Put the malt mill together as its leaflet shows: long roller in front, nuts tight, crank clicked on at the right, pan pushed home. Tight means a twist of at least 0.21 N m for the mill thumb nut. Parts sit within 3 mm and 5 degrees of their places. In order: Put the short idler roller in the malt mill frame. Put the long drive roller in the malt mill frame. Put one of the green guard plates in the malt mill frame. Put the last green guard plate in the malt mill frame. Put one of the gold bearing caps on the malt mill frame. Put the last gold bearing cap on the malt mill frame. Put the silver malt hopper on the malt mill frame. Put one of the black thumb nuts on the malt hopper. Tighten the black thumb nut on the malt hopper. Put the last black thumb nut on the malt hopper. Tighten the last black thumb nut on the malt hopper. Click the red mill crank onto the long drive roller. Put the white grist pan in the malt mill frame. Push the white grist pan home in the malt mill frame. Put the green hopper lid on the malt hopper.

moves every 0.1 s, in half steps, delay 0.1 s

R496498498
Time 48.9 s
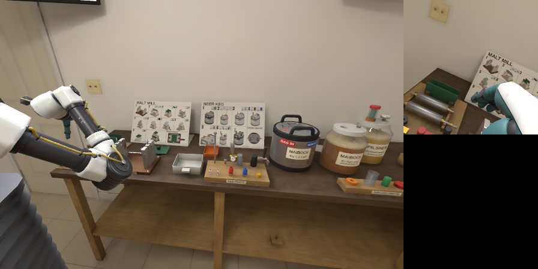C524 R359575439474591532515471595096t515488623i521606624m504606625r487607622l472604602e426586371

hold
Ri501500500r500489501l500498501
R498496499i502500500m501500500r500458494l502476507
Rm502500500r502436467l506446496
Rm502500500r503449447l507439468
Ri501500500r502476456l504462454
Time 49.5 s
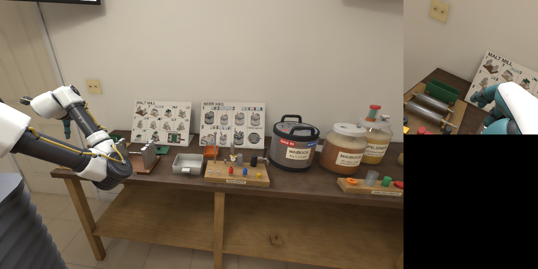C524 R359575439474591532515471595096t515488623i523605624m505606625r488563614l474578609e426586371

Rl502488463
Rl500500483
Rr500501495l501500494
Rr500501496 B501502498
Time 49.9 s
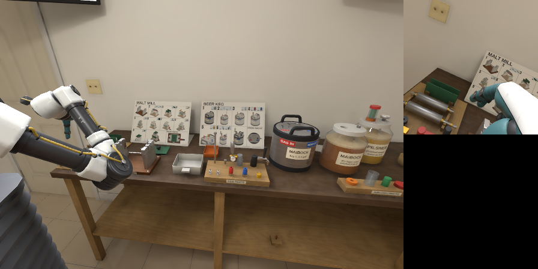C524 R359575439474591532515471595096t515488623i524605624m506606625r490539570l479539562e426586371

B503508494
B506516488
B510523482
B514531476
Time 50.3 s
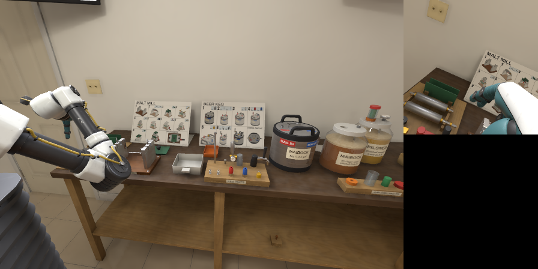C524 R359575438474591532517471594096t515488623i524605624m506606625r490540567l479539559e423586370

B517538470
B519544465
B521548461
B524554457
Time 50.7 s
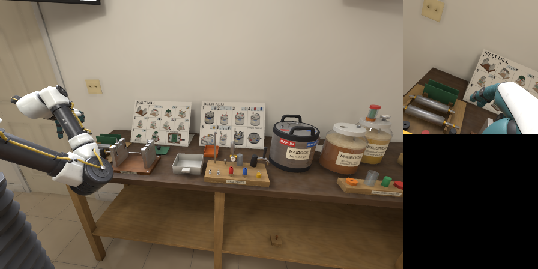C524 R351575440477591535525471592096t515488623i524605624m506606625r490540567l479539559e409587366

B526558453
B528561451
B530564449
B530564449
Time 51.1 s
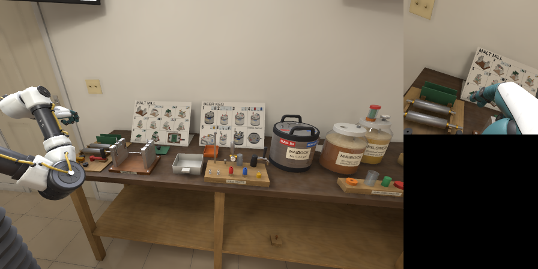C524 R341575442482591538537471588096t515488623i524605624m506606625r490540567l479539559e389586361

B530565448
B529563449
B528562450
B527560452
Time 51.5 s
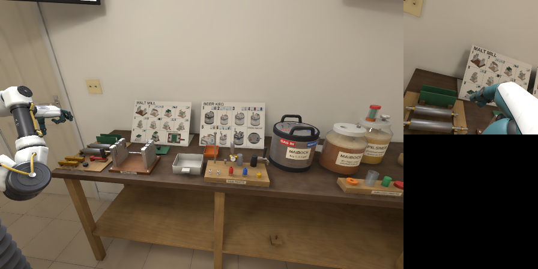C524 R330575448488591540550471581096t515488623i524605624m506606625r490540567l479539559e365586360

B526557455
B524552458
B520546463
B517540468
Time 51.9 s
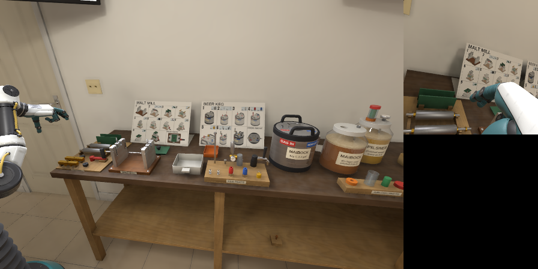C524 R320575454494591541561471574096t515488623i524605624m506606625r490540567l479539559e344586361

B515534473
B512527478
B509520484
B505512491
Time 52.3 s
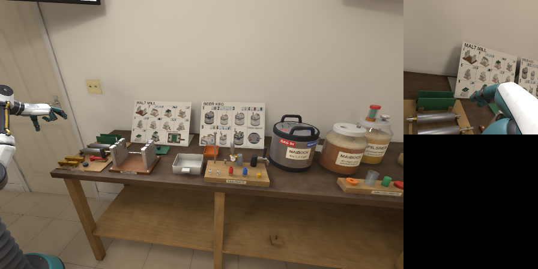C524 R316575458497591541567471568096t515488623i524605624m506606625r490540567l479539559e331585363

hold
hold
R499496497t500501500i500499500m500499500
R490494506504498506500t500512501i500485501m500488500
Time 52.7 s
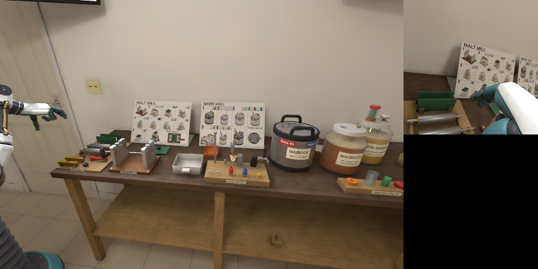C524 R315575459498591541568471567096t515488623i524605624m506606625r490540567l479539559e329585364

R475490519507494512500i500485501
R460482531514490525500t500514501i500487500m500488500
R448472541521486535500t500511500i500489500m500488500
R443462543525484544500t500512500i500488500m500488500
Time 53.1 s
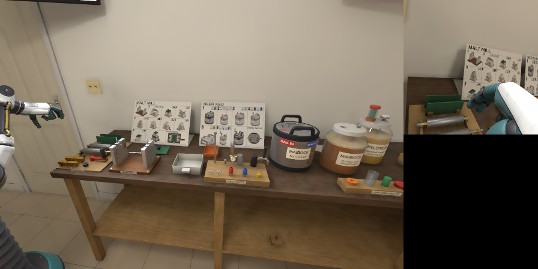C524 R311573461488588546568474568077t515500624i524590625m506594625r490540567l479539559e327587366

R442456540527484549500t500513500i500488500m500488500
R444448537528486552500t500512500i500495500m500488500
R446440533527486554500t500504500i500495500m500495500
R450432529526486555500t500502500m500495500
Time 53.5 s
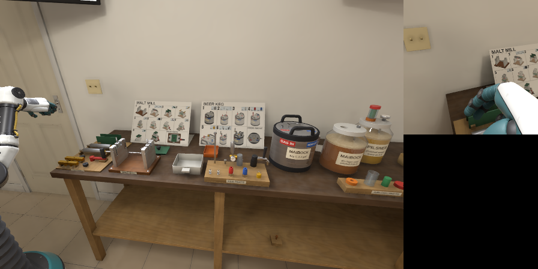C524 R299565470457570557568484572048t515515625i524577625m506579625r490540567l479539559e325589370

R455428527525486557500t500498500i500499500m500499500
R465424521525488557500t501510499i500496500m500494499r500500498l500501499
R473420518524488559500t500503500i500499500m500499500r500500499l500501500
R482418513523488561500t500511498i500494499m500494498r500500498l500500499
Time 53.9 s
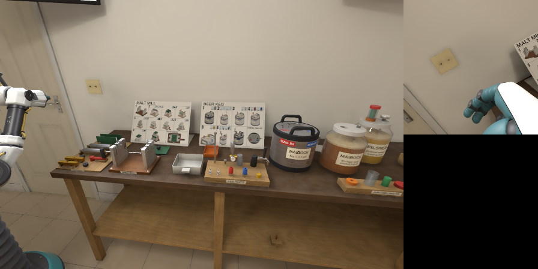C524 R289549476430537561565497576042t515518624i524574625m506575625r490540566l479539559e322590375

R490416511523488563500t499498500i500501500m500501500r500500501l500500501
R501414507522490564500i500502500
R509412504520490563500t500495501r500500501
R521414502520490563500
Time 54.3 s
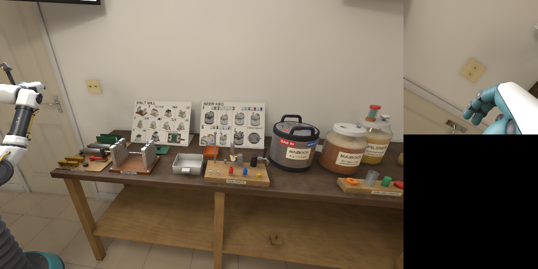C524 R287531478418494557556512582036t515522624i524573625m506573625r490540566l478539559e320592379

R531416500519488565500
R541422498518488567500
R550426498517490569500
R559432498517490569500
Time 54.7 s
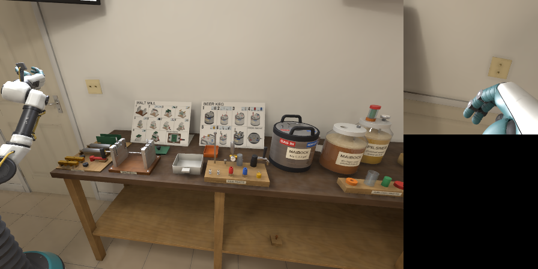C524 R294513477426452548541523588039t515520624i524574625m506574625r490540566l478539560e318592383

R568440498516490571500
R577450498516490571500
R583456499516490571500
R588468499515490570500
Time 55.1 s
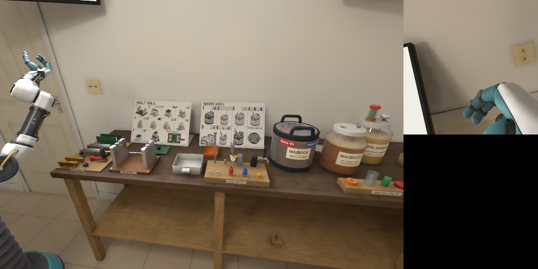C524 R309500477456418536522529593039t515520624i524574625m506574625r490540566l478539560e315592387

R593478501514490572500
R597490503514490572500
R598500506514490572500
R597514508514490572500
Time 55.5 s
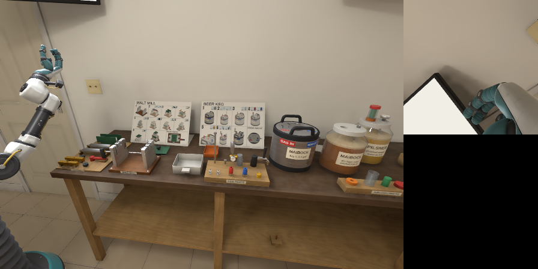C524 R330495477498403526501526597039t515520624i524574625m506574625r490540566l478539560e313592390

R598526510513490573500
R596540514513492573500
R576540513511494559500
R540524509505496534500
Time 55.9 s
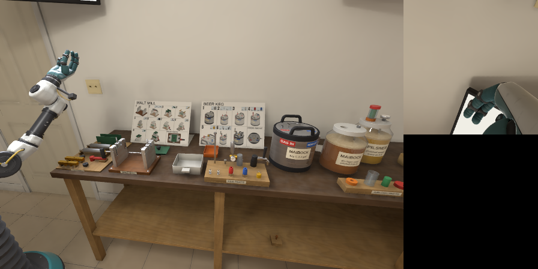C524 R355502479548414518483511598039t515520624i524574625m506574625r490540566l478539560e311592394

R510506503
hold
hold
hold
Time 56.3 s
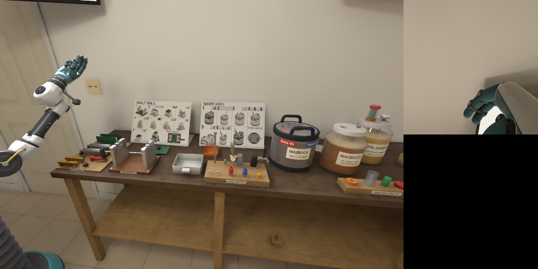C524 R359505480556419518481508598039t515520624i524574625m506574625r490540566l478539560e311592395

hold
R504500500503500508500
R517510502505498518500
R538528505507496535500
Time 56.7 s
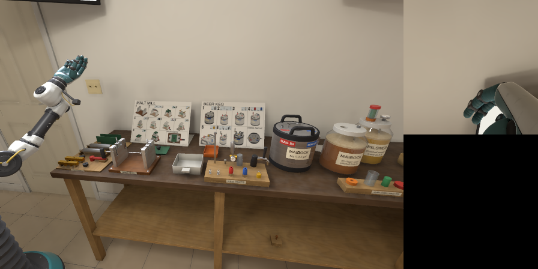C524 R360506480559421517480507598039t515520624i524574625m506574625r490540566l478539560e310592395

R554544509511496550500
R560560514513496560500
R558572518511496563500
R552584521510496565500
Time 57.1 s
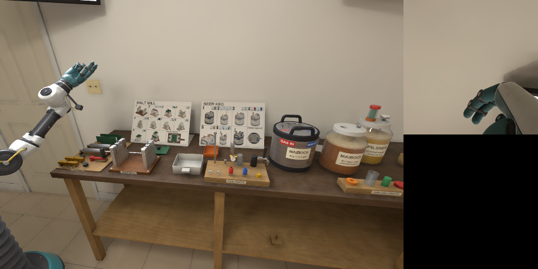C524 R370515482578440515478494597039t515520624i524574625m506574625r490540566l478539560e308592398

R544590524510496565500
R534596526509496567500
R526600529509496567500
R514604529507496566500
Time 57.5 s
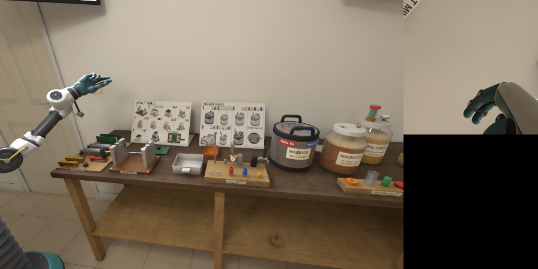C524 R381535487597479515481478596039t515520624i524574625m506574625r490540566l478539560e304592402

R505606531504498564500
R491608531501498565500
R481608533501498565500
R469608531501496565500
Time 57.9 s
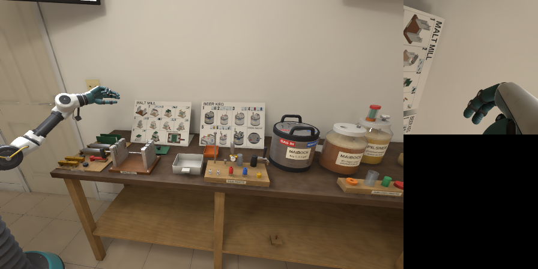C524 R382562494594529517493468595039t515520624i524574625m506574625r490540566l478539560e300591407

R460608531499496564500
R447604530495496564500
R438600530493498564500
R426596528493496564500
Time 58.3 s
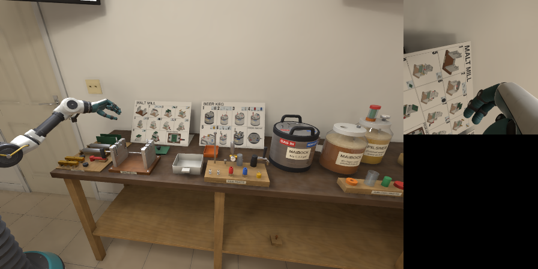C524 R375583500576563518504469595039t515520624i524574625m506574625r490540566l478539560e298590409

R418592526491496563500
R406586523489494564500
R401576520488494561500
R396566516487494558500
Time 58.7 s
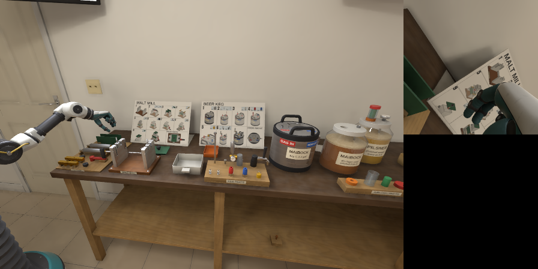C524 R358604506541590514513479597039t515520624i524574625m506574625r490540566l478539560e294588413

R401556511487494554500
R423538507489494539500
R447522503492496525500
R473506500496498513500
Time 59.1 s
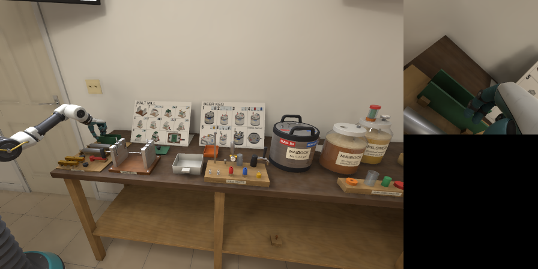C524 R338616508507600507514492599039t515520624i524574625m506574625r490540566l478539560e291587416

R489500499
hold
hold
hold
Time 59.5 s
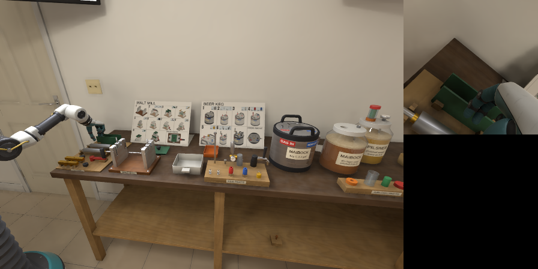C524 R335618508500600505514495599039t515520624i524574625m506574625r490540566l478539560e291587416

hold
hold
R496494498
R496492500
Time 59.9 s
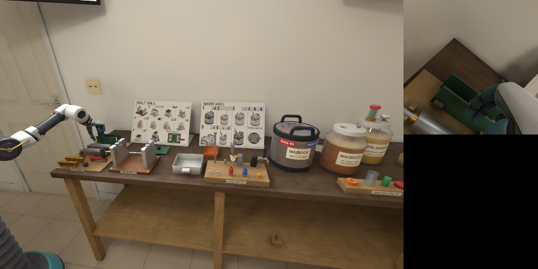C524 R335618508500600505514495599039t515520624i524574625m506574625r490540566l478539560e291587416

hold
hold
hold
R498508499
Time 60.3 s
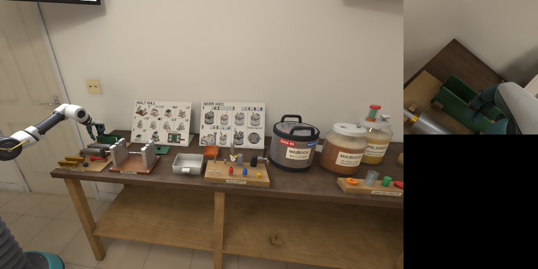C524 R334617508501600505514495599039t515520624i524574625m506574625r490540566l478539560e291587416

R501522498
R503544499501502498500
R504558500
R502564501
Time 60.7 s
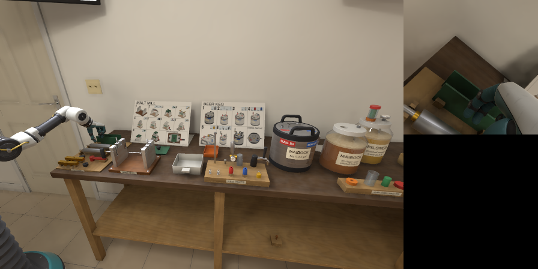C524 R335622508501600505514495599039t515520624i524574625m506574625r490540566l478539560e291587416

R502556501
R500540500
R498524499
R496510498
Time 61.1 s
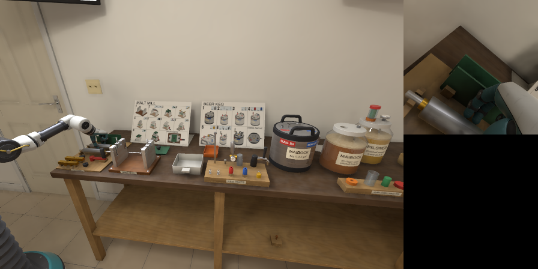C524 R336634509501600505515495599039t515520624i524574625m506574625r490540566l478539560e291588415

hold
hold
hold
Rt500513500i500488500m500489500
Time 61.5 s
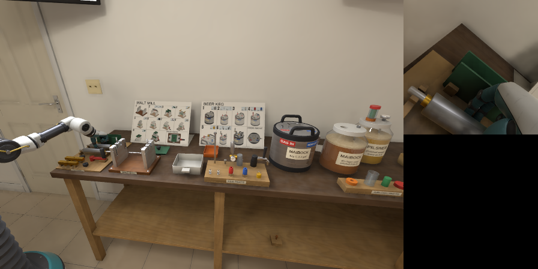C524 R336635508501600505515495599039t515520624i524574625m506574625r490540566l478539560e291588415

hold
Rt500512500i500488500m500488500
Rt500504498i499498498m500498498r500500499
Rt502517494i498493497m500494496r500500497l501500498
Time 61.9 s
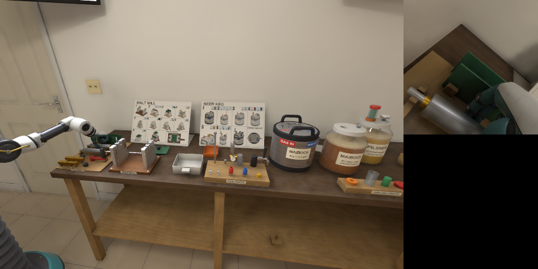C524 R336635509501600505515495599025t515527625i524567626m506567626r490540566l478539560e291588415

Rt503529488i498487495m499488493
R498494499t504530488i498484495m499485494r500500497l501500497
Rt503530487i498482494m499483493r500500497
Rt503529488r500500497l501500498
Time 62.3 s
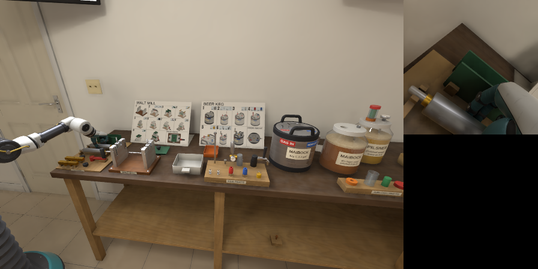C524 R336636508501600505515495599022t515531624i524567625m506568625r490540563l479539557e291588415

Rr500500497l500500498
Rr500500497l500500498
hold
Ri498483495r500501497l500501498
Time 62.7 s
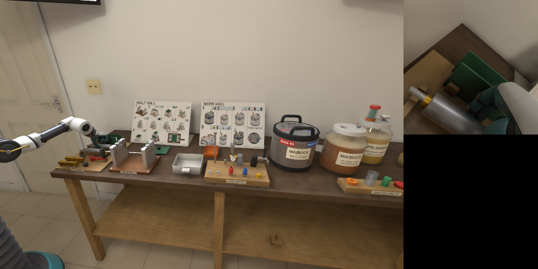C524 R336636509501600505515495599021t515530624i524566625m506567625r490540560l479540555e291588415

R498490499
R498488499
Rr500501499l500501498
hold
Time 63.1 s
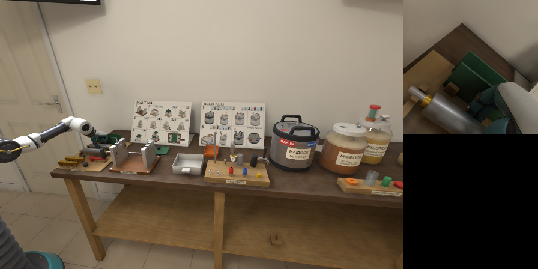C524 R336636509501600505515495599022t515530624i524566625m506567625r490541557l478541553e291588415

hold
R498482499m500485494r499501499
R498472499
R498454499
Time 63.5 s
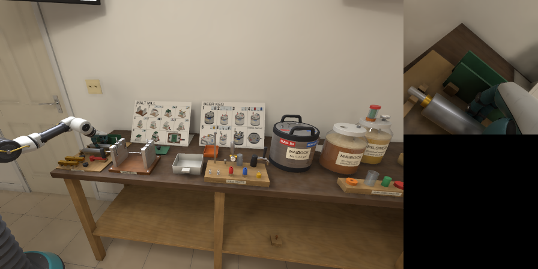C524 R336635509501600505515495599022t515530624i524566625m506567625r490541557l478541551e291588415

R499440497
R512418495504500500500
R530410488507500499500t503529488i498483495m499484494r500501499
R569416478514500498500
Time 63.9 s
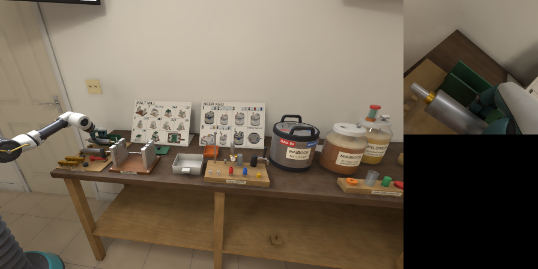C524 R336626508501600506515494599013t515536622i524563625m506564624r490542556l478541551e292588415

R597434466519500498500t503523490i497484494
R619442458522500495500
R619444458524500496500t503524490m500489495
R620442461524500496500
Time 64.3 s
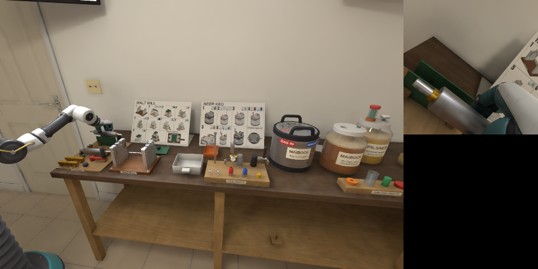C524 R354613503503598517515483597005t515538622i523559624m505558623r490543556l478541551e305587409

R618442460524500496500
R617442458522500495500t503523490i499488496m500492496
R616450455522500495500t503521491i499489497m500493496
R615462448522500495500t502520492i499490497
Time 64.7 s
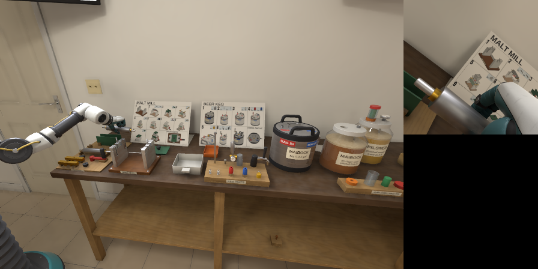C524 R379604496505594533514467593004t515538622i522559623m506557623r490543556l478541551e322580400

R612474440522500495500t502518493i499490497m500494497
R595488422520500496500t502517493i499491497m500495497
R567496410515500496500t502516494i499492497
R531506410t502514495i499493498m499496498
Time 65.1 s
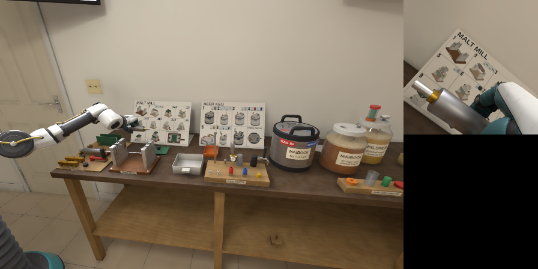C524 R403600484507588547512452587005t515538622i523559624m506558624r490543556l478541551e337571387

R505502427
R490498457
hold
Ri499494498
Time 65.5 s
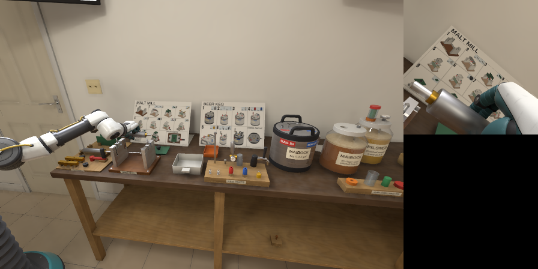C524 R406602471508587549512450586006t514537623i524559624m506558624r490543556l478541551e338572377

hold
hold
hold
hold
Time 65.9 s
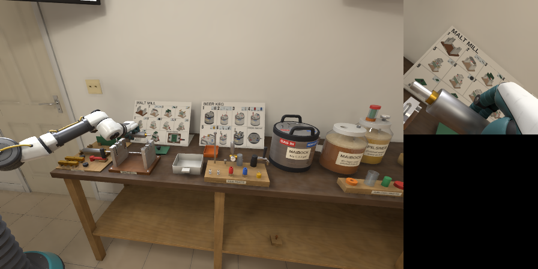C524 R406602472508587549512450586006t515537623i524559624m506558624r490543556l478541551e338572377

R496490496
hold
R496498498501502498500
R497506501500504496500
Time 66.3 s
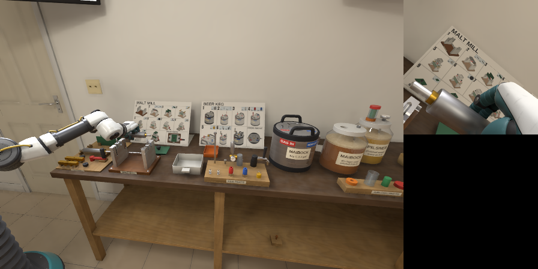C524 R406602471508587549512450586006t515537623i524559624m506558624r490543556l478541551e338572377

R496520503497504492500
R496528504499506488500
R496526503499504488500
R497516501499504493500
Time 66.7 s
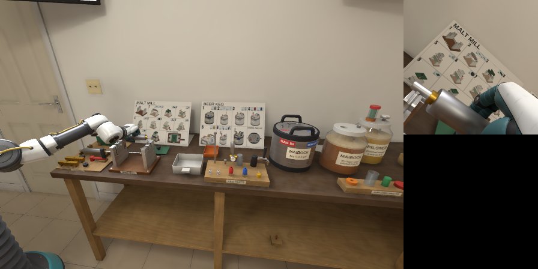C524 R406607472513586548512450586006t515537623i524559624m506558624r490543556l478541551e336575377

hold
R495494497
hold
hold
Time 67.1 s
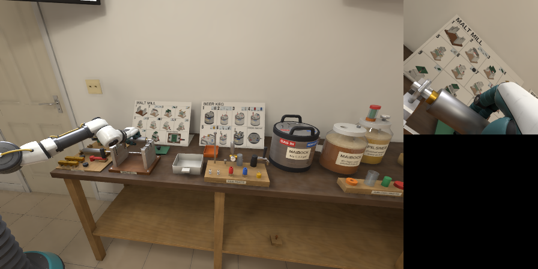C524 R407611473516586548512450586006t515537623i524559624m506558624r490543556l478541551e335576378

hold
hold
hold
R495490497
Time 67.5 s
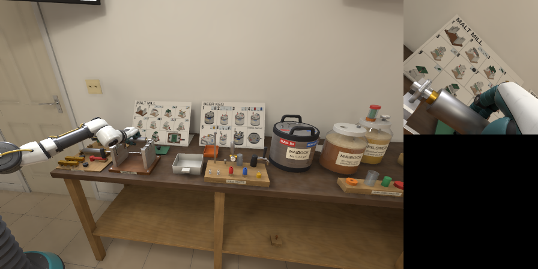C524 R407611473517586548512450586006t515537623i524559624m506558624r490543556l478541551e335576378

hold
hold
R495492497499500497500
R495494497
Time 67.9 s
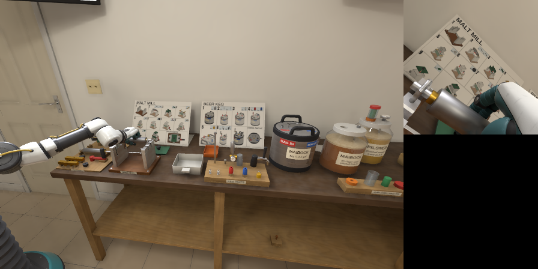C524 R407611473517586548512450586006t515537623i524559624m506558624r490543556l478541551e335576378

R495498497
R496500498
R495500497
R492500498
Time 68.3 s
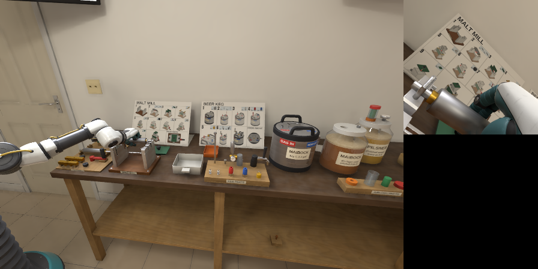C524 R407612473517586548512450586006t515537623i524559624m506558624r490543556l478541551e335577378

R490502497t502516494i498492498
R492502498501500503500
R495500497500500504500
R494500499501498507500
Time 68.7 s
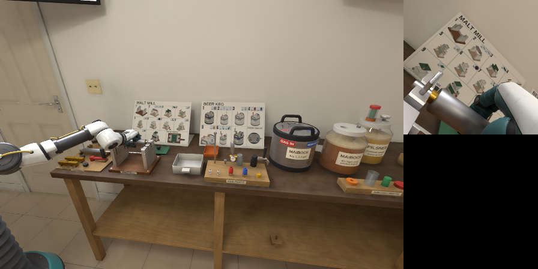C524 R406614473517586548512450586006t515537623i523559625m506557624r490543555l478541551e334577378

R496500500501498507500
R496498498501500507500t501515495i499493497m500498499
R496498498
R496500498501500503500
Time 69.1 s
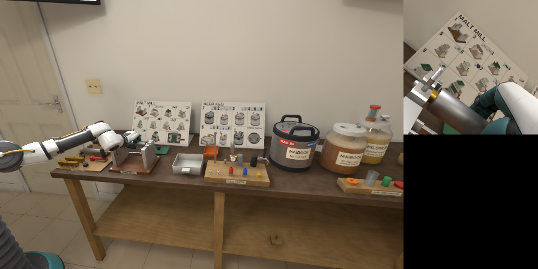C524 R406616473513587549514450585006t515536623i523559624m506557623r490543555l478541551e335576380

R496500498
R495500497t501517494
R495500497
Rt501518493
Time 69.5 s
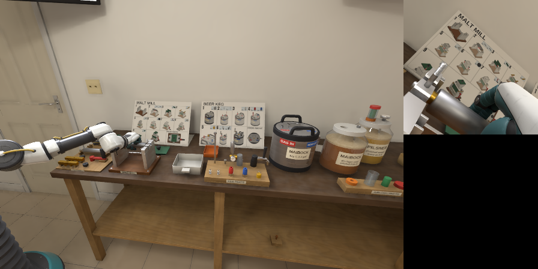C524 R406618473512586549515449585007t515536623i523558624m506557623r490543555l478541551e335576381

R495500497m500497499
hold
Rt501518493i499493498m500497498
hold
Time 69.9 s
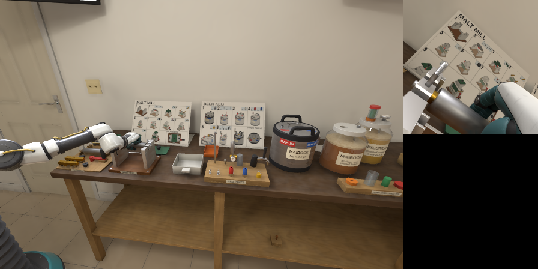C524 R406618473512586549514449585006t515537623i523558624m506557624r490543556l478541551e335576381

R496500500t501517493
hold
R496490498500500500500
R496490498499500502500
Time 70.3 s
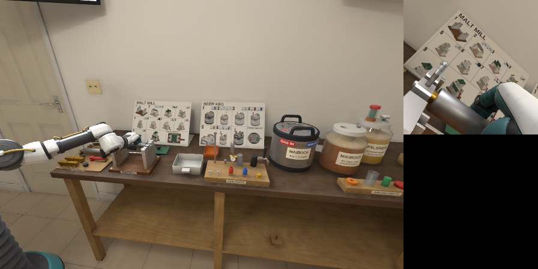C524 R406618473513586549514449585006t515537623i523559624m506557623r490543555l478541551e335576381

hold
hold
hold
hold
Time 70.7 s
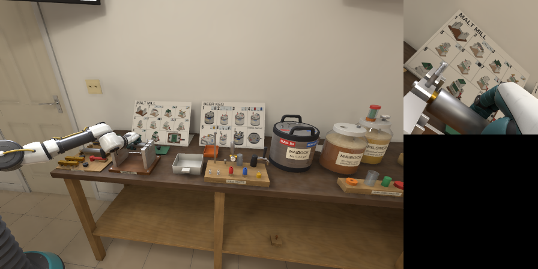C524 R406618473512587549515450585006t515536623i523558624m506557623r490543556l478541551e335576381

R495490497500500500500
hold
hold
hold
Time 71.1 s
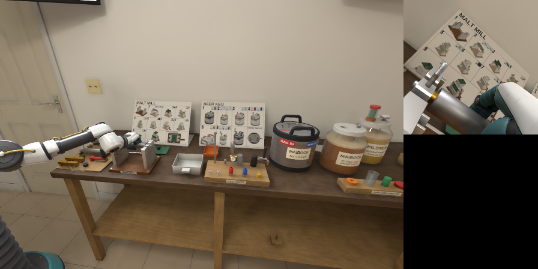C524 R406618473512587549514450585006t515537623i523558624m506557623r490543556l478541551e335576380

R495490497500500500500
Rt500518493m500498499
hold
hold
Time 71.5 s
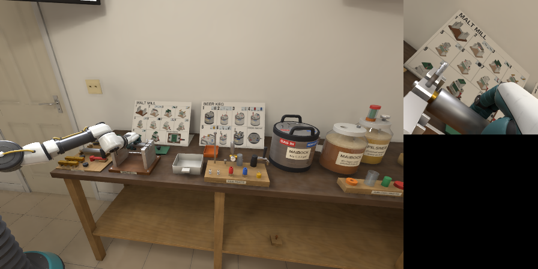C524 R406618473513587549514450585006t515537623i523558624m506557623r490543556l478541551e335576380

Rt500517494
R496494498t500508498i500497499m500499500
Rt500499500i500501500m500501500
Rt500498500i500502500m500503500
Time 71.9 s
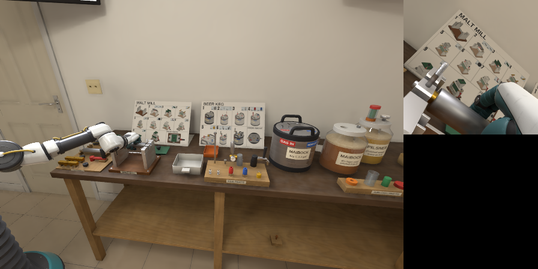C524 R406618473512586549514450585007t515536623i523558624m506557623r490543556l478541551e335576380

Rt500496500i500504500m500504500
Rt500489500i500512500m500512500r500499502l500499502
Rt500487500i500511501m500512501r500498506l500499503
Rt500490501r500500505l501497504
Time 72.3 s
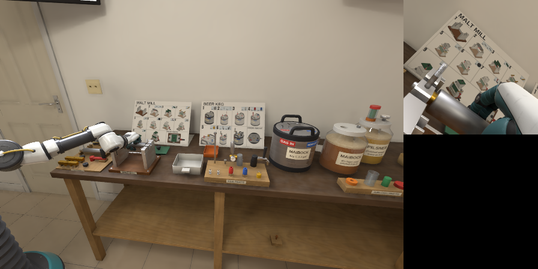C524 R406618473512586549514450585018t514530623i523564624m506563624r490543556l478541551e335576381

Rt500496501i501503501r500499503l501499505
Rr500498504
Rm501501501r500499505l500500503
Rt501500500r500499504
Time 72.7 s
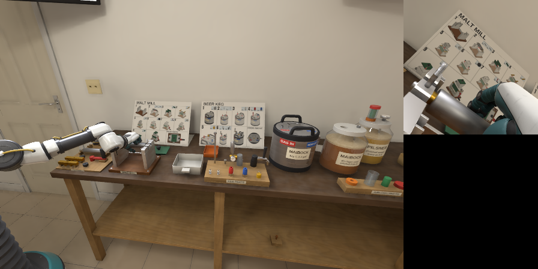C524 R406618473512587549515450585036t514521624i524572625m506572625r490541562l478539557e335576381

Rr500500503l500500502
Rr500500503
Rl501500501
R496498500r500501503
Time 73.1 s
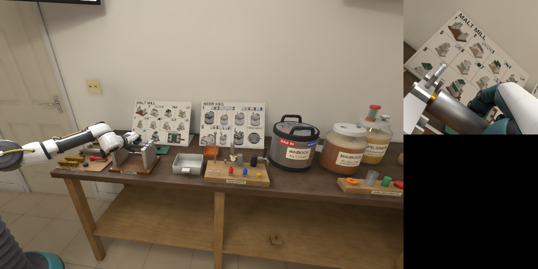C524 R406617472513586549514450585036t515521624i524572625m507573625r490540565l478539559e335576381

hold
Rt500499500i500501500m500501500
R495492497i500502500
R494482495501500503500
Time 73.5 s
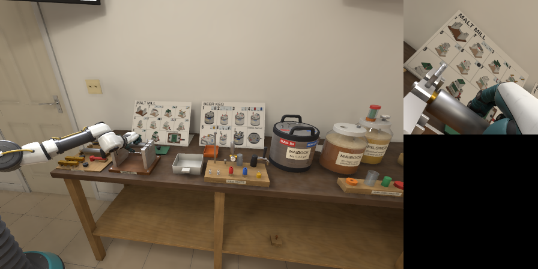C524 R406617472513586549515450585037t515521624i524572625m507573625r490540566l479539559e335576380

R493462483t500499500
R487438471499498502500r500500499
R474414480496494500500
R456398507490490502500r500500498
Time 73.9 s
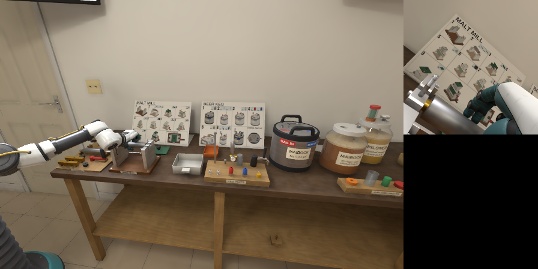C524 R405612470512587549515450585039t515520624i524574625m507574625r490541568l479539559e336577374

R442400531487486503500
R432412542485486504500
R421446541487490505500
R409482535489494504500
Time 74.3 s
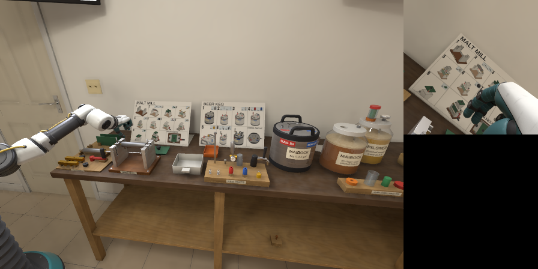C524 R395593473507590542509457590039t515520624i524574625m507574625r490541566l479539559e337575374

R396518529490498502500
R389540525492502503500
R385554525494502504500
R383558525494502504500
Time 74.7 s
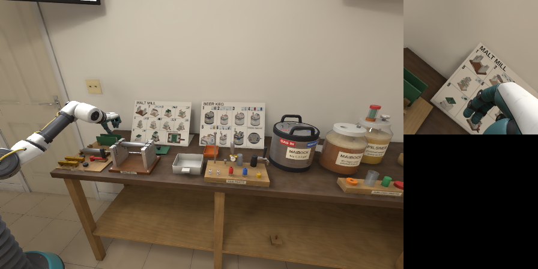C524 R375595479504593536508464593039t515520624i524574625m507574625r490541566l479539559e329584378

R382558526493504501500
R385556525493504501500
R386556526493504501500
R393554523493502501500
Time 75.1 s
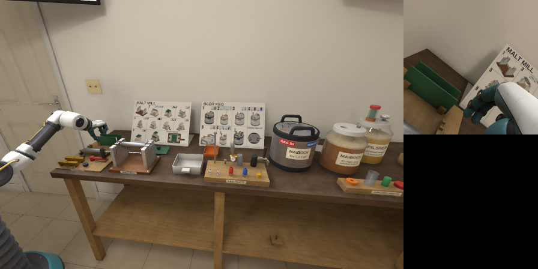C524 R350609485503595531511469594039t515520624i524574625m507574625r490541566l479539559e305599385

R408544519495502502500
R436530513
R463514506
hold
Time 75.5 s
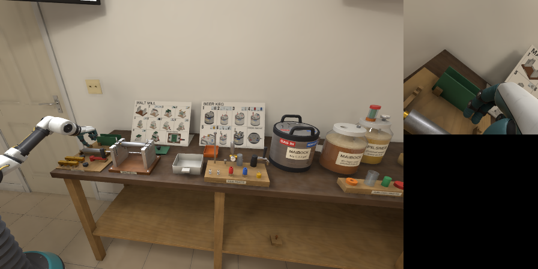C524 R335617488503596528513472595039t515520624i524574625m507574625r490541566l479539559e291603388

R496498500
hold
hold
hold
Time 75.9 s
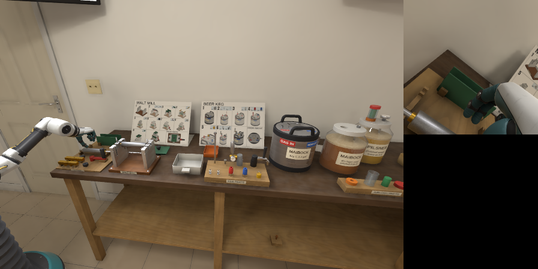C524 R333618488503596528513472595039t515520624i524574625m507574625r490541566l479539559e289603388

hold
hold
R500498500
hold
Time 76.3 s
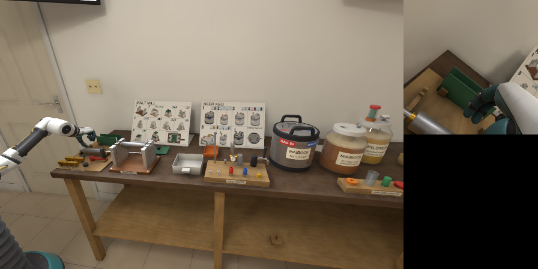C524 R333618489503596528513472595039t515520624i524574625m507574625r490541566l479539559e289603388

hold
hold
R496508503498502499500
R497522505
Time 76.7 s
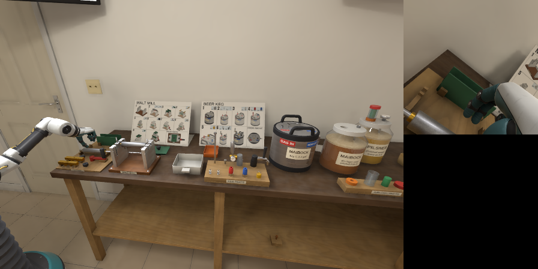C524 R333618489503596528512472595039t515520624i524574625m507574625r490541566l479539559e290603388

R499542511
R502556514500502500500
R501558516500504500500
R500550513
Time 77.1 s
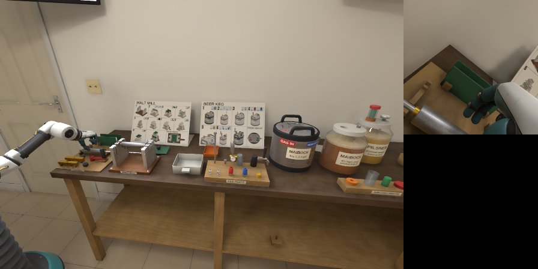C524 R333626491503596527514473595039t515520624i524574625m507574625r490541566l479539559e288603389

R500534509
R499522506
hold
hold
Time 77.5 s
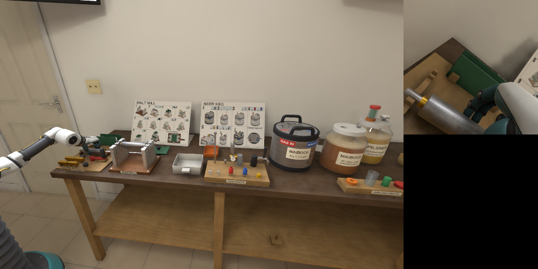C524 R334635493504596527515473595039t515520624i524574625m507574625r490541566l479539559e287603391

hold
Rt500506500i500494500m500494500
Rt500512500i500488500m500488500
Rt500512500i500487500m500487500
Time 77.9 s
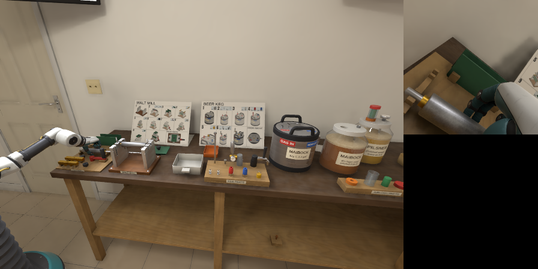C524 R334635493504596527515473595037t515521624i524573626m507573626r490541566l479539559e287603391

Rt500502500i500499499m499499499
Rt501511496i498495497m499495496r500500498l500500499
R497500496t503525491i498489496m499489494r500500497l500500497
Rt504532487i498483495m499483493l501500497
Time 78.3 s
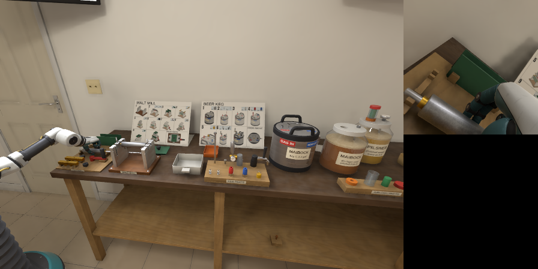C524 R334635493504596527515473595027t515526625i524568625m506568626r490541566l479539559e287603391

Ri498483495r500500497
Rt503531487i497481494m499481492r500500497l501501498
Rl501500498
Rr500500497l500500498
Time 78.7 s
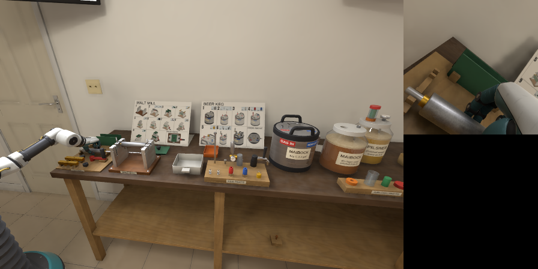C524 R334635493504596527515473595024t515529624i524567625m506568625r490540562l479539556e287603391

Rm499482493l500500498
R498490499
R498484499r500501497l500501498
R498470499
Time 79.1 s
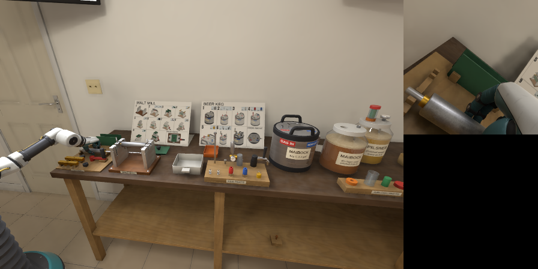C524 R334635493504596527515473595024t515529624i523567625m506567625r490540559l479540553e287603391

R498448499
R503422495503498499500
R511402487504494500500t504533486i498484495m500484493r499501499l500501499
R528388471506488501500
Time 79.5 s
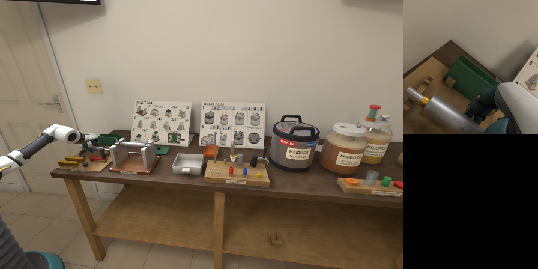C524 R334628493503596527514473595024t515527624i523566625m506566625r490541557l479540552e288603391

R547382454509480504500
R563386440513476506500
R570394434515474505500
R577402435518478504500
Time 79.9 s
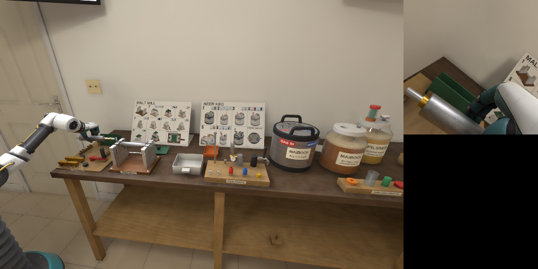C524 R343608485498595533504468595024t515527624i523566625m507566625r490542556l478541551e306599383

R585414442520484505500
R596430447521492504500
R608444449523498503500
R618456451526504502500
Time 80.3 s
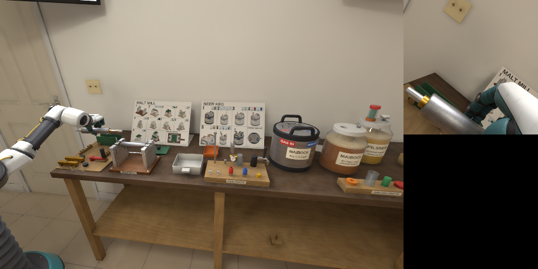C524 R359593474491590543494456590024t515527624i523566625m507566625r490542556l478541551e332583364

R624466452529508501500
R621482455528512498500
R611500457528516498500
R594530459529522496500t502534486r500501499
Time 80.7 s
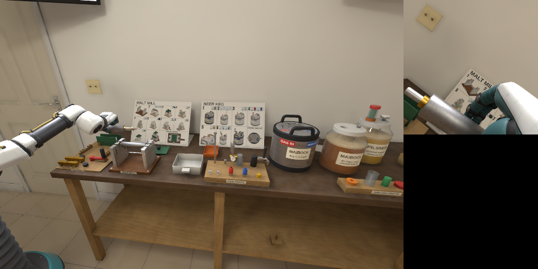C524 R384587466493580560498440580024t515527624i523565625m507565625r490542556l478541551e342567354

R574560463527526495500
R554568469521524493500
R534556477516518495500
R515528487511512496500
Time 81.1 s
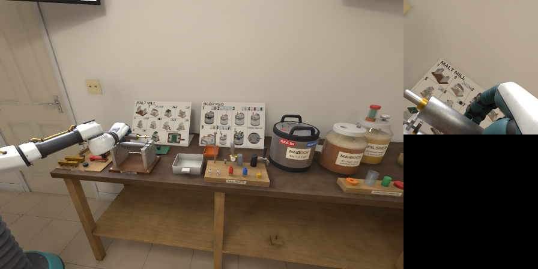C524 R402598459506568573508427568024t514526624i523565625m507565625r490543556l478541551e342568354

R503506495
hold
hold
R495490497
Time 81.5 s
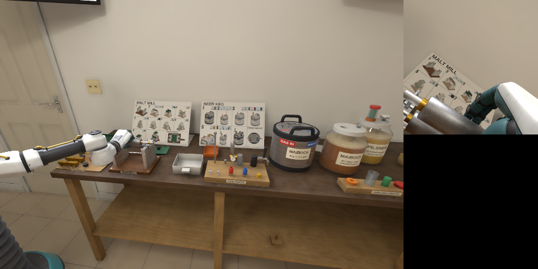C524 R405603458511565576511424564024t514526624i523564625m507565625r490543556l478541551e341570355

hold
hold
Rt504535486i499487495m499486494
hold
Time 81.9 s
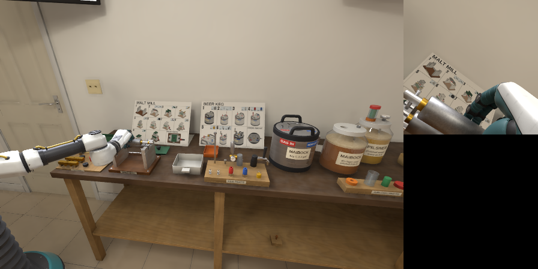C524 R405602458510565576511424564024t514526624i523564625m507565625r490543556l478541551e341570355

R495488497
hold
hold
hold
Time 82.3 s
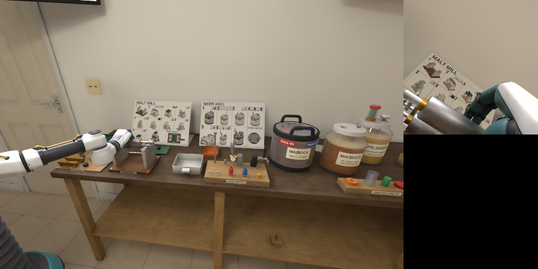C524 R405602458510565576511424564024t514526624i524564625m507565625r490543556l478541551e341570355

R496494500499500497500
R496500507
R497506514498500495500
R499508520499500493500
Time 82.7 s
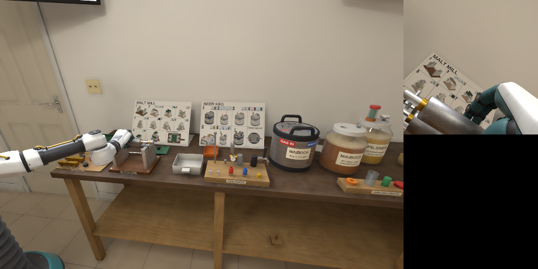C524 R405603459511565575510424564024t514526624i524564625m507565625r490543556l478541551e341570356

R498506517499500493500
R498502513
R496496503500500496500
hold
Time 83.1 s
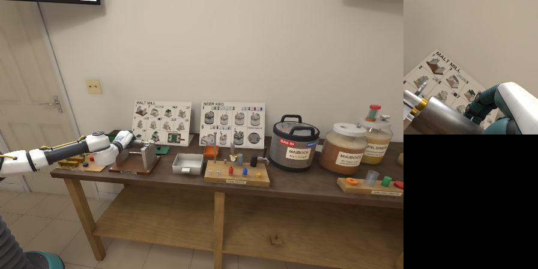C524 R405606463513565575507424565024t514526624i524564625m507565625r490543556l478541551e340573362

R496490496
hold
hold
R496494500
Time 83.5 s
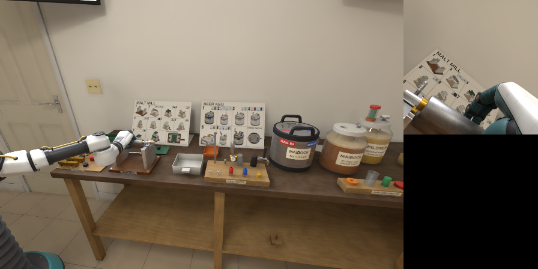C524 R405606463514565575506424564024t514526624i524564625m507565625r490543556l478541551e340573362

R496496498500502500500
R496498498
R496498498
R495500497
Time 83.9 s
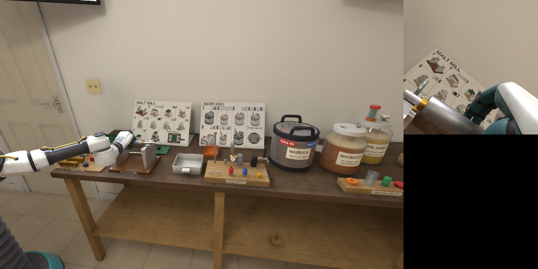C524 R406607463515565575507424564024t514526624i524564625m507565625r490543556l478541551e339573362

R494500499
R492500498500500500500t505535485i498487496
R493500496501500503500
R496502496500500504500
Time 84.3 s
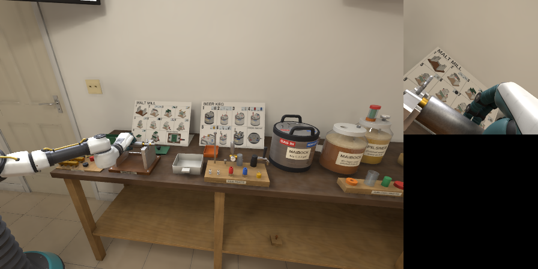C524 R405609463515565575507424564024t514526624i524564625m507565625r490543556l478541551e339574363

R496500498500500504500
R496498498502500505500
R496498498501500507500
R496500498501500507500
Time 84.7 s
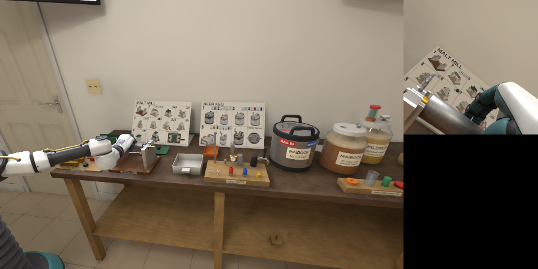C524 R405611463512565575510424564024t515526624i524564625m507565625r490543556l478541551e339574365

R496498498
R496496498
hold
hold
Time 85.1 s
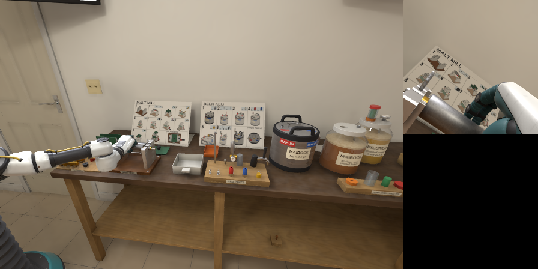C524 R405612463510564576512424563024t515526624i524564625m507564625r490543556l478541551e339574366

Rt503536485m499487495
Rt503534487i498488496m499488495
R496498498t501517495i499494498m499494498
R496500498t501500500i500501500m501500500
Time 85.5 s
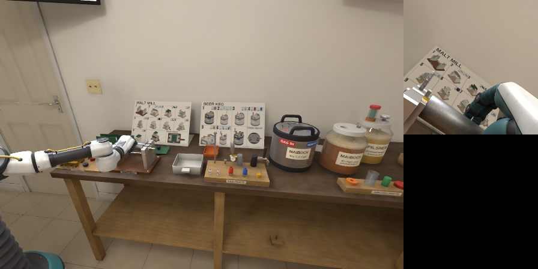C524 R405612463510564576512424563024t515526624i524564625m506564625r490543556l478541551e339574367

R496500496t500498500i500502500m500502500
Rt500497499i500505500m500505500
Rt500498499i500507500m500508500r500499502l500499502
Rt500499499r500499504l500499503
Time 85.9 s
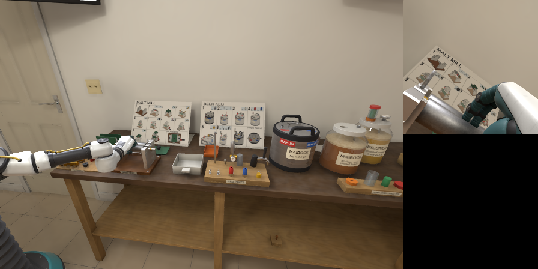C524 R405613463510564576512423563031t515520624i523567625m506566625r490543556l478541551e339574367

Ri500503501m500504501r500497505l501497504
Rt500502501r500499506l501499505
Rt500502501r500500504
Rr500500504l500500503
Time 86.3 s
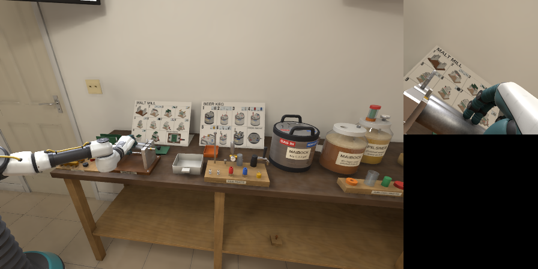C524 R405613463510565576512424564038t515519624i524572626m506573625r490540562l479539556e339574367

Rr500500502
R496496498r500500502l500500502
R496498498t500501500m500499500
Rr500500501
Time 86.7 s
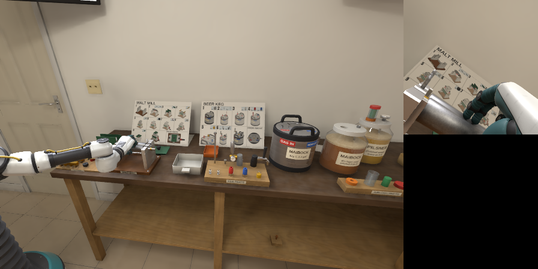C524 R405613463510565576512424564037t515520625i523572626m506573626r490540565l478539558e339574367

hold
R496496498
Rm500498499
R497494496t500503499i500498499
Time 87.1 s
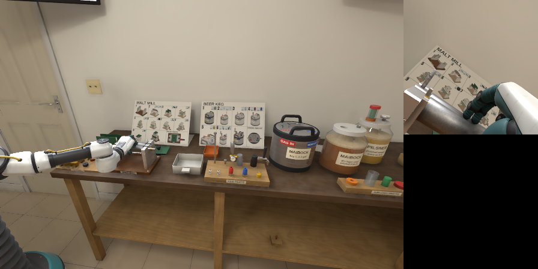C524 R405613462510565576512424564037t515521625i523572626m506574626r490540566l478539559e339574367

R496486489t500501500i500499500m500497500
R495474479m500498500
R491456464m500499500
R484442465499498502500
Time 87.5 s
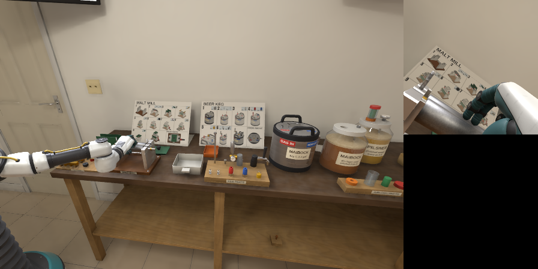C524 R405611460510565575512424564034t515522625i523571626m506571625r490540566l478539559e339573363

R469432505494494504500m500501500
R455430551488490505500
R449432580486490506500
R450438582484492505500
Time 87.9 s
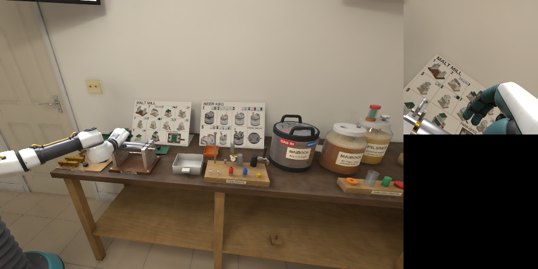C524 R400600460506568573511427567034t515522625i523571626m506571625r490540566l478539559e341570354

R450448578483496503500
R448456573479498501500
R445460571477502497500
R439462577474504494500
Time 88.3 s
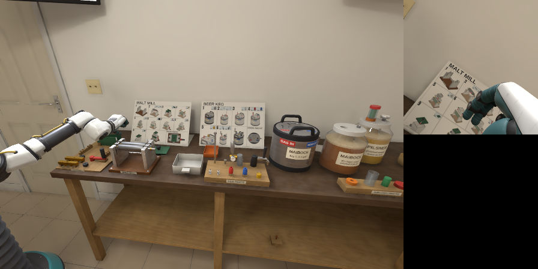C524 R390590476501576565510436576034t515522625i523571626m506572625r490540566l478539559e337576365

R433466581470506492500
R429466585469506491500
R430466583469506491500
R430466583469506491500
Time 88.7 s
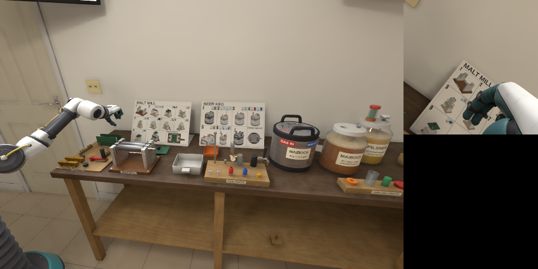C524 R377584491506587549510451587034t515522625i523571626m506572625r490540566l478539559e328581388

R431468582469506491500
R429466585469506491500
R429468585469506491500
R430468583469506491500
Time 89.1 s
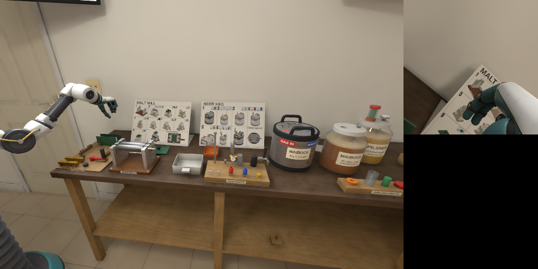C524 R364579508512595528511470595034t515522625i523571626m506572625r490540566l478539559e313575415

R429468581469504491500
R434470574472504493500
R443476565477504493500
R455480549481504493500
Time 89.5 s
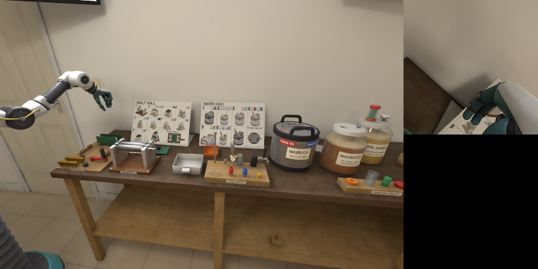C524 R350574524517598507514490599034t515522625i523571626m506572625r490540566l478539559e300557435

R468484533487502496500
R482490518
R492494507498500499500
R496496500
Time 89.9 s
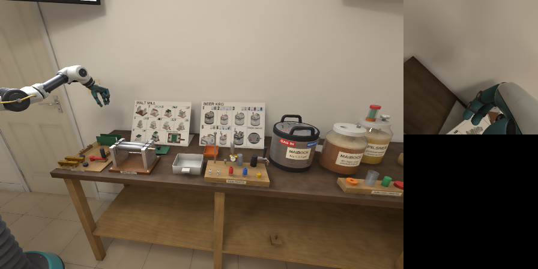C524 R344571531520598497515500599034t515522625i523571626m506572625r490540566l478539559e296542441

hold
hold
B500502500
B501507500
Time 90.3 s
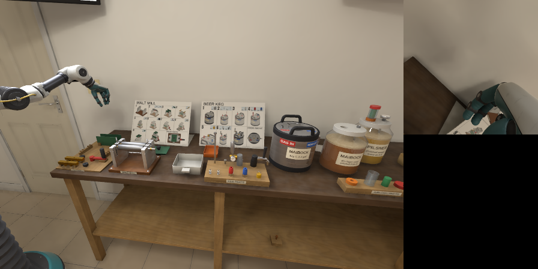C524 R344571532520598497515500599034t515522625i523571626m506572625r490540566l478539559e295541441

B503512500
B502510500
hold
hold
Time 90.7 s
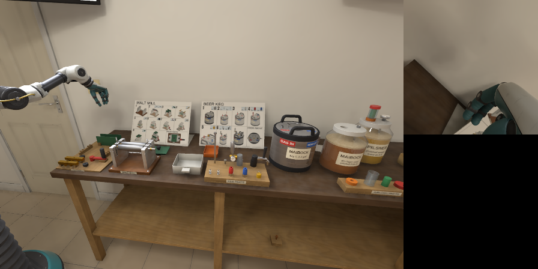C524 R340571534520598497515500599034t515522625i523571626m506572625r490540566l478539559e292541443

hold
hold
hold
hold
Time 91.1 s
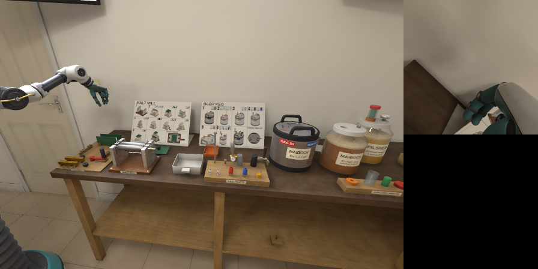C524 R341571533520598497515500599034t515522625i523571626m506572625r490540566l478539559e292541443

hold
hold
hold
hold
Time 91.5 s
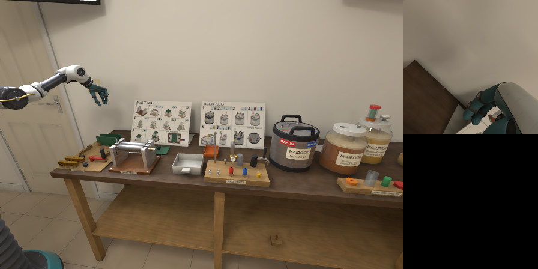C524 R340571534520598497515500599034t515522625i523571626m506572625r490540566l478539559e292541443

hold
R496500498
R496512498e502512501
R496526498e501532503
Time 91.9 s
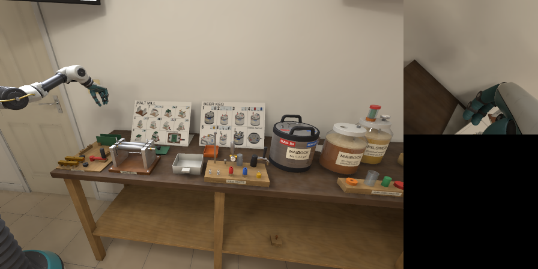C524 R341571534520598497515500599034t515522625i523571626m506572625r490540566l478539559e292541443

R496544498e503550504
R496550498e503556504
R496542498500500500500e503550504
R496534498e502546505
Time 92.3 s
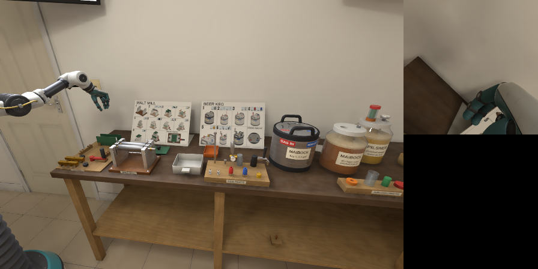C524 R341580534520598497515500599034t515522625i523571626m506572625r490540566l478539559e292550444

R496534498e504548506
R496538498e504552506
R496538498e504552506
R496538498e504552506
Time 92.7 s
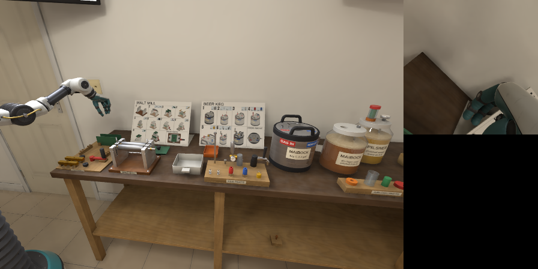C524 R341588534520598497515500599034t515522625i523571626m506572625r490540566l478539559e292561444

R496536498e504550506
R496534498e504548506
R496530498e503546508
R496532498e505548509
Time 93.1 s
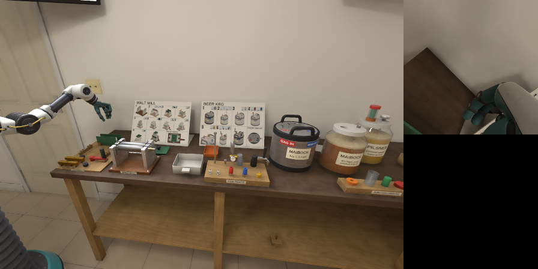C524 R341597534520598497515500599034t515522625i523571626m506572625r490540566l478539559e293572445

R499534497e505550509
R499534497e505552509
R499534497e505554509
R496528498e504554511
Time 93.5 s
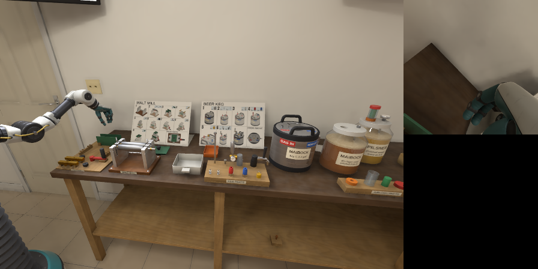C524 R341604534520598497515500599034t515522625i523571626m506572625r490540566l478539559e293583446

R496514498e504544511
hold
R497492496
hold
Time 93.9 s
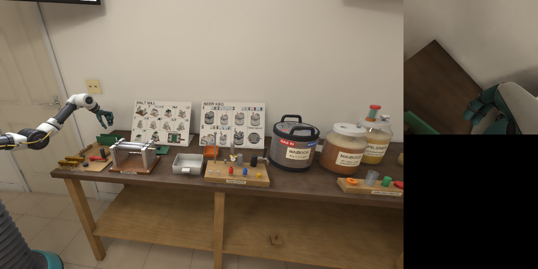C524 R341609534520598497515500599034t515522625i523571626m506572625r490540566l478539559e293592448

hold
hold
hold
R498512499t500506500i500494500m500495500
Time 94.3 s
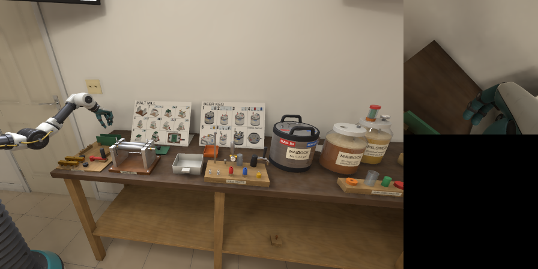C524 R341608533520598497515500599034t515522625i523571626m506572625r490540566l478539559e293592448

R499524497
R500546496501500498500t500506500m500495500
R502560496t500504499i500497499m500498499
R502566496t501512497i499493498m500495498r500500498l501500498
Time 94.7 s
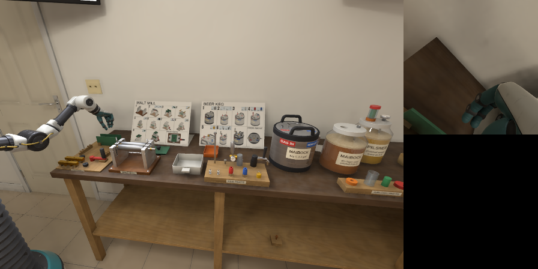C524 R341613533520598497515500599024t515527625i523566626m506567625r490540566l478539559e293594447

R501556498t500504499i500498500m500498500r500499500l501500500
R499542497t501508498i500496499m500496499r500500498l501500498
R496526498t499494502i501504501m500501502r500500501l500500501
R496510498m500501501
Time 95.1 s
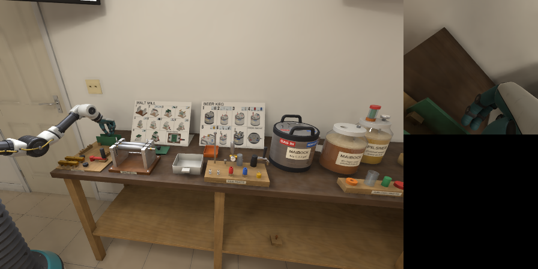C524 R342625533520598497515500599012t516535623i523562625m506563624r490540565l479539559e292600445

Rm500502501
Rt500497500r500500501
hold
hold
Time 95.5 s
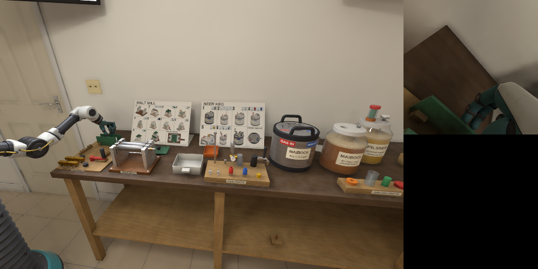C524 R342626533521598497515500599020t515529625i524565625m506564625r490540566l479539559e292601444

Rt500505500i500495500m500495500
hold
Ri500495500m500495500
Rt500504500i500494500m500495500
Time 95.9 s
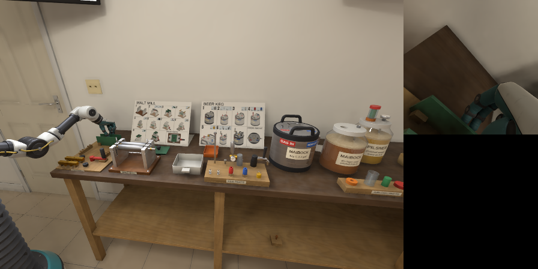C524 R341626533521598497515500599014t515532624i524561626m506561625r490540566l479539559e292601444

Rt500504500i500495500m500495500
Rt500504500i500494500m500495500
Rt500504500i500494500m500495500
Rt500505500m500495500
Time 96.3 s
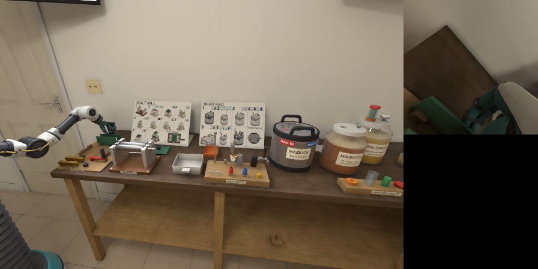C524 R341626533521598497515500599003t515537624i524555626m507555625r490540566l479539559e292601444

Rt500503499i499498499m500499499
Rt501508497i498496498m499497498r500500498l500500499
Rt501513495i498494497m499495497r500500497l501500497
Rm499495497
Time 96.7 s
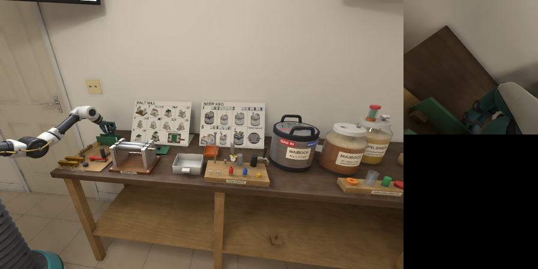C524 R341626533521598497515500599001t515538625i524553626m507554625r490540566l479539559e292601444

Rt501513495i498493497m500493497r500500497l501501497
Rr500500497l501500498
R498490499l500500498
R498484499m499494497r500500497l500500498
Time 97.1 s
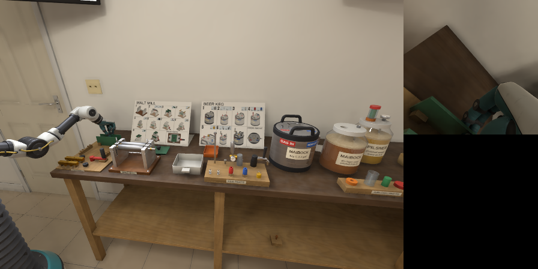C524 R341627533521598497515500599000t515539624i523553625m507553625r490540562l479540556e292601444

R496470498
R496458498r500501497l500501498
R496442498
R500434496
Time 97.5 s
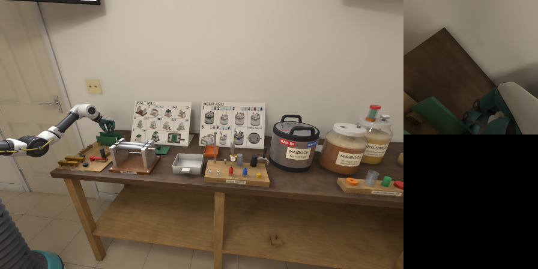C524 R341622533521598497515500599000t515539624i523553625m506553625r490540559l479540553e292600445

R518428482501504503500r500501498l500501498
R542428465502510505500
R570436445505514509500
R588444430506518510500r499502499l500501500
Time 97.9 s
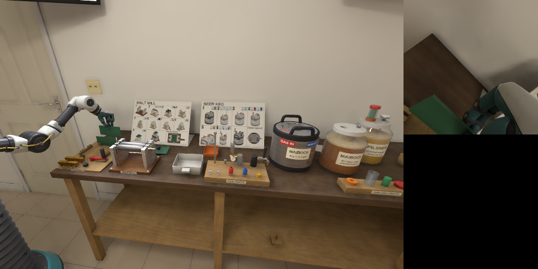C524 R345609530519598497518499598000t515539624i523553625m506553625r490541557l478541551e296595446

R598450424505520512500
R596450423505522512500
R596448423505522512500
R596448423505520512500
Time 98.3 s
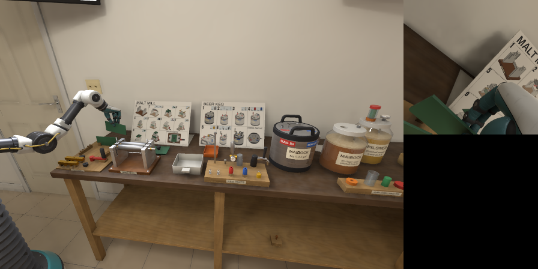C524 R364600516511599499531497595000t515539624i523553625m506553625r490543556l478542551e310593440

R595452420505518512500
R594456419505514507500
R584472412500502500500
R575486408495486491500
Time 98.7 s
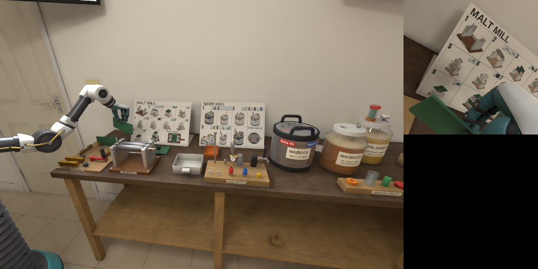C524 R384591500503600502543497590000t515539624i523553625m506553625r490543556l478542551e325587432

R562504401491468482500
R551514402489460477500
R535518421488464479500
R521510448492474485500
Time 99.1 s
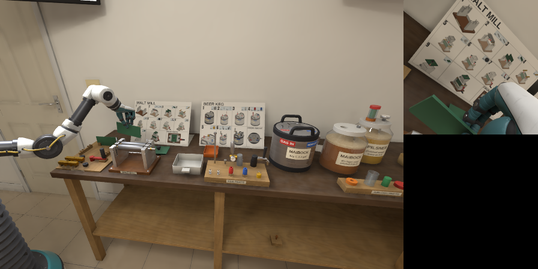C524 R398591482514599499526498596000t515539624i523553625m506553625r490543556l478542551e336589419

R508502475
R500498491499496497500
hold
hold
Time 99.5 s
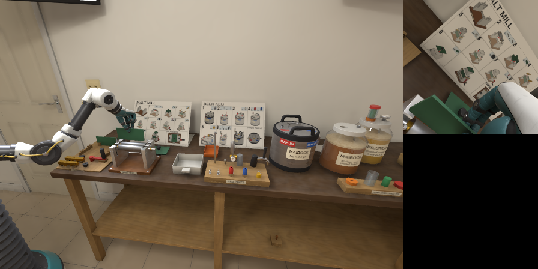C524 R402593475521598497515500599000t515539624i523553625m506553625r490543556l478542551e339591413

hold
R500496500
R504498504503498499500
R513500511505498498500
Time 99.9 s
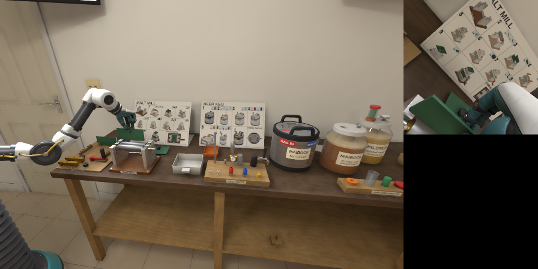C524 R402593475521598497515500599000t515539624i523553625m506553625r490543556l478542551e339591413

R519502512506496496500
R517502511
R510500507504498497500
R503496504
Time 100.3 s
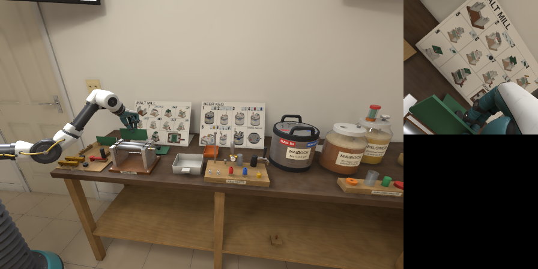C524 R406595477522598501513497599000t515539624i523553625m506553625r490543556l478542551e339589414

hold
hold
hold
hold
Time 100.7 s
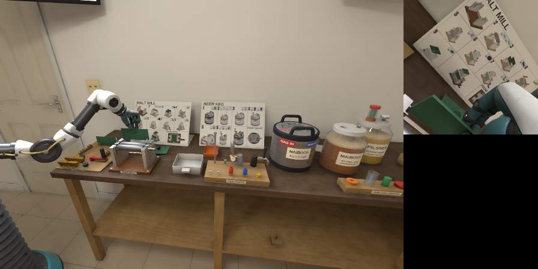C524 R406595478522597502512495599000t515539624i523553625m506553625r490543556l478542551e339588414

R496498498
hold
Rt501512496m499493496
R496496498
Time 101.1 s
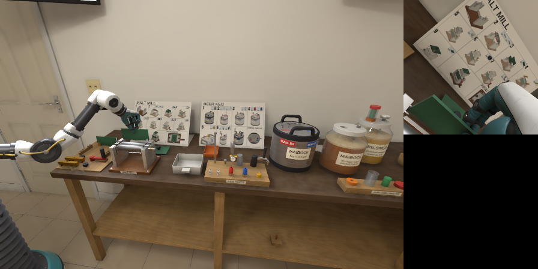C524 R406595478522597502512496599000t515539624i523553625m506553625r490543556l478542551e339589414

R496498498
R496500498
R496502498
R496504498
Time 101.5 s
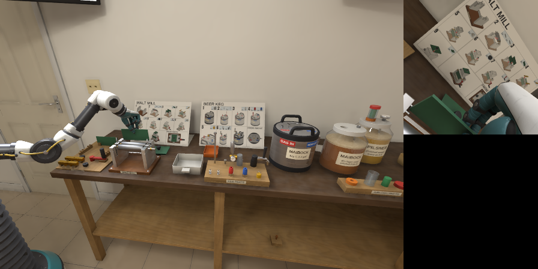C524 R406596478522597502512496599000t515539624i523553625m505553625r490543556l478542551e339589414

R496506498
R496506498
R496506498
R496508498
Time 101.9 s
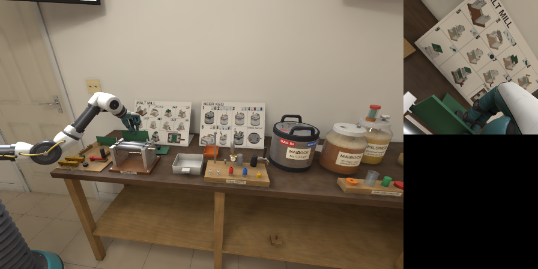C524 R406598478522597502512495599000t515539624i523553625m505553625r490543556l478542551e339590413

R496508498
R496508498
R496508498
R496508498
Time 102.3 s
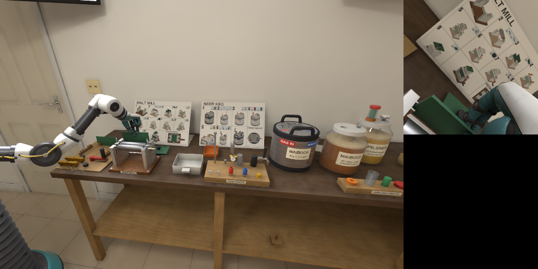C524 R406600478523597502512495599000t515539624i523553625m505553625r490543556l478542551e339592412

R496508498
R496506498
R496508498
R496508498
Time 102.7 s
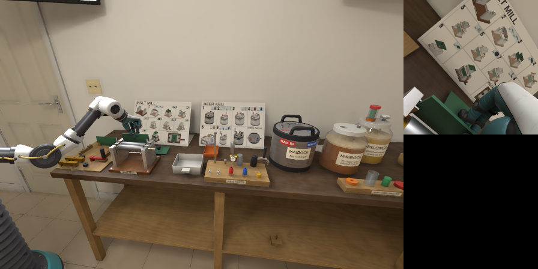C524 R406603478522597502512496599000t515539624i523553625m505553625r490543556l478542551e339594412

R496508498
R496506498
R496506498
R496508498
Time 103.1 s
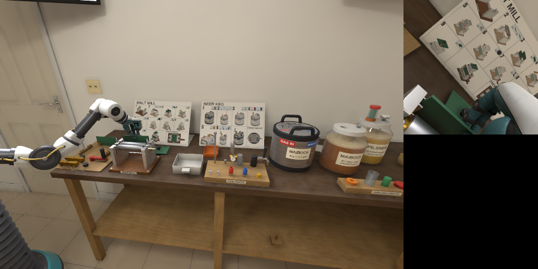C524 R406605478522597502512496599000t515539624i523553625m505553625r490543556l478542551e338595411

R496508498t500512496i499494498m500494497
R496508498
R496506498
R496506498
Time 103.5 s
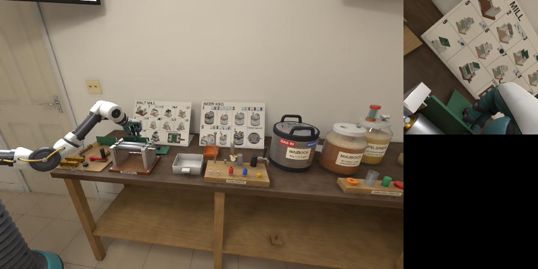C524 R406608478523597502512495599000t514539624i524553626m506553625r490543556l478542551e338596410

R498504499
hold
R496496498
hold
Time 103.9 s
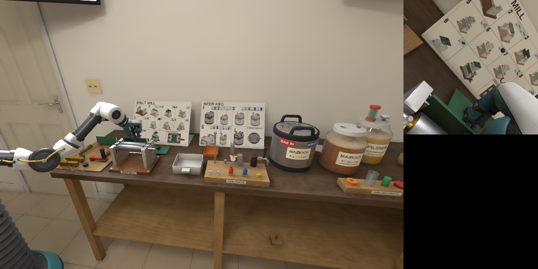C524 R406609478523597502513495599000t514539624i524553626m506553625r490543556l478542551e338597410

hold
hold
hold
hold
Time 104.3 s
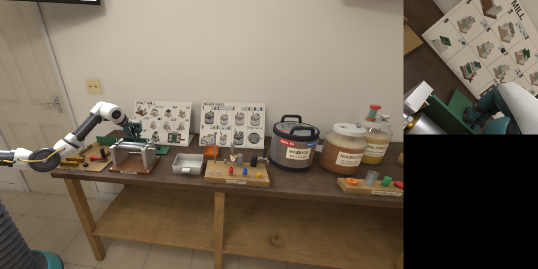C524 R406609478522597502513495599000t514539624i524553626m506553625r490543556l478542551e338597410

Rt500510497i499495498m500495498
Rt500504499i500498499m500498499
Rt500499500i500501500m500501500
Rt500497500i500503500m500503500
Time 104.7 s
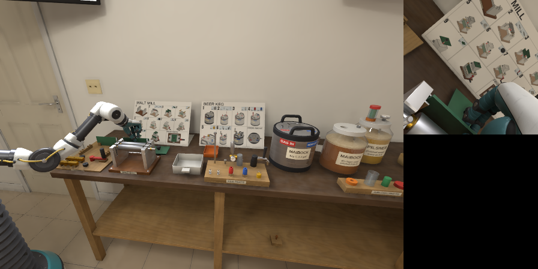C524 R406609478523597502513495599000t514538624i524553626m506553625r490543556l478542551e338597410

Rt500495500i500505500m500505500
Rt500493500i500508500m500508500r500499502l500500502
Rt501491501i500506500m500506500r500498506l501498505
Rt501491501m500503500r500499504l501496505
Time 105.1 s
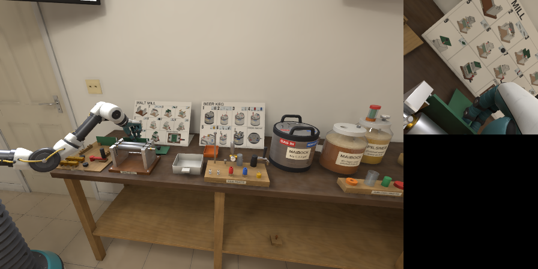C524 R406609478522597502512495599007t514537623i524559626m506559625r490543556l478542551e338597410

Rt502491501r501497504l501498505
Rt502490501r501498504l500500503
Rt502490502i500499500l500500503
Rt502490502r500500502
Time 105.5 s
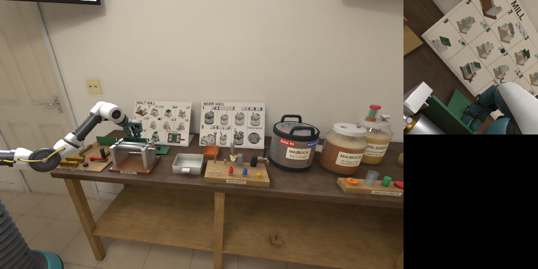C524 R406609478523597502512495599013t514534623i524562626m506562625r490539562l478539557e338597410

Rt502489503r499501501
Rr499501501
R498492495t502485503i500503500m500503500r500501501
R498482495t502484502r500500501
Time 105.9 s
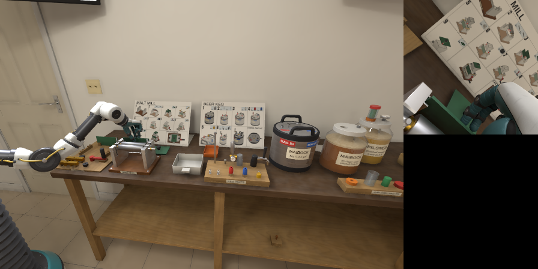C524 R406608478523597502512495599014t515533623i524561626m506562625r490540565l478539559e338597410

R496464496t502484502i500503500r500500501
R489444499t501486501
R471440519501500503500t499500500
R436466544500500504500t498509499
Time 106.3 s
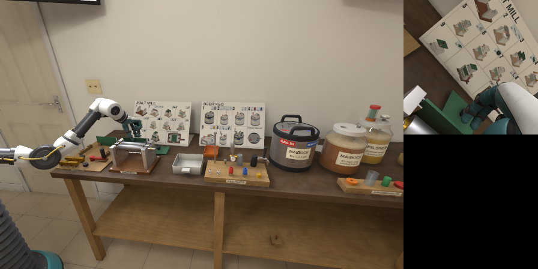C524 R406602478522597502513495599032t517518625i524564626m506565625r490540566l478539559e338594412

R407496566498500508500t498511499
R395510573497500510500t499508499
R396510574499500511500
R395510573499500511500
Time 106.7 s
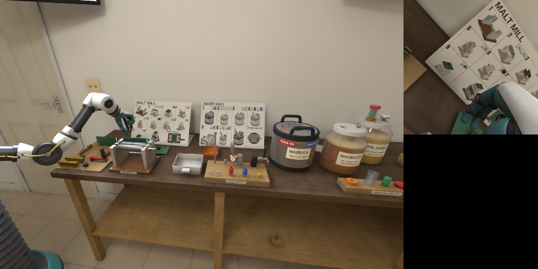C524 R391600489518598501513497599023t515527624i524565626m506565625r490540566l478539559e332596421

R396510571500502509500
R393512572500502509500
R396514571499500511500
R395514568499500511500
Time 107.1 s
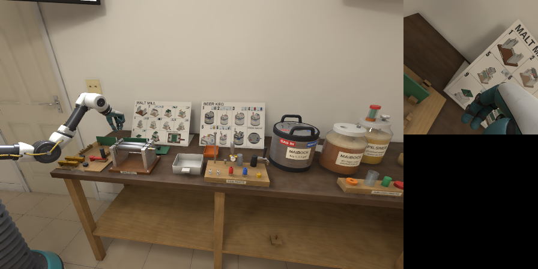C524 R369603504511599501514498599021t515528624i524565626m506565625r490540566l478539559e319599431

R396514567499502511500
R400516562500502509500
R413514555500502509500
R437510538
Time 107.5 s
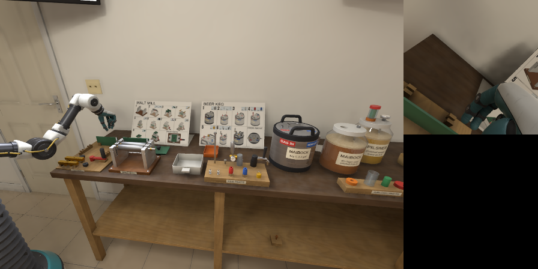C524 R349606517503600500515500599021t515528624i524565626m506565625r490540566l478539559e305600440

R463504522501500503500
R483500507
hold
hold
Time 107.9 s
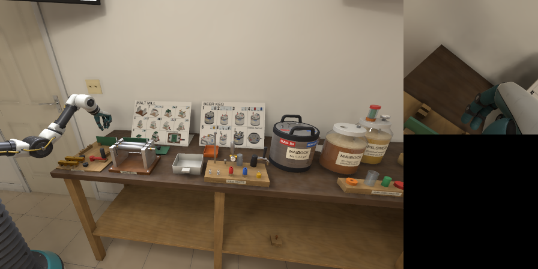C524 R340608523501600500515500599021t515528624i524565626m506565625r490540566l478539559e300600443

hold
R496508498
R497522496
R497544496
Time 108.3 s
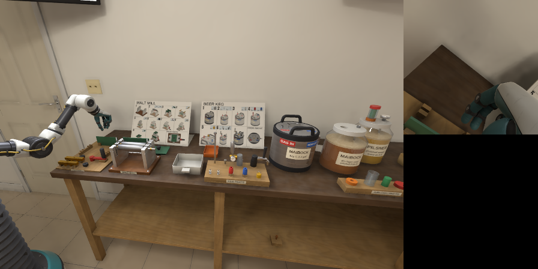C524 R340610523501600500515500599021t515528624i524565626m506565625r490540566l478539559e299601442

R500556496501500503500
R500560496
R499552497500500500500
R496536498
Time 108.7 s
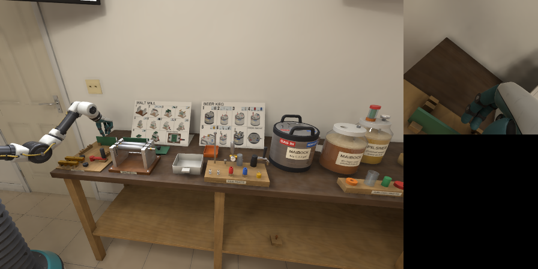C524 R340620522499600500515500599021t515528624i524565626m506565625r490540566l478539559e299606439

R496522500
R498508499
hold
hold
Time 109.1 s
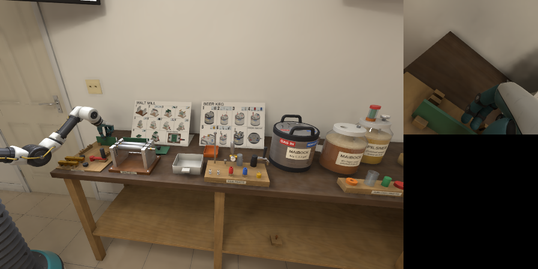C524 R340626522500600500515500599021t515528624i524565626m506565625r490540566l478539559e298609438

R496496498
hold
Rt500504500i500494500m500495500
hold
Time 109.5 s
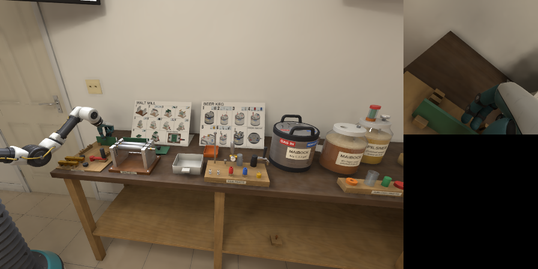C524 R340626522500600500515500599021t515528624i524565626m506565625r490540566l478539559e298609438

Rt500504500i500494500m500495500
Rt500504500i500494500m500495500
Rt500504500i500494500m500495500
Rt500504500i500493500m500495500
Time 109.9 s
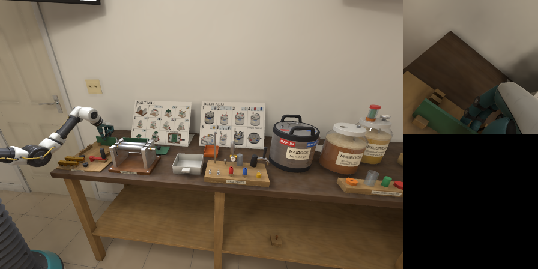C524 R340626522500600500515500599010t515533624i524558626m506559625r490540566l478539559e298609438

Rt500504500i500497499m500495499
Rt500504500i499499499m500495500
Rt500504500m500499500
Rt500503499i499495499m500499499
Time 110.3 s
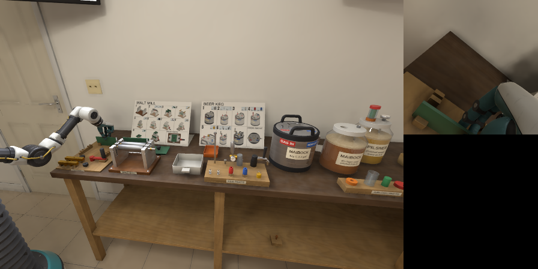C524 R340626522500600500515500599002t515537624i524554626m506554626r490540566l478539559e298609438

Rt501507497i499492498m500496497r500500498l501500498
Rt501511495i498490497m500493496r500500497
Rt501512496l501501497
Rr500500497
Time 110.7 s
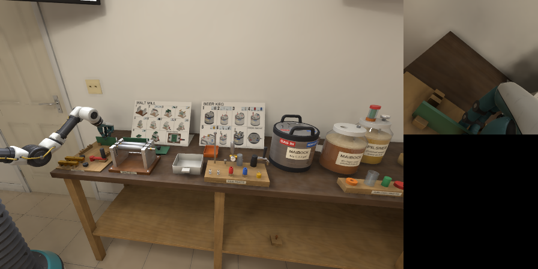C524 R340626522500600500515500599000t515538624i524552626m506553625r490540564l479539558e298609438

R497492496r500500497l501500498
R497484496i498492497l500500498
R496472498t501511496r500500497l500500498
R498458499
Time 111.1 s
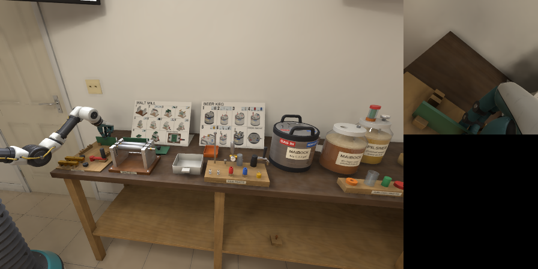C524 R340626522500600500515500599000t515538624i524553626m507553625r490540561l479540555e298609438

R496444498r500501497l500501498
R500436496
R508428484502500501500
R522422469505500503500i498494498m499495498r500501498l500501498
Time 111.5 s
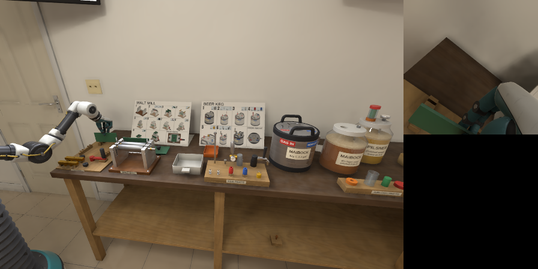C524 R340616522500600500515500599000t515538624i524552626m507553625r490541558l478541553e299605440

R540426442510502507500
R558430419513504509500
R567436406515504510500i498493497r499502499
R568436404515502510500
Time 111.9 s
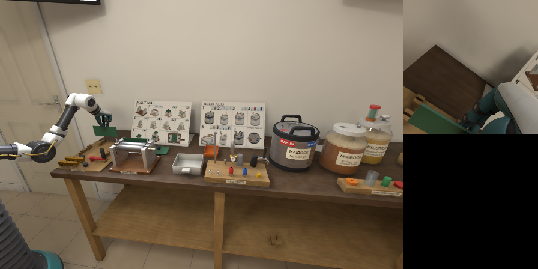C524 R348602512496600506517494598000t515538624i524552626m506553625r490541556l478542551e309604436

R565436405514502512500
R564436407514502512500
R565438405514504512500
R568436404515504510500
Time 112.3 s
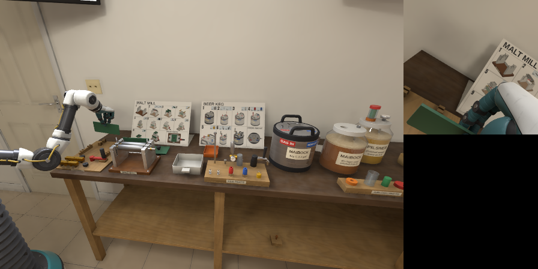C524 R361590494490598517519486597000t515538624i524552626m506553625r490543556l478542551e328603419

R567438406515504510500
R567442410513502509500
R567458419
R570480430498500499500
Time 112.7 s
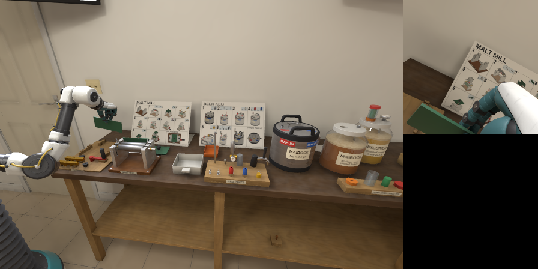C524 R375579476484595527523477595000t515538624i524552626m506553625r490543556l478542551e345596396

R576510446488498492500
R580534459478496487500
R580554473470494480500
R572560480468492480500
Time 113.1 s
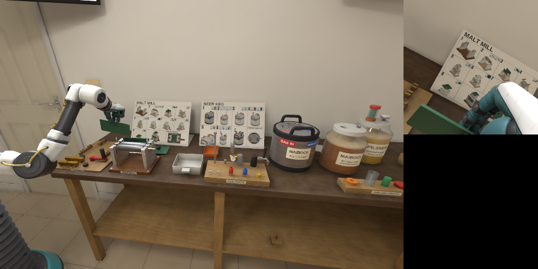C524 R393582464489598518520485597000t515538624i524552626m506553625r490543556l478542551e348588394

R552552486473492482500
R532532489480496486500t503512496i499494498m499494497
R513514495489498490500
hold
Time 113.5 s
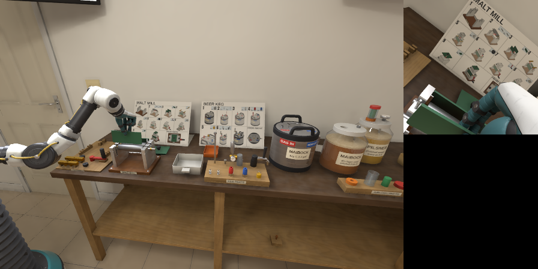C524 R404591461498600502515498599000t515538624i524552626m506553625r490543556l478542551e346586401

hold
R496494498
hold
hold
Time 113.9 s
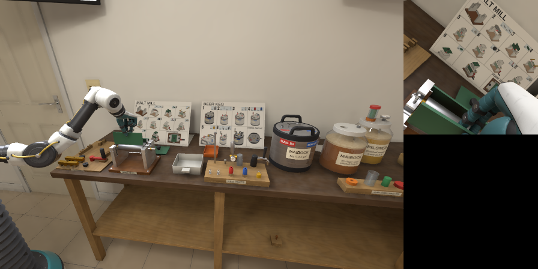C524 R404592461500600500515500599000t515538624i525552626m505553625r490543556l478542551e346586402

R497500487505504498500
R495502479508506497500
R494506472510506498500
R492504476510506498500
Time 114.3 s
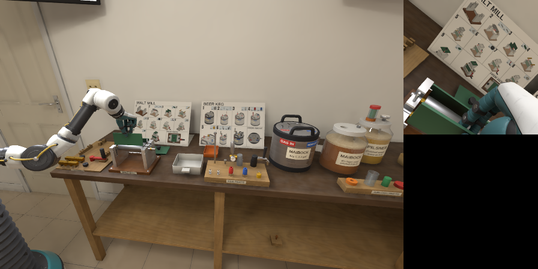C524 R404593459501600503517497599000t515538624i525552626m505553625r490543556l478542551e347588397

R492500485507504499500
hold
hold
hold
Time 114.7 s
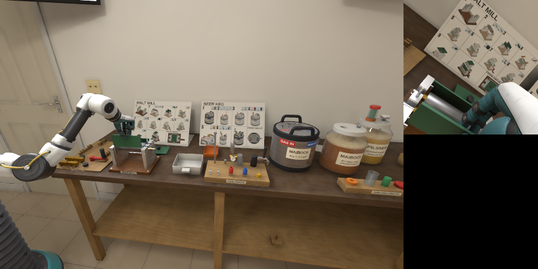C524 R404593456502600508519492598000t515538624i525552626m505553625r490543556l478542551e348591387

hold
R497496496
hold
hold
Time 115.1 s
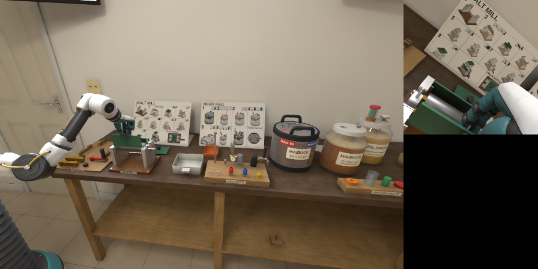C524 R404594456501600508519492598000t515538624i525552626m505553625r490543556l478542551e348591387

R496496498502498501500
Rt501512496
hold
R496498498501500498500
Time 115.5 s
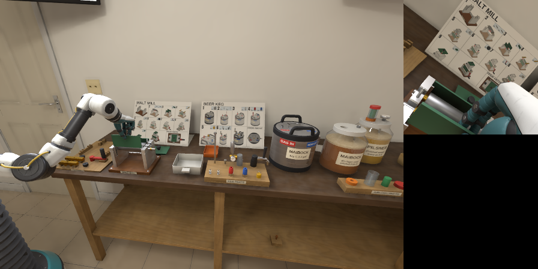C524 R404594456501600508519492598000t515538624i525552626m505553625r490543556l478542551e348591387

hold
R496500498
R496504498
R496508498
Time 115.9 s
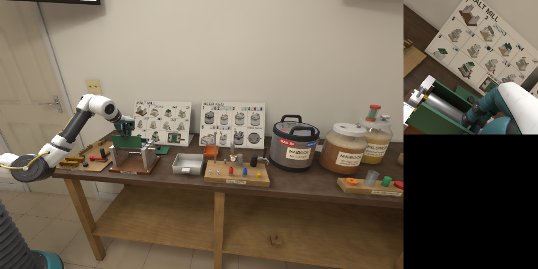C524 R404594456501600509519491598000t515538624i525552626m505553625r490543556l478542551e348591386

R496508498
R496506498
R496506498
R496508498
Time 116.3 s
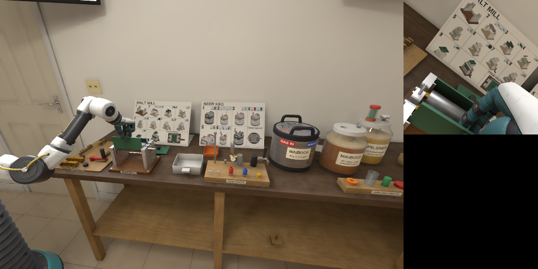C524 R404597456501600509519491598000t515538624i525552626m505553625r490543556l478542551e348592385

R496508498
R498508499
R498508499
R496508498
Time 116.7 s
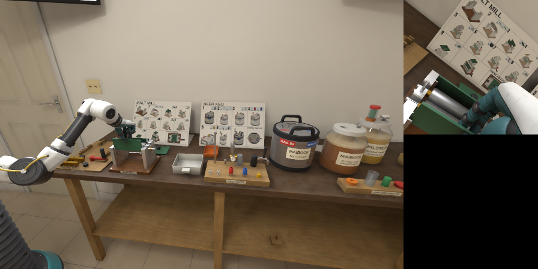C524 R404599456501600509518491598000t515538624i525552626m505553625r490543556l478542551e348593383

R496508498
R496508498
R496508498
R496508498
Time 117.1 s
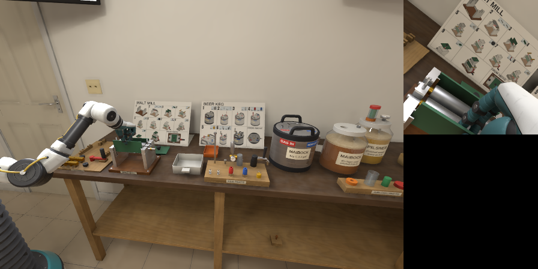C524 R404602456501600509519491598000t515538624i525552626m505553625r490543556l478542551e348594382

R496506498
R496506498
R496508498
R496508498
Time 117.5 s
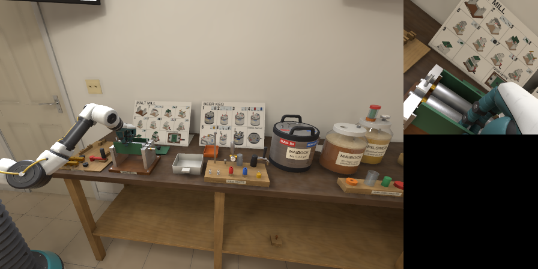C524 R404604456501600509519491598000t515538624i525552626m505553625r490543556l478542551e348595381

R496508498
R496506498
R496508498
R496506498
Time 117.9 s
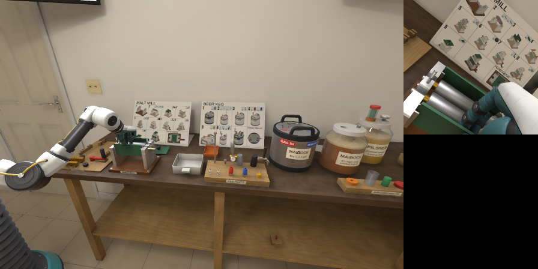C524 R404607456501600509519491598000t515538624i525552626m505553625r490543556l478542551e347596380

hold
R496500498
hold
R496496498
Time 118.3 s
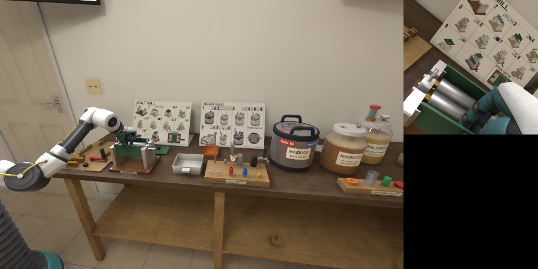C524 R404608456502600509519491598000t515538624i525552626m505553625r490543556l478542551e347597379

hold
hold
hold
hold
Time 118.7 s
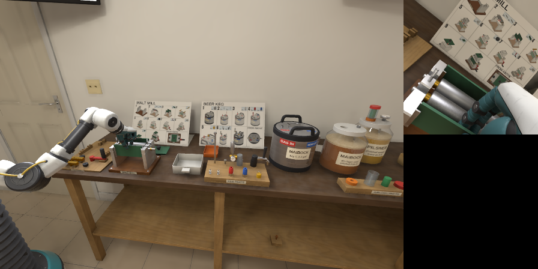C524 R404608456501600509519491598000t515538624i525552626m505553625r490543556l478542551e347597380

Ri497493497m500494496
Rt501511496
Rt501505499i499497499m500497499
R499496497t500499500i501500500m500500501
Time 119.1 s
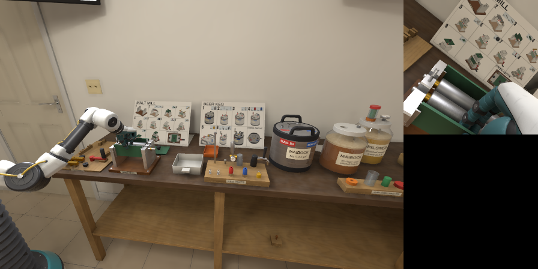C524 R404608456501600509519491598000t515538624i524552626m505553625r490543556l478542551e347597379

Rt500497500i501502500m500502500
Rt500496500i500504500m500504500
Rt500493500i501512500m500508499r500498502l500499502
R496496498t500496500i499509499r500499504l500499503
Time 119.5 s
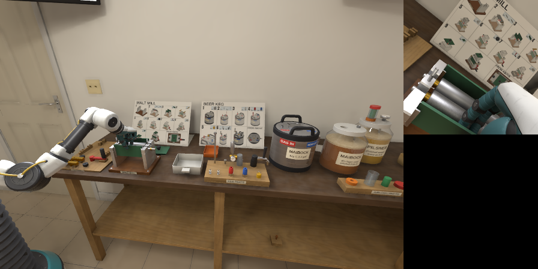C524 R404608456501600509518491598004t515536624i525554626m506555625r490543556l478542551e347597380

Rt500498500i499505499m500504500r501497505l501497504
Rm501501500r500499506l501499505
Rr500500504
Ri500499500r500500504l500500503
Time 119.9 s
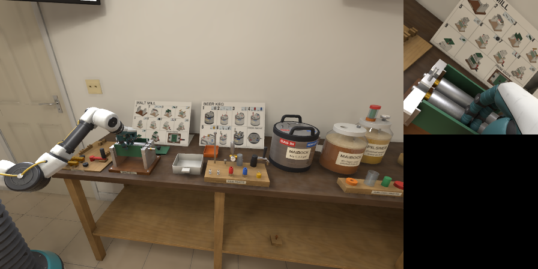C524 R404608456501600509519491598016t515532624i524563625m506562625r490540561l478539555e347597379

hold
Rr500500502l500500502
hold
R496492498t500495500i500505500m500505500r500500501
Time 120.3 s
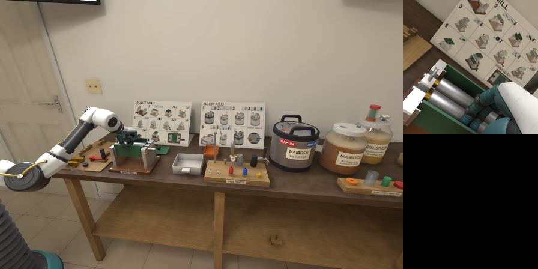C524 R404608456501600509519491598015t515532624i524562625m506562625r490540565l478539558e347597379

R496480498
R496462498l501500500
R496444498
R496436500
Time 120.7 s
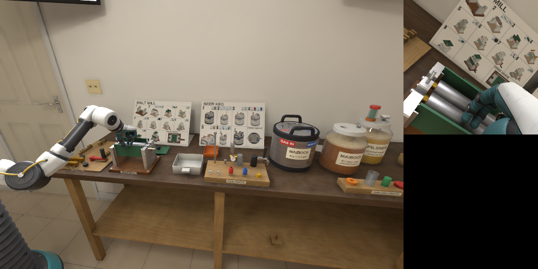C524 R404605456501600509519491598024t515527624i524566625m507566625r490540566l478539559e348595381

R496454500
R496480498
hold
hold
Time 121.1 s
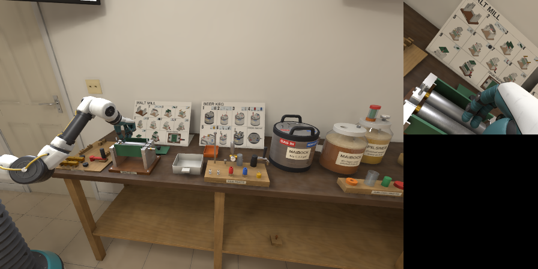C524 R404596456501600509519491598025t515527624i524567625m507567625r490540566l479539559e348592385

hold
R496492500
R496480498e498486504
R496466498e496470504
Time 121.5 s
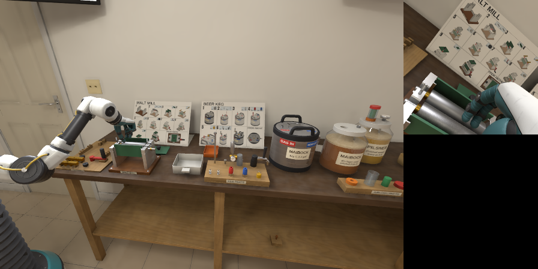C524 R404596456501600509519491598025t515527624i524567625m507567625r490540566l479539559e348592385

R497452496503500499500e493454505
R496446498e493450510
R496440498e492446516
R496444500e492446516
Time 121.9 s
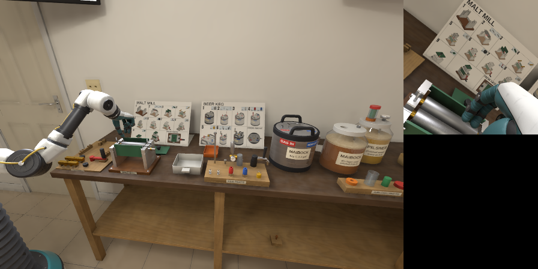C524 R404587455501600510519490598025t515527624i524567625m507567625r490540566l479539559e347582386

R496452500e493448510
R498456499e492450507
R498454499e492450507
R496452498e494450508
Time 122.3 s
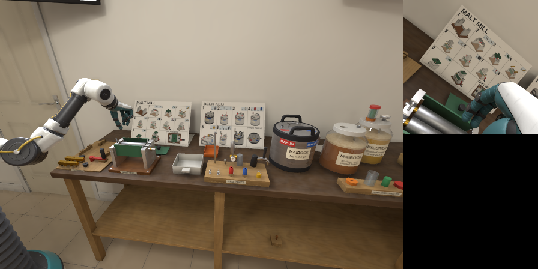C524 R404578456501600510518490598025t515527624i524567625m507567625r490540566l479539559e346574388

R496454498e495452506
R496458498e496454504
R496458500e495452506
R496456500e495450506
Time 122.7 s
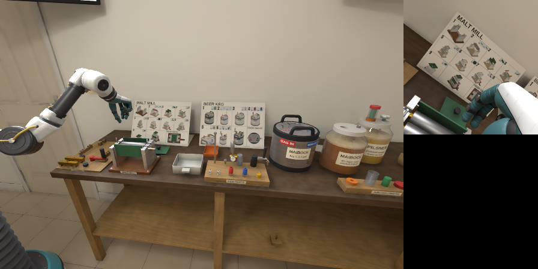C524 R404570456501600510518490598025t515527624i524567625m507567625r490540566l479539559e345565389

R496454498e496448504
R496454498e496448504
R496456498e496450504
R496456500e496450504
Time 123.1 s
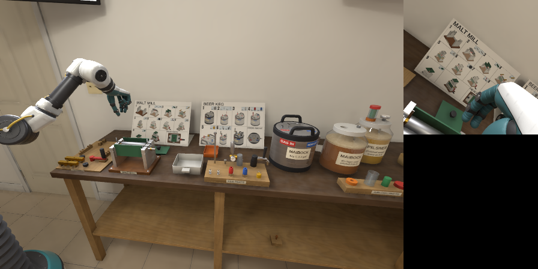C524 R404561456501600510518490598025t515527624i524567625m507567625r490540566l479539559e343555389

R496456500498500499500e496450504
R496460498e497450501
R496470498e497460496
hold
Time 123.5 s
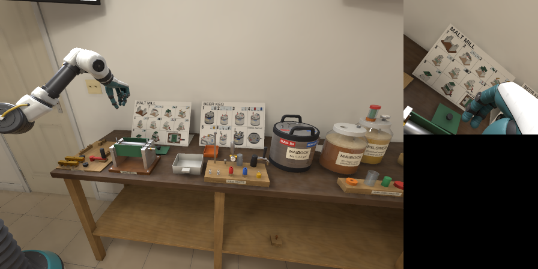C524 R404553456501600509518491598025t515527624i524567625m507567625r490540566l479539559e343546390

hold
hold
hold
hold
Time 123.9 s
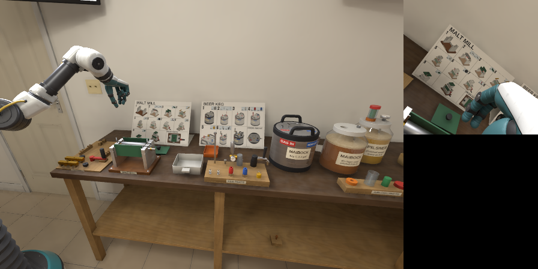C524 R404552456501600509518491598025t515527624i524567625m507567625r490540566l479539559e342544390

hold
R496492498 B500500502
B500497512
B501492529
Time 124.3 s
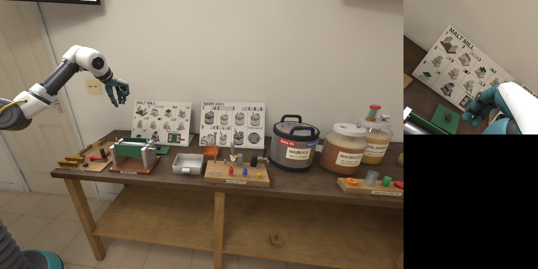C524 R404552456502600509518491598025t515527624i524567625m507567625r490540566l479539559e342544390

B502487546
B503484556
B503484559
B503485556
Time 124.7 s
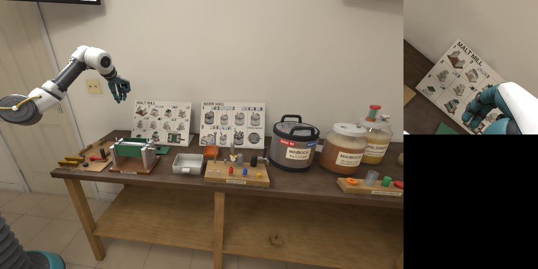C524 R398552476500600509506491599025t515527624i524567625m507567625r490540566l479539559e345543403

R492494498500500500500 B502488544
B501493527
hold
hold
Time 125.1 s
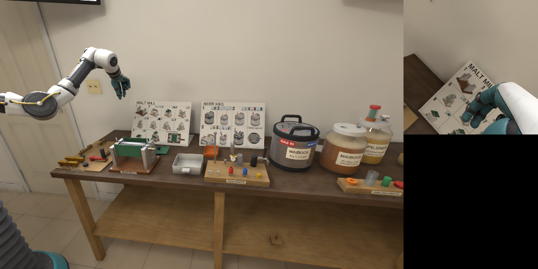C524 R389552498499600509493491599025t515527624i524567625m507567625r490540566l479539559e346544418

hold
hold
hold
hold
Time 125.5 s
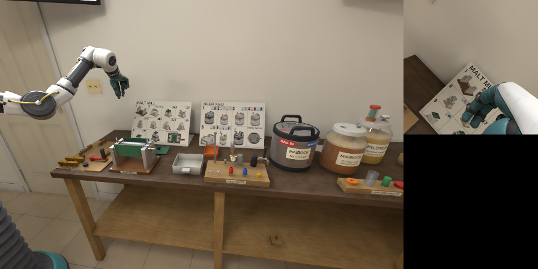C524 R388551497499600509493491599025t515527624i524567625m507567625r490540566l479539559e346544418

hold
hold
hold
hold
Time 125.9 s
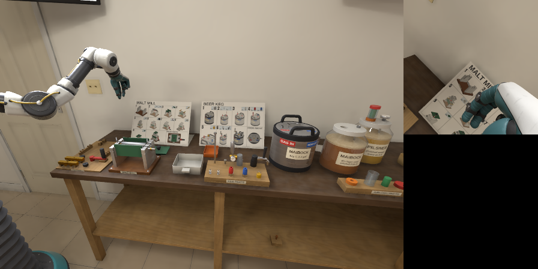C524 R388552497499600509493491599025t515527624i524567625m507567625r490540566l479539559e346544418

hold
R485508495
R470522489499502502500
R444544479498506504500
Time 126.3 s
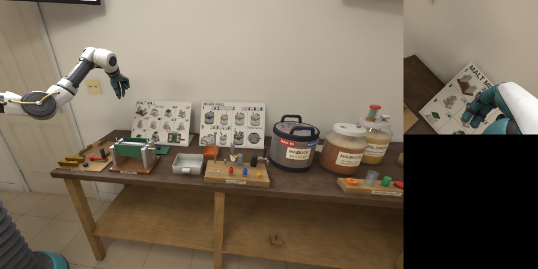C524 R388552497499600509493491599025t515527624i524567625m507567625r490540566l479539559e346545417

R422562473497506505500
R406576469496506507500
R400582468496508507500
R398584467498508508500
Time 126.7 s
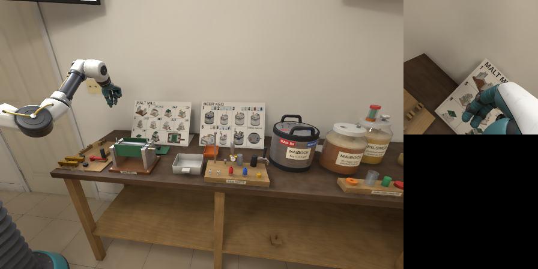C524 R374564493497600507497493600025t515527624i524567625m507567625r490540566l479539559e348556402

R398584467498508508500
R400582468496506507500
R402584469496506507500
R401584471496508507500
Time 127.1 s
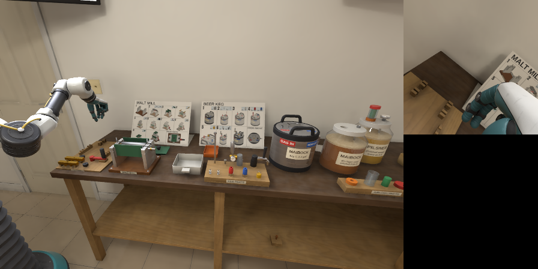C524 R354582486493600506503495600025t515527624i524567625m507567625r490540566l479539559e347565385

R402584469496508509500
R402582469496508507500
R403582470496506507500
R403582470496506507500
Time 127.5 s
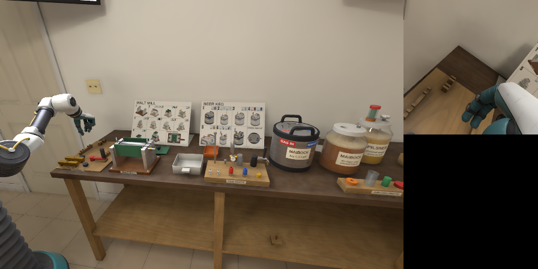C524 R335599480488599504509497600025t515527624i524567625m507567625r490540566l479539559e335580378

R410574473497506505500
R430558479498506504500
R452538485498504504500
R477518493
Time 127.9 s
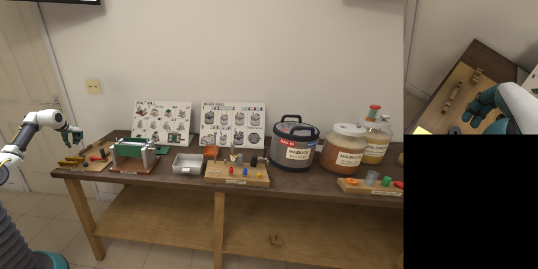C524 R318614474484599503513499599025t515527624i524567625m507567625r490540566l479539559e312595374

hold
hold
hold
hold
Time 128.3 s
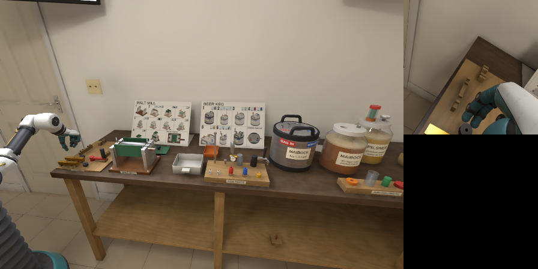C524 R315617473483598503514500599025t515527624i524567625m507567625r490540566l479539559e308596374

hold
hold
R499498502
R498498504
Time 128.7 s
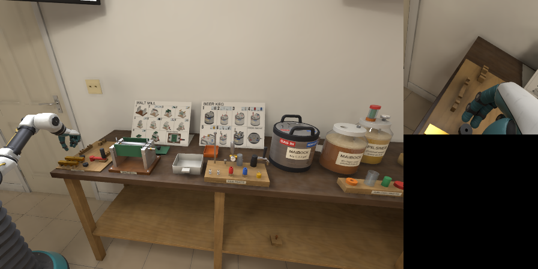C524 R315617473483598503514500599025t515527624i524567625m507567625r490540566l479539559e308596374

hold
hold
hold
R498510499
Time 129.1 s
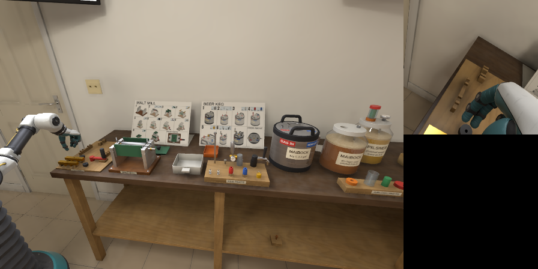C524 R315617474483598503514500599025t515527624i524567625m507567625r490540566l479539559e308596374

R500524500
R500544500
R501558498498502499500
R501562498
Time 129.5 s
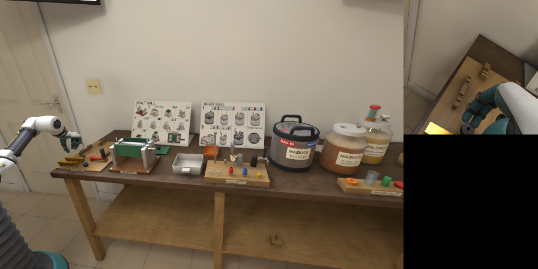C524 R315621474482598503514500599025t515527624i524567625m507567625r490540566l479539559e306597373

R500554500
R498538499501500498500
R498522499
R497510501
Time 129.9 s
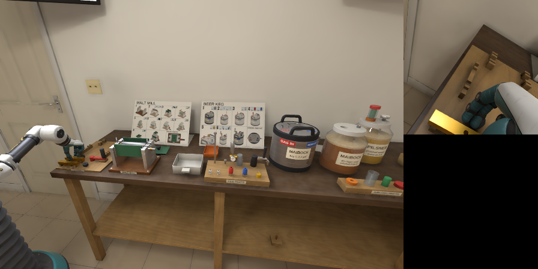C524 R315633473483598502515501599025t515527624i524567625m507567625r490540566l479539559e302598372

hold
hold
Rm500501501
hold
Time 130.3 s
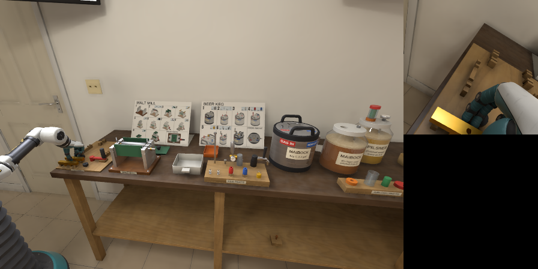C524 R315634473483599502515500599024t515527624i524567625m506566624r490540566l479539559e302598372

Rm500502501
Rt500505500i500495500m500496501
Rt500502500i500498500m500500501
Rt501508498i499497499m500497499r500500499l500500499
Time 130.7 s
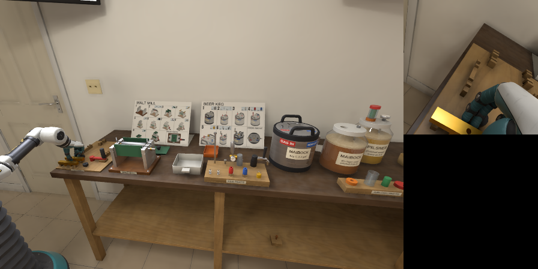C524 R315634473483599502515500599023t515527624i524566625m506565625r490540566l479539559e302598372

Rt501513496i499495498m499494497r500500497l500500497
Rt502518494i499492497m499491496
Rt501512497i499494499m500493498r500500497
Ri499494499r500500497l501501498
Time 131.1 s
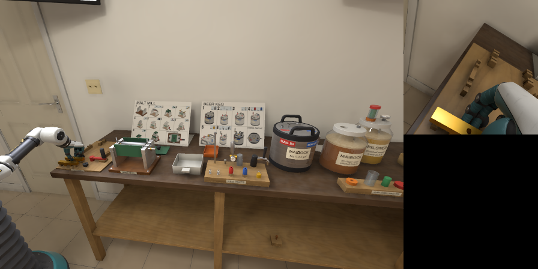C524 R315634474483599502515500599014t515534623i524563624m506563624r490540564l479539557e302598372

Rt501513496m500493497l501501498
Rt501514496i499492498m499492497r500500497l501501498
Rt501515495m499491497r500500497l500500498
Rl500500498
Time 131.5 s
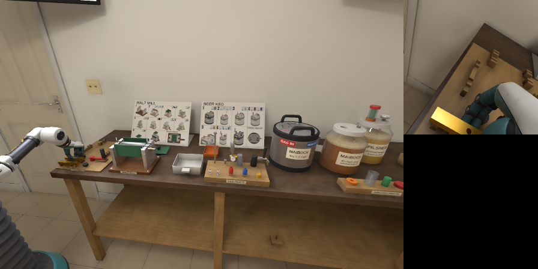C524 R315634474483599502515500599013t515534623i523562625m506562625r490540561l479540555e302598372

Rt502516495r500501497l500500498
R498494499t502516494i499492497m500491496l500501498
R498486499
R499470502
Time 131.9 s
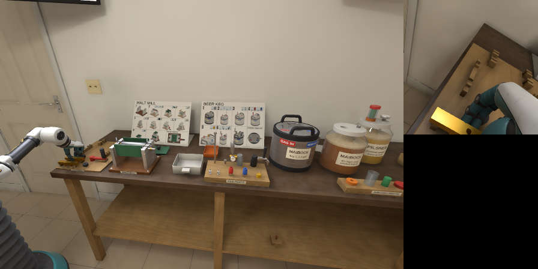C524 R315634473483599502515500599013t515534623i524562625m506562625r490541557l479541552e302598372

R499450502r499501499l500501499
R507434504500502500500
R524426505498504499500
R551426510494510499500r500502500
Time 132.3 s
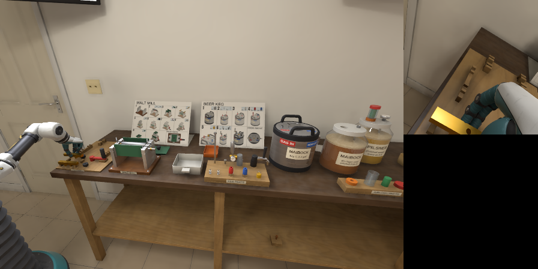C524 R316626474483599502515500599013t516534623i524562625m507562625r490542556l478542551e305597372

R581434513492516498500
R599438516492520498500
R609434514490524497500
R612426509490528497500
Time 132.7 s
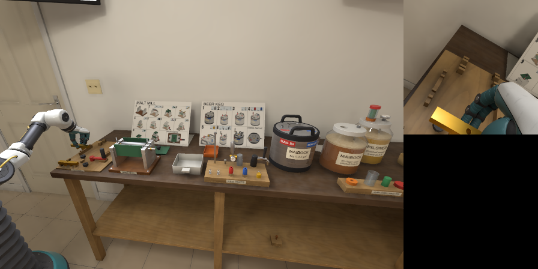C524 R331614476484599499525505597013t516534623i524562625m507562625r490543556l478542551e322589377

R612418504493530496500
R612418500495534497500
R614424496496540498500
R617436493500548500500
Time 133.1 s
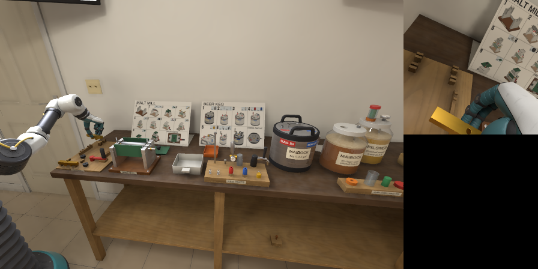C524 R354599477485599497544509589013t516534623i524562625m507562625r490543556l478542551e340575381

R620448488503554499500
R624462483504558500500
R631472478505564498500
R634480473508566497500
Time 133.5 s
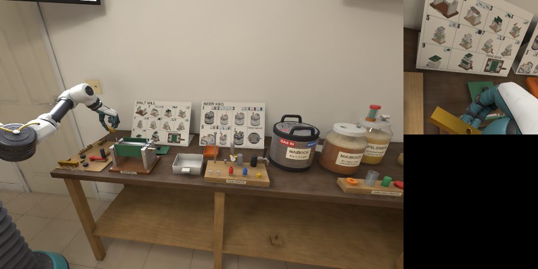C524 R378589476484599503573509568013t516534623i524562625m507562625r490543556l478542551e349563381

R635488466509564495500
R636494460508564493500
R630504455506562492500
R613514451504558493500
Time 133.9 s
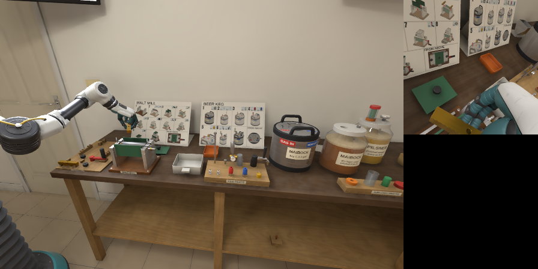C524 R407587470490598515595505530013t516534623i524562625m507562625r490543556l478542551e351559385

R598522446499554493500
R573522451496544494500
R545518464496530494500
R521510479497516496500
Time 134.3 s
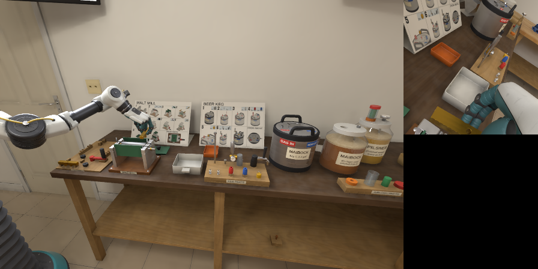C524 R428591460499598517600502493013t516534623i524562625m507562625r490543556l478542551e349559393

hold
hold
hold
hold
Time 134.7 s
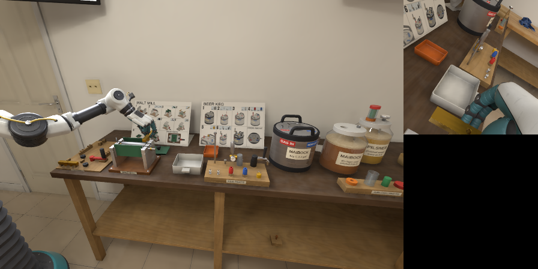C524 R432593458502599516599501486013t516534623i524562625m507562625r490543556l478542551e349559396

hold
hold
hold
R496492496
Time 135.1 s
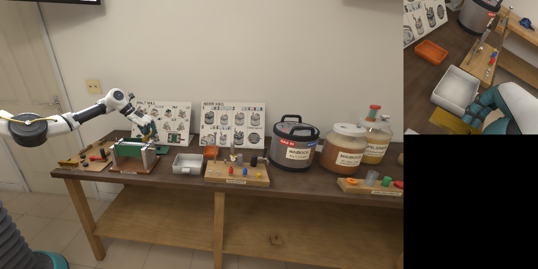C524 R431593458502599516599500486013t516534623i524562625m507562625r490543556l478542551e348559396

hold
hold
hold
R494496499
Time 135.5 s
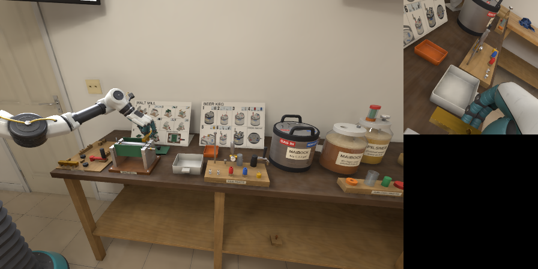C524 R431593458502599516599500486013t516534623i524562625m507562625r490543556l478542551e349559395

R491498505
R486504511
R482508518498500499500
R479510521
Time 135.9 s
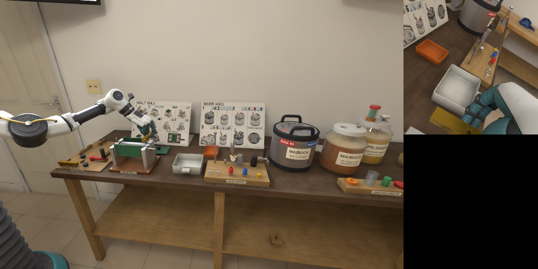C524 R430594459502599516599500486013t516534623i524562625m507562625r490543556l478542551e348560396

R480508522497500501500
R484506514
R489502508
R493498501
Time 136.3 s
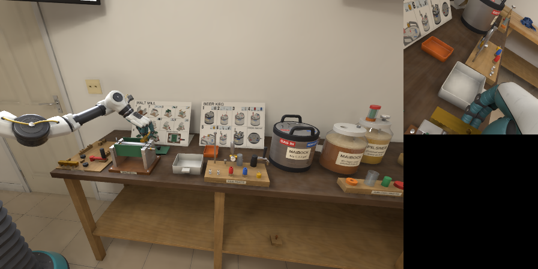C524 R427597463501599515599501486013t516534623i524562625m507562625r490543556l478542551e345562401

hold
hold
hold
hold
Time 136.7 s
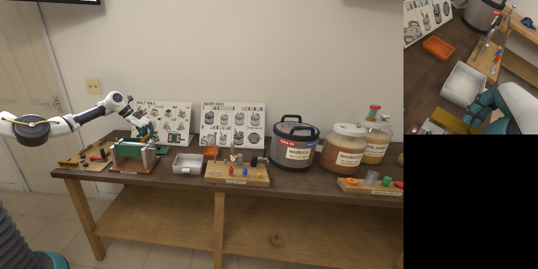C524 R427597463502599514599501486013t516534623i524562625m507562625r490543556l478542551e345562402

hold
R496494498
hold
R496494498
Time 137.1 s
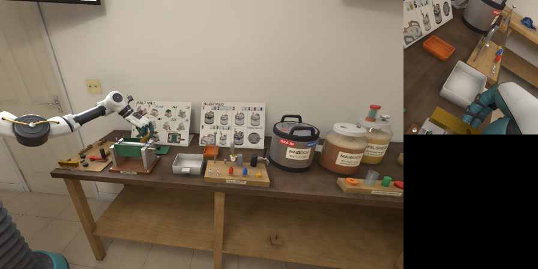C524 R427597464502599514599501486013t516534623i524562625m507562625r490543556l478542551e345562402

R496496498
R496498498t500516495i499492498
R496500498
R497502496
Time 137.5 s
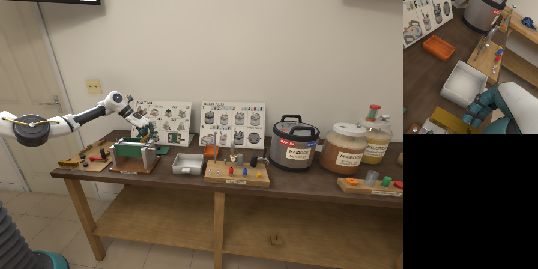C524 R426598464502599514599501486013t516534623i524562625m507562625r490543556l478542551e344562402

R497504496
R497504496
R496504498
R496504498
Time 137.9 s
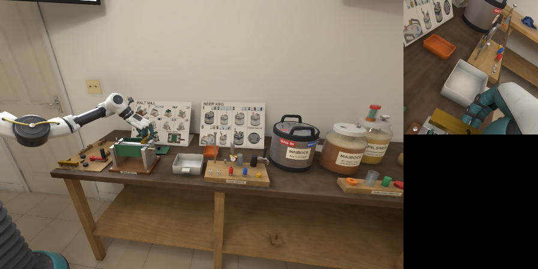C524 R427600464501599514599501486013t515534624i524562625m507562625r490543556l478542551e344563402

R496506498
R497504496
R497502496
Rt502517494
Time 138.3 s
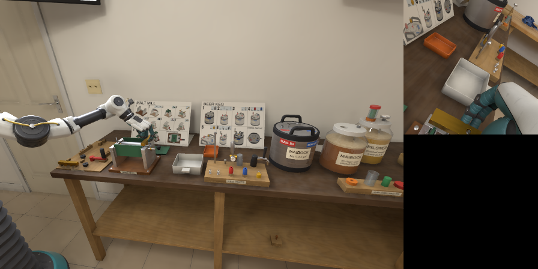C524 R427602464501599515599501486013t515534624i524562625m507562625r490543556l478542551e343563402

R496496500
R496494503
R493494501
R492496498
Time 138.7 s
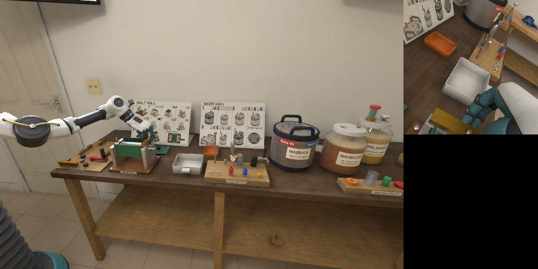C524 R427603464502599514599501486013t515534624i524562625m507562625r490543556l478542551e343564403

R492496494
R493496492
R497496492500494500500
R501496494498490499500
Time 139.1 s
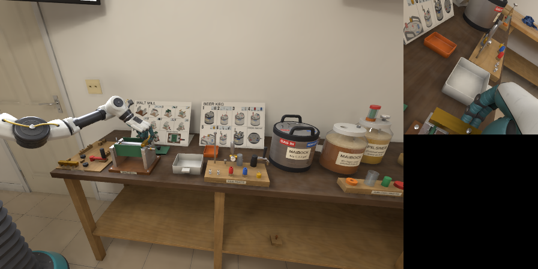C524 R426603464502599515599500486013t515534623i524562625m507563625r490543556l478542551e343564401

R502496496500496500500
R501496498500508500500
R498496499500516500500
R496496500500516500500
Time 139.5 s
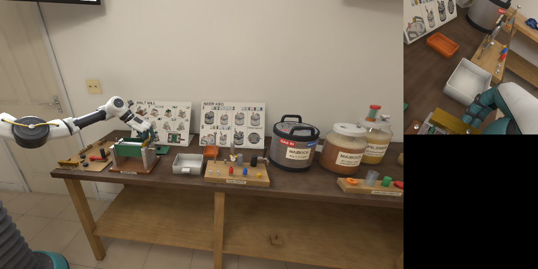C524 R427603463501599514599500487013t515534624i524562625m507562625r490543556l478542551e343564402

R496496500501504498500
R496496498501492498500
R497496496500484500500
R497496496500484500500
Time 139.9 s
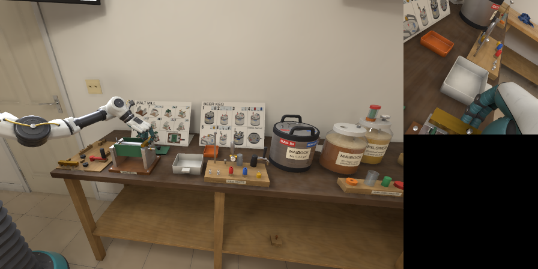C524 R427604464502599514599500484013t515534624i524562625m507562625r490543556l478542551e343564403

R496496498500496500500
R496496498501508498500
R495500497500510496500
R495502497499504493500
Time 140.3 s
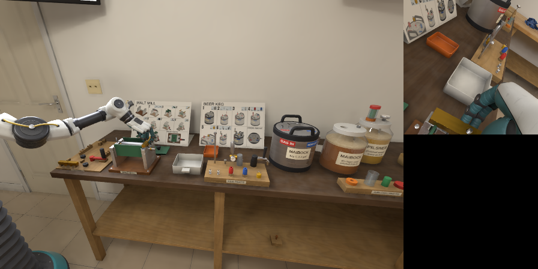C524 R427604464502599515599500487013t515534624i524562625m507562625r490543556l478542551e343564402

R495504497
R496504498
R496502498
R496500498501500503500t503516494m499490496
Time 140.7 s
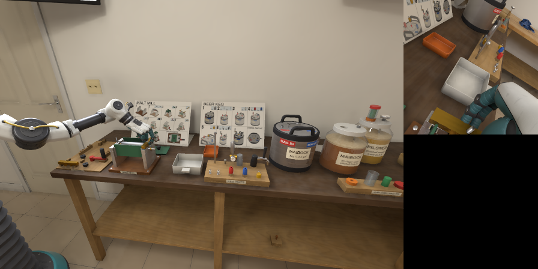C524 R427606464505599514599497485013t515534624i524562625m507562625r490543556l478542551e342566402

R497500496500500504500
R497500496500500504500
hold
hold
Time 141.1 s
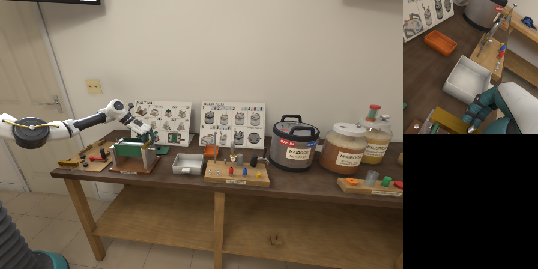C524 R427606464503599514599499486013t516534623i524562625m507562625r490543556l478542551e342565403

R496494498
hold
hold
hold
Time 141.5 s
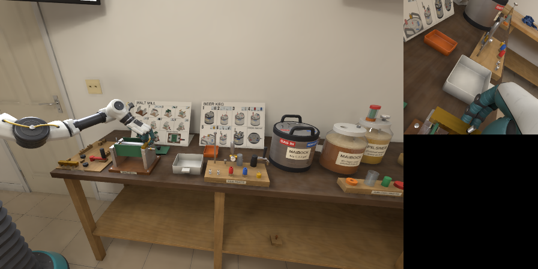C524 R427606464503599514599500486013t516534623i524562625m507562625r490543556l478542551e342565403

R496494498
hold
hold
hold
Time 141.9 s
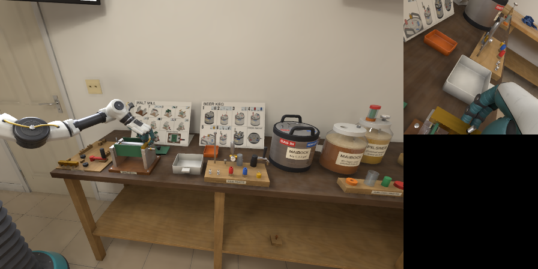C524 R427606464503599514599499486013t516534623i524562625m507562625r490543556l478542551e342565403

Rt501515495m499491496
R496496498t501507498i499496499m500496498
Rt500499500i500501500m500501500
Rt500498500i500503500m500502500
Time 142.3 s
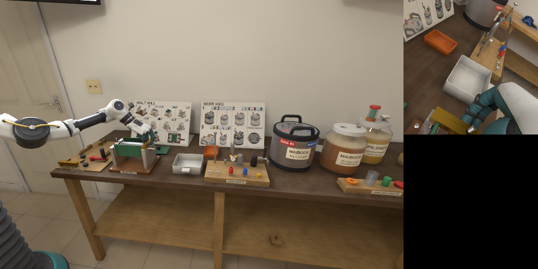C524 R427606464503599514599499486013t516534624i524562625m506562625r490543556l478542551e342565403

Rt500496500i500504500m500504500
hold
Rm500503500
Rt500498500i500501500r500500503l500499501
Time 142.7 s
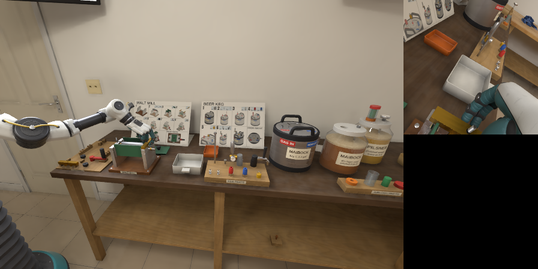C524 R426606464503599514599499486021t516530624i524566625m507566625r490543556l478542551e342565403

Rt500498500r500498506l501498505
Rt499498501r500496505l500498504
Rr500498505l501498506
Rt500499500r500500502l500499504
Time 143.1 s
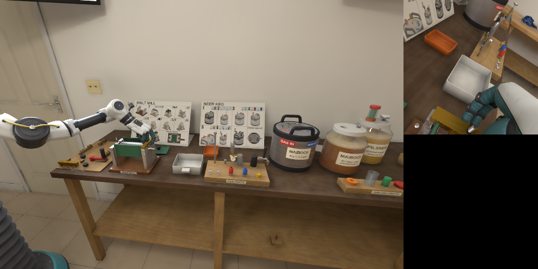C524 R426606464503599514599499486024t515528624i524567625m506567625r490541561l479540554e342565403

Rt500499500r500500502l501499504
Rr500500502l500500502
R497492496r500500502
R497486496r500500502
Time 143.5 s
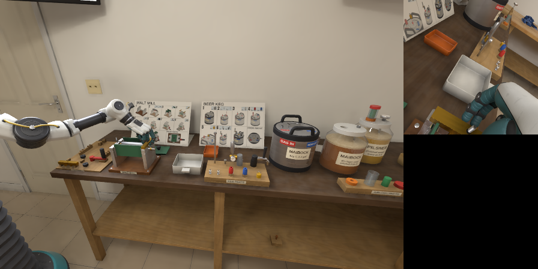C524 R426606464503599514599499486025t515526624i524567625m506567625r490540564l479539559e342565403

R497474496t500501500
R496452498
R487434498498498499500
R456438498490490493500
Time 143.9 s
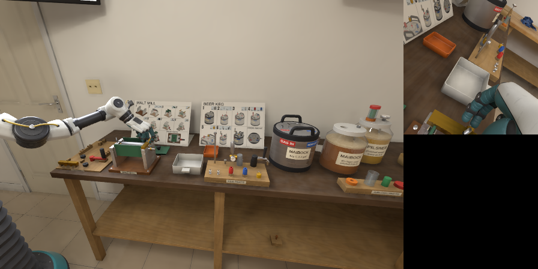C524 R426600464503599514599499486025t515527624i524567625m506567625r490540566l478539559e344563401

R419456496480482486500
R386480495473476482500
R370492496470472479500
R363502497470468480500
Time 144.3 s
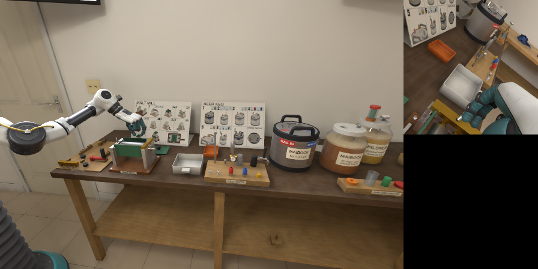C524 R414593463510599504599490496025t515527624i524567625m506567625r490540566l478539559e343568394

R363506497472464484500
R365512498478460489500
R368518497484456496500
R369524498491452505500
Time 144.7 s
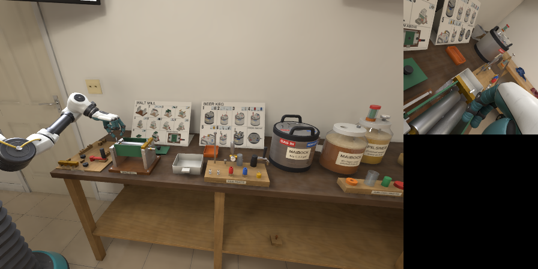C524 R388594462524597490595479523025t515527624i524567625m506567625r490540566l478539559e333581388

R371530499496446513500
R373534500499442520500
R375538500504438524500
R376540503505438527500
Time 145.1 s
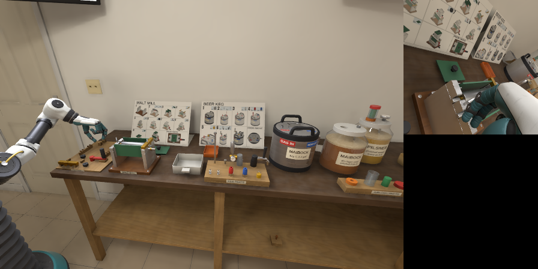C524 R362600461521598494582486555025t515527624i524567625m506567625r490540566l478539559e324588377

R376540503505438529500
R375540505505438529500
R376540503505440529500
R379538505505442527500
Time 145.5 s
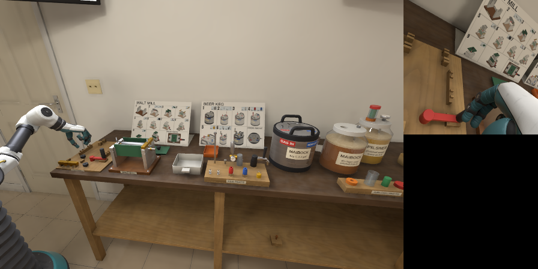C524 R338608462503600503553496584025t515527624i524567625m506567625r490540566l478539559e320590365

R390534506505446525500
R417528506504458520500
R446518505502472514500
R471508504
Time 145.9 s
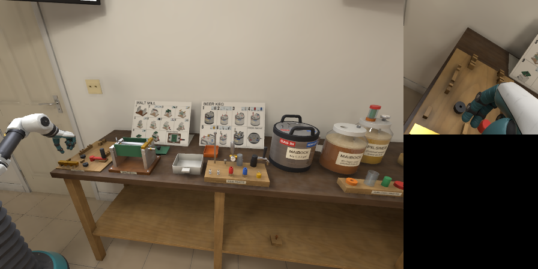C524 R315615462485599503519500598025t515527624i524567625m506567625r490540566l478539559e312593361

hold
hold
hold
hold
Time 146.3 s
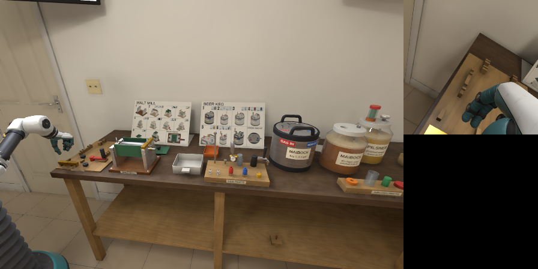C524 R313616462483599503515500599025t515527624i524567625m506567625r490540566l478539559e311594361

hold
R498500504
R500502504
hold
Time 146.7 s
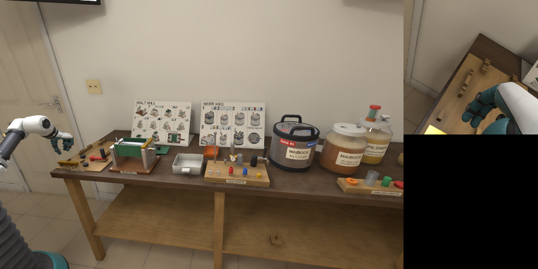C524 R313616463483598503515500599025t515527624i524567625m506567625r490540566l478539559e311594361

hold
hold
R498508499
R498524499
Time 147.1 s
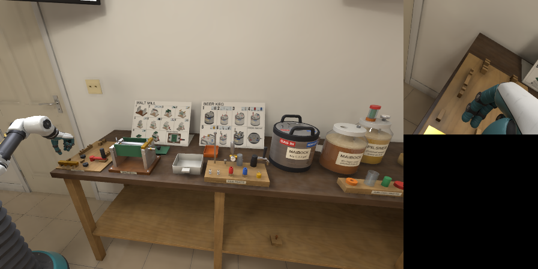C524 R313617463483598503515500599025t515527624i524567625m506567625r490540566l478539559e311594362

R499544497
R501558498
R501560498
R500554500
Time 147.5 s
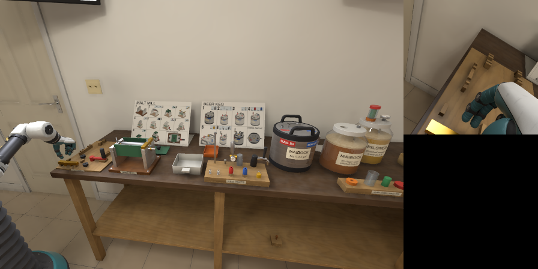C524 R314625462483598503515500599025t515527624i524567625m506567625r490540566l478539559e308595360

R497538501
R497524501
R498510499
hold
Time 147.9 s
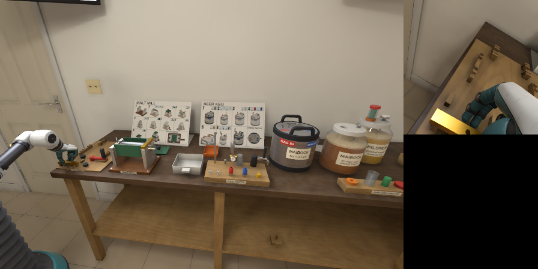C524 R314633462483598503515500599025t515527624i524567625m506567625r490540566l478539559e304596359

R499498502
hold
hold
Rt500510500i500490500m500489500
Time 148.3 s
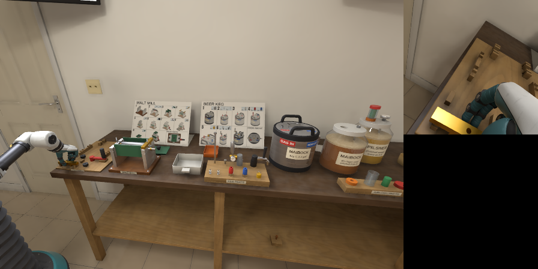C524 R314634462483598503515500599025t515527624i524567625m506567625r490540566l478539559e304596359

Rt500505499i500498499m500498499r500500499
Rt500503500i500496500m500496500r499500500
Rt500503499i499497499m500497499
Rt501511497i499493499m499493498r500500498l501500498
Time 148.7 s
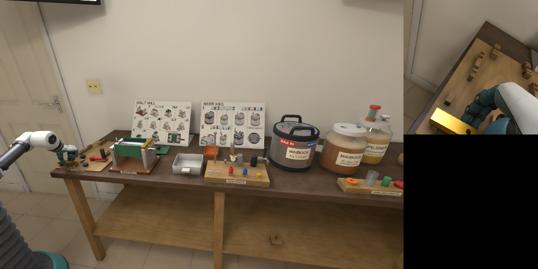C524 R314634462483598503515500599017t515531624i524563625m507563625r490540566l478539559e304596359

Rt502519494i498490497m499490496r501500497
Rt502520493i498490497m499490496l501500497
Rr500500497
Rr500500497l501500497
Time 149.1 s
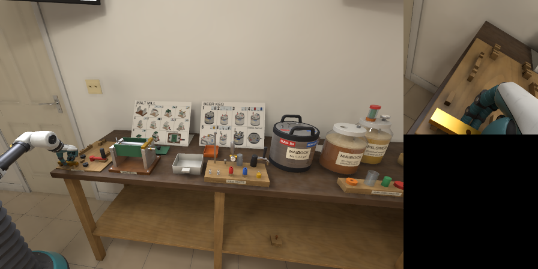C524 R314634462483598503515500599013t515533624i523561625m506561625r490540563l479539557e304596359

hold
Rr500500497l500500498
Rl500500498
R498490499
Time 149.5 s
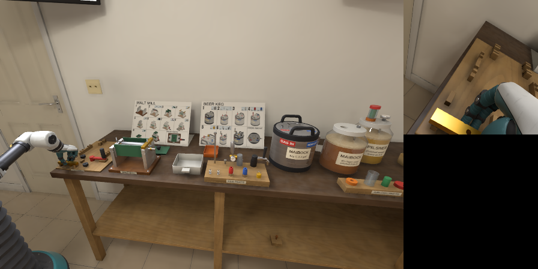C524 R314634462483598503515500599013t515533624i523561625m506561625r491540560l479539554e304596359

R500480500r500501498l500501498
R499458502
R501442503
R513432500496510503500r499501499l500501499
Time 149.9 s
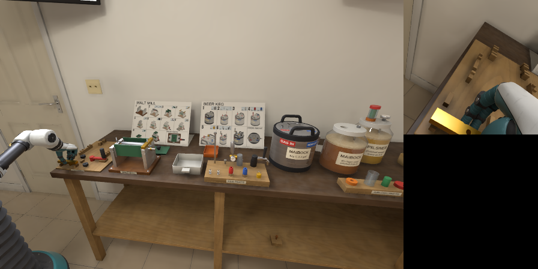C524 R314631462483598503515500599013t515533624i523561625m506561625r491541558l479540552e306595359

R532432498492522503500
R560444496486538502500
R583456494483552503500t501519494r500501499l500501499
R597456494486562502500
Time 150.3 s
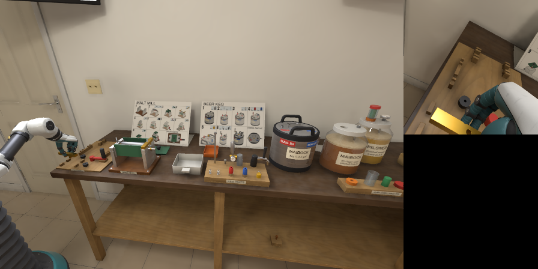C524 R320619462482598500529505596013t515533624i523561625m506561625r490542557l478541551e317591361

R601450494489568499500
R600444496494568495500
R600436496499570493500
R602426497505572489500
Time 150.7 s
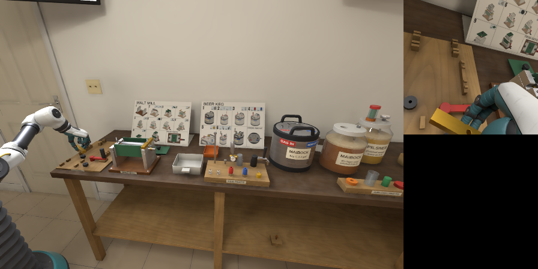C524 R341610460482598501567512573013t514533624i523561625m506561625r490542556l478542550e334580363

R606420497511574487500
R617426502513572487500
R627438509513572487500
R624464515509568491500
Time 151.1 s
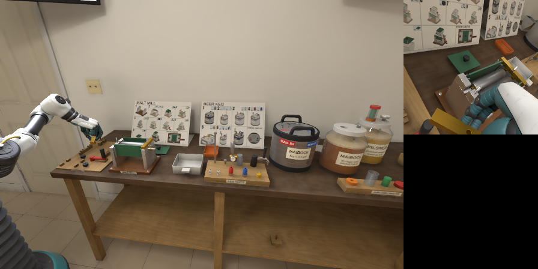C524 R363596461493599514595503532013t514533624i523561625m506561625r490542556l478542550e346568367

R610486517504562497500
R573502516498544499500
R539506512497528501500
R511504505497512501500
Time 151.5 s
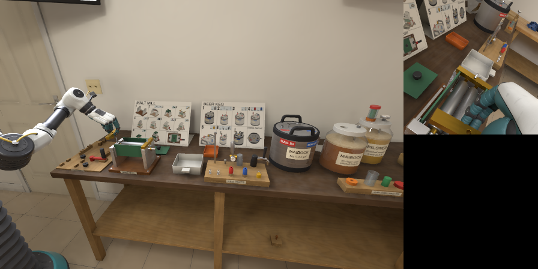C524 R386592464502598519600499491013t514533624i523561625m506561625r490542556l478542550e341573383

hold
R496496498
hold
hold
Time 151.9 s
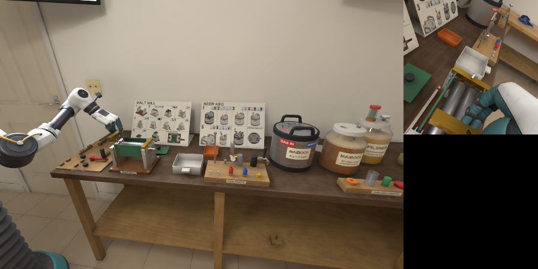C524 R388593464503598517599500486013t514533624i523561625m506561625r490542556l478542550e339574387

hold
hold
hold
R496494498
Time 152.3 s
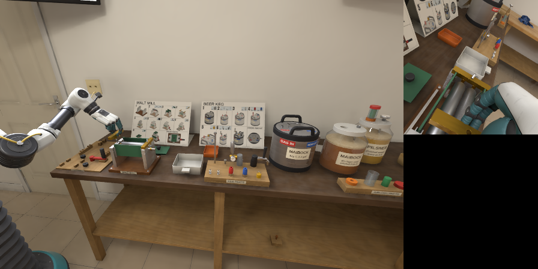C524 R388593465503598517599500486013t514533624i523561625m506561625r490542556l478542550e339575387

hold
hold
hold
R495496502500502500500
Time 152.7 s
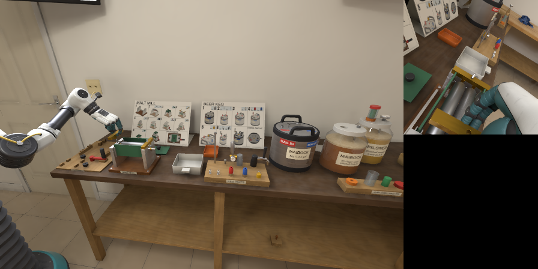C524 R388593464503598517599500486013t514533624i523561625m506561625r490542556l478542550e339575387

R493498505
R489504513
R485510517
R483512521
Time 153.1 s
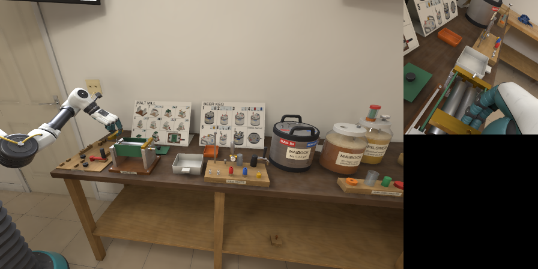C524 R387593466503598517599500485013t514533624i523561625m506561625r490542556l478542550e337576389

R483510521
R487508513498502499500
R491502509
R494498504
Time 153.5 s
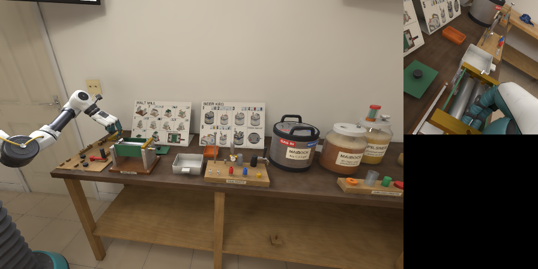C524 R384597470503599517599500485013t514533624i523561625m506561625r490542556l478542550e332579394

hold
hold
hold
hold
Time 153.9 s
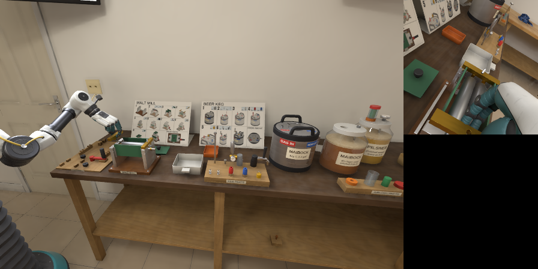C524 R384597470503599516599499484013t514533624i523561625m506561625r490542556l478542550e331580396

hold
R499496497
hold
hold
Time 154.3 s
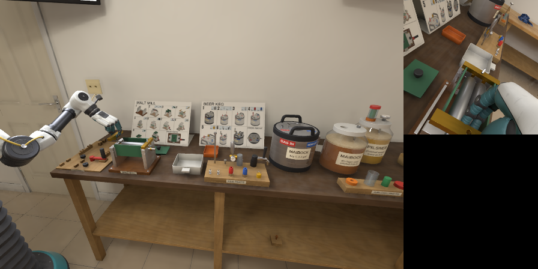C524 R384597470503599516599499484013t514533624i523561625m506561625r490542556l478542550e331580396

R498496499502498501500
R498498499
R496498498500500500500
R496502498
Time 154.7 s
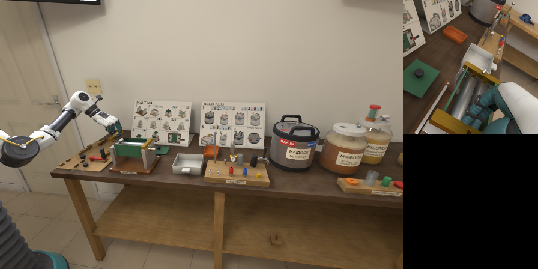C524 R384597470503598517599500485013t514533624i523561625m506561625r490542556l478542550e331580395

R496504498
R498506499
R498506499
R498506499
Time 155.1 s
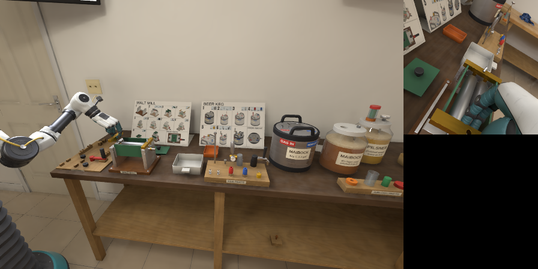C524 R384599470503599517599500484013t514533624i523561625m506561625r490542556l478542550e331580395

R496506498
R496504498
R496504498
hold
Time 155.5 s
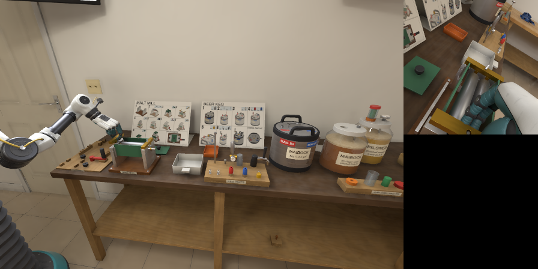C524 R384601470503599517599500484013t514533624i523561625m506561625r490542556l478542550e330581394

R498500499
R499498502
R498496504
R499494502
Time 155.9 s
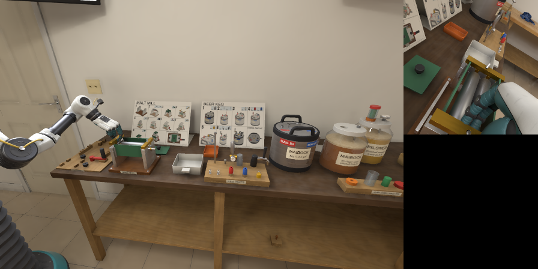C524 R384603470503599517599500484013t514533624i523561625m506561625r490542556l478542550e330581394

R501496498
R501496494
R497496492
R495496493500494500500
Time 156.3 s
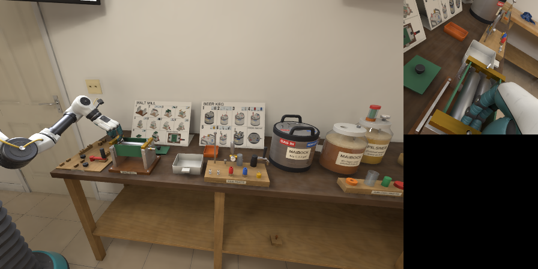C524 R384603470503599517599500485013t514533624i523560625m506561625r490542556l478542550e330581394

R493496496500488500500
R494496499500496500500
R495496502500508500500
R495498502500516500500
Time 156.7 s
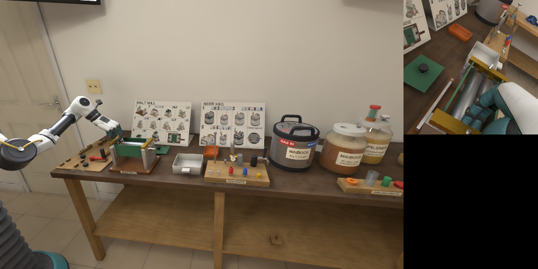C524 R384603470502599517599500489013t514533624i523561625m506561625r490542556l478542550e331581392

R496498500500516500500
R497498501500504500500
R498498499500492500500
R496498498500484500500
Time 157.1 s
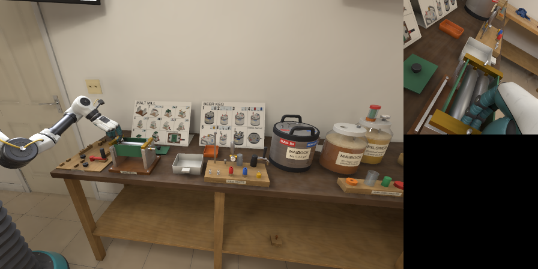C524 R384603470503599517598500480013t514533624i523561625m506561626r490542556l478542550e328582395

R496496498500484500500
R496496498500496500500
R498498499500508500500
R498500499501510503500
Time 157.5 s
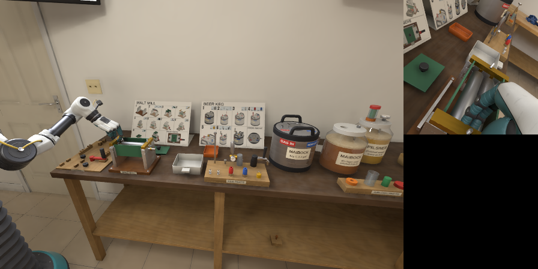C524 R384604470502599517599500489013t514533624i523561625m506561625r490542556l478542550e330582393

R498502499502504505500
R499504497502500505500
R499506497
R499504497
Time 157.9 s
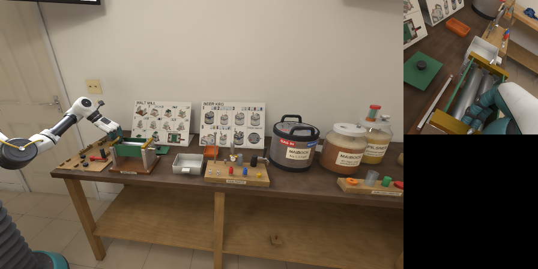C524 R384605470500598517599503485013t514533624i523561625m506561626r490542556l478542550e330581393

R496500498499500497500
R496500498498500495500
R498502499498500495500
R498502499
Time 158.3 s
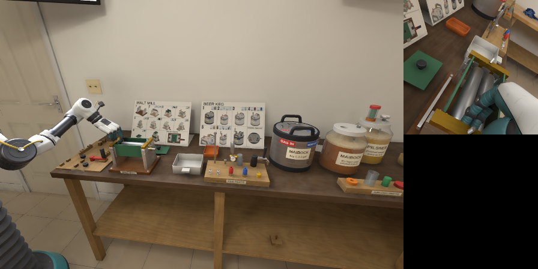C524 R384606470501599517599501485013t514533624i523561625m506561625r490542556l478542550e329582393

hold
hold
R498496499
hold
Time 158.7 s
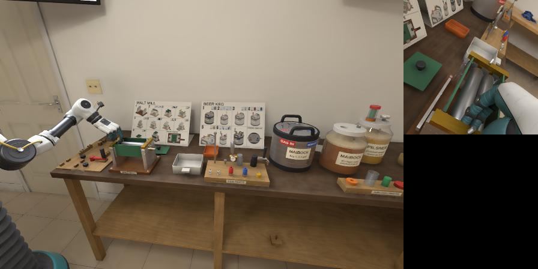C524 R384606470503599517599500485013t514533624i523561625m506561625r490542556l478542550e329582393

hold
R498496499
R498498499t501511496i500495498m500494497
Rt500502500i500499500m500499500
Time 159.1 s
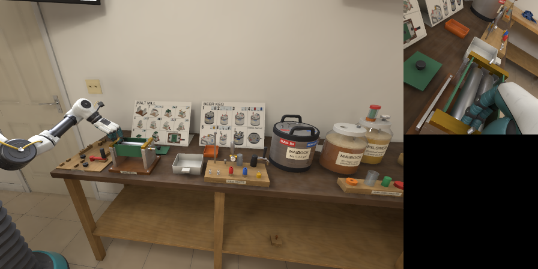C524 R384606470502599517599500485013t514533624i523561625m506561625r490542556l478542550e329582394

Rt500498500i500502500m500502500
Rt500497500i499504500m500504500
Rt500494500i500506500m500506500r500499501l500499501
Rt501494500r500497503l501497503
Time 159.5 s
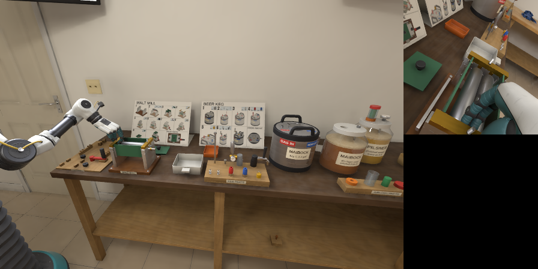C524 R384606470502599517599500485017t514530625i523563625m506563625r490542556l478542550e329582394

Rt501497500r500499506l500499504
Rr500499505l500499503
Rl500500505
Rr500500502
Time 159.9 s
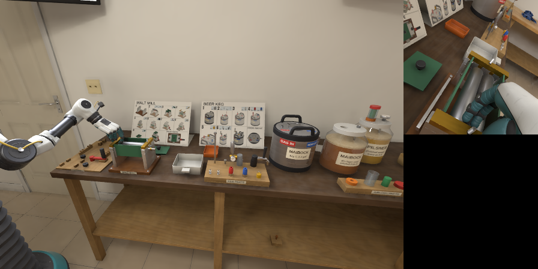C524 R384606470502599517599500485027t515526625i523567625m506567625r490540561l478540554e329582394

Rm501501500r500500502l501500504
Rr500500502
Rr500500502
Rt500497500i500503500m500503500r500500502
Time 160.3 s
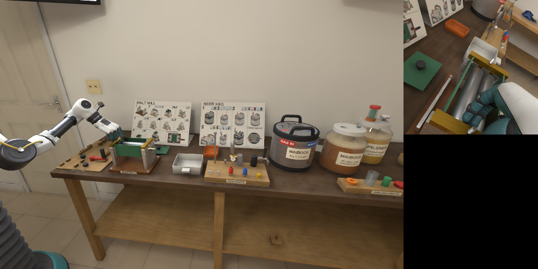C524 R384606470502599517599500485027t515526625i523567625m507568625r490540564l479539559e329582394

R498490499t500485500i500515500m499515500
R498482499t500474500i500527500m499526500
R498460499t501467499i500531500m500534500
R498438499t500475498i500522499
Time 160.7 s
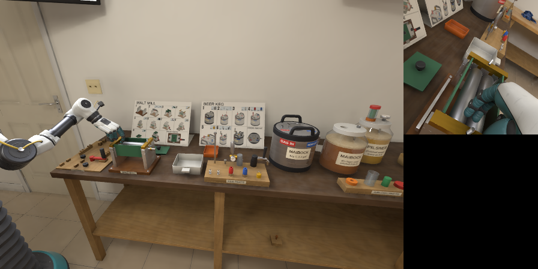C524 R384605470502599517599500485054t515513625i523582626m506582626r490540566l479540559e329582394

R501410498499490497500t500486498i500511498m500513499
R505392498497478496500i500504499
R512378495496464496500
R516372495496454496500
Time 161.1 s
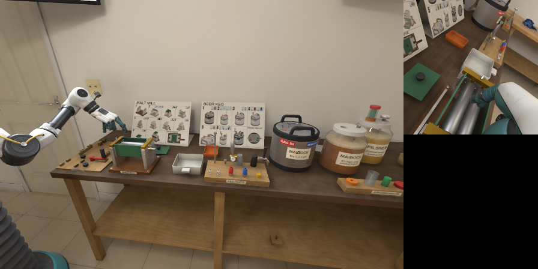C524 R385590470503599516600499491096t515488623i523603625m506606625r490540566l479540559e335577394

R516376495496452494500
R515382496496454494500
R511408496496464496500
R505436498496476498500
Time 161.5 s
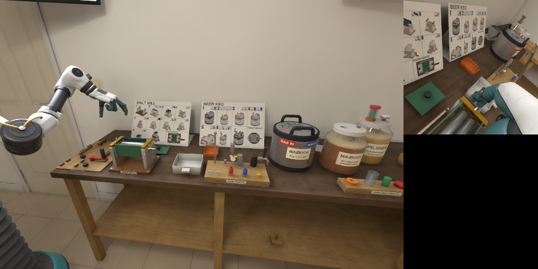C524 R388566469502599514597495523096t515488623i524606624m506606625r490540566l479540559e350560387

R500466500498488499500
R499482502
hold
hold
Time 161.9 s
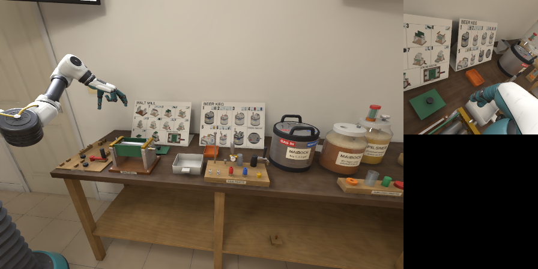C524 R389558468501599512594495534096t515488623i524606624m506606625r490540566l479540559e354552385

hold
hold
B499499501
B498497501
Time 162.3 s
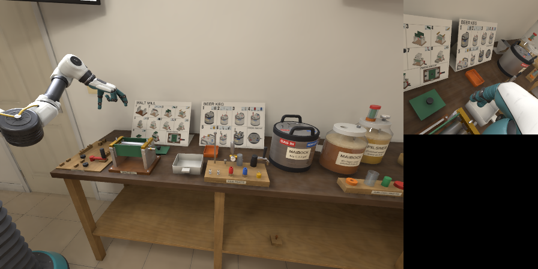C524 R390558469501599512594495534096t515488623i524606624m506606625r490540566l479540559e354553385

B498494502
B497492502
B495491503
B494489504
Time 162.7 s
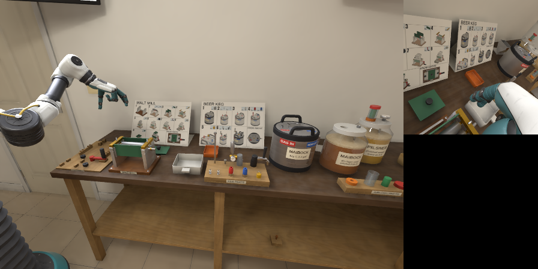C524 R391558468501599512594495534096t515488623i524606624m506606625r490540566l479540559e356553384

B494487505
B493485505
B492484506
R498498499 B491482507
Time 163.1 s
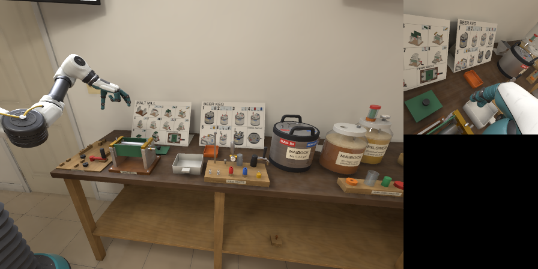C524 R395558467501599512593494535096t515488623i524606624m506606625r490540566l479540559e361553383

B490480507
B490478507
B489476508
B488474509
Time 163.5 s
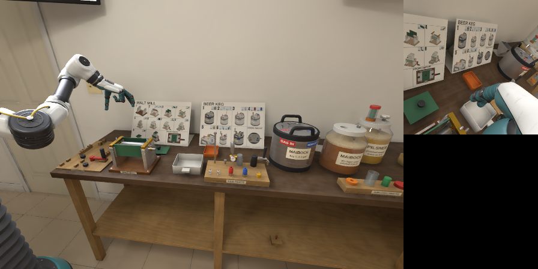C524 R401558465501599512593495537096t515488623i524606624m506606625r490540566l479540559e369553380

B487474509
B487473510
B486470511
B485469511
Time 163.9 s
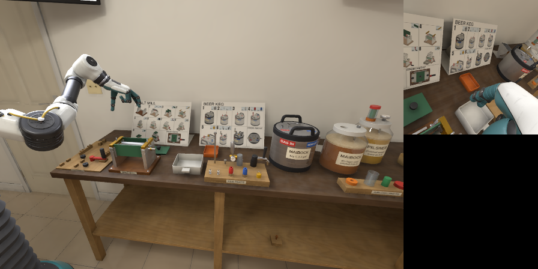C524 R409558462501599512592495540096t515488623i524606624m506606625r490540566l479540559e379553377

B484468511
B484466512
B484466512
B483464512
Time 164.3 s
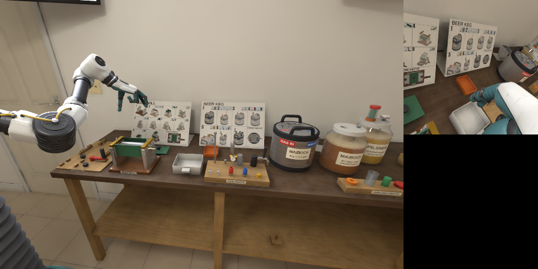C524 R419558460500599512590495543096t515488623i524606624m506606625r490540566l479540559e392553373

B483464513
B482463513
B482462513
B482461514
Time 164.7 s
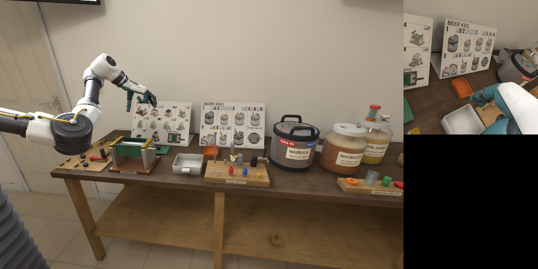C524 R430558457500599512588495546096t515488623i524606624m506606625r490540566l479540559e407553370

B481460514
B480459514
B481460514
B481459515
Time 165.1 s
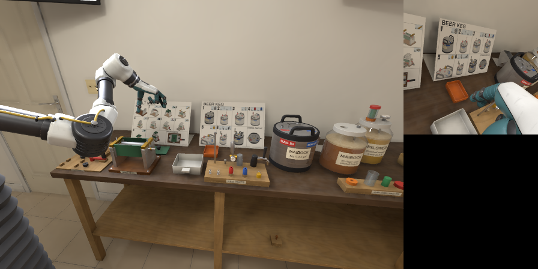C524 R442558455499599512586495550096t515488623i524606624m506606625r490540566l479540559e423553366

B481459514
B480458514
B480459514
B481459515
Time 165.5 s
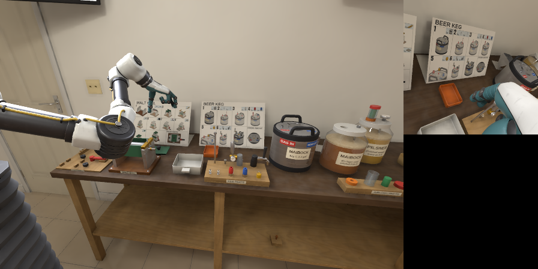C524 R455558453499599512584494554096t515488623i524606624m506606625r490540566l479540559e440553364

B481459515
B480459514
B480459514
B481460514
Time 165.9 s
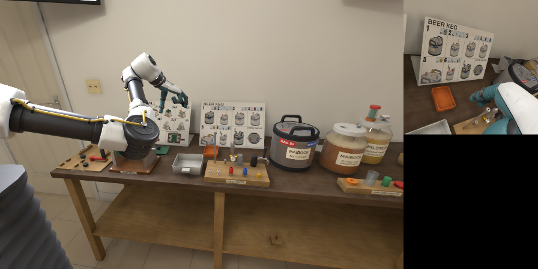C524 R470558452498599512581495558096t515488623i524606624m506606625r490540566l479540559e461553362

B481459515
B482460514
B482461513
B482462513
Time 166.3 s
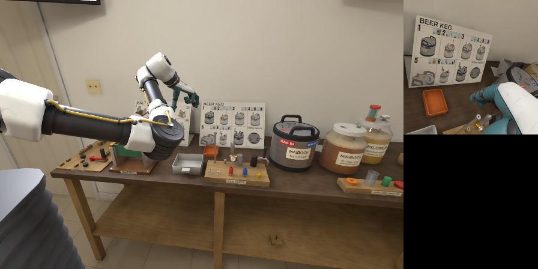C524 R481558451498599512579495561096t515488623i524606624m506606625r490540566l479540559e473553361

B482463513
B482464513
B483465513
B484466512
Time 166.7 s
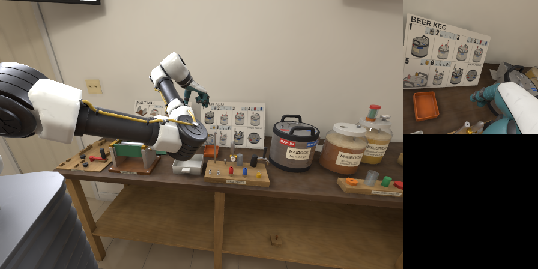C524 R493558451497599512577494564096t515488623i524606624m506606625r490540566l479540559e489553360

B484466511
B485468511
B486469511
B486471510
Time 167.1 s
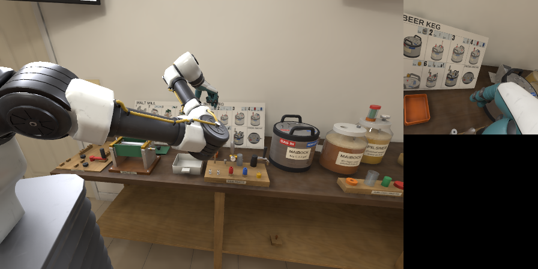C524 R504558451497599512574495567096t515488623i524606624m506606625r490540566l479540559e502553361

B487472510
B487474510
B488476509
B489477508
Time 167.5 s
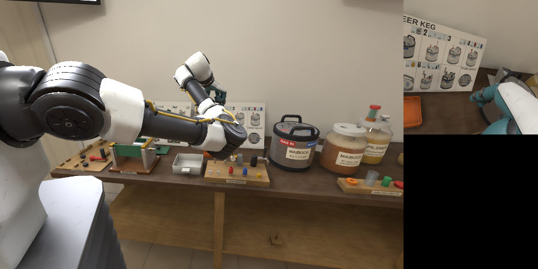C524 R512558452496599512572495569096t515488623i524606624m506606625r490540566l479540559e514553361

B490479507
B490480507
B491482506
B492483506
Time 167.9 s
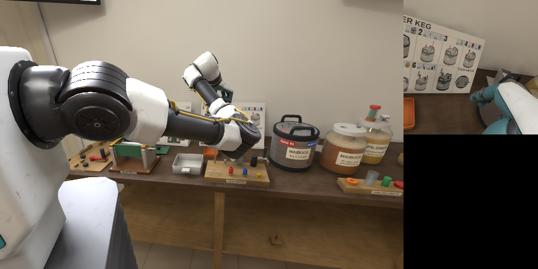C524 R519558452496599512571495570096t515488623i524606624m506606625r490540566l479540559e523553362

B493485505
B494487504
B495490504
B496492503
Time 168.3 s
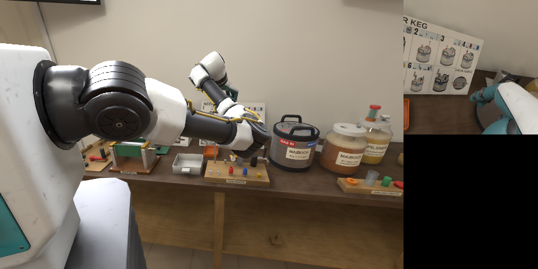C524 R524558453496599512570495571096t515488623i524606624m506606625r490540566l479540559e529553362

B497493502
B498495502
B498497502
hold
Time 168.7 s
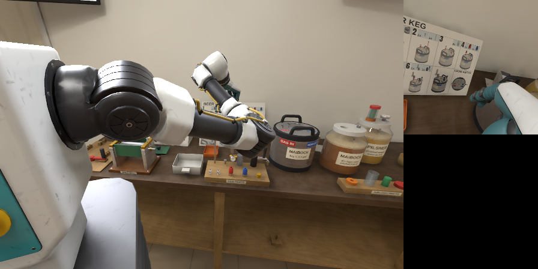C524 R526558453496599512569494572096t515488623i524606624m506606625r490540566l479540559e532553363

B499499500
B499497501
B498495502
B497493502
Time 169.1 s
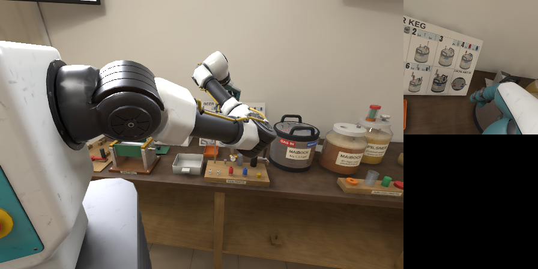C524 R526558453496599512569494572096t515488623i524606624m506606625r490540566l479540559e533553363

B496491503
B495489504
B494488505
B493486505
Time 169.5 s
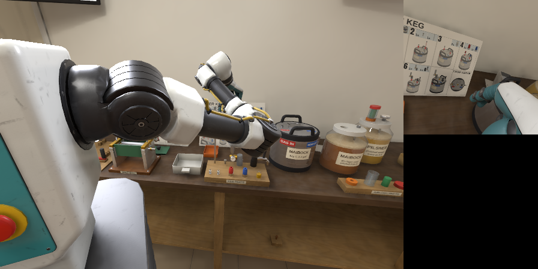C524 R529558454496599511568495573096t515488623i524606624m506606625r490540566l479540559e537552363

B492484506
B491482506
B490480507
B490479508
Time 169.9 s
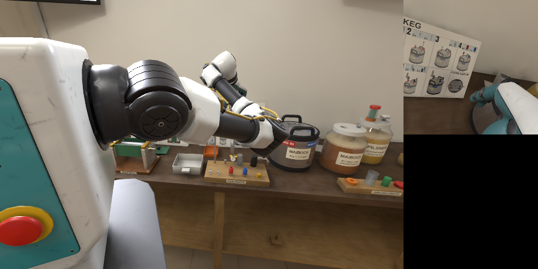C524 R534558454496599511567494574096t515488623i524606624m506606625r490540566l479540559e543553364

B489477509
B488475509
B488473510
B487472510
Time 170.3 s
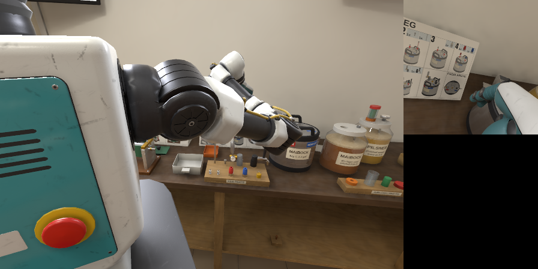C524 R541558456495599511565495576096t515488623i524606624m506606625r490540566l479540559e552553366

B486471510
B485469511
B485468512
B484467513
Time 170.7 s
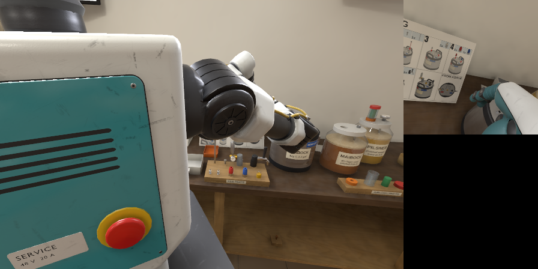C524 R550558458495599511563495578096t515488623i524606624m506606625r490540566l479540559e564553368

B484466513
B483465513
B483463513
B482463513
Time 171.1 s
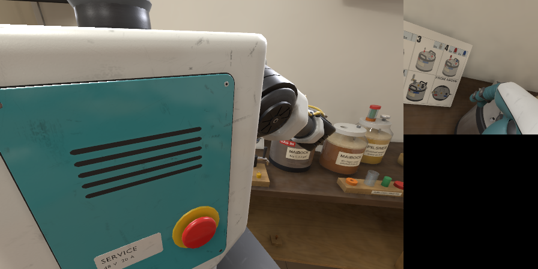C524 R560558460495599511560495580096t515488623i524606624m506606625r490540566l479540559e577553371

B482462513
B482461514
B482461515
B481460515
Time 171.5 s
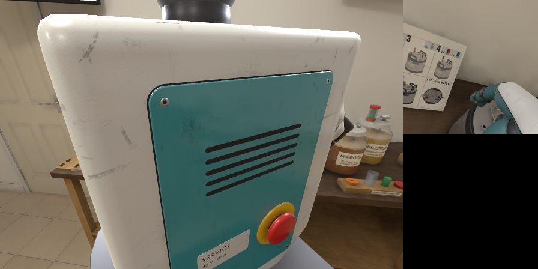C524 R572558463494599511556495582096t515488623i524606624m506606625r490540566l479540559e592553375

B480459515
B480459515
B480458515
B481459515
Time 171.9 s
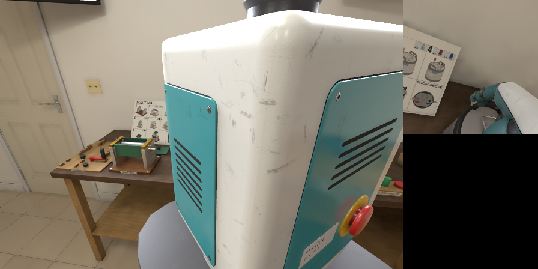C524 R583558467494599510552494585096t515488623i524606624m506606625r490540566l479540559e608553380

B481458516
B481459515
B480459515
B480459515
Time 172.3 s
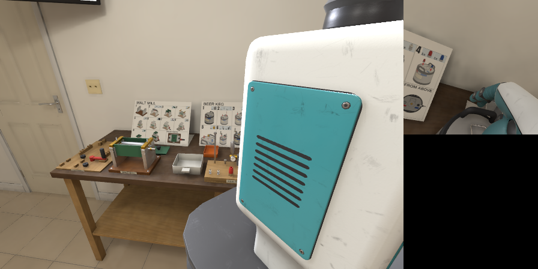C524 R597558473493599510548495587096t515488623i524606624m506606625r490540566l479540559e628553388

B481459515
B481459515
B481460515
B481460515
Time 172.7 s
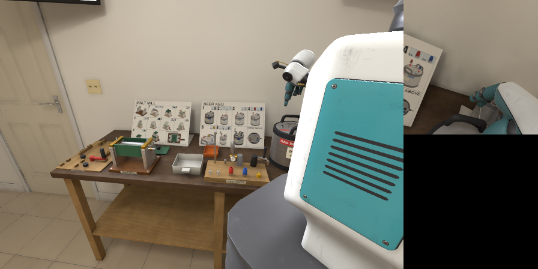C524 R609558478493599510544495590096t515488623i524606624m506606625r490540566l479540559e643553394

B482461514
B482462513
B482463513
B483464514
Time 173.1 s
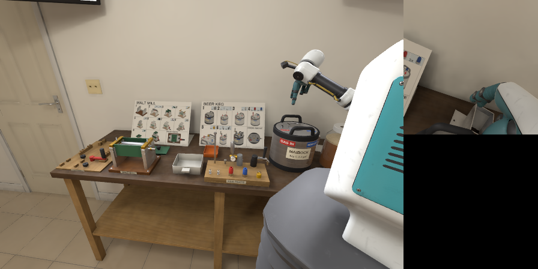C524 R618558483492599509541495591096t515488623i524606624m506606625r490540566l479540559e654553400

B483464514
B483465513
B484467512
B485467512
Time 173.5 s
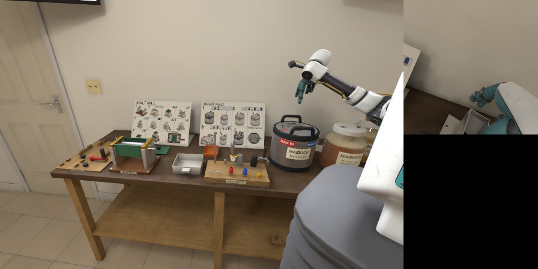C524 R628558488492599509537495593096t515488623i524606624m506606625r490540566l479540559e667553406

B485468511
B486471510
B487472510
B487473510
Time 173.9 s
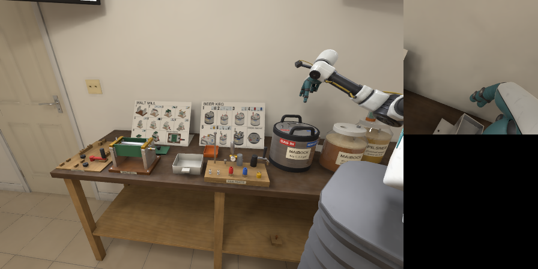C524 R637558493492599509534495594096t515488623i524606624m506606625r490540566l479540559e679553413

B488474510
B489476509
B489478508
B490480508
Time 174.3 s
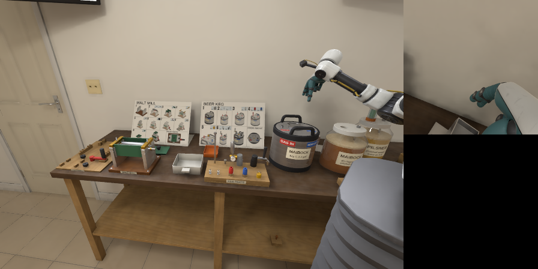C524 R643558497491599509531495595096t515488623i524606624m506606625r490540566l479540559e687553419

B491482507
B492483506
B493485505
B494486505
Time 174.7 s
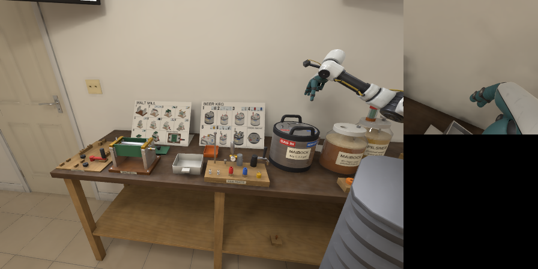C524 R648558501491599508529494596096t515488623i524606624m506606625r490540566l479540559e694553423

B494488504
B495491504
B496493503
B497494502
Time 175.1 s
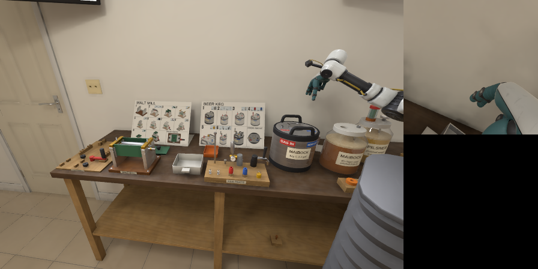C524 R651558503491599508528495596096t515488623i524606624m506606625r490540566l479540559e698553426

hold
B500498501
hold
hold
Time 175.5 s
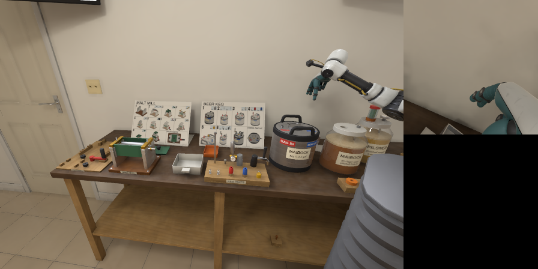C524 R652558503491599508527495596096t515488623i524606624m506606625r490540566l479540559e699553427

hold
hold
R501506498497492496500
R502518501490482493500
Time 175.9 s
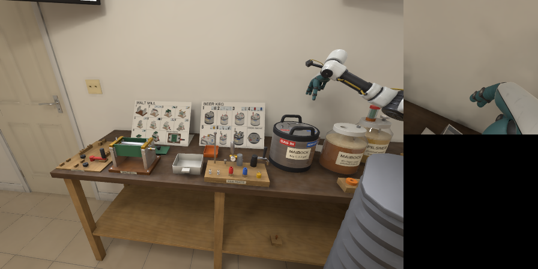C524 R652558504491599508527495596096t515488623i524606624m506606625r490540566l479540559e699553427

R504536504484468488500
R506550505478456485500
R511562505477444484500
R513562504478440487500
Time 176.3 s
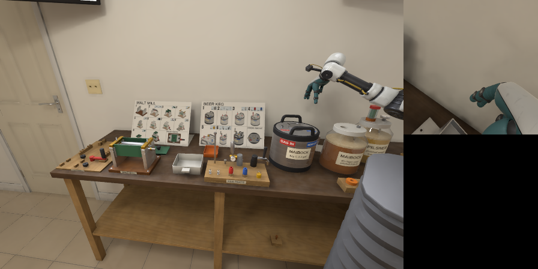C524 R653565504498600497507503600096t515488623i524606624m506606625r490540566l479540559e701552426

R515560505480440490500
R516558504483440494500
R518554504488442496500
R521550504493444501500
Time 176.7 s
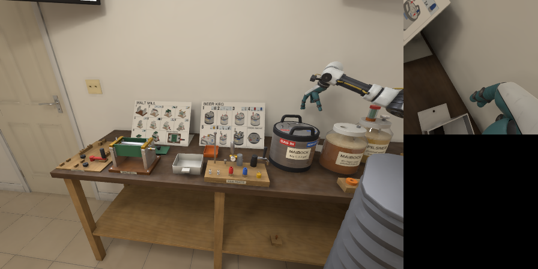C524 R657578505510598484467519593096t515488623i524606624m506606625r490540566l479540559e702551426

R521546504496446504500
R521544506499446506500
R521540508505450509500
R522538511508452511500
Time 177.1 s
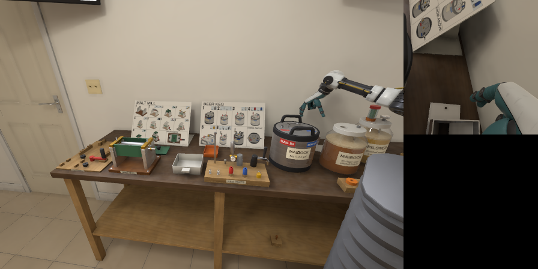C524 R661588507515598485435521573096t515488623i524606624m506606625r490540566l479540559e704549426

R523536512513456511500
R525532512516458512500
R526526515519464512500
R524522514522468511500
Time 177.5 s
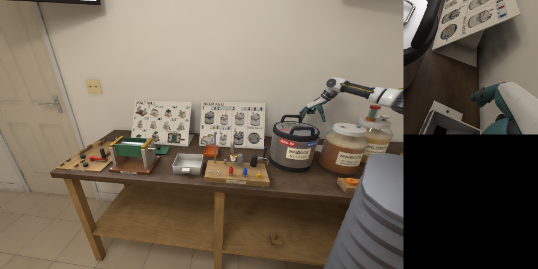C524 R666597510510599496414511550096t515488623i524606624m506606625r490540566l479540559e706548425

R519516512519478507500
R513508506513486504500
R505500503
hold
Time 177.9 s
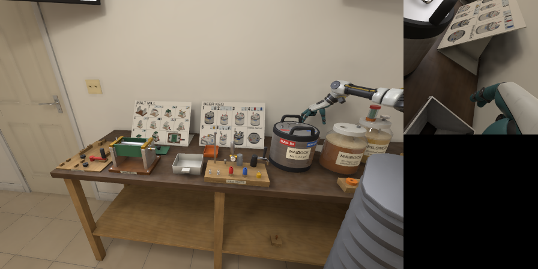C524 R669601514504600509406500535096t515488623i524606624m506606625r490540566l479540559e707547425

hold
R500496496500500500500
hold
hold
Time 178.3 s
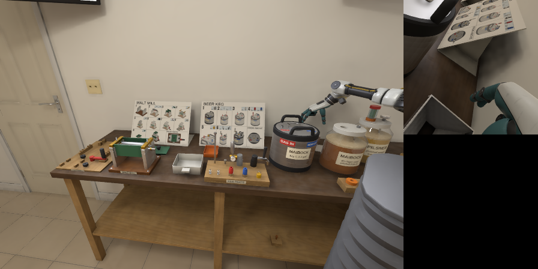C524 R670601514503599510406500534096t515488623i524606624m506606625r490540566l479540559e707547425

hold
hold
hold
R498496495
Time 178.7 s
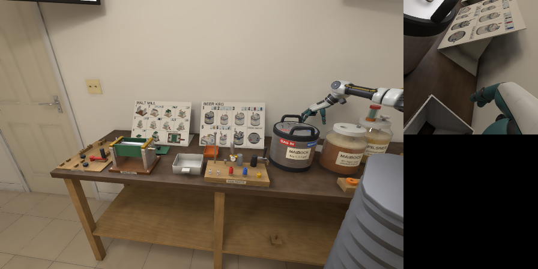C524 R670601514503599510406500534096t515488623i524606624m506606625r490540566l479540559e707547425

hold
hold
R500496496
hold
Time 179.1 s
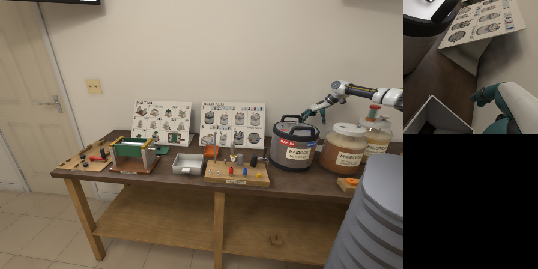C524 R670601514503599510406500534096t515488623i524606624m506606625r490540566l479540559e707547425

hold
R498508495
R496522494500502500500
R495544493500504500500
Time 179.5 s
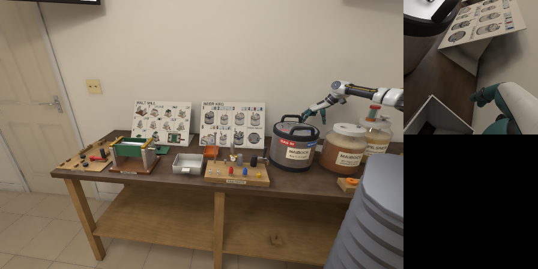C524 R670601514503599510406500534096t515488623i524606624m506606625r490540566l479540559e707547425

R495558493500506500500
R495562491500506500500
R496554494
R498536495
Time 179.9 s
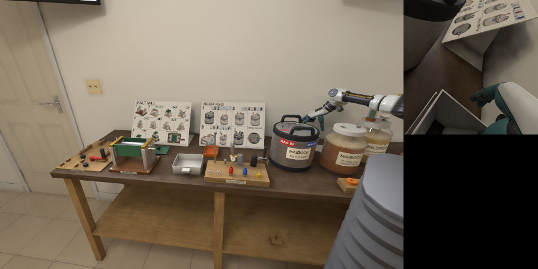C524 R669612513503600509407500537096t515488623i524606624m506606625r490540566l479540559e705553423

R497522496
hold
R499500497
hold
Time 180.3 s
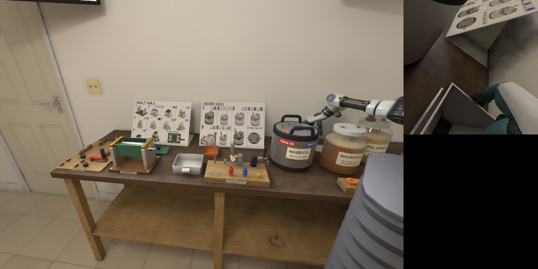C524 R669619513504599509407500538096t515488623i524606624m506606625r490540566l479540559e702557423

hold
hold
Rt500511501i500486501m500488500
hold
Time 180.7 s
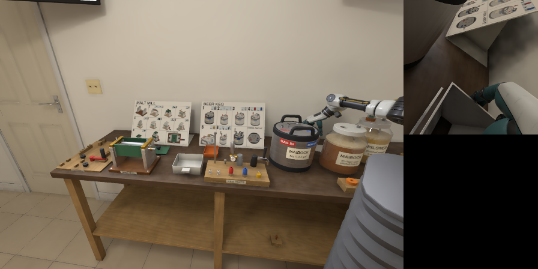C524 R669619513504599510407500538096t515488623i524606624m506606625r490540566l479540559e702557423

Rt500513501i500491501m500488500
Rt500508502i500499501m500500501
Rt500521503i499492502m500494501r500501498l500500498
Rt501535501i499484502m500486500r500500497
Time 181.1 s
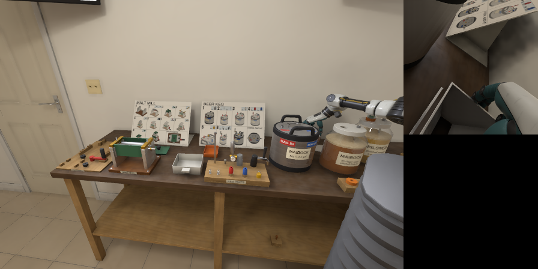C524 R669619513504599510407500538089t515494624i524598625m506598625r490540566l479540559e702557423

Rt501538500i499481502m500483499l501500497
Rt502537499i499479502m500481499r500500497
Rr500500497l501501498
Rl500500498
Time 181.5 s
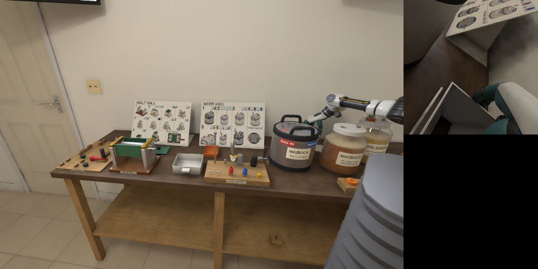C524 R669619513504599510407500538087t515497625i524599625m506599626r490540563l479540556e702557423

Rr500500497l500500498
hold
R497490496r500501497l500501498
R497482496
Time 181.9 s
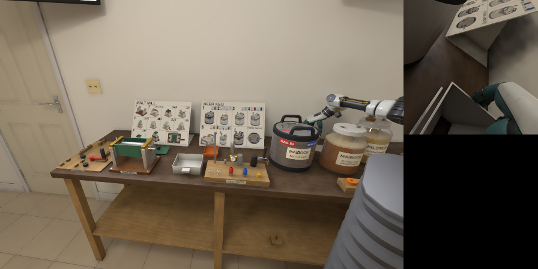C524 R669619513504599510407500538086t515497625i524599625m507599626r490540559l479540554e702557423

R499466497
R500448496r499501499l500501498
R500422496
R500404496
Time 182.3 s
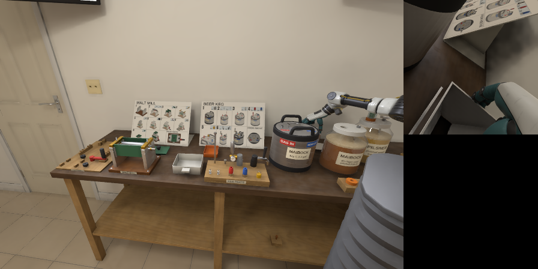C524 R669614513504599509407500538086t515497625i524599625m507599626r490541557l479541552e704554423

R495382497500496500500r500501499
R488370496500494500500
R486360497500494500500
R486358497500494500500
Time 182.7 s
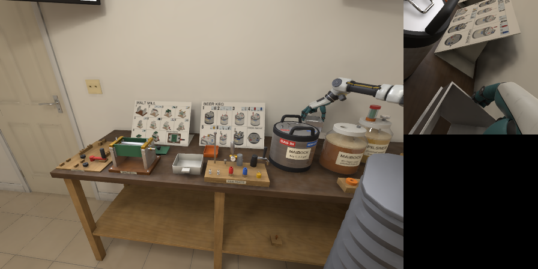C524 R668593513504599510407500536086t515497625i524599625m507599626r490542556l478542551e711542425

R487360498500494500500
R487362498500494500500
R487370498500494500500
R487378496499494502500
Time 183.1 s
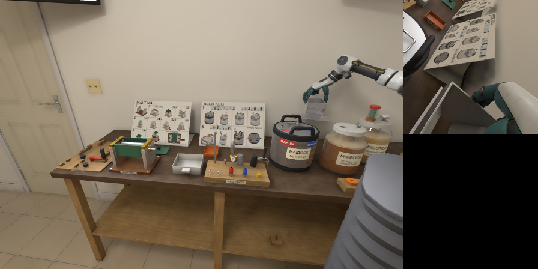C524 R665566513504599510405500532086t515497625i524599625m507599626r490542556l478542551e708535428

R488404496498494499500
R491430496
R494462495500498500500
hold
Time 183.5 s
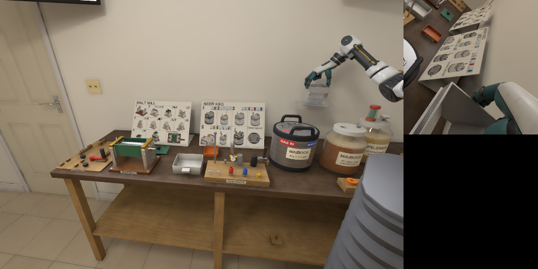C524 R663546514503599510404500528086t515497625i524599625m507599626r490542556l478542551e695535435

hold
hold
R500494496
hold
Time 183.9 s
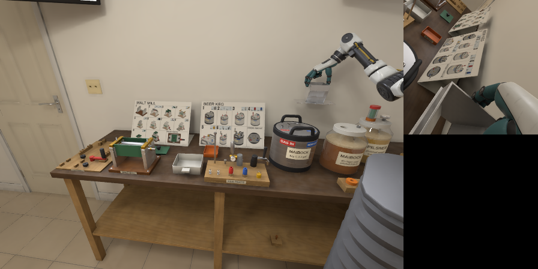C524 R663545514503599510404500528086t515497625i524599625m507599626r490542556l478542551e695534435

hold
hold
B502503500
R500496496 B504507499
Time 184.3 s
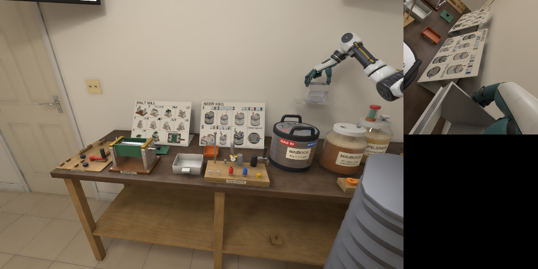C524 R663545514503599510404500528086t515497625i524599625m507599626r490542556l478542551e694534436

B507511499
B509515499
B512519498
B514523497
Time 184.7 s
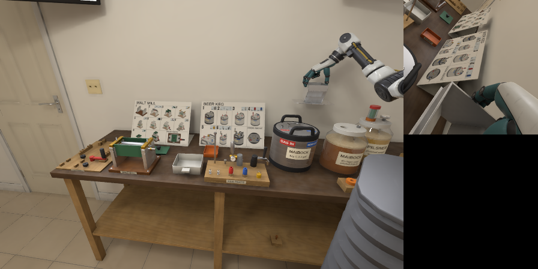C524 R659545512502599510404500528086t515497625i524599625m507599626r490542556l478542551e690534434

B517527497
B519531497
B521534497
Rt502535499i498478502r500501499 B523538496
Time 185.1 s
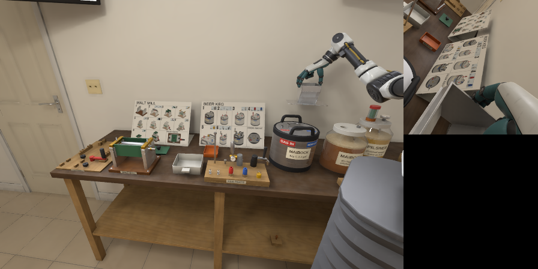C524 R648545509503599510404500529086t515497625i524599625m507599626r490542556l478542551e678534430

B525541496
B527544495
B529547495
B531550495
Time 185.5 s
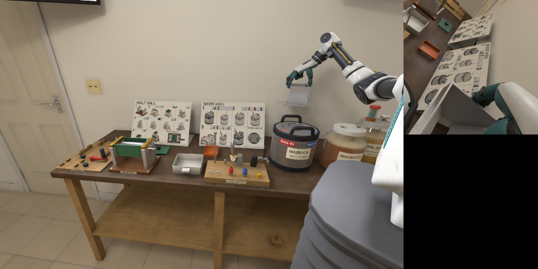C524 R630545504503599510405500530086t515497625i524598625m506598626r490543556l478542551e659534425

B532552495
B533553494
B535557494
B536559494
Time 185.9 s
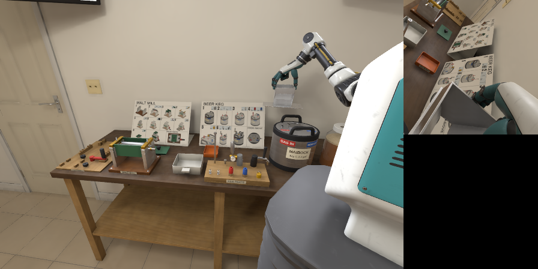C524 R607545497503599510405500532086t515497625i524598625m506598626r490543556l478542551e636534418

B537560494
B539562494
B539563493
B539563493
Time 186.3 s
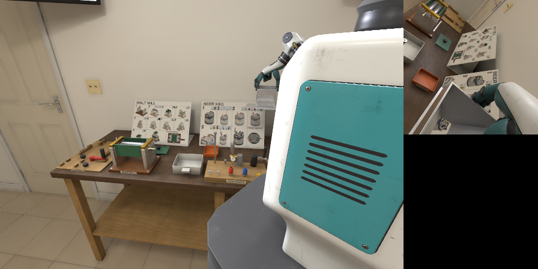C524 R581545490503599510406500534086t515497625i524598625m506598626r490543556l478542551e608534410

B539564494
B540565494
B539563493
B540565493
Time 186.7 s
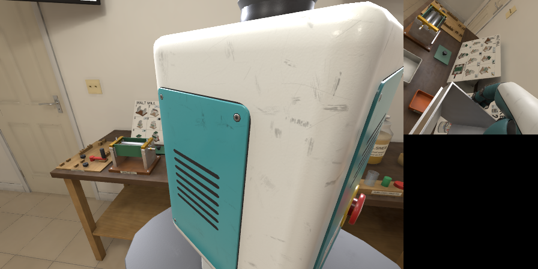C524 R552545483503599510407500536086t515497625i524598625m506598626r490543556l478542551e578534403

B540564493
B540564493
B539563494
B537560494
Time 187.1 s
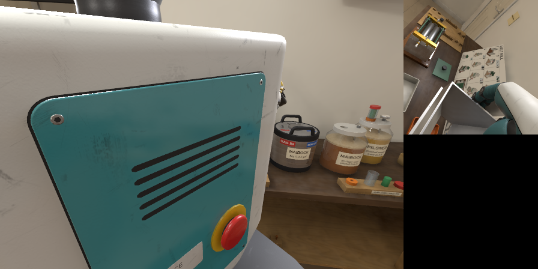C524 R524545477503599510407500538086t515497625i524598625m506598626r490543556l478542551e548534396

B536558494
B536559494
B535556494
B534554494
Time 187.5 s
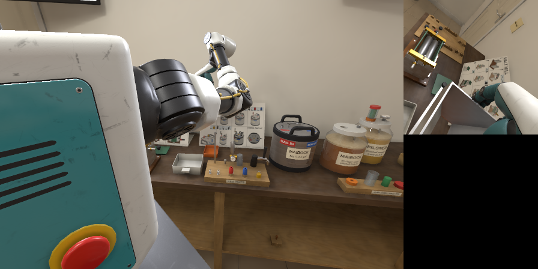C524 R498545472504599509408500539086t515497625i524598625m506598626r490543556l478542551e520534390

B531551495
B530549495
B529547495
B527543495
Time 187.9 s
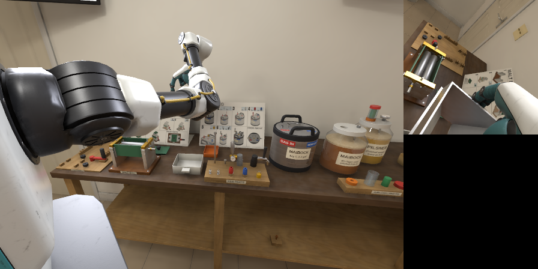C524 R472545467504599509409500541086t516497625i524598625m506598626r490543556l478542551e490534385

B524540496
B522537497
B520533497
B519530497
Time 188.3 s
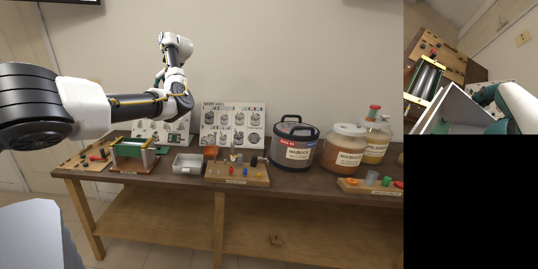C524 R456545464504599509409500542086t516497625i524598625m506598626r490543556l478542551e476534382

B516526497
B513522497
B511518498
B509514499
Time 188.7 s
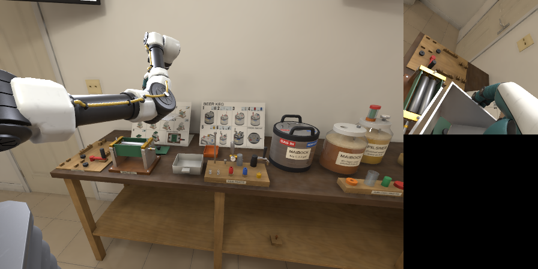C524 R444545463504599509410500543086t516497625i524598625m506598626r490543556l478542551e463534380

B506509499
Rt500535500i499478502m499482499 B503506499
hold
hold
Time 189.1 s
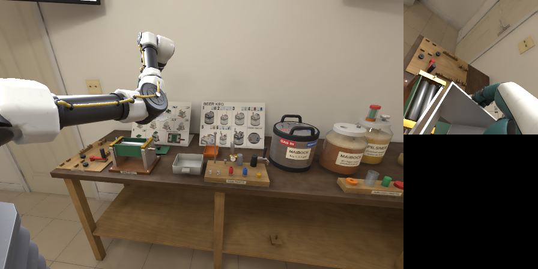C524 R440545462504599509410500543086t515497625i524598625m506598626r490543556l478542551e458534380

hold
hold
hold
hold
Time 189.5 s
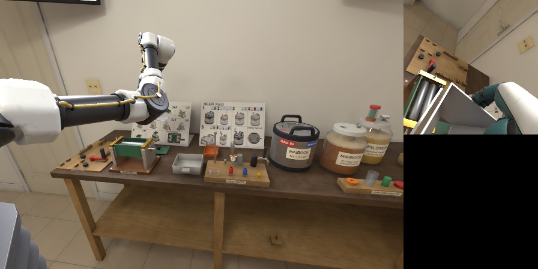C524 R440545462504599509410500543087t514496624i524598626m506598626r490543556l478542551e458534379

hold
Rt502536500m500483499
hold
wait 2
R490506497500496500500
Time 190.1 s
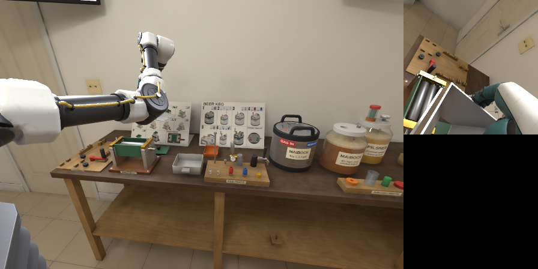C524 R440545462504599509410500543087t514496624i524598626m506598626r490543556l478542551e458534379

R479522498500490500500
R460548500500480500500
R445570504500474500500
R437582506500470500500
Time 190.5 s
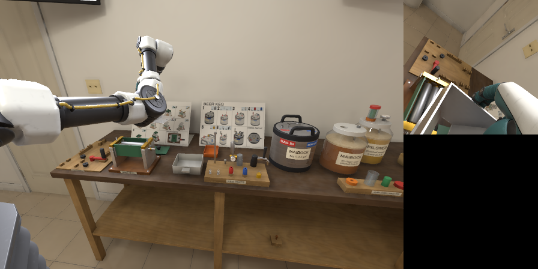C524 R436550462503599510407500537087t514496624i524598626m506598626r490543556l478542551e456537380

R437580506500470500500t503536500
R450558502503476499500
R468534497503484499500
R487514496
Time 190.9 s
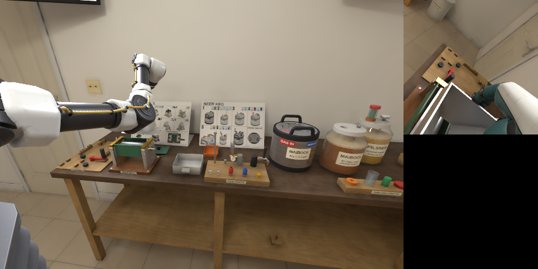C524 R424566464501599510402500518087t515496624i524598626m506598626r490543556l478542551e446543383

R496500494500498500500
hold
hold
hold
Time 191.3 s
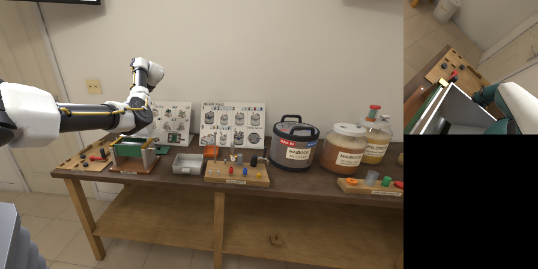C524 R422569464501599510401500515087t515496624i524598626m506598626r490543556l478542551e445544383

R490496497
R480500499
R463506502
R449510504
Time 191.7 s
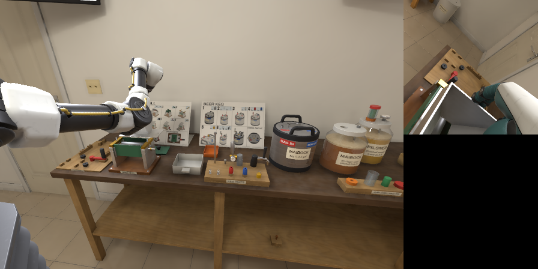C524 R421569465501599510401500515087t515496624i524598626m506598626r490543556l478542551e443545383

R437512506
R438512507502500501500
R451514505
R469516500
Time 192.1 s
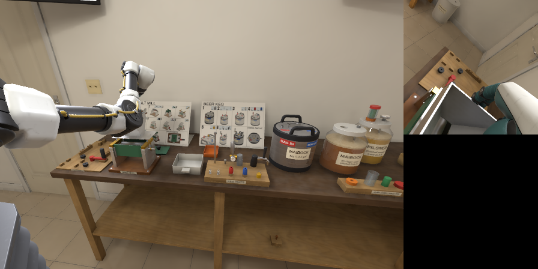C524 R409572467501599510401500515087t515496624i524598626m506598626r490543556l478542551e435547385

R486510497
R496502496
hold
hold
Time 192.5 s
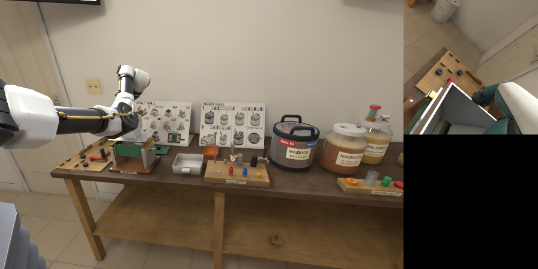C524 R405576467501599511401499515087t515496624i524598626m506598626r490543556l478542551e432549385

hold
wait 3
R500496496
hold
R500496496
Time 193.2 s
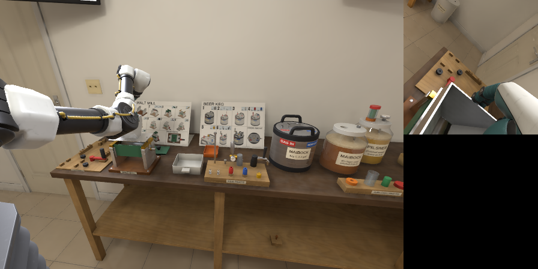C524 R405576467501599511401499515087t515496624i524598626m506598626r490543556l478542551e432549385

R500498496
R500502496
R500504496
R498506495
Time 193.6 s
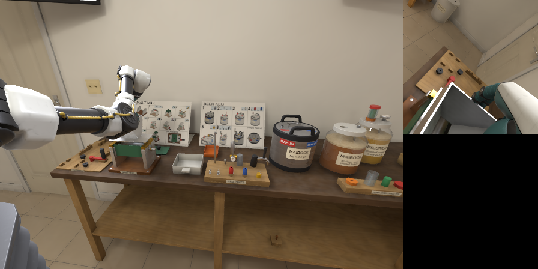C524 R406577467501599511401499515087t515496624i524598626m506598626r490543556l478542551e432549385

R498508495
R500494496
hold
hold
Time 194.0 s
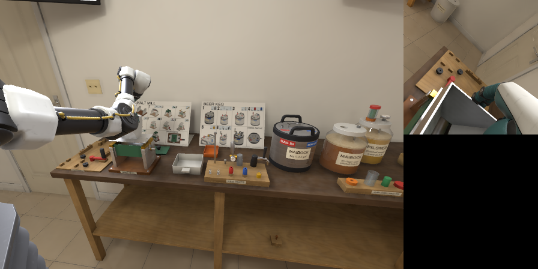C524 R406577467501599511401499515087t515496624i524598626m506598626r490543556l478542551e432549385

hold
hold
hold
R499492493502500501500
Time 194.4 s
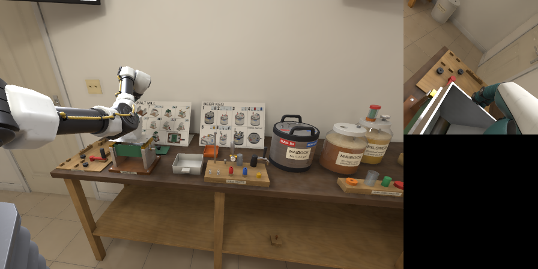C524 R406577468501599511401499515087t516496624i524598626m506597626r490543556l478542551e432549385

R498492490504498502500
R498494490504496500500
R502494492
R502496496502500501500
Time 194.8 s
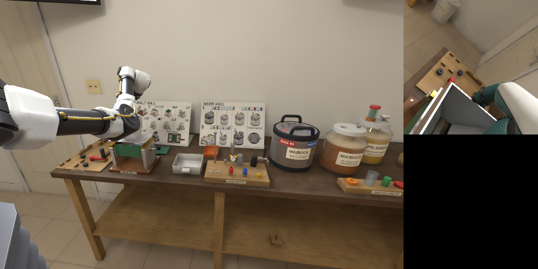C524 R405577467500599512401499513087t516496624i524598626m506597626r490543556l478542551e434550384

R502496501502504501500
R499496502500506500500
R496496500500506500500
R495498497500506500500
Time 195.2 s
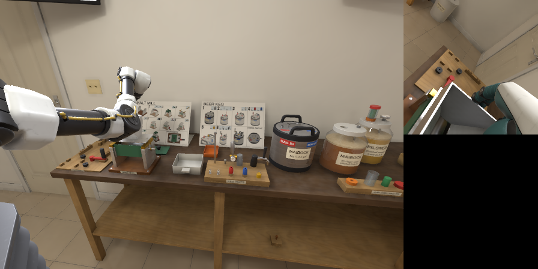C524 R406577467501599513401499515087t516496624i524598626m506597626r490543556l478542551e434550384

R495498493
R496498489
R499500493500496500500
R502500496
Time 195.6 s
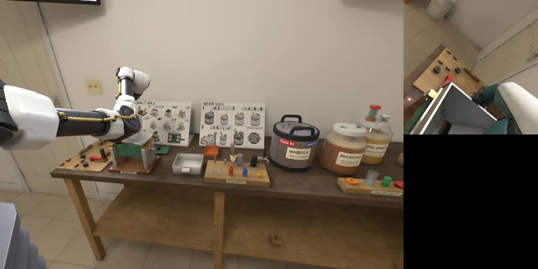C524 R405577467501599513402499518087t515496624i524598626m506597626r490543556l478542551e434551384

R502502496500496500500
R502502496
R502506496
R502494496
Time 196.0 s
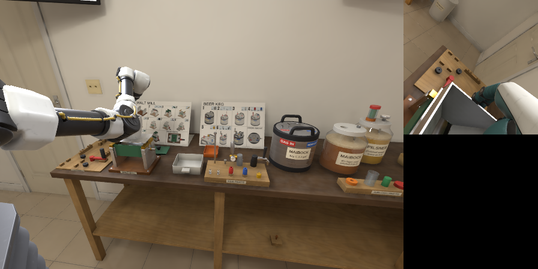C524 R405577467501599513401499515087t516496624i523598626m506597626r490543556l478542551e434551384

R500494496
Rt500536500
hold
hold
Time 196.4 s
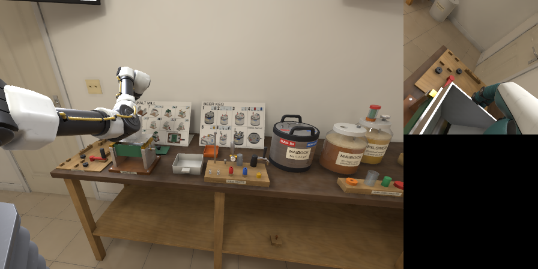C524 R405577467501599513401499515087t516496624i524598626m506597626r490543556l478542551e434550384

hold
R501490498499500502500
R502486501497498501500
hold
hold
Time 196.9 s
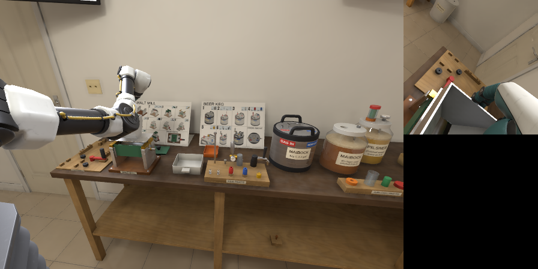C524 R406576468500599512401499515087t515496624i524598626m506598626r490543556l478542551e433549385

hold
R501492494
hold
hold
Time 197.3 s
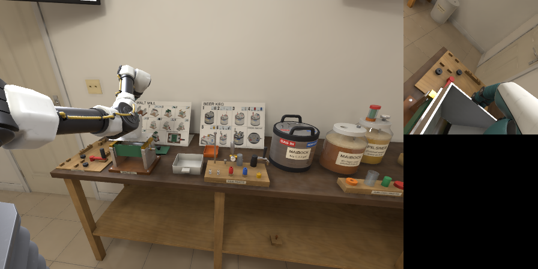C524 R406576468501599512401499514087t515496624i524598626m506598626r490543556l478542551e432549385

hold
R498494495
R498494495499502502500
R498496495497502501500
hold
R498496495
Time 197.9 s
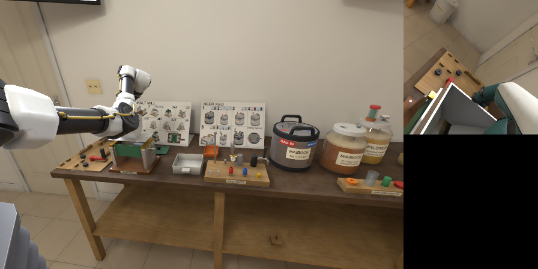C524 R406576467500599511401498515087t515496624i524598626m506598626r490543556l478542551e433549385

R498496495
R498498495
R500502496t502536500
R500506496
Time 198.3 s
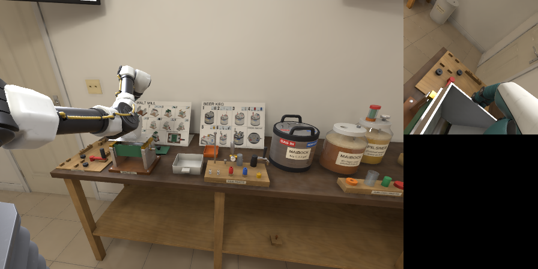C524 R405576467500599510401499515087t515496624i524598626m506598626r490543556l478542551e432549385

R500508496
R500494496
R500494496
hold
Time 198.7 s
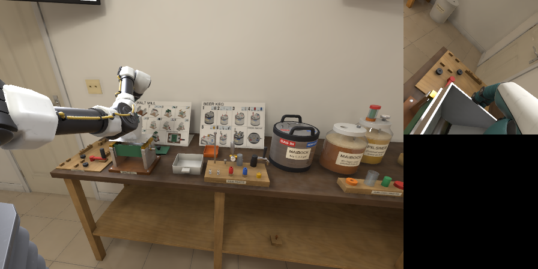C524 R405577467500599510401499515087t515496624i524598626m506598626r490543556l478542551e432549385

hold
hold
hold
R499494493
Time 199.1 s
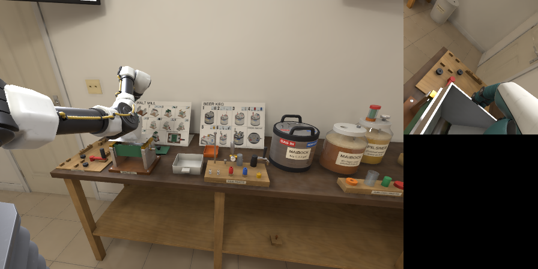C524 R405577467500599510401499515087t515496624i524598626m506598626r490543556l478542551e432549385

R498494490502498501500
R498494490503498499500t503536500i498478502
R502494492503498499500
R504494497
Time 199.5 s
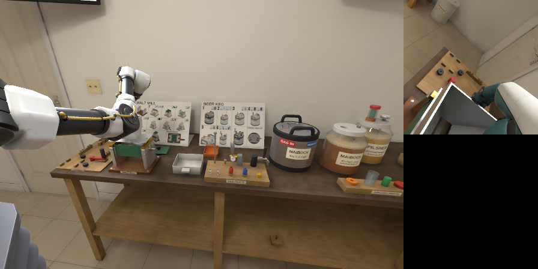C524 R405577467501599511401499514087t515496624i524598626m506597626r490543556l478542551e433550384

R504496502500502500500
R499496502500506500500
R496496500500506500500
R495496497500506500500
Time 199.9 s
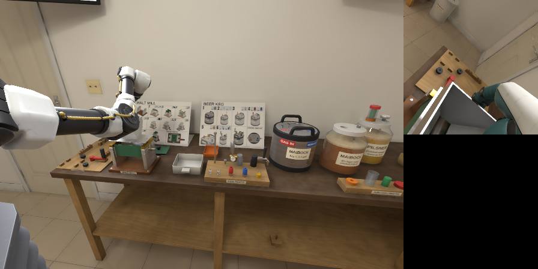C524 R406577467501599511401499516087t516496624i523598626m506597626r490543556l478542551e433549385

R494496495
R495498491
R499498493502498501500
R504498497
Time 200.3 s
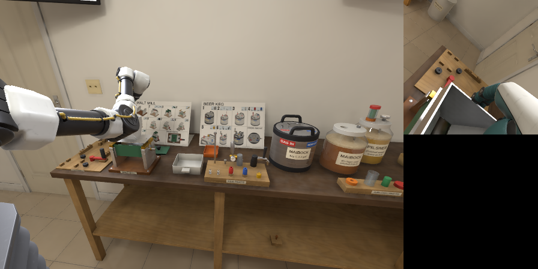C524 R405577467501599511402499517087t514496624i524597626m507597626r490543556l478542551e433550384

R504496497502498501500
R502498496
R500500496
R500504496
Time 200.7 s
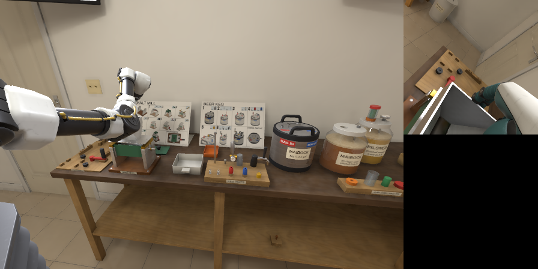C524 R405578467500599511401498516087t516496624i523598626m506597626r490543556l478542551e434550384

R500506496
R500506496
hold
R497498496
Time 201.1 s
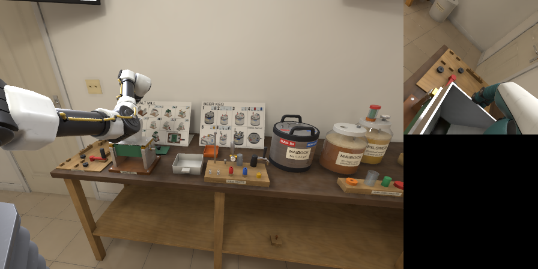C524 R406580467500599511401499516087t516496624i523598626m506597626r490543556l478542551e434551384

hold
hold
R500494496
hold
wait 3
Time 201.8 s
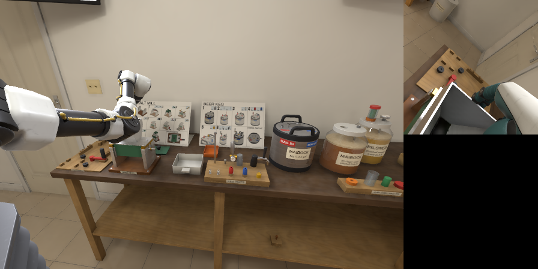C524 R405581467500599511401498516087t516496624i523598626m506597626r490543556l478542551e434551384

R502494496
hold
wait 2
R500494491503498499500t501536500
R499496488504496497500
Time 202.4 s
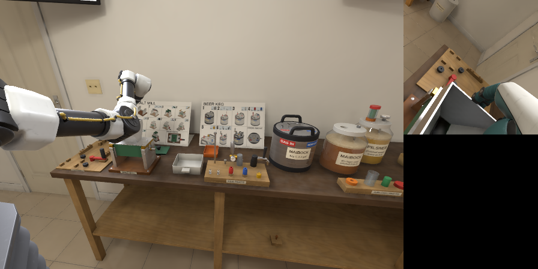C524 R406581467500599511401499516087t516496624i523598626m506597626r490543556l478542551e434551384

R503498490503496499500
R506498496
R507498504
R503498508
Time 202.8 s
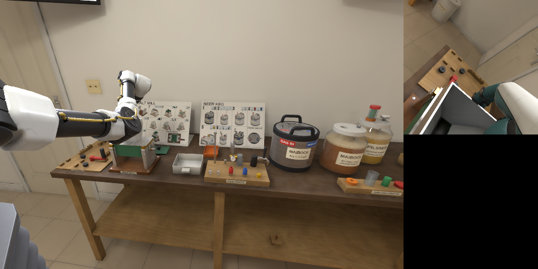C524 R406581467500599513401499514087t516496625i523598626m506598626r490543556l478542551e435552383

R498500504
R494500499501502498500
R494500490501504498500
R494500486502504501500t500536500
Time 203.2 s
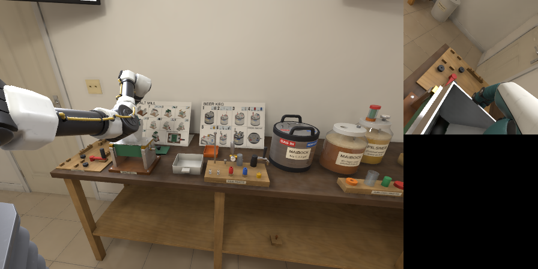C524 R406581468501599513401499514087t516496624i523598626m506597626r490543556l478542551e433551384

R500500487502504501500
R504500491501504498500
R505500498
R507500504
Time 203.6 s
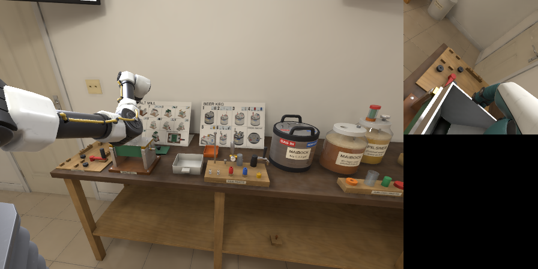C524 R406581466501599513401499517087t514496624i523598626m506598626r490543556l478542551e436553382

R504500506
R498500504
R498502499501498498500
R499502493
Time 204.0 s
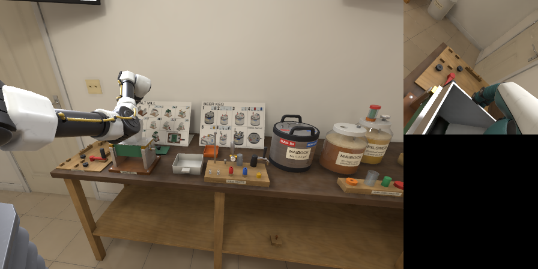C524 R406581468501599513401499517087t514496624i524598626m507598626r490543556l478542551e434552383

R499502493501498498500
hold
hold
R497498492498496499500
R496494489499494497500
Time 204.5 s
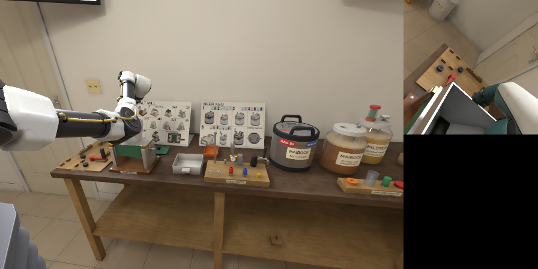C524 R406581467500599514401498515087t515496624i523598626m506598626r490543556l478542551e435552383

R502494492499494497500
R506494496501496498500
R507496504
R504496506
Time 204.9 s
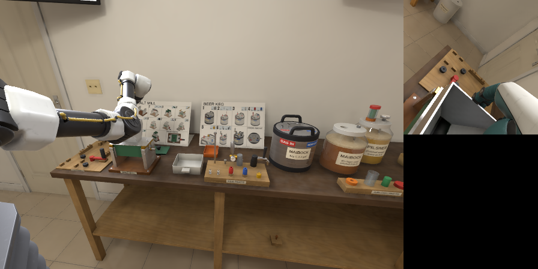C524 R406581467501599513401499512087t516496625i523598626m506598626r490543556l478542551e434552383

R498496504500502500500
R494498499500504500500
R495498493502506501500
R495498488503506499500
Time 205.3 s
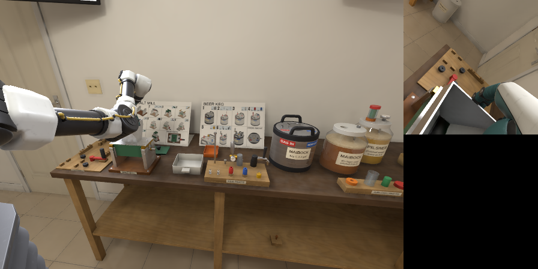C524 R406581468501599512401499514087t516496625i523598626m506597626r490543556l478542551e433551384

R500498487501508498500
R505496489500506500500
R508498497500504500500
R507498504
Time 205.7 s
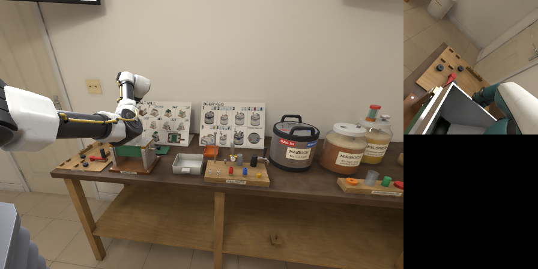C524 R406581466501599513402499518087t513496624i523598626m506598626r490543556l478542551e436553382

R504498506
R501498507501498498500
R499500502501496498500
R500500496500496500500
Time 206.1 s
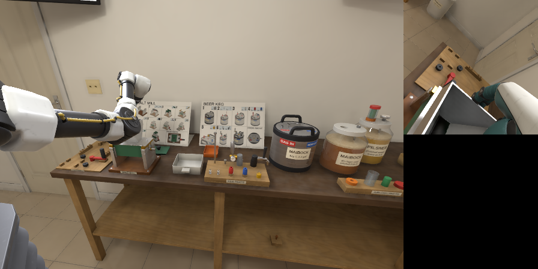C524 R406581467501599513402499517087t514496624i524598626m507598626r490543556l478542551e434552383

R499502493t502535500i498477501
R500500496
hold
hold
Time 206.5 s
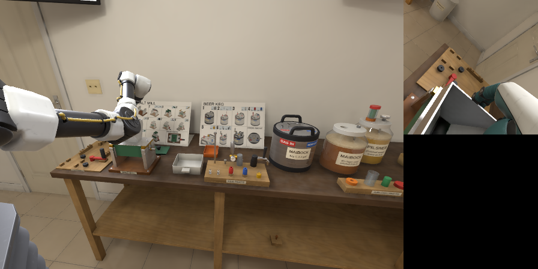C524 R406581467501599513401499516086t514496624i524597626m507598626r490543556l478542551e434552383

R500494496
hold
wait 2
Rt503535500m499483499
hold
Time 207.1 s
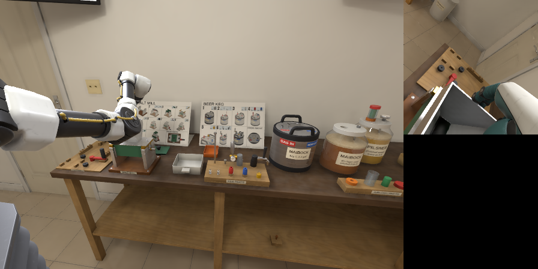C524 R406581467501599513401499515086t515496624i523597626m506598626r490543556l478542551e435552383

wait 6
R500496496t503528501i499482502m499486500
Rt501511501i500493501m500495500
Rt500499500i500501500m500501500
Rt500497500i500503500m500503500
Rt500496500i500504500m500505500
Rt500494499i500506499m500507500r500499502l500499501
Ri500505499r500498506l501498506
Rr500498504l500499504
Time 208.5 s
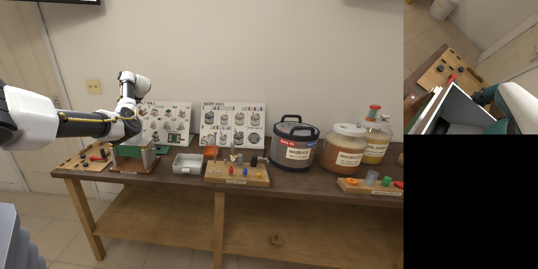C524 R406581467501599513401499516096t514490624i524604625m506604626r490543556l478542551e435552383

Rt501499500r500498507l500499503
Rr500499505l501498503
hold
Rr500500502
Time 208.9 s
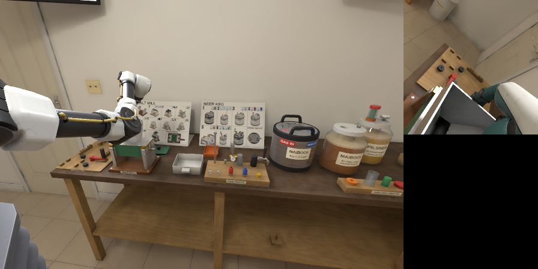C524 R406581467501599513401499516096t515488623i524606624m506607626r490540564l478539556e435552383

Rl500500501
hold
Rl500501501
hold
Rl500501501
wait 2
R500490496
R498480495
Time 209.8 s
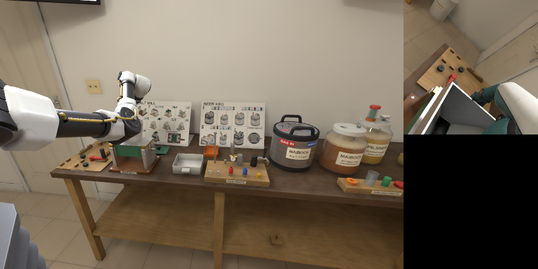C524 R406581467501599513401499516096t515488623i524606624m506607626r490540566l479539559e435552383

R496460494
R496442494i500501500
R499432493
R498438495
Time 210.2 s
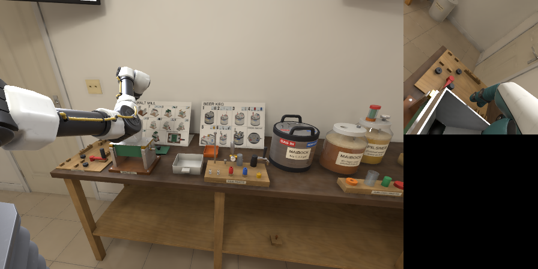C524 R405575467501599513401499516096t515488623i524606624m506607626r490540566l479539559e435550384

R500458496
R500480496500498500500
hold
hold
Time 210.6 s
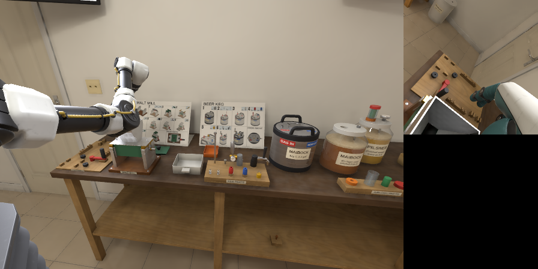C524 R405567466501599513401499515096t515488623i524606624m506607626r490540566l479539559e434547385

hold
Ri499500500m500493500
Ri496500500m498469495
Ri493499500m499446475
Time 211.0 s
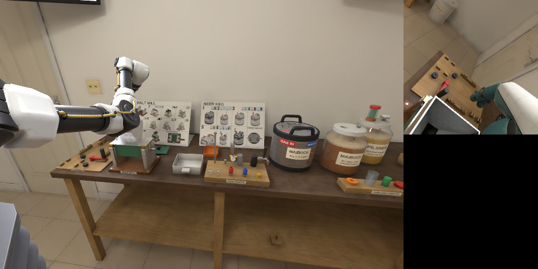C524 R405567466501599513401499515096t515488623i523606624m506602626r490540566l479539559e434547385

Ri493499500m500448458
Rm500470456
Rm500491475
Rm501497492
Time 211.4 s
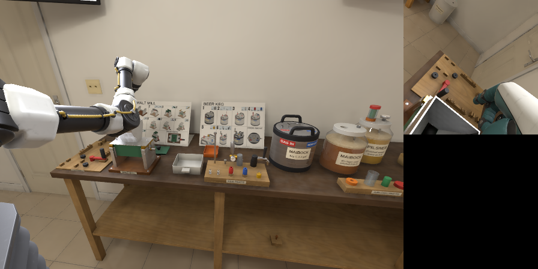C524 R405567466501599513401499515072t515488623i516605624m505545581r490540566l479539559e434547385

Rm501499496
R498496495500502500500t500505501i500495501
R490500488499508502500t500512501i500489501
R477504480498518504500t500513501i500487501
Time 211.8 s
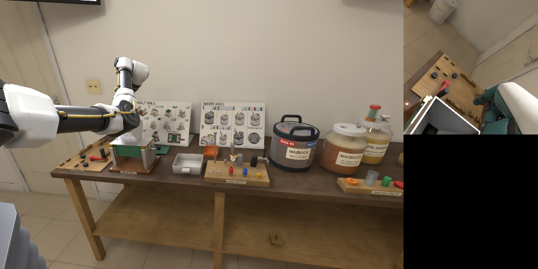C524 R405567466501599513401498517063t516493624i515599625m506543574r490540566l479539559e434548385

R458510463497536510500t500513500i500487500
R442514451496548513500t499512500i499487500
R428520438494558517500t499513500i499487500
R421522434493562519500t500513500i500489500
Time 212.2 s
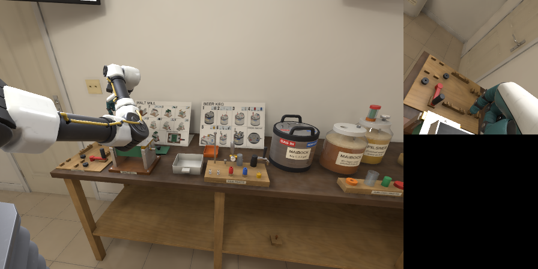C524 R396570459498599511409493541042t515507624i515584625m506543574r490540566l479539559e441556379

R418524431492564521500t501508500m500500499
R419522433492564521500t500501500m499500500
R422520437493564519500t500502500
R426520441491560518500t500506499i501491499
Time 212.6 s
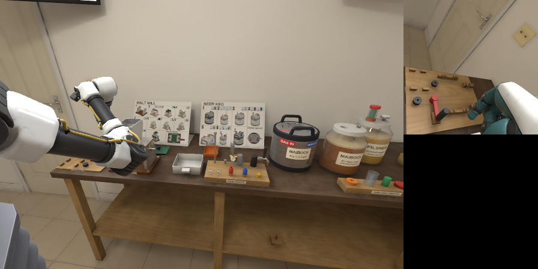C524 R380575446488599509437486576029t515516624i515576625m506543574r490540566l479539559e442570369

R443514452493548514500t501520496i502479495m501500497r500501498l500500498
R461510465496532509500t500504500i500496500m501500500r500501500l501500500
R482502482498516504500t500495501i499508501r500500501l500500501
R495500493498506499500
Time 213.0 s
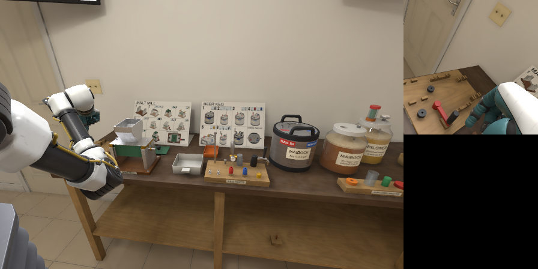C524 R370578437482598510463484592012t515527623i516565624m507543573r490541565l479539559e424584359

Ri499507501
hold
hold
hold
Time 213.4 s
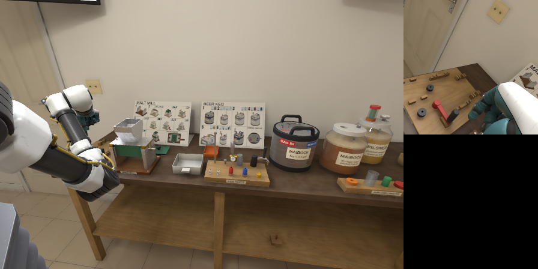C524 R370578437483598509464485592026t515519624i515575625m507543574r490540566l479539560e421585358

R497496496
R496498498
hold
hold
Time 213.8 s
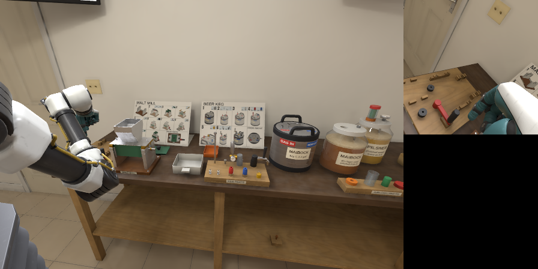C524 R369578437483598509464485592026t515518624i515575626m507543574r490540566l479539560e421585358

hold
R499500497
R499510497e506512501
R499526497e505528503
R499542497e507544504
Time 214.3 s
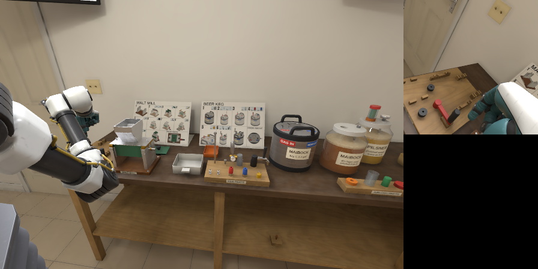C524 R369580438483598509464485592026t515518624i515575626m507543574r490540566l479539560e420585358

R498552499e508550502
R498550499e508550502
R499548497e508548502
R499540497e509546504
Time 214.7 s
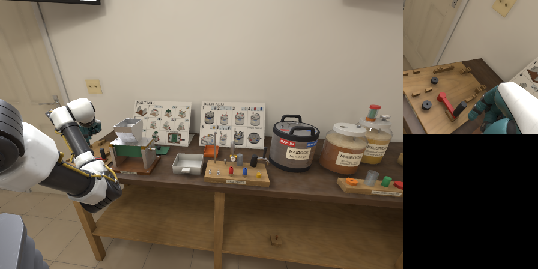C524 R369591438483598509464485592026t515518624i515575626m507543574r490540566l479539560e421595358

R499538497e508544506
R497538496e508544506
R497538496e508544506
R499538497e510544507
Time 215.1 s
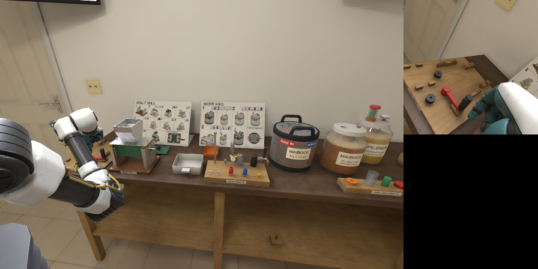C524 R369600438483598509464485592026t515518624i515575626m507543574r490540566l479539560e422605359

R501538498e512544508
R500532496e511542510
R500520496e508536515
R499504497
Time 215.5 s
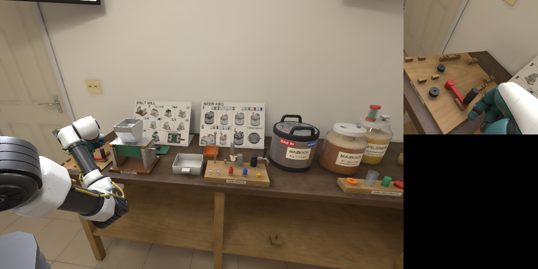C524 R369608438483598509464485592026t515518624i515575626m507543574r490540566l479539560e423614360

hold
R499492497
hold
hold
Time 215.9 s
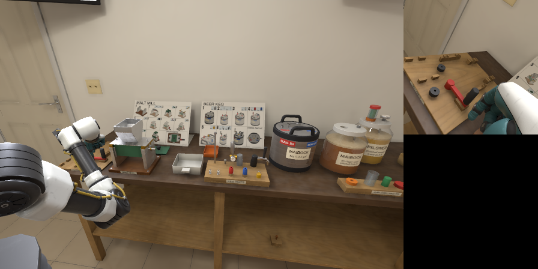C524 R369608438483598509464485592026t515518624i515575626m507543574r490540566l479539560e423616362

R498500499500502500500
R491502505499508502500
R481506511499518506500
R464512522496534512500
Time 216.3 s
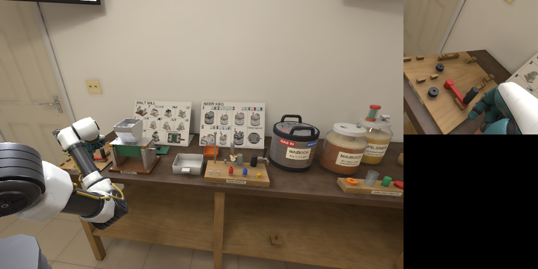C524 R368609438482598509468485593026t515518624i515575626m507543574r490540566l479539560e421617361

R451518531496550513500
R440522540492560516500
R437526542492566516500
R437524542494566517500
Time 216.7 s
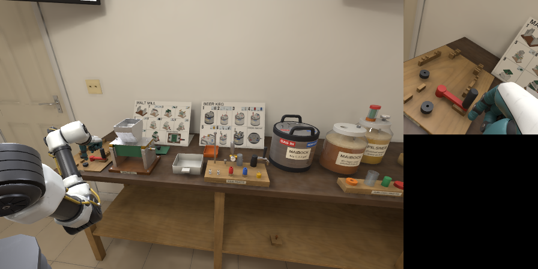C524 R357614447475596513509489599026t515518624i515575626m507543574r490540566l479539560e395617357

R437524542496566518500
R439522541496564518500
R443522539495560515500
R457516528496546512500
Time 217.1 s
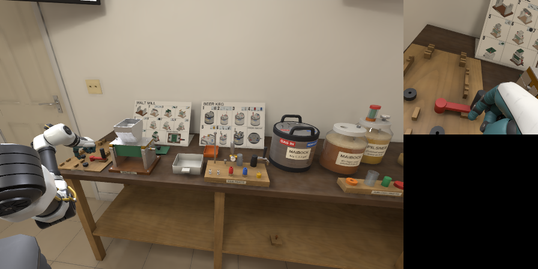C524 R346618455471594519546496589026t515518624i515575626m507543574r490540566l479539560e382611358

R471508517498530508500
R488502507500514504500
hold
R499498497
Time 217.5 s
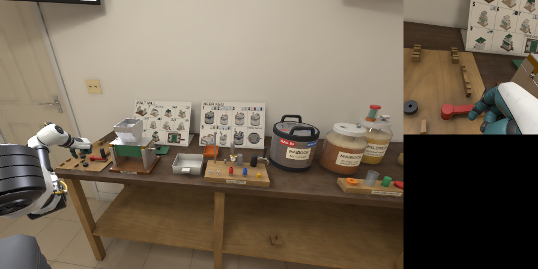C524 R341620459470593523562500578026t515518624i515575626m507543574r490540566l479539560e374605360

hold
hold
R498508499
R497522501
R494542504
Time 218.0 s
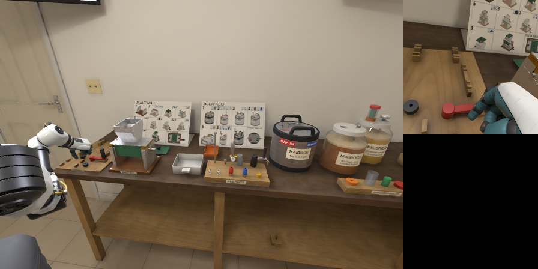C524 R340622459470593523562500579026t515518624i515575626m507543574r490540566l479539560e374605360

R491556505500502500500
R491558505
R491552505500500500500
R495536502
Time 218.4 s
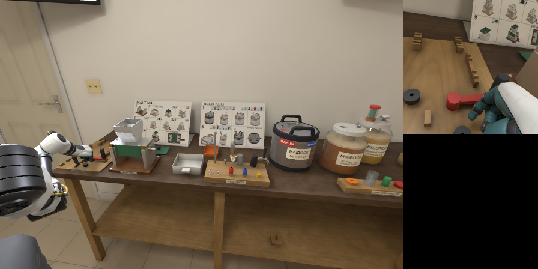C524 R339633460471593523563500578026t515518624i515575626m507543574r490540566l479539560e375606360

R496522500
R498508499
hold
hold
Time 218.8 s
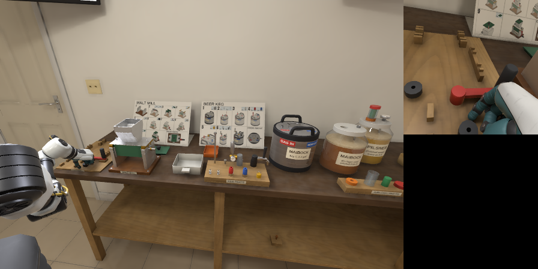C524 R338637461471593523562500578026t515518624i515575626m507543574r490540566l479539560e375606360

hold
hold
Rt499500500
R502496496
hold
R501496498
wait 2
Rt500506500i500494500
Rt500512500i500487500
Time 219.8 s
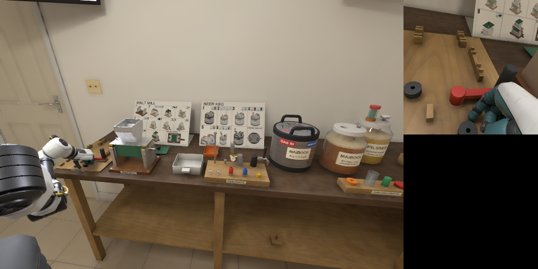C524 R338637461471593523562500578026t515518624i515575626m507543574r490540566l479539560e375606360

Rt500512500
Rt501504499i501496499l500500499
Rt501509497i502492497m500500498r500500498l500500498
Rt501515496i502485495m500500497r500500497l501500497
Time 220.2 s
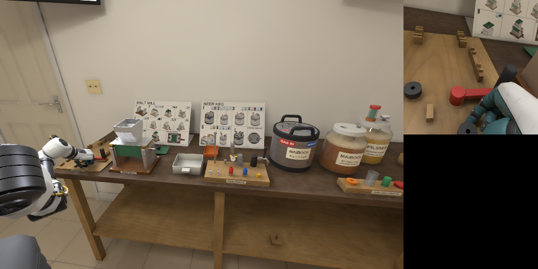C524 R338637461471593523562500578014t515526624i515566626m507543574r490540566l478539559e375606360

Rt501517495i502483495m500500497
Rt501516496i502484495m500500497r500500497l501501497
Rm500500497r500500497
Rm500500497l500500498
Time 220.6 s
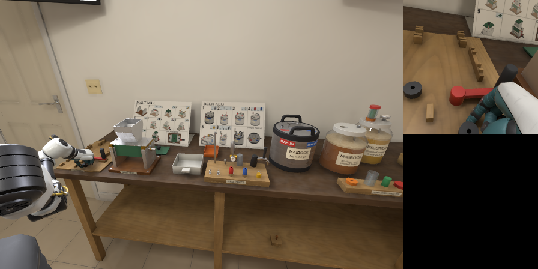C524 R338637461471593523562500578011t515528624i515565625m507544570r490540562l479540556e375606360

Rm500500497r500500497l500500498
hold
R499492497m500500497r500500497l500501498
R499486497
R501474498m500500497r500501498l500501498
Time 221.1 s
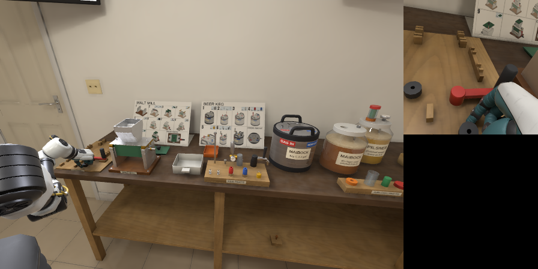C524 R338637461471593523562500578011t515528624i515565625m507544566r491540559l479540553e375606360

R502460496
R504440497500498500500
R505422498500494500500m500501499r499501499l500501499
R522406504500482500500
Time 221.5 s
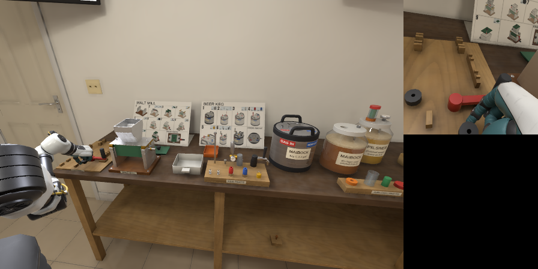C524 R338630461471593523562500579011t515528624i515565625m507544564r491541557l479541552e374605360

R544396511500464500500
R564390516500446500500r500502499
R570390517500438500500
R570390517500438500500
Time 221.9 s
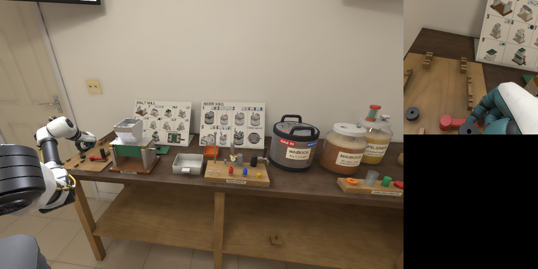C524 R346611463466593516543500590012t515528624i515565625m507545563r490542556l478542551e381603367

R568392516501438498500
R570388517501436498500
R568392516500438500500
R570390517499438502500
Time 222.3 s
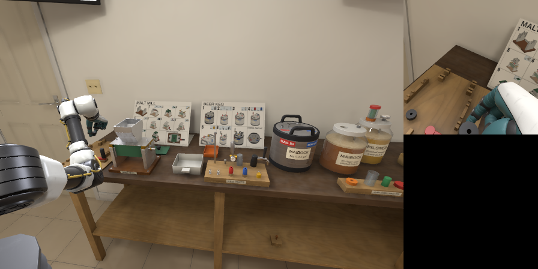C524 R359591466463593501501500600012t515528624i515565625m507545563r490543556l478542551e399595381

R566394515499440502500
R556410512499450502500
R538434508500464500500
R521460502500478500500
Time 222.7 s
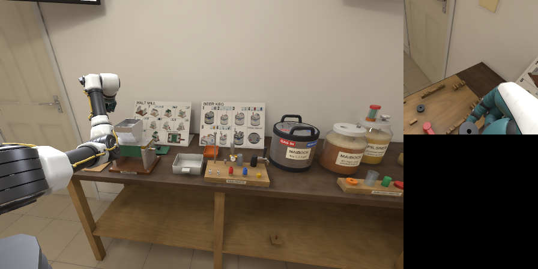C524 R373571469466593486462500592012t515528624i515565625m507545563r490543556l478542551e411576392

R507480499
hold
hold
hold
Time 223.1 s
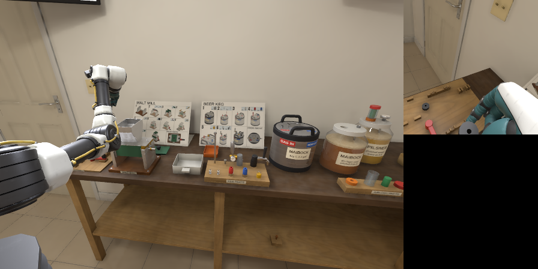C524 R376566470467593482453500588012t515528624i515565625m507545563r490543556l478542551e411569394

B500500496
R500496496 B500499483
B500499465
B500499449
B500498441
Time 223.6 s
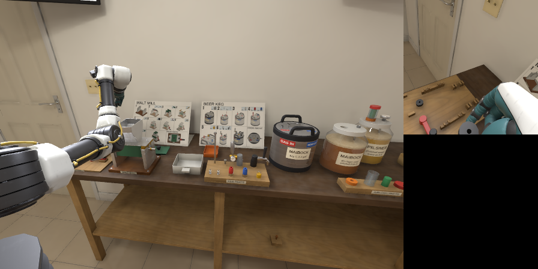C524 R386566470467593484458500591012t515528624i515565625m507545563r490543556l478542551e417569392

B500498438
B500498441
B500499450
B500499467
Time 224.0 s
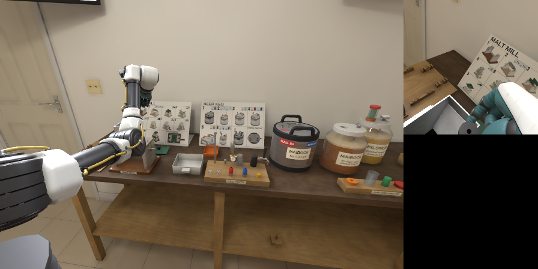C524 R421566467464593491475500597012t515528624i515565625m507545563r490543556l478542551e438569384

B500500484
hold
hold
Rt502516495
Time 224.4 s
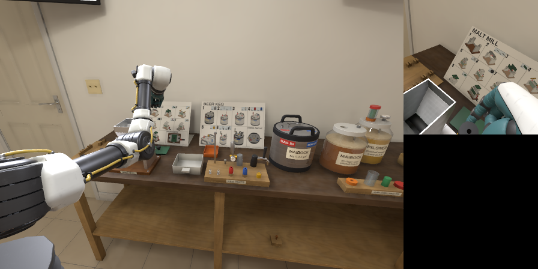C524 R432566464463593493481500598012t515528624i515565625m507545563r490543556l478542551e444569381

hold
hold
hold
hold
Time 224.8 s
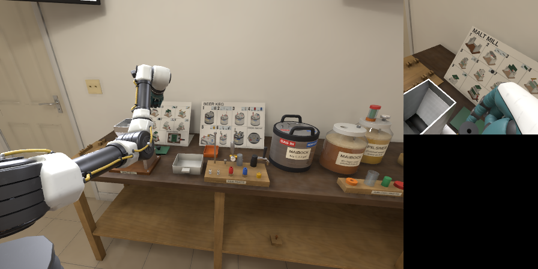C524 R432566464463593493481500598012t515528624i515565625m507545563r490543556l478542551e444569381

R497508496
R497524496
R495552497
R495574497
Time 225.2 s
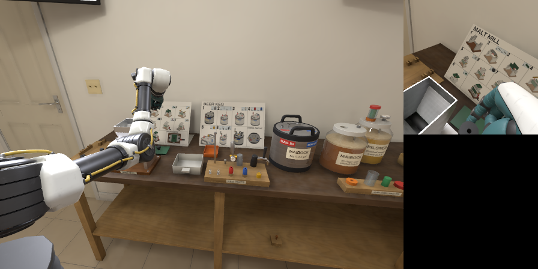C524 R432571464464593493481500598012t515528624i515565625m507545563r490543556l478542551e445573380

R493588496500498500500
R493584496
R495564497
R495540497
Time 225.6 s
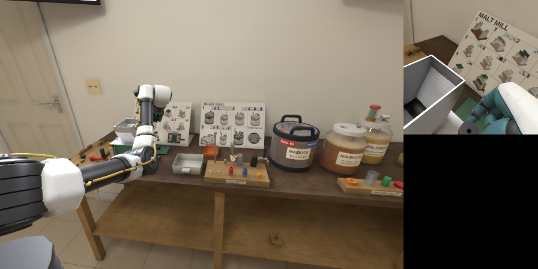C524 R431587464464593492480500598012t515528624i515565625m507545563r490543556l478542551e447581376

R496516498
hold
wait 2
R496500496
R492506494
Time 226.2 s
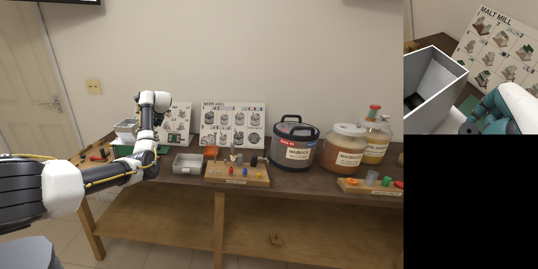C524 R431591464464593492480500598012t515528624i515565625m507545563r490543556l478542551e448585374

R486516493499500497500
R483522494497500496500
R483522494
R487514494499500497500
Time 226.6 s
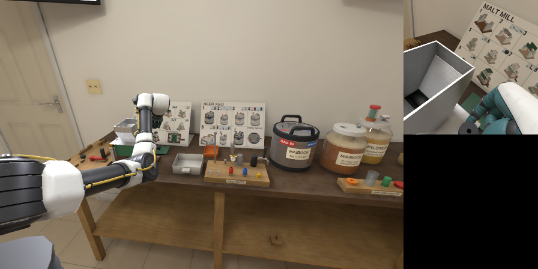C524 R428595464465593491480501598012t515528624i515565625m507545563r490543556l478542551e446588373

R494504495
hold
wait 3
R497498496
hold
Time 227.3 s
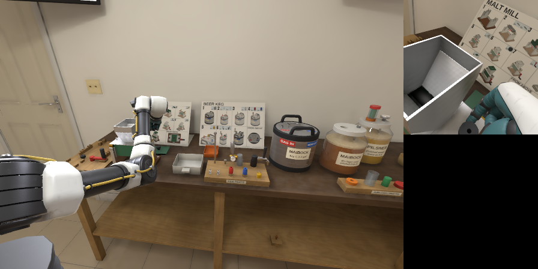C524 R427597463466594491480502598012t515528624i515565625m507545563r490543556l478542551e446589373

hold
hold
R498498495
R499500497
R499500497
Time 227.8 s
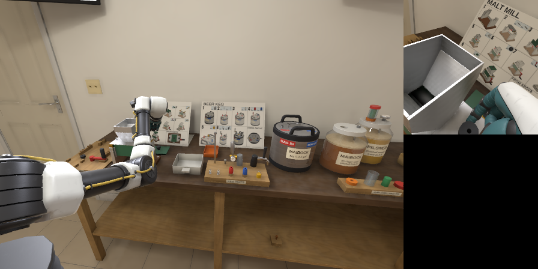C524 R427597463466594491480502598012t515528624i515565625m507545563r490543556l478542551e446589372

hold
R499498497
R498500499
hold
R499500497
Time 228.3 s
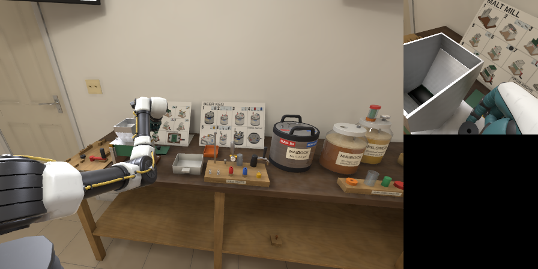C524 R427598463466594491480502598012t515528624i515565625m507545563r490543556l478542551e446589372

hold
R500500496
R499502497
R499504497
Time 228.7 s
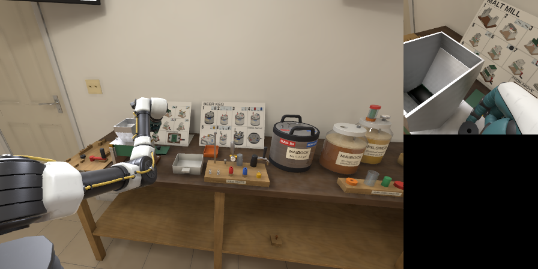C524 R427599464466594491480502598011t515528624i515565625m507545563r490543556l478542551e446589372

R497506496
R498506495
R498506495
R499504497
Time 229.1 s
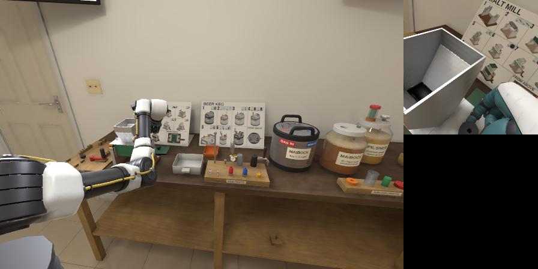C524 R427601463466594491480502598011t515528624i515565625m507545563r490543556l478542551e446590372

hold
hold
Rt500511497i502488497
Rt500504499i501496499
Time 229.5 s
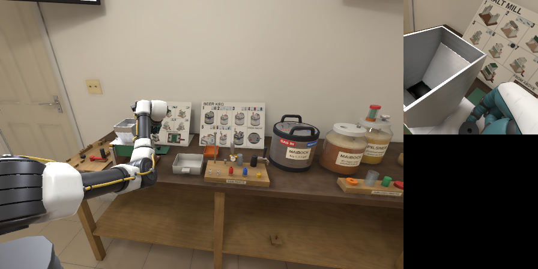C524 R427601464466594492480502598012t515528624i515566625m507545563r490543556l478542551e446590371

Rt500499500i500501500
Rt500497500i500503500
Rt500496500i500503500
Rt500497500
Rm500500501
Rt500498500i500501500m500499505r500499502l500499501
Ri500501500m500499506r500498506l501498505
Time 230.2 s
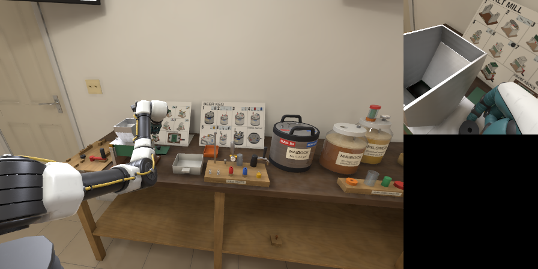C524 R427602464466594491480502598018t515524624i515570625m507545563r490543556l478542551e446590371

Ri500501500m499500506r500498505l500498504
Ri500501500m499500506r500497505l501498506
Rm500500505r500498503
Rr500499503l501499504
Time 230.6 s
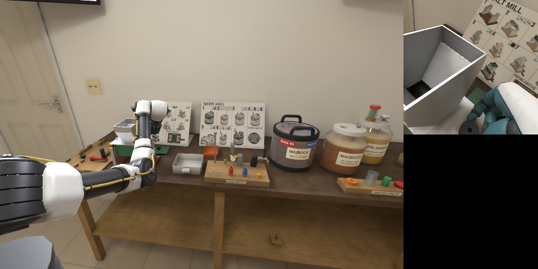C524 R427602464466594491480502598019t515523624i515571625m506544570r490540561l478540556e446590371

Rt500499501m500500502l500500502
R511494505501514503500r500500502
R530492520503540504500r500501501
R531492522504546504500r500501501
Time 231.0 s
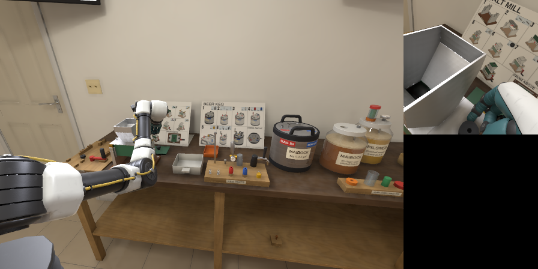C524 R427601464465593492483502599020t515522624i515571625m506543574r490539565l479539559e446591371

R506492510503528504500r500501501
R479496498
R465496494t501503499
R459498497
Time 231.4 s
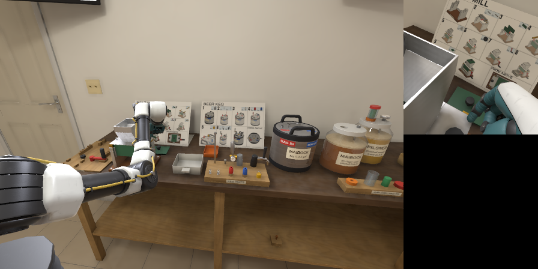C524 R430601467462593501504500600022t511520625i515571625m506543574r490540566l479539559e446593370

R457498506t507506499
R463498488
R477496451t507511499
R499498435t502505500
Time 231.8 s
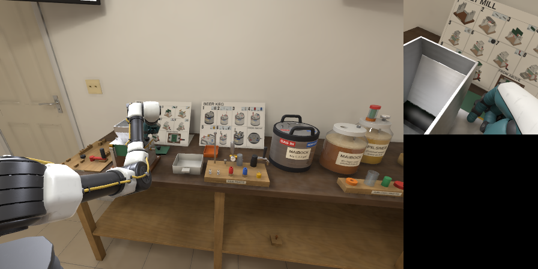C524 R423601467462593501504500600022t515520624i515571625m506543574r490540566l479539559e441594371

R515494456t499499501
R526494488500500500500
R533496501
R539496497
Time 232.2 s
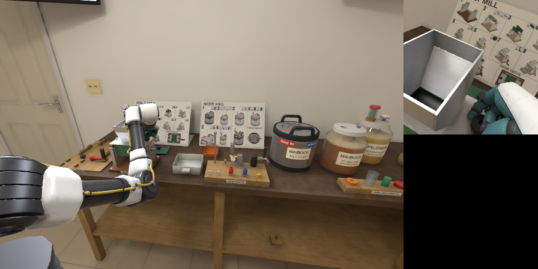C524 R424601459462592502503500600021t516523624i516575626m506543574r490540566l479539559e448599365

R542496487t499499500i498492499
R534496503i498488499
R518496545i500487499
R497496561i500495500
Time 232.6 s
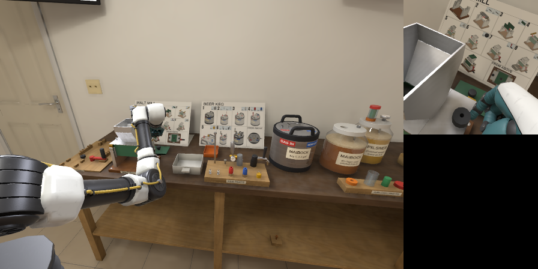C524 R432601459462593502504500600021t515522625i514573625m506543574r490540566l479539559e454597364

R478498536i501501500
R470498507i500503500
R468494493
R462498497t505503500
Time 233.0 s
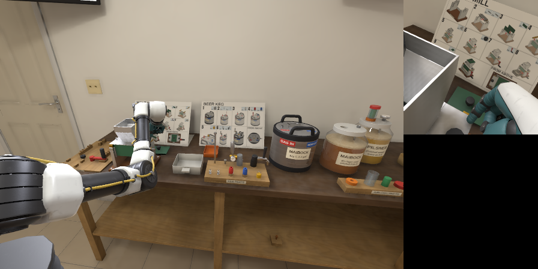C524 R430601467463593501504500600022t511520624i515570625m506543574r490540566l479539559e446592370

R460498505t507505500
R463498488t508508500
R477498451t507510499
R496498436t502505499
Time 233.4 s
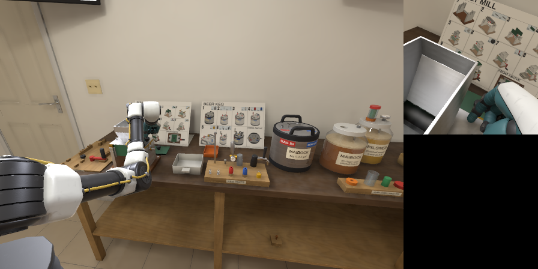C524 R423601467462593501504500600022t515520625i515571625m506543574r490540566l479539559e441594371

R517494457t499500500
R527494486t497498500
R533496501
R539496497t499498500
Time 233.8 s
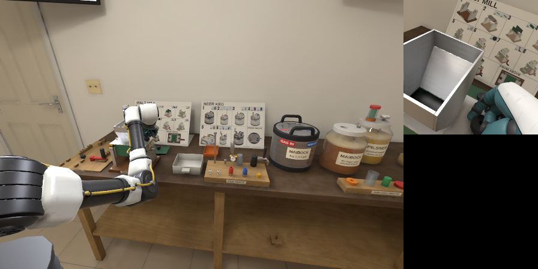C524 R424601459462592502503500600021t516524624i516575626m506543574r490540566l479539559e448599365

R542496487i499492499
R534496503i500488499
R521496544i501487499
R499496560i501495499
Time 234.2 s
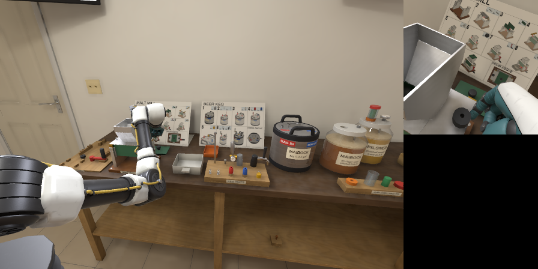C524 R432601460462593502504500600021t515522624i515573625m506543574r490540566l479539559e454597364

R478498536i500501500
R470498507i500503500
R468494493
R462498497t505503500
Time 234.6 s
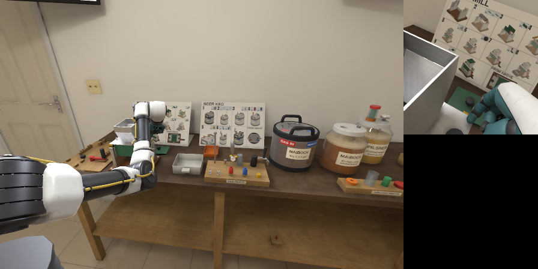C524 R430601467463593501504500600022t511520624i515570625m506543574r490540566l479539559e446592370

R458498504t507505500
R463498488t508508500
R477496451t506510500
R499498435t501504500
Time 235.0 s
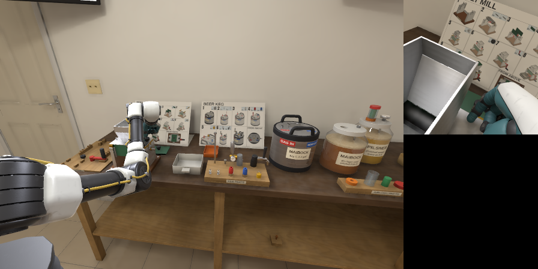C524 R423601467462593501504500600022t516520624i516571625m506543574r490540566l479539559e441594371

R517496457t498499500
R527494486
R533496501i499498500
R539496497
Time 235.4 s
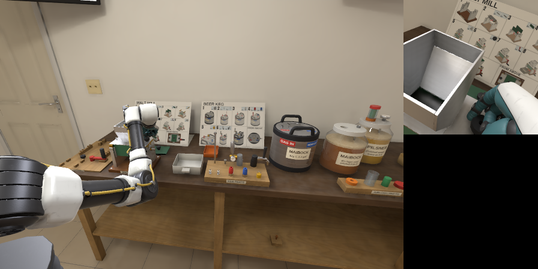C524 R424601459462592502503500600021t516523624i517575626m506543574r490540566l479539559e448599365

R544496488i498493499
R535496484i498489499
R515496487i500487499
Ri500491499
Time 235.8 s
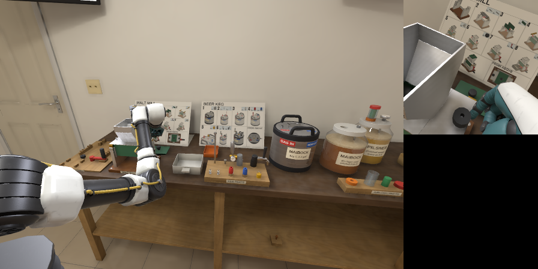C524 R432601459462593502504500600021t515522624i514574625m506543574r490540566l479539559e455597363

Ri501499500
Ri500503500
hold
Ri500504500
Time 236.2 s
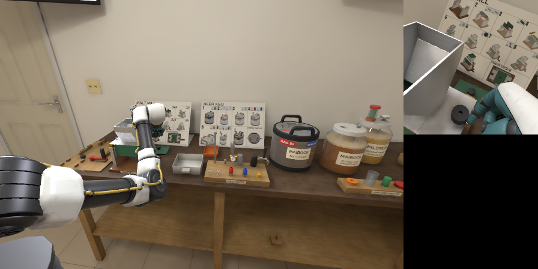C524 R432601458463593502504500600018t515522624i515568625m506543574r490540566l479539559e455597363

R500496518i500504501
R502498555i500505501
R496498563i500503501
R483498534i500499500
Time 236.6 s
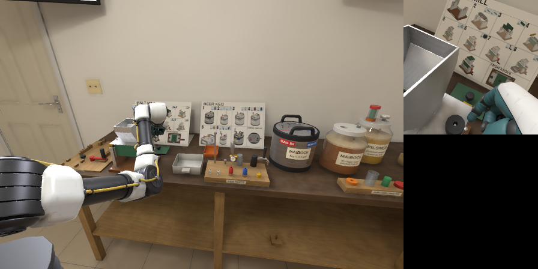C524 R432601465462592501504500600021t515522624i515573626m506543574r490540566l479539559e451595367

R474496503
R468496493
R462498497t505503500
R459498506t507505500
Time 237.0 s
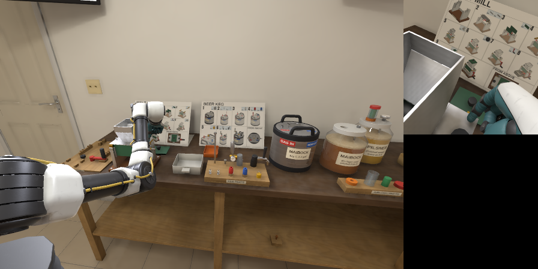C524 R428601467463593501504500600025t510517624i515572626m506543574r490540566l479539559e445593370

R463500488t508508500
R478498449t507511500
R500498433t502505500
R518494455t499500500
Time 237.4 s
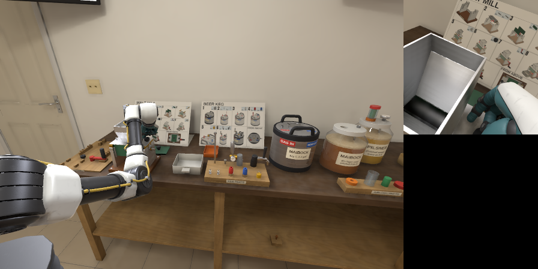C524 R422601462463593502504500600018t518524624i515572626m506543574r490540566l479539559e442597369

R527494486t497497500
R533496501
R539496497i498495499
R541496489i498492499
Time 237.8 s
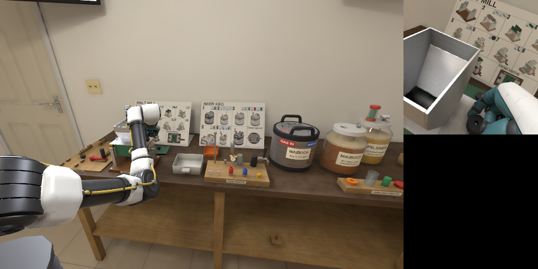C524 R427601460462593502503500600024t516522624i516580626m506543574r490540566l479539559e451598365

R536496504i499488498
R521496544i501487498
R500494558i501495499
R478498536i500501501
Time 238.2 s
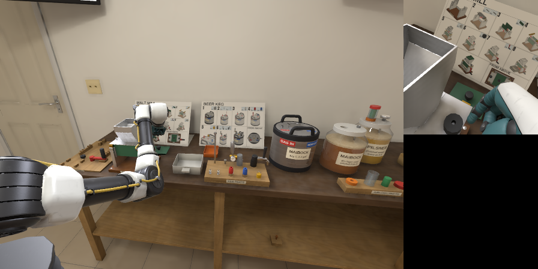C524 R432601466462592501504500600019t515522624i515568624m506543574r490540566l479539559e448593369

R470496507i500503501
R468496493
R462498497t505503500
R458500504t507505500
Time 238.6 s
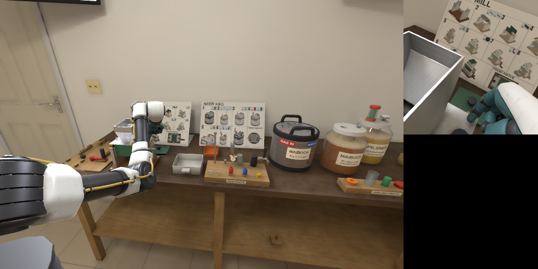C524 R428601467463593501504500600025t510518624i515571625m506543574r490540566l479539559e445593370

R463498488t508508500
R479498452t506510499
R499498435t501503500
R517494457t499499500
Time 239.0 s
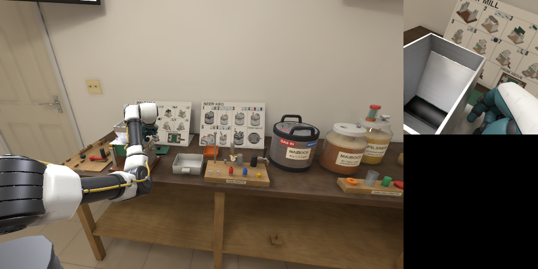C524 R422602462463593502504500600018t518524624i515571625m506543574r490540566l479539559e443597368

R527494486t498498500
R533496501
R541496498
R544496488i498493499
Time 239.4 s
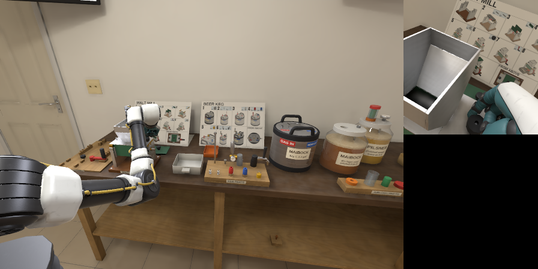C524 R426601460462593502503500600023t516523624i516579626m506543574r490540566l479539559e449598365

R536496504t499500500i498488498
R518494545i500487498
R498494559i500495499
R480498537i501501500
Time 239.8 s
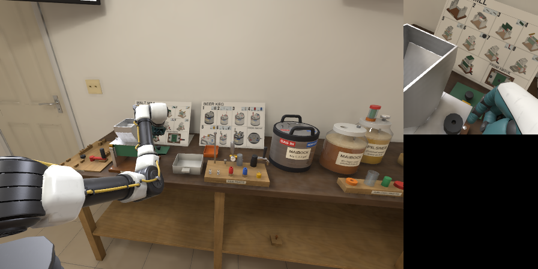C524 R433601464462592502504500600019t515522624i515569624m506543574r490540566l479539559e452595366

R472498506i500503501
R467496495
R462498497t505502501
R458498504t508504500
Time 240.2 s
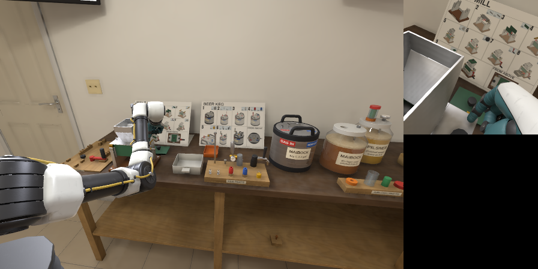C524 R428601467463593501504500600025t509518624i515572625m506543574r490540566l479539559e445593370

R463500488t509507500
R477498451t507510499
R499498435t501504500
R517494457t498500500
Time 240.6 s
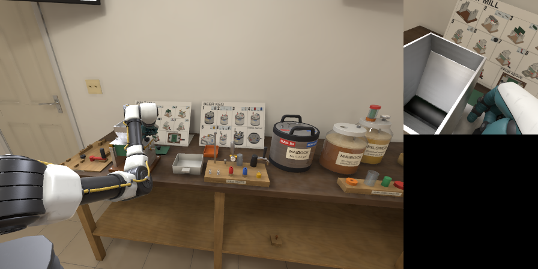C524 R422602462463593502504500600019t518524624i515572625m506543574r490540566l479539559e443597369

R527494486t497498500
R533496501
R539496497i499495499
R542496487i499492499
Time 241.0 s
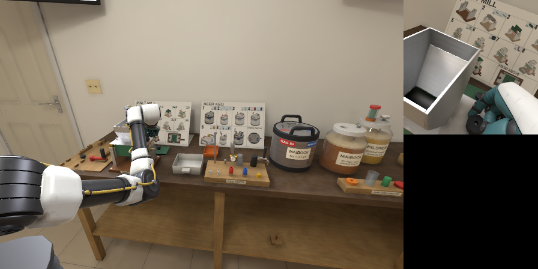C524 R426601460462593502503500600024t515522624i516579626m506543574r490540566l479539559e449598365

R532496485i499488498
R515496487i500487498
Ri501491499
Ri500499500
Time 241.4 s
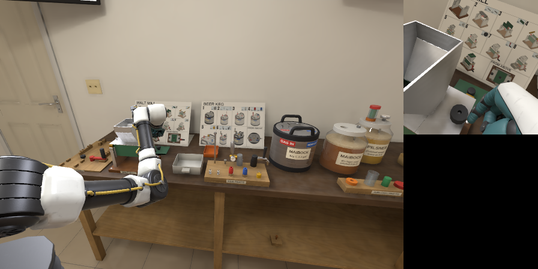C524 R432601458462593502504500600019t515522624i515569624m506543574r490540566l479539559e455597363

Ri500503501
Ri500504501
Ri500505501
R500496518i500505501
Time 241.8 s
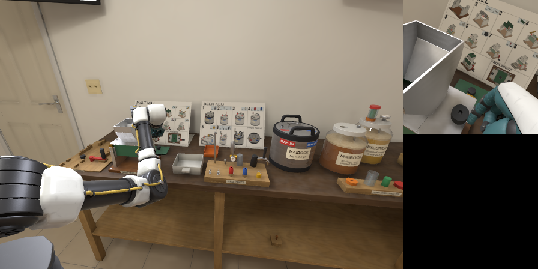C524 R432601458462593502504500600019t515522624i515568625m506543574r490540566l479539559e455597363

R502498555i500505501
R496498563
R483498534i500499500
R473496505
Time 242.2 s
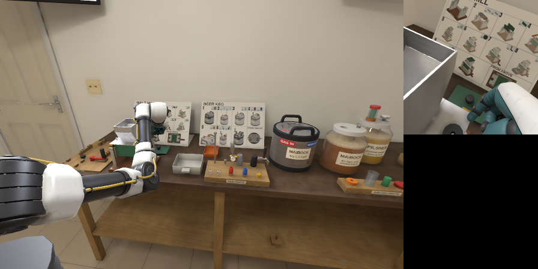C524 R431602467462593501504501600022t514521624i515573626m506543574r490540566l479539559e448593369

R468494493
R462498497t505503500
R458498504t508505500
R463498488t509508500
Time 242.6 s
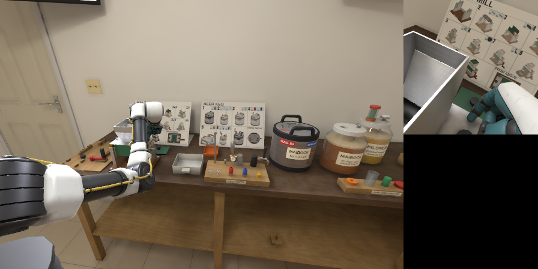C524 R426601467463593501504500600027t510515624i515572626m506543574r490540566l479539559e444594370

R477496451t507510500
R499498435t501504500
R517494457t498499500
R529494487t497498500
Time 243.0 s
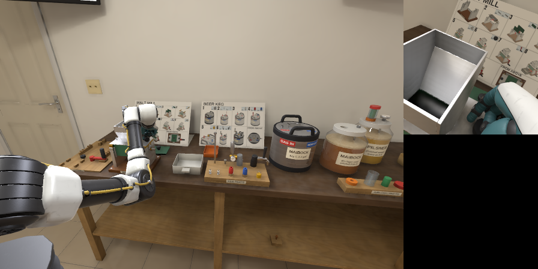C524 R423601459462593502504500600019t517524624i516574626m506543574r490540566l479539559e447599365

R533496501i499498499
R539496497i499496499
R542496487i498492498
R534496503i499489498
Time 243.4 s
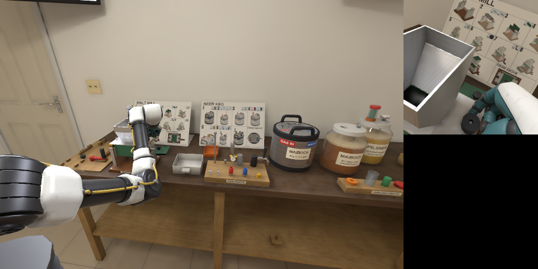C524 R428602460462593502504500600024t516523624i515580626m506543574r490540566l479539559e451598365

R521496544i500487498
R498496559i500495500
R480498535i500501501
R471496505
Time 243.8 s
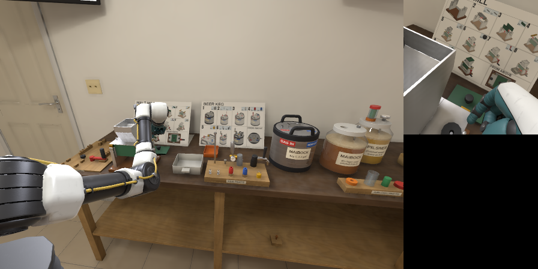C524 R432602467462592501504500600019t515522624i515569625m506543574r490540566l479539559e448593369

R468494493
R462498497i500501500
R459498506t507504500
R463498488t508507500
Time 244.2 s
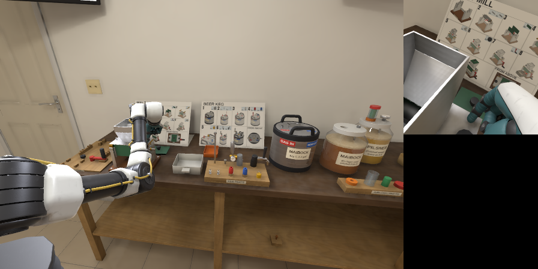C524 R426601467463593501504500600026t511516625i515571625m506543574r490540566l479539559e444594370

R477498451t506510499
R499498435t501504500
R517494457t499500500
R527494486t498498500
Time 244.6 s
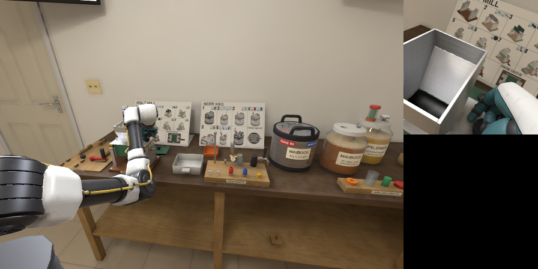C524 R423602460463593502504500600019t517524624i515572625m506543574r490540566l479539559e445599366

R533496501
R539496497i499495499
R542496487
R536496504i499488499
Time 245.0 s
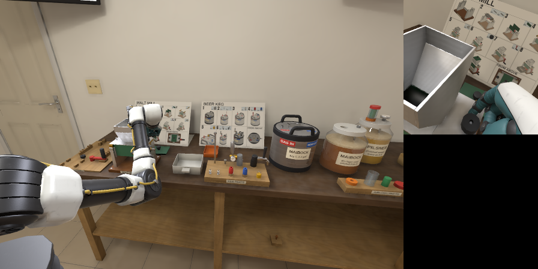C524 R428602460462593502504500600025t516522624i515580626m506543574r490540566l479539559e451598365

R521496544i500487498
R498496559i500494499
R478498536i500501500
R470496507i500503501
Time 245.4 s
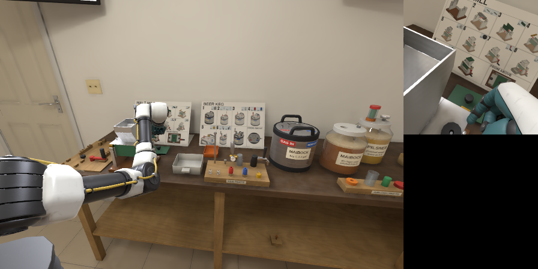C524 R432602467462592501504500600019t515522624i515568624m506543574r490540566l479539559e448593369

R468494493
R462498497
R460498505t507505500
R463498488t509507500
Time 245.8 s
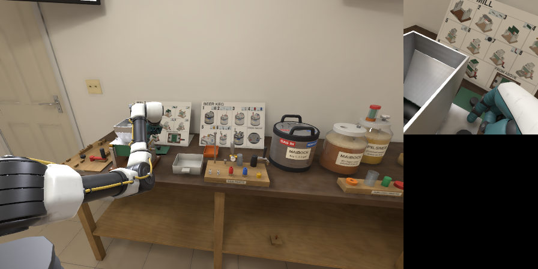C524 R427601467463593501504500600027t509515624i515571625m506543574r490540566l479539559e444594370

R476498450t509511500
R496498436t502505500
R517494457t498500500
R529494487t497498500
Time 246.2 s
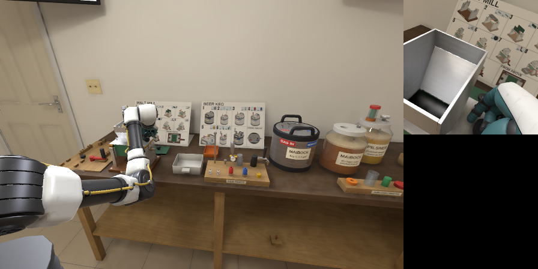C524 R423602460463593502504500600018t518524624i515571625m506543574r490540566l479539559e445599366

R533496501
R541496498
R547496490i498496499
R545496486i498493499
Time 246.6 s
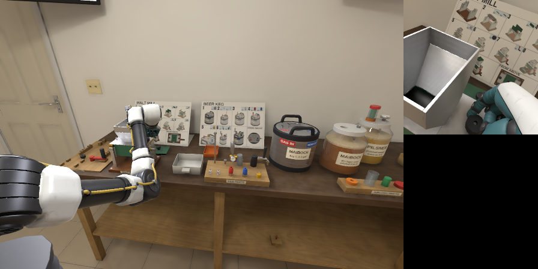C524 R426602460462592501502500600024t515522624i517580627m506543574r490540566l479539559e450598365

Ri498487498
Ri500489498
R493496496i500497499
Ri500502501
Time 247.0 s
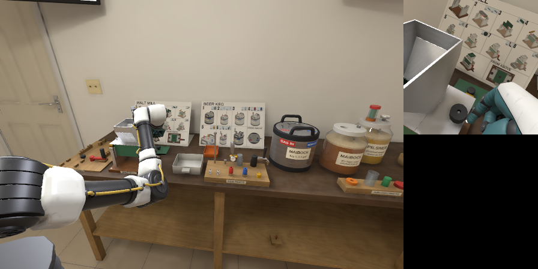C524 R432601458462593502504500600019t515522624i515568624m506543574r490540566l479539559e456597363

hold
R500496500t500497500i500507501
R499496506
R499496515500496500500i500506500
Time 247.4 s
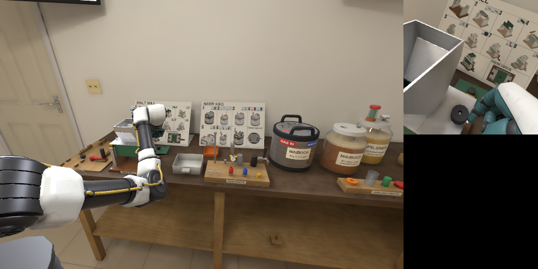C524 R432602458462593502504500600022t515521624i515572625m506543574r490540566l479539559e455597363

R500496522500490500500
R496496522500476500500i500499500
R488496514500456500500
R481496506502440501500
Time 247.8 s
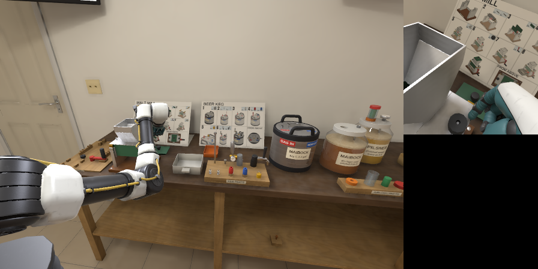C524 R431602463462593497493501600025t515519624i515576625m506543574r490540566l479539559e452594367

R480494504503436499500
R481494502503444499500
R485494499500460500500
R490496497500476500500
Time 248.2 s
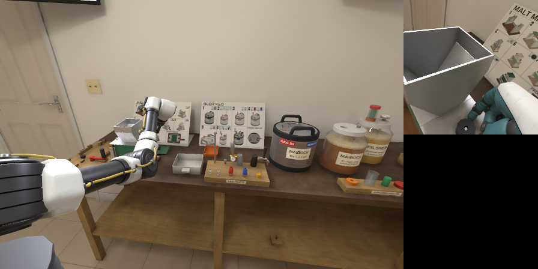C524 R428602464466593483454500589025t515519624i515575625m506543574r490540566l479539559e447583375

hold
hold
hold
hold
hold
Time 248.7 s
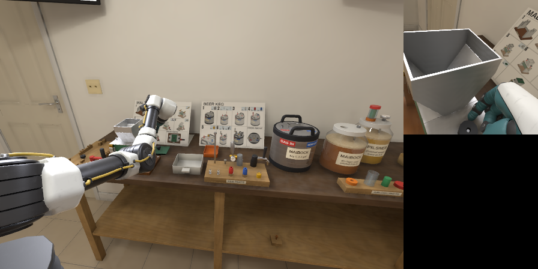C524 R427602463468593480448500585025t515519624i515575625m506543574r490540566l479539559e444579378

Rt500511500i500489500
Rt500512500i500488500
Rt500511500i501487500
Rt500501500i500497499
Rt501513495i502483494m500500499r500500499l500500499
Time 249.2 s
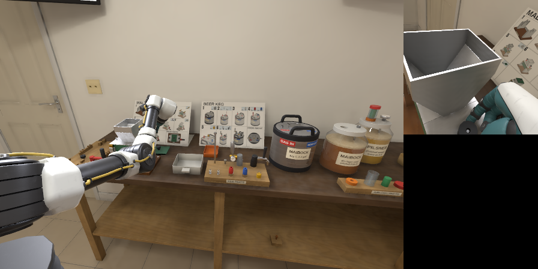C524 R427602464468593480448500585012t515528625i515567626m506543574r490540566l479539559e444579378

Rt503529488i505469486m500500497r500500497l501500497
Rt505539481i508460479
Rm500500497r500500497
R498494495501504498500t505538481i507460478m500500497r500500497l501500497
R500494496501512498500m500500497
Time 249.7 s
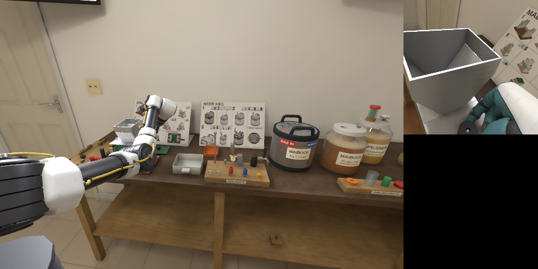C524 R427602464468593480448500585009t515530624i516565625m506543571r490540563l479539557e444580377

R500494496500522500500m500500497r500500497
R501494494500532500500m500500497r500500497l500500498
R501496494500538500500
R501496494500540500500t508537481m500500497r499501498l500501498
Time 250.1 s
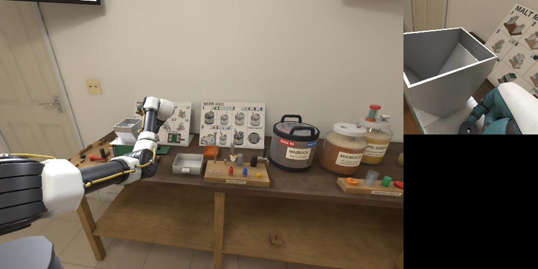C524 R427602463466593485459500591009t513531623i515566625m506544567r491540559l479539554e447585374

R503496495500540500500
R503496495500542500500
R503496495500542500500t512537482m500501498r500501499l500501499
R503496495500542500500
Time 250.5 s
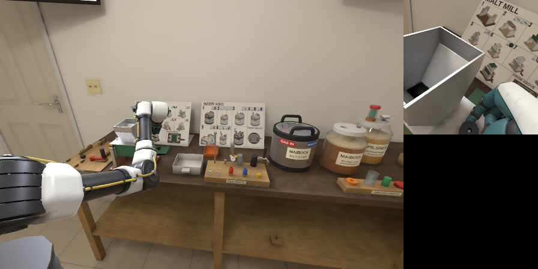C524 R427602463463593494485500599008t510531623i516566625m506544564r490541558l479540552e448592369

R503496495501540498500
R503494495501540498500r500501499l500501499
R503494495501532498500
R503496495500522500500
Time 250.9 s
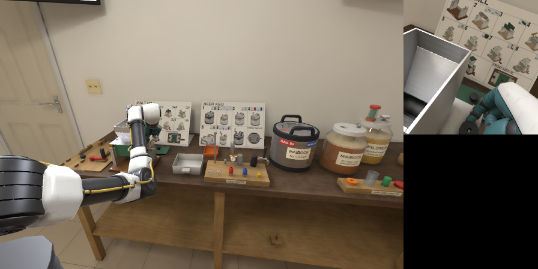C524 R427602463463593505512500599009t511531623i516566625m506545563r490541557l478541551e446598367

Rt513537482i507460479r499501499
hold
hold
R499496497500500500500t514537482
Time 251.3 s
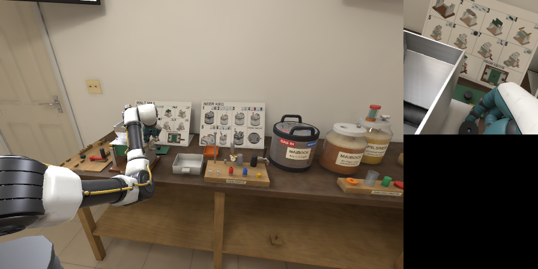C524 R427602463463593508521500598009t511531623i517566625m506545563r489543556l478542550e445599366

hold
hold
Rt515537481i507460479
R499496497500500500500
hold
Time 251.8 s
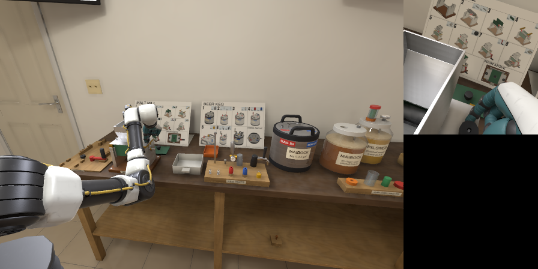C524 R427602463463592507520500598009t511531623i517566625m506545563r489543556l478542550e444599366

hold
hold
R499496497500500500500
hold
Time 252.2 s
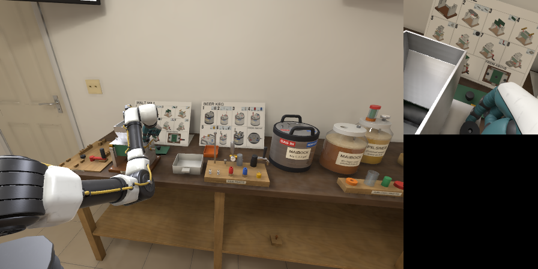C524 R426602463462592507519500598008t519532623i515565625m506545563r489543556l478542550e444599366

Rt505535482
Rt497527486
Rt492508496i507465480
Rt493503501i507465480
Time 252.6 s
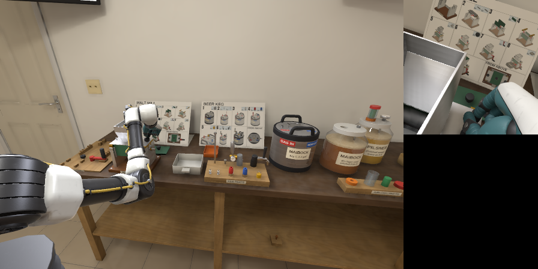C524 R426602465462592507519500598000t526561609i516558623m506545563r489543556l478542550e444599367

Rt494504500
Rt494503499
R501494485499498497500t497501500i507466480r500500501l500500501
R504494487499492497500t494488506i503480490m500500504r501498502
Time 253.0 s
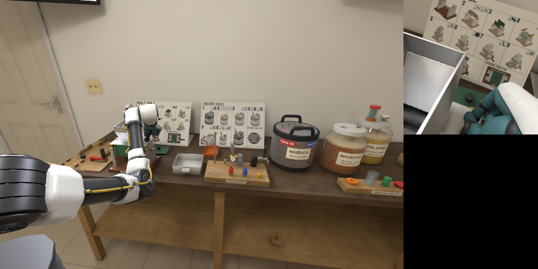C524 R426602465462592507519500598000t525562611i516560625m506545563r489543556l478542550e444599366

R505494485499484497500t491467513i500503499m500499505r501498506l501498505
R507494486499478497500t491459513i499515501m500499509r500499509l501497507
R506496487498480499500t489454512i499516500m500500505r500499507
R501508494498488499500t490455508i500513500l500499504
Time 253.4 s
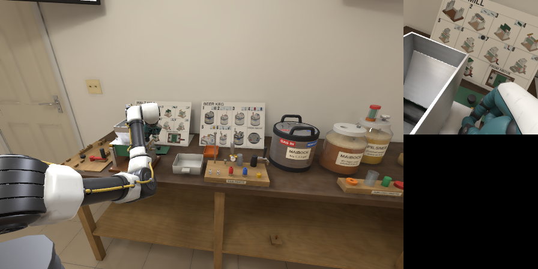C524 R427600464463593505510499599000t523550617i515567625m507543568r490540561l479540555e447597367

Rt489460504i500504500m500500502r500500502
R495508502500498500500t495484500i500499500m500500503
Rt501506500
Rt503514500i500498500
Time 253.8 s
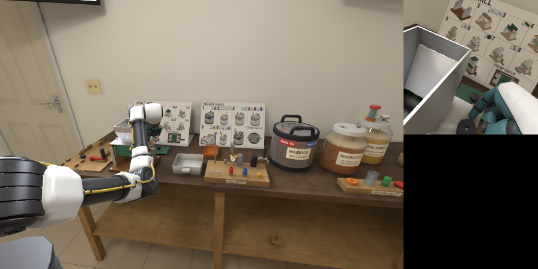C524 R428602463463593502505500600041t512505625i515577625m507543572r490540566l478539559e447596367

R498494495500500500500t502512500
Ri500498501
hold
Rt500497500i500502500
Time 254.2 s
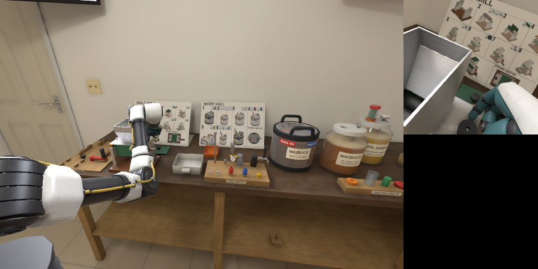C524 R428602463463593502504500600026t515519625i515575625m507544574r490540566l478539559e447596367

R499490497500504500500
R502482496500510500500
R505470494500518500500
R511458492500524500500
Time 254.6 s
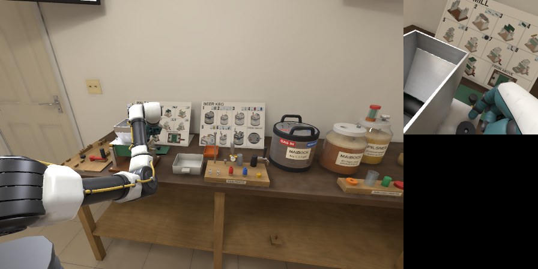C524 R428600463463593503509500600029t515516625i515577625m507544574r490540566l478539559e447596367

R516436490501520498500
R516416486
R494406472507488490500
R461410456511468483500
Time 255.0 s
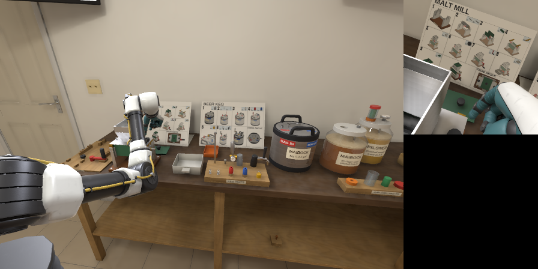C524 R431587461464593508519499598030t515516625i515577625m507544574r490540566l478539559e447593369

R438418449515456478500
R434426449515456478500
R446446460512464481500
R465462471508476488500
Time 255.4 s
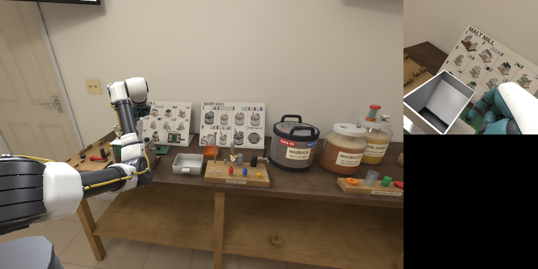C524 R420572452476597509491488599030t515516625i515577625m507544574r490540566l478539559e442590373

R483480485503488495500
hold
R499496497500498500500
R499496497
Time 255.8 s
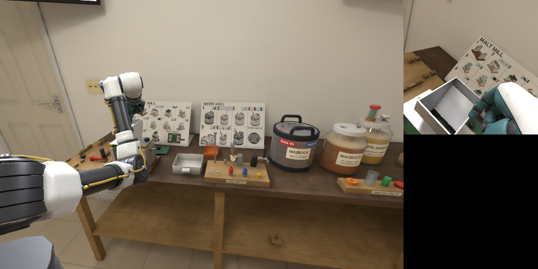C524 R417569450479597510482487598030t515516625i515577625m507544574r490540566l478539559e439589374

hold
hold
hold
R497496496
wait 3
B501502500
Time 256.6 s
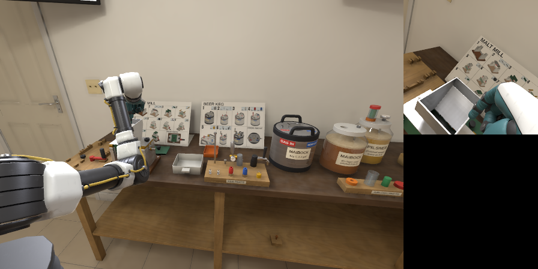C524 R417569450479597510482486597030t515516625i515577625m507544574r490540566l478539559e439589374

B506509500
B513520499
B521531499
B527540500
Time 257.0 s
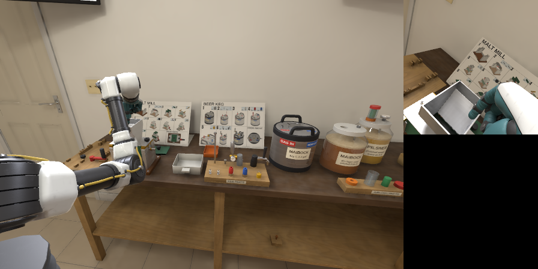C524 R412569451478597510482486597030t515516625i515577625m507544574r490540566l478539559e434589375

R490498502 B531547500
B534552499
B535553499
B535552499
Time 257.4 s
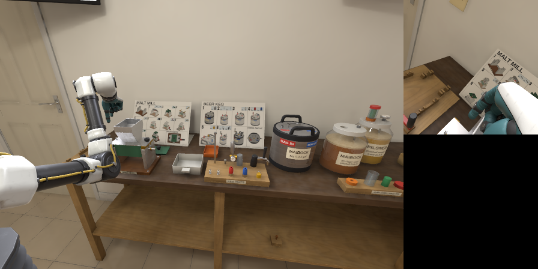C524 R387569457479597510482486597030t515516625i515577625m507544574r490540566l478539559e411589381

B532548499
B528543499
B522534499
B516524500
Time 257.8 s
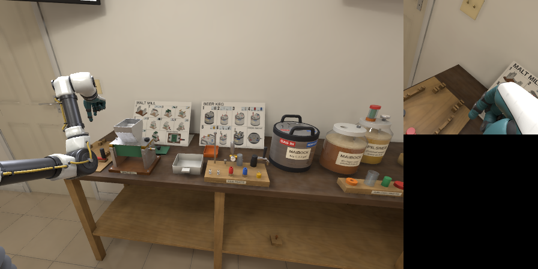C524 R364569463479597509482487598030t515516625i515577625m507544574r490540566l478539559e389589386

B509513500
hold
hold
hold
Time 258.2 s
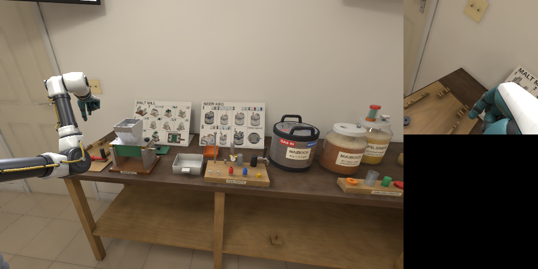C524 R359569464479597510483486598030t515516625i515577625m507544574r490540566l478539559e382589388

hold
hold
hold
hold
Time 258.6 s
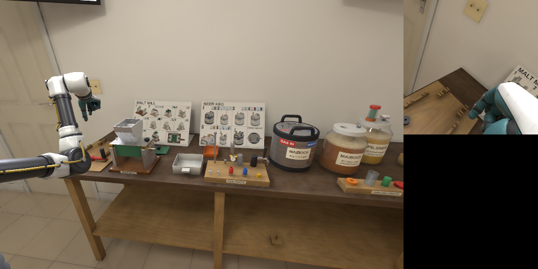C524 R359569464479597510482487598030t515516625i515577625m507544574r490540566l478539559e380589388

hold
R491508500502492496500t500502500i500499500
R476524504506482492500t501508499i501493499r500500499
R454550511512466484500t500502500i500499500r500499500
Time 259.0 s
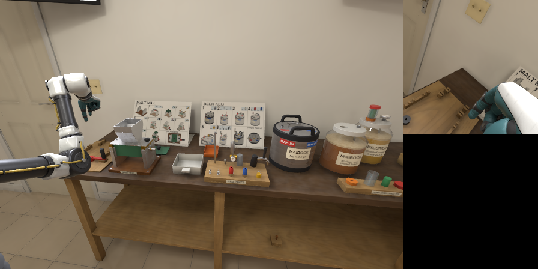C524 R358570464480597510479486597029t515517625i515577625m507544574r490540566l478539559e380589388

R439568515517454475500t501510499i501491499m500500499r500500499l501501499
R429582518519444471500t500498501i500502501m500500501r500500501l500500501
R426588519521440470500t500498500l500500501
R428590520521440470500l500500501
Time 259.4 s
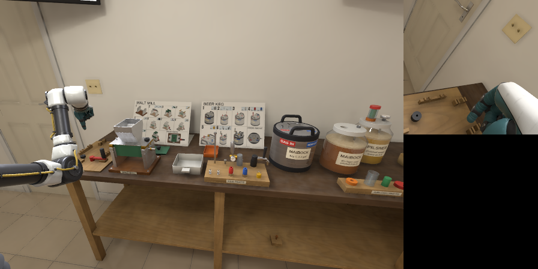C524 R345587469493598517441482579023t515521625i515573625m507544574r490540566l478539560e370598384

R428590520521440470500
R426590519521440470500t500499500
R427590517521440470500
R431586517521442470500
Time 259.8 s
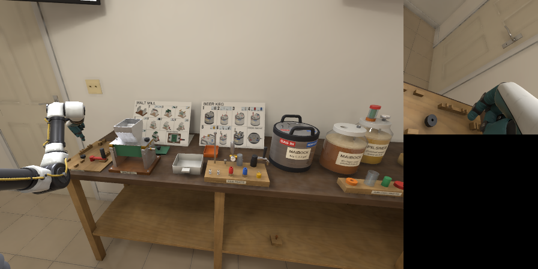C524 R332604473503596529415487551025t515519624i515575626m507544575r490540567l479539560e361601382

R436580517520444472500
R450560511517458479500
R468538506511472487500
R484516501505486494500
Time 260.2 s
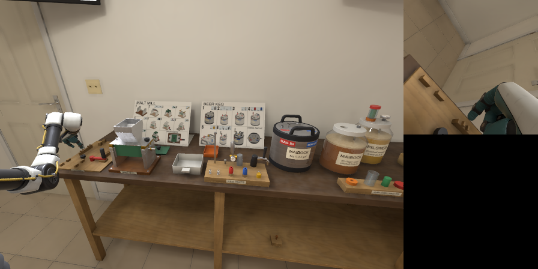C524 R321619477506591542402498519026t515518624i515575626m507544575r490540567l479539560e352600381

hold
R499496497
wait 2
R501508503
R504520506
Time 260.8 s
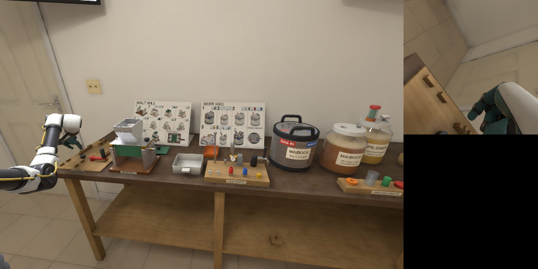C524 R320620477506590543401500514026t515518624i515575626m507544575r490540567l479539560e351600381

R505540513
R506554519
R505558518
R503550513
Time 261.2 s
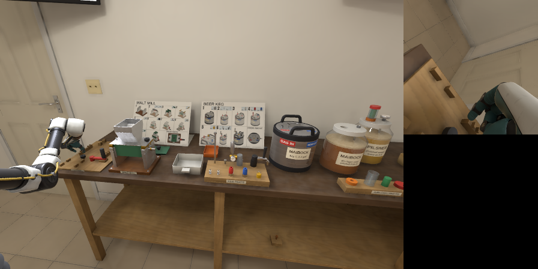C524 R321630481506590543401500515026t515518624i515575626m507544575r490540567l479539560e351599382

R501536507
R501522503503500499500
R500508500
R499502497
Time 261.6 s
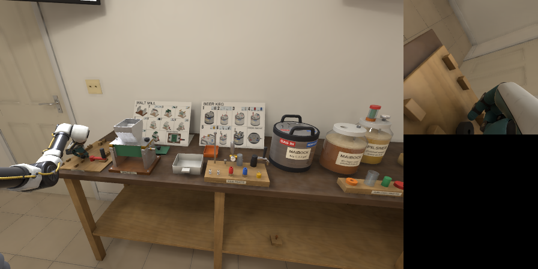C524 R322637483506590543401500515026t515518624i515575626m507544575r490540567l479539560e351599383

hold
hold
Rt500512500i500487500
hold
Rt500506500i500494500
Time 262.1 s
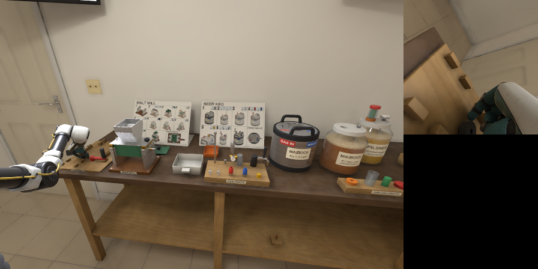C524 R322637483506590544401500515023t515521624i515573626m507544575r490540567l479539560e351599382

Rt501505499i501494498m500500499r500500499l500500499
Rt501511497i502488496m500500497r500500497l500500497
Rt501518495i502483494l501500497
Rm500500497r500500497
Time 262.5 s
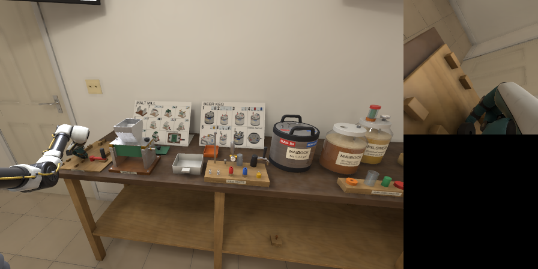C524 R322637483506590544401500515012t515527625i515565625m507544574r490540565l478539559e351599382

Rt501518495i502484495m500500497r500500497l501501497
Rm500500497r500500497
Rm500500497r500500497
Rm500500497r500500497l500500498
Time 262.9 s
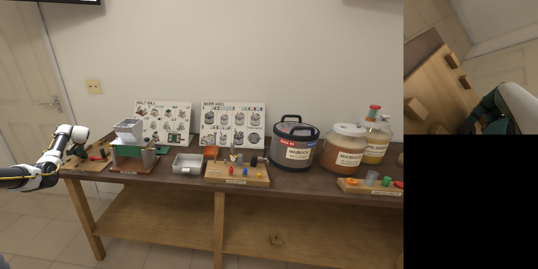C524 R322637483506590544401500515011t515528624i515564625m507544570r490540561l479540555e351599382

hold
R499490497m500500497r500501497l500500498
R499482497
R499468497m500500497l500501498
R499456497r499501499
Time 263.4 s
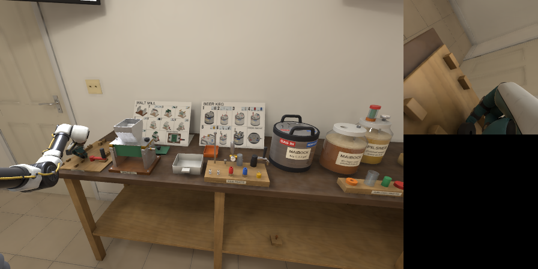C524 R322636483506590543401500515011t515528624i515564625m507544565r490541557l479540552e351599383

R502436496500504500500
R511422492500510500500m500501499r499501499l500501500
R537416478500528500500
R565420463500548500500
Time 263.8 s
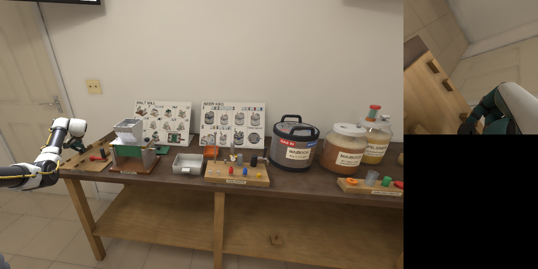C524 R322625482508590543402500517012t515528624i515565625m507544563r490542557l478541551e352598383

R586426453500562500500
R591428451500568500500
R596430451498570499500
R593432452498570499500
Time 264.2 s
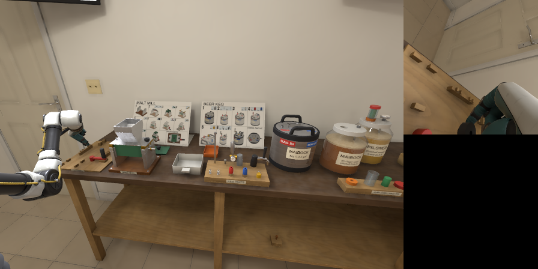C524 R338610474523590538415499553012t515528624i515565625m507545563r490542556l478542551e356605378

R595434458498570499500
R596438467498570499500
R597446484499570497500
R598456500499570497500
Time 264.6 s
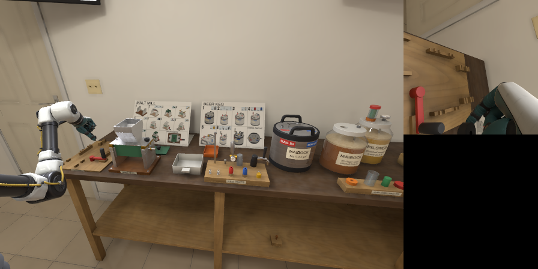C524 R358598466537590523449500586012t515528624i515565625m507545563r490542556l478542551e360606378

R595470516499570497500
R589478524501564498500
R569484523501548498500
R547488514501532498500
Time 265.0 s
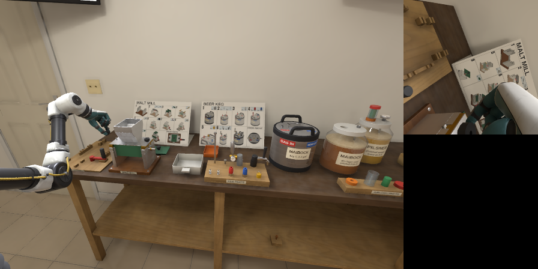C524 R377592467543590503493500600012t515528624i515565625m507545563r490542556l478542551e364599383

R521492506
R506496501498506499500
hold
R499496497
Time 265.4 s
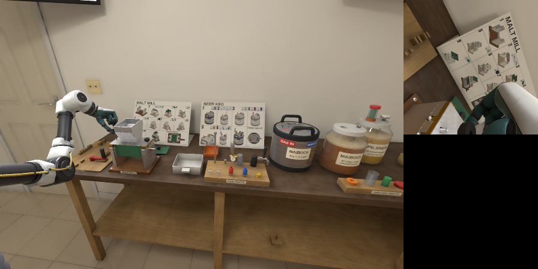C524 R383591469544590497507500600012t515528624i515565625m507545563r490542556l478542551e365596386

R499496497501500498500
hold
hold
R497502496
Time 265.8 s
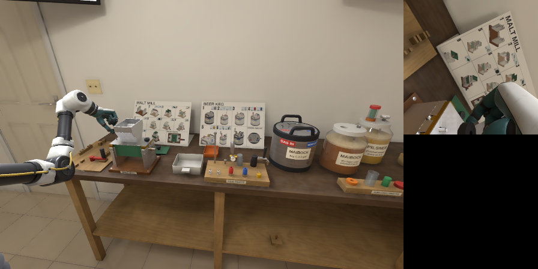C524 R384591470544590496508500600012t515528624i515565625m507545563r490542556l478542551e365596386

R496508498
R498516499499500502500
R497522501
R498520499
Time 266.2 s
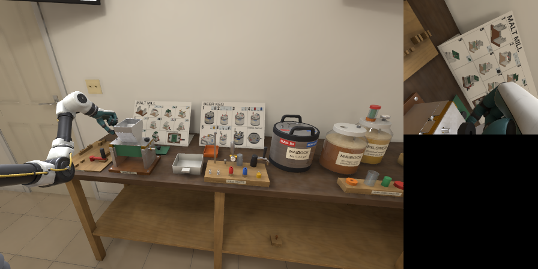C524 R383593470544590496508501600012t515528624i515565625m507545563r490542556l478542551e365597385

R496514498498500499500
hold
R498498499500500500500
hold
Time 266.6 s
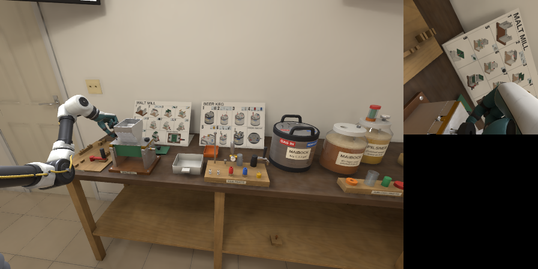C524 R383597470544590495508502600012t515528624i515565625m507545563r490542556l478542551e365598384

R499496497
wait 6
R497498496
hold
R496498496
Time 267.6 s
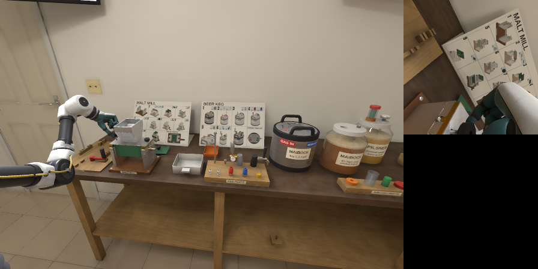C524 R383597470544590495508501600012t515528624i515565625m507545563r490542556l478542551e365598384

R494496495
R496498496
R499498497
R503500499499500502500
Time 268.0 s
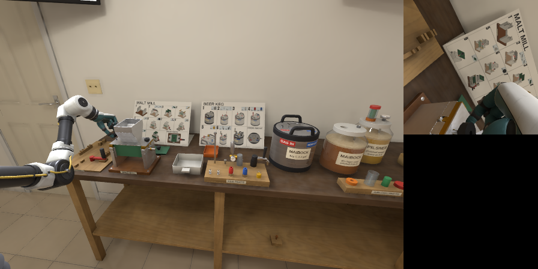C524 R382597470544590495508501600012t515528624i515565625m507545563r490542556l478542551e364598384

R503500499
R503498499
R503498499
R501500498
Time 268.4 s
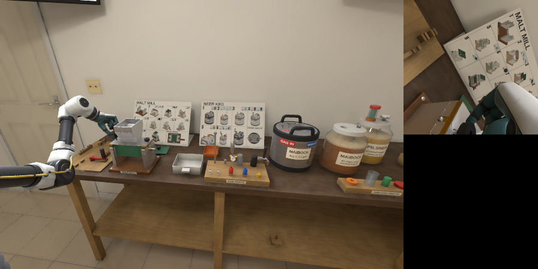C524 R383598470543590495508502600012t515528624i515565625m507545563r490542556l478542551e365598384

hold
R497500496
R497500496
R499504497
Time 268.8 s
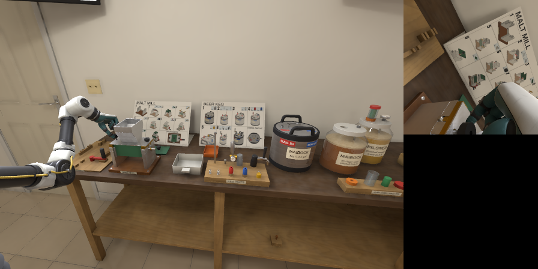C524 R383598470543590495508502600012t515528624i515565625m507545563r490542556l478542551e365598384

R499506497
R499496497
hold
hold
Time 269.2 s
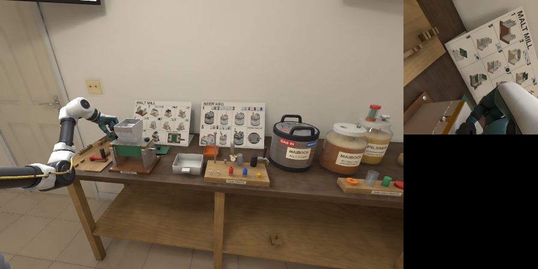C524 R383599470543590495508502600012t515528624i515565625m507545563r490542556l478542551e366599384

hold
hold
hold
hold
R499494497502498501500
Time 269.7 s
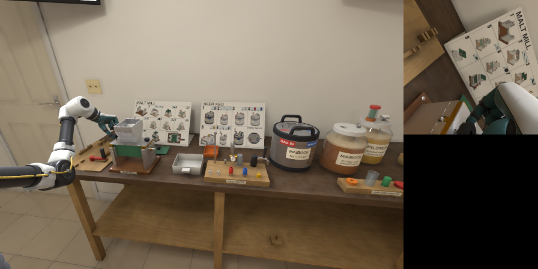C524 R383599470543590495508502600012t515528624i515565625m507545563r490542556l478542551e366599384

R500494500503496504500
R498494499503496504500
R496496498
R495498493
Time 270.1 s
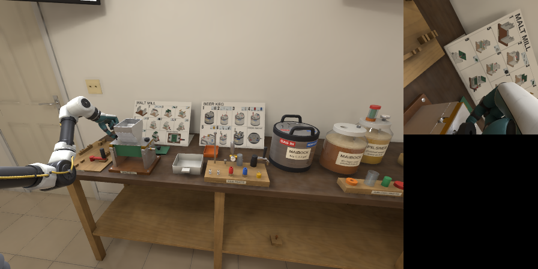C524 R383598470541591497506501600012t514528624i515565625m507545563r490542556l478542551e367599384

R495498491500504500500
R500498491500506500500
R503498495500506500500
R504498497500504500500
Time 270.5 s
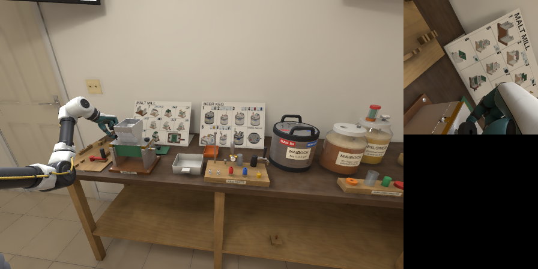C524 R383599470541591496508501600011t515529624i515566625m507545563r490542556l478542551e366599383

R502498501
R500496500500500500500
R496496498500496500500
R497498496
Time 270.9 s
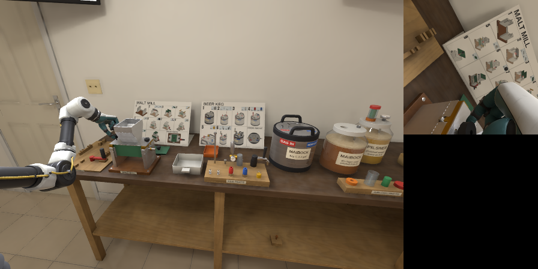C524 R383599470541591496509501600011t515529624i515566625m507545563r490542556l478542551e366599384

R497500496
R499504497
R497506496
R497506496
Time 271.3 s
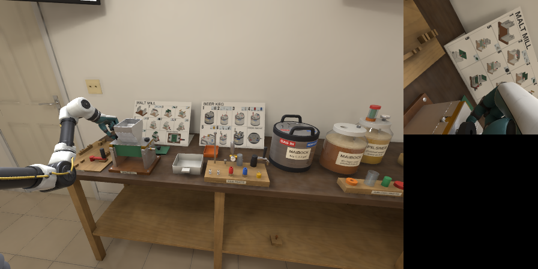C524 R383600470541591496508501600011t515529624i515566625m507545563r490542556l478542551e367600383

R497502496
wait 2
Rt501511497i502488497r500501500
Rt500503499i500497499r500501500
Rt500498500i500502500r500499500
Rt500496500i500503500r500499500
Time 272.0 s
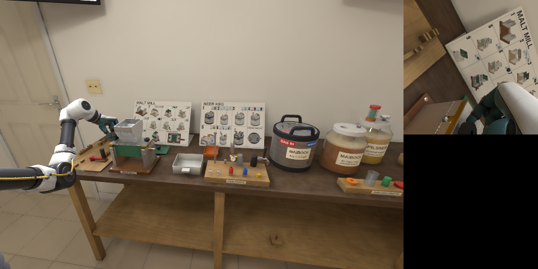C524 R383601470541591496508501600012t514529624i515567626m507545563r490543556l478542551e367600383

R498498499t500494500i500505500m500500501r500499501l500500501
Rt501495500m500499505r500498503l501498503
Ri500502500m499500506r500499506l500499502
Rm499500506r500500504l501498505
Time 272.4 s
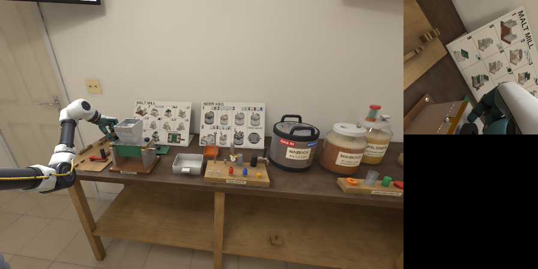C524 R383602470541591496507501600021t515523624i515572626m507544567r490540560l478540553e367600383

Rm500500506r500500503
Rm500500502r500500502l500500503
Rm500500502r500500502l500500502
Rm500500502r500500502l500500502
Rm500499503r500500502
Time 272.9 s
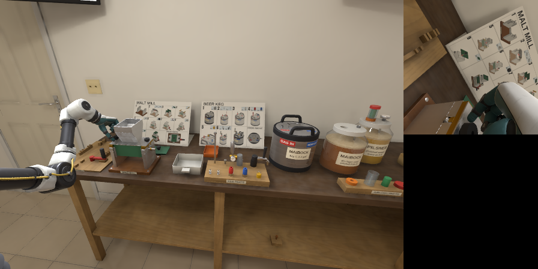C524 R383601470541591496507501600021t515522624i515572626m506544572r490540564l478540558e367600383

Rm500500502r500500502
R512496508499502484500m500500501l501500501
R529496523499506462500
R517496524499506462500
R493496510500504478500
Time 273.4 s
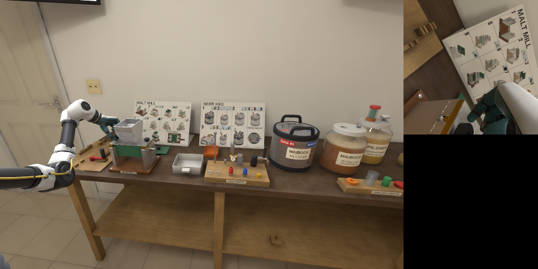C524 R386601472551586495510500600021t515521624i515572626m506544574r490540566l479539559e365599384

R473494500t501503500
R465494498t502505500
R461494503t504506500
R460496509t505509500
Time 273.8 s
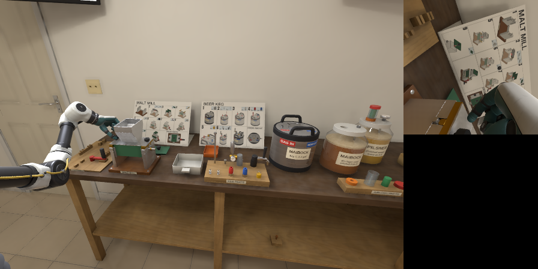C524 R384601473559580493511500599027t512516625i515572626m507544574r490540566l479539560e358598384

R466496483t505511499
R478496445t504512499
R497498438t501504499
R515496465t499498500
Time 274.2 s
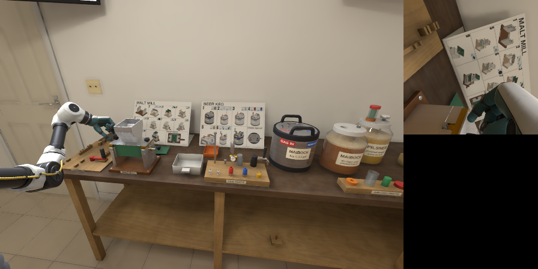C524 R378601470559580494511500599018t516525624i515572626m507544574r490540566l479539560e356601382

R527496491t498496500
R536496495
R540496491498502499500i499495499
R539496484i500491499
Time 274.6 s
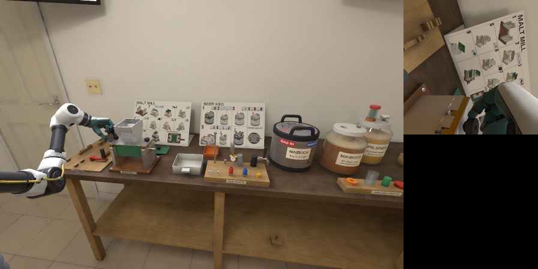C524 R381601467559581495510499599023t515523624i515578626m506544574r490540566l479539560e359604380

R530496508i501488498
R518496549i501489499
R498496557
R482498531i500502500
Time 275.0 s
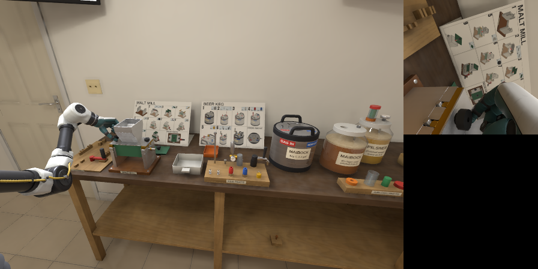C524 R388601470559581494511500599019t515522624i515569625m506544574r490540566l479539560e363601382

R471498505i500504500
R465494498i500504501
R462494501t505506500
R460494509t506508500
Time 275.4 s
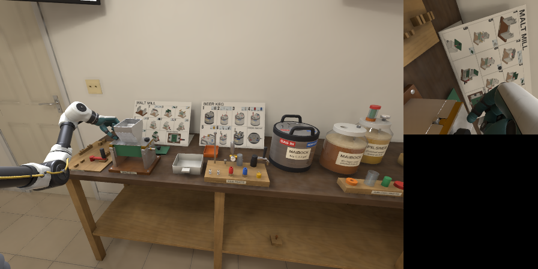C524 R385601473559580493511500599026t511516625i516571625m506544574r490540566l479539560e360598384

R467496486t506510499
R478496445t504511499
R498498437t500503500
R516494463t498498500
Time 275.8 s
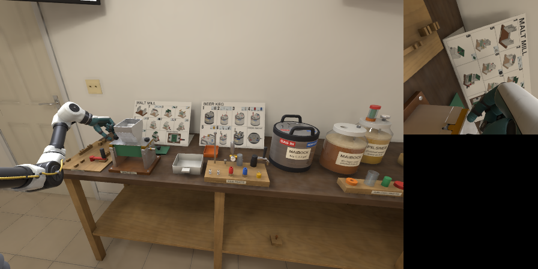C524 R378601470559581494511500599018t517525624i515572626m506544574r490540566l479539560e356601382

R527494491
R535496497i499497499
R540498491t499499500i498495499
R541496485i498491499
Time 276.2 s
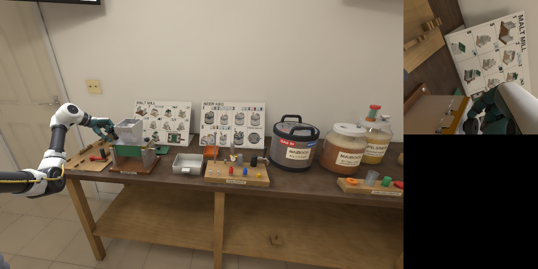C524 R381601467559581495510500599023t516523624i516578626m506544574r490540566l479539560e359603380

R531496509i499489499
R518496549i501489499
R498496557i501496499
R482496531i500501500
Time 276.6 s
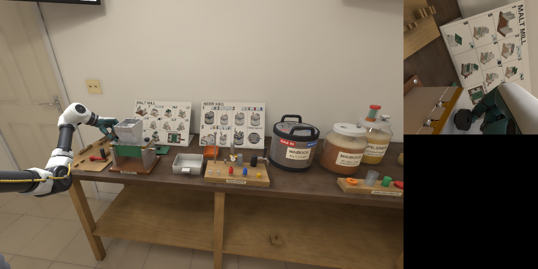C524 R388601469559581494511500599019t515522624i515569625m507544574r490540566l479539560e363601382

R471496504i500503500
R465494498i500503501
R461494503t505506500
R460496509
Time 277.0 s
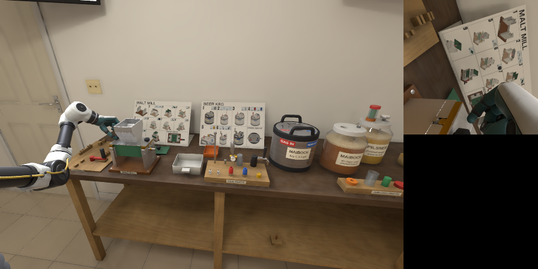C524 R385601473559580493511500599026t511517625i515571625m507544574r490540566l479539560e360598384

R468496484t506510499
R478496445t504511499
R498496437t501503500
R516494463t499499500
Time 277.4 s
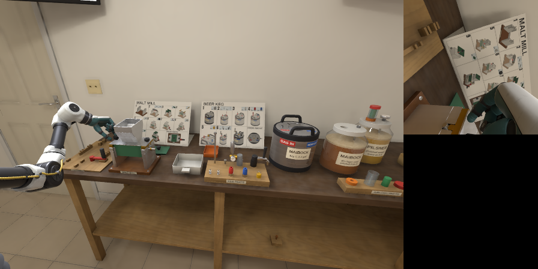C524 R378601470559581494511500599019t517524624i515571626m507544574r490540566l479539560e356601382

R527496491t498497500
R535498497i499497499
R540498491i499495499
R540496482i499492499
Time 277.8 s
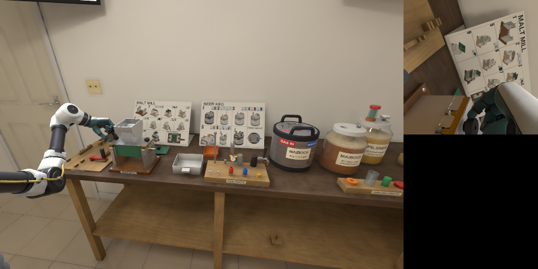C524 R381601467559581495510499599023t516523624i516578626m506544574r490540566l479539560e359603380

R529496481i500489499
Ri500488498
hold
Ri501491499
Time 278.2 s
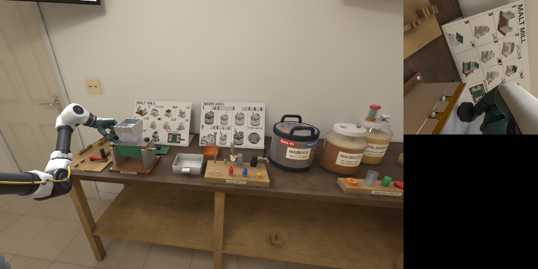C524 R388601464559581494511500599021t515522624i514574625m506544574r490540566l479539560e364605379

hold
R496496507
R503498539
R503498562
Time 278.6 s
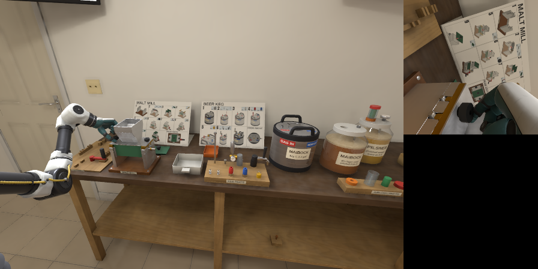C524 R388601465559581493512500599020t515522624i514570625m507544574r490540566l479539560e364604379

R490498547i500501500
R476496517i500505501
R467496499i500506501
R462494499
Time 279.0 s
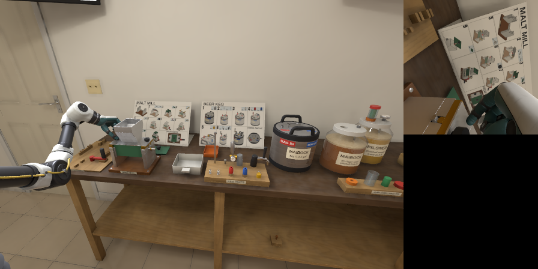C524 R386601473559580493511500599023t512518624i515568625m507544574r490540566l479539560e360599384

R461494507t505507500
R463496502t505509500
R475496465t504510499
R487496436
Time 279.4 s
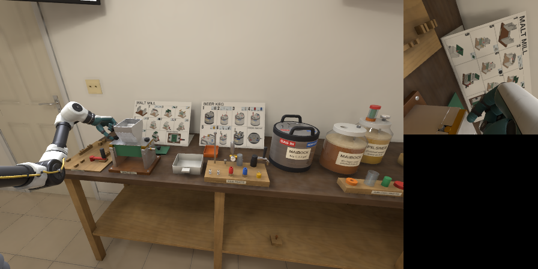C524 R379601474559581494511500599023t515519625i515571625m507544574r490540566l479539560e356598384

R508496448t499500500
R522494478t499497500
R533496496
R538498495t499498500i499496499
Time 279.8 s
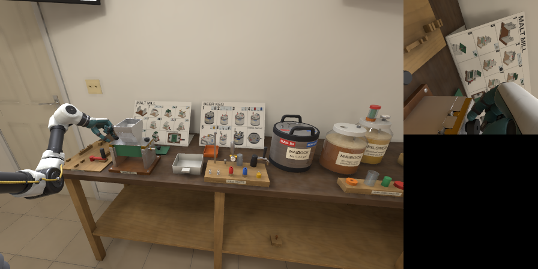C524 R379601466559581495510499599020t516524624i516575626m506544574r490540566l479539560e357604380

R540498486i498493499
R536496491i499490499
R524496528i500488499
R511494559i501490499
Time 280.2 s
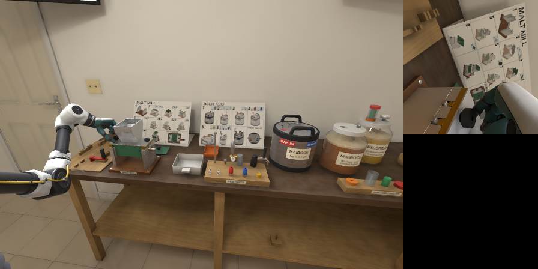C524 R386601466559581494511500599023t515522624i514575625m506544574r490540566l479539560e363604379

R492496547i500499500
R475496519i500503500
R467496499
R462494499t504504500
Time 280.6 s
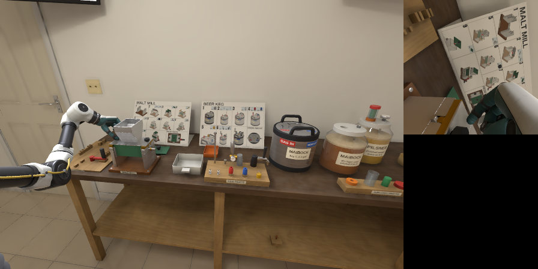C524 R386601474559580493511501599023t512518625i515569625m507544574r490540566l479539560e361598384

R462494505t505507500
R464496500t506509499
R473496464t505511499
R486498437
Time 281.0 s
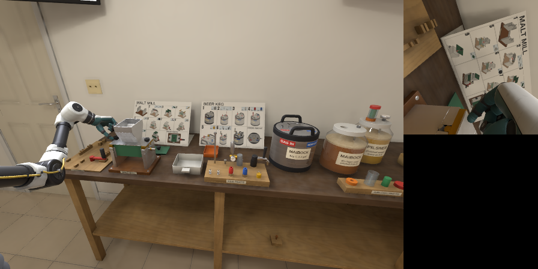C524 R380601474559581493511500599023t515519625i515571625m507544574r490540566l479539560e356598384

R508496448t499500500
R522494478t498497500
R533494496
R540496495i499496500
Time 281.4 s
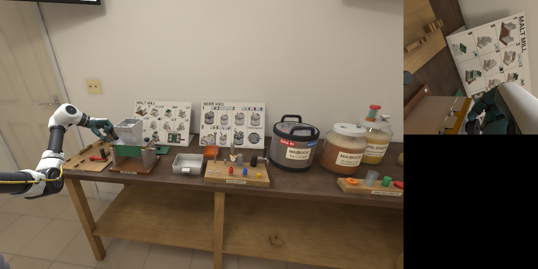C524 R379601466559581495510499599020t516524624i516575625m506544574r490540566l479539560e357604379

R542496487i499494500
R538496492i499490499
R524496528i500488499
R509496558i501491499
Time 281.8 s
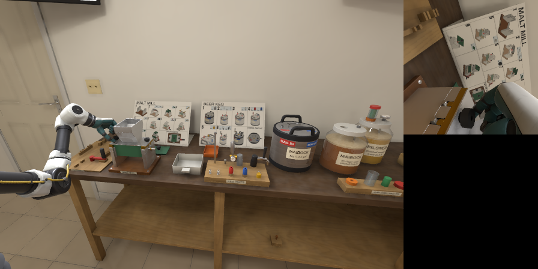C524 R386601466559581494511500599022t516523624i514575626m506544574r490540566l479539560e363604379

R490496547i500499500
R476498517i500503500
R467496499
R462494499t503504500
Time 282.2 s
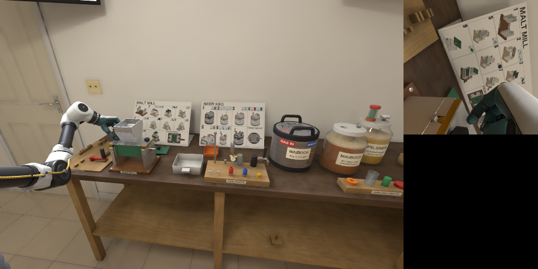C524 R387602473559580493511501599023t512519624i515569625m507544574r490540566l479539560e361599384

R461494507t505507500
R463494502t505508500
R473496464t504510499
R487496436
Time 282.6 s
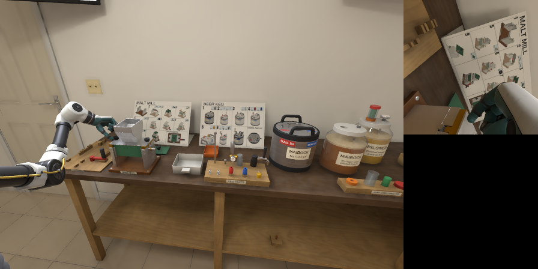C524 R379601474559581494511500599023t515519625i515571625m507544574r490540566l479539560e356598384

R508496448t499500500
R522494478t499498500
R534496495
R538498495t499498500i499496500
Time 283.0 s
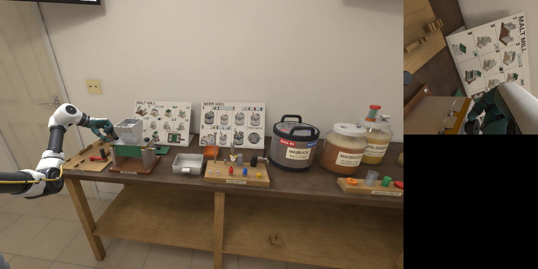C524 R379601466559581495510499599021t516524624i516575625m506544574r490540566l479539560e357604380

R542498487i499493500
R537496480i500490499
Ri501488499
R504494493i501489499
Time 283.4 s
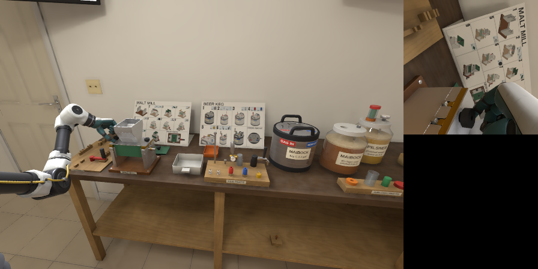C524 R386601465559581494511500599023t515522624i514577626m506544574r490540566l479539560e363605379

Ri501491499
Ri501491499
hold
R500498522
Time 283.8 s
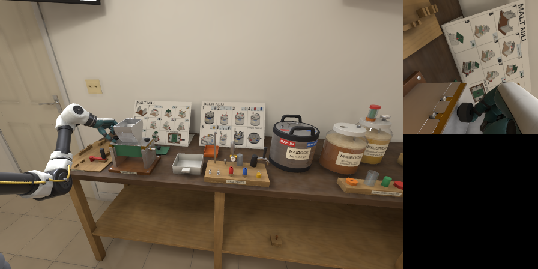C524 R387601465559581493511500599021t515522624i514572625m507544574r490540566l479539560e364605379

R506498556
R498498559
R485498530i500504500
R471498504i500506501
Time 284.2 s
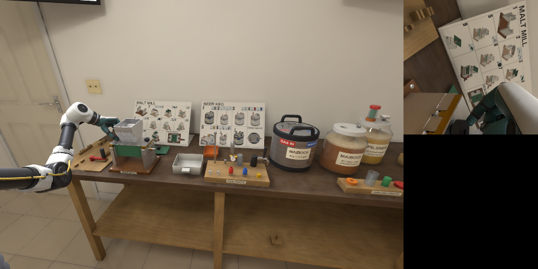C524 R388601473559581493511500599018t515522624i515565625m507544574r490540566l479539560e362599384

R463496497t503504500
R461494503
R462494510t505508500
R470494485t506510499
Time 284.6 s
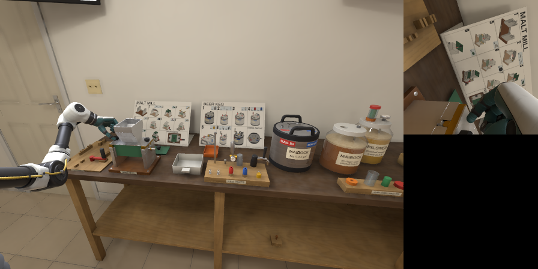C524 R381602474559581493511500599026t513516625i516571626m507544574r490540566l479539560e357598384

R478496445t504510499
R498498437t501503500
R516494463t498498500
R529494492
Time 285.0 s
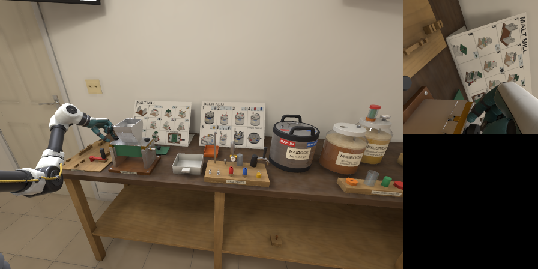C524 R378602467559581494511500599017t517525624i516571626m507544574r490540566l479539560e356603380

R537496498
R542498492t499499500i498495499
R539498484i498492499
R532496507i499489498
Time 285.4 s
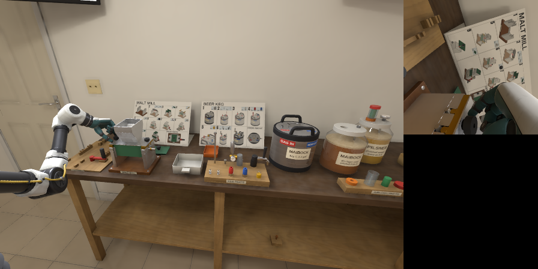C524 R384602466559581494510500599024t515523624i515579626m506544574r490540566l479539560e363605379

R518494549i500489498
R500494558i500495499
R482498531i500501501
R471498505i500503501
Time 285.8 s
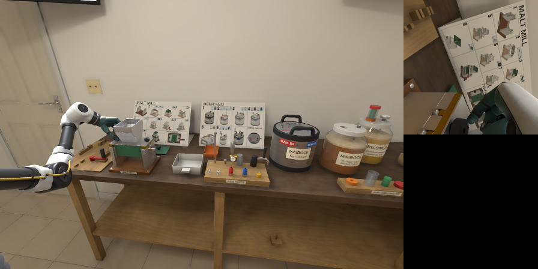C524 R388601473559581493511500599019t515522624i515568624m507544574r490540566l479539560e362599383

R465496498t503503500
R462494504t505505500
R460494509t506508499
R468494484t506510499
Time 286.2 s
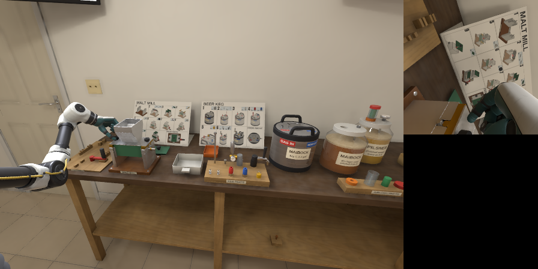C524 R383602473559581493511500599027t512516625i515571625m507544574r490540566l479539560e358598384

R478496445t504511499
R498498437t500502500
R516496463t498498500
R527494491
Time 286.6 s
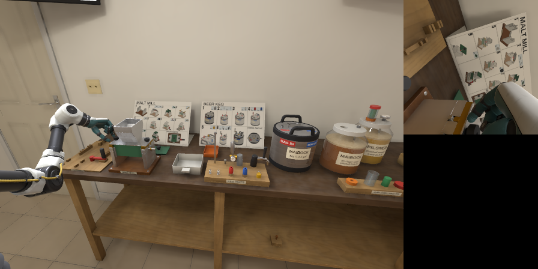C524 R378602467559581494511500599017t517525624i515571625m507544574r490540566l479539560e356603380

R537496498
R540496491i499495499
R542498483i499491499
R532496507i500489499
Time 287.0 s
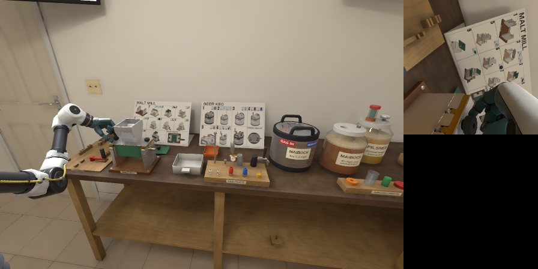C524 R383602467559581494510500599024t515523624i515579626m506544574r490540566l479539560e361604380

R518496549i501489499
R498494557i501495500
R482496531i500501500
R471496505i500503500
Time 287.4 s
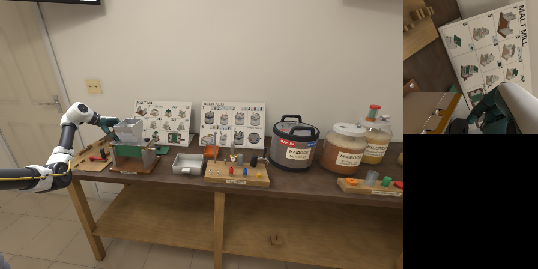C524 R388602473559581493511500599018t515522624i515568625m507544574r490540566l479539560e362599383

R465496498i500503500
R461494503t504506500
R460494509t506508500
R468496484t506510499
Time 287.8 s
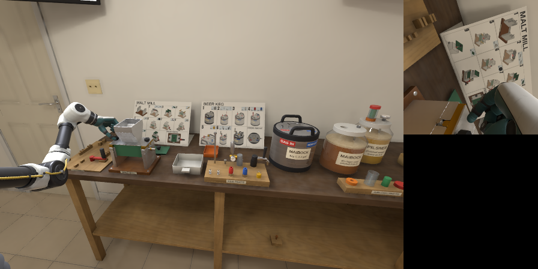C524 R383602473559581493511500599027t512515625i515571625m507544574r490540566l479539560e358598384

R478498445t504511499
R498498437t500503500
R516494463t498498500
R527494491
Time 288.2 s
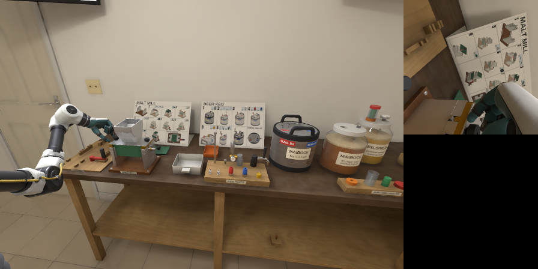C524 R378602467559581494511500599017t517526624i515571625m506544574r490540566l479539560e356603380

R537496498
R542496492i498495500
R542496483i498492499
R529496481i499489499
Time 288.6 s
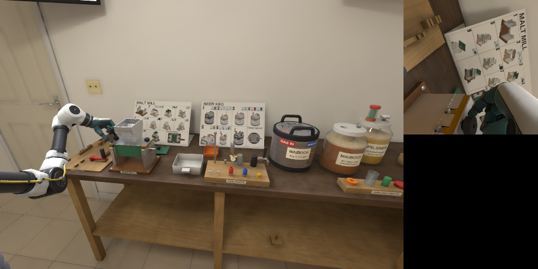C524 R383602467559581494510500600024t515523624i516579626m506544574r490540566l479539560e361604380

R511496487i501489499
Ri501491499
hold
Ri501492499
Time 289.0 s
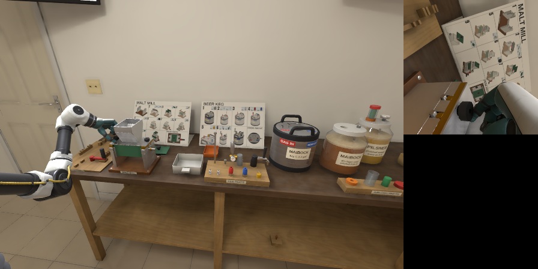C524 R387601464559581494511500599021t515523624i514572625m507544574r490540566l479539560e364605379

R496498498t500497500i501495499
R498498504i501496500
R499496511499496502500
R499496520498488504500i501498500
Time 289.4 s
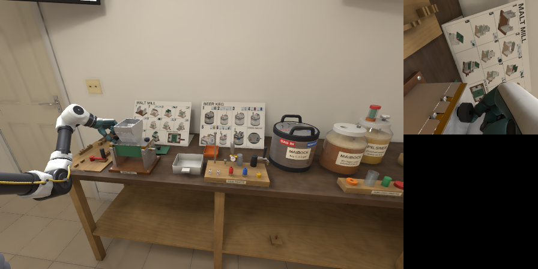C524 R387602465559581493512500599022t515521624i514571625m507544574r490540566l479539560e364605379

R498496521499474506500i501500500
R494496513498452513500i501502500
R489494499498436517500i500504500
R486492493497428519500
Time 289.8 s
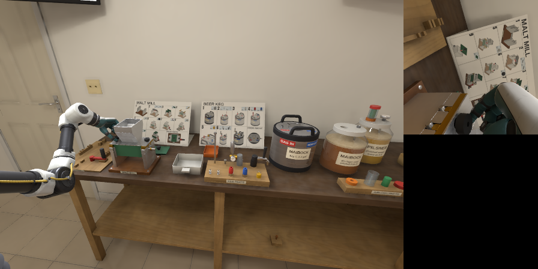C524 R387602469555583502494501600022t515520624i516570625m507544574r490540566l479539560e368604379

R486492493497434519500i499503500
R487494494497450514500
R491496496498468508500
hold
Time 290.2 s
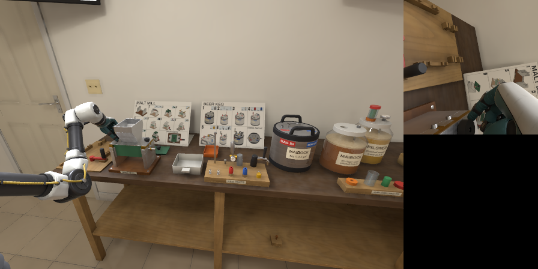C524 R384601469541589521453500588024t515520624i515574625m507544574r490540566l479539560e385604376

R496496498
hold
hold
hold
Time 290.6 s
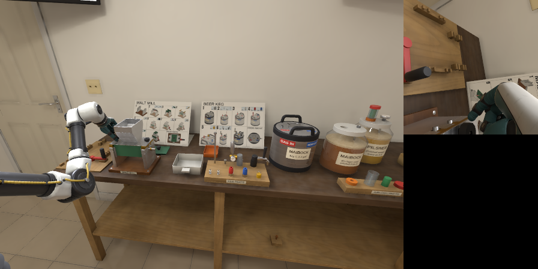C524 R383602469538589523448500585024t515520624i515574625m507544574r490540566l479539560e387604376

hold
R501496498499500502500t500502500i500498500
Rt500512500i500488500
R501496498
Rt500511500i501488500
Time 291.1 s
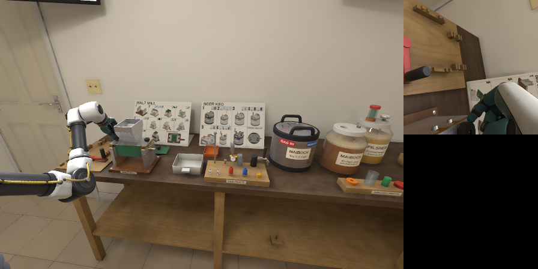C524 R383602469537590523448500585015t515526624i515568626m507544574r490540566l479539560e388603376

Rt500501499i501495498
Rt502516494i504480492m500500498r500500498l500500498
Rt503531486i506466484m500500497r500500497
Rt505538481i508461479l500500497
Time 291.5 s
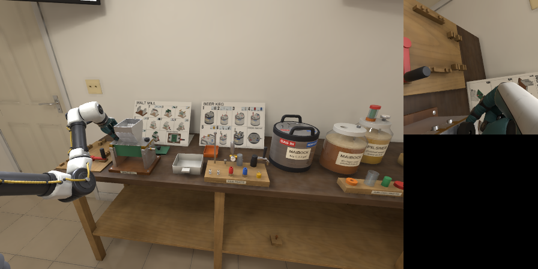C524 R383602470537590523448500585011t515529624i516565625m507544573r490540565l479539559e388603376

R498496495500504500500t505537482m500500497r500500497
R497496496500512500500t504537482i507460479m500500497r500500497l501501498
R496494498500522500500m500500497l501501498
R498494499500532500500t505537482m500500497r500500497l501501498
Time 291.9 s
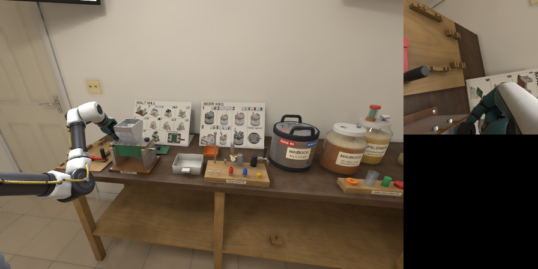C524 R383602469538590521452500588009t515530623i515565625m507544569r490540561l479540556e387604376

R497496501500538500500
R497496501501540498500t507537482m500500497r500501497l500500498
R498496499501540498500
R500496500501540498500m500500497r500501498l500500498
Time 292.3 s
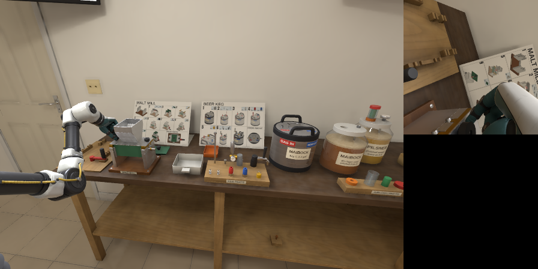C524 R383602470542590511476499597009t513530623i516565625m507544566r490541559l479541553e378604378

R500496500498542499500
R500494500498542499500
R500496500500540500500t508537481m500501499r500501499l500501499
R500496500501536498500
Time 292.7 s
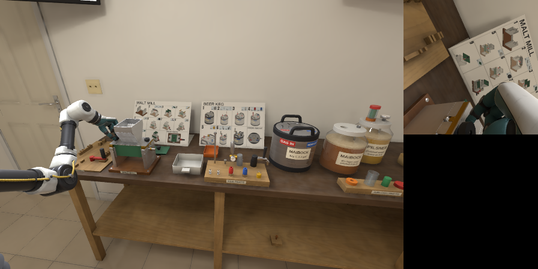C524 R383602470543590499503500600010t513530623i516565625m507544564r490541557l479541552e369602381

R500494500501528498500
R498496499498518499500t509538481r499501499
R499494497498510499500
Rt510538481i507462480
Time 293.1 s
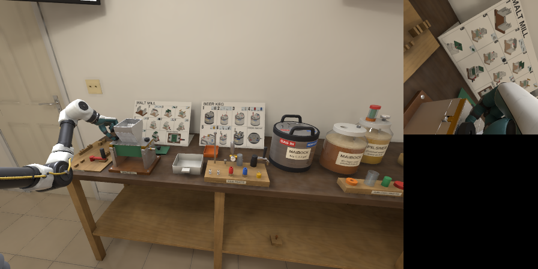C524 R383602470543590492520500598010t513530624i516565625m507545563r490542556l478542551e364599383

hold
hold
R500496496500508500500
R501496498500514500500
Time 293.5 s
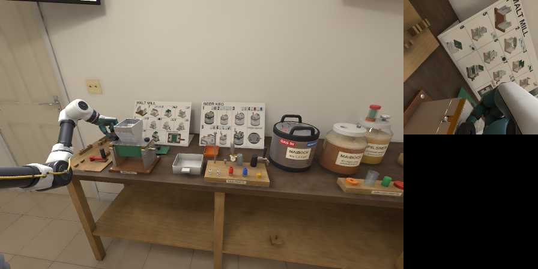C524 R383602470543590491521500598010t514530624i515565625m507545563r490543556l478542551e363599384

R501494498500526500500
R501494498500536500500
R500496500501542498500
R501494498501540498500
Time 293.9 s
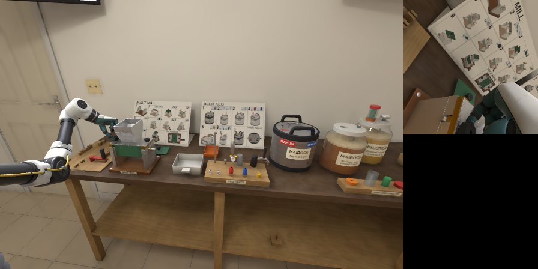C524 R383602470540590483539500592010t514529624i515565625m507545563r490543556l478542551e360596386

R501494498500532500500t511539480i508463481
R502494496500522500500
R500494496500512500500
hold
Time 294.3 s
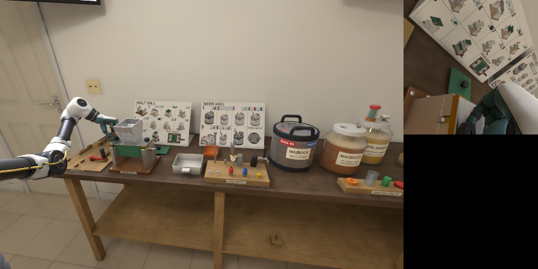C524 R383602470537590476555500583010t513529624i515565625m507545563r490543556l478542551e357591389

hold
R500494496500492500500t509531488i505471488
R498494495500482500500t503511497i501489497
R499496493500476500500t500499500i500501500
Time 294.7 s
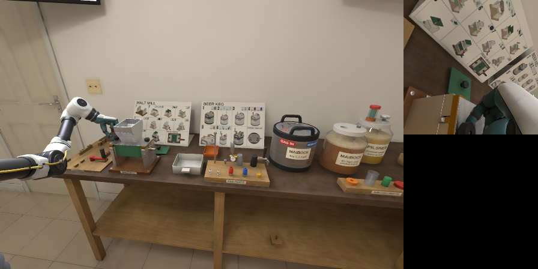C524 R383602470537590477552500585011t514529624i516565625m507545563r490543556l478542551e357591389

R498496495500478500500t499497500i499503500
R498496495500486500500t499495500i500504500
Rt500489500i500509500m500499505r500500503l500499501
R499498497500498500500t501492500i500510500m500500506r500499504l501498505
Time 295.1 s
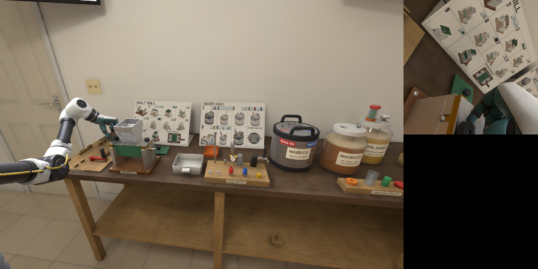C524 R383602470540590482542500591017t514525624i515569625m507545563r490543556l478542551e359594387

R498496499t501496500i500504500m500500506r500498507l500499504
Ri500499500m500500506r500499504l500499503
R496490498500504500500r500501503l500500502
R496484500500508500500m499499504r500500502
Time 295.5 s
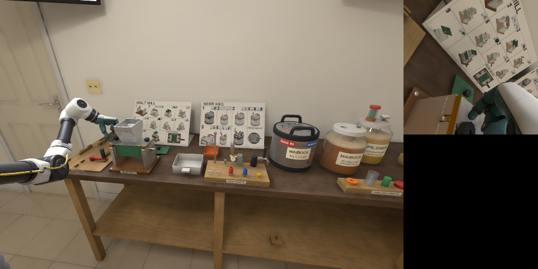C524 R383602470540590482541500591025t514519624i515575625m507544571r490541562l478540556e359595387

R491470505500516500500r500500502l501500502
R485452508500526500500
R479434512500524500500r500500502l500500502
R474424516501516498500l500500502
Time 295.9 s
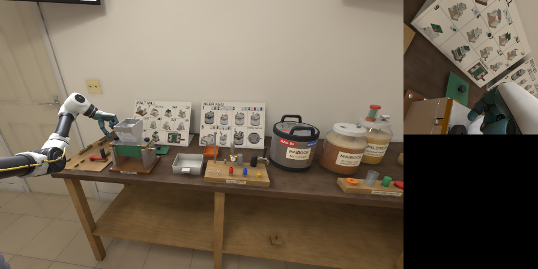C524 R381595471537590477553500585024t514519624i515574625m506543574r490541564l479540558e356588390

R479436512r500499501
R487464505
R496488498
hold
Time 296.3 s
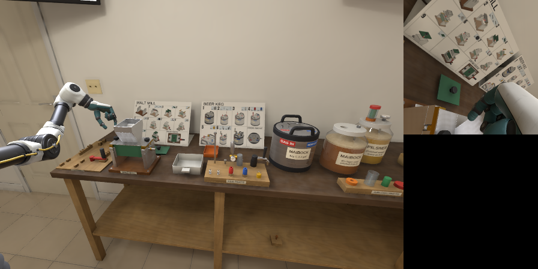C524 R378586474537590475557500582025t514519624i515574625m506543574r490540566l478540559e351577394

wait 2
Rt500497501i500505501m500500504
Rt500487502i502515502m499502520
Rt500477501i505525501m499523542
Rt501474498i506524498m499555545
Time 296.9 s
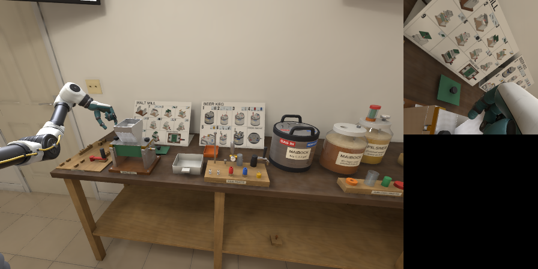C524 R378586474537590475557500583031t514515625i516580626m506543581r490540566l478540559e351577394

Rt501481497i503515497m501554529
Ri504507498m501541509
Rm501518500
hold
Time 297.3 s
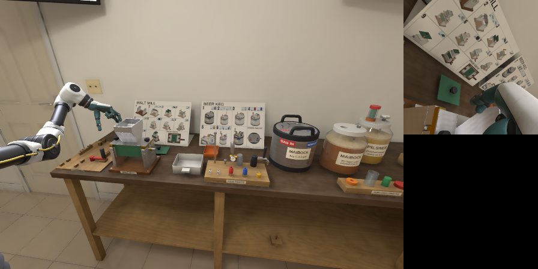C524 R378586474537590475556500583096t515489623i521602626m506599626r490540566l478540559e351577394

hold
R488504496501496503500t500515501i500488501m500489500
R474516498502492505500t500517501i500488501
R451536500504484511500t500515501i500487500m500489500
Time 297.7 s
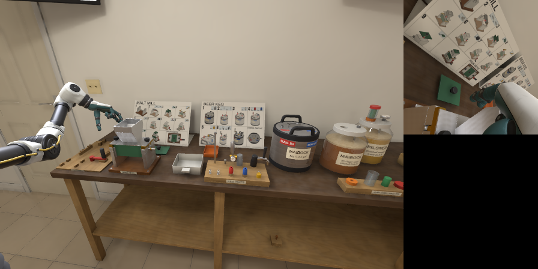C524 R377586474536590476556500583096t515491624i524603625m506604625r490540566l478540559e351577394

R433554500506478514500t500512500i500490500m501488500
R418566499507472517500t500514500i500488500m501488500
R412570501507470517500t500512500i500488500m500488500
R408572501508470520500t500504500i500489500m500488500
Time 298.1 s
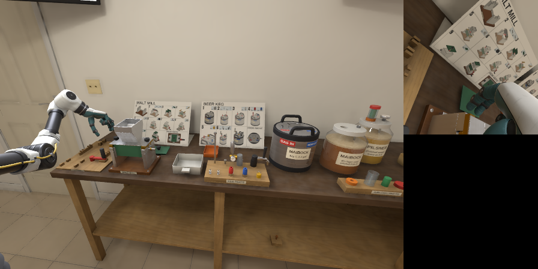C524 R365596475531594484544501590061t515511624i523586626m507587626r490540566l478540559e348586390

R410572502508470520500t500502500i500495500m500495500
R414570502507472517500t500502500i500497500m500495500
R421564501505474516500t500509499i500496500m500496499r500500499l501500499
R442546500505480512500t500502500i500499500m500498500r500500501l501499500
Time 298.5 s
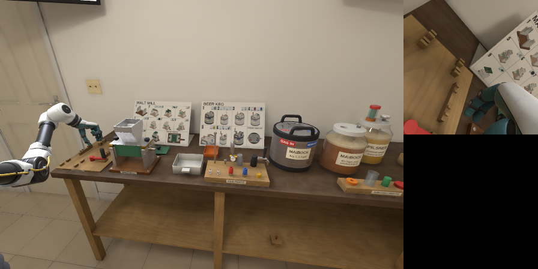C524 R347612476521597494524501597045t515517624i523576626m506578626r490540566l478540559e343595383

R462528499505486509500t500510498i500494499m500494498r500500499l501500499
R480512499t500497500i500501500m500501500r500500501l500500501
Rm500501500
hold
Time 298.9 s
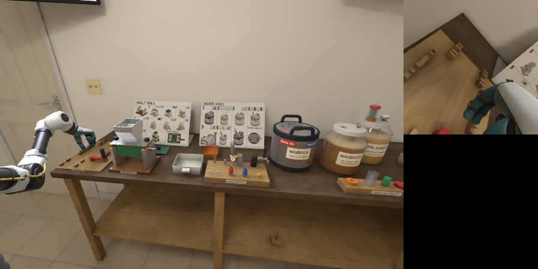C524 R338619476516599498514500599033t515524623i523572625m506572624r490540565l479539559e341599380

hold
hold
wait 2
R500508496
R500522496
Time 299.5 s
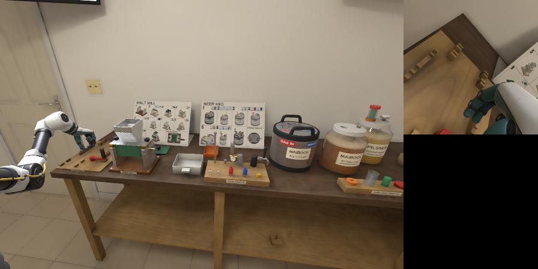C524 R338619477515599498514500599041t515519624i523575625m506575625r490540566l479539560e341599380

R500544496
R499556497
R497560496
R499552497
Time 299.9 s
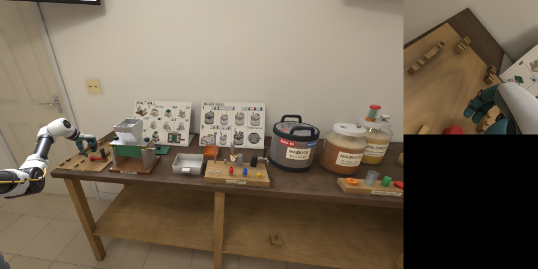C524 R338631476516599498514500599041t515519624i523575625m506575625r490540566l479539560e342602377

R497538496
R499522497
hold
R499500497
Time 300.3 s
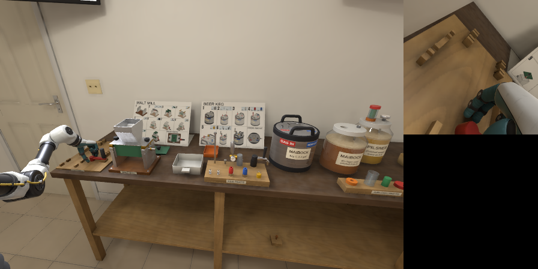C524 R338637476516599498514500599041t515519624i523575625m506575625r490540566l479539560e342604376

hold
hold
Rt500512500i500488500m500489500
hold
Rt500511500i500488500m500488500
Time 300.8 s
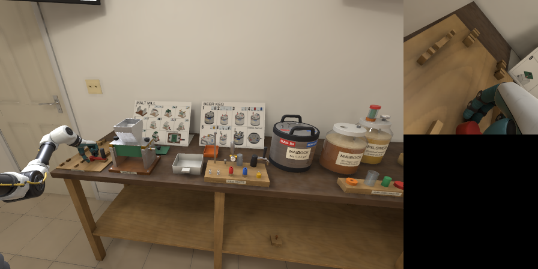C524 R338637476516599498514500599030t515524624i524569626m507570625r490540566l479539560e342604376

Rt500503500m500495500
Ri500498499m500499499
Rt501511497i499495498m499496498r500500498l500500498
Rt502520493i499491496m499493496r500500497l501500497
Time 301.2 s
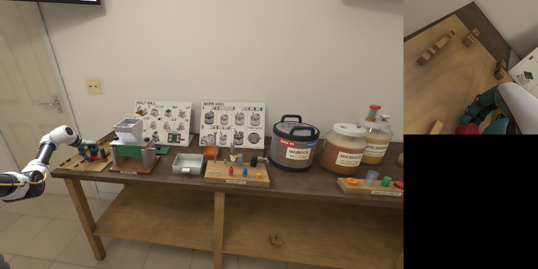C524 R338637476516599498514500599020t515528625i524563626m507564625r490540566l479539560e342604376

Rt502522492i498490496m499491496
Rt501518494i498490497m500491497r500500497l501501497
Rt501513496i499492498m500493498r500500497
Rl500500498
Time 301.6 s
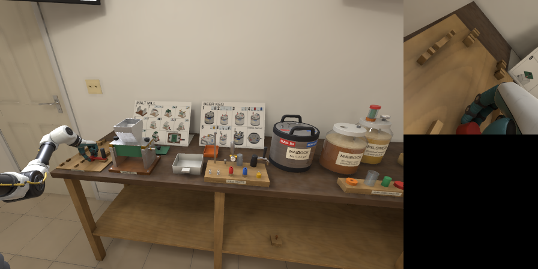C524 R338637476516599498514500599017t515531624i523562625m506564625r490540563l479540556e342604376

Rr500500497l500500498
Rt501514496l500500498
hold
R499490497i498492498r500501497l500501498
R499484497
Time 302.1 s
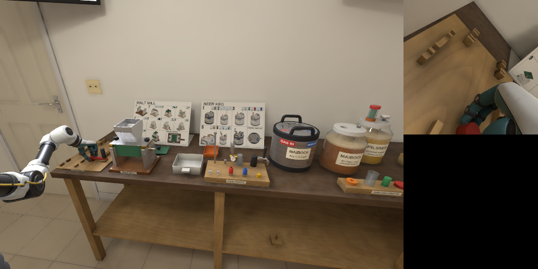C524 R338637476516599498514500599017t515530624i524562625m506563625r490540559l478540553e342604376

R498472499
R498460499r500501499l500501499
R499442497
R501432489498502504500
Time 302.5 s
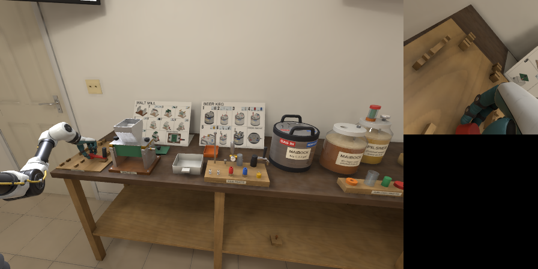C524 R338631476515599498514500599017t515530624i524561625m506564625r490541557l478542552e342603377

R503438468494510517500t502517495i499492497m500491496r500501499
R507454441487518531500t502519494i498490497m500490496
R509474419480524544500t503521493i498489496m500489495
R510482407478526549500
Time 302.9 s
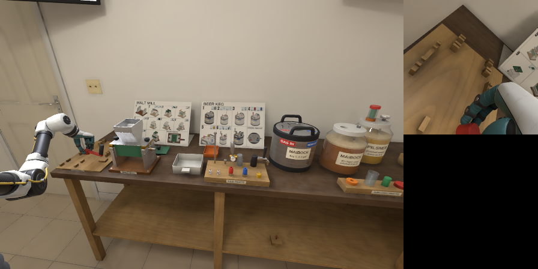C524 R338621466496599490523510597017t514531624i524561625m506564625r490542556l478542551e346605376

R511488401476528553500r499501500
R511488401476528553500i498490497
R510490404476528553500
R509492411478526549500
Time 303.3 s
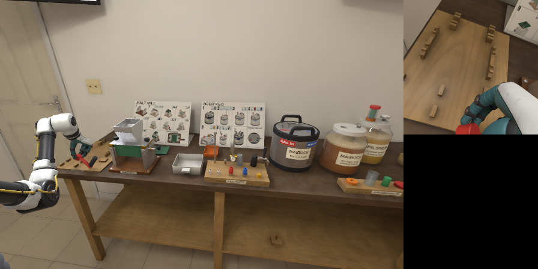C524 R339619450463591481532531589017t514531624i524561625m507564625r490543556l478542551e356611371

R505494431482520536500
R503494453487512522500
R498494477492506512500
R498496490
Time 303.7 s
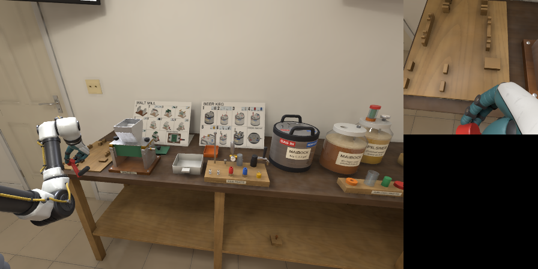C524 R340618437442578479534547581017t514531624i523561625m507564625r489543556l478542551e372617364

R499498497499500502500
hold
hold
B499499500
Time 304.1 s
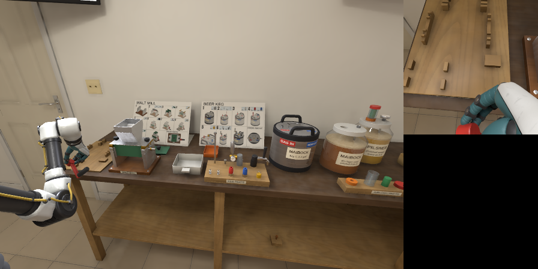C524 R340618437440577478533549581017t514531624i523561625m507564625r489543556l478542551e375617364

B498496500
B495491500
B492487500
Rt505521493m499488495 B489482500
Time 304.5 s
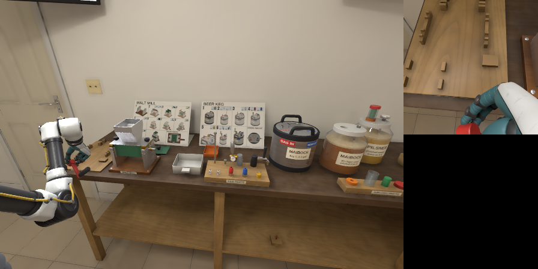C524 R342618437441577478533549581017t514531624i523561625m507564625r489543556l478542551e377617363

B487478500
B484474500
B482471500
B481468500
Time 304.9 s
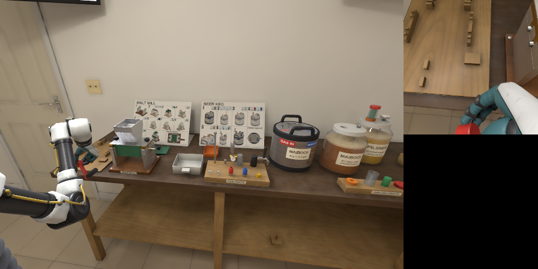C524 R354618434440577478533549581016t515531624i523561625m506563625r489543556l478542551e388617361

B479465500
B477463499
B476461499
B475459500
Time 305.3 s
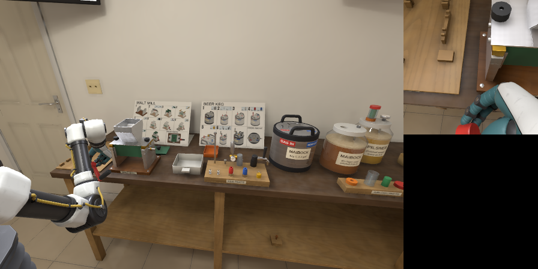C524 R372618431440577478533549581016t515531624i523561625m506563625r489543556l478542551e405617358

B474457500
B475458500
B475458500
B474457500
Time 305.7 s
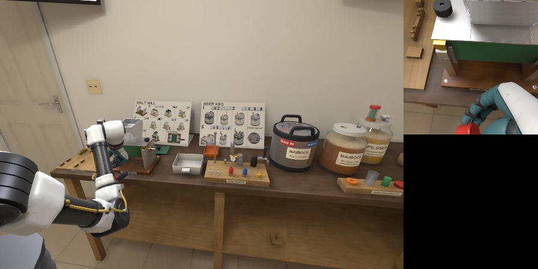C524 R393618426440577478533549581016t515531624i523561625m506563625r489543556l478542551e425617354

B474458500
B476461499
B478463499
B479465500
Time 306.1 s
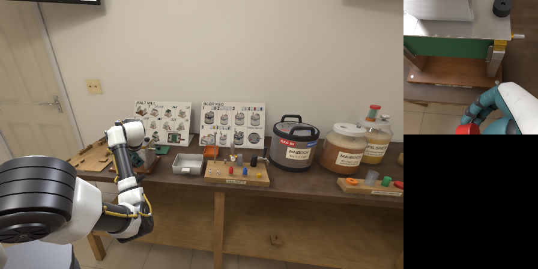C524 R414618422440577478534549581016t515531624i523561625m506563625r489543556l478542551e446617349

B480468500
B483472500
B485475500
B487478500
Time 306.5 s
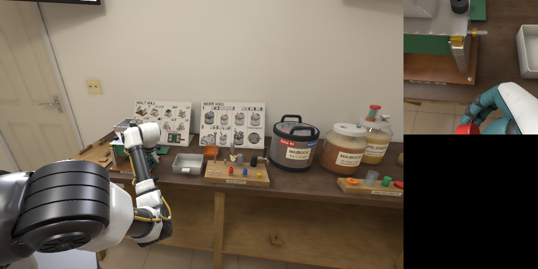C524 R428618419440577478533549581016t515531624i523561625m506563625r489543556l478542551e461617346

R496496498 B489482500
B492487500
B495492500
hold
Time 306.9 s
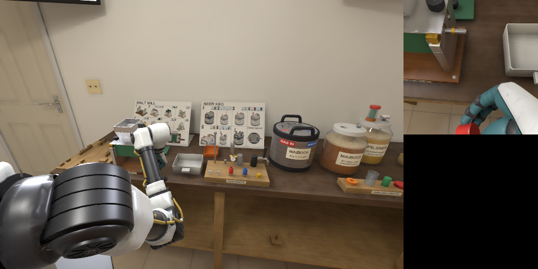C524 R437618417440577478534549581016t515531624i523561625m506563625r489543556l478542551e470617344

hold
hold
hold
hold
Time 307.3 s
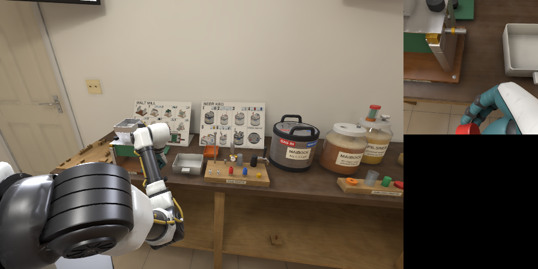C524 R436618417440577478534549581016t515531624i523561625m506563625r489543556l478542551e471617344

hold
hold
hold
R505496513496504507500
R512494530493510519500
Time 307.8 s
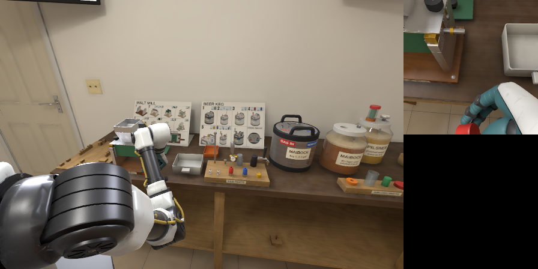C524 R437618417440577478534549581016t515531624i523561625m506563625r489543556l478542551e472617344

R526494560486518533500
R534494584480526546500
R540492600477530556500
R541490603475532559500
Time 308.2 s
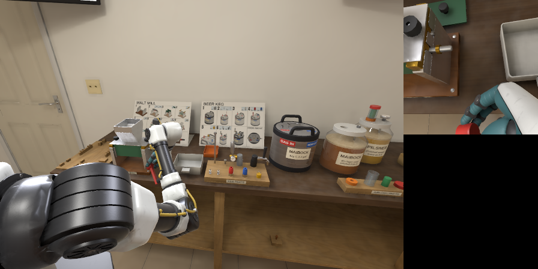C524 R440617428424561479530562572016t515531624i523561625m506563625r489543556l478542551e483610349

R540490600476534557500t503521493
R536492594478532554500
R525494571483526543500
R516494548489518530500
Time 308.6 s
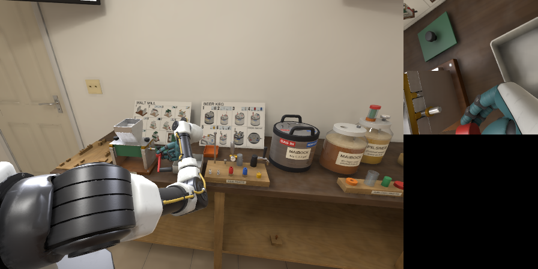C524 R447615449403524490515583554016t515531624i523561625m506563625r489543556l478542551e488599358

R508494524495510515500
hold
R499496497
hold
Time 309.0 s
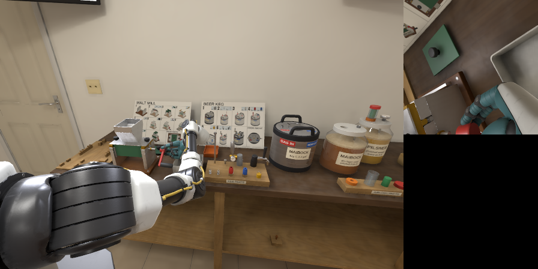C524 R449614456401510497507587549016t515531624i523561625m506563625r489543556l478542551e486594362

hold
hold
R494496499498504499500
R487494500496506500500
R476494499494512499500
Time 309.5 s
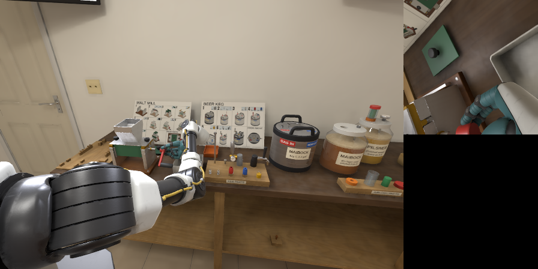C524 R449614456401510498508587549016t515531624i523561625m506563625r489543556l478542551e486594362

R469494500494516499500
R471496499494514499500
R480496499496510500500
R491496500
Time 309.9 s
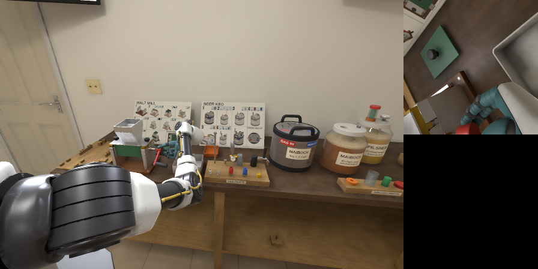C524 R444614457401511507513589544016t515531624i523561625m506563625r489543556l478542551e484598360

hold
hold
hold
hold
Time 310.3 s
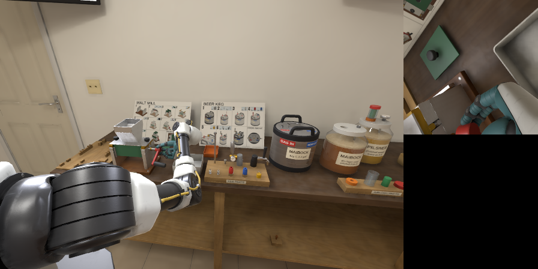C524 R443614458401511509513589543016t515531624i523561625m506563625r489543556l478542551e483598360

R498496495
R496496496498502499500
hold
hold
R497496496
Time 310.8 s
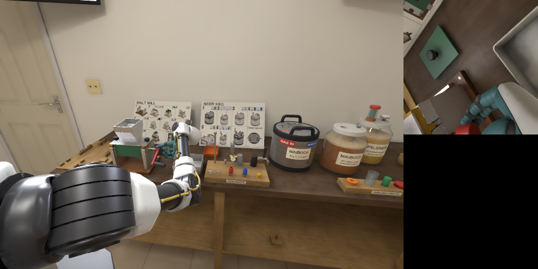C524 R443614457401511509514590542016t515531624i523561625m506563625r489543556l478542551e483599360

R495496497
R492496498
R489494499
R487494498t504521493i499491497m500488494
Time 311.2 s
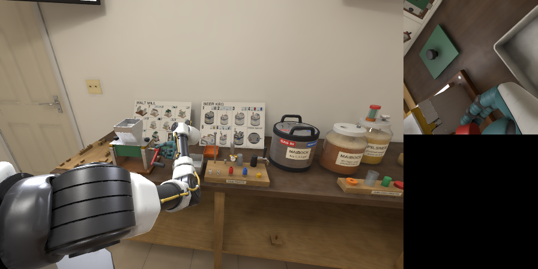C524 R442614458401511509514590542016t515531624i523561625m506563625r489543556l478542551e483599360

R486496497
R486496497
R487496498
R487496498
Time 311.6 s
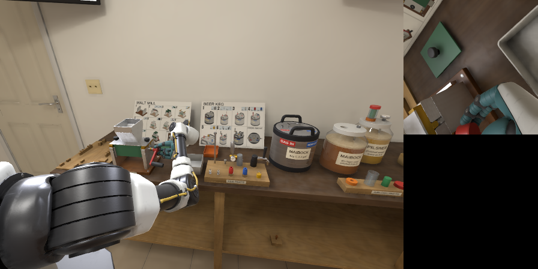C524 R440614458401511509514590542016t515531624i524561625m507563625r489543556l478542551e481599360

hold
R492496498
hold
hold
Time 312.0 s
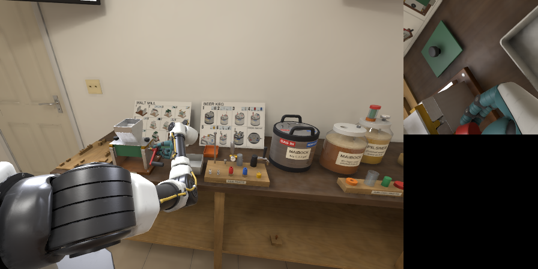C524 R439614458401511509514590542016t515531624i524561625m507563625r489543556l478542551e480599361

hold
R497496496505500498500
R496496496513500497500
R496496494524500496500t505521493i498491497
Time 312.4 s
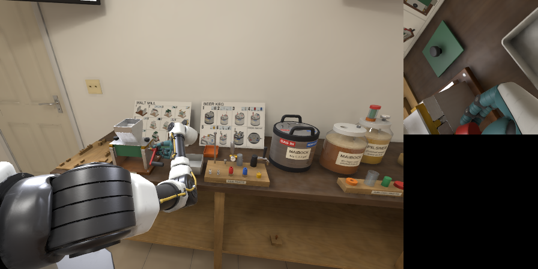C524 R438614458401511509514589544016t515531624i524561625m507563625r489543556l478542551e480599360

R498496495536500495500
R498496495543500494500
R497496496546500494500
R497496496547502494500
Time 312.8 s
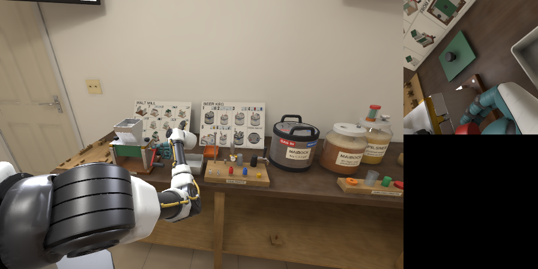C524 R438614458401512512517575564016t516530624i524561625m507563624r489543556l478542551e483605355

R497496496547502494500
R500496496546500492500
R500494496546500492500
R497496496546500494500
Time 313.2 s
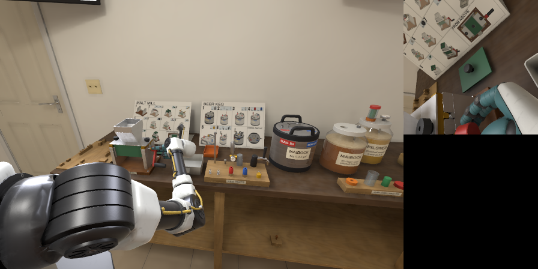C524 R438614458402512516520549585016t516530624i524561625m507563624r489543556l478542551e486610348

R497496496546502494500
R497496496546502494500
R498496495540500495500
R499496497530500497500
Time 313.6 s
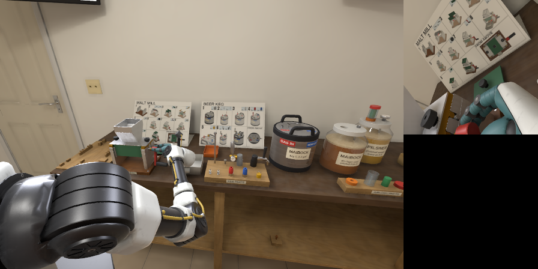C524 R438614458403511520522519596016t516530624i524561625m507563624r489543556l478542551e487613343

R499496497521502497500
hold
hold
hold
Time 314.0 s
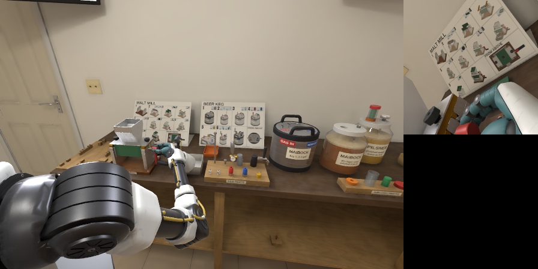C524 R438614458403510522523507597016t517530624i524561625m507563624r489543556l478542551e488614342

hold
R496494498500498500500
R494494499501496498500t502521493m499489496
R489494499502496496500
R487494498503496495500
R487494498503494495500
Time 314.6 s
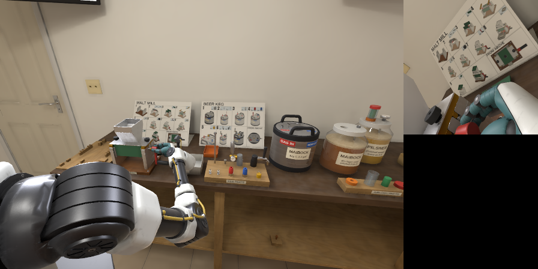C524 R438614458403511520521506598016t516530624i524561625m507563625r489543556l478542551e487613343

R489494499
R499496497500500500500
hold
hold
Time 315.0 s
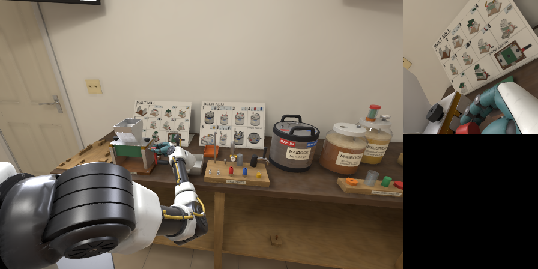C524 R437614458402513518518505598016t516530624i524561625m506563625r489543556l478542551e487613344

hold
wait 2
R499494497501496498500
R504494497502496496500
R506494496
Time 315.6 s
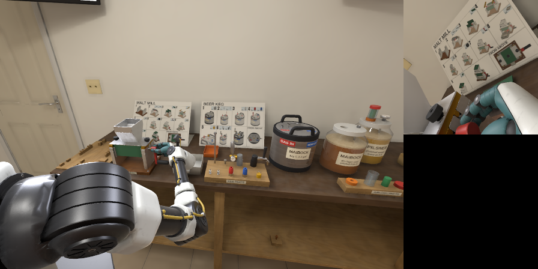C524 R437614458402513517518505598016t516531624i524561625m506563625r489543556l478542551e487612344

R506494496501498498500
R506494496
hold
hold
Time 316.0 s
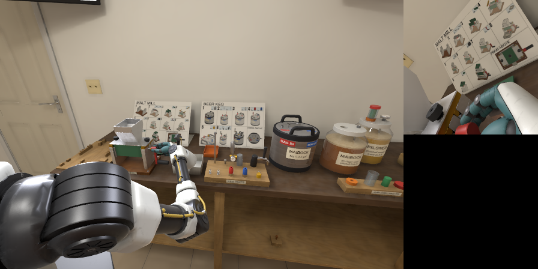C524 R437614458402514515516504599016t516530624i524561625m506563625r489543556l478542551e488612345

R502496496t501511497i499495499m500495498
R499496497t500499500i500499500m500499500
Rt500498500i500502500m500502500
R499494497501500498500t500496500i500504500m500504500
Rt500493500i500510500m500508500r500499502l500499501
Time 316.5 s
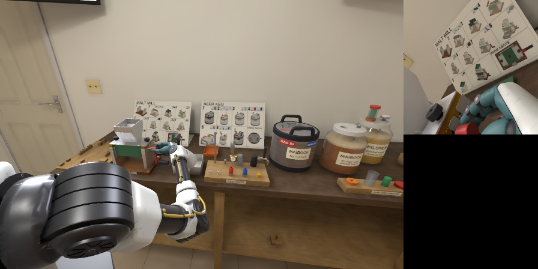C524 R438614458402514516516504599021t516528624i524563626m507564625r489543556l478542551e488612345

R496496498t499493500i500509500m500508500r500500504l501498505
Rt499496500m500504500r500499504l500499503
Ri500501499l501498504
Rr501497504l501498503
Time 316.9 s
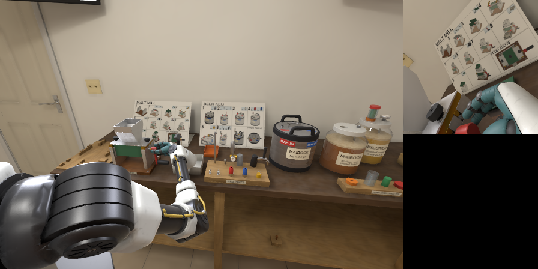C524 R437613458402515515516504599035t515522624i524572626m507572625r490542560l478540555e488612345

R507496495t500502500i500498500m500498500
R519496494i500499500r500499504l500500502
R541488489m500499500r500500502
R567472486501500498500r500500502l500500501
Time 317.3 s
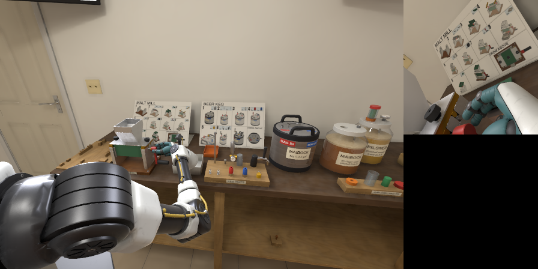C524 R440613457402515516516504599032t515523624i524570625m507570625r490540564l479539558e489611345

R576468482503502486500l501500501
R562478479506506465500r500500501
R539490475508508448500
R526498475511510438500
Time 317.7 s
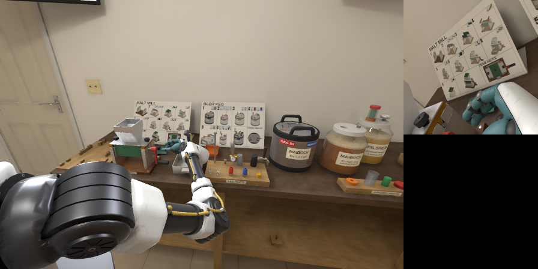C524 R454610454406529519519498598032t515523624i524570625m507570625r490540566l479539559e502607341

R522502478512512435500
R520506477511512432500
R519508476511512432500
R519508476511512432500
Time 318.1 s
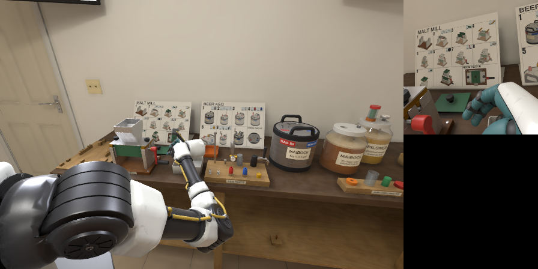C524 R460613450430565529522481596032t515523624i524570625m507570625r490540566l479539559e504609337

R517510475512512430500
R516512477512512430500
R516514477511512432500
R515514478511512434500
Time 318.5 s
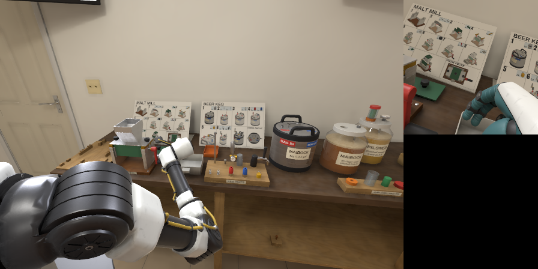C524 R466616446475588541516462591032t515523624i524570625m507570625r490540566l479539559e493617333

R512512481508510444500
R507508486505508458500
R504504491503504475500
hold
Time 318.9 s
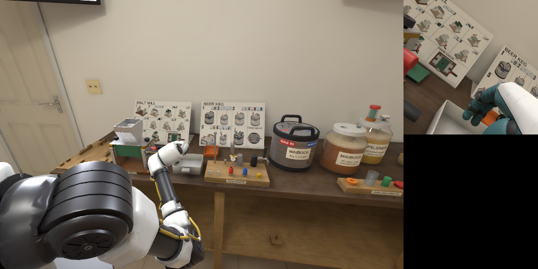C524 R469618444503589545509455589032t515523624i524570625m507570625r490540566l479539559e485622330

R499500497
hold
hold
hold
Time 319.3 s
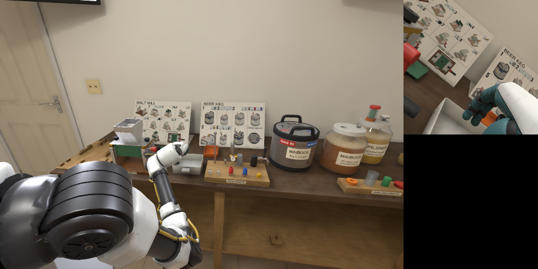C524 R469619443505589546508454589032t515523624i524570625m507570625r490540566l479539559e483622330

R497508496
R497522496500502500500t500506499i500498500m500497499r500500499
R498544495t500503500i500497500m500497500r500501500
R496556494502502501500t500508498m500496499r500500499
R497560496t500499500i500501500m500501500r500500501
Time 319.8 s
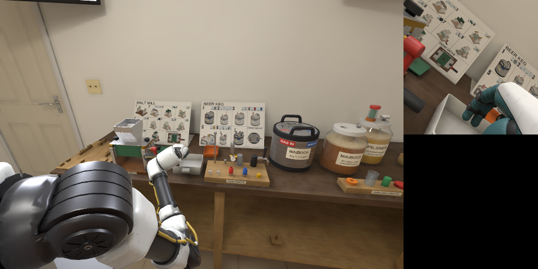C524 R469624443505589545508454589027t515527624i524569625m507568625r490540566l479539559e482623328

R497552496t500507498i499497499m500497499r500500499l500501499
R499536497t500496501i500501500m500501501r500500501l500500501
R499524497t500504500i500497500m500497500r500500499l500501500
R499510497t501510498i499494499m499495499r500500497l500500498
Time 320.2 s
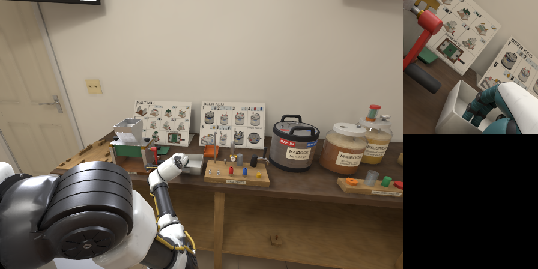C524 R469635443505589546509454588021t515531623i523567625m507566624r490540565l479539559e481625324

Rt500497501i500500501m500501501r499500500l500500501
Rm500503501r500500501l500500501
Rt499491502i501504501r500500502
hold
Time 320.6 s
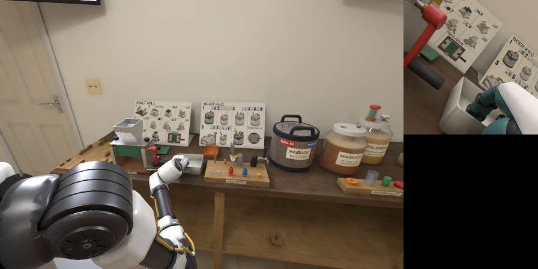C524 R469637443505589546509454588021t515530624i523566626m506566625r490540565l479539559e480626323

hold
hold
R500496500
hold
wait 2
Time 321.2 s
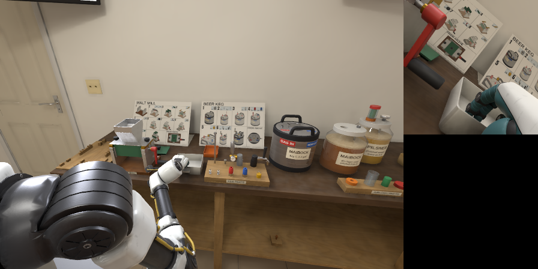C524 R469637443505589546509454588026t515526625i524567626m506567625r490540566l479539560e480626323

Rt500506500i500494500m500495500
hold
Rt500506500i500494500m500495500
R499496497t500505500i500494500m500494500
Rt500505500i500494500m500495500
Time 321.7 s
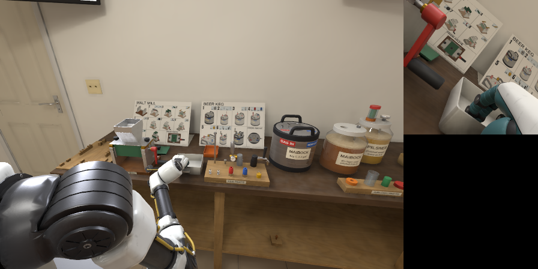C524 R469637443505589546509454588015t515532625i524562626m506563626r490540566l479539560e480626323

Rt500505500i500494500m500494500
Rt500505500i500494500m500494500
Rt500505500i500500499m500494500
Rt500501499i499498499m500497499
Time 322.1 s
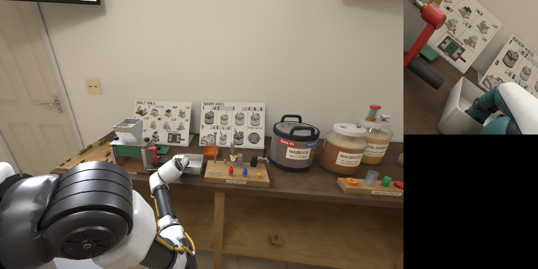C524 R469637443505589546509454588004t515537625i524556626m506556626r490540566l479539560e481626323

Rt501508497i498494498m500498498r500500499l500500499
Rt501514495i498492498m499495496r500500497l500500497
Rt502518493i498490497m499493496l501500497
Ri498492497r500500497
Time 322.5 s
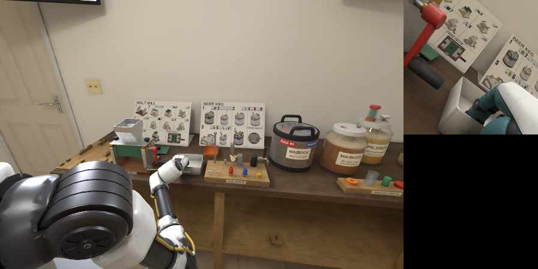C524 R469637443505589546509454588001t515538624i523554626m506554625r490540565l478539559e481626323

Rm500493497r500500497l501501498
Ri498492497l501500498
Ri499492497r500500497l500500498
Rm499493496r500500497l500500498
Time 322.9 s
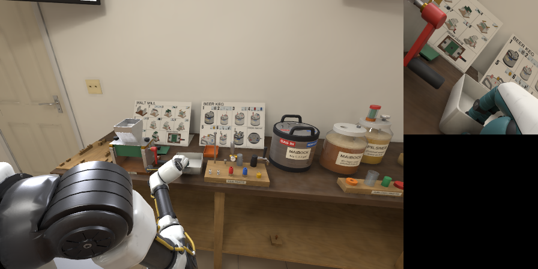C524 R469637443505589546509454588000t515539624i523553625m507554625r490540561l479540555e481626323

hold
R499492497t501516494r500501498l500501498
R499486497
R501474498
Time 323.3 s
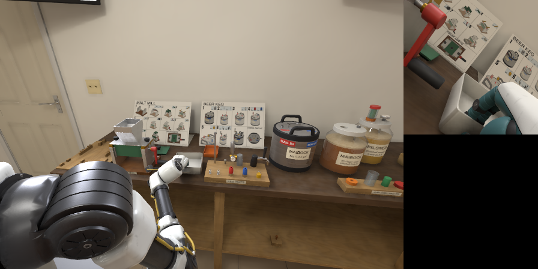C524 R469637443505589546509454588000t515539624i524553625m506553625r491540558l479540553e481626323

R500462500r499501499l500501499
R497444496501502498500
R495424491501504498500
R487406478501510498500i498493497r500501499
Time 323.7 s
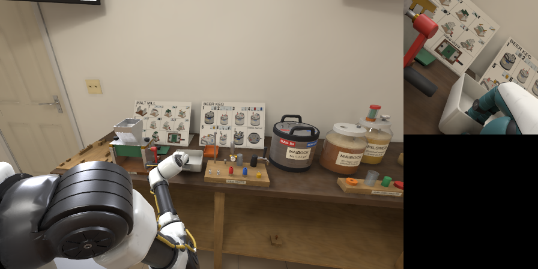C524 R469629443506589546510454588000t515539624i524553625m506553625r490541557l478542552e481624326

R471402454500522500500
R459400435498532499500
R452398425496536498500
R453400423496538498500
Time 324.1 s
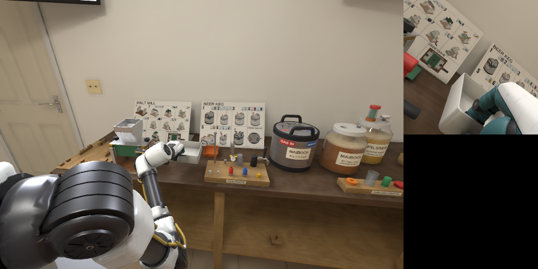C524 R465612435511589545521454586000t515539624i524553625m506554625r490542556l478542552e470626329

R454406426496536498500
R462420437496530498500
R474440454498522499500
R485466472498514499500
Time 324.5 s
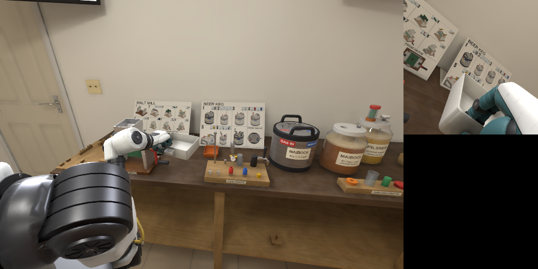C524 R457594421522590539540455580000t515539624i524553625m506554625r490542556l478542551e441622332

R493484488
hold
hold
R498496499501500498500
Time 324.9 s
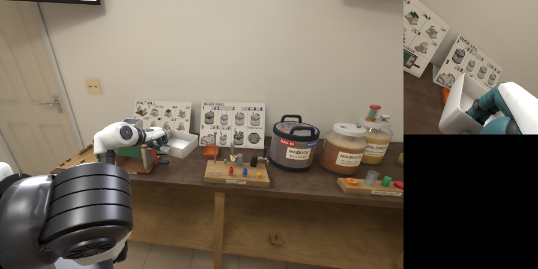C524 R455590418524590537545456578000t515539624i524553625m506554625r490542556l478542551e434619332

hold
R497496496 B499500503
B495500513
B490500527
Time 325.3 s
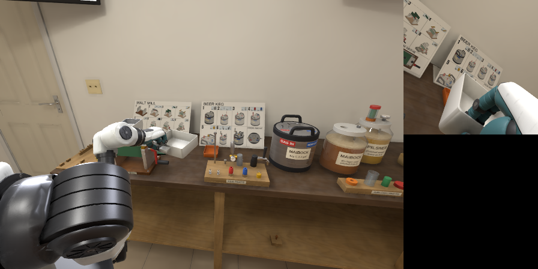C524 R454590418524590537544456578000t515539624i524553625m506554625r490542556l478542551e434619332

B486500541
B482499553
B478499562
B475499569
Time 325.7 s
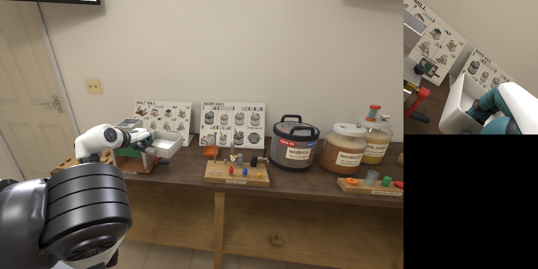C524 R437590415519590540533456583000t515539624i524553625m506554625r490542556l478542551e429619328

B474499573
B475498573
B476498571
B478499565
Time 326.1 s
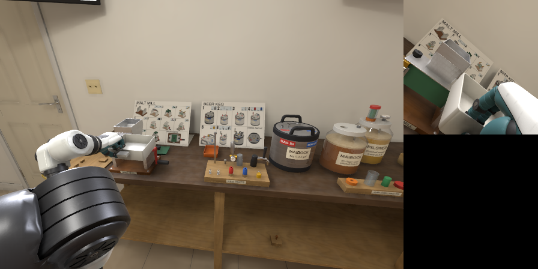C524 R412590405510590543515456588000t515539624i524553625m506554625r490542556l478542551e422619318

B480499557
B484499545
B488500533
B494500518
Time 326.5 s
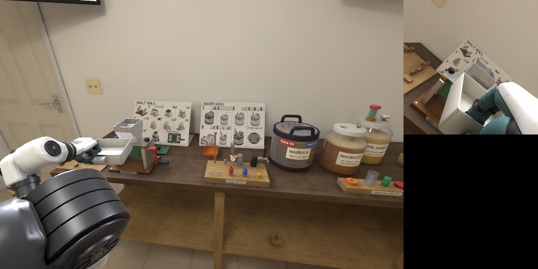C524 R394590395503590544500456590000t515539624i524553625m506554625r490542556l478542551e418619310

hold
hold
hold
hold
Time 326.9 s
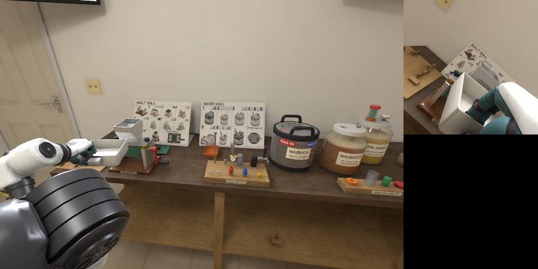C524 R392591394502590544499456590000t515539624i524553625m506554625r490542556l478542551e417619309

hold
R500510504
R496530516500504500500
R494560535500508500500
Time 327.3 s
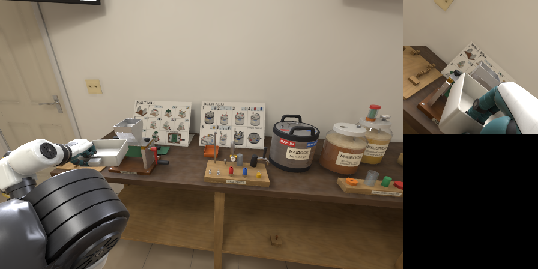C524 R392592394502590544499456590000t515539624i524553625m506554625r490542556l478542551e418620309

R492582547500510500500
R492600556501510498500
R492604561503510499500
R490606560502512501500
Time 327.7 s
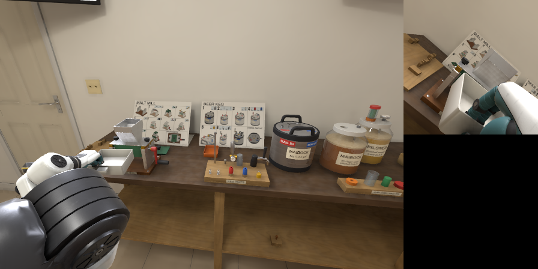C524 R390610405506590543505456590000t515539624i524553625m506554625r490542556l478542551e427623312

R492598556502510501500
R493574541502508501500
R497544525
R497518510500502500500
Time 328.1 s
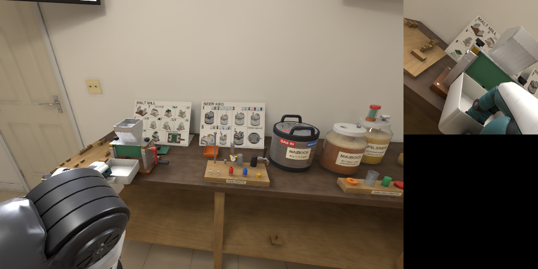C524 R389628415508590543511456589000t515539624i524553625m506554625r490542556l478542551e434624317

R499502502
hold
hold
hold
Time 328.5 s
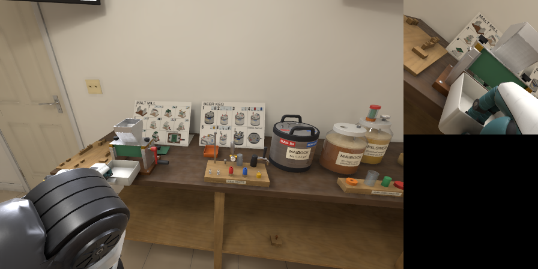C524 R389630416509590543511457589000t515539624i524553625m506554625r490542556l478542551e434624318

hold
R499494497
hold
hold
hold
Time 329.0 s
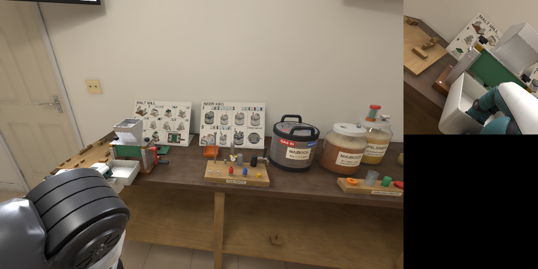C524 R389630416509590543511456589000t515539624i524553625m506554625r490542556l478542551e434624318

R500496500500502500500
R500498504500504500500
R499498511496508498500t501517494i499494498r500501499l500500499
R499500515495510497500
R502498519496508500500
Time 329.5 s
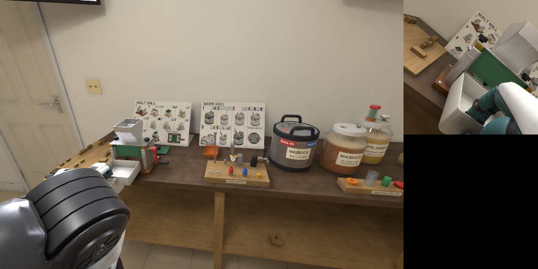C524 R389630417510590541514458590000t515539624i524553625m506554625r490542556l478542551e432623320

R504500520496506500500
R504496520
R504494520
R502494514
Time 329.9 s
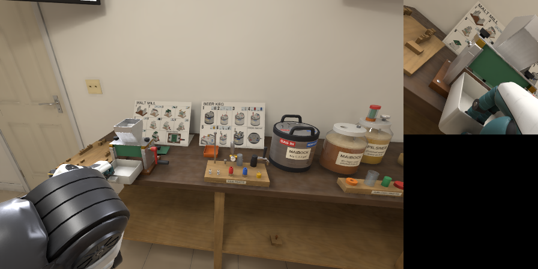C524 R389631422512592538518461590000t515540624i525553625m506554625r490543555l478542551e431620324

R502496510
hold
hold
R500494496
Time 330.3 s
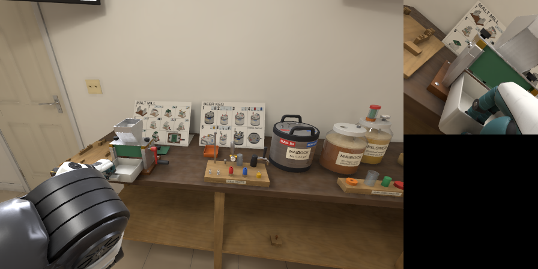C524 R390631425512592538518461590000t515540624i525553625m506554625r490543555l478542551e431620326

hold
hold
hold
R502496505
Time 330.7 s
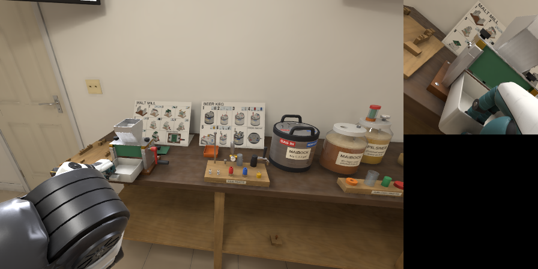C524 R390631424512592538518461590000t515540624i525553625m506554625r490543555l478542551e431620326

R503494517
R505494529
R507494539
R509494545
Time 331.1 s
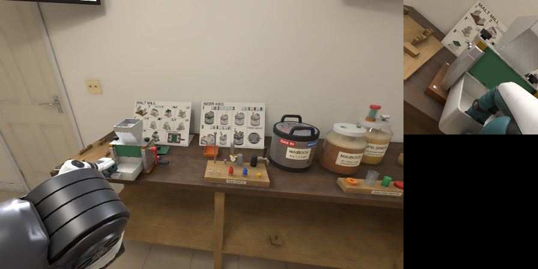C524 R390631429512592538518461590000t515540624i525553625m506554625r490543555l478542551e431618329

R508494546
R508494546
R506496546500498500500
R508496542
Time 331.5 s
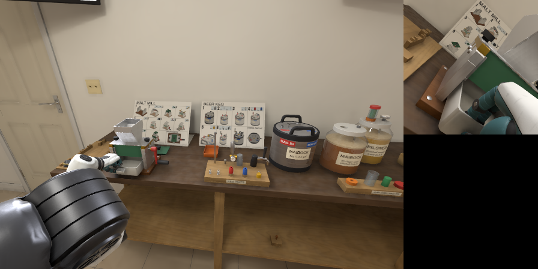C524 R392631440512592537517461590000t515540624i525553625m506554625r490543555l478542551e431613337

R506498537
R505500522
R500500509
R501502498
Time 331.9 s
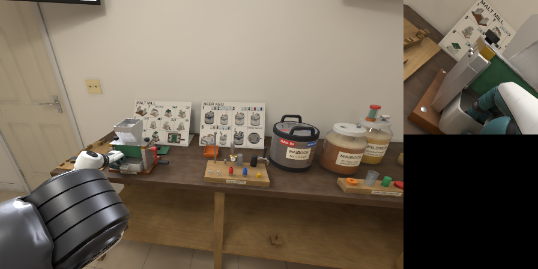C524 R393632445511592537517461591000t515540624i525553625m506554625r490543555l478542551e430610341

R502500496
hold
hold
R501500498t501512495i498494498m500494497
Rt500504499i499498499m500498499
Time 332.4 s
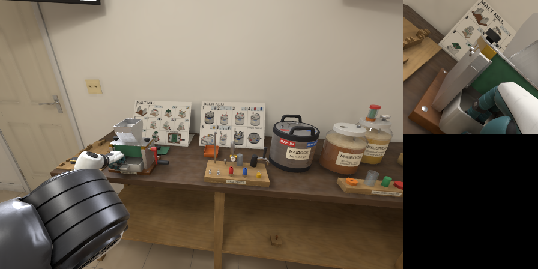C524 R393632445511592538517461590000t515540624i525553625m506554625r490543555l478542551e430610341

Rt500499500i500501500m500501500
Rt500497500i500503500m500503500
Rt500495500i500505500m500505500
Rt500488500i500512500m500512500r500498504l500499504
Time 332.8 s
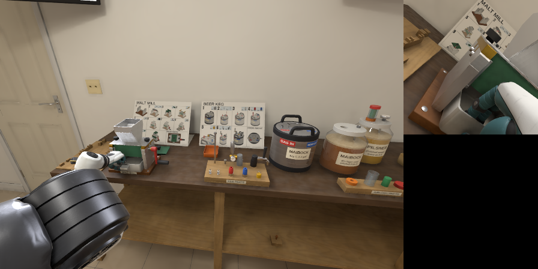C524 R393633446512592538517461590002t515538624i525555626m506556625r490543555l478542551e430610341

Ri500510500m500509500r500499503l500499503
Rt500494500m500505500r500498507l501498506
Ri499502500r500499504l500500503
Rl500500503
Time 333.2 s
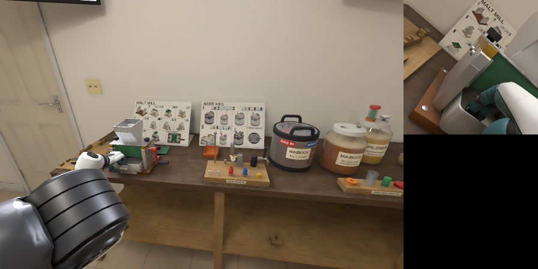C524 R393633446512592538517461590023t515528624i525566626m507566625r490541559l478540554e430610341

Rr500500502l500500502
Rr500500502
Rr500500502
Rr500500502l501500501
Rr500500502
hold
R500490496t500488500i500512500m500512500l500499501
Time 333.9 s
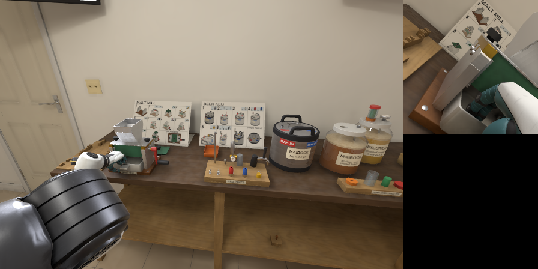C524 R393633446512592538517461590023t515528624i524566626m507566625r490540566l479540559e430610341

R500482496t500484500i500515500m500515500
R500464491m500513500
R500446487t500493500
R500428469499494497500
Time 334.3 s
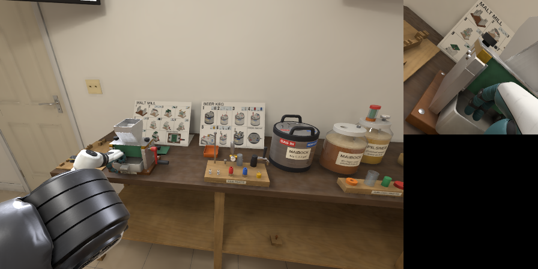C524 R393629445512592538517461590052t515513624i524580626m507580625r490540566l479539560e430610341

R501420440500482491500
R504424419500466482500
R510442413499450475500
R513464428499440470500
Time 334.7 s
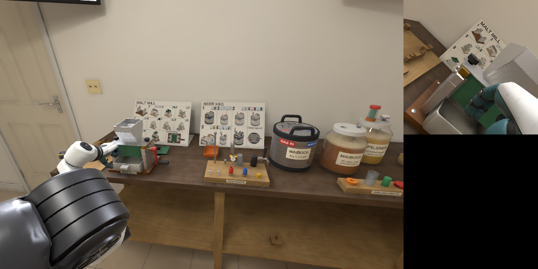C524 R393614433513591540499460592054t515512624i524581626m507581625r490540566l478539560e433614337

R513488460499438470500
R512506488497438470500
R512516508497438470500
R513520515499438470500
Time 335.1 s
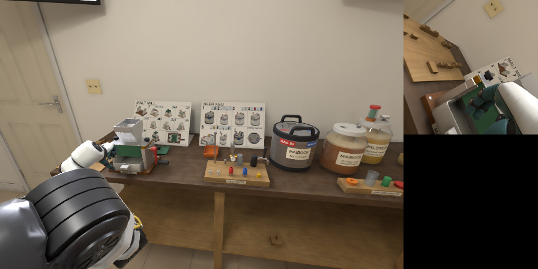C524 R396613427514589544453466582054t515512624i524581626m507581625r490540566l479539560e445619335

R512522517499440470500
R513522518499438470500
R513522518498438472500
R514522516498440472500
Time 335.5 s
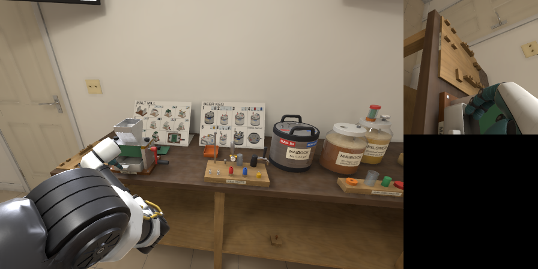C524 R398618431512586549418481554054t515512624i524581626m507581625r490540566l479539560e459616342

R513522518498442472500
R511516514498452477500
R506510510498466486500
R504504504500480491500
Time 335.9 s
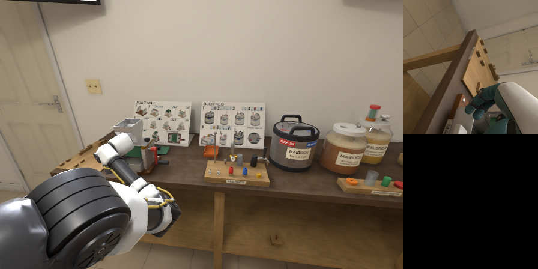C524 R400623434509585552402497521054t515512624i524581626m507581625r490540566l479539560e467610349

hold
R502496496500498500500
hold
hold
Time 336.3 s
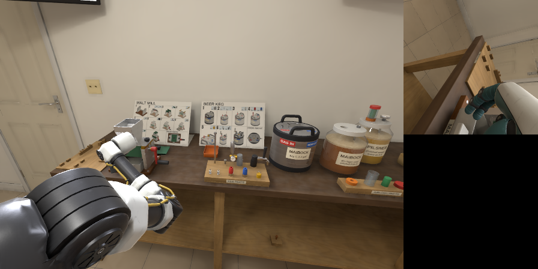C524 R401623435507585553401499515054t515512624i524581626m507581625r490540566l479539560e468608351

R501496498500500500500
hold
R500498500
R499502502
R502508505
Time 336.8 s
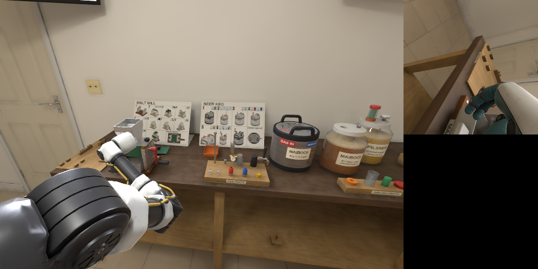C524 R401624435507585552401499515054t515512624i524581626m507581625r490540566l479539560e469608351

R504514511501500498500
R504520515
R503518513
R503514508
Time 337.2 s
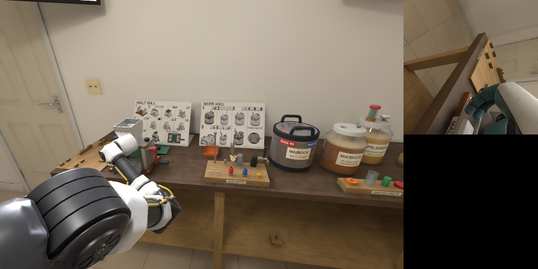C524 R401627438508585552401500515054t515512624i524581626m507581625r490540566l479539560e467608351

R501506503
hold
hold
hold
Rt500512500i500489500m500489500
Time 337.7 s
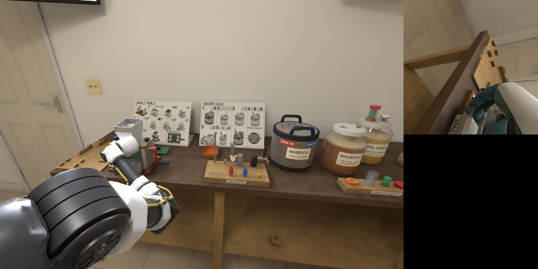C524 R401629439508585553401500515054t515512624i524581626m507581625r490540566l479539560e466608350

Rt500505500i500498500m500498500
Rt500504500i500496500m500496500
Rt500504500i500495500m500495500
Rt500504500i500494500m500495500
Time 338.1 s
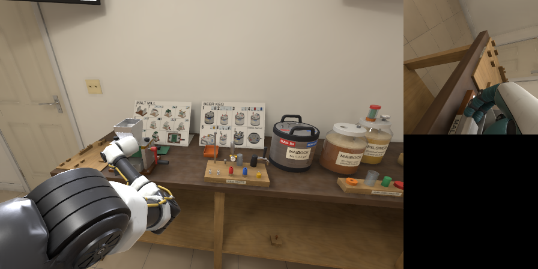C524 R401629439508585553401500515043t515518624i524576626m507576625r490540566l479539560e466608350

Rt500504500i500495500m500495500
Ri500498499m500499499
Rt501507499i500496499m500497499r500500499l500501499
Rt501512498i499495499m499495499r500500497l501500497
Rm499495498l501501497
Rt501513498i499493499m500494499r500500497
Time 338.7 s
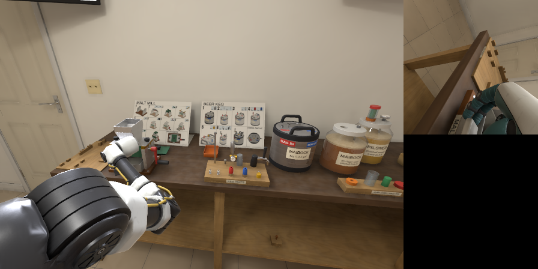C524 R401629439508585553401500515036t515521625i524572625m506572625r490540564l479539558e466608350

Rm500493498r500500497l501500498
Rl500500498
Rr500500497l500500498
hold
R501494498m500494498r500500497l500501498
R507494499500496500500
R510494503500492500500
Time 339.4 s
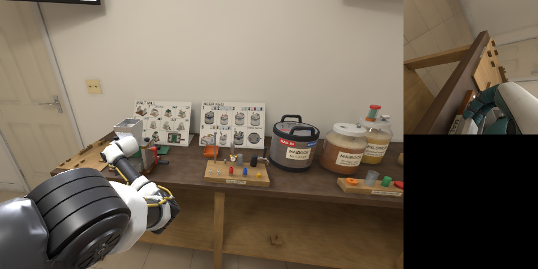C524 R401629439508585553401500515035t515521625i524571626m506572625r490540559l479540554e466608350

R507496512r499501498l500501498
R501498521500500500500
R498496517
Rr500502499
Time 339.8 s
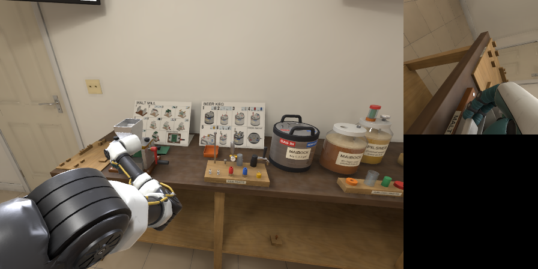C524 R403629442507585553401500512035t515521625i524571626m507571625r490541557l478541551e467607352

hold
hold
hold
R500496500500502500500
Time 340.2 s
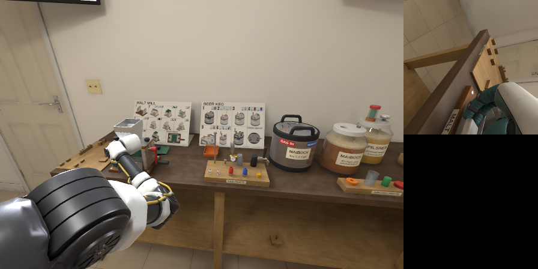C524 R402629443507585552401501512035t515521625i524571626m507571625r490543556l478542551e466606353

R499496502
R497496505502502501500
R499496506502504501500
R500494509
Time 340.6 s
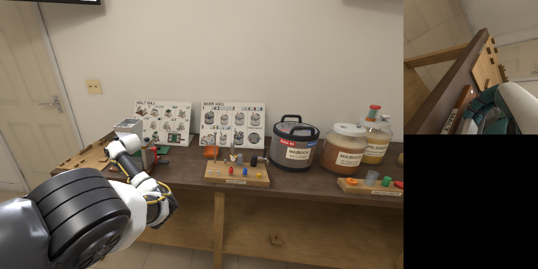C524 R402629444507585553401500513035t515521625i524571626m507571625r490543556l478542551e465606353

R500494509
R500494509500502500500
R501496507
R503496508
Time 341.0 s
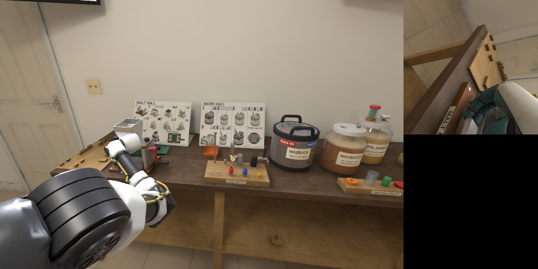C524 R402629446508585552401500515035t515521625i524571626m507572625r490543556l478542551e463606353

R502496496
hold
hold
hold
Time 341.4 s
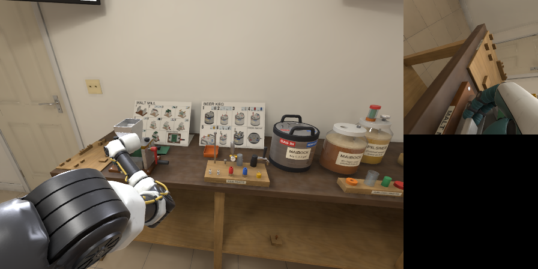C524 R402629446509585552401500516035t516521625i524571626m507572625r490543556l478542551e463606353

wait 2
Rt500507498i500496499m500497499
Rt500501500i500499500m500499500
Rt500498500i500502500m500502500
Rt500496500i500504500m500504500
Rt500493500i500508500m500508500r500499501l500499501
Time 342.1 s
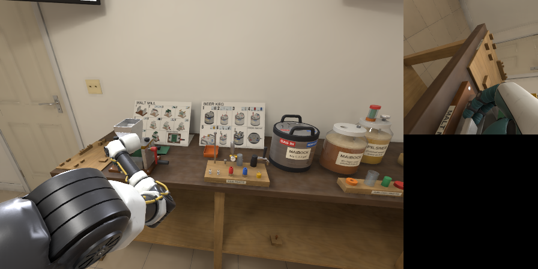C524 R402629446508585552401500516039t516519625i524573626m507573625r490543556l478542551e463606353

Rm500506500r500497503l501498503
Rt500497500r500498506l501498505
Ri500501500l500500504
Rt499501500r500500503l500500503
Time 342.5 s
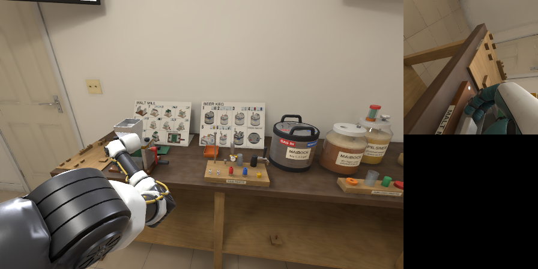C524 R402629446508585552401500516051t516513625i524580626m507580625r490540560l479539555e463606353

Rr500500502
Rm499500500r500500502l500500502
Rr500500502
Rr500500502l500500502
Ri500499500r500500502l501499502
R499492488t500501500m500499500r500500502l501500501
R497484479l501500501
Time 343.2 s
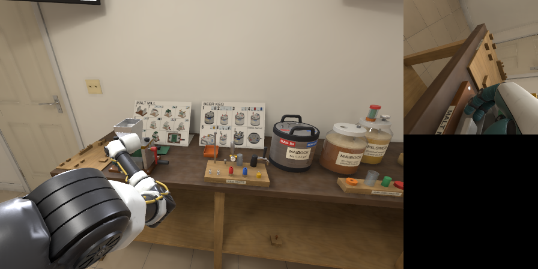C524 R402629446508585552401500516051t515514625i524580626m506580625r490540565l478539559e463606353

R495464462
R494442450
R491416451497490501500
R487392462496480504500
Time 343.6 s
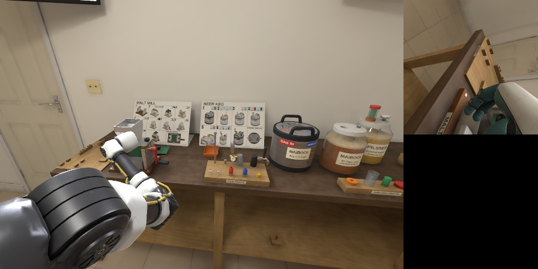C524 R401623440508585553401500515049t515515625i524579626m506579625r490540566l479539560e466607352

R483376480492468507500
R479370492488458507500
R480366499488452507500
R480366499487452509500
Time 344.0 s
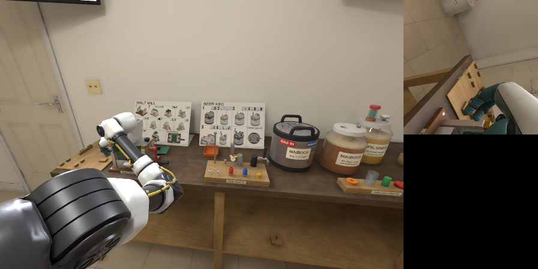C524 R398601435495587549400497496049t515515625i524579626m506579625r490540566l479539560e468596360

R480368499488454510500
R480378499489456508500
R486402497492464507500
R491432496494476504500
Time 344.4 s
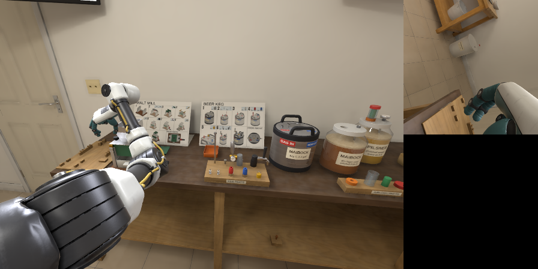C524 R393576435476590537407490465049t515515625i524579626m506579625r490540566l479539560e455579370

R496464496496488503500
hold
hold
hold
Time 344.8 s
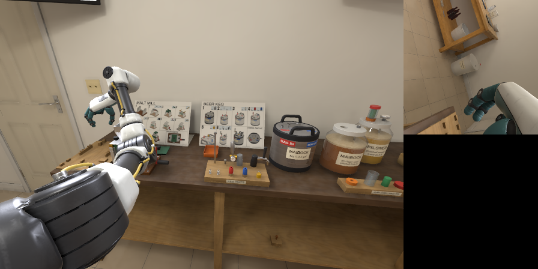C524 R391568434470590531412487455049t515515625i524579626m506579625r490540566l479539560e449571372

hold
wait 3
B500499500
B501494500
B501486501
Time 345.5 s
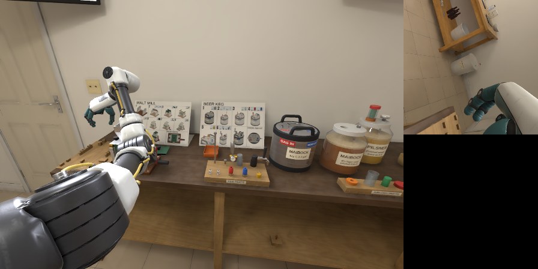C524 R391568435470590531412487455049t515515625i524579626m506579625r490540566l479539560e449571372

B502478501
B503470502
B504464502
B504458502
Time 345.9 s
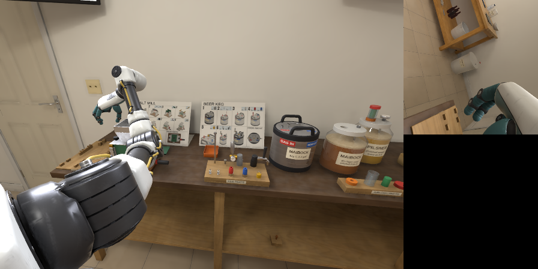C524 R397568443470590531412487455049t515515625i524579626m506579625r490540566l479539560e454570380

B505453502
B505449503
B505447503
B506444503
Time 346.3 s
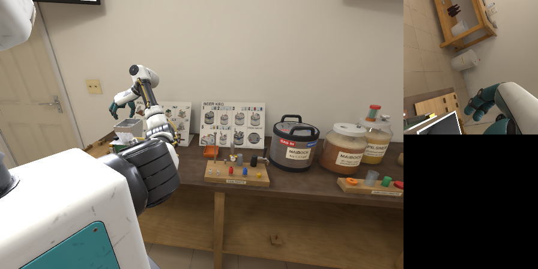C524 R407568460470590531412487454049t515515625i524579626m506579625r490540566l479539560e464571396

R502496496 B506445503
B505446502
B505449502
B505453503
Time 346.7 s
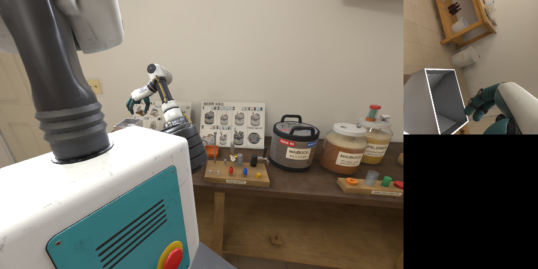C524 R419568480470590531412487454049t515515625i524579626m506579625r490540566l479539560e476571416

B504458503
B503463502
B503469501
B503477501
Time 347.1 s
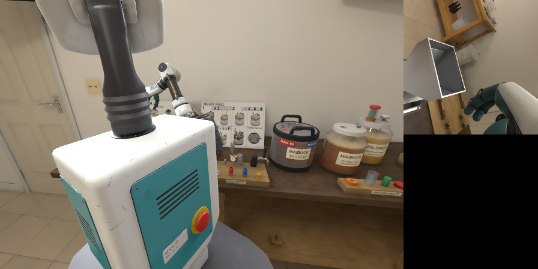C524 R427568495470590530413487453049t515515625i524579626m506579625r490540566l479539560e485571432

B502485501
hold
hold
hold
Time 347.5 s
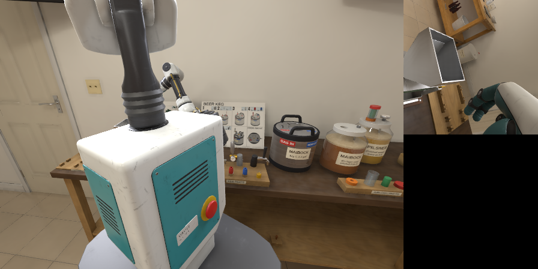C524 R429568499469590530413486453049t515515625i524579626m506579625r490540566l479539560e488571438

hold
hold
hold
hold
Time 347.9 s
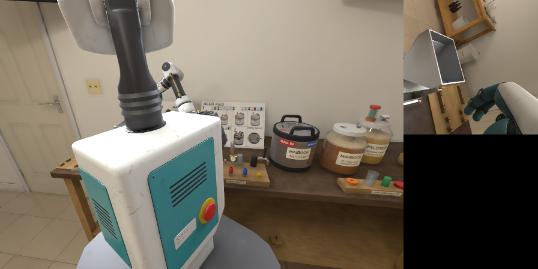C524 R429568499470590530413487453049t515515625i524579626m506579625r490540566l479539560e489571438

hold
hold
hold
hold
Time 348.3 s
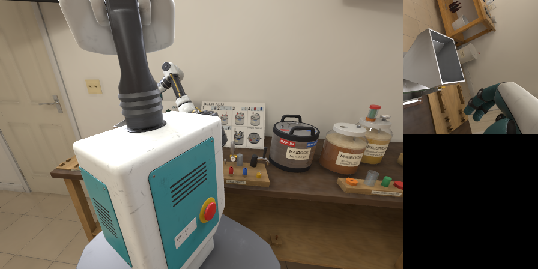C524 R429568499470590530413487453049t515515625i524579626m506579625r490540566l479539560e489571438

R502516496t500502500i500498500m500498500
R503538499t500504499i499497499r500500499l500500499
R506578501t500500499i500499500m501500500r499500500l500499500
R509606504t500500499m501500500r499500500
R512628504t500499500r500500501
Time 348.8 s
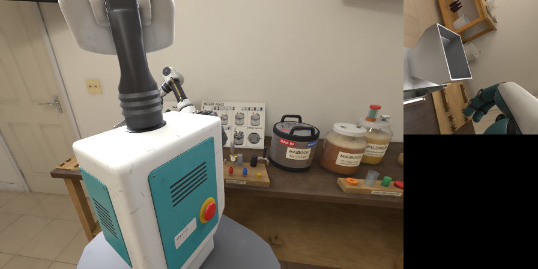C524 R429576499470590530413487453044t515518624i524577625m506577625r490540566l479539559e492575437

R512634504500502500500
R510632503m499500500
R510624503l500501500
R506594501
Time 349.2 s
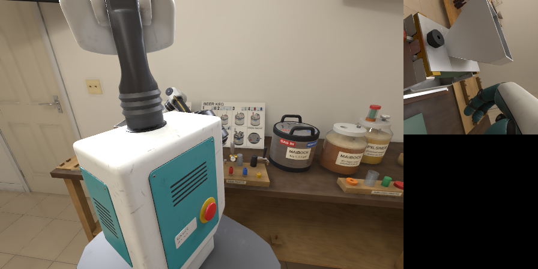C524 R432603501470590530412487454046t515516624i524578626m507578625r490540566l479538560e500587433

R506562501501500498500
R503526499
hold
R500498496
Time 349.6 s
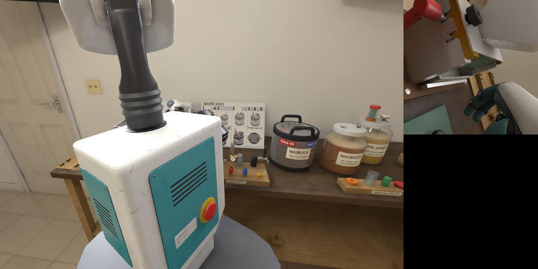C524 R433618502471591531412487453046t515516624i524578626m506578625r490540567l479539560e501591431

R500496496
hold
hold
hold
R498508499
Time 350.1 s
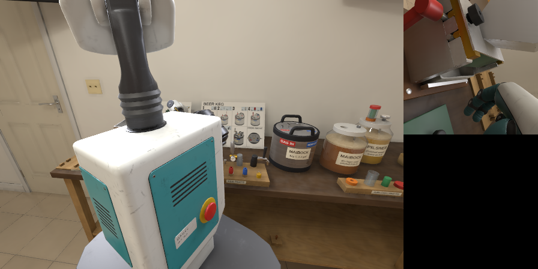C524 R433618502471591531412487453046t515516624i524578626m506578625r490540567l479539560e501591431

R496522500
R494542504
R492552507
R489556508
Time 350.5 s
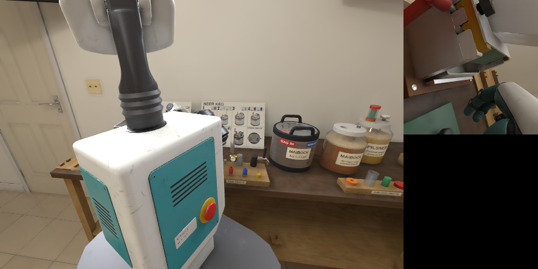C524 R432624503471591530412487453046t515516624i524578626m506578625r490540567l479539560e499592430

R490550506
R494534504
R497520501502502501500
hold
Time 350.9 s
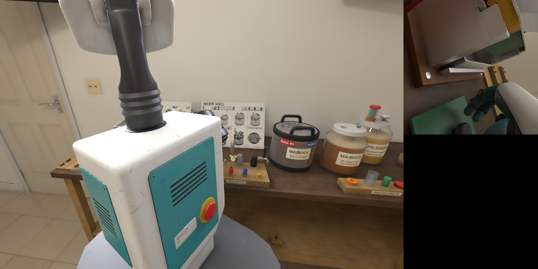C524 R430634504471591530412487454046t515516624i524578626m506578625r490540567l479539560e493592430

R500500496
hold
hold
Rt500511501i500487500m500488500
hold
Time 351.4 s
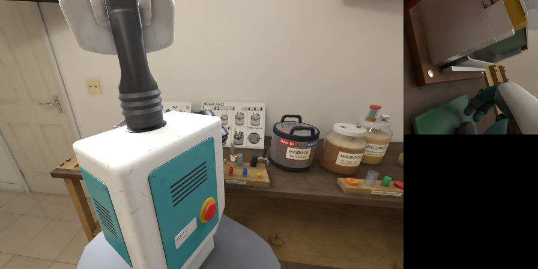C524 R430635504470590531412487454046t515516624i524578626m506578625r490540567l479539560e493592429

Rt500511500i499487499m500488500
hold
Rt500502499m500499499
Rt501507498i500496499m500499499r500500498l500500499
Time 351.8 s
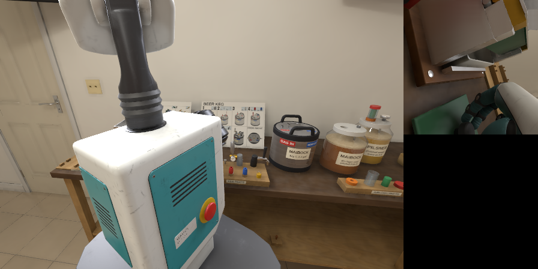C524 R430635504470590531412487454023t515527625i524565626m506565625r490540567l479539560e493592429

Rt501512497i499494498m500497498r500500497l501500497
Rt501513496i499493498m500495498
Rt501513497i499492498m500494498r500500497l501501497
Rr500500497l501500497
Rr500500497
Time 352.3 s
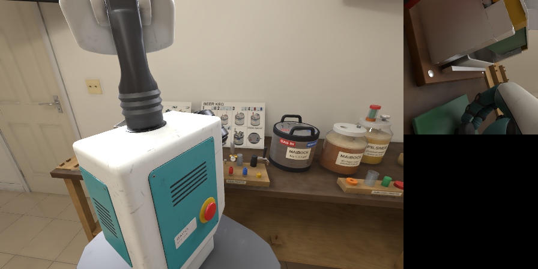C524 R430635504470590531412487454021t515528624i524564625m506564625r490540563l479540556e493592429

Rt501513496r500500497l500500498
Rt501514496r500500497l500500498
Rl500500498
Rr500501498l500501498
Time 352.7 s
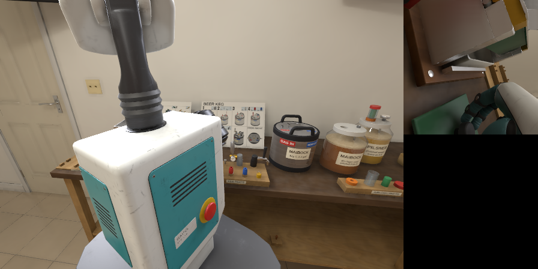C524 R430635504470590531412487454020t515529624i524564626m506564625r490540559l479540553e493592429

hold
R502494496
Ri498492498r500501499l500501499
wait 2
R500488496t502513497r499501499
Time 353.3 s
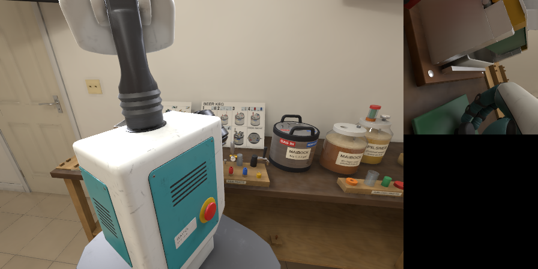C524 R430635504470590531412487454021t515529624i524564626m506564625r490541557l478542551e493592429

R500478496
R502464496
R502450496
R503426495500504500500
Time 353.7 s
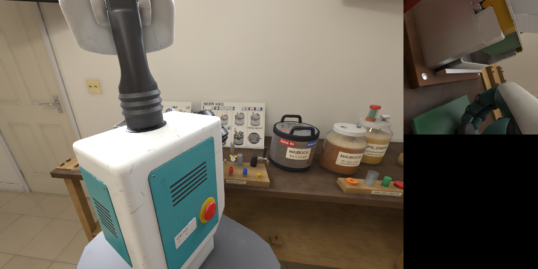C524 R430631504470590531412487454021t515528624i524564626m506564625r490542556l478542551e494592430

R503406490500512500500
R504394482500528500500
R505392476500542500500
R506388470500550500500
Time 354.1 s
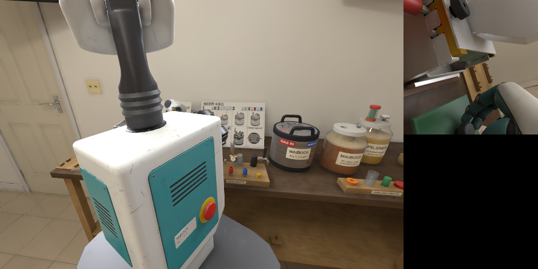C524 R431613503475590535407487466021t515528624i524564626m506564625r490542556l478542551e500592430

R505378467500556500500
R505372467500560500500
R505372467499562502500
R503372468499562502500
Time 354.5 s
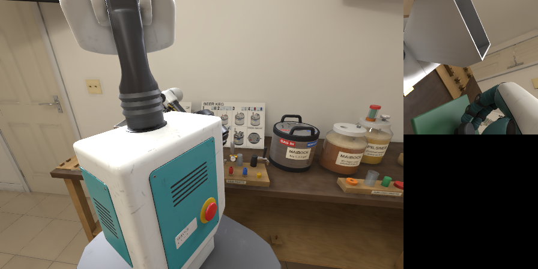C524 R433586497492590542401487509021t515528624i524564626m506564625r490542556l478542551e503593430

R499378466500562500500
R490392462500560500500
R477410455501558498500
R462432450501556498500
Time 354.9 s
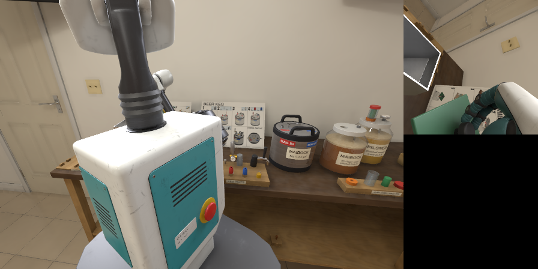C524 R433567491507590542411486544021t515528624i524564626m506564625r490542556l478542551e484591429

R446454442499552497500
R431476437499550497500
R420492431499548497500
R414502431499546497500
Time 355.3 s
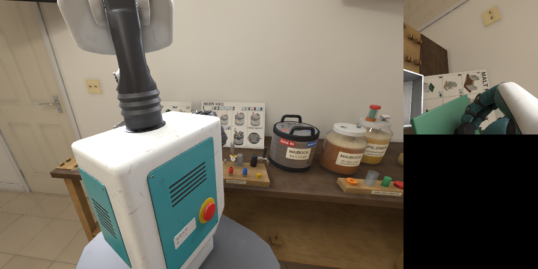C524 R422559480521591537433486573021t515528624i524564626m506564625r490542556l478542551e453586416

R415506433499542497500
R429506445501534498500
R451504460501524498500
R474500476501514498500
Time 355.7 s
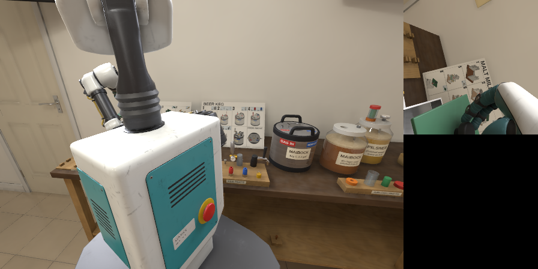C524 R407561468531590529455487588021t515528624i524564626m506564625r490542556l478542551e436582398

hold
hold
hold
hold
Rt500513496r500501499
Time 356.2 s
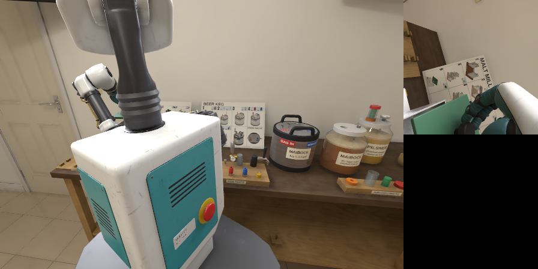C524 R406561466533590528459487590021t515528624i524564626m506564625r490542556l478542551e433581395

hold
R499498497
hold
hold
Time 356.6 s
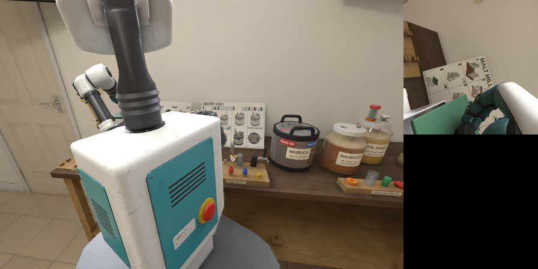C524 R405562466533590528458487590021t514528624i524564626m506564625r490543556l478542551e433581395

hold
R500500496
R502506496
R501516498499500502500
R501522498498500504500
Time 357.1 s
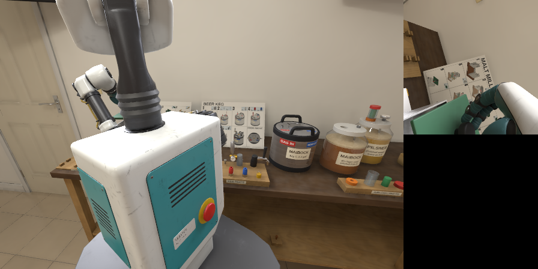C524 R405563466533590528458487590021t514528624i524564626m506564625r490543556l478542551e433581395

R501526498500502504500
R499526497500502504500
R499518497
R499510497499500502500
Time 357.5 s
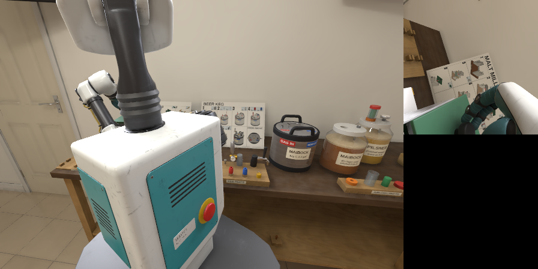C524 R405568467531591527460487590021t514528624i524564626m506564625r490543556l478542551e435586394

R502502496
hold
hold
R499496497
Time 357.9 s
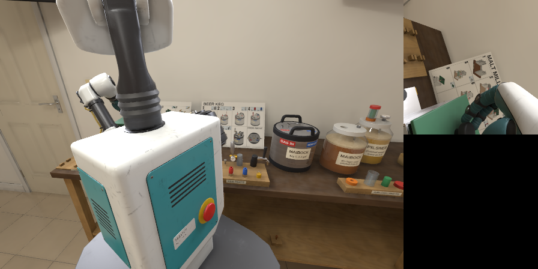C524 R405570467530592527460487591021t514528624i524564626m506564625r490543556l478542551e436587394

hold
hold
hold
Rt502513496
R502496496
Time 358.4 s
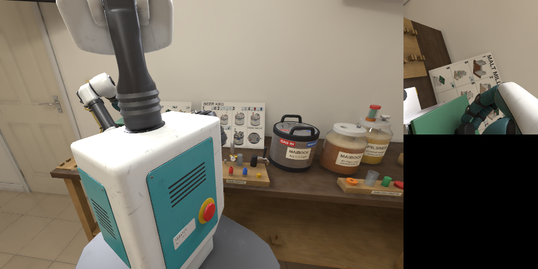C524 R405570467530592527460487591021t514528624i524564626m506564625r490543556l478542551e436587394

hold
R501498498
hold
hold
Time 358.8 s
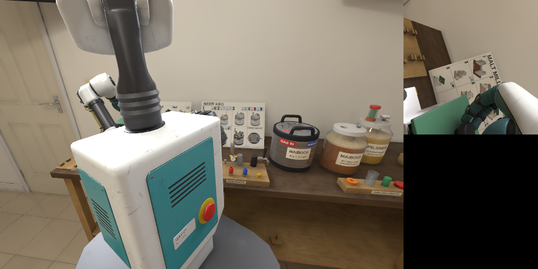C524 R405571467530592527460487591021t515528624i524564626m506564625r490543556l478542551e436587394

R500500496
R500502496
R500506496
R501506498
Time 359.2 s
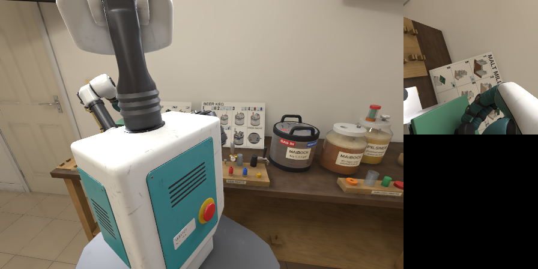C524 R405571467530592527460487591021t515528624i524564626m506564625r490543556l478542551e436587394

R501506498
R502504496
R500504496
hold
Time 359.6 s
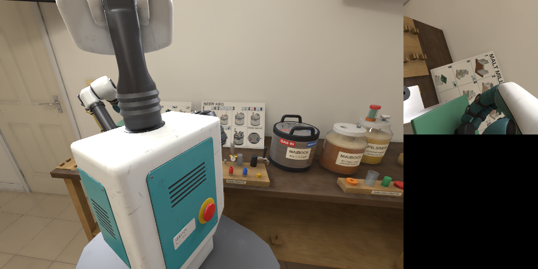C524 R405573467530592527460487591021t515528624i524564626m506564625r490543556l478542551e437589393

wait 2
R499502497t501507499i500496499m500498500
Rt500501500i500500501m500499500
Rt500498500i500502500m500502500
Rt500496500i500504500m500504500
Rt501491500i500511499m500509500r500499502l500499501
Rt501491500m500509500r500497503l500500503
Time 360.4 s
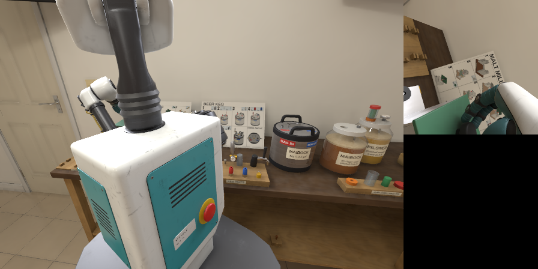C524 R405574467530592527460487591025t514526624i524566626m506566625r490543556l478542551e437589393

Rt501496500i500506499m500505500r500498506l500499503
Rt501498500i500501500r500499504l501498506
R502496496i500499500
Rr500500502l500500503
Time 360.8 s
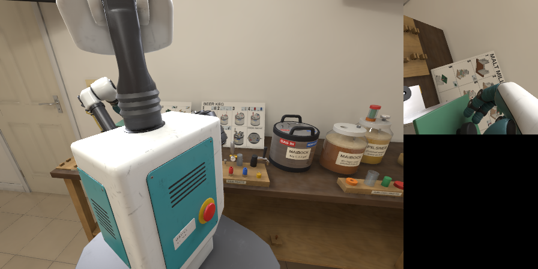C524 R405574467530592527460487591040t515519624i524575625m506574625r490540561l478540555e437589393

Rt500501500r500500502l500500502
Rr500500502
Rr500500502
Rr500500502
R498488495r500500502
R496478494
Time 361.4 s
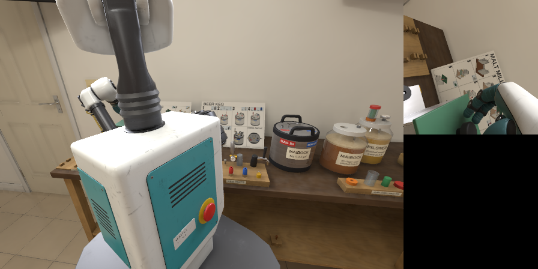C524 R405574467530592527460487591039t515520624i524574625m506574625r490540565l478539559e437589393

R494462490
R491448487
R488434479
R486426466
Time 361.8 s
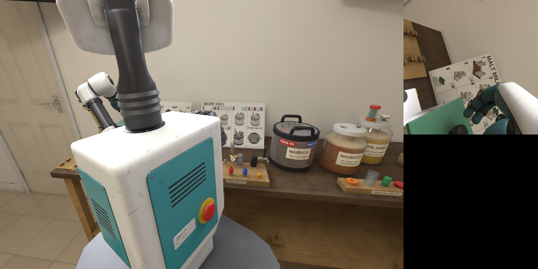C524 R404567465530592527460487591039t515520624i524574625m506574625r490540566l478539559e433583393

R486430442
R486442424
R490458430
R494472450
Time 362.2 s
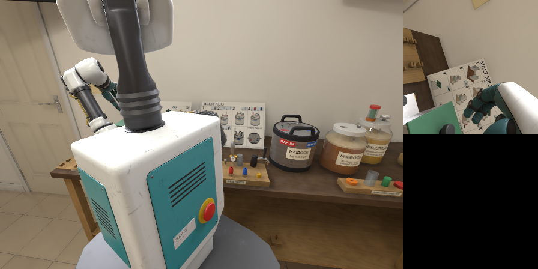C524 R401555456530592527460487590039t515520624i524574625m506574625r490540566l478539559e428577389

R497486474
R500494491
hold
hold
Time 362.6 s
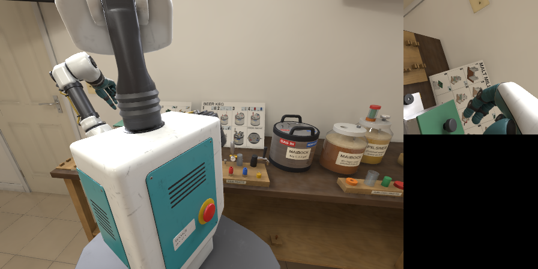C524 R400552450530592527460487591039t515520624i524574625m506574625r490540566l478539559e426575385

hold
hold
hold
hold
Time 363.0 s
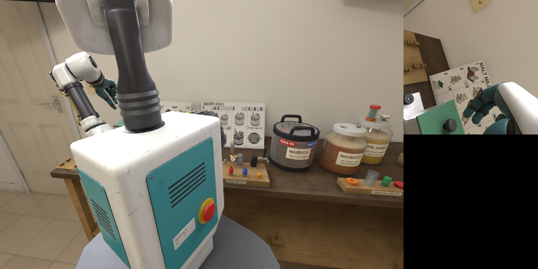C524 R400552450530592527460487591039t515520624i524574625m506574625r490540566l478539559e426575385

hold
hold
hold
hold
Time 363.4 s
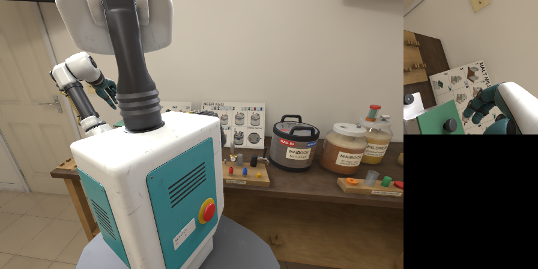C524 R400552450530592527460487591039t515520624i524574625m506574625r490540566l478539559e426575385

done
